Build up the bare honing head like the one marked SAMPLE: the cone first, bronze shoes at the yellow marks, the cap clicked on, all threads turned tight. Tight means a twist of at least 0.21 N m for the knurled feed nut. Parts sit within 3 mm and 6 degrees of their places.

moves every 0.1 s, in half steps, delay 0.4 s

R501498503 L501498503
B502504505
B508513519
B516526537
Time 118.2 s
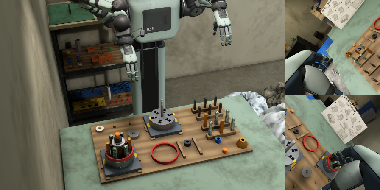C537 R481697554501600500524499403081t513490603i518589604m503590605r489590602e422634618 L574677585500600500475500597080t513510603i518411604m503411605r489410602e601627666

B523537552
L519506499 B526544562
B527546565
B525543560
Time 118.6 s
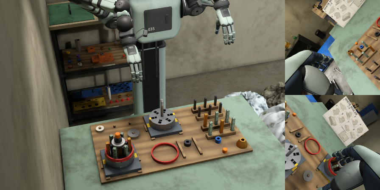C537 R498697551502600500531499405081t513490603i518589604m503590605r489590602e432634612 L587677589501600500468500595080t513510603i518411604m503411605r489410602e608627669

B521536550
B514525535
B507511516
hold
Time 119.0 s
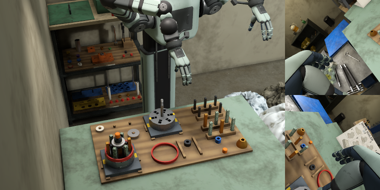C537 R543697547500600500546500411081t513490603i518589604m503590605r489590602e469634595 L626678598499600500453499588080t513510603i518411604m503411605r489410602e632627683

hold
hold
hold
hold
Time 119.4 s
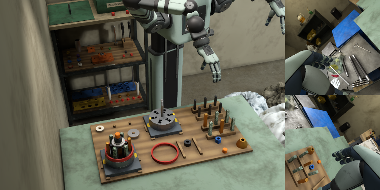C537 R558697548500600500551500414081t513490603i518589604m503590605r489590602e482634591 L638677605499600500448500585080t513510603i518411604m503411605r489410602e639626689

hold
hold
hold
hold
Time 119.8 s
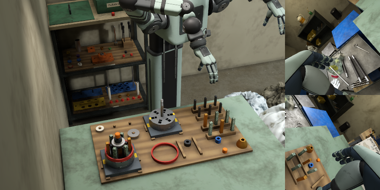C537 R558697548501600500551500414081t513490603i518589604m503590605r489590602e482634591 L637677604500600500448500585080t513510603i518411604m503411605r489410602e639627689

Ri499500500m500496500r500499500
Ri498500500m500476497r500485501
Ri496500500m501455480r500459492
Ri496500500m501456466r502448467
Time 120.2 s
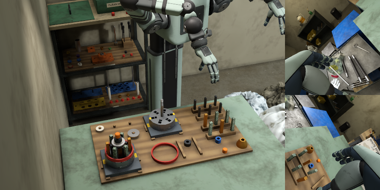C537 R557697548501600500551500414081t513490603i518589604m503590605r489590602e482634591 L636677604500600500448500585080t513510603i518411604m503411605r489410602e639627689

Rm501475463r502464457
Rm500491477r502486467
Rm501498491
Rm501499497r500499494
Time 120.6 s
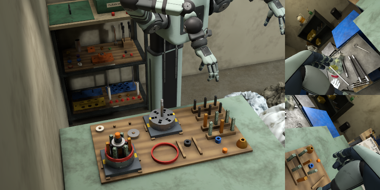C537 R557697548501600500551500414065t513490603i514589604m504545586r490547591e482634591 L637677604500600500448500585080t513510603i518411604m503411605r489410602e639627689

Rr500500496
R503502499m500500499
R510512494505504498500r500501499e521498495
R521526482511510497500e539492496
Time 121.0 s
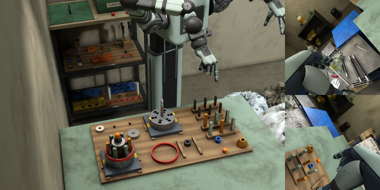C537 R557697548501600500551500414060t513489603i513588604m505537563r492533558e482634591 L637677604500600500448500585080t513510603i518411604m503411605r489410602e639627689

R531540469512516495500e557490495
R537550457512518495500e575492493
R537552445510520494500e587496495
R537548436508520493500e597502498
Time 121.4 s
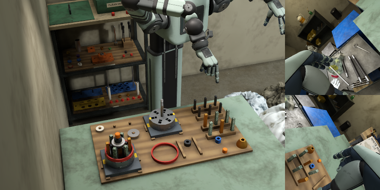C537 R559700546502600504548503413060t513489603i513588604m505536562r491534556e486633590 L636677604500600500448500585080t513510603i518411604m503411605r489410602e639627689

R537540429503518495500e604508502
R538526430496512495500e606514506
R543512437492506498500e602520510
R547498448491500500500e594524515
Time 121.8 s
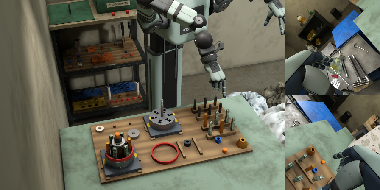C537 R568711535507599512536508407060t513489603i513588604m505536562r491534556e503632590 L637677604500600500448500585080t513510603i518411604m503411605r489410602e639627689

R548490462490496501500e583526515
R544486478490492501500e567524516
R537488491493492501500e550520513
R524492497495494502500e532516508
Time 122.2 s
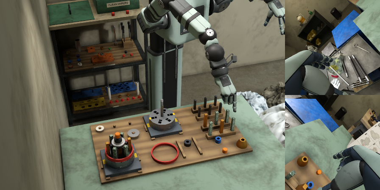C537 R577714521508599508531505405060t513489603i513588604m505536562r491534556e524635592 L637677604500600500448500585080t513510603i518411604m503411605r489410602e639627689

R510494499
hold
hold
R496500503
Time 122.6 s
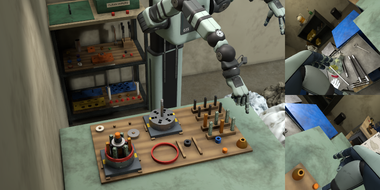C537 R585712517506600503536501407060t513489603i513588604m505536562r491534556e535639596 L637677604500600500448500585080t513510603i518411604m503411605r489410602e639627689

Rt500501500i500499500
R500502500t500504501i500496501
R502510496t500507501i500493501
R506538494t500509501i500493500
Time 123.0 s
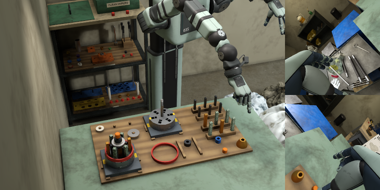C537 R586712517506600503536500407060t513489603i513588604m505536562r491534556e535639596 L637677604500600500448500585080t513510603i518411604m503411605r489410602e639627689

R507570490498500499500t500510500i500493499
R510594490t500510500
R511598488t500505500i500501499
R511598488499500497500t500504500i500499500
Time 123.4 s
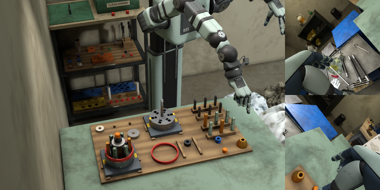C537 R587717516506600502536500407046t513498605i513576607m505536562r491534556e536641594 L637677604500600500448500585080t513510603i518411604m503411605r489410602e639627689

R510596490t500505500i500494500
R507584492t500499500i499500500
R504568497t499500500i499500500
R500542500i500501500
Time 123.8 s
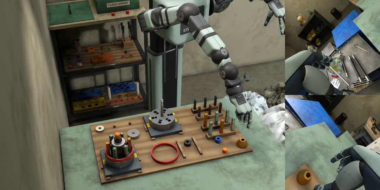C537 R589736513507600502536500407038t513505604i513574605m505536562r491534556e540655588 L637677604500600500448500585080t513510603i518411604m503411605r489410602e639627689

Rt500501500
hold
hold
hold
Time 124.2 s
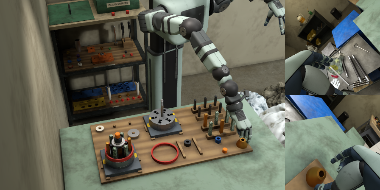C537 R591751512507600502536499407035t512507604i512572606m505536562r491534556e542667585 L637677604500600500448500585080t513510603i518411604m503411605r489410602e639627689

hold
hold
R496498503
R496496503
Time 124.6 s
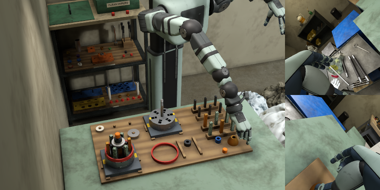C537 R590751512507600502536499407035t512507604i513572606m505536562r491534556e542667585 L637677604500600500448500585080t513510603i518411604m503411605r489410602e639627689

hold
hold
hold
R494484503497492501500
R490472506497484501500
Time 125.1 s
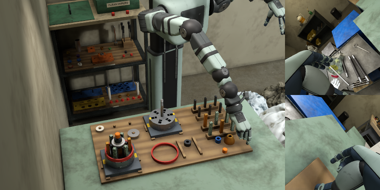C537 R590750512507600502536499407035t512507604i513572606m505536562r491534556e542667585 L637677604500600500448500585080t513510603i518411604m503411605r489410602e639627689

R485476510496474503500
R482490513498468504500
R481498510498466504500
R481500510496464503500
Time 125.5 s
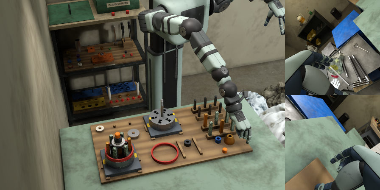C537 R589747512507600501543498410035t512507604i513572606m505536562r491534556e541664585 L637677604500600500448500585080t513510603i518411604m503411605r489410602e639627689

R482500513496464503500
R480498512497466505500
R483498511497466505500
R480498512496464503500
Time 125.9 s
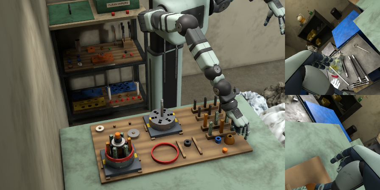C537 R586747514504600500565497424035t512507605i513572606m505536562r491534556e537661584 L637677604500600500448500585080t513510603i518411604m503411605r489410602e639627689

R480500512496464503500
R483502511498466504500
R485512510498472504500
R488522509499480502500
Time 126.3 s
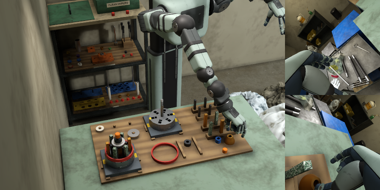C537 R582747516501600498580498440035t512507605i513572606m505536562r491534556e533660582 L637677604500600500448500585080t513510603i518411604m503411605r489410602e639627689

R493520505500488500500
hold
hold
hold
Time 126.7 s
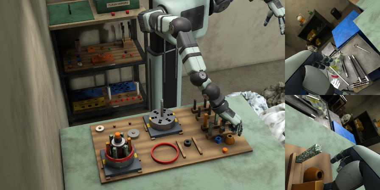C537 R579750518499600496591499459035t512507605i513572606m505536562r491534556e530663580 L637677604500600500448500585080t513510603i518411604m503411605r489410602e639627689

hold
R498498504
R499508502
R502526501
R502540501
R502544501
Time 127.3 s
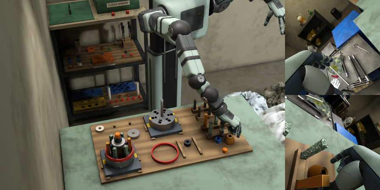C537 R579751518500600496591499460035t512507604i513572606m505536562r491534556e530664579 L637677604500600500448500585080t513510603i518411604m503411605r489410602e639627689

R499532502497500501500
R497514501
Rt500502500i500499500
R496508503t500505500i500496500
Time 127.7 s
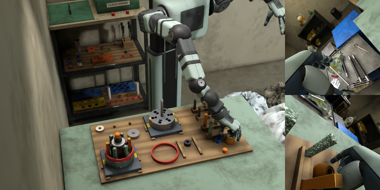C537 R580758517499600496591499460035t512507605i513572606m505536562r491534556e530671578 L637677604500600500448500585080t513510603i518411604m503411605r489410602e639627689

hold
hold
Ri500496500
hold
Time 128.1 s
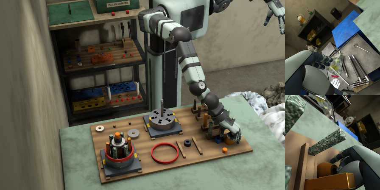C537 R580759517499600495591499460035t513507604i513571606m505536562r491534556e531672578 L637677605500600500448500585080t513510603i518411604m503411605r489410602e639627689

Ri500496500
Rt500501500i500496500
hold
Ri500496500
Rt500501500i500496500
hold
Ri500495500
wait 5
Rt500506500i501495499
Rt501514499i502488498m500500498r500500498
Rt501522497i502480496m500500497
Rt501524497i502482496r500500497
R499506502t501524496i502484496m500500497
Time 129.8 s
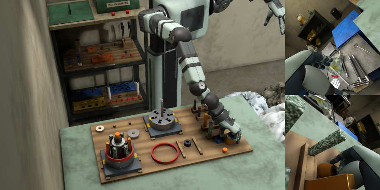C537 R580759517500600495592498460034t513506604i512567605m505536562r491534556e531672578 L637677605500600500448500585080t513510603i518411604m503411605r489410602e639627689

R499504502t501524496r500500498
R499500502i502484496m500500497r500500498
R499498502t501524496r500500498
R501492503m500500497r500500498
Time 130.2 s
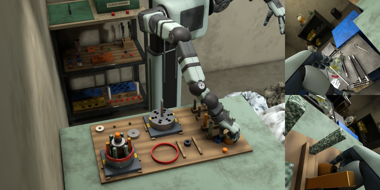C537 R579759517499600495591499459027t513509604i513559604m505537559r491534553e531672578 L636677605500600500448500585080t513510603i518411604m503411605r489410602e639627689

R501472503
R499454502i502482495m500500498r500501498
R499460502
R498480504
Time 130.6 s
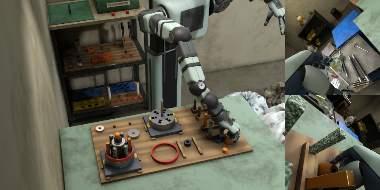C537 R579758517499600496591499460025t513511604i513561605m505537555r492534550e531671578 L637677604500600500448500585080t513510603i518411604m503411605r489410602e639627689

Rt501521496i502481495m500501499r500501498
hold
R499492502
R499466502
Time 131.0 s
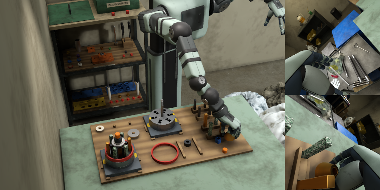C537 R579752517499600495591499460025t513511604i513561605m505537553r491535548e531666579 L637677604500600500448500585080t513510603i518411604m503411605r489410602e639627689

R498434504
R486408508500502500500
R472398514500506500500
R446408523500510500500
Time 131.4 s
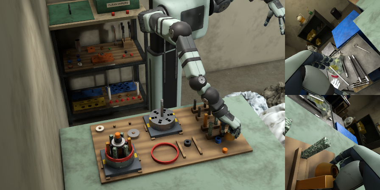C537 R579750517499600495591499460026t513511604i513561605m505538553r491536547e530664579 L637677604500600500448500585080t513510603i518411604m503411605r489410602e639627689

R425428534500512500500
R408444539500514500500
R403454540502516501500
R400460541502516501500
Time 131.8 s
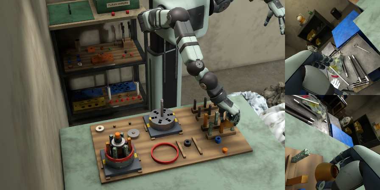C537 R574732520499600495590499456026t513511604i513561605m505538553r491536547e527647585 L637677604500600500448500585080t513510603i518411604m503411605r489410602e639627689

R400464541500516500500
R399470543500516500500e465456535
R396476544500516500500
R396484544502516501500
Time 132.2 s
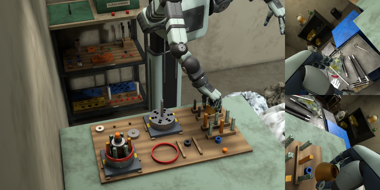C537 R551721529499600495584499445026t513511604i513561605m505538553r491536547e519632594 L637677604500600500448500585080t513510603i518411604m503411605r489410602e639627689

R396490544502518501500
R398494545502518501500
R405498541500516500500
R428510531500512500500
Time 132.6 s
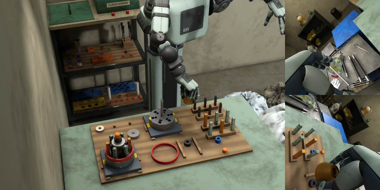C537 R532717537499600496577498437026t513511604i513561605m505538553r491536547e510622601 L637677604500600500448500585080t513510603i518411604m503411605r489410602e639627689

R457522520
R482518508
hold
hold
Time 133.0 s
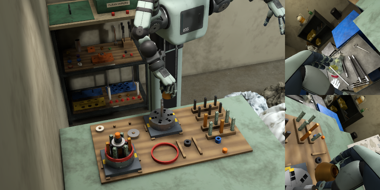C537 R512719545499600496569498428026t513511604i513561605m505538553r491536547e500619606 L636677604500600500448500585080t513510603i518411604m503411605r489410602e639627689

hold
R500496504500502500500
hold
R501500503
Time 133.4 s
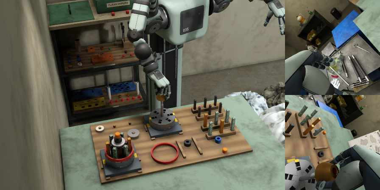C537 R511721545498600496569499428026t513511604i513561605m505538553r491536547e499620604 L637677604500600500448500585080t513510603i518411604m503411605r489410602e639627689

R500508500504498497500t500521496
R499514502
R499516502
R499516502503500495500
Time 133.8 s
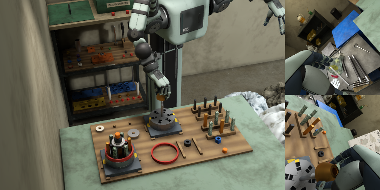C537 R511721545498600496569499427026t513511604i513561605m505538553r491536547e499620604 L636677604500600500448500585080t513510603i518411604m503411605r489410602e639627689

R499516502508500489500
R497520501515500485500
R496524500519500481500
R496526500518500480500
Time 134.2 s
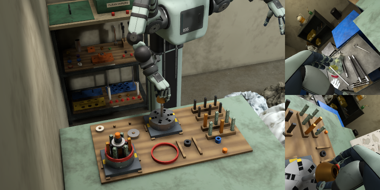C537 R511725545501600499569499428025t512511604i513561605m505538553r491536547e497622601 L636677604500600500448500585080t513510603i518411604m503411605r489410602e639627689

R496532500514500483500
R497534501511500488500
R497536501509500491500
R497536501507500492500
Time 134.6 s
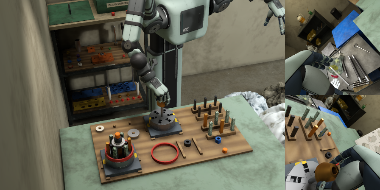C537 R511730545513598511569499428025t512512604i513561605m505538553r491536547e489628594 L636677604500600500448500585080t513510603i518411604m503411605r489410602e639627689

R497536501507500492500
R497534501507500492500
R499534502506500494500
R499528502505500496500t500510499i501490498
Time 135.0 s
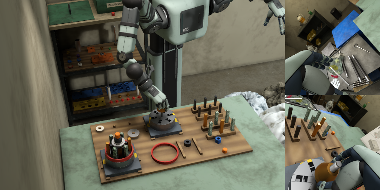C537 R511738545521596518569499428025t512512604i513561605m505538553r491536547e483636588 L636677604500600500448500585080t513510603i518411604m503411605r489410602e639627689

Rt500499500i500499500
Ri500501500
hold
R500498504t501500500i500501500
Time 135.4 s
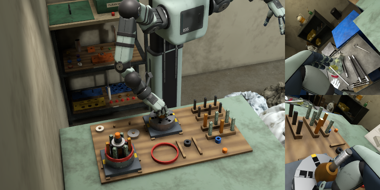C537 R511746545525594523569499428026t512511604i513562605m505538553r491536547e480644584 L636677604500600500448500585080t513510603i518411604m503411605r489410602e639627689

Rt500499500
Rt500495500i500505500
Rt500495500i500509500m500499504r500499504
Rt500497500i500507500m500500505r500499505
Rt501498500m500500506r500500505
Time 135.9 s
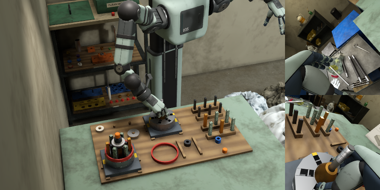C537 R511746545525594523569499428029t512510604i513564605m505538553r491536547e480644584 L636677604500600500448500585080t513510603i518411604m503411605r489410602e639627689

Rt501500500m500500505r500499505
Rm500500504
Rt500501500m500500503
Rr500500501
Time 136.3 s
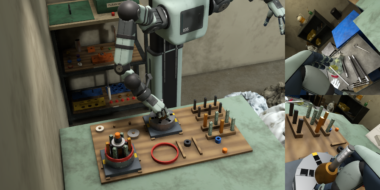C537 R511746545525594523569499428036t512506604i512572605m505537558r491535551e480644584 L636677604500600500448500585080t513510603i518411604m503411605r489410602e639627689

hold
hold
Rm500500501
R504498505
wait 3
R499474493496500503500m500499501
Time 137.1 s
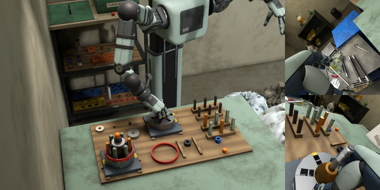C537 R511745545525594523569499428035t513507604i512572605m505537562r492534555e480644584 L636677604500600500448500585080t513510603i518411604m503411605r489410602e639627689

R495452479494500506500
R490466460491500509500
R487494449489502512500m500501500
R491508463m500501499
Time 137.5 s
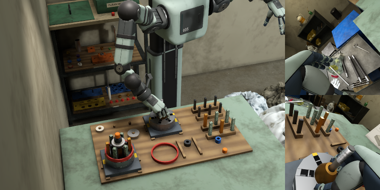C537 R511744544525594522569499428035t513507604i512572605m505537563r492534555e480643585 L636677604500600500448500585080t513510603i518411604m503411605r489410602e639627689

R497502485496500503500 L500500500
hold
hold
hold
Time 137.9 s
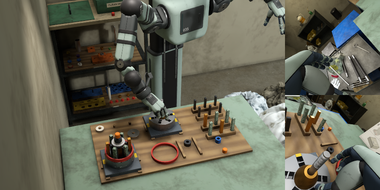C537 R509740535519597516569499427035t513507604i512572605m505537563r492534555e483641585 L636677604500600500448500585080t513510603i518411604m503411605r489410602e639627689

hold
Rm500500501
Rt500496501i502505501m499500510
Rt500490500i504511500m499511529
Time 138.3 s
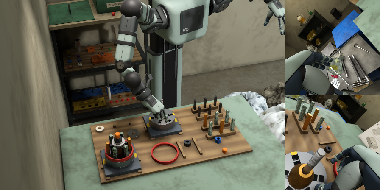C537 R508740535519597516569499428035t513507604i512572605m505537562r492534555e483642585 L636677604500600500448500585080t513510603i518411604m503411605r489410602e639627689

Rt500486499i505514499m499537539
Rt500487498i506511498m501549530
Rm501535513
Rm501521501
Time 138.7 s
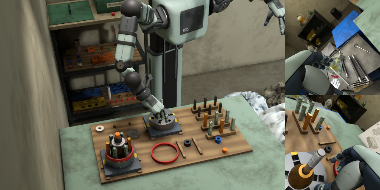C537 R508741535519597516569499428043t512502605i514578606m504537576r492534555e483642585 L636677604500600500448500585080t513510603i518411604m503411605r489410602e639627689

Ri500501500
Ri500501500
R498502495498500504500t500507501i500493501m500497500
R492512468493500510500t500511501i500489501m500492500
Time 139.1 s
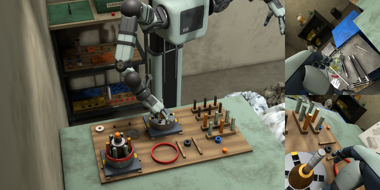C537 R508740535519597516569499428081t512490603i520589604m505586606r492534555e483642585 L636677604500600500448500585080t513510603i518411604m503411605r489410602e639627689

R483522439485500515500t500513501i500488500m500490500
R478530415481500519500t500512500i500490500m500489500
R478536411481500519500t500511500i500490500m500489500
R484542430484500516500t500511500i500490500m500489500
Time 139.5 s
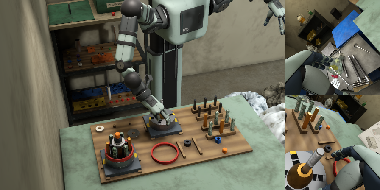C537 R507742530514598513569499428071t513498604i520580605m505583605r492534555e484643584 L636677604500600500448500585080t513510603i518411604m503411605r489410602e639627689

R489540458490502510500t500511500i500490500m500489500
R493522483t500511500i500489500m500489500
R497506496496500503500t500510500m500489500
Rt500502500i500495500m500495500
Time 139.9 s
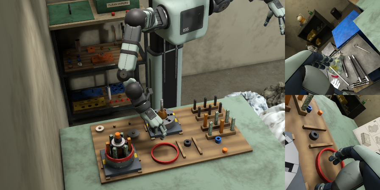C537 R503751513502600501569499428044t512512604i520567605m505569605r492534555e487653577 L636677604500600500448500585080t513510603i518411604m503411605r489410602e639627689

Rt500503500i500497500m500495500
Rm500498500
R503506504t501514496i499493498m500493497r500500499
R503516504t500501500i500499500m500499500r500500501
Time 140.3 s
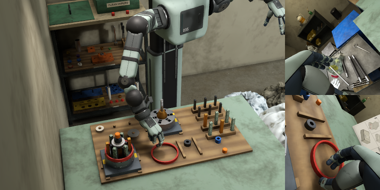C537 R502753511500600499569499428025t512521604i520558605m505558605r492534555e488657576 L636677604500600500448500585080t513510603i518411604m503411605r489410602e639627689

R502524501t501508498i500496499m500496499r500500499
R502526501t500495502i500503501m500502502r500500501
R501520503m500502501
hold
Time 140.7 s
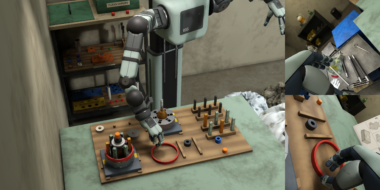C537 R502755512500600499569499428013t513528603i519553604m505554604r492534555e488658575 L636677604500600500448500585080t513510603i518411604m503411605r489410602e639627689

hold
Rt500501500m500499500
Rt500505500i500496500m500495500
Rt500506500i500495500m500495500
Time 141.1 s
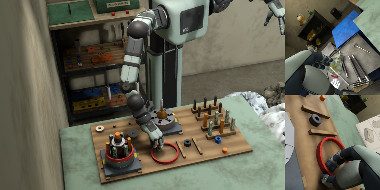C537 R503759511500600499569499428019t513524605i519556605m505555605r492534556e488661574 L636677604500600500448500585080t513510603i518411604m503411605r489410602e639627689

Rt500506500i500495500m500494500
Rt500505500i500495500m500494500
Rt500505500i500495500m500494500
Rt500506500i500494500m500494500
Rt500500499i500494500m500499499
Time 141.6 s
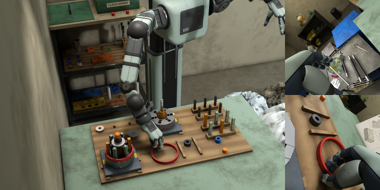C537 R503759511500600499569499428011t513528605i520552605m505551606r492534556e488661574 L636677604500600500448500585080t513510603i518411604m503411605r489410602e639627689

Rt501513495i499494497m500493496r500500499
Rt503529485i497487493m499486491r500500497
Rt506541473i496481489m498480488
R501482503t507542471i496480489m498480487r500500498
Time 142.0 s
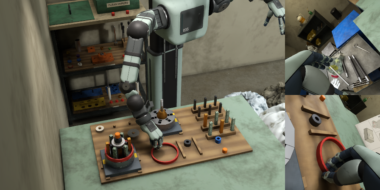C537 R503759511500600499569499428004t513531606i520547607m505547607r492534556e488661574 L637677604500600500448500585080t513510603i518411604m503411605r489410602e639627689

R501458503r500500498
R501456503t506540472r500500498
Rm498479486r500500498
R501494503r500500498
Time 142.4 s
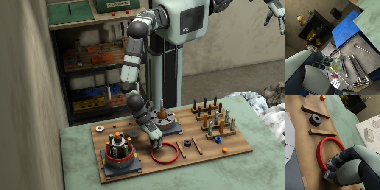C537 R503759511500600499569499428000t513533604i519546605m505545605r492534553e488660575 L636677604500600500448500585080t513510603i518411604m503411605r489410602e639627689

hold
Rr500501498
R500478504
R501450507498500499500
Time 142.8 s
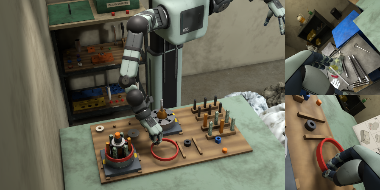C537 R503753512500600499569499428000t513534604i519546605m505545605r492534550e488656576 L637677604500600500448500585080t513510603i518411604m503411605r489410602e639627689

R501426523i496479488r500501498
R501414548498500499500
R500410566497500496500
R498414574
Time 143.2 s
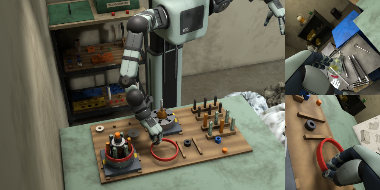C537 R502750511500600499569499428000t513534604i519546605m505545605r492535549e488653577 L636677604500600500448500585080t513510603i518411604m503411605r489410602e639627689

R498422579499500497500
R499430586496500498500
R498448595496500498500
R499470602497500496500e518454555
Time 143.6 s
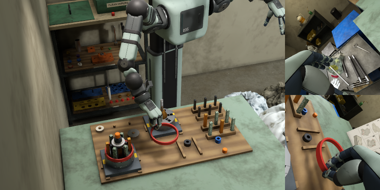C537 R502733522502600497569496427000t513534604i520546605m505545605r491536547e488635588 L637677604500600500448500585080t513510603i518411604m503411605r489410602e639627689

R498498595497498496500e523476529
R499524577e524498497
R498542554499500497500e513516475
R498548533
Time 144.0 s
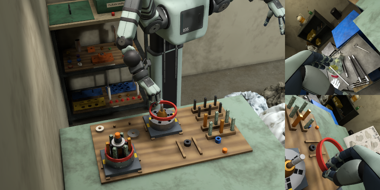C537 R502720540504600495569493428000t513534604i520546605m505546605r491536547e490622602 L637677604500600500448500585080t513510603i518411604m503411605r489410602e639627689

R498550517
R499548511
R499550506
R500550504
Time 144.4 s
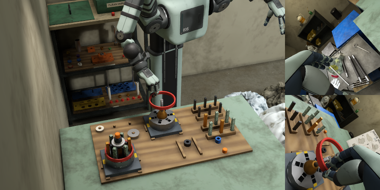C537 R502726554506600493569491428000t513534604i520546605m505546605r492536547e492624600 L637677604500600500448500585080t513510603i518411604m503411605r489410602e639627689

R499550502
R499548502
R499534502
hold
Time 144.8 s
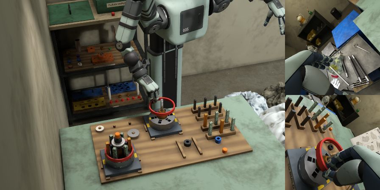C537 R502738556506600493569491428000t513534604i520546605m505546605r492536547e488631592 L636677604500600500448500585080t513510603i518411604m503411605r489410602e639627689

R501500503
hold
hold
Rt503534479i496483491m499483489
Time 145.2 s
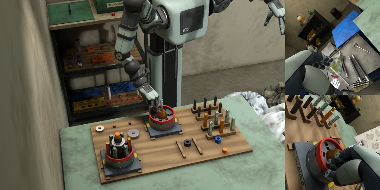C537 R502746555506600493569491428000t513534604i520546605m505546605r492536547e485637588 L636677604500600500448500585080t513510603i518411604m503411605r489410602e639627689

Rt502527486i497487494m499486493
Rt501521490i498490495m499489494
Rt500518492i498491496m500491495
Rt500515494i498492497m500492496
Rt500514495i498493497m501493496
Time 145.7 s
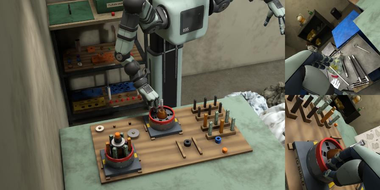C537 R502746555506600493569491428000t513534604i520546605m505546605r492536547e485637588 L637677604500600500448500585080t513510603i518411604m503411605r489410602e639627689

Rt500512496i499494498m500494497
Rt500511496i499495498
R502500501t500510497
Rt500505499i500498499m499497499
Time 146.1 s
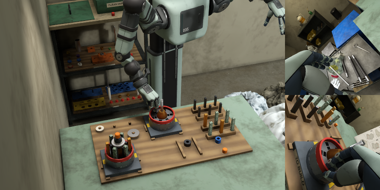C537 R502746555506600493569491428001t513533604i519546605m506546606r491536547e485637588 L637677604500600500448500585080t513510603i518411604m503411605r489410602e639627689

Rt499500500i500499500m499500500
Rt500500499i500501500m500501500
R501500503t500500499
Rt500499500i500501500m501501500
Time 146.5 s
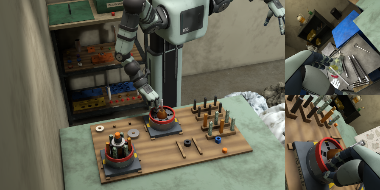C537 R502746555506600493569491428003t512531605i520547605m505547606r492536547e485637588 L637677604500600500448500585080t513510603i518411604m503411605r489410602e639627689

Rt500499500i500502500m500502500
Rt500495500i500505500m500506500r500500501
Rt500494500i500506500r500499504
Rt500496500i500504500r500498505
Rr500498506
hold
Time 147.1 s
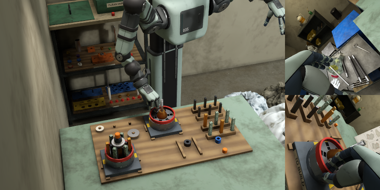C537 R502746555506600493569491428011t512528605i520551605m506551606r492536547e486637588 L637677604500600500448500585080t513510603i518411604m503411605r489410602e639627689

Rr500500503
hold
hold
Rt500503500i500498500m499496499
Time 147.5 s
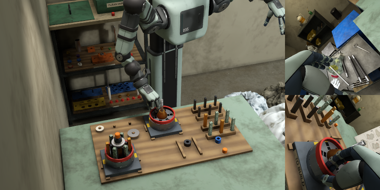C537 R502746555506600493569491428016t512525605i520554605m506554606r492534555e486637588 L637677604500600500448500585080t513510603i518411604m503411605r489410602e639627689

Rt500505500i500495500m499494499
Rt500505500m500494500
Rt500505500i500495500m500495500
Rt500505500i500495500m500495500
Rt500505500i500495500m500498500
Rt500502499
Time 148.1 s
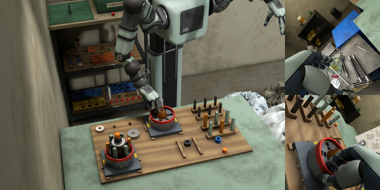C537 R502746555506600493569491428009t512528605i520551605m505549605r492534555e486637588 L637677604500600500448500585080t513510603i518411604m503411605r489410602e639627689

Rt501506498i499498499m500497498
Rt501510496i499496498m500494497r500500498
Rm500495497
Rt501510497m499495498r500500498
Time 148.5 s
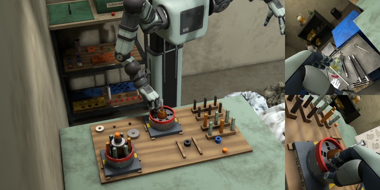C537 R502746555506600493569491428003t512531605i520547606m505547606r492534555e486637588 L637677604500600500448500585080t513510603i518411604m503411605r489410602e639627689

Rr500500498
Rr500500498
hold
Rr500500498
hold
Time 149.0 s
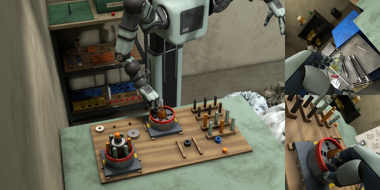C537 R502746555506600493569491428002t513532605i520546605m505546606r492534552e486637588 L637677604500600500448500585080t513510603i518411604m503411605r489410602e639627689

R500498500
R499500497t501507498i499497499m500496498r500500499
R498500499t500502500i500499500m500499500r500501500
Rt500499500i500501500m500501500r500500501
hold
Rt500499500i500501500m500501500
Ri500501500m500501500
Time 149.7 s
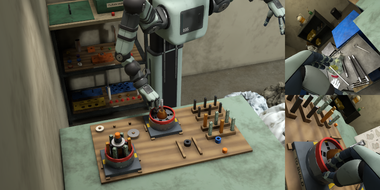C537 R502746555506600493569491428002t513531605i520546605m505546606r492534550e486637587 L637677604500600500448500585080t513510603i518411604m503411605r489410602e639627689

Rt500496500i500504500m500504500
Rt500494500i500506500m500508500r500500502
Rt500496499m500508499r500500503
Rm500503500r500500503
Rr500500503
hold
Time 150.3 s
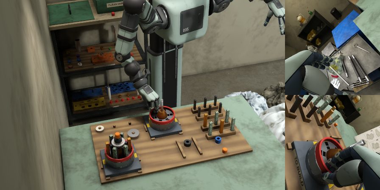C537 R502746555506600493569491428012t512527605i520551606m505551606r492534551e485637587 L637677604500600500448500585080t513510603i518411604m503411605r489410602e639627689

Rm500499500
hold
hold
R501464503
R501430503
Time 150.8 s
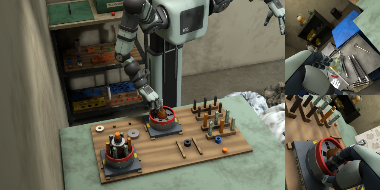C537 R502746555506600493569491428016t513525604i520554606m505554606r492534555e485637587 L637677604500600500448500585080t513510603i518411604m503411605r489410602e639627689

R504402502
R508394502500502500500
R533410502502510501500
R561442501504518502500
R584494500504524502500
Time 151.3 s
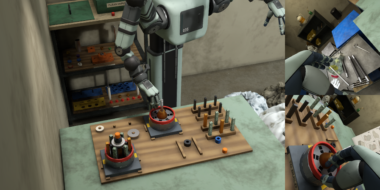C537 R502731555506600493569491428016t513525604i520554606m505554606r492534555e490628595 L636677604500600500448500585080t513510603i518411604m503411605r489410602e639627689

R594536499504526502500
R586552501504524502500
R567544502502520501500e600534493
R537524504501512498500e563522498
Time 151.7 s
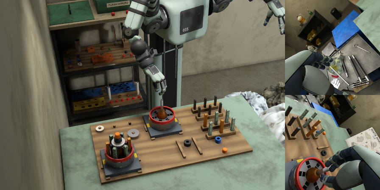C537 R513722555504600494560493420016t513525604i520554606m505554606r492534555e506619606 L637677604500600500448500585080t513510603i518411604m503411605r489410602e639627689

Re523510499
hold
hold
hold
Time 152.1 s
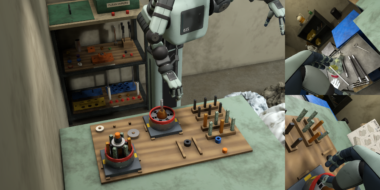C537 R527731555503600496548495413016t513525604i520554606m505554606r492534555e525625605 L637678604500600500448500585080t513510603i518411604m503411605r489410602e639627689

hold
hold
R497498501
R496498500
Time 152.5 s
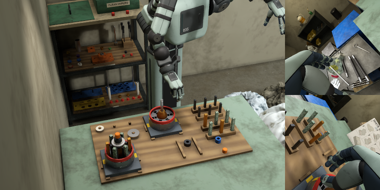C537 R527731555503600496548495412016t513525604i520554606m505554606r492534555e526625605 L637677604500600500448500585080t513510603i518411604m503411605r489410602e639627689

hold
hold
hold
Rt500499501i500502500m500499499
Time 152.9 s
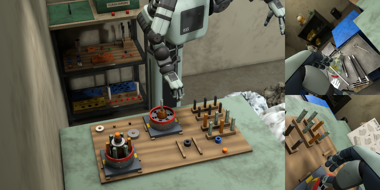C537 R527731555503600496548495412016t513525604i520554606m505554606r492534555e525625605 L637677604500600500448500585080t513510603i518411604m503411605r489410602e639627689

Rt500491502i499510502m499494495
Rt500479502i498523502m499484480
Rt500471499i495529498m500485468
Rt500474497i495523496m501492468
Ri495512496m501498479
hold
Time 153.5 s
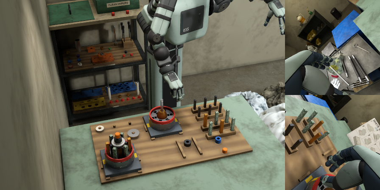C537 R527731554503600496548495412023t512520606i520561607m505549602r492534555e525625605 L637677604500600500448500585080t513510603i518411604m503411605r489410602e639627689

Rm500500496
hold
R504496502499502502500t500506501i499497500
R515488501500506500500t500510501i499494500
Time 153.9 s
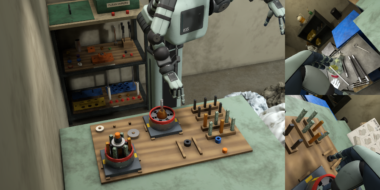C537 R527731554503600496548495412058t512491604i514586605m505537565r492534555e525625605 L637677604500600500448500585080t513510603i518411604m503411605r489410602e639627689

R536488501502510501500t500512501i500492500e541498534
R561506501504518502500t500511500i500493499e553506536
R581524501504524502500t500511500e558514532
R591532500502526501500t500511500i500495499e552520522
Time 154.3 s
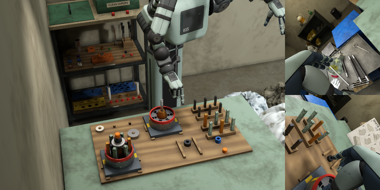C537 R528730554503600496547495412053t512494604i513582606m505537563r492534555e528625607 L637677604500600500448500585080t513510603i518411604m503411605r489410602e639627689

R582536499502524501500t500511500i500493500e541522509
R556538501502518501500t500510500i500491500e525526488
R530536500500512500500t500508500i500490500e512524477
R509522500t500507500i500489500
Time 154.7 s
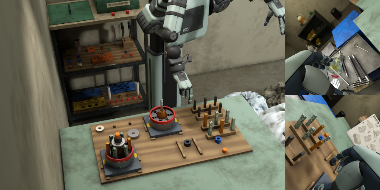C537 R541732554501600498535498406035t512508605i512573606m505537563r492534555e538627613 L637677604500600500448500585080t513510603i518411604m503411605r489410602e639627689

Rt500502499i500495499m500500499
Rt500499500i500499500
Rt500501500i500498500
Rt500502500i500497500
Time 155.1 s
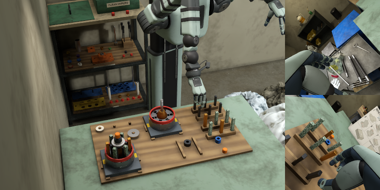C537 R552740554501600499524499403018t513519605i513562606m505537563r492534555e542631611 L637678604500600500448500585080t513510603i518411604m503411605r489410602e639627689

Rt501500500i500499500m500500501
R497498501t500501500i500499500
Rt500505499i500495499m500500499r500500499
Rt500502500i500499500m500499500r500500501
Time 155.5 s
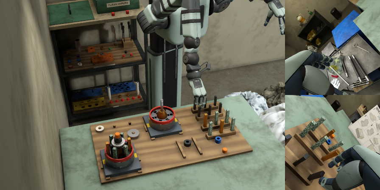C537 R552740554501600499524498403014t513521604i513558605m505537562r492534555e542631611 L637677604500600500448500585080t513510603i518411604m503411605r489410602e639627689

Rt500499500m500500501r500500501
Rt500499500m500500501
R497500501
R497512501502500501500e496508482
R499530502e493518467
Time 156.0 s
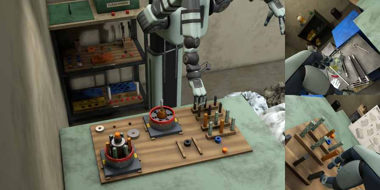C537 R552740554501600499524498403011t513523604i513556605m505536563r492534556e542631611 L637677604500600500448500585080t513510603i518411604m503411605r489410602e639627689

R499530502e495520468
R499516502e498512483
hold
Ri500499500
Rt500503500i500496500
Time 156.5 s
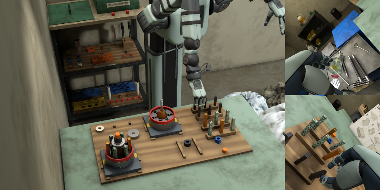C537 R552744554500600500524500403010t513523604i513556605m505536563r492534556e541633606 L637677604500600500448500585080t513510603i518411604m503411605r489410602e639627689

Rt500504500i500495500
Ri500495500
Rt500503500i501495500
Rt500503500i501495500
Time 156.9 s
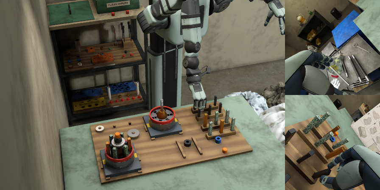C537 R552745554500600499524499403009t513524604i513555605m505536563r492534556e540633606 L637677604500600500448500585080t513510603i518411604m503411605r489410602e639627689

Rt499499500
Rt500503499i500495498m500500499r500500499
Rt501508498i501492497m500500497r500500497
Rt501512496i501491496
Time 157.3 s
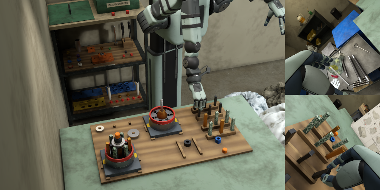C537 R552745554500600499524499403003t513527604i513549606m505536563r492534556e540633606 L637677604500600500448500585080t513510603i518411604m503411605r489410602e639627689

Rm500500497r500500497
R497488501t501512496i502490496m500500497e488492498
R497474501t501511497r500500498e471480498
R497466501m500500497r500500498e469474503
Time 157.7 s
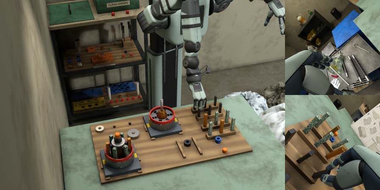C537 R552745554500600499524499403002t513527604i513547605m505536560r492534554e540633606 L637677604500600500448500585080t513510603i518411604m503411605r489410602e639627689

R499466502e479478509
R499476502m500500497r500500498e488486509
R500488500e496496503
Rm500500498r500501498e500502500
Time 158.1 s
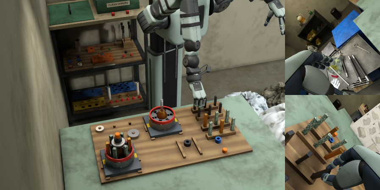C537 R552741554500600499524499403002t513528604i514548605m505537557r492534551e536630606 L637677604500600500448500585080t513510603i518411604m503411605r489410602e639627689

hold
hold
R483488498500492500500t502510497m500501499r500501499
R466474491500478500500
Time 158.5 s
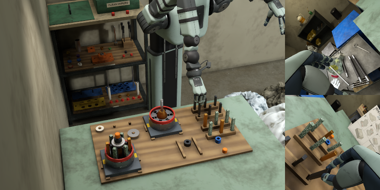C537 R552738554500600499524499403002t513528604i514548605m505537554r492534549e535628608 L637677604500600500448500585080t513510603i518411604m503411605r489410602e639627689

R451462485500470500500
R446458482500466500500
R444460481500462500500
R444462481500462500500
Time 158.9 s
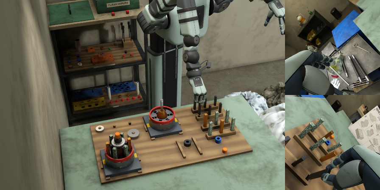C537 R550737554500600499528499404002t513528604i514548605m505537553r492535548e529626607 L637678604500600500448500585080t513510603i518411604m503411605r489410602e639627689

R445464479500462500500
R447466480500462500500
R446470482500462500500
R445474484500464500500
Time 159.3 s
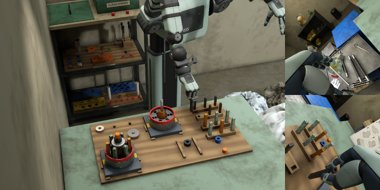C537 R539729550500600499551499414002t513528604i514548605m505538553r492536547e509621604 L637677604500600500448500585080t513510603i518411604m503411605r489410602e639627689

R446478482499464502500
R446482482499464502500
R446488482502464501500
R448494483502464501500
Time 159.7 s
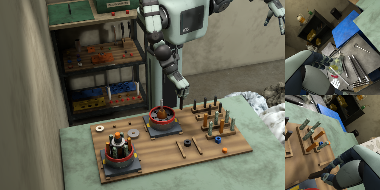C537 R527722545500600499575499433002t513528604i514548605m505538553r492536547e493621603 L637677604500600500448500585080t513510603i518411604m503411605r489410602e639627689

R450508484500464500500
R455526487500468500500
R468542492500480500500
R486550497500492500500
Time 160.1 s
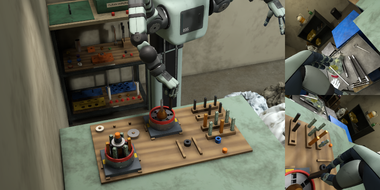C537 R517719541500600500588500452002t513528604i514548605m505538553r492536547e484625600 L637677604500600500448500585080t513510603i518411604m503411605r489410602e639627689

R497538501
hold
hold
hold
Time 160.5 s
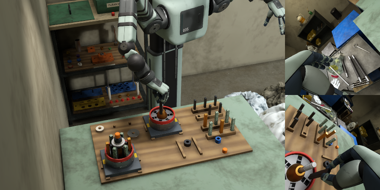C537 R509726538500600500595500470002t513528604i514548605m505538553r492536547e480633593 L636677604500600500448500585080t513510603i518411604m503411605r489410602e639627689

hold
R501498503
hold
R504498505500498500500
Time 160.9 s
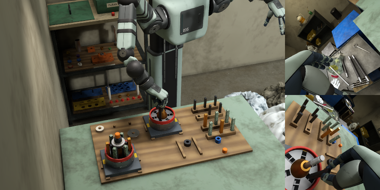C537 R509729538500600499595500470002t513528604i514548605m505538553r492536547e480634592 L636677604500600500448500585080t513510603i518411604m503411605r489410602e639627689

hold
hold
hold
R500500504498496499500
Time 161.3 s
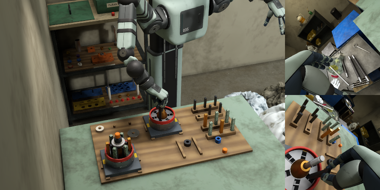C537 R509730538500600500596500471002t513528604i514548605m505538553r492536547e480634592 L636677604500600500448500585080t513510603i518411604m503411605r489410602e639627689

R500504504496494498500t502511497i501490497
R498506504
R498504504
hold
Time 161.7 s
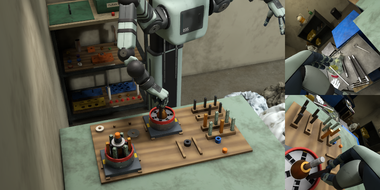C537 R509730538500600499596499473002t513528604i514548605m505538553r492536547e480634592 L637677604500600500448500585080t513510603i518411604m503411605r489410602e639627689

R501500503500498500500
hold
hold
R504498502
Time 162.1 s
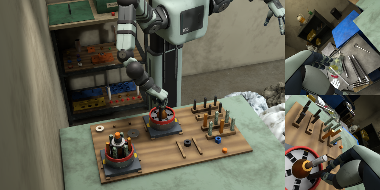C537 R509731538501600498596499474002t514529604i513549606m505538553r492536547e479635591 L636677604500600500448500585080t513510603i518411604m503411605r489410602e639627689

hold
R504498502t500510497i502488496
hold
hold
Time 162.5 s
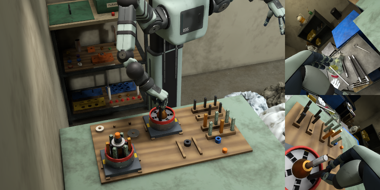C537 R509731538501600498597499474002t514529604i513549606m505538553r492536547e479635591 L636677604500600500448500585080t513510603i518411604m503411605r489410602e639627689

hold
R498498504
hold
hold
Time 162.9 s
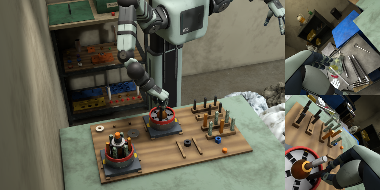C537 R509731538501600498597499474002t514529604i513548606m505538553r492536547e480635591 L636677604500600500448500585080t513510603i518411604m503411605r489410602e639627689

hold
R501500503
R501502503
R500506504
R500508504
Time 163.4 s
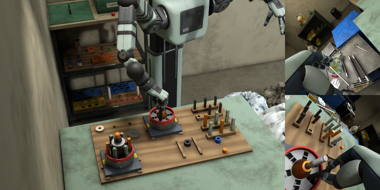C537 R509731538501600498597499474002t514529604i513548606m505538553r492536547e480635591 L636677604500600500448500585080t513510603i518411604m503411605r489410602e639627689

hold
hold
hold
R499516502499492497500
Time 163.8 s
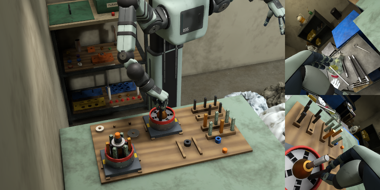C537 R509733539501600498597499474002t514529604i513548606m505538553r492536547e480636590 L636677604500600500448500585080t513510603i518411604m503411605r489410602e639627689

R496532503500486496500t500508497i502491497
R495528502500488496500t500503499i501497499
R497510501t500499500i500501500
R501500503
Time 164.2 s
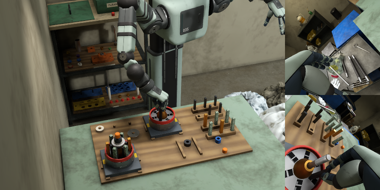C537 R509734538501600498597498476002t514529604i513548606m505538553r492536547e479637589 L637677604500600500448500585080t513510603i518411604m503411605r489410602e639627689

Rt500499500i499501500
Rt500499500
Rt500497500i499503500
Rt500497500
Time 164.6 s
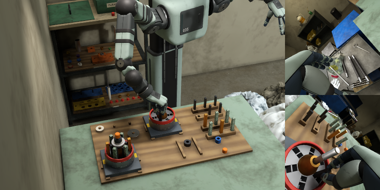C537 R509738538503600498598496482004t514527604i514550606m505538553r492536547e478641587 L636677604500600500448500585080t513510603i518411604m503411605r489410602e639627689

R501498503i500503500m500500502r500499502
R501494503t499500500m500498503r500499504
R501468503i500501499m500499506r500498505
R503436504500502500500m500500504r500499505
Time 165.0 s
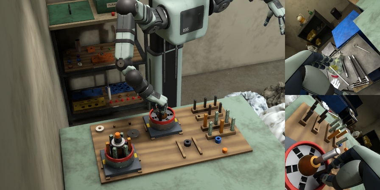C537 R509738538503600498598496482008t514524604i513553606m505538553r492536547e478641587 L636677604500600500448500585080t513510603i518411604m503411605r489410602e639627689

R514416512500510500500t500499500i500502500m500500502
R527414522502520501500m500500502r500500502
R538438530502530501500r500500502
R543468535499536502500t500499500m500500502r500500501
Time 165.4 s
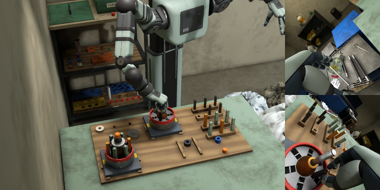C537 R509732538503600498598496481008t513525604i513554605m506536558r492534553e478637590 L636677604500600500448500585080t513510603i518411604m503411605r489410602e639627689

R544490536499538502500m500500502
R547500535502538501500
R547506535502538501500m500500502
R546512537500538500500
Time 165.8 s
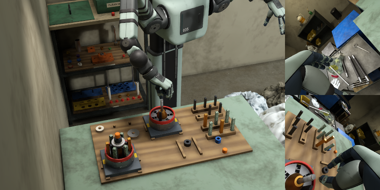C537 R516719544503600498592497462010t513523604i513556606m506536560r492534555e483625601 L637677604500600500448500585080t513510603i518411604m503411605r489410602e639627689

R546516537500538500500
R548518537500538500500
R548524537500538500500
R546528537500538500500
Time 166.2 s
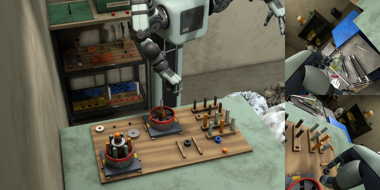C537 R526720551502600498578498438010t513523604i513556606m506536562r492534555e492619606 L637677604500600500448500585080t513510603i518411604m503411605r489410602e639627689

R546532537500538500500
R546536537500538500500
R546538537502538501500
R544538536502538501500e609530530
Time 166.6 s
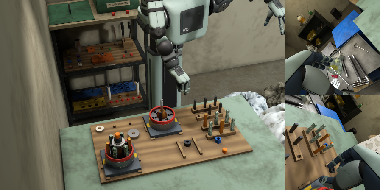C537 R536726558501600498558498419010t513523604i513556606m506536563r492534555e507617609 L637677604500600500448500585080t513510603i518411604m503411605r489410602e639627689

R538542530500532500500e576534507
R527546522500524500500e546536482
R513534509e525526479
Re508512489
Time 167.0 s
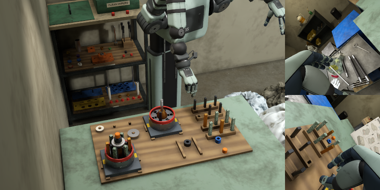C537 R545734565499600499534499406010t513523604i513556606m506536563r492534555e531622615 L637677604500600500448500585080t513510603i518411604m503411605r489410602e639627689

R497500501
hold
hold
hold
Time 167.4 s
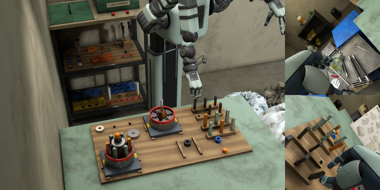C537 R549740568499600499524499403010t513523604i513556606m506536563r492534555e538626613 L637678604500600500448500585080t513510603i518411604m503411605r489410602e639627689

hold
R494500499
hold
hold
hold
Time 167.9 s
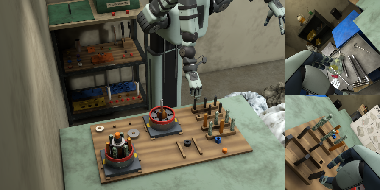C537 R549740568499600499524499403010t513523604i513556606m506536563r492534555e537626613 L637677604500600500448500585080t513510603i518411604m503411605r489410602e639627689

R499518502499502497500e502516476
R500534500t500502500i500497500e502530458
R500528500t500505500i500494500e501524464
Ri500494500
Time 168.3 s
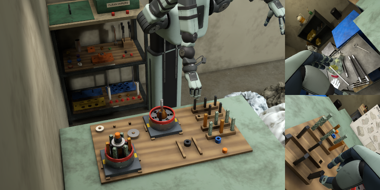C537 R549740568499600499524499403010t513523604i513556606m506536563r492534555e537626613 L637677604500600500448500585080t513510603i518411604m503411605r489410602e639627689

Rt500504500i501493500
Rt500504500i501493500
Rt500502500i501496499
Rt500507498i501493497m500500499r500500499
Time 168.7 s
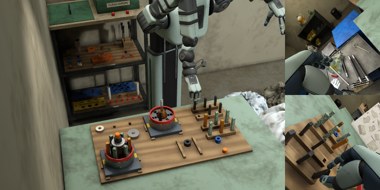C537 R549745567500600499523499403006t513526604i513552606m506536563r492534555e537630607 L637677604500600500448500585080t513510603i518411604m503411605r489410602e639627689

Rt501511496i502489495m500500497r500500497
R497498501t501514495
R497486501m500500497r500500498
R499472502t501512496m500500497r500500498
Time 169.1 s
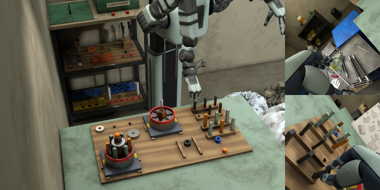C537 R549745568500600499523499403003t513526605i514547606m506536562r492534555e537630607 L637677604500600500448500585080t513510603i518411604m503411605r489410602e639627689

R499466502t501510497r500500498
R499468502t502510497i502488495m500500497r500500498
R497480501
R497492501i501489496m500500497r500500498
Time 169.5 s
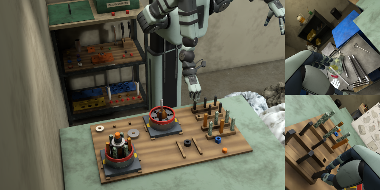C537 R549743567500600499523499403001t513529604i514548606m506536559r492534552e536628608 L637678604500600500448500585080t513510603i518411604m503411605r489410602e639627689

hold
hold
R495466497m500501499r500501499
R488432493
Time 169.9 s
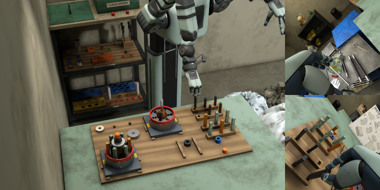C537 R549738568501600499523499403001t513528604i515548605m506536556r492534550e533625611 L637677604500600500448500585080t513510603i518411604m503411605r489410602e639627689

R464414483
R443412471500502500500
R432416463m500501499r500501499
R430424462e445474550
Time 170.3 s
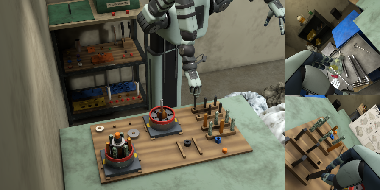C537 R549734567500600499523499403002t513529604i513548606m506537554r492534548e528620615 L637678604500600500448500585080t513510603i518411604m503411605r489410602e639627689

R428434461499500502500e524488565
R430438462498502504500e553496554
R425448462e521500516
R409466457e494502481
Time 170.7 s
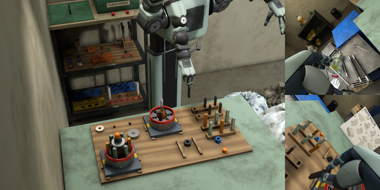C537 R535715560501600499522499403002t513529604i513548606m506538553r492536547e509612623 L636677604500600500448500585080t513510603i518411604m503411605r489410602e639627689

R401496455e496510452
R408524459499502502500e508522431
R432544470e517530423
R461556483e510532428
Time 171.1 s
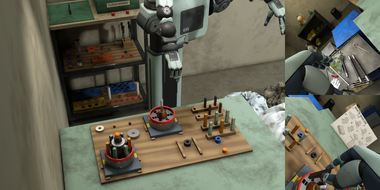C537 R522705552499600498522499402002t513529604i513548606m506538553r492536547e514611629 L637678605499600500448500585080t513510603i518411604m503411605r489410602e639627689

R482562495e500530436
R493566501
R496566503
R498564504
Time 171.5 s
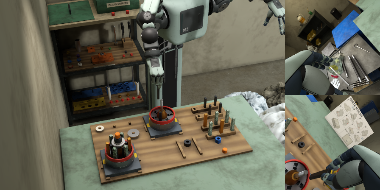C537 R504712544498600498521499402002t513529604i513548606m506538553r492536547e516616614 L637677604500600500448500585080t513510603i518411604m503411605r489410602e639627689

R498548504
R499522502
hold
hold
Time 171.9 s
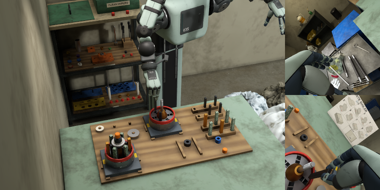C537 R503726544498600498521499402002t513529604i513548606m506538553r492536547e515622603 L637677604500600500448500585080t513510603i518411604m503411605r489410602e639627689

hold
hold
R502502501500498500500
R502506501502496501500
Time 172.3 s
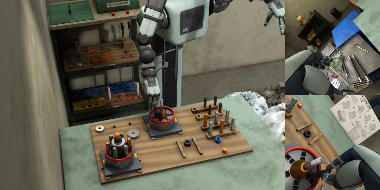C537 R503730544498600498521499402002t513529604i513548606m506538553r492536547e514624600 L637677604500600500448500585080t513510603i518411604m503411605r489410602e639627689

R502506501
R499506502
hold
hold
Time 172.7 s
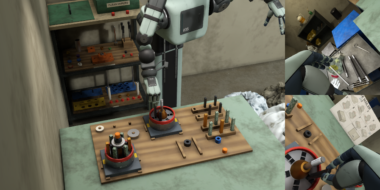C537 R504730544498600498522499402002t513529604i513548606m506538553r492536547e514625600 L637677604500600500448500585080t513510603i518411604m503411605r489410602e639627689

hold
hold
hold
R501498503
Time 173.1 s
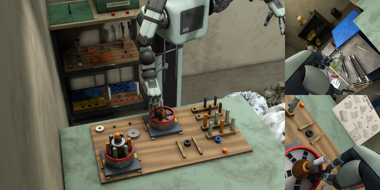C537 R504731544498600499522500403002t513529604i513548606m506538553r492536547e514625599 L637677604500600500448500585080t513510603i518411604m503411605r489410602e639627689

hold
R500498504
hold
hold
R500500500
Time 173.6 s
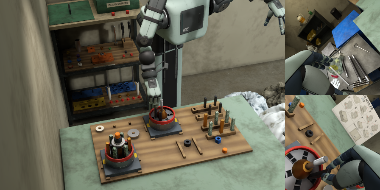C537 R504731544498600499522499403002t513529604i513548606m506538553r492536547e514625599 L637677604500600500448500585080t513510603i518411604m503411605r489410602e639627689

R500504500
R499508502
R499508502
R499506502
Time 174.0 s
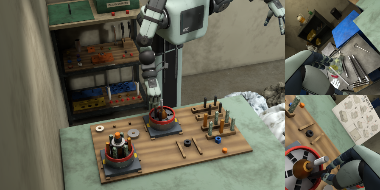C537 R504731544498600499522499403002t513529604i513548606m506538553r492536547e514625599 L637677604500600500448500585080t513510603i518411604m503411605r489410602e639627689

hold
hold
hold
R498516504499500497500
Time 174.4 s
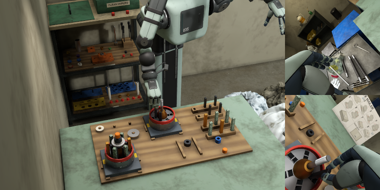C537 R504733544498600499522499403002t513529604i513548606m506538553r492536547e514626598 L637677604500600500448500585080t513510603i518411604m503411605r489410602e639627689

R498530504t502508497i501492497
R497526501t500503499i500497499
R498512499500498500500t500499500i500501500
R499502502
Rt500499500i500501500
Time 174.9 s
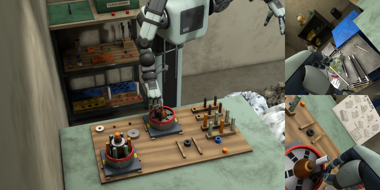C537 R504735544499600499522499403002t513529604i513548606m506538553r492536547e513628595 L637677604500600500448500585080t513510603i518411604m503411605r489410602e639627689

Rt500499500
Rt500497500i500503500
R499494502
R499470502i500503500m500500502r500499502
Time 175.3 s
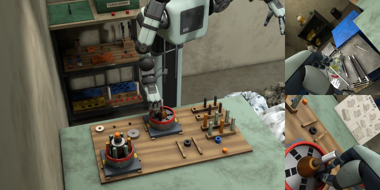C537 R504738544499600499523499403005t513527604i513550606m506538553r492536547e512629594 L637677604500600500448500585080t513510603i518411604m503411605r489410602e639627689

R503442504m500499505r500499504
R517420507t499499500i499503500m500499503r500499505
R537418511m500499505r500499505
R567450516m499500503r500499504
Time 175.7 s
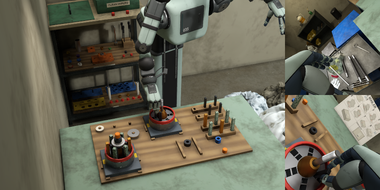C537 R504737544499600499523499403009t513524604i513553606m506538553r492536547e512628595 L637677604500600500448500585080t513510603i518411604m503411605r489410602e639627689

R589492521m499501503
R599520522m500500502
R599528522501500498500m500500502r500500501e573522524
R598530524e549514520
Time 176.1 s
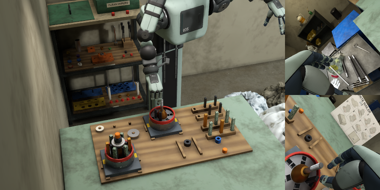C537 R509722545499600498523499403010t513523604i512556606m506537558r492534553e520620609 L636677604500600500448500585080t513510603i518411604m503411605r489410602e639627689

R598530526m500500502e526508512
R598528526e516508504
R598528524e515512497
R599530522e514516487
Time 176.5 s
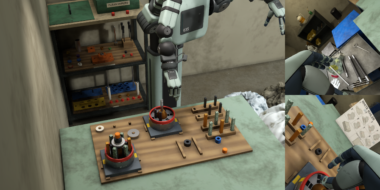C537 R532727550499600499523500403011t512523604i512556606m505537561r492533555e534623615 L637678604500600500448500585080t513510603i518411604m503411605r489410602e639627689

R595530522e515522476
R570536518e515528469
R543538512e514530466
R519526508499498497500
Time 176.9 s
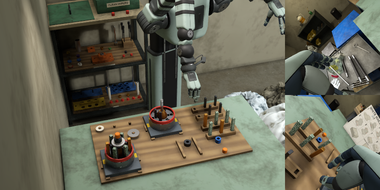C537 R554733555499600499523499403011t512523604i512556606m505537562r492533555e537625614 L637677604500600500448500585080t513510603i518411604m503411605r489410602e639627689

hold
hold
hold
hold
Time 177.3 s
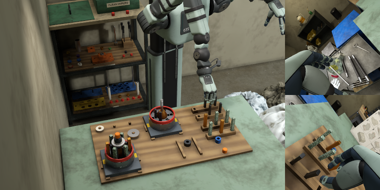C537 R565740557500600499523499403011t512523604i512556606m505537562r492533555e540631609 L637678604500600500448500585080t513510603i518411604m503411605r489410602e639627689

hold
R496500498
hold
hold
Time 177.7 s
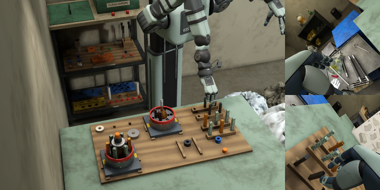C537 R565740557500600499524499403011t512523604i512556606m505537562r492533555e540631609 L637677604500600500448500585080t513510603i518411604m503411605r489410602e639627689

hold
R497518501e500516479
R497536501499502502500t500501500i500496499e500528463
R497530501t500504500i501493499
Ri501494500
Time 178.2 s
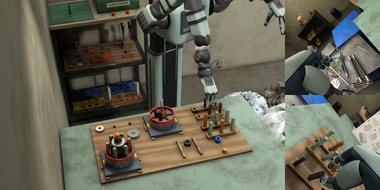C537 R565740557500600499524499403011t512523604i512556606m505537562r492533555e539631609 L637677604500600500448500585080t513510603i518411604m503411605r489410602e639627689

Rt500504500i500496500
Rt500504500i500496500
Rt500502500
Rt501503499i501495499
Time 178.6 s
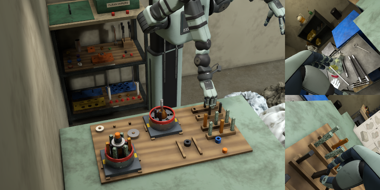C537 R564745557500600499523499403006t512525604i513551605m505537562r492533555e540634604 L637678604500600500448500585080t513510603i518411604m503411605r489410602e639627689

Rt501508497i502492497m500500498r500500498
R497496501t501511496i502489495m500500497
R497484501r500500497
R497472501t501512496m500500497
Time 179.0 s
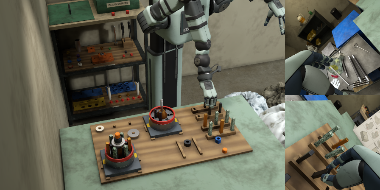C537 R564745557500600498523498403003t513527605i513549606m505537562r492533555e540634604 L637677604500600500448500585080t513510603i518411604m503411605r489410602e639627689

R499466502r500500498
R499468502t501511497i502490497m500500497r500500498
R499478502
Rm500500498r500500498
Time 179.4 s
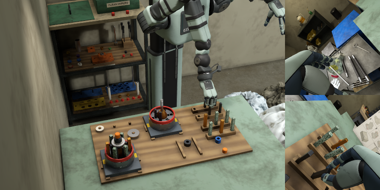C537 R564743557500600498523498403002t513528604i514548605m505537559r492534553e538632605 L637677604500600500448500585080t513510603i518411604m503411605r489410602e639627689

Ri501489496m500500498r500500498
hold
R493496501500502500500m500500498r500501498
R471484498500514500500
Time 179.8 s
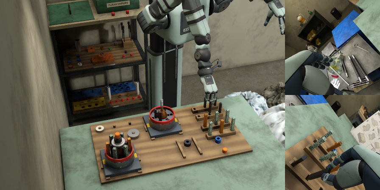C537 R564738557500600498523498403002t512529604i514548605m505537556r492534551e536629607 L637677604500600500448500585080t513510603i518411604m503411605r489410602e639627689

R447470496500526500500
R432460495500534500500
R428458495498538499500t502511497m500501499r500501499
R424460493498538499500
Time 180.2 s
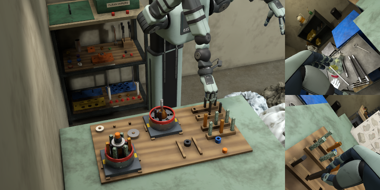C537 R563738557499600499522499402002t512528604i513548605m506537554r492534548e535628608 L637678604500600500448500585080t513510603i518411604m503411605r489410602e639627689

R424462493500538500500
R424464493500540500500
R424468493500540500500
R426472494498538499500
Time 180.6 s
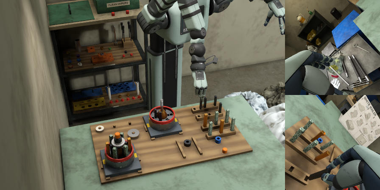C537 R548729555500600498493498400002t513528604i513548605m506538553r492535547e529622612 L637677604500600500448500585080t513510603i518411604m503411605r489410602e639627689

R426476494498538499500
R426482494500538500500
R424484493499540502500
R426488494499540502500
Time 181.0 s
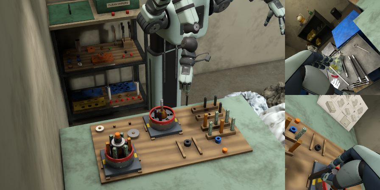C537 R534723554500600498469498405002t513528604i513548605m506538553r492535547e523618615 L637677604500600500448500585080t513510603i518411604m503411605r489410602e639627689

R426496494500538500500
R432512495498534499500
R443530496497530501500
R464546499500518500500
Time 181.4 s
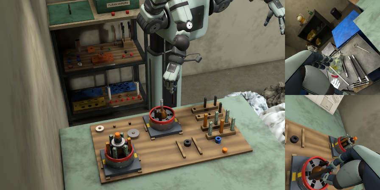C537 R518719552500600497443498418002t513528604i513548605m506538553r492535547e519617614 L637677604500600500448500585080t513510603i518411604m503411605r489410602e639627689

R485552499500508500500
R496534503
R500512504
hold
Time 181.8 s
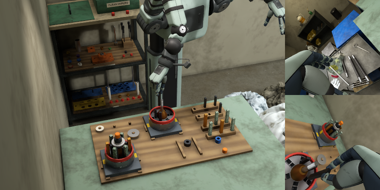C537 R505725551499600497425498434002t513528604i513548605m506538553r492535547e518621607 L637677604500600500448500585080t513510603i518411604m503411605r489410602e639627689

hold
hold
hold
hold
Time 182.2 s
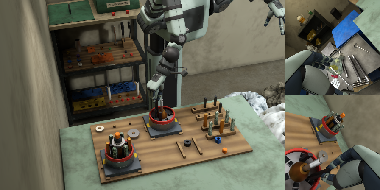C537 R505730551499600497424498435002t513528604i513548605m506538553r492535547e519623604 L637678604500600500448500585080t513510603i518411604m503411605r489410602e639627689

R502498501
hold
hold
hold
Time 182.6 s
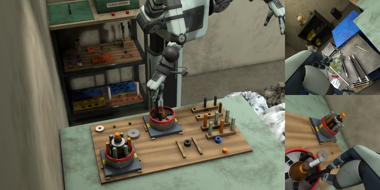C537 R505730551499600497424498435002t513528604i513548605m506538553r492535547e519623604 L637677604500600500448500585080t513510603i518411604m503411605r489410602e639627689

R497502501500498500500
R497506501501498498500
R498508504
R499506502
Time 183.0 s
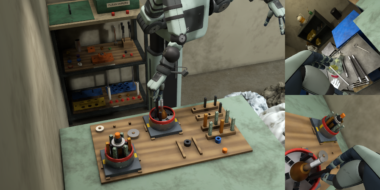C537 R505729551499600497424498435002t513528604i513548605m506538553r492535547e519623604 L637677604500600500448500585080t513510603i518411604m503411605r489410602e639627689

hold
hold
hold
hold
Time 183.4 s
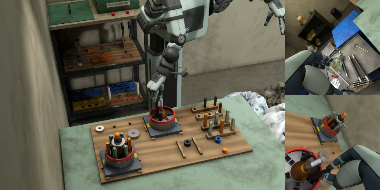C537 R505731551500600498425498434002t513528604i513548605m506538553r492535547e519624603 L637677604500600500448500585080t513510603i518411604m503411605r489410602e639627689

hold
R498498504
hold
hold
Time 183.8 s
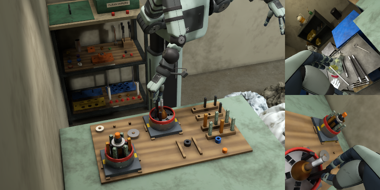C537 R505731551500600498425498434002t513528604i513548605m506538553r492535547e519624603 L637677604500600500448500585080t513510603i518411604m503411605r489410602e639627689

hold
R499502502
R501506503
R501510503
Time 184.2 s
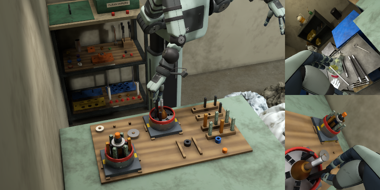C537 R505731551500600498425498434002t513528604i513548605m506538553r492535547e519624603 L637677604500600500448500585080t513510603i518411604m503411605r489410602e639627689

R499508502
R499508502
hold
hold
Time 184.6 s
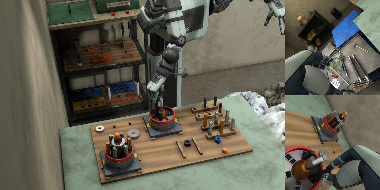C537 R505732551500600497425498434002t513528604i513548605m506538553r492535547e519625602 L637677604500600500448500585080t513510603i518411604m503411605r489410602e639627689

R498498504
R498490504
R498490504
hold
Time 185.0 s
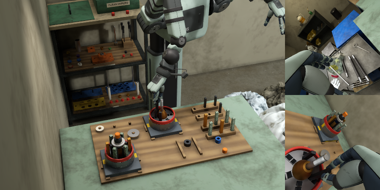C537 R505732551500600497425498434002t513528604i513548605m506538553r492535547e519625602 L637677604500600500448500585080t513510603i518411604m503411605r489410602e639627689

hold
hold
R498500499500502500500
R499502497500504500500
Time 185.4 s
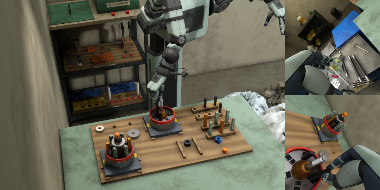C537 R505731551500600498425499434002t513528604i513548605m506538553r492535547e519624603 L637677604500600500448500585080t513510603i518411604m503411605r489410602e639627689

hold
hold
hold
R498500504
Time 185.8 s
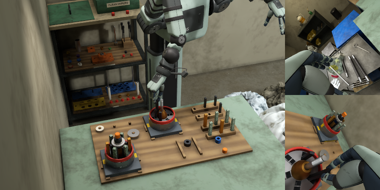C537 R505731551500600498424499435002t513528604i513548605m506538553r492535547e519624602 L637677604500600500448500585080t513510603i518411604m503411605r489410602e639627689

R499504502
R499508502
R499510502
hold
hold
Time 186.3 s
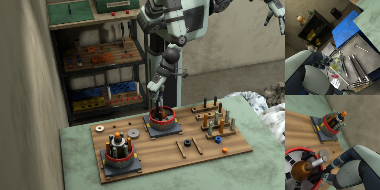C537 R505732551500600498424498435002t513528604i513548605m506538553r492535547e519625602 L637677604500600500448500585080t513510603i518411604m503411605r489410602e639627689

hold
R499502502497500501500t501511496r500501500
R498508504
hold
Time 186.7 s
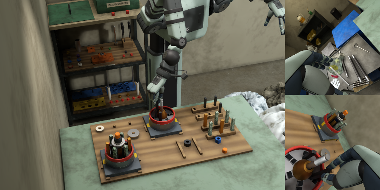C537 R505733551500600498424499435002t513528604i513548605m506538553r492535547e520626601 L637677604500600500448500585080t513510603i518411604m503411605r489410602e639627689

hold
hold
hold
R499512502
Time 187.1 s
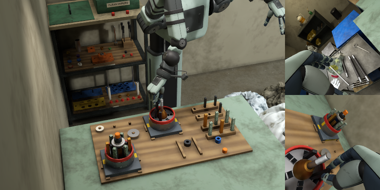C537 R505734551499600497424497435002t513528604i513548605m506538553r492536547e521626600 L637677604500600500448500585080t513510603i518411604m503411605r489410602e639627689

R499524502t500509497i501492497
R500520500t500503499i500497499
R500508500t501500500i500501500
R499502502t501499500
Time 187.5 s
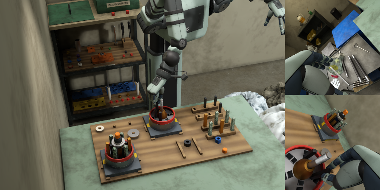C537 R505735551500600497424497436002t513528604i513548605m506538553r492536547e521627600 L637677604500600500448500585080t513510603i518411604m503411605r489410602e639627689

Rt500499500i500501500
Rt500499500
Rt500498500i500502500
hold
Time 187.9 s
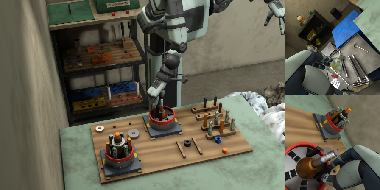C537 R505738551499600497424497435005t513527604i513550605m506538553r492536547e522629598 L637677604500600500448500585080t513510603i518411604m503411605r489410602e639627689

Rm500500501
Ri499502500m500500503r500499503
R499484502m500499505r500499504
R499452502m500499503r500499504
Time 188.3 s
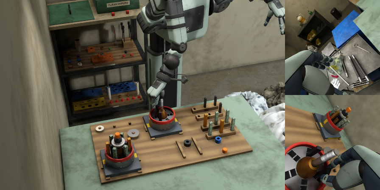C537 R505738551500600497424498436007t513525604i513551605m506538553r492536547e522629597 L637677604500600500448500585080t513510603i518411604m503411605r489410602e639627689

R506426506500496500500t500498500i500503500m500499505r500499505
R524418511501486503500r500499504
R543434517502476508500m500500504r500499503
R557468520503470511500r500499502
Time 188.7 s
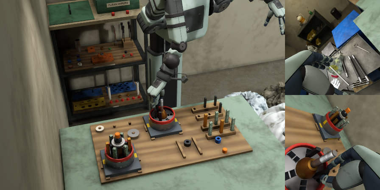C537 R505732551500600497424497435008t513525604i513553605m506537557r492535551e521626600 L637677604500600500448500585080t513510603i518411604m503411605r489410602e639627689

R564500524505466512500
R565516522506464510500
R565520522506462510500
R564520524504462509500
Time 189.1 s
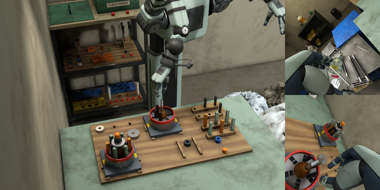C537 R513721554495600497434495425011t513523604i513556605m506537561r492534555e522619613 L637677605500600500448500585080t513510603i518411604m503411605r489410602e639627689

R565522526503464511500e537514504
R565522526503464511500e525516491
R566522525506464510500e518516487
R564522524506464510500e517518486
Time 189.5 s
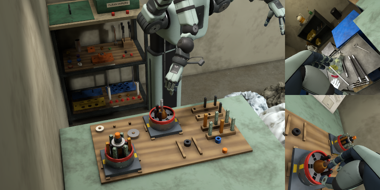C537 R529726559487599499461493408011t513523604i513556605m506537562r492533555e531621617 L637677604500600500448500585080t513510603i518411604m503411605r489410602e639627689

R564520524503464511500e519520485
R564520524503464511500e519520483
R564520524504464509500e520522484
R564522524504462509500e519524481
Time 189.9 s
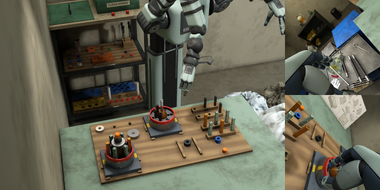C537 R543730564479598497486494401011t513523604i513556605m506537562r492533555e536624615 L637678604500600500448500585080t513510603i518411604m503411605r489410602e639627689

R558526523504466509500e522528480
R545536518502474508500e523536474
R529534514502484505500e521534475
R512518507502492501500
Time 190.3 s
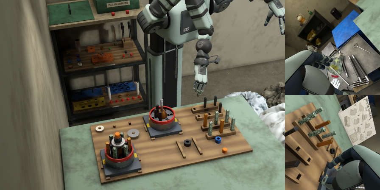C537 R555734568473596494510496401011t513523604i513556605m506537562r492533555e540628612 L637677604500600500448500585080t513510603i518411604m503411605r489410602e639627689

hold
hold
hold
hold
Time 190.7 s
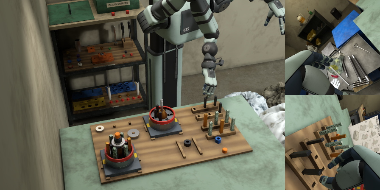C537 R562740571470595492524499403011t513523604i513556605m506537562r492533555e543634608 L637677604500600500448500585080t513510603i518411604m503411605r489410602e639627689

hold
R496500498
hold
hold
hold
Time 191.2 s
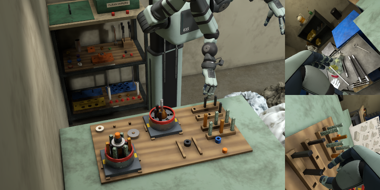C537 R562740571470595492524499403011t513523604i513556605m506537562r492533555e543634608 L637677604500600500448500585080t513510603i518411604m503411605r489410602e639627689

R496518503
R496534503t500501500i500498500e517534482
R498528504t500505500i500495500e512530482
R499510502498500499500i500495500e506514489
R497500501t500504500i501494500
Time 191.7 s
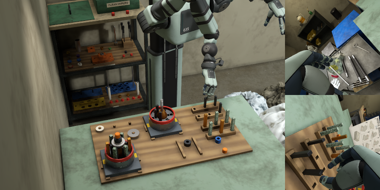C537 R561742570470595492524499403011t513523604i513556605m506537562r492533555e544635607 L637677604500600500448500585080t513510603i518411604m503411605r489410602e639627689

Rt500504500i501494500
Rt500504500i501494500
Rt500503499i500496498
Rt501507497i501492496m500500498r500501498
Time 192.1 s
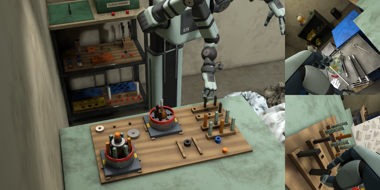C537 R562745570470595491524498403005t513527604i513551606m506537562r492533555e545639605 L637677604500600500448500585080t513510603i518411604m503411605r489410602e639626689

R497496501t501512496i502489495m500500497r500500497
R497484501i502490496
R497472501m500500497r500500498
R497466501r500500498
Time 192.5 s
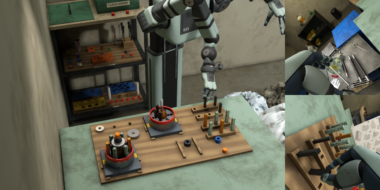C537 R561745571470595491524498403003t513527605i513548606m506537562r492533555e545639605 L637677604500600500448500585080t513510603i518411604m503411605r489410602e639627689

R499468502m500500497r500500498
R499480502
R497492501m500500498r500500498
R497498501m500500498r500500498
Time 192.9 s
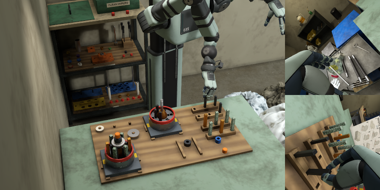C537 R561741570470595491524498403002t513528604i514548605m506537558r492534552e543635606 L637677604500600500448500585080t513510603i518411604m503411605r489410602e639626689

hold
R496496500t502511496m500500498r500501498
R485478494500494500500
R474460486500486500500
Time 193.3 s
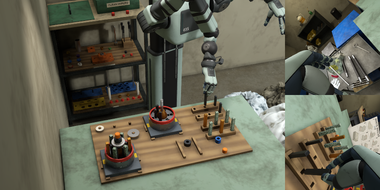C537 R561738570470595491524498403002t513528604i514548605m506537555r492534549e541633607 L637677604500600500448500585080t513510603i518411604m503411605r489410602e639627689

R456456476500476500500
R442464468500468500500t501510497m500501499r500501499
R434470466500464500500
R434474466500462500500
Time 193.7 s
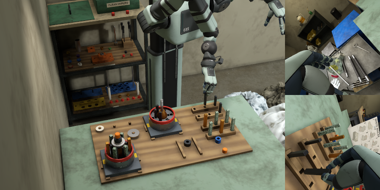C537 R560735569470595490527498404002t513529604i514548605m506537553r492535548e537629607 L637678604500600500448500585080t513510603i518411604m503411605r489410602e639626689

R434476471500462500500
R433478473500464500500e340510476
R431482476500464500500e330526485
R432488479500464500500
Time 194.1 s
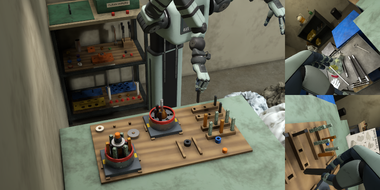C537 R548728563473595484548499412002t513529604i514548605m506538552r492536547e514623602 L637677604500600500448500585080t513510603i518411604m503411605r489410602e639627689

R446494486500470500500
R463498493500478500500
R472500496499484502500
R474500497499486502500e419564499
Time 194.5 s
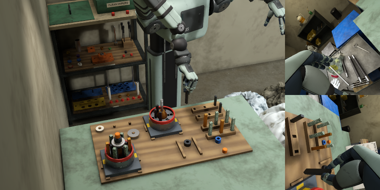C537 R533724556480595477572498430002t513529604i514548605m506538552r492536547e480627599 L637677604500600500448500585080t513510603i518411604m503411605r489410602e639627689

R474500497501484503500e390620485
R474500497500484500500e388668480
R468500496500486500500e414672490
R465502497500488500500e449644502
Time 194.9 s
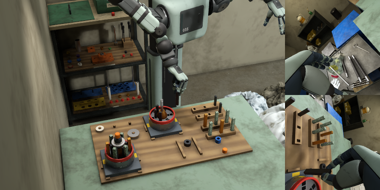C537 R527724554482595474580498440002t513529604i514548605m506538552r492536547e462636601 L637677604500600500448500585080t513510603i518411604m503411605r489410602e639627689

R471502498499488502500e467610510
R475502500499486502500
R470516500502484501500
R469528499500484500500e489590524
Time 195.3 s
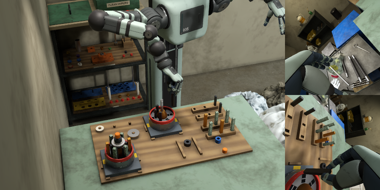C537 R521725553486595473586498449002t513529604i514548605m506538552r492536547e443670599 L636677604500600500448500585080t513510603i518411604m503411605r489410602e639627689

R478522499500490500500
R490508501
hold
hold
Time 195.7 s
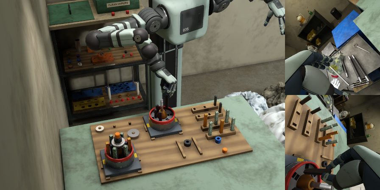C537 R514728552489595471592498460002t513529604i514548605m506538552r492536547e439691603 L637677604500600500448500585080t513510603i518411604m503411605r489410602e639627689

hold
hold
R502498505
hold
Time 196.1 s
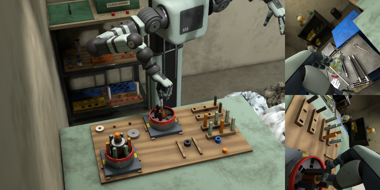C537 R513730552489595471592499462002t513529604i514548605m506538552r492536547e439693604 L637677604500600500448500585080t513510603i518411604m503411605r489410602e639627689

R502496505
hold
hold
R499502502498490499500
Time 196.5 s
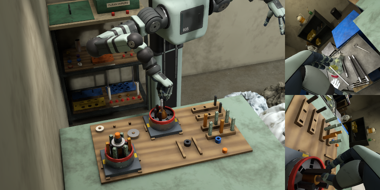C537 R513730552489595471592499462002t513529604i514548605m506538552r492536547e439693604 L636677604500600500448500585080t513510603i518411604m503411605r489410602e639626689

R496504503498480499500e498510508
R496506503500484500500
R498504504e495494504
R501502503e496494503
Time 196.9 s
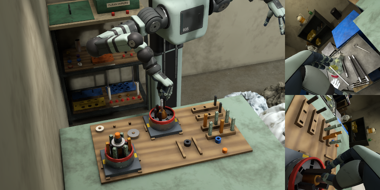C537 R513729553489595471593499462002t513529604i514548605m506538552r492536547e439694604 L636677604500600500448500585080t513510603i518411604m503411605r489410602e639626689

Rt502511497i501490497r500501500
hold
hold
R501500503
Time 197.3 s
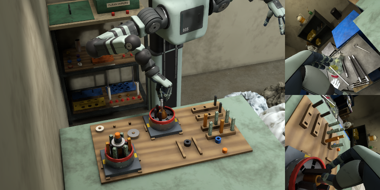C537 R513731552492595470596498471002t513529604i514548605m506538552r492536547e438694605 L636677604500600500448500585080t513510603i518411604m503411605r489410602e639627689

R503504504
R503506504e497490501
R501508503e496490503
hold
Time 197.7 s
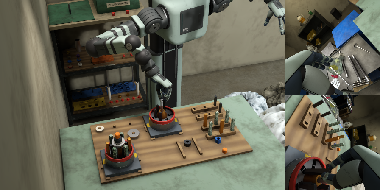C537 R513731552492595470596498471002t514529604i513549606m506538552r492537547e438694605 L636677604500600500448500585080t513510603i518411604m503411605r489410602e639627689

hold
hold
R501516503501500498500
R501532503t500507498i501491497e496498507
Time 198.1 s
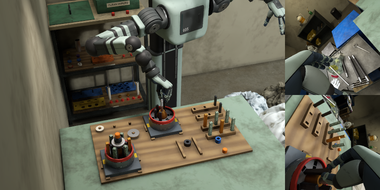C537 R513733552492595470596499471002t514529604i513549606m506538552r492537547e438693606 L636677604500600500448500585080t513510603i518411604m503411605r489410602e639627689

R499526502t500502499i500497499
R499510502500500500500t501500500i500501500
Rt501500500
Rt501500500i500501500
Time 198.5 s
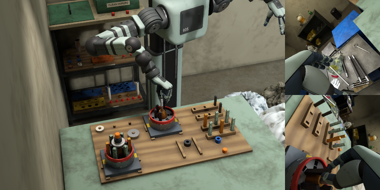C537 R513736552493595470596498471002t514529604i513549606m506538552r492537547e437694607 L636677604500600500448500585080t513510603i518411604m503411605r489410602e639627689

Rt500499500i500501500
Rt500497500i499503500
hold
R501494503i500503500m500500502r500499502
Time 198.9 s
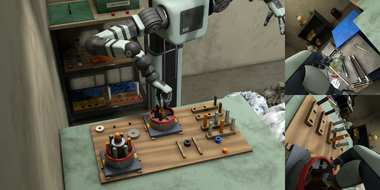C537 R513738552493595471596498470004t514528604i513551606m506538552r492537547e437693607 L636677604500600500448500585080t513510603i518411604m503411605r489410602e639627689

R503468504500502500500t499500500i500501500m500500503r500498505
R511442504500506500500t499500500m500499506r500498505
R537446507499516502500t499498500i500502500m500499504r500499505
R565468510499528502500m499498504r500499504
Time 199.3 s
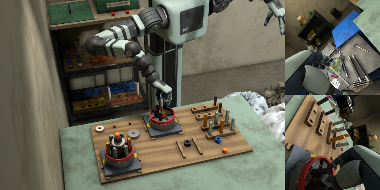C537 R513738552493595471596498470009t514525605i513554606m506538553r492536547e437693607 L636677604500600500448500585080t513510603i518411604m503411605r489410602e639627689

R580492512500536500500m499500504
R583506511500538500500m500500504r500500502
R582512513500538500500m500500502
R584510514501538498500m500500501
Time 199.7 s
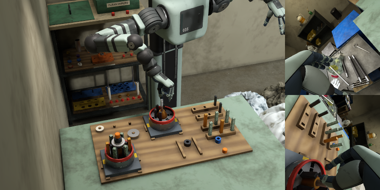C537 R520728553489595471592499460010t513523605i513555606m506537558r492534553e441680599 L636677604500600500448500585080t513510603i518411604m503411605r489410602e639627689

R584510514501538498500
R584510514498538499500
R585510512498536499500
R583510511498536499500
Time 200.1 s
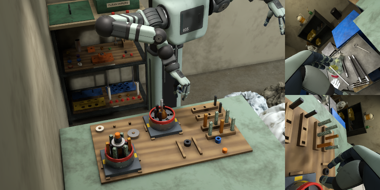C537 R537730555481595476577499436011t513523604i513556606m505536562r492534555e467653585 L637677604500600500448500585080t513510603i518411604m503411605r489410602e639627689

R582512513500538500500e652500510
R580512512500538500500e644506524
R580512512500538500500e638502543
R577512510497536501500e627506556
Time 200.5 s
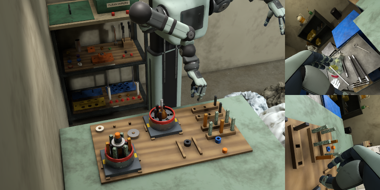C537 R552732557476595481560499420011t513523604i513556606m505536562r492534555e503643582 L637677604500600500448500585080t513510603i518411604m503411605r489410602e639627689

R563520509497530501500e600524543
R544530508498520499500e568536521
R519522503501510498500
R503508499
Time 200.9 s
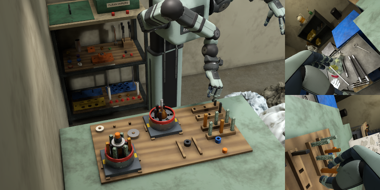C537 R569735559471595488536499407011t513523604i513556606m505536562r492534555e532644590 L637677604500600500448500585080t513510603i518411604m503411605r489410602e639627689

hold
hold
hold
hold
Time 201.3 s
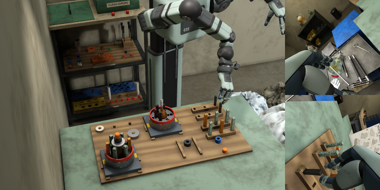C537 R577740560470595492523499403011t513523604i513556606m505536562r492534555e541648593 L637678604500600500448500585080t513510603i518411604m503411605r489410602e639627689

R497500501
hold
hold
hold
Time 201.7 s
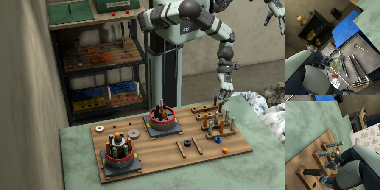C537 R577740560470595492524499403011t513523604i513556606m505536562r492534555e541648592 L637677604500600500448500585080t513510603i518411604m503411605r489410602e639627689

R496518500
R493536501t500502500i500496499
R493530501t500505500i501493500
R496510500497502501500i500494500
Rt499505500i500494500
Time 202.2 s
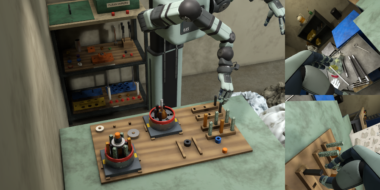C537 R577741560470595492524499403011t513523604i513556606m505536562r492534555e541649592 L637677604500600500448500585080t513510603i518411604m503411605r489410602e639627689

R499498502500500500500t500504500i501493500
Rt500501499i500497499
R497498501t501506498i501493497m500500499r500500499
Rt501510496i502489495m500500497r500500497
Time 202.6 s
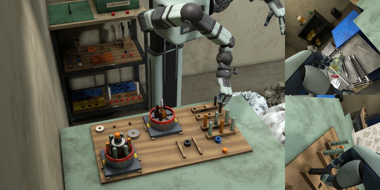C537 R576745560470595491523498403004t513527605i513550606m505537562r492534555e543652592 L637678604500600500448500585080t513510603i518411604m503411605r489410602e639627689

R497496501t501513496i502489495
R497484501t501514496i502489495m500500497r500500498
R497470501m500500497r500500498
R497466501t501512497i502488496r500500498
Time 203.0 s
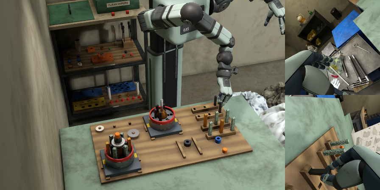C537 R577745560470595491523499403002t513527604i513547606m505537561r492534554e542652592 L637677604500600500448500585080t513510603i518411604m503411605r489410602e639627689

R497468501m500500497r500500498e496478511
R497480501e499484511
Ri502487495m500500498r500500498
Rm500500498
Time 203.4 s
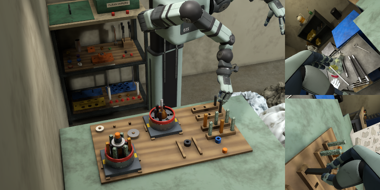C537 R576740560470595491523499403001t513529604i513548606m505537557r492534551e541648592 L637677604500600500448500585080t513510603i518411604m503411605r489410602e639627689

hold
R496496500t502512496m500501498r500501498
R472490496
R444484490
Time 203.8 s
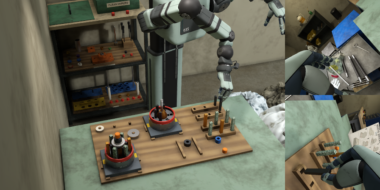C537 R576738560470595491523499403002t513528605i513548606m505537554r492534549e541646594 L637677604500600500448500585080t513510603i518411604m503411605r489410602e639627689

R418478483500502500500
R404474480i502489496r499501499
R398470478
R400470479502502501500
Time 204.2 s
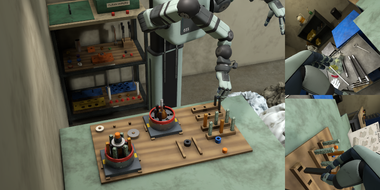C537 R569736559470595491523498403002t513528605i513547606m505538553r492535547e536644592 L637677604500600500448500585080t513510603i518411604m503411605r489410602e639627689

R400472479e398480486
R400472479500502500500
R400472479500502500500
R400472479
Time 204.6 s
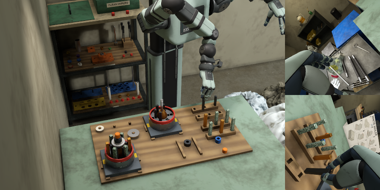C537 R551731554470595492522499402002t513528605i514548606m505538553r491536546e518636589 L637677604500600500448500585080t513510603i518411604m503411605r489410602e639627689

R405478482502502501500
R416490484
R446516491e447524494
R476534498
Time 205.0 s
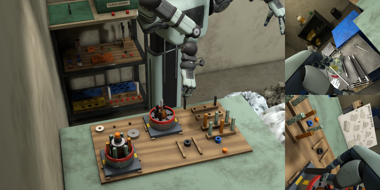C537 R527725549470595493521499402002t513528605i514548606m505538553r491536546e495633589 L637677604500600500448500585080t513510603i518411604m503411605r489410602e639627689

R495528502
hold
R501498503
hold
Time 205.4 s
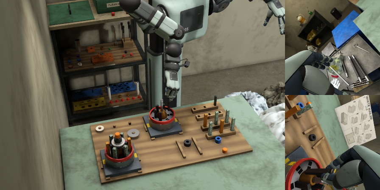C537 R518729547470595494521500402002t513528605i514548606m505538553r491536546e482637588 L636677604500600500448500585080t513510603i518411604m503411605r489410602e639627689

hold
hold
R500502500
R498504499501500498500
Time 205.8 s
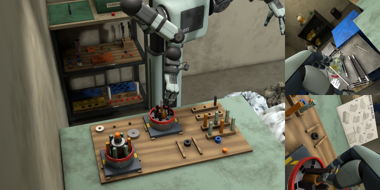C537 R518729547469595494520500402002t513528605i514548606m505538553r491536546e482638588 L637677604500600500448500585080t513510603i518411604m503411605r489410602e639627689

R497504501
R497504501
hold
R501500503
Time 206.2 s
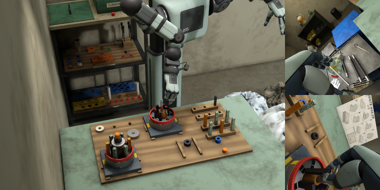C537 R518730547470595494520500402002t513528605i514548606m505538553r491536546e482638587 L637677604500600500448500585080t513510603i518411604m503411605r489410602e639627689

hold
hold
hold
hold
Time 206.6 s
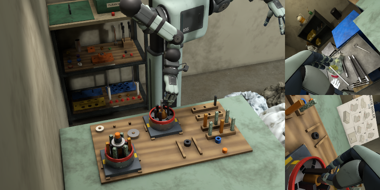C537 R518731547470595494520500402002t513528605i514548606m505538553r491536546e482639587 L637677604500600500448500585080t513510603i518411604m503411605r489410602e639627689

R498498504
hold
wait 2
R499502502
R501506503
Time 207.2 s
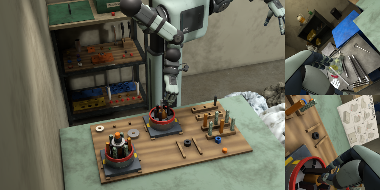C537 R517731547470595494521500402002t513528605i514548606m505538553r491536546e482639587 L637677604500600500448500585080t513510603i518411604m503411605r489410602e639627689

R501508503
R501508503
hold
hold
hold
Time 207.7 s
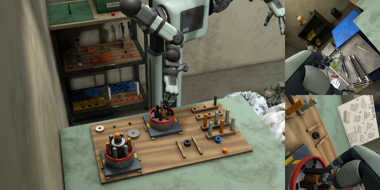C537 R517732547470595494520501402002t513528605i514548606m505538553r491536546e482639587 L637677604500600500448500585080t513510603i518411604m503411605r489410602e639627689

hold
hold
hold
hold
R501516503
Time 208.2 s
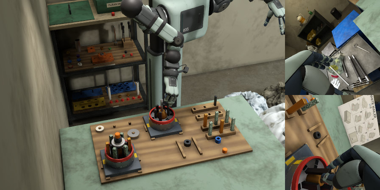C537 R517733547470595494520500402002t513528605i514548606m505538553r491536546e483640586 L637677604500600500448500585080t513510603i518411604m503411605r489410602e639627689

R500532504t501509497i501491497
R500526504499498502500t500503499i500497499
R499510502t500499500i500501500
hold
Rt500499500
Rt500499500i500501500
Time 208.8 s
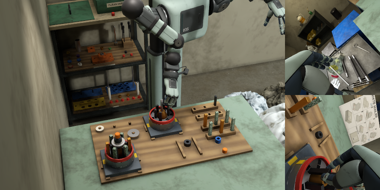C537 R518737547470595494520501402003t513528605i513548606m505538553r491536546e485642584 L637677604500600500448500585080t513510603i518411604m503411605r489410602e639627689

R501500503t500497500i500503500
Rt500496500i499504500
Rt500498500i499504500m500500502r500499502
R501490503t500501500i500502500m500499504r500499504
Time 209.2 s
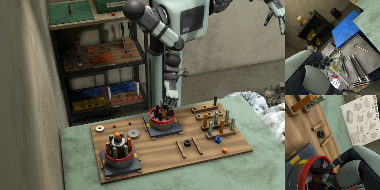C537 R517738547469595493521500402005t513526605i513550606m505538553r491536546e485642584 L637677604500600500448500585080t513510603i518411604m503411605r489410602e639627689

R506466506t500499500i500503500m500497505r500500505
R523452512t500499500m500500504r501499505
R555468528498500499500t500499500m500500504r501499504
R584492541m500500504r500499504e599484497
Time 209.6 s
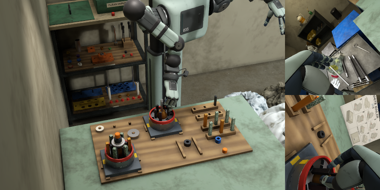C537 R518738547469595494521500402010t513523605i513554606m505538554r491535547e485642584 L637677604500600500448500585080t513510603i518411604m503411605r489410602e639627689

R597508548
R599510547500498500500m500500502
R597510548
R594508549
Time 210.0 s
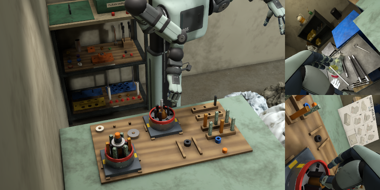C537 R528731552470595493522499402011t513523605i513556606m505536560r492534554e496636586 L636677604500600500448500585080t513510603i518411604m503411605r489410602e639627689

R592508548e605506537
R595510547500498500500e601506544
R595510547
R588512543498498499500
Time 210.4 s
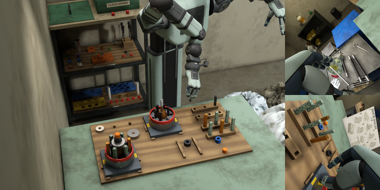C537 R546734561470595492522499403011t513523605i513556606m506536562r491534555e520636590 L637678604500600500448500585080t513510603i518411604m503411605r489410602e639627689

R562524532
R535528519
R514518508
hold
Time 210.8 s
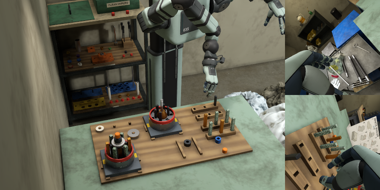C537 R567736570470595492523499403011t513523605i513556606m506536562r491534555e539639599 L637677604500600500448500585080t513510603i518411604m503411605r489410602e639627689

R497500501
hold
R497504501
R496522500
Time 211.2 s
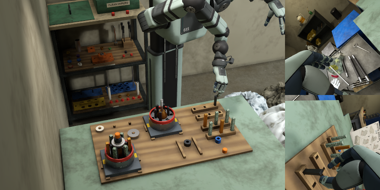C537 R574740574470595491523498403011t513523605i513556606m506536562r491534555e545643601 L637678604500600500448500585080t513510603i518411604m503411605r489410602e639627689

R494534499501500498500
R494524499
hold
hold
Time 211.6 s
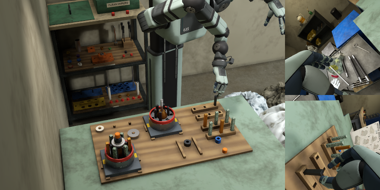C537 R574742574470595491523498403011t513523605i513556606m506536562r491534555e546644600 L637677605500600500448500585080t513510603i518411604m503411605r489410602e639627689

Rt500503500i500495500
Rt500506500i501492500
Ri501492500
Rt500506499i501492499
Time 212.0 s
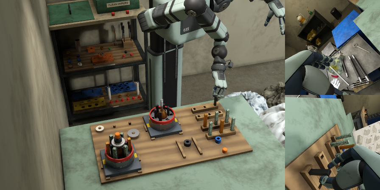C537 R573745573471595492523499403011t513523605i513556606m506536562r491534555e547646599 L637677604500600500448500585080t513510603i518411604m503411605r489410602e639627689

Rt500501499
Rt500506498i501493497r500500499
Rt501510497i502490496m500500498r500500498
Rt501514496i502488496m500500497r500500497
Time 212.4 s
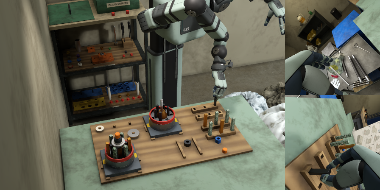C537 R573745573471595492523499403003t513527605i513550606m506536562r491534555e547646599 L637677604500600500448500585080t513510603i518411604m503411605r489410602e639627689

R497496501
R497482501m500500497r500500498
R497470501r500500498
R497466501i502488495m500500497r500500498
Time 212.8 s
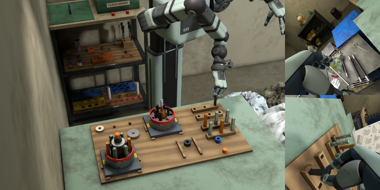C537 R573745573471595492523499403002t513527604i514547605m506536561r491534554e547646599 L637677604500600500448500585080t513510603i518411604m503411605r489410602e639627689

R497470501
R497480501t501512496m500500497r500501498
hold
hold
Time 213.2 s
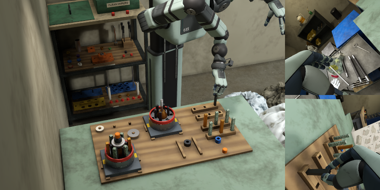C537 R573740573471595491524499403001t513528604i514547606m506536557r491534551e545642600 L637677604500600500448500585080t513510603i518411604m503411605r489410602e639627689

Rt503511496m500501499r500501498
hold
hold
R495500502
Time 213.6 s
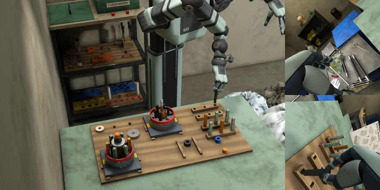C537 R573738573471595492523499403001t512528604i515548606m506536554r491535549e543641601 L637677604500600500448500585080t513510603i518411604m503411605r489410602e639627689

hold
hold
hold
R486478492500506500500
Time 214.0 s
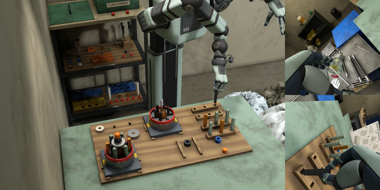C537 R573738573471595492523499403002t513528604i515547606m506537553r491536547e543641601 L637677604500600500448500585080t513510603i518411604m503411605r489410602e639627689

R470458484500514500500
R451452473500526500500e469464511
R437458466497534501500
R432462463497536501500
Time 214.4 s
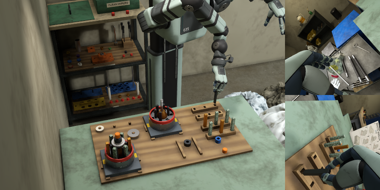C537 R573738573470595492523499403002t513528604i515547606m506537553r491536547e542640600 L637677604500600500448500585080t513510603i518411604m503411605r489410602e639627689

R431464460497536501500e471476503
R431468460499538502500e473478504
R430468462497538501500e471486495
R430474462498538499500e469494485
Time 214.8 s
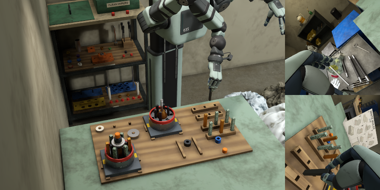C537 R562729567469595497504498400002t513528604i515547606m506537553r491536547e535633601 L637677604500600500448500585080t513510603i518411604m503411605r489410602e639627689

R430476462497536501500e477494492
R430480462497536501500e487494500
R430484462497536501500
R432488461498538499500
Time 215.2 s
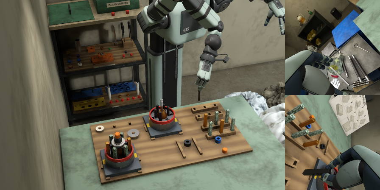C537 R548722559469595504477497403002t513528604i515547606m506537553r491536547e528630600 L637678604500600500448500585080t513510603i518411604m503411605r489410602e639627689

R430494462500538500500
R430496462499536502500
R432502463497534501500e501516482
R439516469497532501500t503512497m500501499e506522481
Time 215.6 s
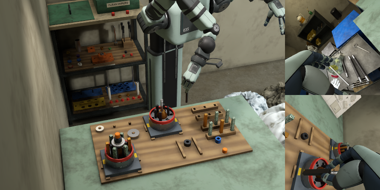C537 R534719551471595511452496413002t513528604i515547606m506537553r491536547e524629599 L637677604500600500448500585080t513510603i518411604m503411605r489410602e639627689

R452534476497526501500
R471548486
R489550496500506500500
R497532501500502500500
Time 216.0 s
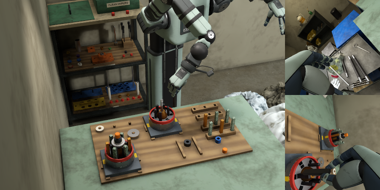C537 R520719543475595517430495429002t513528604i515547606m506537553r491536547e523632594 L637677604500600500448500585080t513510603i518411604m503411605r489410602e639627689

hold
R500500504
hold
hold
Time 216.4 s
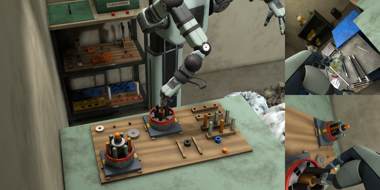C537 R515729540477595520424495436003t515528605i515547606m506538553r491536547e523639589 L637677604500600500448500585080t513510603i518411604m503411605r489410602e639627689

R499500502504496493500
R498504504508492489500
R495504504
R496504503502496496500
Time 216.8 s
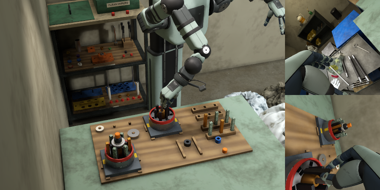C537 R515729540477595519424495436003t515528605i515547606m506538553r491536547e523639589 L637677604500600500448500585080t513510603i518411604m503411605r489410602e639627689

hold
R501500503500500500500
hold
hold
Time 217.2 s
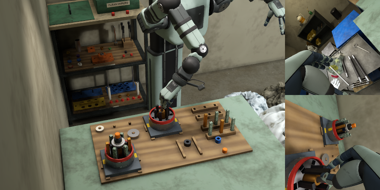C537 R515731541481596522426501432003t515528605i515547606m506538553r491536547e519638588 L637677604500600500448500585080t513510603i518411604m503411605r489410602e639627689

Rt500512496
hold
R497498501
hold
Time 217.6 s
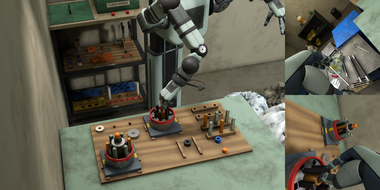C537 R515731541481596522426501432003t515528605i515547606m506538553r491536547e519638588 L637677604500600500448500585080t513510603i518411604m503411605r489410602e639627689

R497500501
hold
hold
hold
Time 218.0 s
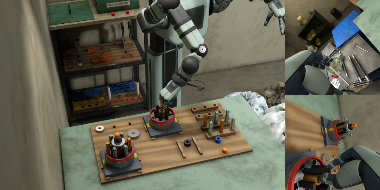C537 R515731540481596522426501432002t514528605i515548606m506538553r491536547e519638588 L637677604500600500448500585080t513510603i518411604m503411605r489410602e639627689

hold
hold
R501498503
hold
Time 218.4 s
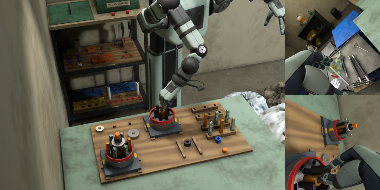C537 R515731540481596522426501432002t514528605i515548606m506538553r491536547e519638588 L637677604500600500448500585080t513510603i518411604m503411605r489410602e639627689

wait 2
R497498501
hold
R497498501
R497498501
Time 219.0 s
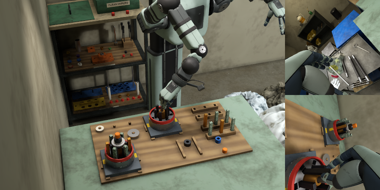C537 R515731540481596522426501432002t514528605i515548606m506538553r491536547e519638588 L637677604500600500448500585080t513510603i518411604m503411605r489410602e639627689

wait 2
R499502502
R499504502
R499508502
R499508502
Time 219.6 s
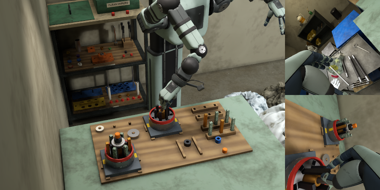C537 R514731540481596522426501432002t514528605i515548606m506538553r491536547e519638588 L637677604500600500448500585080t513510603i518411604m503411605r489410602e639627689

R499506502
hold
hold
R499498502
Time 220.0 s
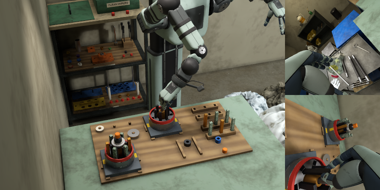C537 R514732540481596522426501432002t514528605i515548606m506538553r491536547e519639587 L637677604500600500448500585080t513510603i518411604m503411605r489410602e639627689

R499500502
R501514503497502501500
R502530505496504503500t502510497i501491497
R503526504496504503500t501504499i500497499
R501512503t500499500i500501500
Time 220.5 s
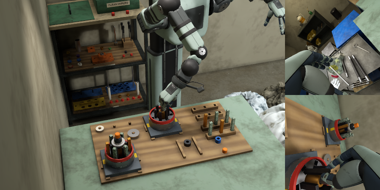C537 R514733540481596522426501433002t514528605i515548606m506538553r491536547e519639587 L637677604500600500448500585080t513510603i518411604m503411605r489410602e639627689

R499502502
Rt500499500
Rt500499500i500501500
Rt500497500i500502500
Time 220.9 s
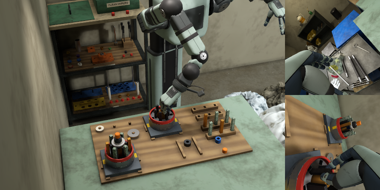C537 R515738540480596521425499434004t514527605i515549606m506538553r491536547e522642586 L637677604500600500448500585080t513510603i518411604m503411605r489410602e639627689

Rt500496500i500504500
Rt500498500m500499502r500499502
Rt499500500i499502500m500499505r500499504
R499496502t499502500m500498506r500499505
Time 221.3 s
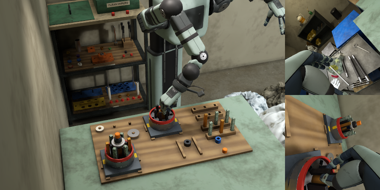C537 R515738540480596521425499434007t514525605i515551606m506538553r491536547e522643585 L637677604500600500448500585080t513510603i518411604m503411605r489410602e639627689

R504474500500496500500t499500500i498502500m500499506r500499505
R514452496499490497500m500500505
R530458491498478495500r500500503
R543480487498468492500i500501499
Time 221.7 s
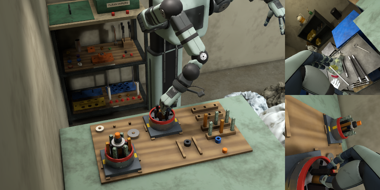C537 R515737540480596521425499434008t513524605i514553606m506536558r491534552e522642586 L637677604500600500448500585080t513510603i518411604m503411605r489410602e639627689

R552496485497464489500
R553500483497464489500
R553502483497462489500
R553502483497462489500
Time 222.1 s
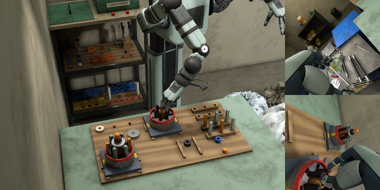C537 R521731538481597517435500424010t513523605i513555606m506537562r491534555e521637589 L637677604500600500448500585080t513510603i518411604m503411605r489410602e639627689

R551500482497462489500
R551500482495462488500
R551502482495464488500
R552502485497464489500
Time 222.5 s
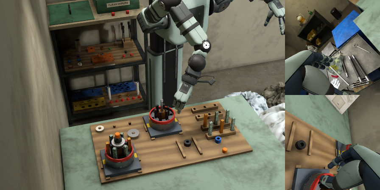C537 R532731534484598510458503409010t513523605i513556605m506537562r491534556e520636590 L637677604500600500448500585080t513510603i518411604m503411605r489410602e639627689

R553502483497462489500
R551502482497462489500
R551502482497462489500
R550502484498464487500
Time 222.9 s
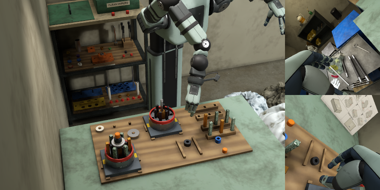C537 R544732530490599504484502401010t513523605i513556605m506537562r491534556e519636590 L637677604500600500448500585080t513510603i518411604m503411605r489410602e639627689

R542514486497470489500
R531526489498476492500
R516522495498486495500
R504508500
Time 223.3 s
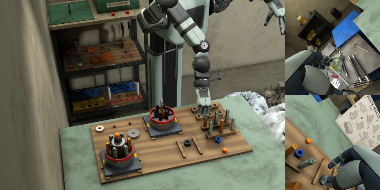C537 R555732526497600500512500401010t513523605i513556605m506537562r491534556e517637588 L637677604500600500448500585080t513510603i518411604m503411605r489410602e639627689

hold
R499498502500500500500
R499498502
R499500502
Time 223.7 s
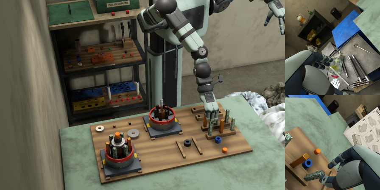C537 R560736524501600499523499403010t513523605i513556605m506537562r491534556e516641585 L637677604500600500448500585080t513510603i518411604m503411605r489410602e639627689

R499516502
R499532502t500502499
R499528502t500506500i500496501
R499510502499500502500i500496500
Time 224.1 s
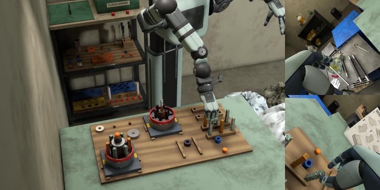C537 R560737524501600499523499403010t513523605i513556605m506537562r491534556e516641585 L637677604500600500448500585080t513510603i518411604m503411605r489410602e639627689

Ri500495500
R499498502500500500500t500505500i501494500
Rt500505500
R497498501t500504499i500496499
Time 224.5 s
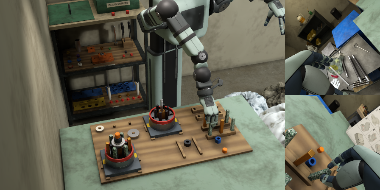C537 R560741524500600499523499403005t513528605i513553606m506537562r491534556e518644583 L637677604500600500448500585080t513510603i518411604m503411605r489410602e639627689

Rt501508497i501493497m500500498r500500498
R499498502t501512495i502489495m500500497
R499486502r500500498
R499472502t501513496i502488496m500500497r500500498
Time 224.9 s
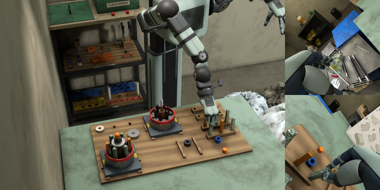C537 R560741524500600499523499403002t513529605i513551606m506537562r491534556e518644583 L637677604500600500448500585080t513510603i518411604m503411605r489410602e639627689

R499464502t501512496r500500498
R499466502m500500497r500500498
R499478502
Rm500500497r500500498
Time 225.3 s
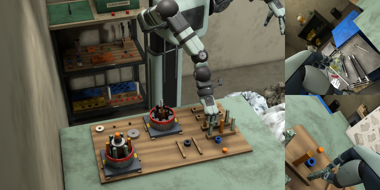C537 R560739524500600499523499403000t513531604i514550605m506537559r491534553e517642584 L637677604500600500448500585080t513510603i518411604m503411605r489410602e639627689

R499498502
Rm500500498r500501498
R496496503500498500500
R478484506500488500500m500501498r500501498
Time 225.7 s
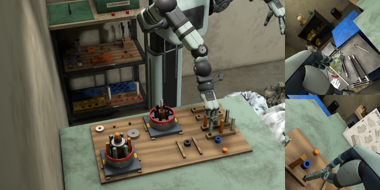C537 R560734524500600499523499403000t513531604i514550606m506537556r491534551e516640586 L637677604500600500448500585080t513510603i518411604m503411605r489410602e639627689

R458470511498478499500
R440458515498470499500e415472510
R432454515498466499500
R432456515498464499500
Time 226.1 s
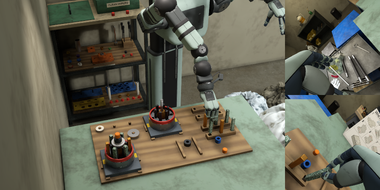C537 R558733524500600499527499404000t513531604i514550606m506537553r491535549e514638586 L637678604500600500448500585080t513510603i518411604m503411605r489410602e639627689

R434458516500464500500
R436462517500464500500
R436464517498464499500
R434468516498462499500
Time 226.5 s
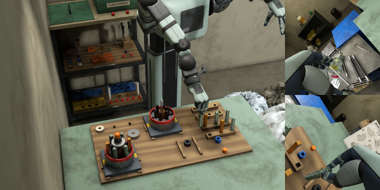C537 R545724527501600497549497413001t513531604i514550606m506538552r491536548e495632590 L636677604500600500448500585080t513510603i518411604m503411605r489410602e639627689

R433472518498462499500
R434478516498464499500
R434482516500464500500
R434486516500464500500
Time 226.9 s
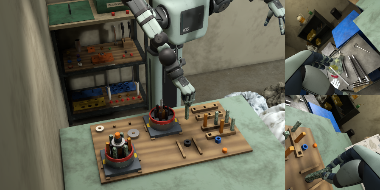C537 R532717530502600497570496429001t513531604i514550606m506538552r491536548e477631596 L637677604500600500448500585080t513510603i518411604m503411605r489410602e639627689

R436492517498464499500t502512496r500501499
R441510516498468499500e478512502
R449528513500474500500e500510488
R468544508500484500500e512512477
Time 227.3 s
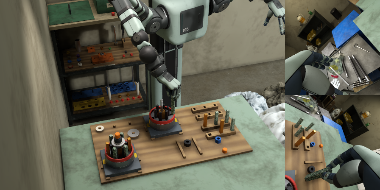C537 R516713534504600496588495453001t513531604i514550606m506538552r491536548e466632601 L637677604500600500448500585080t513510603i518411604m503411605r489410602e639627689

R488550505500492500500e512516474
R498534504
hold
hold
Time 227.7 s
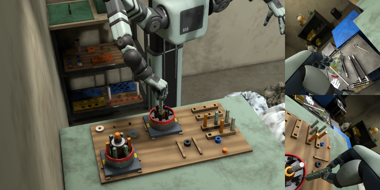C537 R507720535505600497594494468001t513531604i514550606m506538552r491537547e464635600 L636677604500600500448500585080t513510603i518411604m503411605r489410602e639627689

hold
hold
hold
R502498501
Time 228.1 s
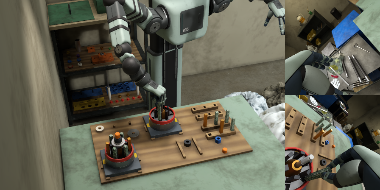C537 R507723535505600497595494468001t513531604i514550606m506538552r491537547e464636598 L636677604500600500448500585080t513510603i518411604m503411605r489410602e639627689

R504498502
hold
hold
hold
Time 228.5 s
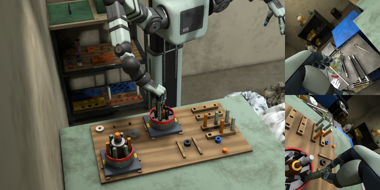C537 R507723535505600497595494468001t513531604i514550606m506538552r491537547e464636598 L636677604500600500448500585080t513510603i518411604m503411605r489410602e639627689

R501500503501498503500
R501504503503496504500
R501510503
R501514503
R501512503
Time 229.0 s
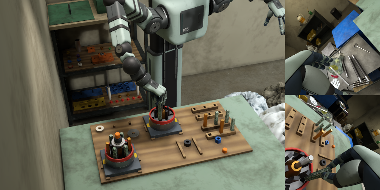C537 R507724535505600497595495469001t513531604i514550606m506538552r491537547e465636598 L636677604500600500448500585080t513510603i518411604m503411605r489410602e639627689

R501508503
hold
hold
hold
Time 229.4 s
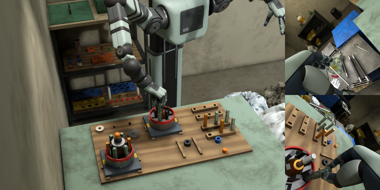C537 R507726535504600498595496470001t513531604i514550606m506538552r491537547e466638596 L636677604500600500448500585080t513510603i518411604m503411605r489410602e639627689

hold
R500498504t503512496
hold
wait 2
R498498504
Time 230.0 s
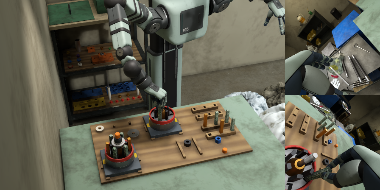C537 R508727535504600498595496470001t514531605i514550606m506538552r491537547e466638596 L636677604500600500448500585080t513510603i518411604m503411605r489410602e639627689

R495500504
hold
hold
hold
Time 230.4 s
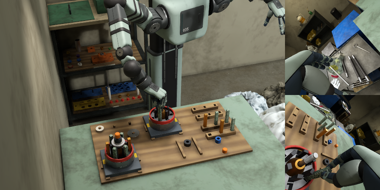C537 R507727535504600498595496470001t515531605i514550605m506538552r491537547e465638596 L636677604500600500448500585080t513510603i518411604m503411605r489410602e639627689

R501500503
R502504501t500512496
R502508501
R501508503
hold
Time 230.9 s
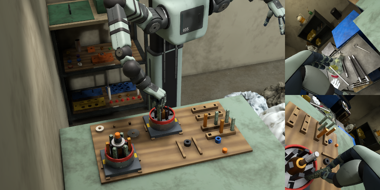C537 R507727536504600498595496470001t515531605i514550605m506538552r491537547e465638596 L636677604500600500448500585080t513510603i518411604m503411605r489410602e639627689

hold
R498506504
hold
R498504504
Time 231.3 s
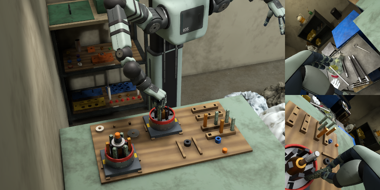C537 R507728535504600497595496470001t514531605i514550605m506538552r491537547e465639595 L637677604500600500448500585080t513510603i518411604m503411605r489410602e639627689

R498496504
R500490504
R501490503
R501492503
hold
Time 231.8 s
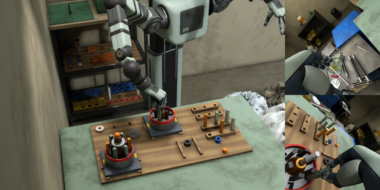C537 R507728535504600497595496470001t514531605i514550606m506538552r491537547e465638596 L637677604500600500448500585080t513510603i518411604m503411605r489410602e639627689

hold
R504500502499496502500
R504500500500490504500
R504500502
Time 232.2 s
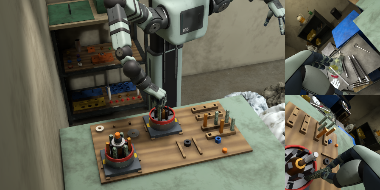C537 R507727535504600498595496470001t514531605i514550606m506538552r491537547e465638596 L636677604500600500448500585080t513510603i518411604m503411605r489410602e639627689

hold
hold
hold
R499500502
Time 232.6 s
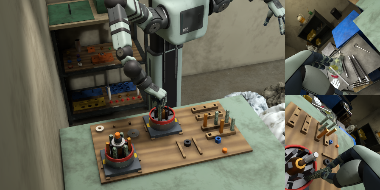C537 R508727535502600498597498474001t514531605i514550606m506538552r491537547e467638595 L636677604500600500448500585080t513510603i518411604m503411605r489410602e639627689

R499504502
R501506503
R501508503
hold
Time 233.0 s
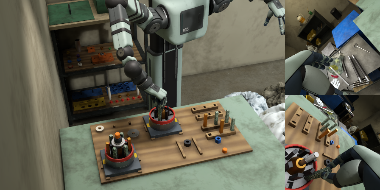C537 R508727535502600498597498474001t514531605i514550606m506538552r491537547e467638595 L636677604500600500448500585080t513510603i518411604m503411605r489410602e639627689

hold
hold
R498494504
R500482504
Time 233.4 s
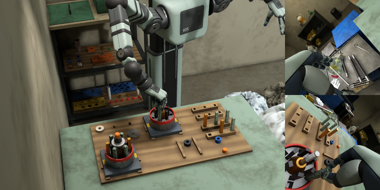C537 R508728535502600498597497474001t514531604i514550606m506538552r491537547e467638594 L637677604500600500448500585080t513510603i518411604m503411605r489410602e639627689

R501472503
R503470504
R503480504
hold
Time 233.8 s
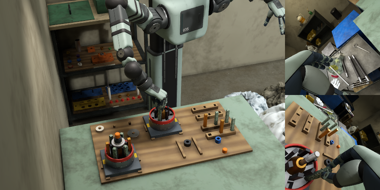C537 R508728535502600498597498474001t514531605i514550606m506538552r491537547e467638595 L637677604500600500448500585080t513510603i518411604m503411605r489410602e639627689

R499498502
hold
Rt500511496i502487495
hold
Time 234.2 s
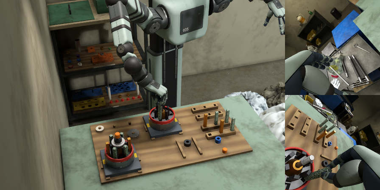C537 R508723536502600498597498474001t514531605i514550606m506538552r491537547e467636597 L636677604500600500448500585080t513510603i518411604m503411605r489410602e639627689

hold
R499502502503500499500
R497508501
R499516502
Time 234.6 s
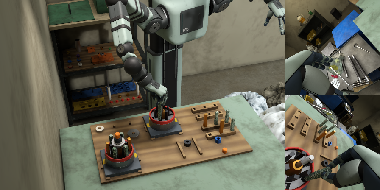C537 R508723535502600498597498474001t514530605i514550605m506538552r491537547e467636597 L636677604500600500448500585080t513510603i518411604m503411605r489410602e639627689

R501516503
R500512504
R500506504
hold
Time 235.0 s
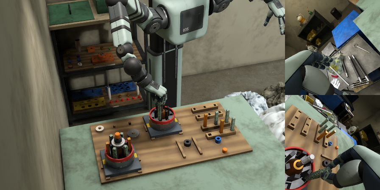C537 R507725535502600499597498474001t513530605i514549605m506538552r491537547e467637596 L636677604500600500448500585080t513510603i518411604m503411605r489410602e639627689

hold
hold
R501500503500498500500
R501504503
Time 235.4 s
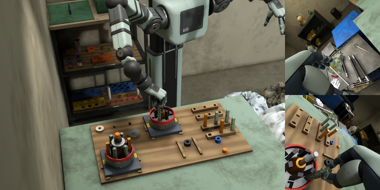C537 R507727535502600499597498474001t513530605i514549605m506538552r491537547e467638595 L636677604500600500448500585080t513510603i518411604m503411605r489410602e639627689

R501508503
R501508503
hold
hold
hold
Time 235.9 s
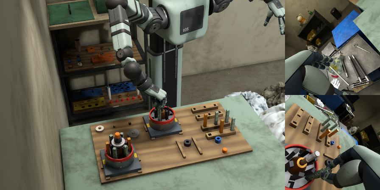C537 R507728535502600499597498475001t513530605i514549605m506538552r491537547e467639594 L636677604500600500448500585080t513510603i518411604m503411605r489410602e639627689

R501496503t503512496
R501490503
R501490503
R500492504
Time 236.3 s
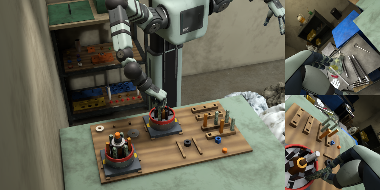C537 R508728535502600499597497475001t513530604i514549605m506538552r491537547e467639594 L637677604500600500448500585080t513510603i518411604m503411605r489410602e639627689

hold
hold
R502498501497506501500
R504500500496508503500
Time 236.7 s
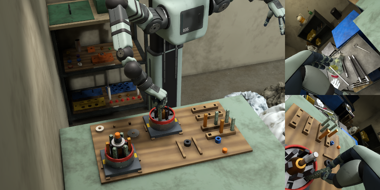C537 R508727535502600500597498475001t514530605i514549605m506538552r491537547e467638595 L636677604500600500448500585080t513510603i518411604m503411605r489410602e639627689

R504500502496506503500
hold
hold
hold
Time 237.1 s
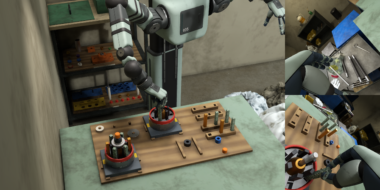C537 R508727535501600498596498471001t514530605i514549605m506538552r491537547e468637595 L636677604500600500448500585080t513510603i518411604m503411605r489410602e639627689

R499502502
R501504503
R501508503
R501508503
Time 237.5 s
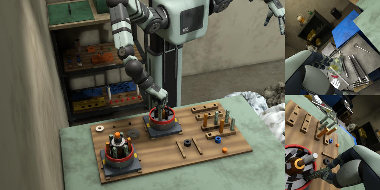C537 R508727535501600497596498471001t514530605i514549605m506538552r491537547e468637595 L636677604500600500448500585080t513510603i518411604m503411605r489410602e639627689

hold
hold
hold
R500502504
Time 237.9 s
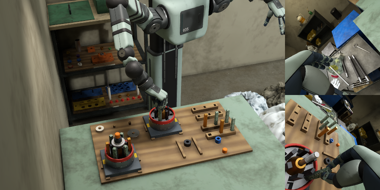C537 R508729535501600498596498471001t514530605i514549605m506538552r491537547e468638594 L636677604500600500448500585080t513510603i518411604m503411605r489410602e639627689

R498506504502500501500
R499506502
hold
hold
hold
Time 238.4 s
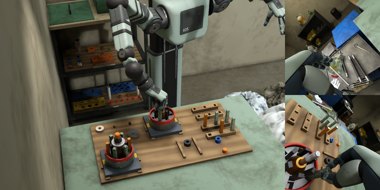C537 R508730535501600498596499471001t514530605i514549605m506538552r491537547e468638594 L636677604500600500448500585080t513510603i518411604m503411605r489410602e639627689

R500510504
R500522504t501509497i501492497
R501520503t500503499i500497499
R500508500t500499500i500501500
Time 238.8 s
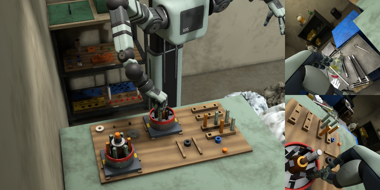C537 R508731535500600498596499471001t514530605i514549605m506538552r491537547e468639594 L636677604500600500448500585080t513510603i518411604m503411605r489410602e639627689

hold
Rt500499500
Rt500499500i500501500
Rt500498500i500502500
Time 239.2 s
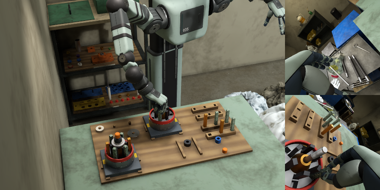C537 R508734535501600498596499471003t514529605i514550605m506538552r491537547e468641592 L636677604500600500448500585080t513510603i518411604m503411605r489410602e639627689

R501494503t500498500i500502500
R503468504500502500500t500498500m500499502r500499502
R509444505500506500500i499501500m500499505r500498505e496474523
R529446505500516500500t499497500i499502500m500498506r500498505
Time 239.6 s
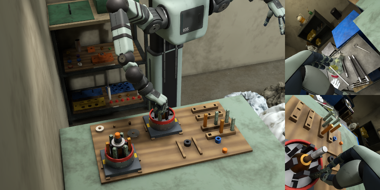C537 R508734535501600498596499471006t514527605i514552605m506538552r491537547e468641592 L636677604500600500448500585080t513510603i518411604m503411605r489410602e639627689

R549468506500528500500i499502500m500499506r500499505
R559490505500536500500r500499504
R562504504500538500500m499501503
R562510504500538500500m499500502
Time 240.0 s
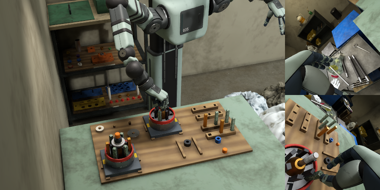C537 R512725535501600499593499463009t513524605i513554605m506536558r491534552e468636596 L636677604500600500448500585080t513510603i518411604m503411605r489410602e639627689

R561510506498538499500m500500502
R561510506498536499500
R561510506500536500500m500501501
R561510506500538500500
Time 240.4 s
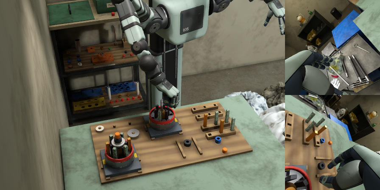C537 R523726536500600499581499442010t513523605i513555605m505536561r491534555e475632596 L637677604500600500448500585080t513510603i518411604m503411605r489410602e639627689

R562510507500538500500
R561510506500536500500
R561510506498536499500
R561510506498538499500
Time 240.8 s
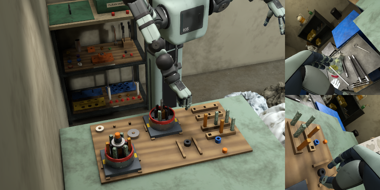C537 R536728536500600499563499422011t513523605i513555605m505536563r491534555e487630593 L636677604500600500448500585080t513510603i518411604m503411605r489410602e639627689

R559512505501536498500
R548522504501530498500
R535532503500522500500
R517524502500512500500
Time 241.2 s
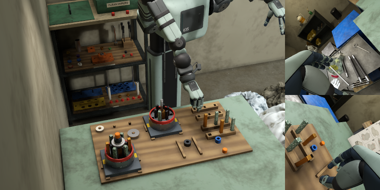C537 R550731537500600499536499407011t513523605i513555605m505537563r491534555e505630592 L637677604500600500448500585080t513510603i518411604m503411605r489410602e639627689

hold
hold
hold
hold
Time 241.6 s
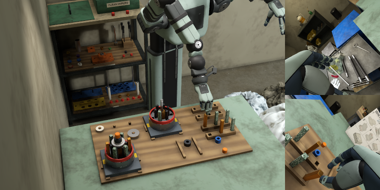C537 R557736537500600499524499403011t513523605i513555605m505537563r491534555e517634591 L637678604500600500448500585080t513510603i518411604m503411605r489410602e639627689

hold
hold
R496500500
hold
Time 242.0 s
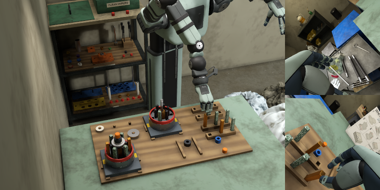C537 R557736537500600499524499403011t513523605i513555605m505537563r491534555e517634591 L637677604500600500448500585080t513510603i518411604m503411605r489410602e639627689

hold
hold
hold
R501518503
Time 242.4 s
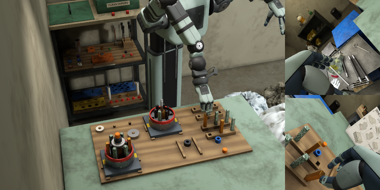C537 R556736537500600499524499403011t513523605i513555605m505537563r491534555e517634591 L637677604500600500448500585080t513510603i518411604m503411605r489410602e639627689

R501536503t500503500i500498500
R501528503t500506500i500495500
R499510502497502501500
Rt500506500i501495500
R498498504500500500500t500505500i501495500
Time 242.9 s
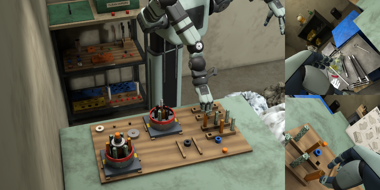C537 R556740537500600499524499403010t513523605i513555605m505537563r491534555e518636589 L637677604500600500448500585080t513510603i518411604m503411605r489410602e639627689

Rt500502499i500498499
Rt501506498i501494498m500500499
Rt501511496i501490496m500500497r500500498
R500496500t501512496i502489496
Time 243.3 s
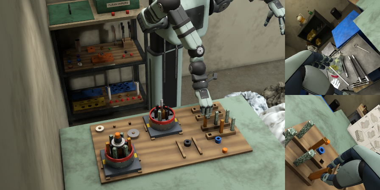C537 R556741537500600498523498403003t513529605i513551606m505537563r491534555e519637589 L637677604500600500448500585080t513510603i518411604m503411605r489410602e639627689

R499484502t501512496i502488496m500500497r500500497
R499470502m500500497
R499464502r500500498
R499466502m500500497r500500498
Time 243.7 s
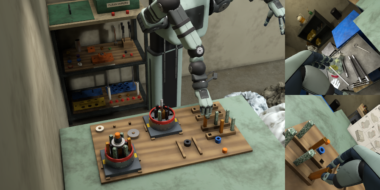C537 R556742537500600499523499403001t513530605i513550605m505537561r491534554e519637589 L637677604500600500448500585080t513510603i518411604m503411605r489410602e639627689

R499478502
Rm500500498r500501498
Rm500500498r500501498
hold
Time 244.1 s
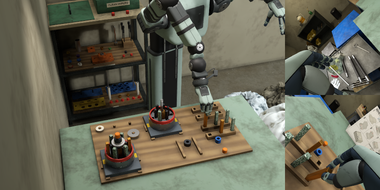C537 R557735537500600499523499403001t513530605i513549605m505537557r491534551e517633591 L637677604500600500448500585080t513510603i518411604m503411605r489410602e639627689

Rm500500498r500501498
Re521496511
Re546492528
Re561492535
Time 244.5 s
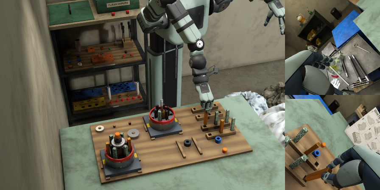C537 R557734537500600499523499403001t513530605i513549605m505537555r491535549e517633592 L637677604500600500448500585080t513510603i518411604m503411605r489410602e639627689

Re562496536
Re561502535
Re561508535
R487486502e542502532
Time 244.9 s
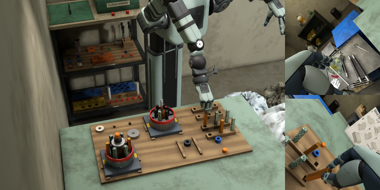C537 R557735537500600499523499403001t513530605i513549605m505537553r491535547e525631597 L637677604500600500448500585080t513510603i518411604m503411605r489410602e639627689

R468462505e504480527
R447436505
R430420507
R422414510498498499500e441448541
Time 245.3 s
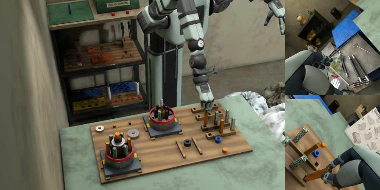C537 R557734537500600499523499403001t513530605i513549605m505537553r491535547e536631604 L637677604500600500448500585080t513510603i518411604m503411605r489410602e639627689

R417414510e443454546
R415418510
R408424509
R401436510
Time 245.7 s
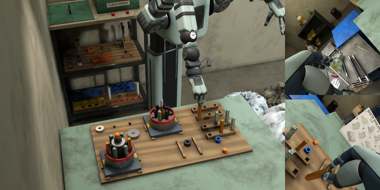C537 R545721538500600499523499403001t513530605i513549605m505537553r491535547e526621612 L637677604500600500448500585080t513510603i518411604m503411605r489410602e639627689

R393454512e453482524
R392476514e482494508
R399502513498498499500e499504486
R420526509e507514463
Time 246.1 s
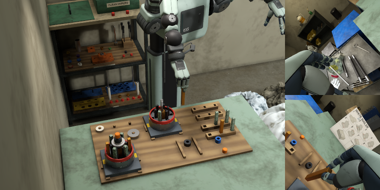C537 R524703540501600498524498403001t513530605i513549605m505537553r491535547e512613621 L637677604500600500448500585080t513510603i518411604m503411605r489410602e639627689

R449546506e518524446
R473560504e521528441
R489566503
R496566503
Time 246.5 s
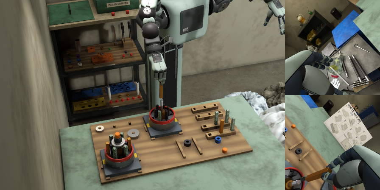C537 R505702543501600497525497403001t513530605i513549605m505537553r491535547e510613619 L637677604500600500448500585080t513510603i518411604m503411605r489410602e639627689

R498564504
R500550504
R501524503t502512496m500501499r500501500
hold
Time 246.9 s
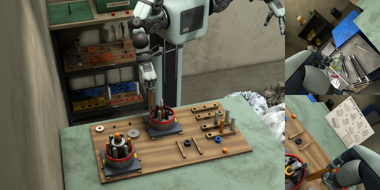C537 R500715543501600497525497403001t513530605i513549605m505537553r491535547e511619608 L637678604500600500448500585080t513510603i518411604m503411605r489410602e639627689

hold
R498496504
R498498504
R500502504499502502500
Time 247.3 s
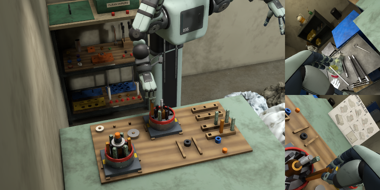C537 R500724543501600497525497403001t513530605i513549605m505538553r491536547e510622603 L636677604500600500448500585080t513510603i518411604m503411605r489410602e639627689

R502508505
R500512504
R500514504
R499510502
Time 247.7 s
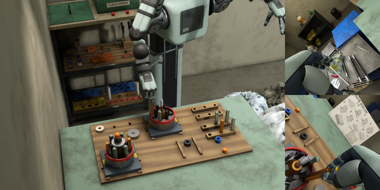C537 R500724543501600497524497403002t513530605i513549605m505538553r491536547e511622603 L637677604500600500448500585080t513510603i518411604m503411605r489410602e639627689

R499506502
hold
hold
hold
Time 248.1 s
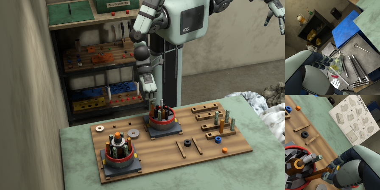C537 R500727543500600497524497403002t513530605i513549605m505538553r491536547e511623601 L637677604500600500448500585080t513510603i518411604m503411605r489410602e639627689

hold
hold
R501498503
hold
hold
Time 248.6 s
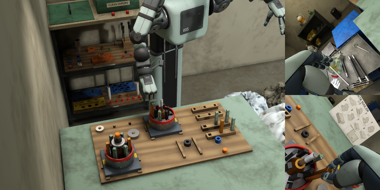C537 R500727543500600497524497403002t513530605i513549605m505538553r491536547e511623601 L637677604500600500448500585080t513510603i518411604m503411605r489410602e639627689

hold
R499500502
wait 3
R502498501
R500500500
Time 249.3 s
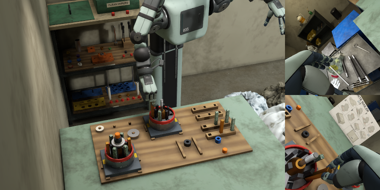C537 R500727543500600497524497403002t513530605i513549605m505538553r491536547e511623600 L637677604500600500448500585080t513510603i518411604m503411605r489410602e639627689

R500500500
hold
hold
hold
hold
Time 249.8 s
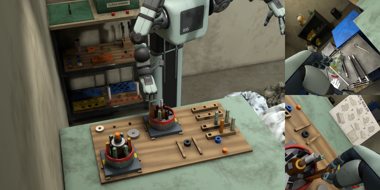C537 R500728543500600497524497403002t513530605i513549605m505538553r491536547e511624600 L637677604500600500448500585080t513510603i518411604m503411605r489410602e639627689

R499500502
R499504502
R501508503
hold
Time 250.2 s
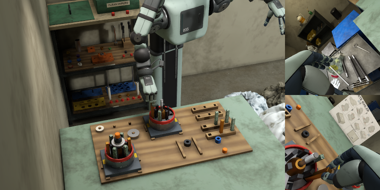C537 R500728543500600497524497403002t513530605i513549605m505538553r491536547e511624600 L637677604500600500448500585080t513510603i518411604m503411605r489410602e639627689

hold
R498498504
hold
R499502502
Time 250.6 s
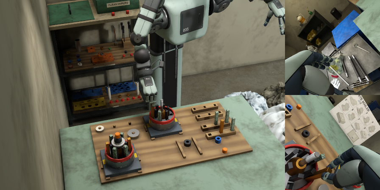C537 R500729543500600497524497403002t513530605i513549605m505538553r491536547e511625599 L637677604500600500448500585080t513510603i518411604m503411605r489410602e639627689

R499516502499502497500
R498530504t502509497i501492497
R498526504t500503499i500497499
R499510502t500499500i500501500
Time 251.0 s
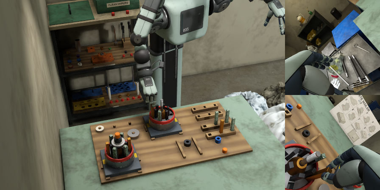C537 R500729543500600497524497403002t513530605i513549605m505538553r491536547e510625599 L637677604500600500448500585080t513510603i518411604m503411605r489410602e639627689

hold
R501498503t500499500i500501500
hold
Rt500497500i500503500
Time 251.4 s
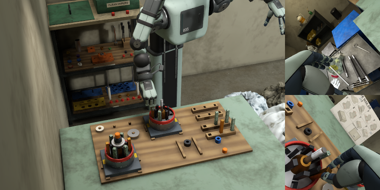C537 R500734543501600497523497403003t513529605i513550605m505538553r491536547e509628595 L637677604500600500448500585080t513510603i518411604m503411605r489410602e639627689

hold
R499496502i500501500m500500501
R499474502m500499504r500499504
R503444504m500499503
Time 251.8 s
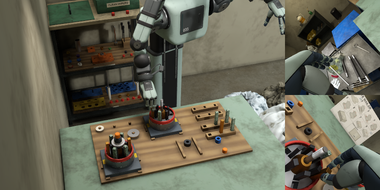C537 R500734543501600497523496403005t513527605i513552606m505538553r491536547e509628595 L637677604500600500448500585080t513510603i518411604m503411605r489410602e639627689

R526428503t499498500i499502500m500500504r500499504
R554428502m500500504r500499504
R583452498r500499504
R602480496502500501500t500499500m500501503
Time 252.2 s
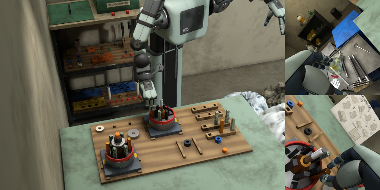C537 R500731543501600497523496403008t513525605i513553606m505537555r491536549e510624599 L637677604500600500448500585080t513510603i518411604m503411605r489410602e639627689

R609502496m500500502e592522527
R609508496m500500502e578522524
R608516498e546514516
R607518499500500500500m500500501e519508506
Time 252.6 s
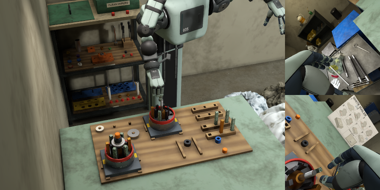C537 R516719542501600497523497403011t512523605i512556606m506537559r491534555e524621610 L637677604500600500448500585080t513510603i518411604m503411605r489410602e639627689

R606526498m500500501e509512491
R602532496e508518477
R602538496502500501500e510528465
R599540497e518536462
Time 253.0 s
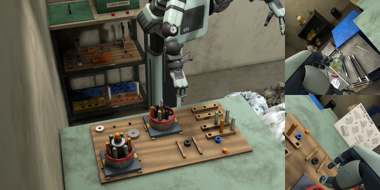C537 R537721542501600498523497403011t513523605i512556606m506537561r491534555e535624614 L637678604500600500448500585080t513510603i518411604m503411605r489410602e639627689

R579544497e525540466
R550546500e517540464
R524532502e506528472
R506512501
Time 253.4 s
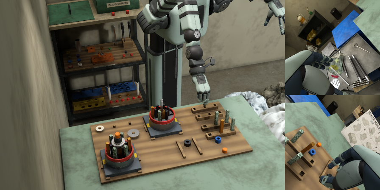C537 R559728541500600499523499403011t513523605i512556606m506537562r491534555e537629609 L637677604500600500448500585080t513510603i518411604m503411605r489410602e639627689

hold
hold
hold
hold
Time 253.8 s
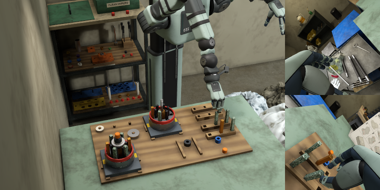C537 R569736540500600499523499403011t513523605i512556606m506537562r491534555e539634604 L637678604500600500448500585080t513510603i518411604m503411605r489410602e639627689

hold
R496500500
hold
hold
hold
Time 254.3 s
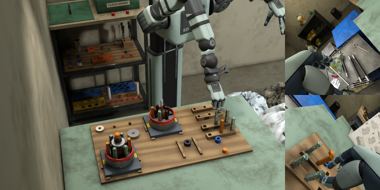C537 R569736540500600498523499403011t513523605i512556606m506537562r491534555e539634604 L637677604500600500448500585080t513510603i518411604m503411605r489410602e639627689

R499518502
R499534502501498498500t500503500i500497500
R499528502t500506500i501494500
Ri501493500
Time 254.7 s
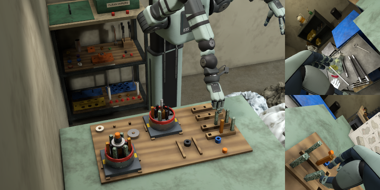C537 R568736540500600498523499403011t513523605i512556606m506537562r491534555e539634604 L637677604500600500448500585080t513510603i518411604m503411605r489410602e639627689

Rt500506500i501493500
hold
R497498501t501505498i501495498
Rt501509496i502491496m500499498r500500498
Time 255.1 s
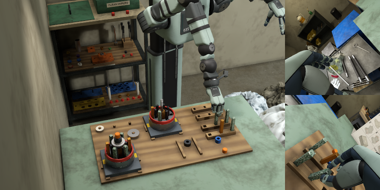C537 R569741540501600499524499403004t513527605i513551606m506537562r491534555e540637601 L637678604500600500448500585080t513510603i518411604m503411605r489410602e639627689

Rt501512495i502488495m500500497
R499496502r500500498
R499484502m500500497r500500498
R499472502r500500498
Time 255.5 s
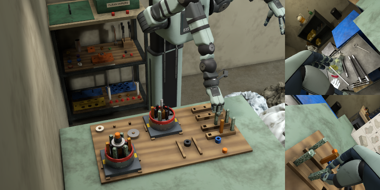C537 R569741540501600499524499403002t513528605i514549606m506537562r491534554e540637601 L637677604500600500448500585080t513510603i518411604m503411605r489410602e639627689

R497466501m500500497r500500498
R497468501
R497478501m500500497r500501498
hold
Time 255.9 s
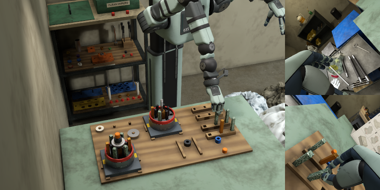C537 R569739540501600499524499403001t512529604i514549605m506537558r491534552e539635602 L637677604500600500448500585080t513510603i518411604m503411605r489410602e639627689

hold
Rt502511497m500501498r500501498
R495496502500502500500
R471486507500514500500
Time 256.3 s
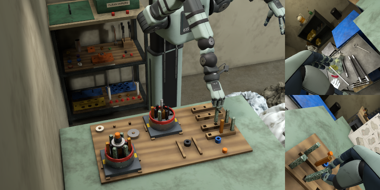C537 R569734540501600499524499403001t512529604i514549605m506537554r491535549e538633604 L637677604500600500448500585080t513510603i518411604m503411605r489410602e639627689

R446474512500526500500
R430466516497534501500
R420462518497536501500
R418460517500538500500
R418460517500540500500
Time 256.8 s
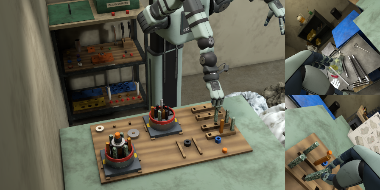C537 R565733541501600499517499402002t513529604i514548605m506538553r491536548e536630606 L637678604500600500448500585080t513510603i518411604m503411605r489410602e639627689

R418462517499540502500
R420462518499538502500
R420460518499538502500
R418460517497538501500
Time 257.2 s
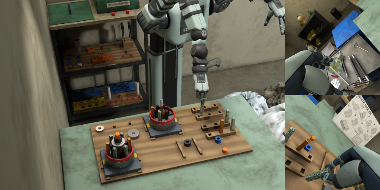C537 R549725544501600498491498400002t513529604i514548605m506538553r491536548e531623612 L637677604500600500448500585080t513510603i518411604m503411605r489410602e639627689

R418460517498538499500
R419462515500538500500
R421462516499540502500
R422468517499538502500
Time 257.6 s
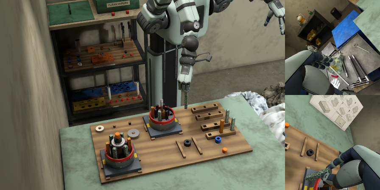C537 R532717547499600497463497407002t513529604i514548605m506538553r491536548e526617619 L637677604500600500448500585080t513510603i518411604m503411605r489410602e639627689

R425486516499536502500
R432512515500532500500
R456538510500522500500
R477558505500510500500
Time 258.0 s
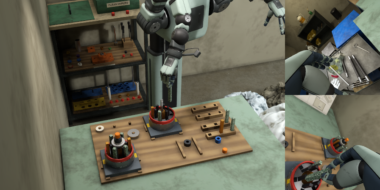C537 R515709551498600496439496421002t513529604i514548605m506538553r491536548e520614624 L637677604500600500448500585080t513510603i518411604m503411605r489410602e639627689

R491564504
R496558503
R499534502
hold
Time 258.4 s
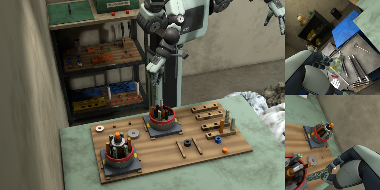C537 R503715553498600497424496435002t513529604i514548605m506538553r491536548e520616617 L637677604500600500448500585080t513510603i518411604m503411605r489410602e639627689

hold
hold
R501502503501496498500
R501506503501494498500
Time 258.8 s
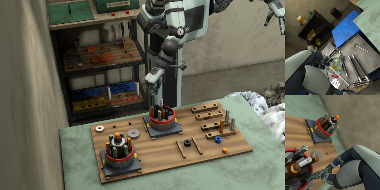C537 R503723553498600497424496435002t513529604i514548605m506538553r491536548e522620611 L637678604500600500448500585080t513510603i518411604m503411605r489410602e639627689

R499510502501496498500
R499514502
R499514502
R499510502
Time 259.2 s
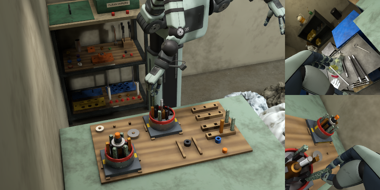C537 R503724553499600497426497433002t513529604i514548605m506538553r491536548e521619611 L637677604500600500448500585080t513510603i518411604m503411605r489410602e639627689

hold
hold
hold
hold
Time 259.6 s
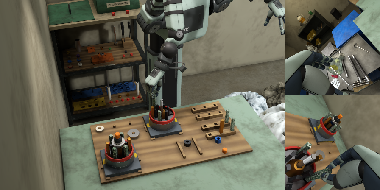C537 R503727553499600497426498433002t513529604i514548605m506538553r491536548e522621609 L637677604500600500448500585080t513510603i518411604m503411605r489410602e639627689

R499504502
R499508502
R499510502
R499508502
R499506502
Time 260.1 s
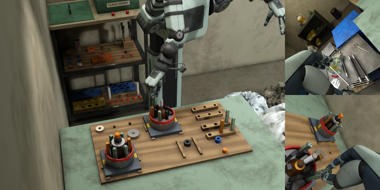C537 R503727553499600498426498433002t513529604i514548605m506538553r491536548e522621608 L637677604500600500448500585080t513510603i518411604m503411605r489410602e639627689

hold
hold
hold
R499516502500498500500
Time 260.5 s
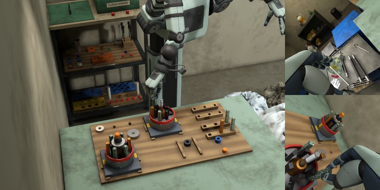C537 R503729553499600498426498433002t513529604i514548605m506538553r491536548e522622607 L637677604500600500448500585080t513510603i518411604m503411605r489410602e639627689

R497530501t501509497i501492497
R497526501t500503499i500497499
R500512500t500499500i500501500
hold
Rt500499500
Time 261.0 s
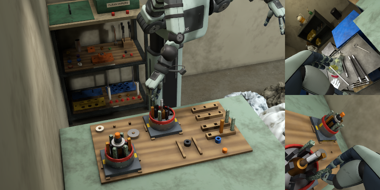C537 R503732553499600498427498432002t513529604i514549605m506538553r491536548e523624604 L637677604500600500448500585080t513510603i518411604m503411605r489410602e639627689

R498498504t500499500i500501500
Rt500497500i499503500
Ri500503500
Rt500499500m500500502r500499502
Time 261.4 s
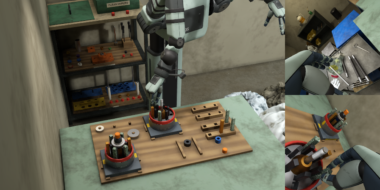C537 R503734553499600498427498432005t513527605i513550606m506538553r491536548e524626603 L637677604500600500448500585080t513510603i518411604m503411605r489410602e639627689

R499496502i500501500m500499505r500499504
R499472502m500499504r500498505
R502440501500498500500m500499505r500499504
R529426497501488498500t500498500i499502500m500500504r500499504
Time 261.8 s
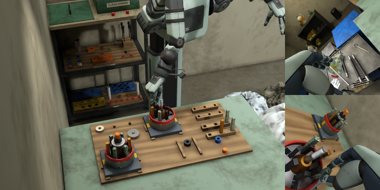C537 R503734553499600498427498432008t512525605i513553606m506538553r491536548e524626603 L637677604500600500448500585080t513510603i518411604m503411605r489410602e639627689

R560432494501476498500m499500504
R584456491500466500500
R595482488499462502500
R601500487502462501500m500500501
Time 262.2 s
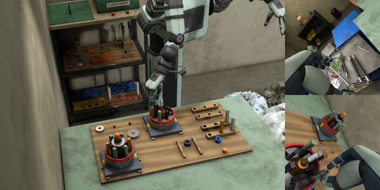C537 R505725553500600498429498430008t512525605i513554606m506537559r491534554e521619611 L637677604500600500448500585080t513510603i518411604m503411605r489410602e639627689

R601506487502460501500
R598508487501460498500
R597510489501460498500
R597516489500460500500
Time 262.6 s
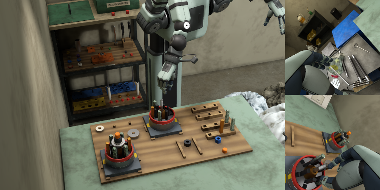C537 R522719551499600497447497415011t512523605i512556606m505537561r491534555e526618617 L637677604500600500448500585080t513510603i518411604m503411605r489410602e639627689

R600520488500460500500
R601526487501460498500e523530467
R600532488499460497500e519534460
R598534487498462499500e526540464
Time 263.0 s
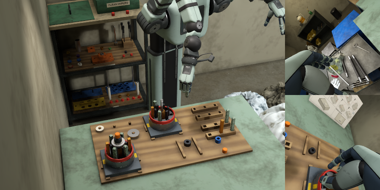C537 R546721548499600498477498403011t512523604i512556606m505537562r491534555e532622616 L637677604500600500448500585080t513510603i518411604m503411605r489410602e639627689

R595536488500462500500e534544471
R580540491501468498500
R556544494501476498500e523544467
R529532497e510530474
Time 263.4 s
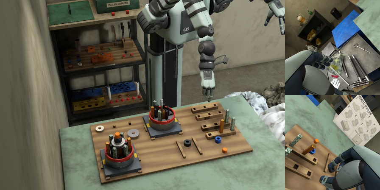C537 R568728545500600498505498400011t512523604i512556606m505537562r491534555e538629610 L637678604500600500448500585080t513510603i518411604m503411605r489410602e639627689

R507514499498496499500
hold
hold
hold
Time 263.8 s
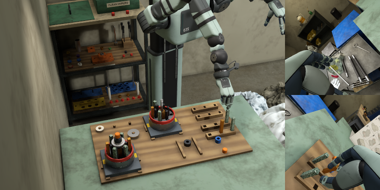C537 R580736543500600499523499403011t512523604i512556606m505537562r491534555e543637604 L637677604500600500448500585080t513510603i518411604m503411605r489410602e639627689

hold
R497518501
R496532500t500502500i500497500
R496526503t500505500i501493500
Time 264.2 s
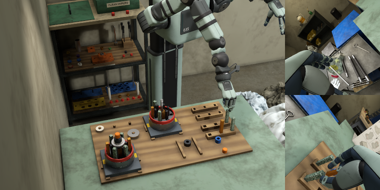C537 R581736543500600498523498403011t512523604i512556606m505537562r491534555e543637604 L637677604500600500448500585080t513510603i518411604m503411605r489410602e639627689

R497508501
Rt500505500i501493500
Rt500505500i501493500
Rt501503499i501496498
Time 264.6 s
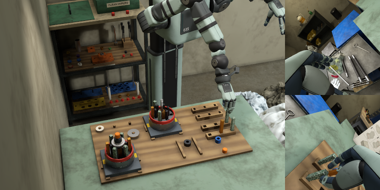C537 R581741543500600499523499403007t512525605i513553606m505537562r491534555e544640602 L637677604500600500448500585080t513510603i518411604m503411605r489410602e639627689

Rt501507497i501492496m500500499r500500499
Rt502512496i502489495m500500497r500500497
Rt501512496
R497486501m500500497r500500498
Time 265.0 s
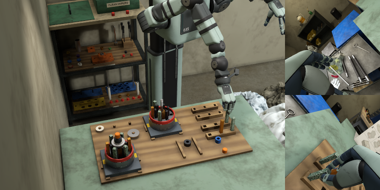C537 R581741543500600498523498403003t512527605i514548607m505537562r491534555e544640602 L637677604500600500448500585080t513510603i518411604m503411605r489410602e639627689

R497470501m500500497r500500498
R499464502i501489496r500500498
R498468504
R499480502m500500497r500501498
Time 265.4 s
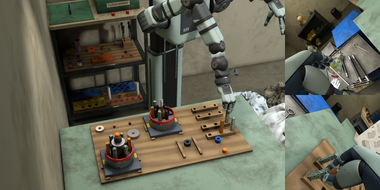C537 R581741543500600499523499403002t513528604i514548605m505537559r491534553e544639603 L637677604500600500448500585080t513510603i518411604m503411605r489410602e639627689

hold
hold
Rm500501498r500501498
R492496502500498500500
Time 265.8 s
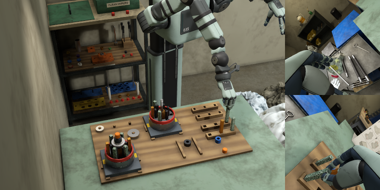C537 R581734543500600498523498403002t512528604i513548605m505537557r491534550e542636605 L637677604500600500448500585080t513510603i518411604m503411605r489410602e639627689

R469486506500488500500
R442472510500476500500
R422464514501468498500
R411462517501464498500
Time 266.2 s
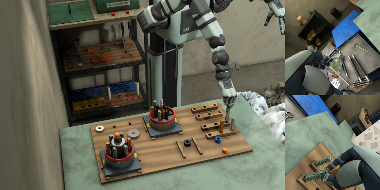C537 R580734543500600499524499403002t512528604i513548605m505538553r491535548e542635605 L637678604500600500448500585080t513510603i518411604m503411605r489410602e639627689

R408464518500462500500
R411466517500462500500
R413470517500462500500
R412474516500462500500
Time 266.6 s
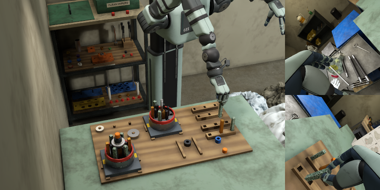C537 R566728546501600499544498410002t512528604i513548605m505538553r491535547e527626604 L637677604500600500448500585080t513510603i518411604m503411605r489410602e639627689

R411480517500460500500
R410484519500460500500
R411488517500462500500
R413494518500462500500
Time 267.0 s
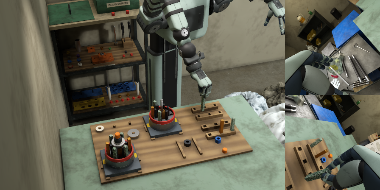C537 R550722549501600498564498423002t512528604i513548605m505538553r491535547e505620604 L637677604500600500448500585080t513510603i518411604m503411605r489410602e639627689

R413498518500462500500e454508505
R415500518500462500500e490506497
R433512514499470502500e509510484
R454524509499480502500e508516473
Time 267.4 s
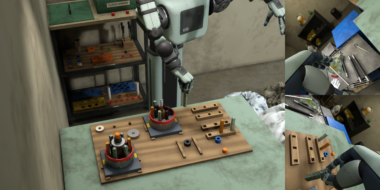C537 R529720553502600499585497447002t512528604i513548605m505538553r491535547e485620606 L636677604500600500448500585080t513510603i518411604m503411605r489410602e639627689

R476520507500490500500e505514478
R491506504500496500500
hold
hold
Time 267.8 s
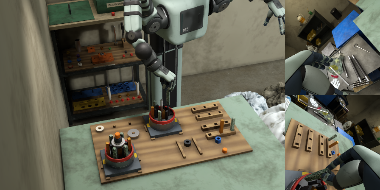C537 R516721555502600498594497465002t512528604i513548605m505538553r491535547e484622604 L636677604500600500448500585080t513510603i518411604m503411605r489410602e639627689

R501498503
hold
hold
hold
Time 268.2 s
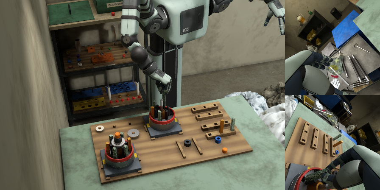C537 R513723555502600499595497468002t512528604i513548605m505538553r491535547e485623603 L636677604500600500448500585080t513510603i518411604m503411605r489410602e639627689

R501498503
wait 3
R501502503
R501506503500498500500e511504488
R501512503e518508480
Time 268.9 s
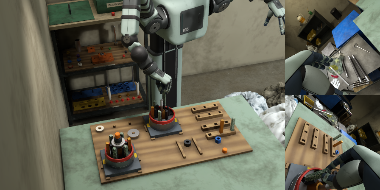C537 R514723555502600499595497468002t512528604i513548605m505538553r491535547e485623603 L637677604500600500448500585080t513510603i518411604m503411605r489410602e639627689

R501516503e518510480
R501516503e509512484
R500510504e504508489
R498504504e501506494
hold
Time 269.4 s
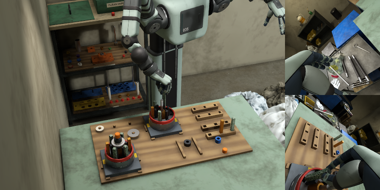C537 R514726555502600499595498469002t512528604i513548605m505538553r491535547e487624600 L637677604500600500448500585080t513510603i518411604m503411605r489410602e639627689

hold
hold
R502498501
hold
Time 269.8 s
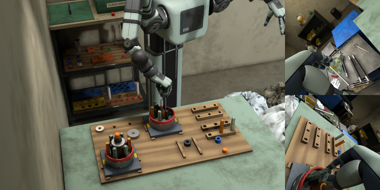C537 R514728556502600499595497469002t512528604i513548605m505538553r491535547e488625599 L637677604500600500448500585080t513510603i518411604m503411605r489410602e639627689

R500498500
hold
hold
hold
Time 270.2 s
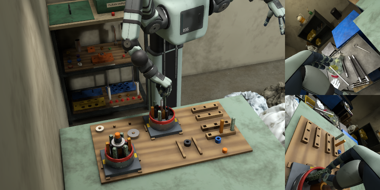C537 R514728555502600499595498469002t512528604i513548605m505538553r491535547e488625599 L637677604500600500448500585080t513510603i518411604m503411605r489410602e639627689

R500502504
R500506504
R500508504
R499508502
hold
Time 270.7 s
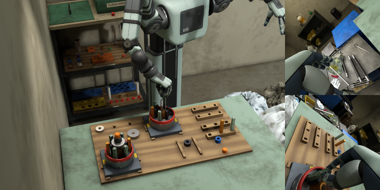C537 R514728555502600499595498469002t512528604i513548605m505538553r491535547e488625599 L637677604500600500448500585080t513510603i518411604m503411605r489410602e639627689

hold
hold
hold
hold
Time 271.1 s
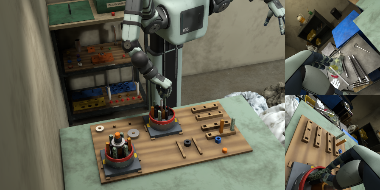C537 R514729555502600499595498469002t512528604i513548605m505538553r491535547e487626598 L637677604500600500448500585080t513510603i518411604m503411605r489410602e639627689

R500516504t503511496r500501499
R498532504499500497500t502508497i501492497
R498528504t500503499i500497499r500500501
R499512502t499500500i500501500r500499501
Rt499499500
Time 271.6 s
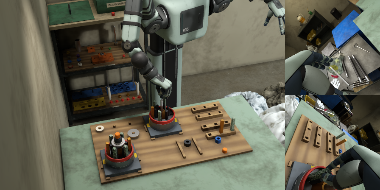C537 R514732556502600499595497469002t513528604i513548605m505538553r491536547e487627597 L637677604500600500448500585080t513510603i518411604m503411605r489410602e639627689

Ri500501500
Rt500499500
Rt500498500i500502500
R502494501t500498500
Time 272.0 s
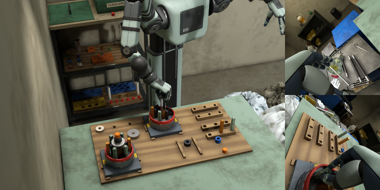C537 R514734555504600499595496469004t512527604i513550606m505538553r491535548e486629594 L636677604500600500448500585080t513510603i518411604m503411605r489410602e639627689

R502468501500502500500i499502500m500500501
R508442498499504502500i499503500m500498503r500499504
R532446488499516502500t500498500i499504500m500497504r500498505
R558468477500528500500i500503500m500500504r500499505
R572492469501536498500m500500504r500500504
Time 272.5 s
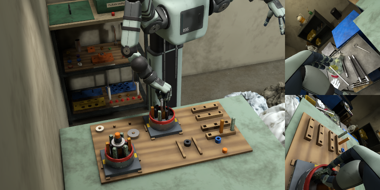C537 R514732555503600499595496469008t512525604i513552606m505538553r491535548e487628596 L636677604500600500448500585080t513510603i518411604m503411605r489410602e639627689

R575506463500538500500m500500503
R574510465500536500500m500499503
R573510467500536500500m500500502
R573510467500538500500
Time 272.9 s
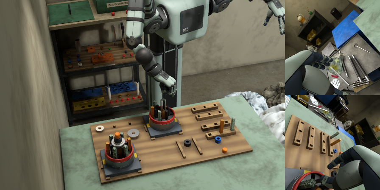C537 R522725552503600498590497456010t512523604i513555606m505536558r491534553e494623600 L636677605500600500448500585080t513510603i518411604m503411605r489410602e639627689

R573510467500538500500m500501501
R573510467500538500500m500501501
R574510465500538500500
R574510465499536502500
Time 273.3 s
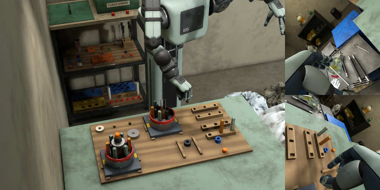C537 R537727544502600499574498433010t512523604i513556606m505536561r491534555e509625599 L637677604500600500448500585080t513510603i518411604m503411605r489410602e639627689

R571510466499536502500
R571510466500538500500
R570512468500536500500
R557524474498530499500
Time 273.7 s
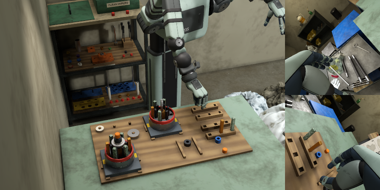C537 R553729536501600499554498416011t512523604i513556606m505536562r491534555e526629600 L637677604500600500448500585080t513510603i518411604m503411605r489410602e639627689

R539532483498520499500
R518522492500510500500
R503506499500504500500
R496498503
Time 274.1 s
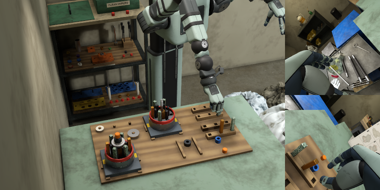C537 R568732529500600499530499405011t512523604i513556606m505537562r491534555e538638600 L637677604500600500448500585080t513510603i518411604m503411605r489410602e639627689

hold
hold
hold
hold
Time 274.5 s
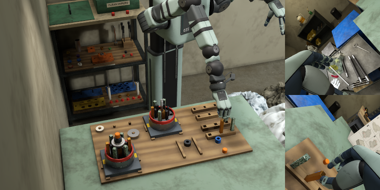C537 R572736527500600499523499403011t512523604i513556606m505537562r491534555e541641599 L637677604500600500448500585080t513510603i518411604m503411605r489410602e639627689

R496500500
R496498500
hold
hold
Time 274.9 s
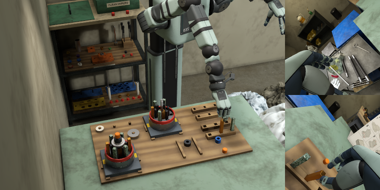C537 R572736527500600499523499403011t512523604i513556606m505537562r491534555e541641599 L637677604500600500448500585080t513510603i518411604m503411605r489410602e639627689

hold
R497518501
R497536501t501501501i500497500
R497530501t500504501i500494500
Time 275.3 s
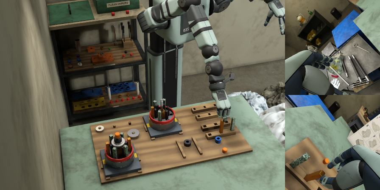C537 R572736527500600499523499403011t512523604i513556606m505537562r491534555e541641599 L637677604500600500448500585080t513510603i518411604m503411605r489410602e639627689

Rt500505500i500494500
Rt500506500i501493500
Rt500506500i501494500
Rt500502499i500497499
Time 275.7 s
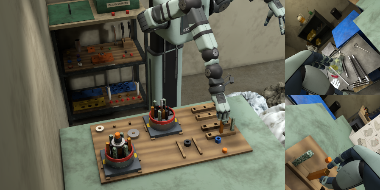C537 R572741527500600499523499403008t512524605i513553606m505537562r491534555e542644597 L637677604500600500448500585080t513510603i518411604m503411605r489410602e639627689

Rt501506497i501493497
R499500502t501511496i502489496m500500497r500500498
R499496502t501513496i502488496
R499484502i502489496r500500498
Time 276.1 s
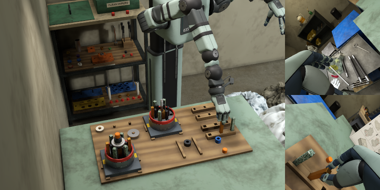C537 R572741527500600499523499403003t512527605i513549606m505537562r491534555e542644597 L637677604500600500448500585080t513510603i518411604m503411605r489410602e639627689

R499470502m500500497r500500498
R497464501i502488495r500500498
R496466503
R497478501t502512496m500500497r500500498
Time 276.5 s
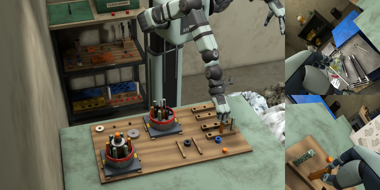C537 R572740527500600499523499403002t512528604i514548606m505537559r491534553e542643597 L637677604500600500448500585080t513510603i518411604m503411605r489410602e639627689

hold
Ri502489496r500501498
Rm500500498r500501498
R494498503
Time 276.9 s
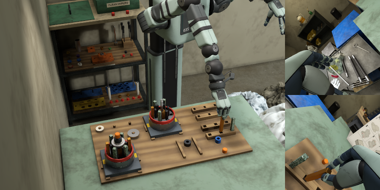C537 R572734527500600499523499403002t512528604i513547605m505537556r491534551e540640599 L637677604500600500448500585080t513510603i518411604m503411605r489410602e639627689

R472490514
R445482525m500501499r500501499
R421474532499500497500
R406470538
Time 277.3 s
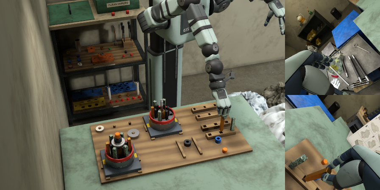C537 R571734527500600499523499403002t513528604i514548606m506537554r491535548e540640599 L637677604500600500448500585080t513510603i518411604m503411605r489410602e639627689

R403470540
R403470540500500500500
R403470540
R403470540
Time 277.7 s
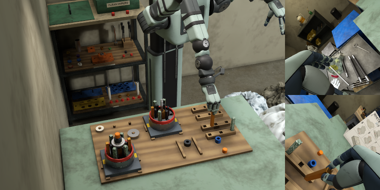C537 R554729534501600498523498403002t513528604i514548606m506538553r491536547e532630602 L637677604500600500448500585080t513510603i518411604m503411605r489410602e639627689

R403470540
R406474540
R428492531500500500500
R454510523
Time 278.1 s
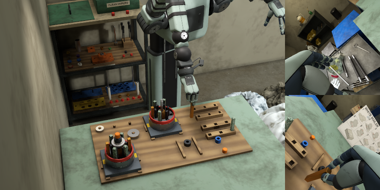C537 R537724541501600498523498403002t513528604i514548606m506538553r491536547e519621607 L637677604500600500448500585080t513510603i518411604m503411605r489410602e639627689

R476512510
R494506503
hold
hold
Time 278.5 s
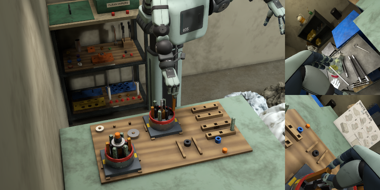C537 R521722547502600498524497403002t513528604i514548606m506538553r491536547e507617610 L636677604500600500448500585080t513510603i518411604m503411605r489410602e639627689

hold
hold
hold
R499496502
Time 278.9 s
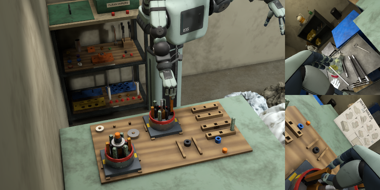C537 R521723548501600498524498403002t513528604i514548606m506538553r491536547e507617610 L637677604500600500448500585080t513510603i518411604m503411605r489410602e639627689

hold
hold
hold
R499502502498510499500
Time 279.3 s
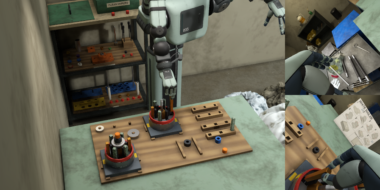C537 R521723548501600498523498403002t513528604i514548606m506538553r491536547e507617610 L637677604500600500448500585080t513510603i518411604m503411605r489410602e639627689

R499506502499516497500
R499512502499512497500
R499516502
R498516504
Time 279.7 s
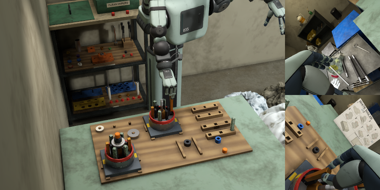C537 R520723548502600498521497402002t513528604i514548606m506538553r491536547e508617610 L637677604500600500448500585080t513510603i518411604m503411605r489410602e639627689

R498510504
R499504502
R499500502
hold
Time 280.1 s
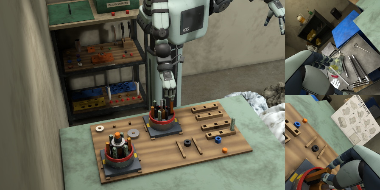C537 R520727548503600497516497401002t513528604i514548606m506538553r491536547e510619608 L637677604500600500448500585080t513510603i518411604m503411605r489410602e639627689

hold
R499500502
R497502501
R499506502
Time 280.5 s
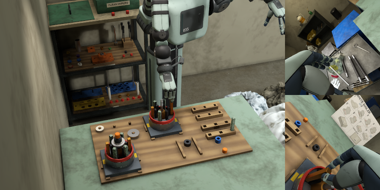C537 R520727548503600497516497401002t513528604i514548606m506538553r491536547e510619607 L637677604500600500448500585080t513510603i518411604m503411605r489410602e639627689

R499508502
Rt503512497r500500499
hold
hold
hold
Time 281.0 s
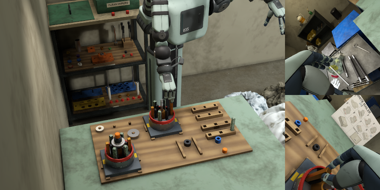C537 R520729548503600497516497401002t513528604i514548606m506538553r491536547e510620606 L637677604500600500448500585080t513510603i518411604m503411605r489410602e639627689

R499516502
R499532502t501509497i501491497
R499528502t500503499i500497499
R499512502t500499500i500501500
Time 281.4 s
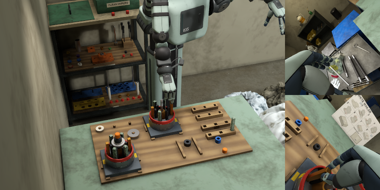C537 R520729548503600497516497401002t513528605i514548606m506538553r491536547e510620605 L637677604500600500448500585080t513510603i518411604m503411605r489410602e639627689

hold
R498498504i500501500
Rt501499500
Rt501497500i500503500
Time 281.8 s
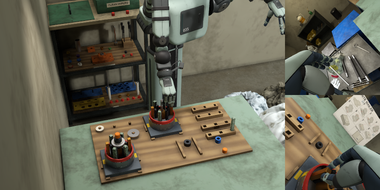C537 R520734547502600497516497401003t513527605i513548606m506538553r491536547e511623601 L637677604500600500448500585080t513510603i518411604m503411605r489410602e639627689

R499500502502500501500t500496500i500504500
Rt500498500m500500501r500499501
R502480501t499500500m500501503r500499504
R504450500m500500504r500498506e504474539
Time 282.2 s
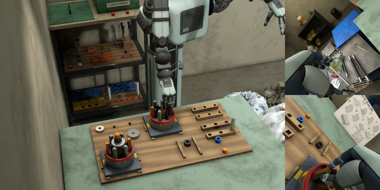C537 R520734548503600497516497401006t514525605i513550606m506538553r491536547e511623601 L637677604500600500448500585080t513510603i518411604m503411605r489410602e639627689

R528442495t499499499i499502499m500499507r500499506e523474546
R568460485500498500500r500499505e550494530
R598486474500496500500t500499500m500500502e571514507
R610508469502496501500m500500502e576528494
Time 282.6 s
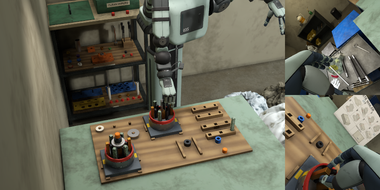C537 R521732547502600498516498401010t513524605i513554606m506538555r491535549e511620605 L637677604500600500448500585080t513510603i518411604m503411605r489410602e639627689

R610516469501496503500
R609516471499496502500
R608514473498496499500
R608516473500496500500m500500501
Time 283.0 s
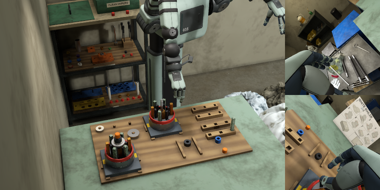C537 R539726542502600498518498402012t513523605i513556605m506537560r491533555e523622608 L637677604500600500448500585080t513510603i518411604m503411605r489410602e639627689

R611518472500496500500
R612518470500496500500e540556472
R594522474500496500500e531556469
R565530481e528554474
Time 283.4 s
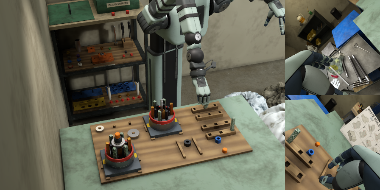C537 R559729537501600499520498402011t513523605i513556605m506537562r491533555e537630606 L637677604500600500448500585080t513510603i518411604m503411605r489410602e639627689

R537528491498498499500
R513514498
hold
hold
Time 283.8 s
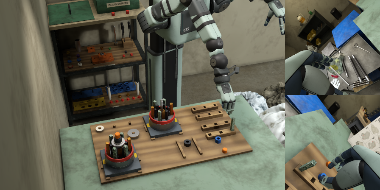C537 R581733531500600499523499403011t513523605i513556605m506537562r491533555e544641601 L637678604500600500448500585080t513510603i518411604m503411605r489410602e639627689

hold
hold
hold
R498500499
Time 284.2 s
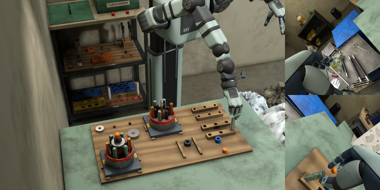C537 R584736530501600499523499403011t513523605i513556605m506537562r491533555e546644600 L637677604500600500448500585080t513510603i518411604m503411605r489410602e639627689

hold
hold
R497498501
hold
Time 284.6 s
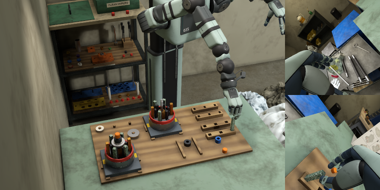C537 R584736530501600499523498403011t513523605i513556605m506537562r491533555e546644600 L637677604500600500448500585080t513510603i518411604m503411605r489410602e639627689

R497500501
R497516501
R497532501499500502500t500503500
R497526501t500506500i500496501
hold
Rt500506500i501495500
R496498503t500505500i501493500
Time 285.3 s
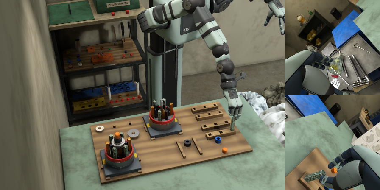C537 R584739530501600499523499403011t513523605i513556605m506537562r491533555e546646599 L637677604500600500448500585080t513510603i518411604m503411605r489410602e639627689

Rt500505500i501493500
Rt500504498i500495498
Rt501509496i501492496m500500498r500501499
Rt501513495i502489495m500500497r500500497
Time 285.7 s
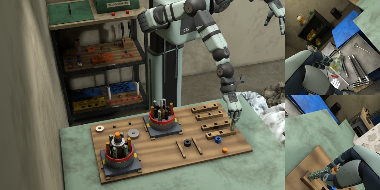C537 R584741530500600498523498403003t513529605i513552606m506537562r491533555e547647599 L637677604500600500448500585080t513510603i518411604m503411605r489410602e639627689

hold
R498496504m500500497r500500498
R499484502r500500498
R497472501m500500497r500500498
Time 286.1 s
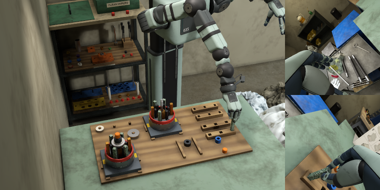C537 R584741530500600498523498403001t513530604i513550605m506537561r491534554e547647599 L637677604500600500448500585080t513510603i518411604m503411605r489410602e639627689

R497464501
R497468501m500500497r500501498
R499478502
hold
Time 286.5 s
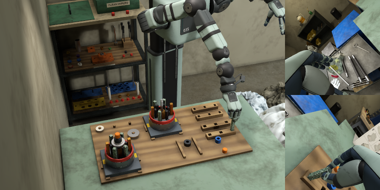C537 R584738530500600498523498403001t513530604i513550605m506537558r491534551e546645600 L637677604500600500448500585080t513510603i518411604m503411605r489410602e639627689

R497498501m500500498r500501498
hold
R493498501500502500500
R469492506500514500500
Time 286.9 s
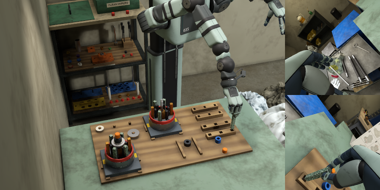C537 R584734530500600498523498403001t513530604i513550605m506537555r491535549e545643601 L637677604500600500448500585080t513510603i518411604m503411605r489410602e639627689

R441484509500526500500
R421480512498534499500
R414478512498538499500
R412480511500540500500
R414480512500540500500
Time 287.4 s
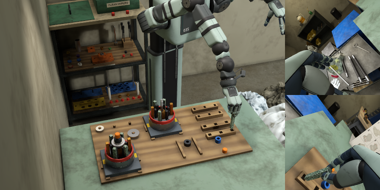C537 R580733530500600498517498401001t513530604i513550605m506537553r491535547e544640602 L637678604500600500448500585080t513510603i518411604m503411605r489410602e639627689

R414480512499540502500
R414478512499540502500
R414478512500540500500
R414480512500540500500
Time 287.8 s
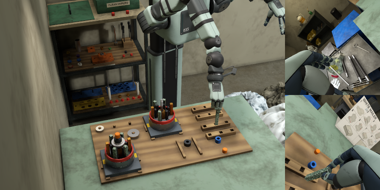C537 R562729532500600498489498401001t513530604i513550605m506537553r491535547e539633605 L637677604500600500448500585080t513510603i518411604m503411605r489410602e639627689

R412480511500540500500
R414480512500540500500
R414478512500540500500
R415482513499538502500
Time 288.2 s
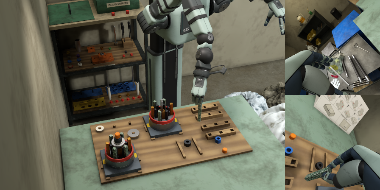C537 R544725535499600498461497408001t513530604i513550605m506537553r491535547e534629606 L637677604500600500448500585080t513510603i518411604m503411605r489410602e639627689

R431498510499532502500
R450514509500524500500
R472514505
R490504501500504500500
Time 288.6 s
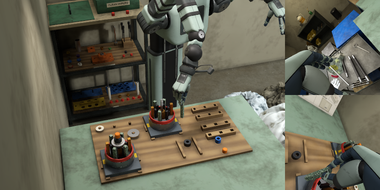C537 R526721537499600498436498423001t513530604i513550605m506537553r491535547e529625607 L637677604500600500448500585080t513510603i518411604m503411605r489410602e639627689

hold
Rt503511496r500501499
hold
hold
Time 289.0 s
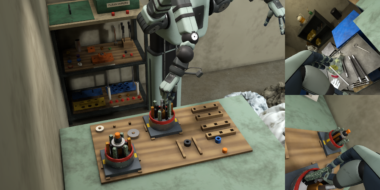C537 R517723538498600498426497433001t513530604i513550605m506537553r491535547e527626604 L637677604500600500448500585080t513510603i518411604m503411605r489410602e639627689

hold
R501500503
Rt500511496
hold
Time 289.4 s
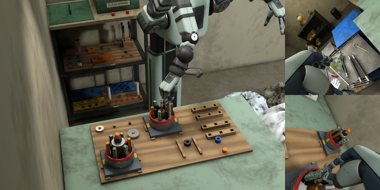C537 R517723538498600498426497433001t514530604i513550605m506537553r491536547e527626604 L637677604500600500448500585080t513510603i518411604m503411605r489410602e639627689

hold
R498502504499496502500
R498504504500492504500
R498512504500492504500
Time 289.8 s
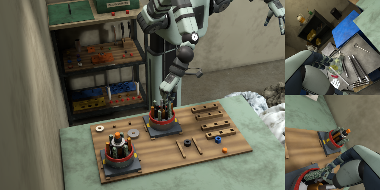C537 R518723538498600498426497433001t514530604i513550605m506537553r491536547e527626605 L637677604500600500448500585080t513510603i518411604m503411605r489410602e639627689

R498516504
R498516504
R499510502
R499504502
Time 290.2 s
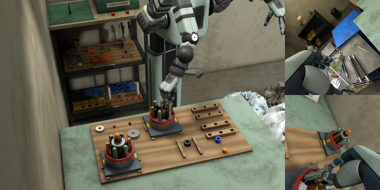C537 R518724538496600498428496431001t514530604i513550605m506537553r491536547e528627604 L637677604500600500448500585080t513510603i518411604m503411605r489410602e639627689

hold
hold
hold
R496500500
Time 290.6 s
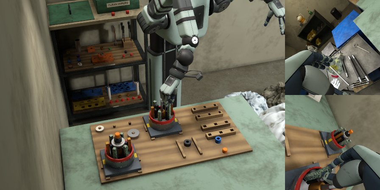C537 R518727538496600498429495430001t514530604i513550605m506537553r491536547e529628603 L637677604500600500448500585080t513510603i518411604m503411605r489410602e639627689

R494500499
hold
hold
hold
R499502502
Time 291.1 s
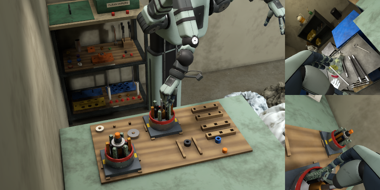C537 R517727538496600498429495430001t514530604i513550605m506537553r491536547e529628603 L637677604500600500448500585080t513510603i518411604m503411605r489410602e639627689

R499506502t499511497
R499508502
R499508502
R498506504
hold
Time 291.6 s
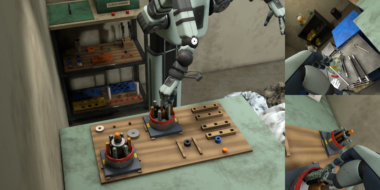C537 R517728538496600498429495430001t513530604i513550605m506537553r491536547e529628602 L637677604500600500448500585080t513510603i518411604m503411605r489410602e639627689

hold
hold
R499498502
R499490502
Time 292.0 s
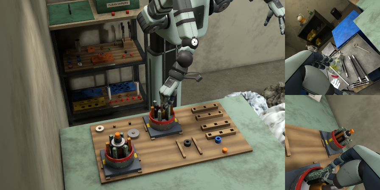C537 R517728538496600497429495430000t512531604i513550605m506537553r491536547e529629602 L637677604500600500448500585080t513510603i518411604m503411605r489410602e639627689

hold
Rt502511496
R498496504
hold
R499498502500502500500
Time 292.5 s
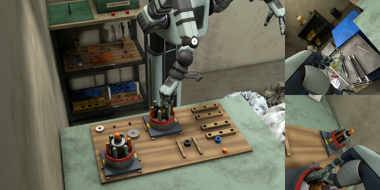C537 R517727538496600498429495430001t512530605i513550605m506537553r491536547e529628603 L637678604500600500448500585080t513510603i518411604m503411605r489410602e639627689

R499500502499506497500
R502500501498510495500
hold
hold
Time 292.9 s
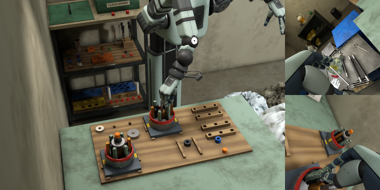C537 R517727538496600498428495431001t513530604i513550605m506537553r491536547e529628603 L637677604500600500448500585080t513510603i518411604m503411605r489410602e639627689

hold
R494502503
R491504504
R492502502
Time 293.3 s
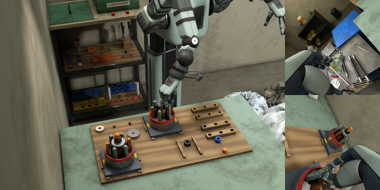C537 R517727538498600497425497434001t513530604i513550605m506537553r491536547e528628602 L637677604500600500448500585080t513510603i518411604m503411605r489410602e639627689

hold
hold
hold
R499502502
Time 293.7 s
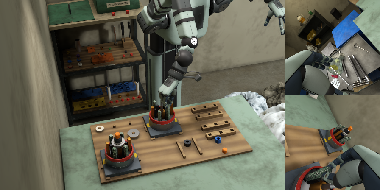C537 R516728539498600497425497434001t513530604i513550605m506537553r491536547e528628602 L637677604500600500448500585080t513510603i518411604m503411605r489410602e639627689

R499506502
R499508502
R499510502
hold
hold
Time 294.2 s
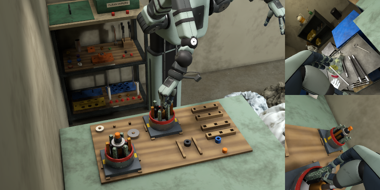C537 R516728538498600497425497434001t513530604i513550605m506537553r491536547e528628602 L637677604500600500448500585080t513510603i518411604m503411605r489410602e639627689

hold
R499496502
R498484504
R497476501
R497472501
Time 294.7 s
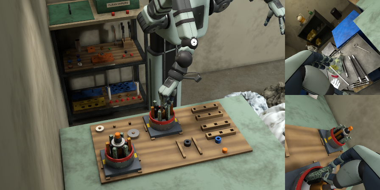C537 R516728538498600497425496434001t513530604i513550605m506537553r491536547e528629601 L637677604500600500448500585080t513510603i518411604m503411605r489410602e639627689

R499480502
hold
R499498502
hold
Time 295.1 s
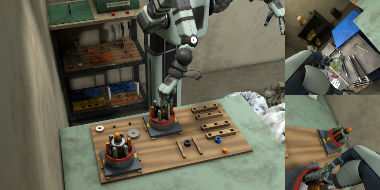C537 R516724538498600497425497433001t513530604i513550605m506537553r491536547e527626604 L637677604500600500448500585080t513510603i518411604m503411605r489410602e639627689

hold
R504500502502502501500
R508504502
R506512501501502503500
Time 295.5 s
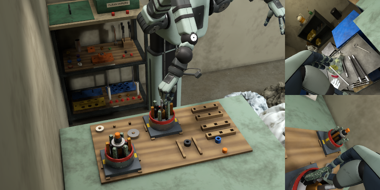C537 R516724538498600497425497433001t513530604i513550605m506537553r491536547e527626604 L637677604500600500448500585080t513510603i518411604m503411605r489410602e639627689

R500518500
R498516499
R497510501
hold
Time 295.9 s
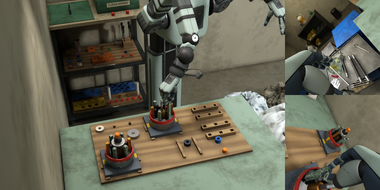C537 R518725538497600498425497434001t513530604i513550605m506537553r491536547e528627603 L637677604500600500448500585080t513510603i518411604m503411605r489410602e639627689

R498500504
hold
hold
R499502502
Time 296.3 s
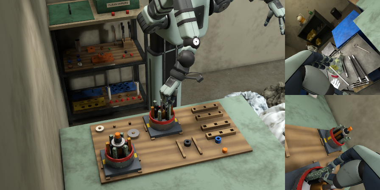C537 R518728538497600498425496434001t513530604i513550605m506537553r491536547e529629602 L637677604500600500448500585080t513510603i518411604m503411605r489410602e639627689

R499506502
R499508502
R499508502
R499506502t503511496
hold
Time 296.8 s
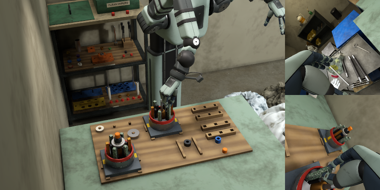C537 R518728538497600498425496434001t513530604i513550605m506537553r491536547e529629602 L637677604500600500448500585080t513510603i518411604m503411605r489410602e639627689

hold
hold
R497504501
R499506502
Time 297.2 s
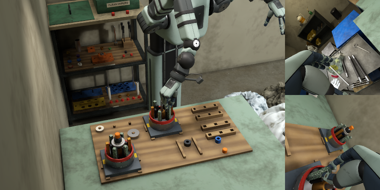C537 R518730538497600498425496434001t514530604i513550605m506537553r491536547e530630601 L637677604500600500448500585080t513510603i518411604m503411605r489410602e639627689

R499506502
hold
hold
hold
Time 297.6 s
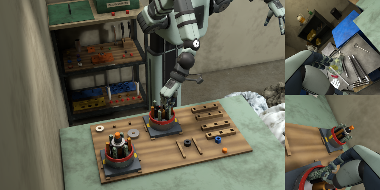C537 R518731538497600498425496435001t514530604i513550605m506537553r491536547e530631600 L637677604500600500448500585080t513510603i518411604m503411605r489410602e639627689

R499512502
R499522502t500508497i501492497
R499520502t500503499i500497499
R497510501t501500500i500501500
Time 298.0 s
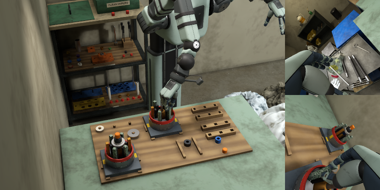C537 R518731538497600498425496434001t514530604i513550605m506537553r491536547e530631600 L637677604500600500448500585080t513510603i518411604m503411605r489410602e639627689

Rt501500500
Rt501499500i500501500
R499500502t500499500i500501500
Rt500498500i500502500
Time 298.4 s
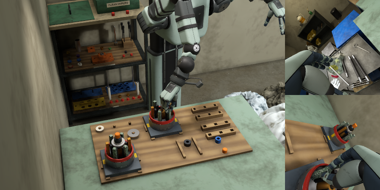C537 R518735538497600498425496435002t513529604i513551605m506537553r491536547e531633598 L637677604500600500448500585080t513510603i518411604m503411605r489410602e639627689

R500496500i500501500
R503476499500494500500t500495500i500504500m500500501r500499501
R508456498500486500500t499492500i499507500m500499504r500499504
R518466496499476502500t499491500i499508500m500500505r500499504
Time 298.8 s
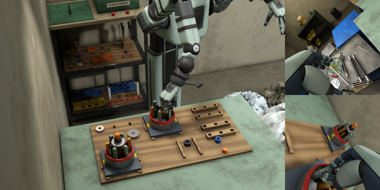C537 R518735538497600498425496435005t514527604i513553605m506537553r491536547e531633598 L637677604500600500448500585080t513510603i518411604m503411605r489410602e639627689

R524488493501466503500i500506500m499500505r500499505
R529506489501462503500m499500505r500499504
R530510487501462503500r500499504
R529512489498462504500
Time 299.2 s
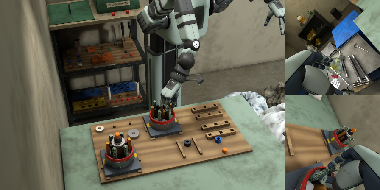C537 R520729537496600498434496425017t513519604i512560605m506537557r491535550e530629602 L637677605500600500448500585080t513510603i518411604m503411605r489410602e639627689

R528512490498462504500m500500501
R527512492499460502500
R527510492501462503500m500500501
R528510490501462503500
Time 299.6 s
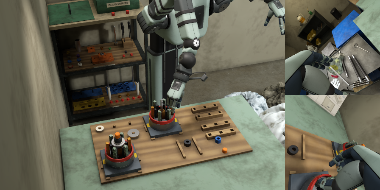C537 R526731534494600497454494411020t513517604i513562605m505536561r491534555e531630602 L637677604500600500448500585080t513510603i518411604m503411605r489410602e639627689

R529512489499462502500
R529512489499462502500
R528512490499462502500
R528510490499460502500
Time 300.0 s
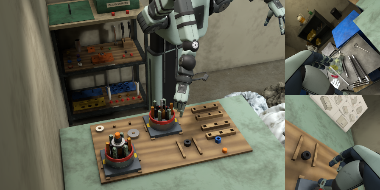C537 R532733532493600495481494402020t513517604i513562605m505536562r491534555e530631600 L637677604500600500448500585080t513510603i518411604m503411605r489410602e639627689

R526510489499460502500
R526510489499462502500
R528512490501462503500
R528512490500462504500
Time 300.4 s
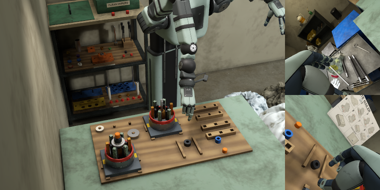C537 R539736530493599492509493401020t513517604i513562605m505536562r491534555e528633597 L637677604500600500448500585080t513510603i518411604m503411605r489410602e639627689

R528510490498462504500
R528512490499462502500
R528512490501462503500
R528512490501462503500
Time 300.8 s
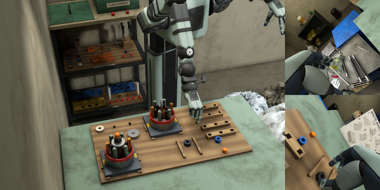C537 R546739527492599489540493409020t513517604i513562605m505536562r491534555e526635593 L637677604500600500448500585080t513510603i518411604m503411605r489410602e639627689

R528510490499462502500
R528510490499460502500
R528510490501460503500
R528512490501462503500
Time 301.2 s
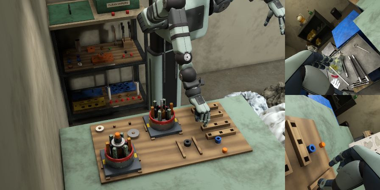C537 R552742524493599488564495423020t513517604i513562605m505536562r491534555e524639589 L637677604500600500448500585080t513510603i518411604m503411605r489410602e639627689

R528512490499462502500
R528510490499462502500
R526510489499462502500
R528510490501462503500
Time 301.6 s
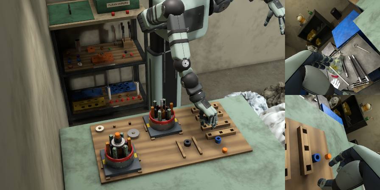C537 R558744522495599486583496444020t513517604i513562605m505536562r491534555e523645585 L637677604500600500448500585080t513510603i518411604m503411605r489410602e639627689

R528514490501462503500
R524524493499468502500
R516532495499476502500
R508522498500486500500
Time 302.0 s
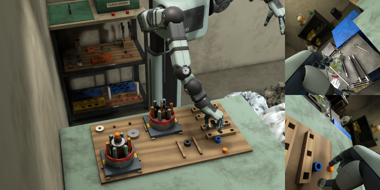C537 R564747519497599485595498470020t513517604i513562605m505536562r491534555e523653580 L637677604500600500448500585080t513510603i518411604m503411605r489410602e639627689

hold
hold
R500498504
hold
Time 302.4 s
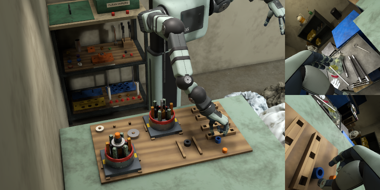C537 R568752517498599484599499485020t513517604i513562605m505536562r491534555e523662577 L637677604500600500448500585080t513510603i518411604m503411605r489410602e639627689

hold
R499522502
R499540502t500502500i500498500
R499532502t500505500i500495500
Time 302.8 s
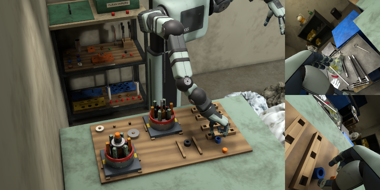C537 R568752518498599484599499485020t513517604i513562605m505536562r491534555e523663577 L637677604500600500448500585080t513510603i518411604m503411605r489410602e639627689

hold
Rt500504500i500495500
Rt500504500i500495500
Rt500504500i500495500
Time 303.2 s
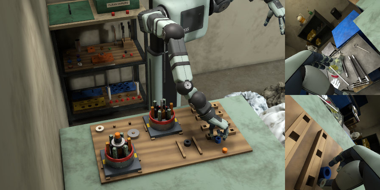C537 R568758518498599484599499485017t513519604i513560605m505536562r491534555e523667576 L637677604500600500448500585080t513510603i518411604m503411605r489410602e639627689

Rt500501499i500497499
R499500502t500505498i500494498m500500499r500500499
Rt500510497i501490497m500500497r500500497
Rt501512497i502490497
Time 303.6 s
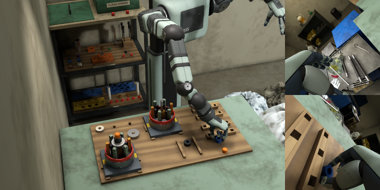C537 R568758518498599484599499485012t513522605i513556606m505536562r491534555e523667576 L637677604500600500448500585080t513510603i518411604m503411605r489410602e639627689

R499494502m500500497r500500498
R499482502i501490497m500500497r500500498
R499470502r500500498
R501464503m500500497r500500498
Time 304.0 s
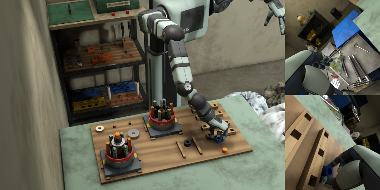C537 R568758518498599484599499485010t512523604i513554605m505536560r491534553e523667576 L637677604500600500448500585080t513510603i518411604m503411605r489410602e639627689

R500464504
R498478504m500500498r500501498
R499490502m500500498
hold
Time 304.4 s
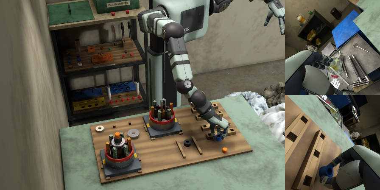C537 R568753517498599484599499484010t512523604i513554605m505536557r491534550e523664576 L637677604500600500448500585080t513510603i518411604m503411605r489410602e639627689

Rm500501498r500501498
R495496504500502500500
R476480514498506499500
R454458525498512499500
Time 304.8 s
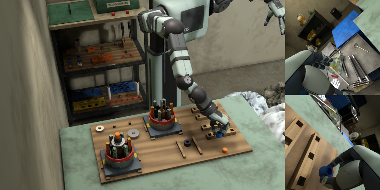C537 R568750517498599484599499485010t512523604i513554605m505537554r491535548e523662577 L637677604500600500448500585080t513510603i518411604m503411605r489410602e639627689

R433440534498518499500
R421432541500520500500
R415430543500522500500
R413434542501522498500
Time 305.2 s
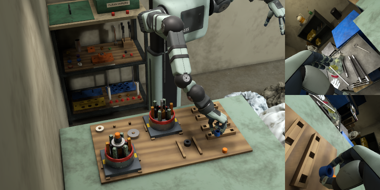C537 R562745521498599483598498478010t512523604i513554605m505537553r491536547e521655579 L637677604500600500448500585080t513510603i518411604m503411605r489410602e639627689

R413440543501524498500
R410444544500524500500
R406448547498524499500e467444553
R405454549500524500500
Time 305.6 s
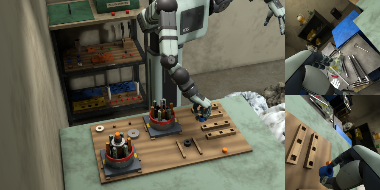C537 R544731529497599484593497463010t512523604i513554605m505537553r491536547e514636588 L637677604500600500448500585080t513510603i518411604m503411605r489410602e639627689

R405462549500526500500
R408470548500524500500
R428490536501518498500
R455510523501512498500
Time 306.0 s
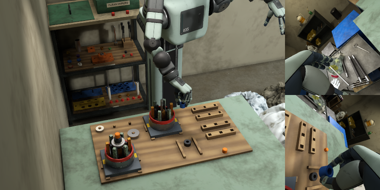C537 R524721539494599484585496447010t512523604i513554605m505537553r491536547e506624599 L637677604500600500448500585080t513510603i518411604m503411605r489410602e639627689

R479514509
hold
hold
hold
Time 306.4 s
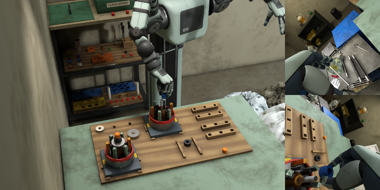C537 R511720546494599485578495437010t512523604i513554605m505537553r491536547e499619606 L636677604500600500448500585080t513510603i518411604m503411605r489410602e639627689

R500498504
hold
R499500502
R500506500502500501500
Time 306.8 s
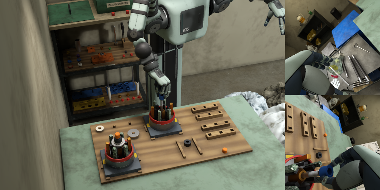C537 R511720545493599485578495437010t512523604i513554605m505537553r491536547e498619605 L637677604500600500448500585080t513510603i518411604m503411605r489410602e639627689

R500512500
R499516502
R499516502504500497500
R499516502508500493500
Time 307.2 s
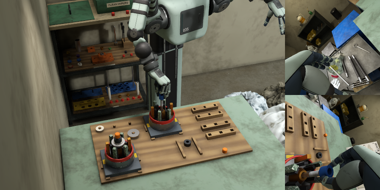C537 R511721545493599485578496437010t512523604i513554605m505537553r491536547e498620605 L637677604500600500448500585080t513510603i518411604m503411605r489410602e639627689

R497514501516500488500
R496514498521500482500
R496516498525498479500
R496522498526498478500
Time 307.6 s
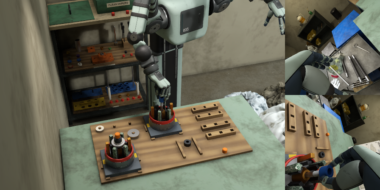C537 R511725545496599490578497437010t512523604i513554605m505537553r491536547e497622602 L637677604500600500448500585080t513510603i518411604m503411605r489410602e639627689

R496528498522500480500
R498532499518500485500
R499534502513500489500
R499534502509500491500
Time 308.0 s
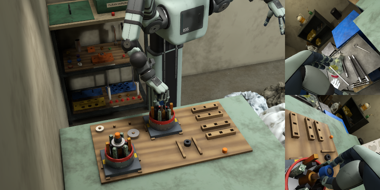C537 R511729545509599506578497437010t512523604i513554605m505537553r491536547e488628595 L637677604500600500448500585080t513510603i518411604m503411605r489410602e639627689

R499526502t501506499i501495499
R501512503503500499500t501500500i500499500
Rt500499500i500501500
R501500503t500499500
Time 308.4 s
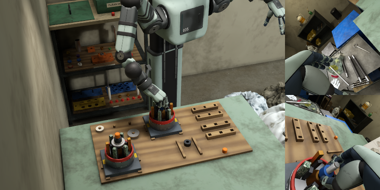C537 R510736545518597516578496437010t512523604i513554605m505537553r491536547e482636589 L636677604500600500448500585080t513510603i518411604m503411605r489410602e639627689

Rt500499500i500501500
Rt500499500i500501500
Rt500495500i500505500
Rt500493500i500507500m500499504r500499502
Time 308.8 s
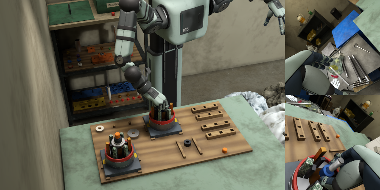C537 R510737545518597518578497437013t513522604i513556605m505537553r491536547e481637588 L637677604500600500448500585080t513510603i518411604m503411605r489410602e639627689

Rt500492500i500508500m500500505r500498506
Rt500492501i500509501m500500506r500499506
Rt500491501i499510501m500500505r501499505
Rt500490501i499511501m500500504r501500506
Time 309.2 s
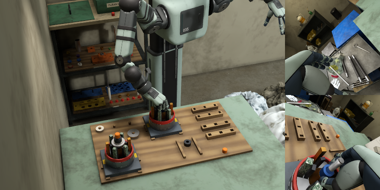C537 R510737545518597518578497437014t513521604i513557605m505537555r491535548e481637588 L637677604500600500448500585080t513510603i518411604m503411605r489410602e639627689

Rt500489501i499511501m500500503r500500506
Rt500488501i499512501r500501506
hold
Rt500487501i498513501r500500503
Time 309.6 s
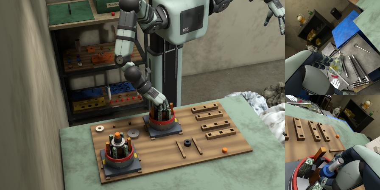C537 R510737545518597518578497437015t513520604i513558605m505537561r492533556e481637588 L637677604500600500448500585080t513510603i518411604m503411605r489410602e639627689

Rt500486501i498514501r500499501
hold
R499502502500500500500t500485501i498515500r500500497
Rt500485501i498516500r500500496
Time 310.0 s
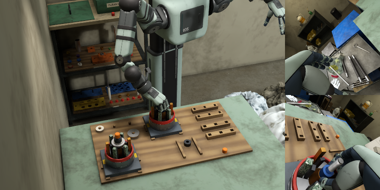C537 R510737545518597518578497437016t513520604i513558605m505537562r492534560e481637588 L637677604500600500448500585080t513510603i518411604m503411605r489410602e639627689

Rt500484501r500500496
Rt500484500i497517500
R498498504t501483500i498518500
R491472500500504500500t501479499i498523499
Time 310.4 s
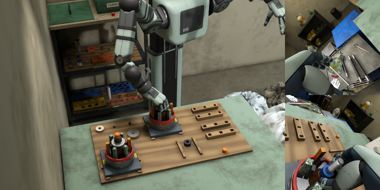C537 R511737545519597517578496437017t512519604i513559605m505537562r492534558e481637588 L637677604500600500448500585080t513510603i518411604m503411605r489410602e639627689

R481450494500510500500t501473498i498527498
R454456484501520503500t501469496i499530496
R434478475501530503500t500493499i501516497
R423500470502536501500t499507501i501497501
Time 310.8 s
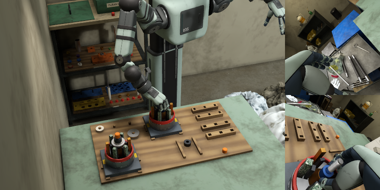C537 R509734544519597517577496436031t513510605i512570605m505537562r492533556e481636590 L637678604500600500448500585080t513510603i518411604m503411605r489410602e639627689

R422514467502538501500t499511502i501487503
R422532467501538503500t500508501i501487502
R425546470501536503500i500493501
R437564477499530502500
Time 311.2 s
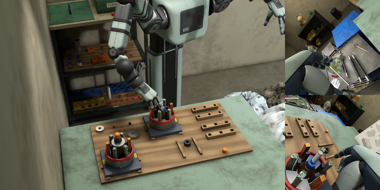C537 R496731539522597514561498421051t513498604i512586603m505537562r492533556e477634594 L637677604500600500448500585080t513510603i518411604m503411605r489410602e639627689

R450574484499524502500
R471574491499514502500
R489562499
R499534502
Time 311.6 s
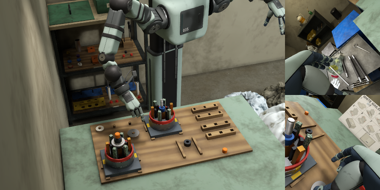C537 R483740533523597510542499409041t513503604i512576605m505537562r492533556e470641591 L636677604500600500448500585080t513510603i518411604m503411605r489410602e639627689

hold
hold
hold
hold
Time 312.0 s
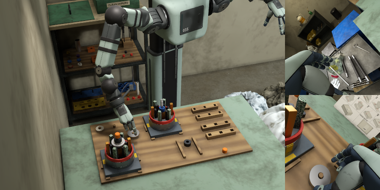C537 R479753531523597509536500407041t513503604i512576605m505537562r492533556e466651587 L636677604500600500448500585080t513510603i518411604m503411605r489410602e639627689

hold
R503498504
hold
hold
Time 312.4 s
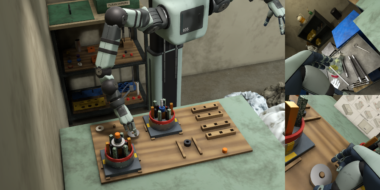C537 R479753531523597508536499407041t513503604i512576605m505537562r492533556e466651587 L636677604500600500448500585080t513510603i518411604m503411605r489410602e639627689

hold
R502508501
R501520498
R500528500
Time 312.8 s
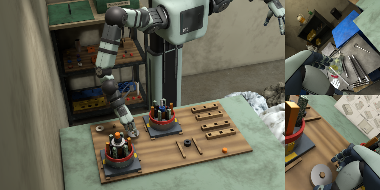C537 R479753531523597508536499407041t513503604i512576605m505537562r492533556e466651587 L636677604500600500448500585080t513510603i518411604m503411605r489410602e639627689

R501526503
R501514503
R501502503498502499500
hold
Rt499501500i500498500
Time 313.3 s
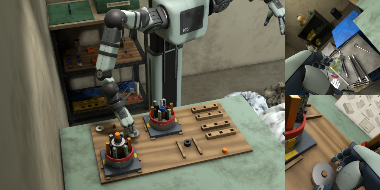C537 R479757531523597508536499407041t513503604i512576605m505537562r492533556e465655585 L636677604500600500448500585080t513510603i518411604m503411605r489410602e639627689

Rt499505500i500494500
hold
Rt500504500i500494500
Rt500504500i500495500
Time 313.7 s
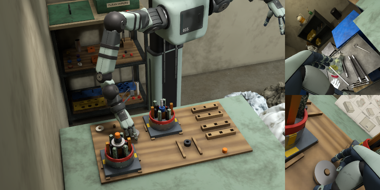C537 R479758531524597508535499406040t513504604i512575605m505537562r492533556e465655585 L636677604500600500448500585080t513510603i518411604m503411605r489410602e639627689

Rt500504500i500495500
Rt500502500i500497500r500500499
Rt501506500i501493500m500500499r500500498
Rt501511499i501489499m500500497r500500497
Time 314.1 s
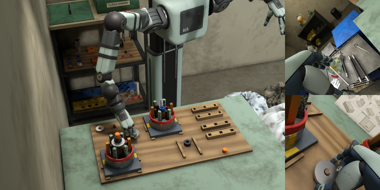C537 R479758531524597508535499406032t512508604i512569605m505537562r492533556e465655585 L636677604500600500448500585080t513510603i518411604m503411605r489410602e639627689

Ri501489499
R501496503t501513499i501488498m500500497r500500497
R501484503i501487498m500500497
R501468503r500500498
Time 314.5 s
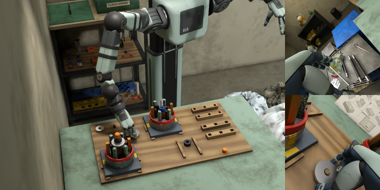C537 R479758531524597508535499406031t512509604i512567605m505537561r492533554e465655585 L636677604500600500448500585080t513510603i518411604m503411605r489410602e639627689

R501460503m500500497r500500498
R501464503
R501476503t500513499m500500498r500500498
Ri502488499m500500498r500501498
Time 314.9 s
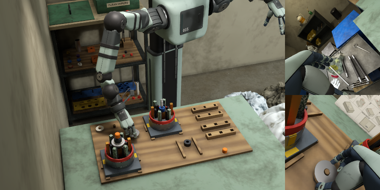C537 R479757531524597508535499406030t513509604i512566605m505537558r492533551e465653586 L636677604500600500448500585080t513510603i518411604m503411605r489410602e639627689

hold
hold
R504472502m500501499r499501499
R509444505
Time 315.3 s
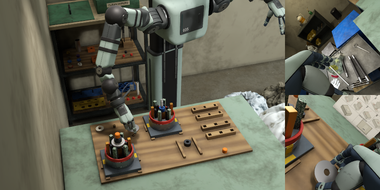C537 R479751531524597508535499406030t513509604i512566605m505537554r492534549e466649587 L636677604500600500448500585080t513510603i518411604m503411605r489410602e639627689

R526424514500502500500
R544422524500506500500
R557422529500506500500
R562426529501508498500
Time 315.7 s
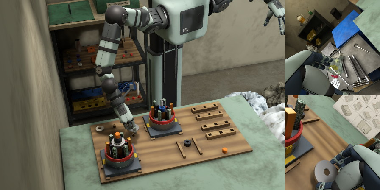C537 R480746531524597508535499406030t512510604i513567606m505538553r491535547e468645589 L636677604500600500448500585080t513510603i518411604m503411605r489410602e639627689

R567432532501508498500e563438539
R570440534501508498500e578444536
R576452537501510498500e581454535
R576466537501510498500e589466528
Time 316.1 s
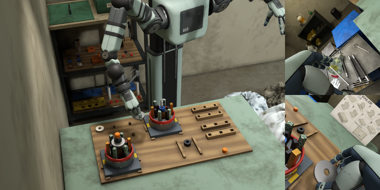C537 R489732535524597507532499405030t512510604i513567606m505538553r491535547e478630596 L637677604500600500448500585080t513510603i518411604m503411605r489410602e639627689

R557490529501506498500e570486509
R533512518
R513516509501502498500
R501506503t502512499r500501499
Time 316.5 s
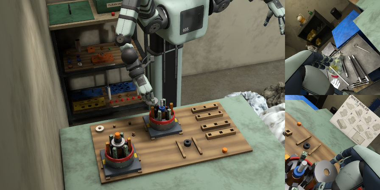C537 R506720543526596505524499403030t512510604i513567606m505538553r491535547e494620604 L637677604500600500448500585080t513510603i518411604m503411605r489410602e639627689

hold
hold
R501502503499500502500
R499506502498500504500
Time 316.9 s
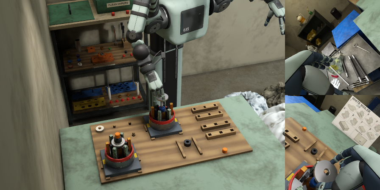C537 R510722545526596506522500403030t512510604i513567606m505538553r491535547e499621603 L637678604500600500448500585080t513510603i518411604m503411605r489410602e639627689

R498506504498500504500
hold
hold
R499496502
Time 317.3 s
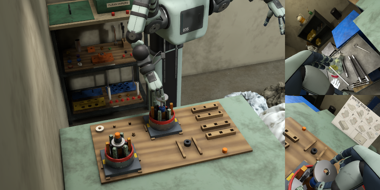C537 R510723545526596505522499403030t513509605i513567606m505538553r491536546e500621603 L637677604500600500448500585080t513510603i518411604m503411605r489410602e639627689

hold
hold
R499498502
hold
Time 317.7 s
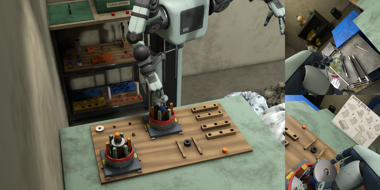C537 R510723545525597505522499403030t513509605i513567606m505538553r491536546e500621602 L637677604500600500448500585080t513510603i518411604m503411605r489410602e639627689

hold
hold
R499498502
R498500504
hold
R498498504
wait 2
R502498501
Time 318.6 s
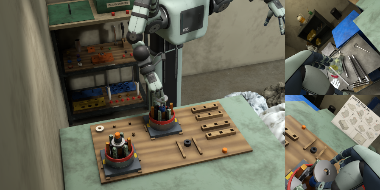C537 R510723545525597505522499403030t513509605i513567606m505538553r491536546e500621602 L637677604500600500448500585080t513510603i518411604m503411605r489410602e639627689

hold
hold
hold
R499502502
R499504502
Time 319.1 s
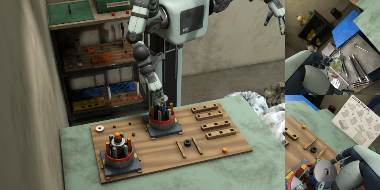C537 R510723545525597505522499403030t513509605i513567606m505538553r491536546e500621602 L637677604500600500448500585080t513510603i518411604m503411605r489410602e639627689

R499506502
R501506503
R500504504
Rt500513499
R499498502
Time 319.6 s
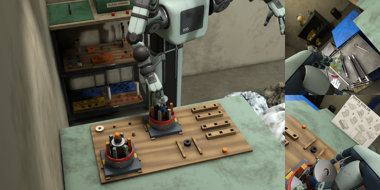C537 R510725545525597505522499403030t513509605i513567606m505538553r491536546e500622601 L637677604500600500448500585080t513510603i518411604m503411605r489410602e639627689

hold
R499500502
R499510502
R501520503
R501526503
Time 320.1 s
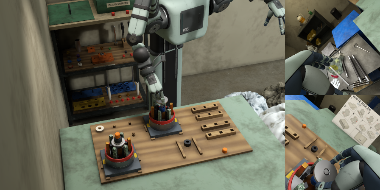C537 R510725545525597505522499403030t513510605i513567606m505538553r491536546e499622601 L637677604500600500448500585080t513510603i518411604m503411605r489410602e639627689

R499528502
R499526502497500501500
R498524504t500509499i500491499
R498514504t500503500i500497500
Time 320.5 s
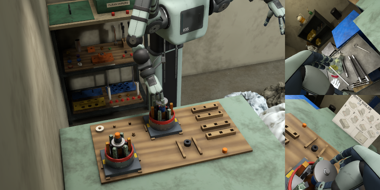C537 R510728545525597505522499403030t513510605i513567606m505538553r491536546e499624598 L637677604500600500448500585080t513510603i518411604m503411605r489410602e639627689

Rt500499500i500501500
hold
R501498503i500501500
Rt500499500i500501500
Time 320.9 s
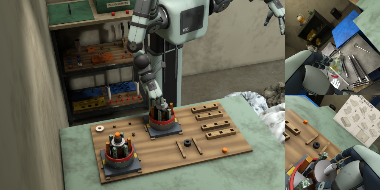C537 R510734545524597504522498403031t513509605i513567606m505538553r491536546e498627594 L637677604500600500448500585080t513510603i518411604m503411605r489410602e639627689

Rt500497500i500503500
Rt500493500i500507500m500499503r500499503
Rt500495500m500500505r500498505
Rt500498500m500500505r501498506
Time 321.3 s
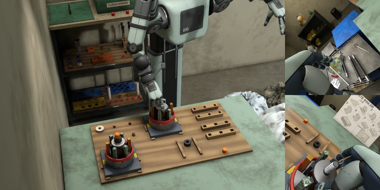C537 R510734545524597504522498403034t513507605i513569606m505538553r491536546e498628594 L637677604500600500448500585080t513510603i518411604m503411605r489410602e639627689

Rm500500505r501499505
Rm500499504r500500504
Rm500499503
hold
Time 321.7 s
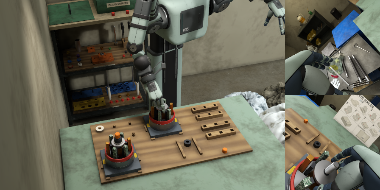C537 R510734545524597504522498403042t513502605i513575606m505538557r491534551e498628594 L637677604500600500448500585080t513510603i518411604m503411605r489410602e639627689

Rm500500501
R499494502
R492472502
R478452502501500503500
R445464500499500506500
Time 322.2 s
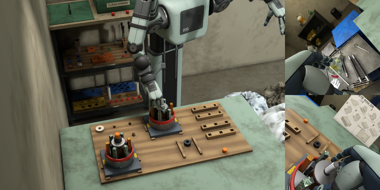C537 R510734545524597504522498403041t513503605i513576606m505536562r491534555e498628594 L637677604500600500448500585080t513510603i518411604m503411605r489410602e639627689

R414490499497498510500
R411508497498498508500
R427510497499500506500
R460504499500500504500
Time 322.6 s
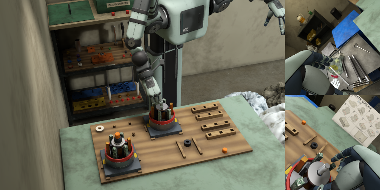C537 R505728545522597503522498403041t513503605i513576606m505537562r491534555e496624599 L637677604500600500448500585080t513510603i518411604m503411605r489410602e639627689

R487498502
hold
hold
hold
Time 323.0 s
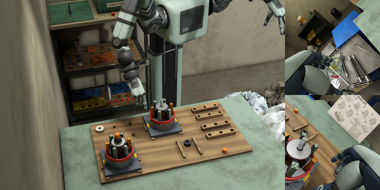C537 R489729544517598503523499403041t513503605i513576606m505537562r491534555e488625598 L636677604500600500448500585080t513510603i518411604m503411605r489410602e639627689

R499500502
hold
R500500500
hold
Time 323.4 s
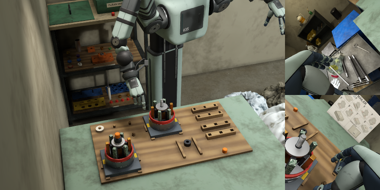C537 R489729544517598503523499403041t513503605i513576606m505537562r491534555e488625598 L637677604500600500448500585080t513510603i518411604m503411605r489410602e639627689

hold
hold
Ri500501500
Rt500497500i500504500
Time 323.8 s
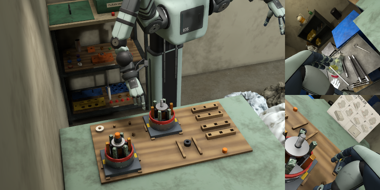C537 R489730544517598503523499403041t513503605i513576606m505537562r491534555e488626598 L637677604500600500448500585080t513510603i518411604m503411605r489410602e639627689

Rt500492500i500509500
Rt500489499i500511498
Rt500491498i500508498
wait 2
Ri500501500
hold
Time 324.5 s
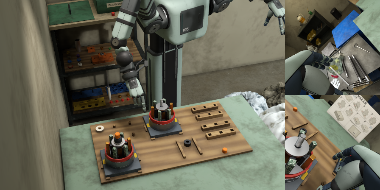C537 R489730544517598503523499403057t513492604i513587604m505537562r491534555e488626598 L637677604500600500448500585080t513510603i518411604m503411605r489410602e639627689

R498498504t500507502i500493502
R485494503499500502500t500510499i500489499
R465492501498500504500t500512494i500489496
R439508499499500506500t500512488i500492490
R419534499498500508500t500510488i500492488
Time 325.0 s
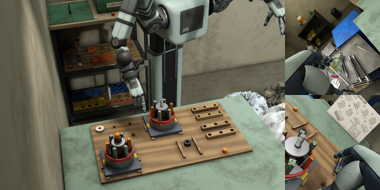C537 R489729544517598503523499403060t513490603i513589604m505537562r491534555e488626598 L637677604500600500448500585080t513510603i518411604m503411605r489410602e639627689

R408550498497500510500t500503494i500497494
R404550496497500510500t499502497i500497496
R406548497499500511500t499502500i500498500
R407548499499500511500t500501499i500500499
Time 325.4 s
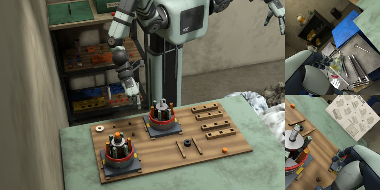C537 R478732543513599502523499403034t513508594i513572596m505537562r491534555e482629596 L637677604500600500448500585080t513510603i518411604m503411605r489410602e639627689

R407548499497500510500t500501500i500499500
R410550499497500510500t500503500i500497499m500500499r500500499
R430550498498500508500t500499500i500501500m500500501r500500501
R456548501497500505500t500501500i500499500m500500499r500499500
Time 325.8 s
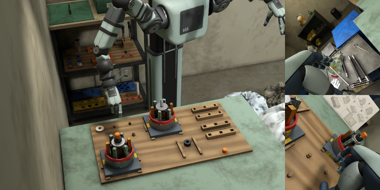C537 R458743542506600501524499403031t513510591i513569593m505537562r491534555e470639592 L636677604500600500448500585080t513510603i518411604m503411605r489410602e639627689

R481530501t500499499i500501499m500500501r500500501
Ri500500499
hold
hold
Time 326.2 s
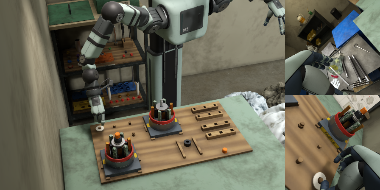C537 R442754541501600499524499403030t513511591i513569592m505537562r491534555e460651590 L636677604500600500448500585080t513510603i518411604m503411605r489410602e639627689

hold
hold
hold
R501496503
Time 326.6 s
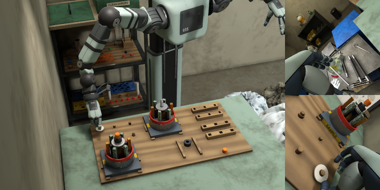C537 R442755541501600499524498403030t513510591i513569591m505537563r491534556e459652590 L637677604500600500448500585080t513510603i518411604m503411605r489410602e639627689

hold
hold
hold
R503510504502500501500
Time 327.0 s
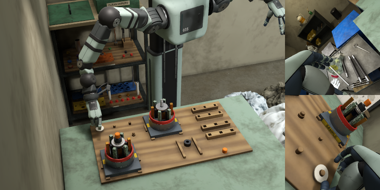C537 R442755541501600499524498403030t513510591i513569591m505537563r491534556e459652590 L636677604500600500448500585080t513510603i518411604m503411605r489410602e639627689

R503522504
R501528503
R501526503
R501516503
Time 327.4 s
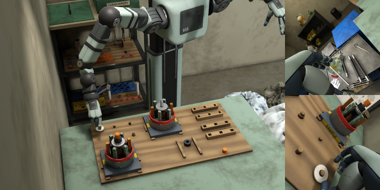C537 R442757541500600499524499403030t513510591i513569591m505537563r491534556e459652590 L636677604500600500448500585080t513510603i518411604m503411605r489410602e639627689

hold
hold
Rt500502500i500498500
Rt501505500i501495500
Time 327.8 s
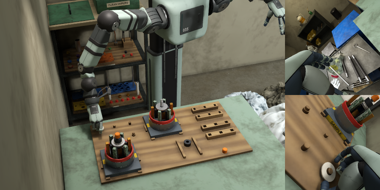C537 R442762541500600500524499403030t513510591i513569591m505537563r491534556e457656589 L636677604500600500448500585080t513510603i518411604m503411605r489410602e639627689

hold
Rt501504500i501495500
Ri500495500
Rt500502500i500495500
Ri500495500
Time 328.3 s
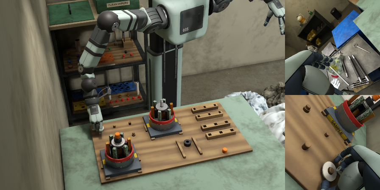C537 R442762541500600499524499403024t513514591i514565591m505537563r491534556e457656589 L636677604500600500448500585080t513510603i518411604m503411605r489410602e639627689

Rt499499500i500499500m500500499r500500499
Rt500502499i500498499m500500497r500500497
hold
Rt501505499i501495499m500500497r500500498
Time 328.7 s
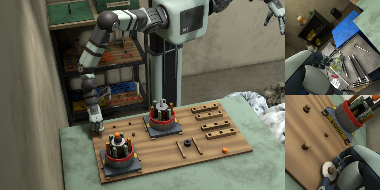C537 R442761541500600499524499403020t514516591i514560592m505537563r491534556e457656589 L636677604500600500448500585080t513510603i518411604m503411605r489410602e639627689

R502496501m500500497r500500498
R502496501r500500498
R501494503t500503499i500496499m500500497r500500498
R501494503t500501499i500497499r500501498
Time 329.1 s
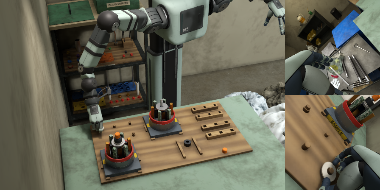C537 R442761541500600499524499403019t514517590i514560591m505537560r491534553e457656589 L636677604500600500448500585080t513510603i518411604m503411605r489410602e639627689

R501492503t500501499m500500499
R501488503
R501470503m500500501r500500501
R501456503
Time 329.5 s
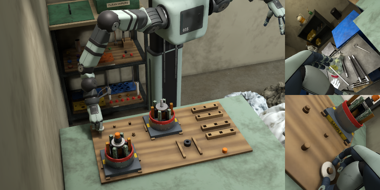C537 R442761541500600500524499403019t514517591i514560592m505537556r491534551e458656589 L636677604500600500448500585080t513510603i518411604m503411605r489410602e639627689

R502466501
R501486503
hold
hold
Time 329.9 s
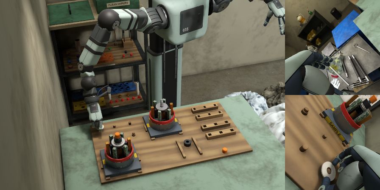C537 R442757541500600499524499403019t514517591i514560592m505537556r491535550e460652590 L636677604500600500448500585080t513510603i518411604m503411605r489410602e639627689

R526486503
R553472504
R577460505497500501500
R588456509
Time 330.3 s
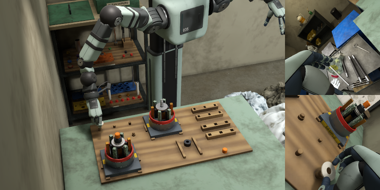C537 R442754541500600499524499403019t514517591i514560592m505537557r491535551e460651590 L636677604500600500448500585080t513510603i518411604m503411605r489410602e639627689

R594454508
R594454508
R594454508499500497500
R594452508t500502499i501496498
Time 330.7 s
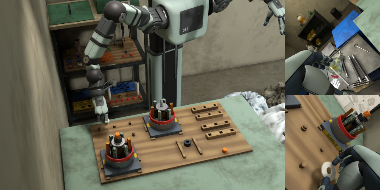C537 R454748542500600498524498403019t514517591i514560592m505537557r491535551e471641590 L637677604500600500448500585080t513510603i518411604m503411605r489410602e639627689

R594452508r500500499
R594452508t500501500
R593454510498500499500t499501500
R593454510
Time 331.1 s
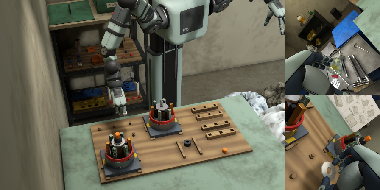C537 R473739543501600498524498403019t514517591i514560592m505537557r491535551e485630593 L636677604500600500448500585080t513510603i518411604m503411605r489410602e639627689

R592454507i500497499r500500501
R586460506
R562482507
R538506505498500499500
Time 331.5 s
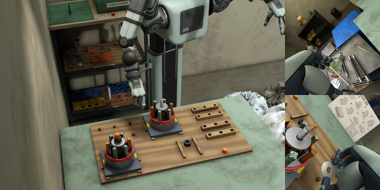C537 R496728544501600497524497403019t514517591i514560591m505537557r491535550e502622601 L637677604500600500448500585080t513510603i518411604m503411605r489410602e639627689

R517512502
hold
hold
hold
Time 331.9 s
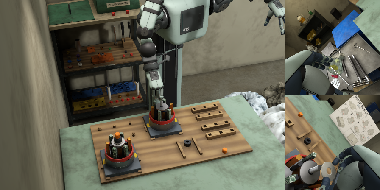C537 R510724545501600497523496403019t513517591i514560591m505537557r491535551e515620606 L637677604500600500448500585080t513510603i518411604m503411605r489410602e639627689

R497502501506500501500
R496506500511500501500
hold
hold
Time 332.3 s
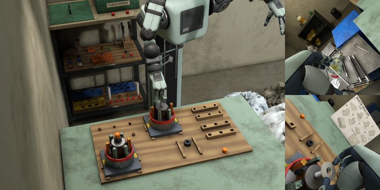C537 R510725545502600496523496403019t513517591i514560591m505537557r491535551e515620606 L637677604500600500448500585080t513510603i518411604m503411605r489410602e639627689

R499500502
hold
hold
R502500501502500501500
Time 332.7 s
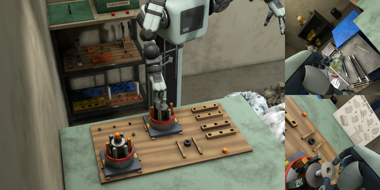C537 R510726545501600501523501403019t513517591i514560591m505537557r491535551e515621605 L637677604500600500448500585080t513510603i518411604m503411605r489410602e639627689

R502502501
hold
hold
hold
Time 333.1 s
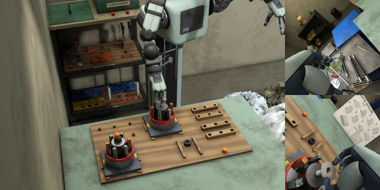C537 R510726545501600502523501403019t513517591i514560591m505537557r491535551e515621605 L637677604500600500448500585080t513510603i518411604m503411605r489410602e639627689

R498500504
R498502504
R499506502
R499506502
R499504502
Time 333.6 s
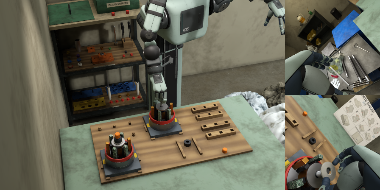C537 R510726545500600502523502403019t513517591i514560591m505537557r491535551e516621605 L637677604500600500448500585080t513510603i518411604m503411605r489410602e639627689

Rt500502499i500497500
hold
hold
R497512501501500485500
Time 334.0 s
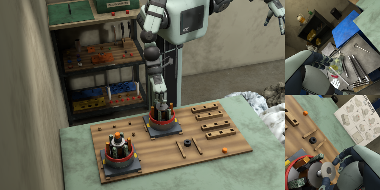C537 R510727545500600502523502403019t513517591i514560591m505537557r491535551e516622604 L637677604500600500448500585080t513510603i518411604m503411605r489410602e639627689

R496524500505500471500
R493536501507500467500
R495538502506500472500t500501499i500498499
R497524501502500483500i500499500
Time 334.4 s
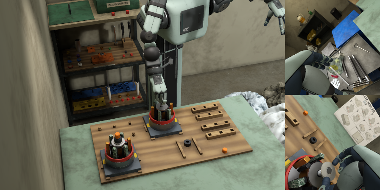C537 R510728545504600502524501403019t513517591i514560592m505537557r491535551e513623602 L637677604500600500448500585080t513510603i518411604m503411605r489410602e639627689

R499508502t500499500i500501500
hold
Rt500498500i500502500
Rt500497500i500504500m500500501r500500501
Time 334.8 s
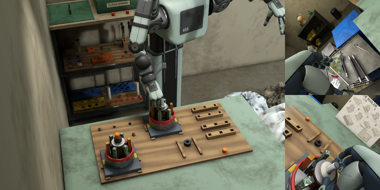C537 R510735545523597507524501403018t514517591i514559592m505537557r491535551e498628594 L636677604500600500448500585080t513510603i518411604m503411605r489410602e639627689

Rt499496500i499505500
Rt499494500i499508499m500500503r500499502
Rt499495500i499508499m500500503r500499503
Rt499496500m500500503
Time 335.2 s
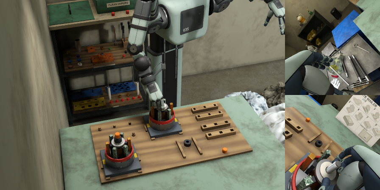C537 R510735545524597506524500403023t513515591i514562592m505537557r491535551e498628593 L637677604500600500448500585080t513510603i518411604m503411605r489410602e639627689

Rt500499500i500501500m500500502r500500502
Rt500501500i500498501m500500502
hold
Ri500499500
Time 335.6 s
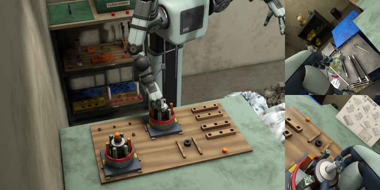C537 R510735545523597506524500403032t512509591i513570591m505537560r491534554e498628593 L637677604500600500448500585080t513510603i518411604m503411605r489410602e639627689

hold
R501494503
R501474503
R503452499
R513434489499498502500
R525428475497494505500
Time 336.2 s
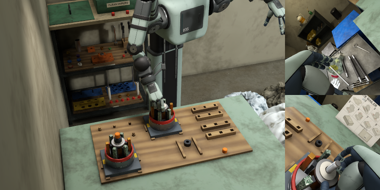C537 R510735545524597506524500403030t512510591i513569591m505537562r491534555e498628594 L637677604500600500448500585080t513510603i518411604m503411605r489410602e639627689

R540448456496488511500
R552476442495484513500
R549494443494486511500
R538498455495488509500
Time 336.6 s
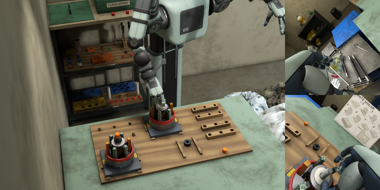C537 R512723542522597506526500403030t512510591i513569591m505537562r491534555e502622601 L636677604500600500448500585080t513510603i518411604m503411605r489410602e639627689

R519498478
hold
hold
hold
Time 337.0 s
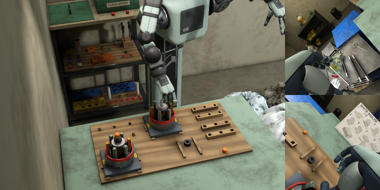C537 R521720532514599504534499406030t512510591i513569591m505537562r491534555e510624599 L637678604500600500448500585080t513510603i518411604m503411605r489410602e639627689

hold
hold
R500500500
R497500501
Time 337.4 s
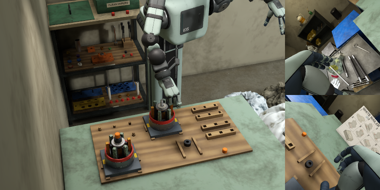C537 R523720530512599504536499407030t512510591i513569591m505537562r491534555e511624599 L636677604500600500448500585080t513510603i518411604m503411605r489410602e639627689

hold
hold
hold
Rt501500501i500501502
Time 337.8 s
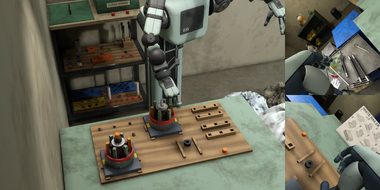C537 R523720530512599504536499407030t512510591i513569591m505537562r491534555e511625599 L637677604500600500448500585080t513510603i518411604m503411605r489410602e639627689

Rt501497506i499505508
Rt502490511i499512512
Rt500483511i500515510
Rt499484506i501511504
Rt499491501i501506500
Rt500496499
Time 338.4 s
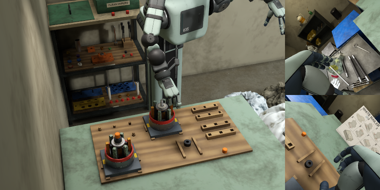C537 R522720530512599504536499407038t514506597i512576600m505537562r491534555e511625599 L637677604500600500448500585080t513510603i518411604m503411605r489410602e639627689

hold
Rt500498500
R502498501t499506502i500498501
R507498495499498502500t499511501i500494501
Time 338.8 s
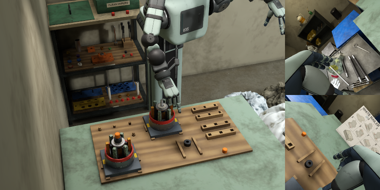C537 R522720530512599504536499407058t513491604i512587605m505537562r491534555e511625599 L637677604500600500448500585080t513510603i518411604m503411605r489410602e639627689

R514504487498496504500t500513501i500491501
R522534476496494507500t500511500i500490500
R529564468496492507500t500510500i500491500
R532580463496490507500t500510500i500490500
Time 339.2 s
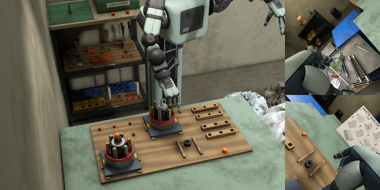C537 R523720530512599504536499407057t513493604i512587605m505537562r491534555e511625598 L637677604500600500448500585080t513510603i518411604m503411605r489410602e639627689

R532582463495490509500t500505500i500490500
R532582463495490509500t500503500i500495500
R532578467496492507500t500502500i500496500
R521568477497494505500t500502500
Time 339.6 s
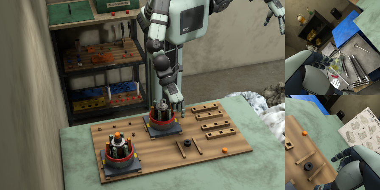C537 R528729524508600502541499409035t512508605i513574605m505537562r491534555e516634590 L637677604500600500448500585080t513510603i518411604m503411605r489410602e639627689

R511554488496496503500i500496500
R504530497t501506499i501492499m500500498r500500498
Rt500501500i500499500m500500501r500500501
Ri500503500m500500501
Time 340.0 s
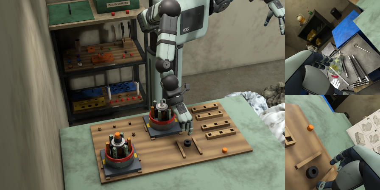C537 R534746516502600500547500412027t512512605i513566605m505537562r491534555e521648582 L637677604500600500448500585080t513510603i518411604m503411605r489410602e639627689

Rm500500501
Ri500502500
hold
hold
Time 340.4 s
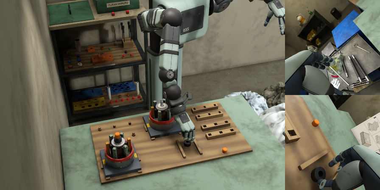C537 R535752514501600499548499412022t513515605i513563605m505536562r491534555e521652580 L637677604500600500448500585080t513510603i518411604m503411605r489410602e639627689

hold
R501496503
hold
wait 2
R499512502
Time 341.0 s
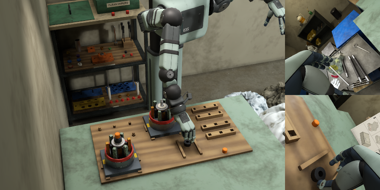C537 R535752514501600499548499412024t513514605i513565605m505536563r491534556e522651580 L637677604500600500448500585080t513510603i518411604m503411605r489410602e639627689

R499524502
R499530502502500501500
R501526503
R500516504
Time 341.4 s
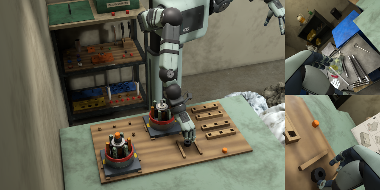C537 R535753515501600499548499412024t513514605i513565605m505536563r491534556e522652580 L637677604500600500448500585080t513510603i518411604m503411605r489410602e639627689

R498504504
hold
Rt500503500i500499500
Rt500506500i500496500
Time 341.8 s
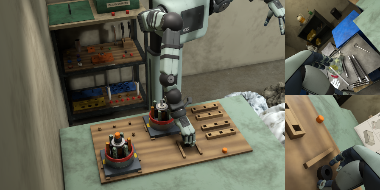C537 R535758515500600500548500412024t513514605i513565605m505536563r491534556e522656579 L637677604500600500448500585080t513510603i518411604m503411605r489410602e639627689

hold
Rt500505500i500496500
Rt500505500i500496500
Rt500499500i500496500
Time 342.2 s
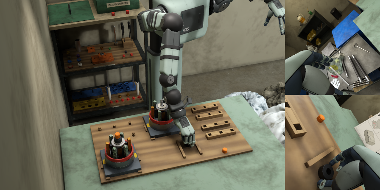C537 R535758515500600500548500412019t513518605i513562605m505536563r491534556e522656578 L637677604500600500448500585080t513510603i518411604m503411605r489410602e639627689

Ri500496500
Rt500505499r500500499
Rt501510498i501494499m500500498r500500498
Rt501514497i501490497m500500497r500500497
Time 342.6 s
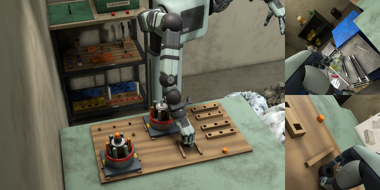C537 R535758515500600500548500412015t513521605i513559605m505536562r491534556e522656578 L637677604500600500448500585080t513510603i518411604m503411605r489410602e639627689

R499496502t501512497
R500484500t501512497i501488497m500500497r500500498
R500468500r500500498
R501462503m500500497r500500498
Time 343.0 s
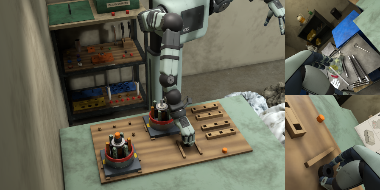C537 R535758515500600500548500412013t513522605i513558605m505536561r491534554e522656578 L637677604500600500448500585080t513510603i518411604m503411605r489410602e639627689

R500464504r500500498
R501478503
R499490502m500500497r500501498
R499498502
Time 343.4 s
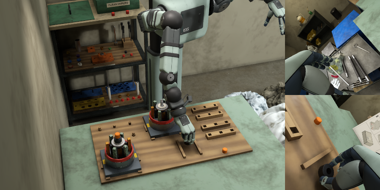C537 R535753514501600500548499412013t513522604i513558605m505537557r491534551e522652580 L637677604500600500448500585080t513510603i518411604m503411605r489410602e639627689

hold
R499494502m500501499r500501498
R497470505
R493442510497498501500
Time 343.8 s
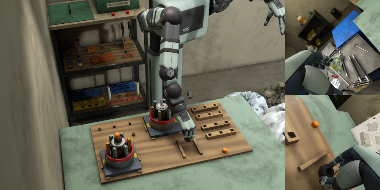C537 R535751514501600500548500412013t513522604i512558605m505537554r491535549e521650581 L637677604500600500448500585080t513510603i518411604m503411605r489410602e639627689

R478422527497492501500
R463418548500488500500
R453420561500486500500
R449426564498486499500
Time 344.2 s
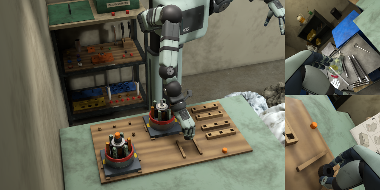C537 R535745515500600499548499413013t513522604i512558605m505537553r491536547e521646583 L637677604500600500448500585080t513510603i518411604m503411605r489410602e639627689

R446432566498484499500e468444546
R444438570500484500500
R442450573500482500500
R442464573501482498500
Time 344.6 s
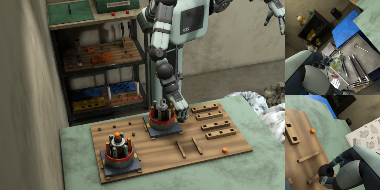C537 R526729526500600498556498417013t513522604i512558605m505537553r491536547e515631592 L637677604500600500448500585080t513510603i518411604m503411605r489410602e639627689

R455490557501486498500
R471512537500492500500
R487514516
hold
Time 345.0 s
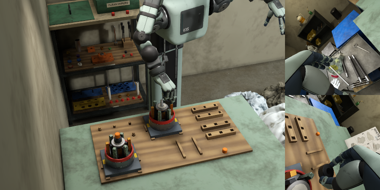C537 R514718541501600497566497425013t513522604i512558605m505537553r491536547e506621602 L637677604500600500448500585080t513510603i518411604m503411605r489410602e639627689

hold
R500498504t500512497m500500499
hold
R498504504
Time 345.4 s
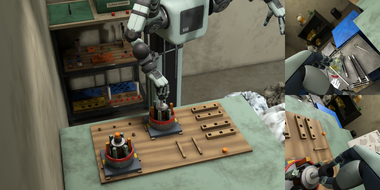C537 R510720545502600497569497428013t513522604i512558605m505537553r491536547e503621602 L637678604500600500448500585080t513510603i518411604m503411605r489410602e639627689

R499508502
R501506503499500502500
hold
hold
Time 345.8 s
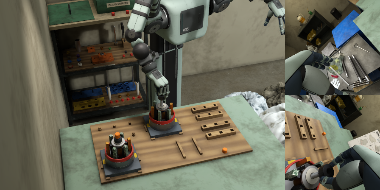C537 R510721546501600497569497428013t512522604i512558605m505537552r491536547e503621602 L637677604500600500448500585080t513510603i518411604m503411605r489410602e639627689

hold
hold
R501498503
hold
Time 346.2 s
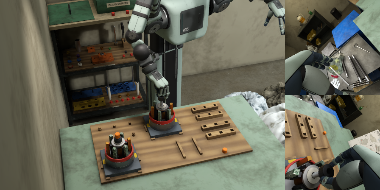C537 R510722546501600497569497428013t512522604i512558605m505537552r491536547e503622602 L637677604500600500448500585080t513510603i518411604m503411605r489410602e639627689

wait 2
R499500502
R499504502
R499506502
R499506502
R501504503
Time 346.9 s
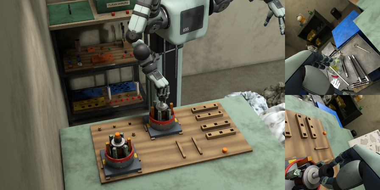C537 R510722546501600497569497428013t512522604i512558605m505537552r491536547e503622602 L637677604500600500448500585080t513510603i518411604m503411605r489410602e639627689

hold
hold
hold
R499508502501500498500
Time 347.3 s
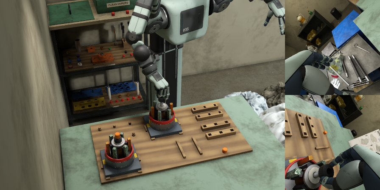C537 R511723546501600497569497428013t512522604i512558605m505537552r491536547e503622601 L637677604500600500448500585080t513510603i518411604m503411605r489410602e639627689

R499518502
R497524501499500497500
R496522503499500497500
R498514504
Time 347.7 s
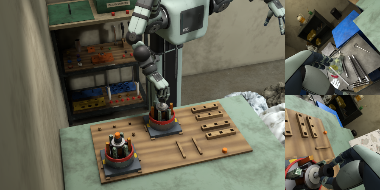C537 R511724546501600497569497428013t512522604i512558605m505537552r491536547e503623600 L637677604500600500448500585080t513510603i518411604m503411605r489410602e639627689

hold
R499498502500500500500
hold
R499500502t501509498i501491498
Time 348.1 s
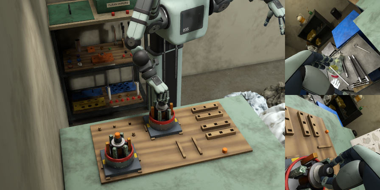C537 R510729546503600497569496428013t512522604i512558605m505537552r491536547e501625597 L637677604500600500448500585080t513510603i518411604m503411605r489410602e639627689

Rt500503499i500497499
Rt500499500i500501500
hold
Rt500499500i500501500
Rt500499500
Rt500497500i500503500
Rt500493500i500506500m500499503r500499502
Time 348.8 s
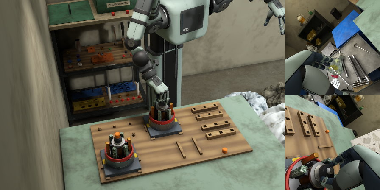C537 R510729546503600497569496428016t512520604i512560605m505537552r491536547e501626596 L637677604500600500448500585080t513510603i518411604m503411605r489410602e639627689

Rt500492500i500506500m500500505r500498505
Rt501494500m500500505r500498505
Rm500500505r500499505
Rt501499500m500500505
Rr500500503
Rm500500502
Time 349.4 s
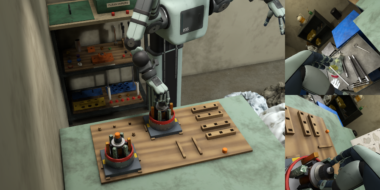C537 R510729546503600497569496428026t512513604i512566605m505537557r491534551e501626596 L637677604500600500448500585080t513510603i518411604m503411605r489410602e639627689

hold
hold
R492498511502500501500
R483496518503500504500
R480496512503500504500
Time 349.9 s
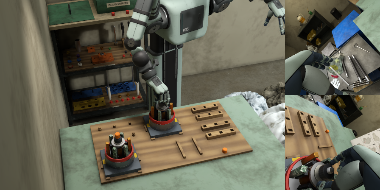C537 R510729546503600497569496428027t513512604i512566605m505537562r491534556e501626596 L637677604500600500448500585080t513510603i518411604m503411605r489410602e639627689

R479498500
R478500499i501496500
R475500504i501494500
R477498513i501493500
R481498517i500491500
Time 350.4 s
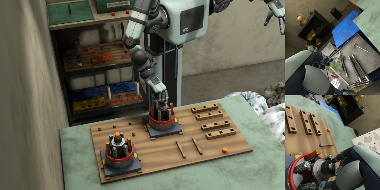C537 R507728547501600499569499428030t513512604i512571605m505537562r491534556e500625597 L637677604500600500448500585080t513510603i518411604m503411605r489410602e639627689

R489500524i501490500
R496498528i502490500
R505498528i503491499
R513498526
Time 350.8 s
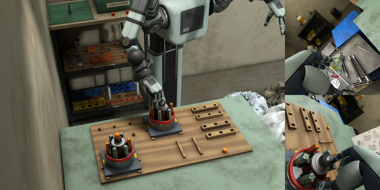C537 R503728548501600499569499427030t513512604i511571605m505537562r491534556e497625597 L636677604500600500448500585080t513510603i518411604m503411605r489410602e639627689

R519500519i502499500
R521500511i500503501
R519500506i499506501
R521500500i499508501
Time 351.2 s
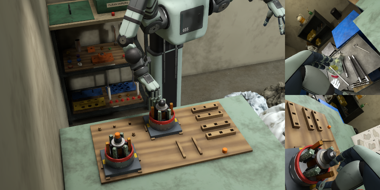C537 R502728552501600499569499427024t513512604i513560605m505537562r491534556e497624599 L636677604500600500448500585080t513510603i518411604m503411605r489410602e639627689

R520500493i499510501
R518500485i499511501
R511500479i499512500
R503500474i498513500
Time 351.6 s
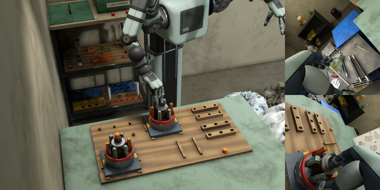C537 R506728554501600499569499428024t513512604i513559605m505537562r491534556e500623600 L637677604500600500448500585080t513510603i518411604m503411605r489410602e639627689

R494500474i497511500
R486500479
R483498486i498500500
R481498494i501495500
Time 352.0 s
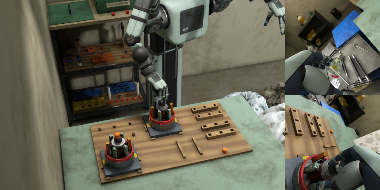C537 R510729552501600500569499428027t513512604i514565605m505537562r491534556e502624598 L637677605500600500448500585080t513510603i518411604m503411605r489410602e639627689

R480498498i501493500
R479498505i502493500
R481498510i501492500
R483500518i501491500
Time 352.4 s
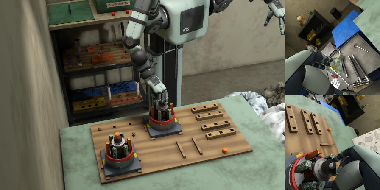C537 R507729547501600499569499428031t513512604i511573605m505537562r491534556e500625597 L636677604500600500448500585080t513510603i518411604m503411605r489410602e639627689

R489500524i501490499
R496498528i502490499
R505498528i503491500
R513498526
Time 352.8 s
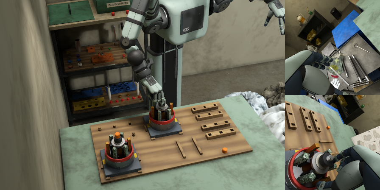C537 R503729547501600499569499428030t513512604i512572605m505537562r491534556e497625597 L637678604500600500448500585080t513510603i518411604m503411605r489410602e639627689

R519500519i502500500
R522500514i501503500
R521500507i500505501
R521500500i499507501
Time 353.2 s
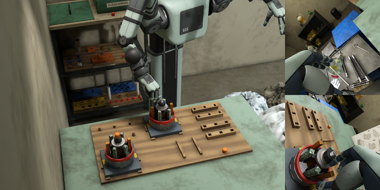C537 R502729552501600499569499427024t513512604i513560605m505537562r491534556e497624599 L636677604500600500448500585080t513510603i518411604m503411605r489410602e639627689

R520500493i499508501
R518500485i499510501
R511500479i499511501
R503500474i498512500
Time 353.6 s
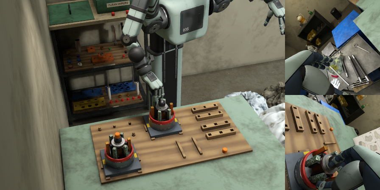C537 R506729554501600499569499428024t513512604i514559605m505537562r491534556e499623599 L636677604500600500448500585080t513510603i518411604m503411605r489410602e639627689

R493500476i498511500
R485500478i497507500
R481498485i497502500
R481498494i499496500
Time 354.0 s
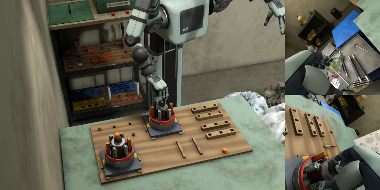C537 R510729551501600499570499428027t513512604i515566606m505537562r491534556e501624598 L637678604500600500448500585080t513510603i518411604m503411605r489410602e639627689

R480498498i501494500
R481498506i501493500
R483498511i501493500
R483498518i501492500
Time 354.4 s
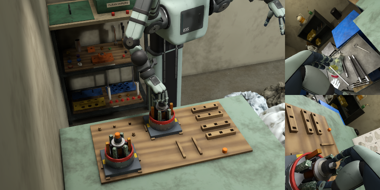C537 R506729547501600499569499428031t513512604i511573605m505537562r491534556e499625597 L636677604500600500448500585080t513510603i518411604m503411605r489410602e639627689

R489498524i502491499
R496498528i502490499
R505498528
R513498526i503495500
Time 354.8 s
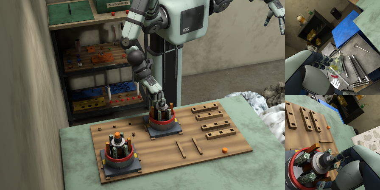C537 R503729548501600499569499428030t513512604i511572605m505537562r491534556e497625597 L637678604500600500448500585080t513510603i518411604m503411605r489410602e639627689

R519500519i502499501
R522500514500498500500i502502501
R522500505i501504501
R521500500i500505501e523504496
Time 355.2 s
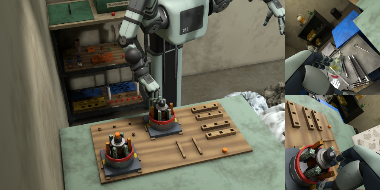C537 R502729552501600499569499427025t513512604i513561604m505537562r491534556e497624599 L636677604500600500448500585080t513510603i518411604m503411605r489410602e639627689

R520500493i499508501
R518500487i499509501
R511500479i498511500
R504500477i498511500
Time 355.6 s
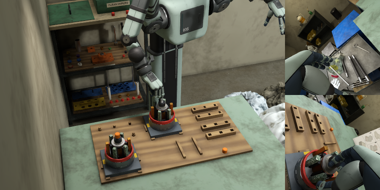C537 R506729554501600499569499428023t513512604i515559605m505537562r491534556e500624599 L637677604500600500448500585080t513510603i518411604m503411605r489410602e639627689

R493500476i498510500
R486500479i497507500
R488500489i497502500
Ri499498500
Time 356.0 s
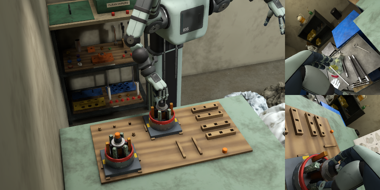C537 R510729551501600499570499428027t513512604i514566605m505537562r491534556e502625598 L637677604500600500448500585080t513510603i518411604m503411605r489410602e639627689

Ri501495500
Ri501494500
Ri501493500
R499498502i501493500
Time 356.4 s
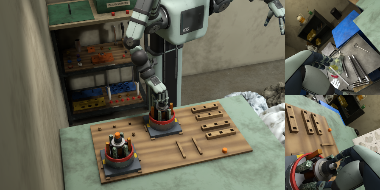C537 R508729548501600499569499428031t513512604i512573605m505537562r491534556e501625597 L636677604500600500448500585080t513510603i518411604m503411605r489410602e639627689

Ri501492499
hold
R490498501i501492499
R482498499i501492500
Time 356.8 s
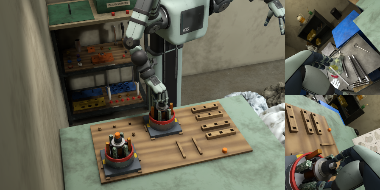C537 R508729548501600499569499428030t513512604i512570605m505537562r491534556e501625597 L637677604500600500448500585080t513510603i518411604m503411605r489410602e639627689

R477498501i500491500
R475498504i500490500
R477498513i500488499
R482498520i501488499
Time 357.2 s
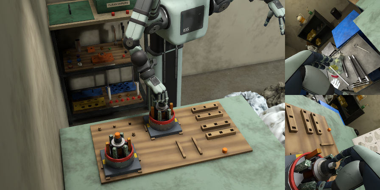C537 R507729547501600499569499428029t513512604i513570605m505537562r491534556e500626596 L637678604500600500448500585080t513510603i518411604m503411605r489410602e639627689

R488498526i502489499
R497498526
R504498525i502496500
R513500523i501500500
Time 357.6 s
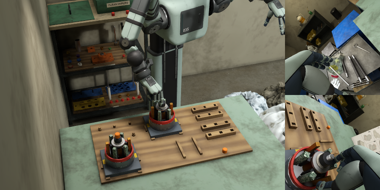C537 R503729548501600499569499428027t513512604i511566605m505537562r491534556e497626597 L636677604500600500448500585080t513510603i518411604m503411605r489410602e639627689

R515500518i500505501
R517498511i499507501
R519498506i499509501
R523500499i499510501
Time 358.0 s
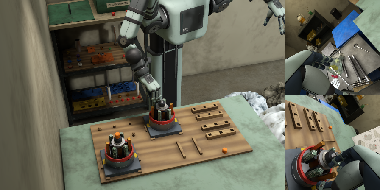C537 R503729553501600499569499428023t513512604i514558605m505537562r491534556e497624598 L636677604500600500448500585080t513510603i518411604m503411605r489410602e639627689

R523500492i499511500
R518500485i499513500
R510500478i499513500
R503500474i498512500
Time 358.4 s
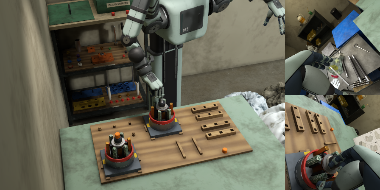C537 R506729554501600499569499428024t513512604i513559605m505537562r491534556e500624599 L636677604500600500448500585080t513510603i518411604m503411605r489410602e639627689

R493498476i498509500
R485498481i498504500
R483498489i500496500
R483498493i501493500
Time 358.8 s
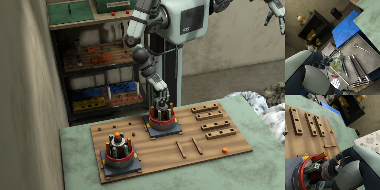C537 R510730551501600499570499428029t513512604i514571605m505537562r491534556e502625597 L637678604500600500448500585080t513510603i518411604m503411605r489410602e639627689

R480498498i501493500
R479500505i501493500
R480500512i500492500
R483500518i500491500
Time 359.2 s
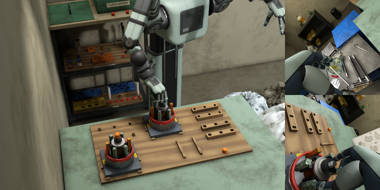C537 R507729547501600499569499428030t513512604i512572605m505537562r491534556e500626596 L636677604500600500448500585080t513510603i518411604m503411605r489410602e639627689

R488498523i501490500
R495498527i502490500
R505498528i503491500
R512500527
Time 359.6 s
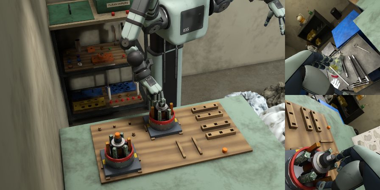C537 R503730548501600499569498428030t513512604i511571605m505537562r491534556e497626596 L637677604500600500448500585080t513510603i518411604m503411605r489410602e639627689

R519500519i502499500
R523500512i501502500
R522498505i500505500
R521500500i499507501
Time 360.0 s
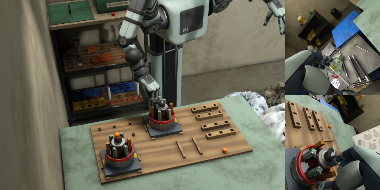C537 R502730553501600499569499427024t513512604i513560605m505537562r491534556e497625598 L636677604500600500448500585080t513510603i518411604m503411605r489410602e639627689

R520500493i499509501
R517500486i499511501
R511500481i499512500
R502500476i498513500
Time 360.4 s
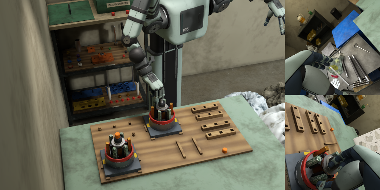C537 R507730554501600499569499428023t513512604i514558605m505537562r491534556e500624598 L636677604500600500448500585080t513510603i518411604m503411605r489410602e639627689

R493498476i497511500
R486498479
R488500489
Ri500496500
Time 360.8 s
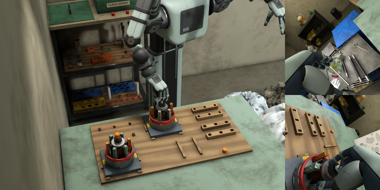C537 R510730551501600499570499428028t513512604i514567605m505537562r491534556e502625597 L637678604500600500448500585080t513510603i518411604m503411605r489410602e639627689

R501498503i501494500
Ri501493500
Ri501492500
R496498503i501492500
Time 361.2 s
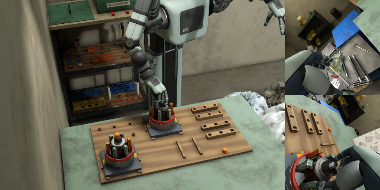C537 R508730548501600499569499428031t513512604i512573605m505537562r491534556e501626596 L636677604500600500448500585080t513510603i518411604m503411605r489410602e639627689

R493498501i501492500
R488498500i501492500
R485498499i501491500
R483498502
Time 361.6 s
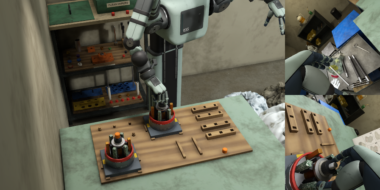C537 R508730548501600499569499428029t513512604i512570605m505537562r491534556e501626596 L637678604500600500448500585080t513510603i518411604m503411605r489410602e639627689

R484500505i500490499
R485500508i500489499
R485498510i501488499
R488498514
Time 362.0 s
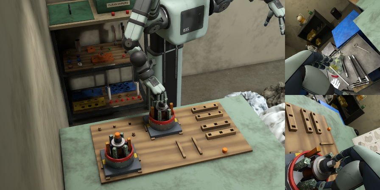C537 R506730547501600499569498428029t513512604i513570606m505537562r491534556e499626596 L637677604500600500448500585080t513510603i518411604m503411605r489410602e639627689

R490498515i502490499
R493498517
R498498517
R500498516i502497500
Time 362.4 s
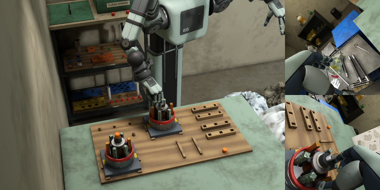C537 R503730547501600499569499428027t513512604i511566605m505537562r491534556e498626596 L636677604500600500448500585080t513510603i518411604m503411605r489410602e639627689

R500498516i502500500
R503498515i501502500
R506498515i501504501
R508498515i500505501
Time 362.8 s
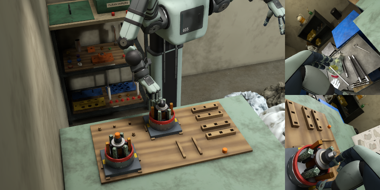C537 R502730550501600499569499428024t513512604i513559604m505537562r491534556e497625597 L636677604500600500448500585080t513510603i518411604m503411605r489410602e639627689

R510500515i500507501
R511500513i500507501
R513500509i500508501
R514500508i500508500
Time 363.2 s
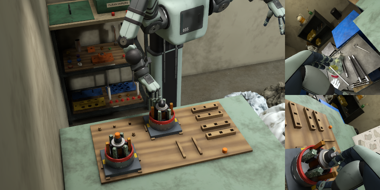C537 R502730552501600499569499428024t513512604i513560605m505537562r491534556e497625598 L636677604500600500448500585080t513510603i518411604m503411605r489410602e639627689

R516500504i500509500
R516498500i500510500
R517498498i500511500
R515500497i499512500
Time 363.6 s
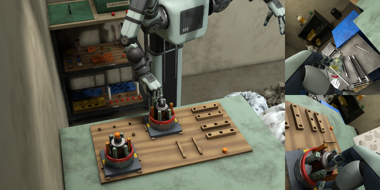C537 R504730554501600499569499428025t513512604i513562605m505537562r491534556e498624598 L636677604500600500448500585080t513510603i518411604m503411605r489410602e639627689

R513500493i499514500
R510498490i498514500
R509498487i498515500
R509498484i497516500
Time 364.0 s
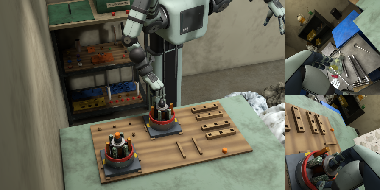C537 R507730554501600499569499428025t513512604i514562605m505537562r491534556e500624598 L637677604500600500448500585080t513510603i518411604m503411605r489410602e639627689

R495500502500500500500i497517500
hold
Ri497511499
hold
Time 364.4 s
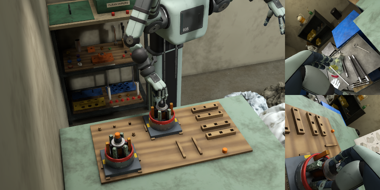C537 R509730553501600500570499428027t513512604i514565606m505537562r491534556e502624598 L637677605500600500448500585080t513510603i518411604m503411605r489410602e639627689

Ri498500499
Ri498497499
R504498500t500495500i498500499
R517498498i499499500
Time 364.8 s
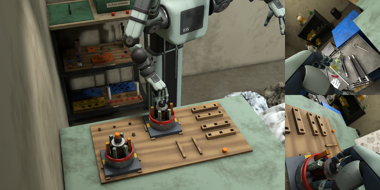C537 R508730554501600500570499428033t513512604i512578605m505537562r491534556e501624598 L637678604500600500448500585080t513510603i518411604m503411605r489410602e639627689

R521498491i499498500
R516498479i501496501
R506500469i502495501
R496500466
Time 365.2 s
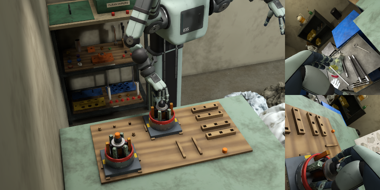C537 R510730553501600500570499428037t513508604i511577604m505537562r491534556e502624598 L637677604500600500448500585080t513510603i518411604m503411605r489410602e639627689

R491502475
R493500487
hold
hold
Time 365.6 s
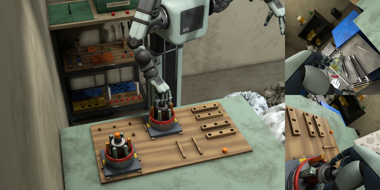C537 R511730548501600500569499428035t513507604i513572605m505537562r491534556e503626596 L637677604500600500448500585080t513510603i518411604m503411605r489410602e639627689

hold
hold
R500498500t500501500i500499500
R501498498497502501500t500504500i500495500
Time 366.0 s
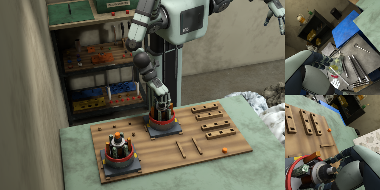C537 R511730546501600500569499428035t513507604i513572605m505537562r491534556e502627595 L637677604500600500448500585080t513510603i518411604m503411605r489410602e639627689

hold
Rt500504500i500495500
Rt500504500i500495500
Rt500504500i500495500
Rt500504500i500495500
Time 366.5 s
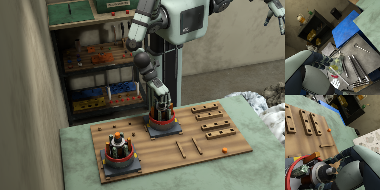C537 R511730545501600499569499427030t513510604i513568605m505537562r491534556e503627595 L637677604500600500448500585080t513510603i518411604m503411605r489410602e639627689

Rt500504500i500495500
Rt500504500i500495500
Rt500504500i500495500
Rt500504500i500494500
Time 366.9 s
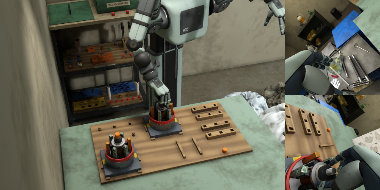C537 R511730545501600499569499427024t513513604i513563605m505537562r491534556e503627595 L637677604500600500448500585080t513510603i518411604m503411605r489410602e639627689

Rt500501500i500498500
Rt500510498i501490497m500500499r500500499
Rt501519495i503481493m500500497r500500497
Rt502525492i504475490
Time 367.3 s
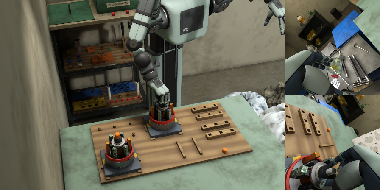C537 R511730545501600499569499427017t513517605i513557606m505537562r491534556e503627595 L637677604500600500448500585080t513510603i518411604m503411605r489410602e639627689

Rm500500497r500500498
Rt504526492i504476490m500500497r500500498
Rt504525492r500500498
Rm500500497r500500498
hold
R499498502500502500500m500500498r500501498
R497498501500510500500
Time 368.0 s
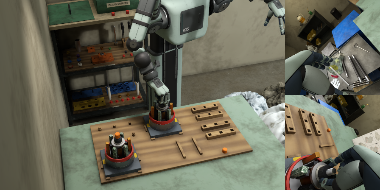C537 R511730545501600499569499428014t511519604i512555605m506537557r491534551e503627595 L637677604500600500448500585080t513510603i518411604m503411605r489410602e639627689

R497498501500518500500m500501498r500501498
R499498502500524500500
R500498504500524500500
R500498504500524500500t506525491r500501499
R498498504500524500500
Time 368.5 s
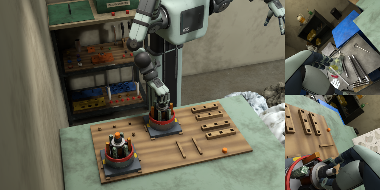C537 R511730545501600499564499423014t511519604i512555605m506537554r491535549e504626596 L637677604500600500448500585080t513510603i518411604m503411605r489410602e639627689

R499498502500524500500
R499498502500524500500
R499498502498526499500
R499498502500526500500
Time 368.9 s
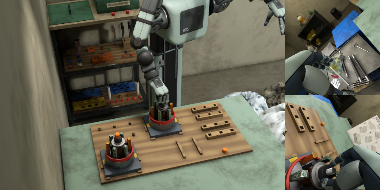C537 R511730545501600499550499413014t510520604i513555605m506538553r491536548e509625598 L637677604500600500448500585080t513510603i518411604m503411605r489410602e639627689

R498498504500524500500
R498498504500524500500t510525492i504477491
R498498504500524500500
R499498502500524500500
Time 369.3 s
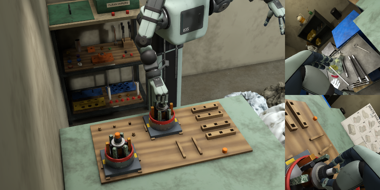C537 R511730545501600499536499407014t509520604i513555605m506538553r491536547e514624600 L637677604500600500448500585080t513510603i518411604m503411605r489410602e639627689

R498498504500524500500
R498498504500524500500t512525491
R499498502500520500500
R501498503500514500500
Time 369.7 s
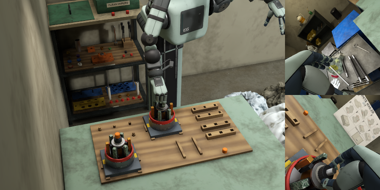C537 R511730545501600499520499402014t508520604i513554605m506538553r491536547e521625602 L637677604500600500448500585080t513510603i518411604m503411605r489410602e639627689

R499498502500500500500
hold
Rt513525492
hold
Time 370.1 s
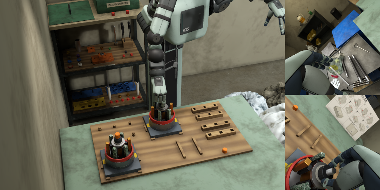C537 R511730545501600499504499400013t508521604i514554605m506538553r491536547e526625604 L637677604500600500448500585080t513510603i518411604m503411605r489410602e639627689

hold
R499498502500508500500t513526491
R499498502500516500500
R498498504500520500500
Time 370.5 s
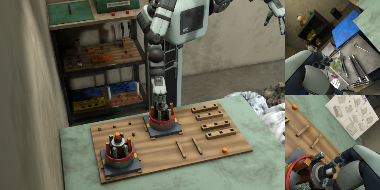C537 R510730545501600499507499400013t509520604i514554605m506538553r491536547e525625604 L637677604500600500448500585080t513510603i518411604m503411605r489410602e639627689

R501498503500522500500
R501500503500522500500t514526490
R499498502500520500500
R498498504500514500500
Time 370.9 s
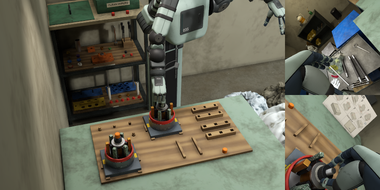C537 R510730545501600499498499400013t509520604i514554605m506538553r491536547e528626605 L637677604500600500448500585080t513510603i518411604m503411605r489410602e639627689

hold
Rt515526490i502478491
hold
hold
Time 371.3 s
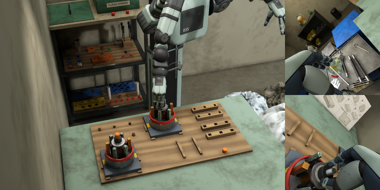C537 R510730545501600499486499401013t510520604i514554605m506538553r491536547e533627607 L637677604500600500448500585080t513510603i518411604m503411605r489410602e639627689

hold
R499498502500506500500
R499498502500512500500e505502503
R499498502500514500500e503498504
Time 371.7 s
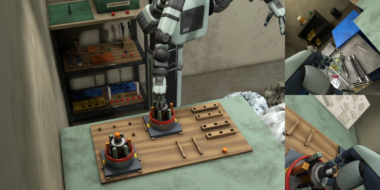C537 R510730545501600499486499401013t511520604i514554605m506538553r491536547e533627607 L637677604500600500448500585080t513510603i518411604m503411605r489410602e639627689

R499498502498514499500e501498503
hold
hold
hold
Rt508513497i501488497
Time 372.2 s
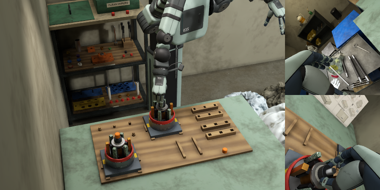C537 R510730545500600499479499402013t511520604i514554605m506538553r491536547e533627608 L637677604500600500448500585080t513510603i518411604m503411605r489410602e639627689

Rt500501500i500499500
Rt500499500i500501500
R499500502
Rt501500500i500500499
Rt501499500i500501500
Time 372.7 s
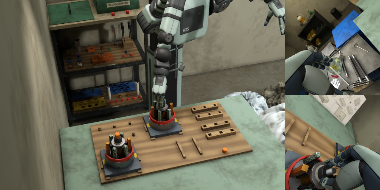C537 R510730545501600498477498403015t510519604i515556606m506538553r491536547e533627608 L637677604500600500448500585080t513510603i518411604m503411605r489410602e639627689

Rt502495500i500505500
Rt502492500i499510500m500499504r500499504
Rt502495500i499508500m500498506r500498505
Rt501498500i499504500m500499506r500498506
Rt501501500i499501500m500500505r500499504
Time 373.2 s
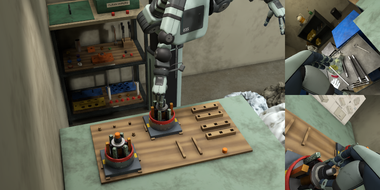C537 R510730545501600498477498403019t511517604i515558605m506538553r491536547e533627608 L637677604500600500448500585080t513510603i518411604m503411605r489410602e639627689

Rt500501500i499500500m500501504r500500503
hold
hold
hold
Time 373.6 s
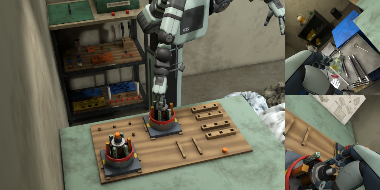C537 R510730545501600498477498403026t513512604i513566605m506536560r491534554e533627608 L637677604500600500448500585080t513510603i518411604m503411605r489410602e639627689

hold
hold
R496500503
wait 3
R503466499
R511440492500498500500t500502500i500498500
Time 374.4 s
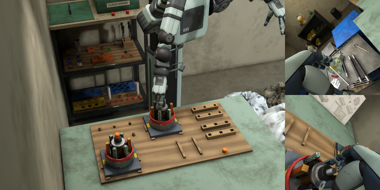C537 R510730545501600498477498403026t513513604i513566605m506537562r491534555e533627608 L637677604500600500448500585080t513510603i518411604m503411605r489410602e639627689

R539456474500488500500t500505500i500495500
R569496453502480501500i500495500
R588528439502476501500t500504500i500496500e505530457
R590540435500474500500t500503500i500496500e504536447
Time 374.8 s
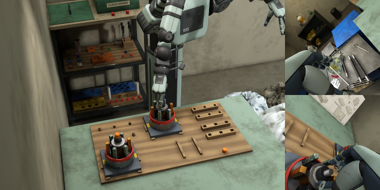C537 R511724544501600498477498403026t513513604i513565605m506537562r491534555e532624612 L637677604500600500448500585080t513510603i518411604m503411605r489410602e639627689

R588542439500474500500t501511498i501488497m500500498r500500498e513546448
R587542440500474500500t500501500i499500500m499500500r501500500
R589540441498474499500i500504501r500500501
R589540441498474499500
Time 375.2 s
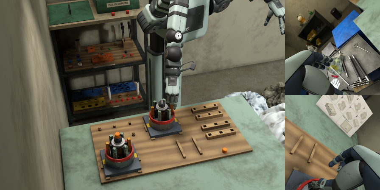C537 R530729531500600499496499400016t513519604i513558605m506537562r491534555e534628606 L637678604500600500448500585080t513510603i518411604m503411605r489410602e639627689

R587542440498474499500i500502500
R587542440500476500500
R587542440500474500500
R584540441498476499500
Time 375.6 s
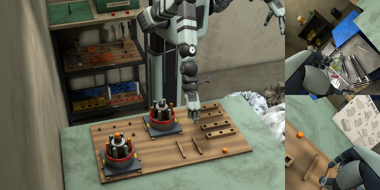C537 R547736520500600499512499401016t513520604i513559606m505537562r492534556e538640596 L637677604500600500448500585080t513510603i518411604m503411605r489410602e639627689

R565544456498480499500
R543544471498486499500
R518528487
hold
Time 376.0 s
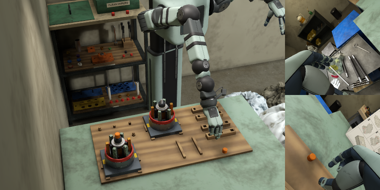C537 R566745507500600500530500405016t513519604i513559605m505537562r491534556e540658587 L637677604500600500448500585080t513510603i518411604m503411605r489410602e639627689

hold
R498498504
R499500502
R500512500
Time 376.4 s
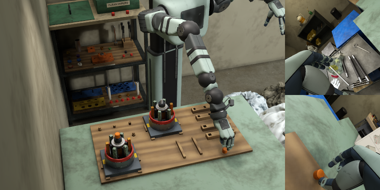C537 R571752502500600499536499407016t513519604i513559605m505537562r491534556e539667583 L637677604500600500448500585080t513510603i518411604m503411605r489410602e639627689

R500522500
R497528501
R497524501499500497500
R496516503
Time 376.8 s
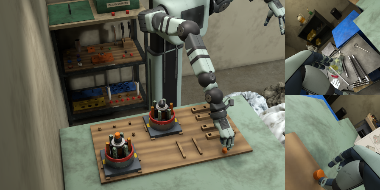C537 R572752502500600499536499407016t513519604i513559605m505537562r491534556e539668583 L637677604500600500448500585080t513510603i518411604m503411605r489410602e639627689

R498504504
hold
Rt500501500i500499500
Rt500505500i500496500
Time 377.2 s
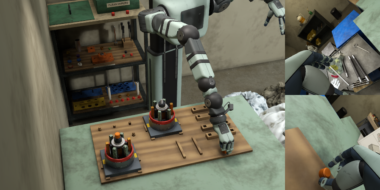C537 R572758502501600499536499407016t513519604i513559605m505537562r491534556e539672582 L637677604500600500448500585080t513510603i518411604m503411605r489410602e639627689

Ri500496500
Rt500504500i500495500
Rt500503500i500495500
Rt500503500i500495500
Rt500501499i500497499
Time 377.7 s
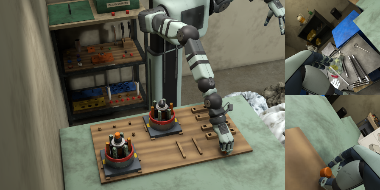C537 R572758502501600499536498407013t513522604i513557605m505537562r491534556e539672582 L637677604500600500448500585080t513510603i518411604m503411605r489410602e639627689

Rt501509498i501491497m500500499r500500498
Rt501516495i502485494m501500497
Rt502518494i503484494r500500497
R499496502t502518494i503484494m500500497
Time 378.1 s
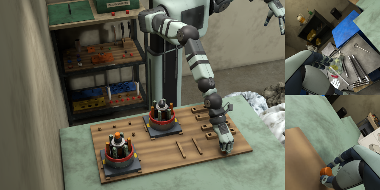C537 R572758502501600499536498407009t513524604i513553606m505537562r491534556e539672582 L637677604500600500448500585080t513510603i518411604m503411605r489410602e639627689

R499482502m500500497r500500498
R499468502r500500498
R499462502m500500497r500500498
R499466502
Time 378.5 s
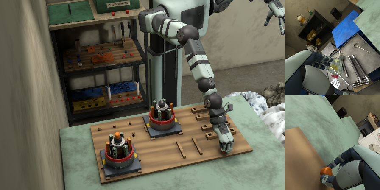C537 R572758502501600499536499407006t513526604i514552605m506537559r491534553e539672582 L637677604500600500448500585080t513510603i518411604m503411605r489410602e639627689

R499478502m500500498r500500498
R496492503m500500498r500501498
hold
hold
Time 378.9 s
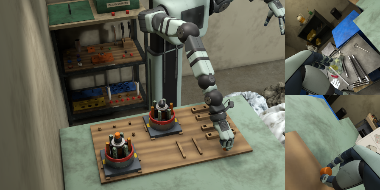C537 R572752502501600499536498407007t513526604i514552605m505537556r491534551e539667583 L637677604500600500448500585080t513510603i518411604m503411605r489410602e639627689

R476484519m500501499r500501498
R451470535
R430458549
R421456557
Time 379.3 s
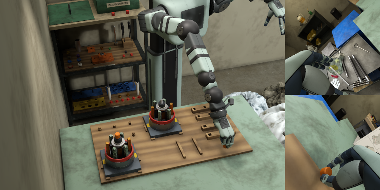C537 R571750502501600499536499407007t513526604i514552605m505537554r491535549e539666583 L637677604500600500448500585080t513510603i518411604m503411605r489410602e639627689

R416452561e486426534
R415452561501500503500e484432534
R416454559
R416454559502500501500
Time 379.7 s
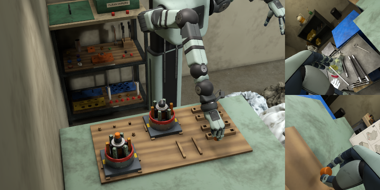C537 R557742513501600498536498407007t513526604i514552605m505538553r491536547e537651588 L637677604500600500448500585080t513510603i518411604m503411605r489410602e639627689

R417454560
R417452560
R416452559502500501500
R415452561
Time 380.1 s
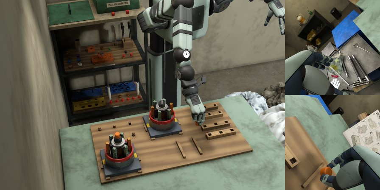C537 R539732525500600498536498407007t513526604i514552605m505538553r491536547e531636595 L637677604500600500448500585080t513510603i518411604m503411605r489410602e639627689

R417454560
R422458555
R440482543
R462504527
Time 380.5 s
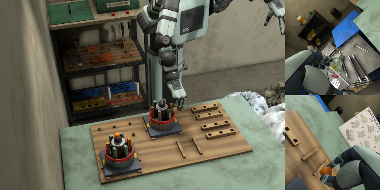C537 R524724536500600499536499407007t513526604i514552605m505538553r491536547e522624603 L637677604500600500448500585080t513510603i518411604m503411605r489410602e639627689

R482510513
hold
hold
hold
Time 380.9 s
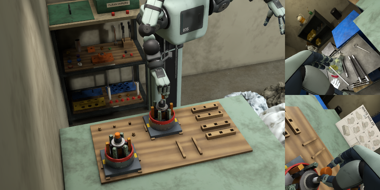C537 R511720545500600499536499407007t513526604i514552605m505538553r491536547e513619608 L636677604500600500448500585080t513510603i518411604m503411605r489410602e639627689

hold
hold
R499504502504500497500
R497510501506500497500
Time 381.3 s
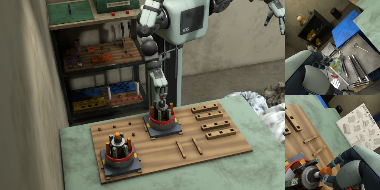C537 R510720545500600499536499407007t513526604i514552605m505538553r491536547e512619608 L637677604500600500448500585080t513510603i518411604m503411605r489410602e639627689

R497516501
R499518502501500498500
R501516503
R499516502
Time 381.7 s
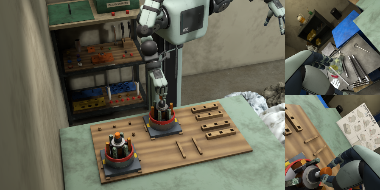C537 R510722545501600502536502407007t513526604i514552605m505538553r491536547e511619607 L637677604500600500448500585080t513510603i518411604m503411605r489410602e639627689

R499516502
R499516502
hold
hold
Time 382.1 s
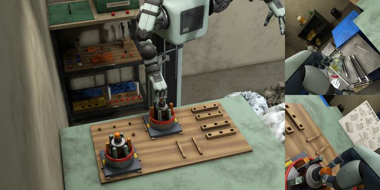C537 R510725545502600502536501407007t513526604i514552605m505538553r491536547e510621604 L637677604500600500448500585080t513510603i518411604m503411605r489410602e639627689

hold
R497502501
R497496501t502513496i501488497
R497496501t501505499i500496499
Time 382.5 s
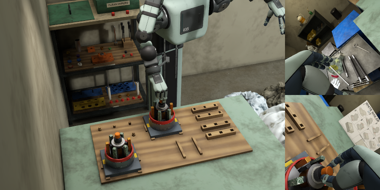C537 R510726545502600502536501407007t513526604i514552605m505538553r491536547e510622603 L637677605500600500448500585080t513510603i518411604m503411605r489410602e639627689

Rt500499500i501500500
Ri501500500
Ri500501500
Rt500500499
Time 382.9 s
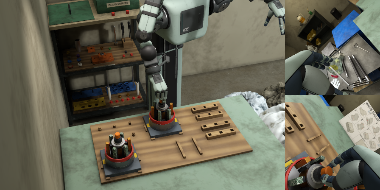C537 R510726545502600502536502407008t513525604i513552605m505538553r491536547e510621603 L637678604500600500448500585080t513510603i518411604m503411605r489410602e639627689

Rt500498500i500503500
Rt500493500i500508500m500499503r500499502
Rt499492500i499509500m500499506r500498505
Rt500495500i499505500m500498506r500498505
Ri499502500m500500505r500499505
Rm500500504r500500504
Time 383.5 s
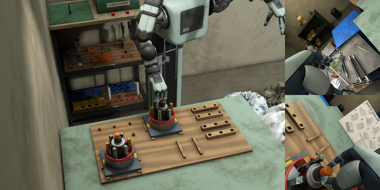C537 R510725545502600502536502407014t513521604i514557605m505538554r491535547e510621603 L637677604500600500448500585080t513510603i518411604m503411605r489410602e639627689

R501494503
R501476503e510492515
R499452502
R499430502
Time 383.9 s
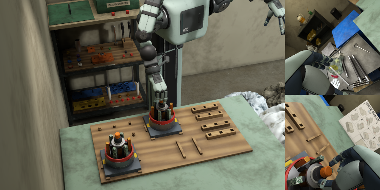C537 R510725545502600502536502407021t513516604i513562605m506537561r491534554e510621603 L637677604500600500448500585080t513510603i518411604m503411605r489410602e639627689

R498416504
R500410504e525480555
R499414502e541490543
R502428501e538496530
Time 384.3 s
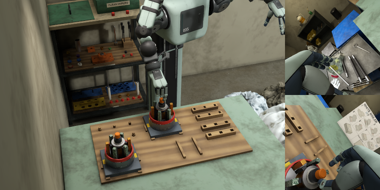C537 R510717545502600502536501407021t513516604i513562605m506537562r491534555e512618610 L637677604500600500448500585080t513510603i518411604m503411605r489410602e639627689

R502444501e519496524
R499468502
hold
hold
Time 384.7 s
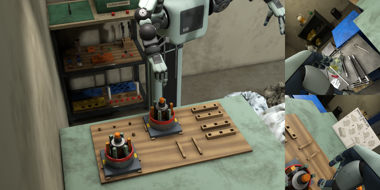C537 R510699545502600502536501407021t513516604i513562605m506537562r491534555e518614620 L637677604500600500448500585080t513510603i518411604m503411605r489410602e639627689

R497500501
hold
hold
hold
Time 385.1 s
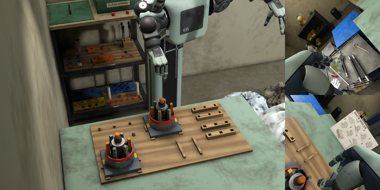C537 R510695545502600502536501407021t513516604i513562605m506537562r491534555e518614622 L637677604500600500448500585080t513510603i518411604m503411605r489410602e639627689

hold
hold
hold
hold
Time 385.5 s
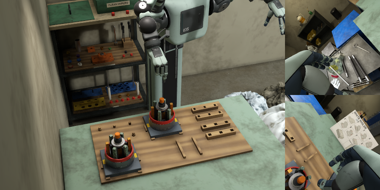C537 R510695545502600502536502407021t513516604i513562605m506537562r491534555e518614622 L637677604500600500448500585080t513510603i518411604m503411605r489410602e639627689

hold
hold
hold
hold
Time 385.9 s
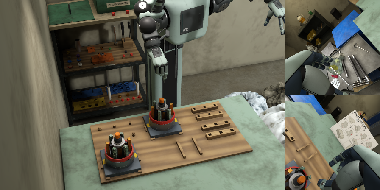C537 R510695545502600502536502407021t513516604i513562605m506537562r491534555e518614622 L637677604500600500448500585080t513510603i518411604m503411605r489410602e639627689

hold
hold
hold
hold
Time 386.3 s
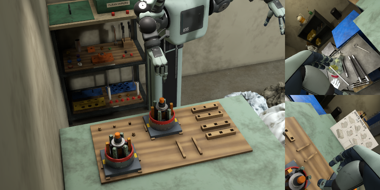C537 R510695545502600502536502407021t513516604i513562605m506537562r491534555e518614622 L637677604500600500448500585080t513510603i518411604m503411605r489410602e639627689

done
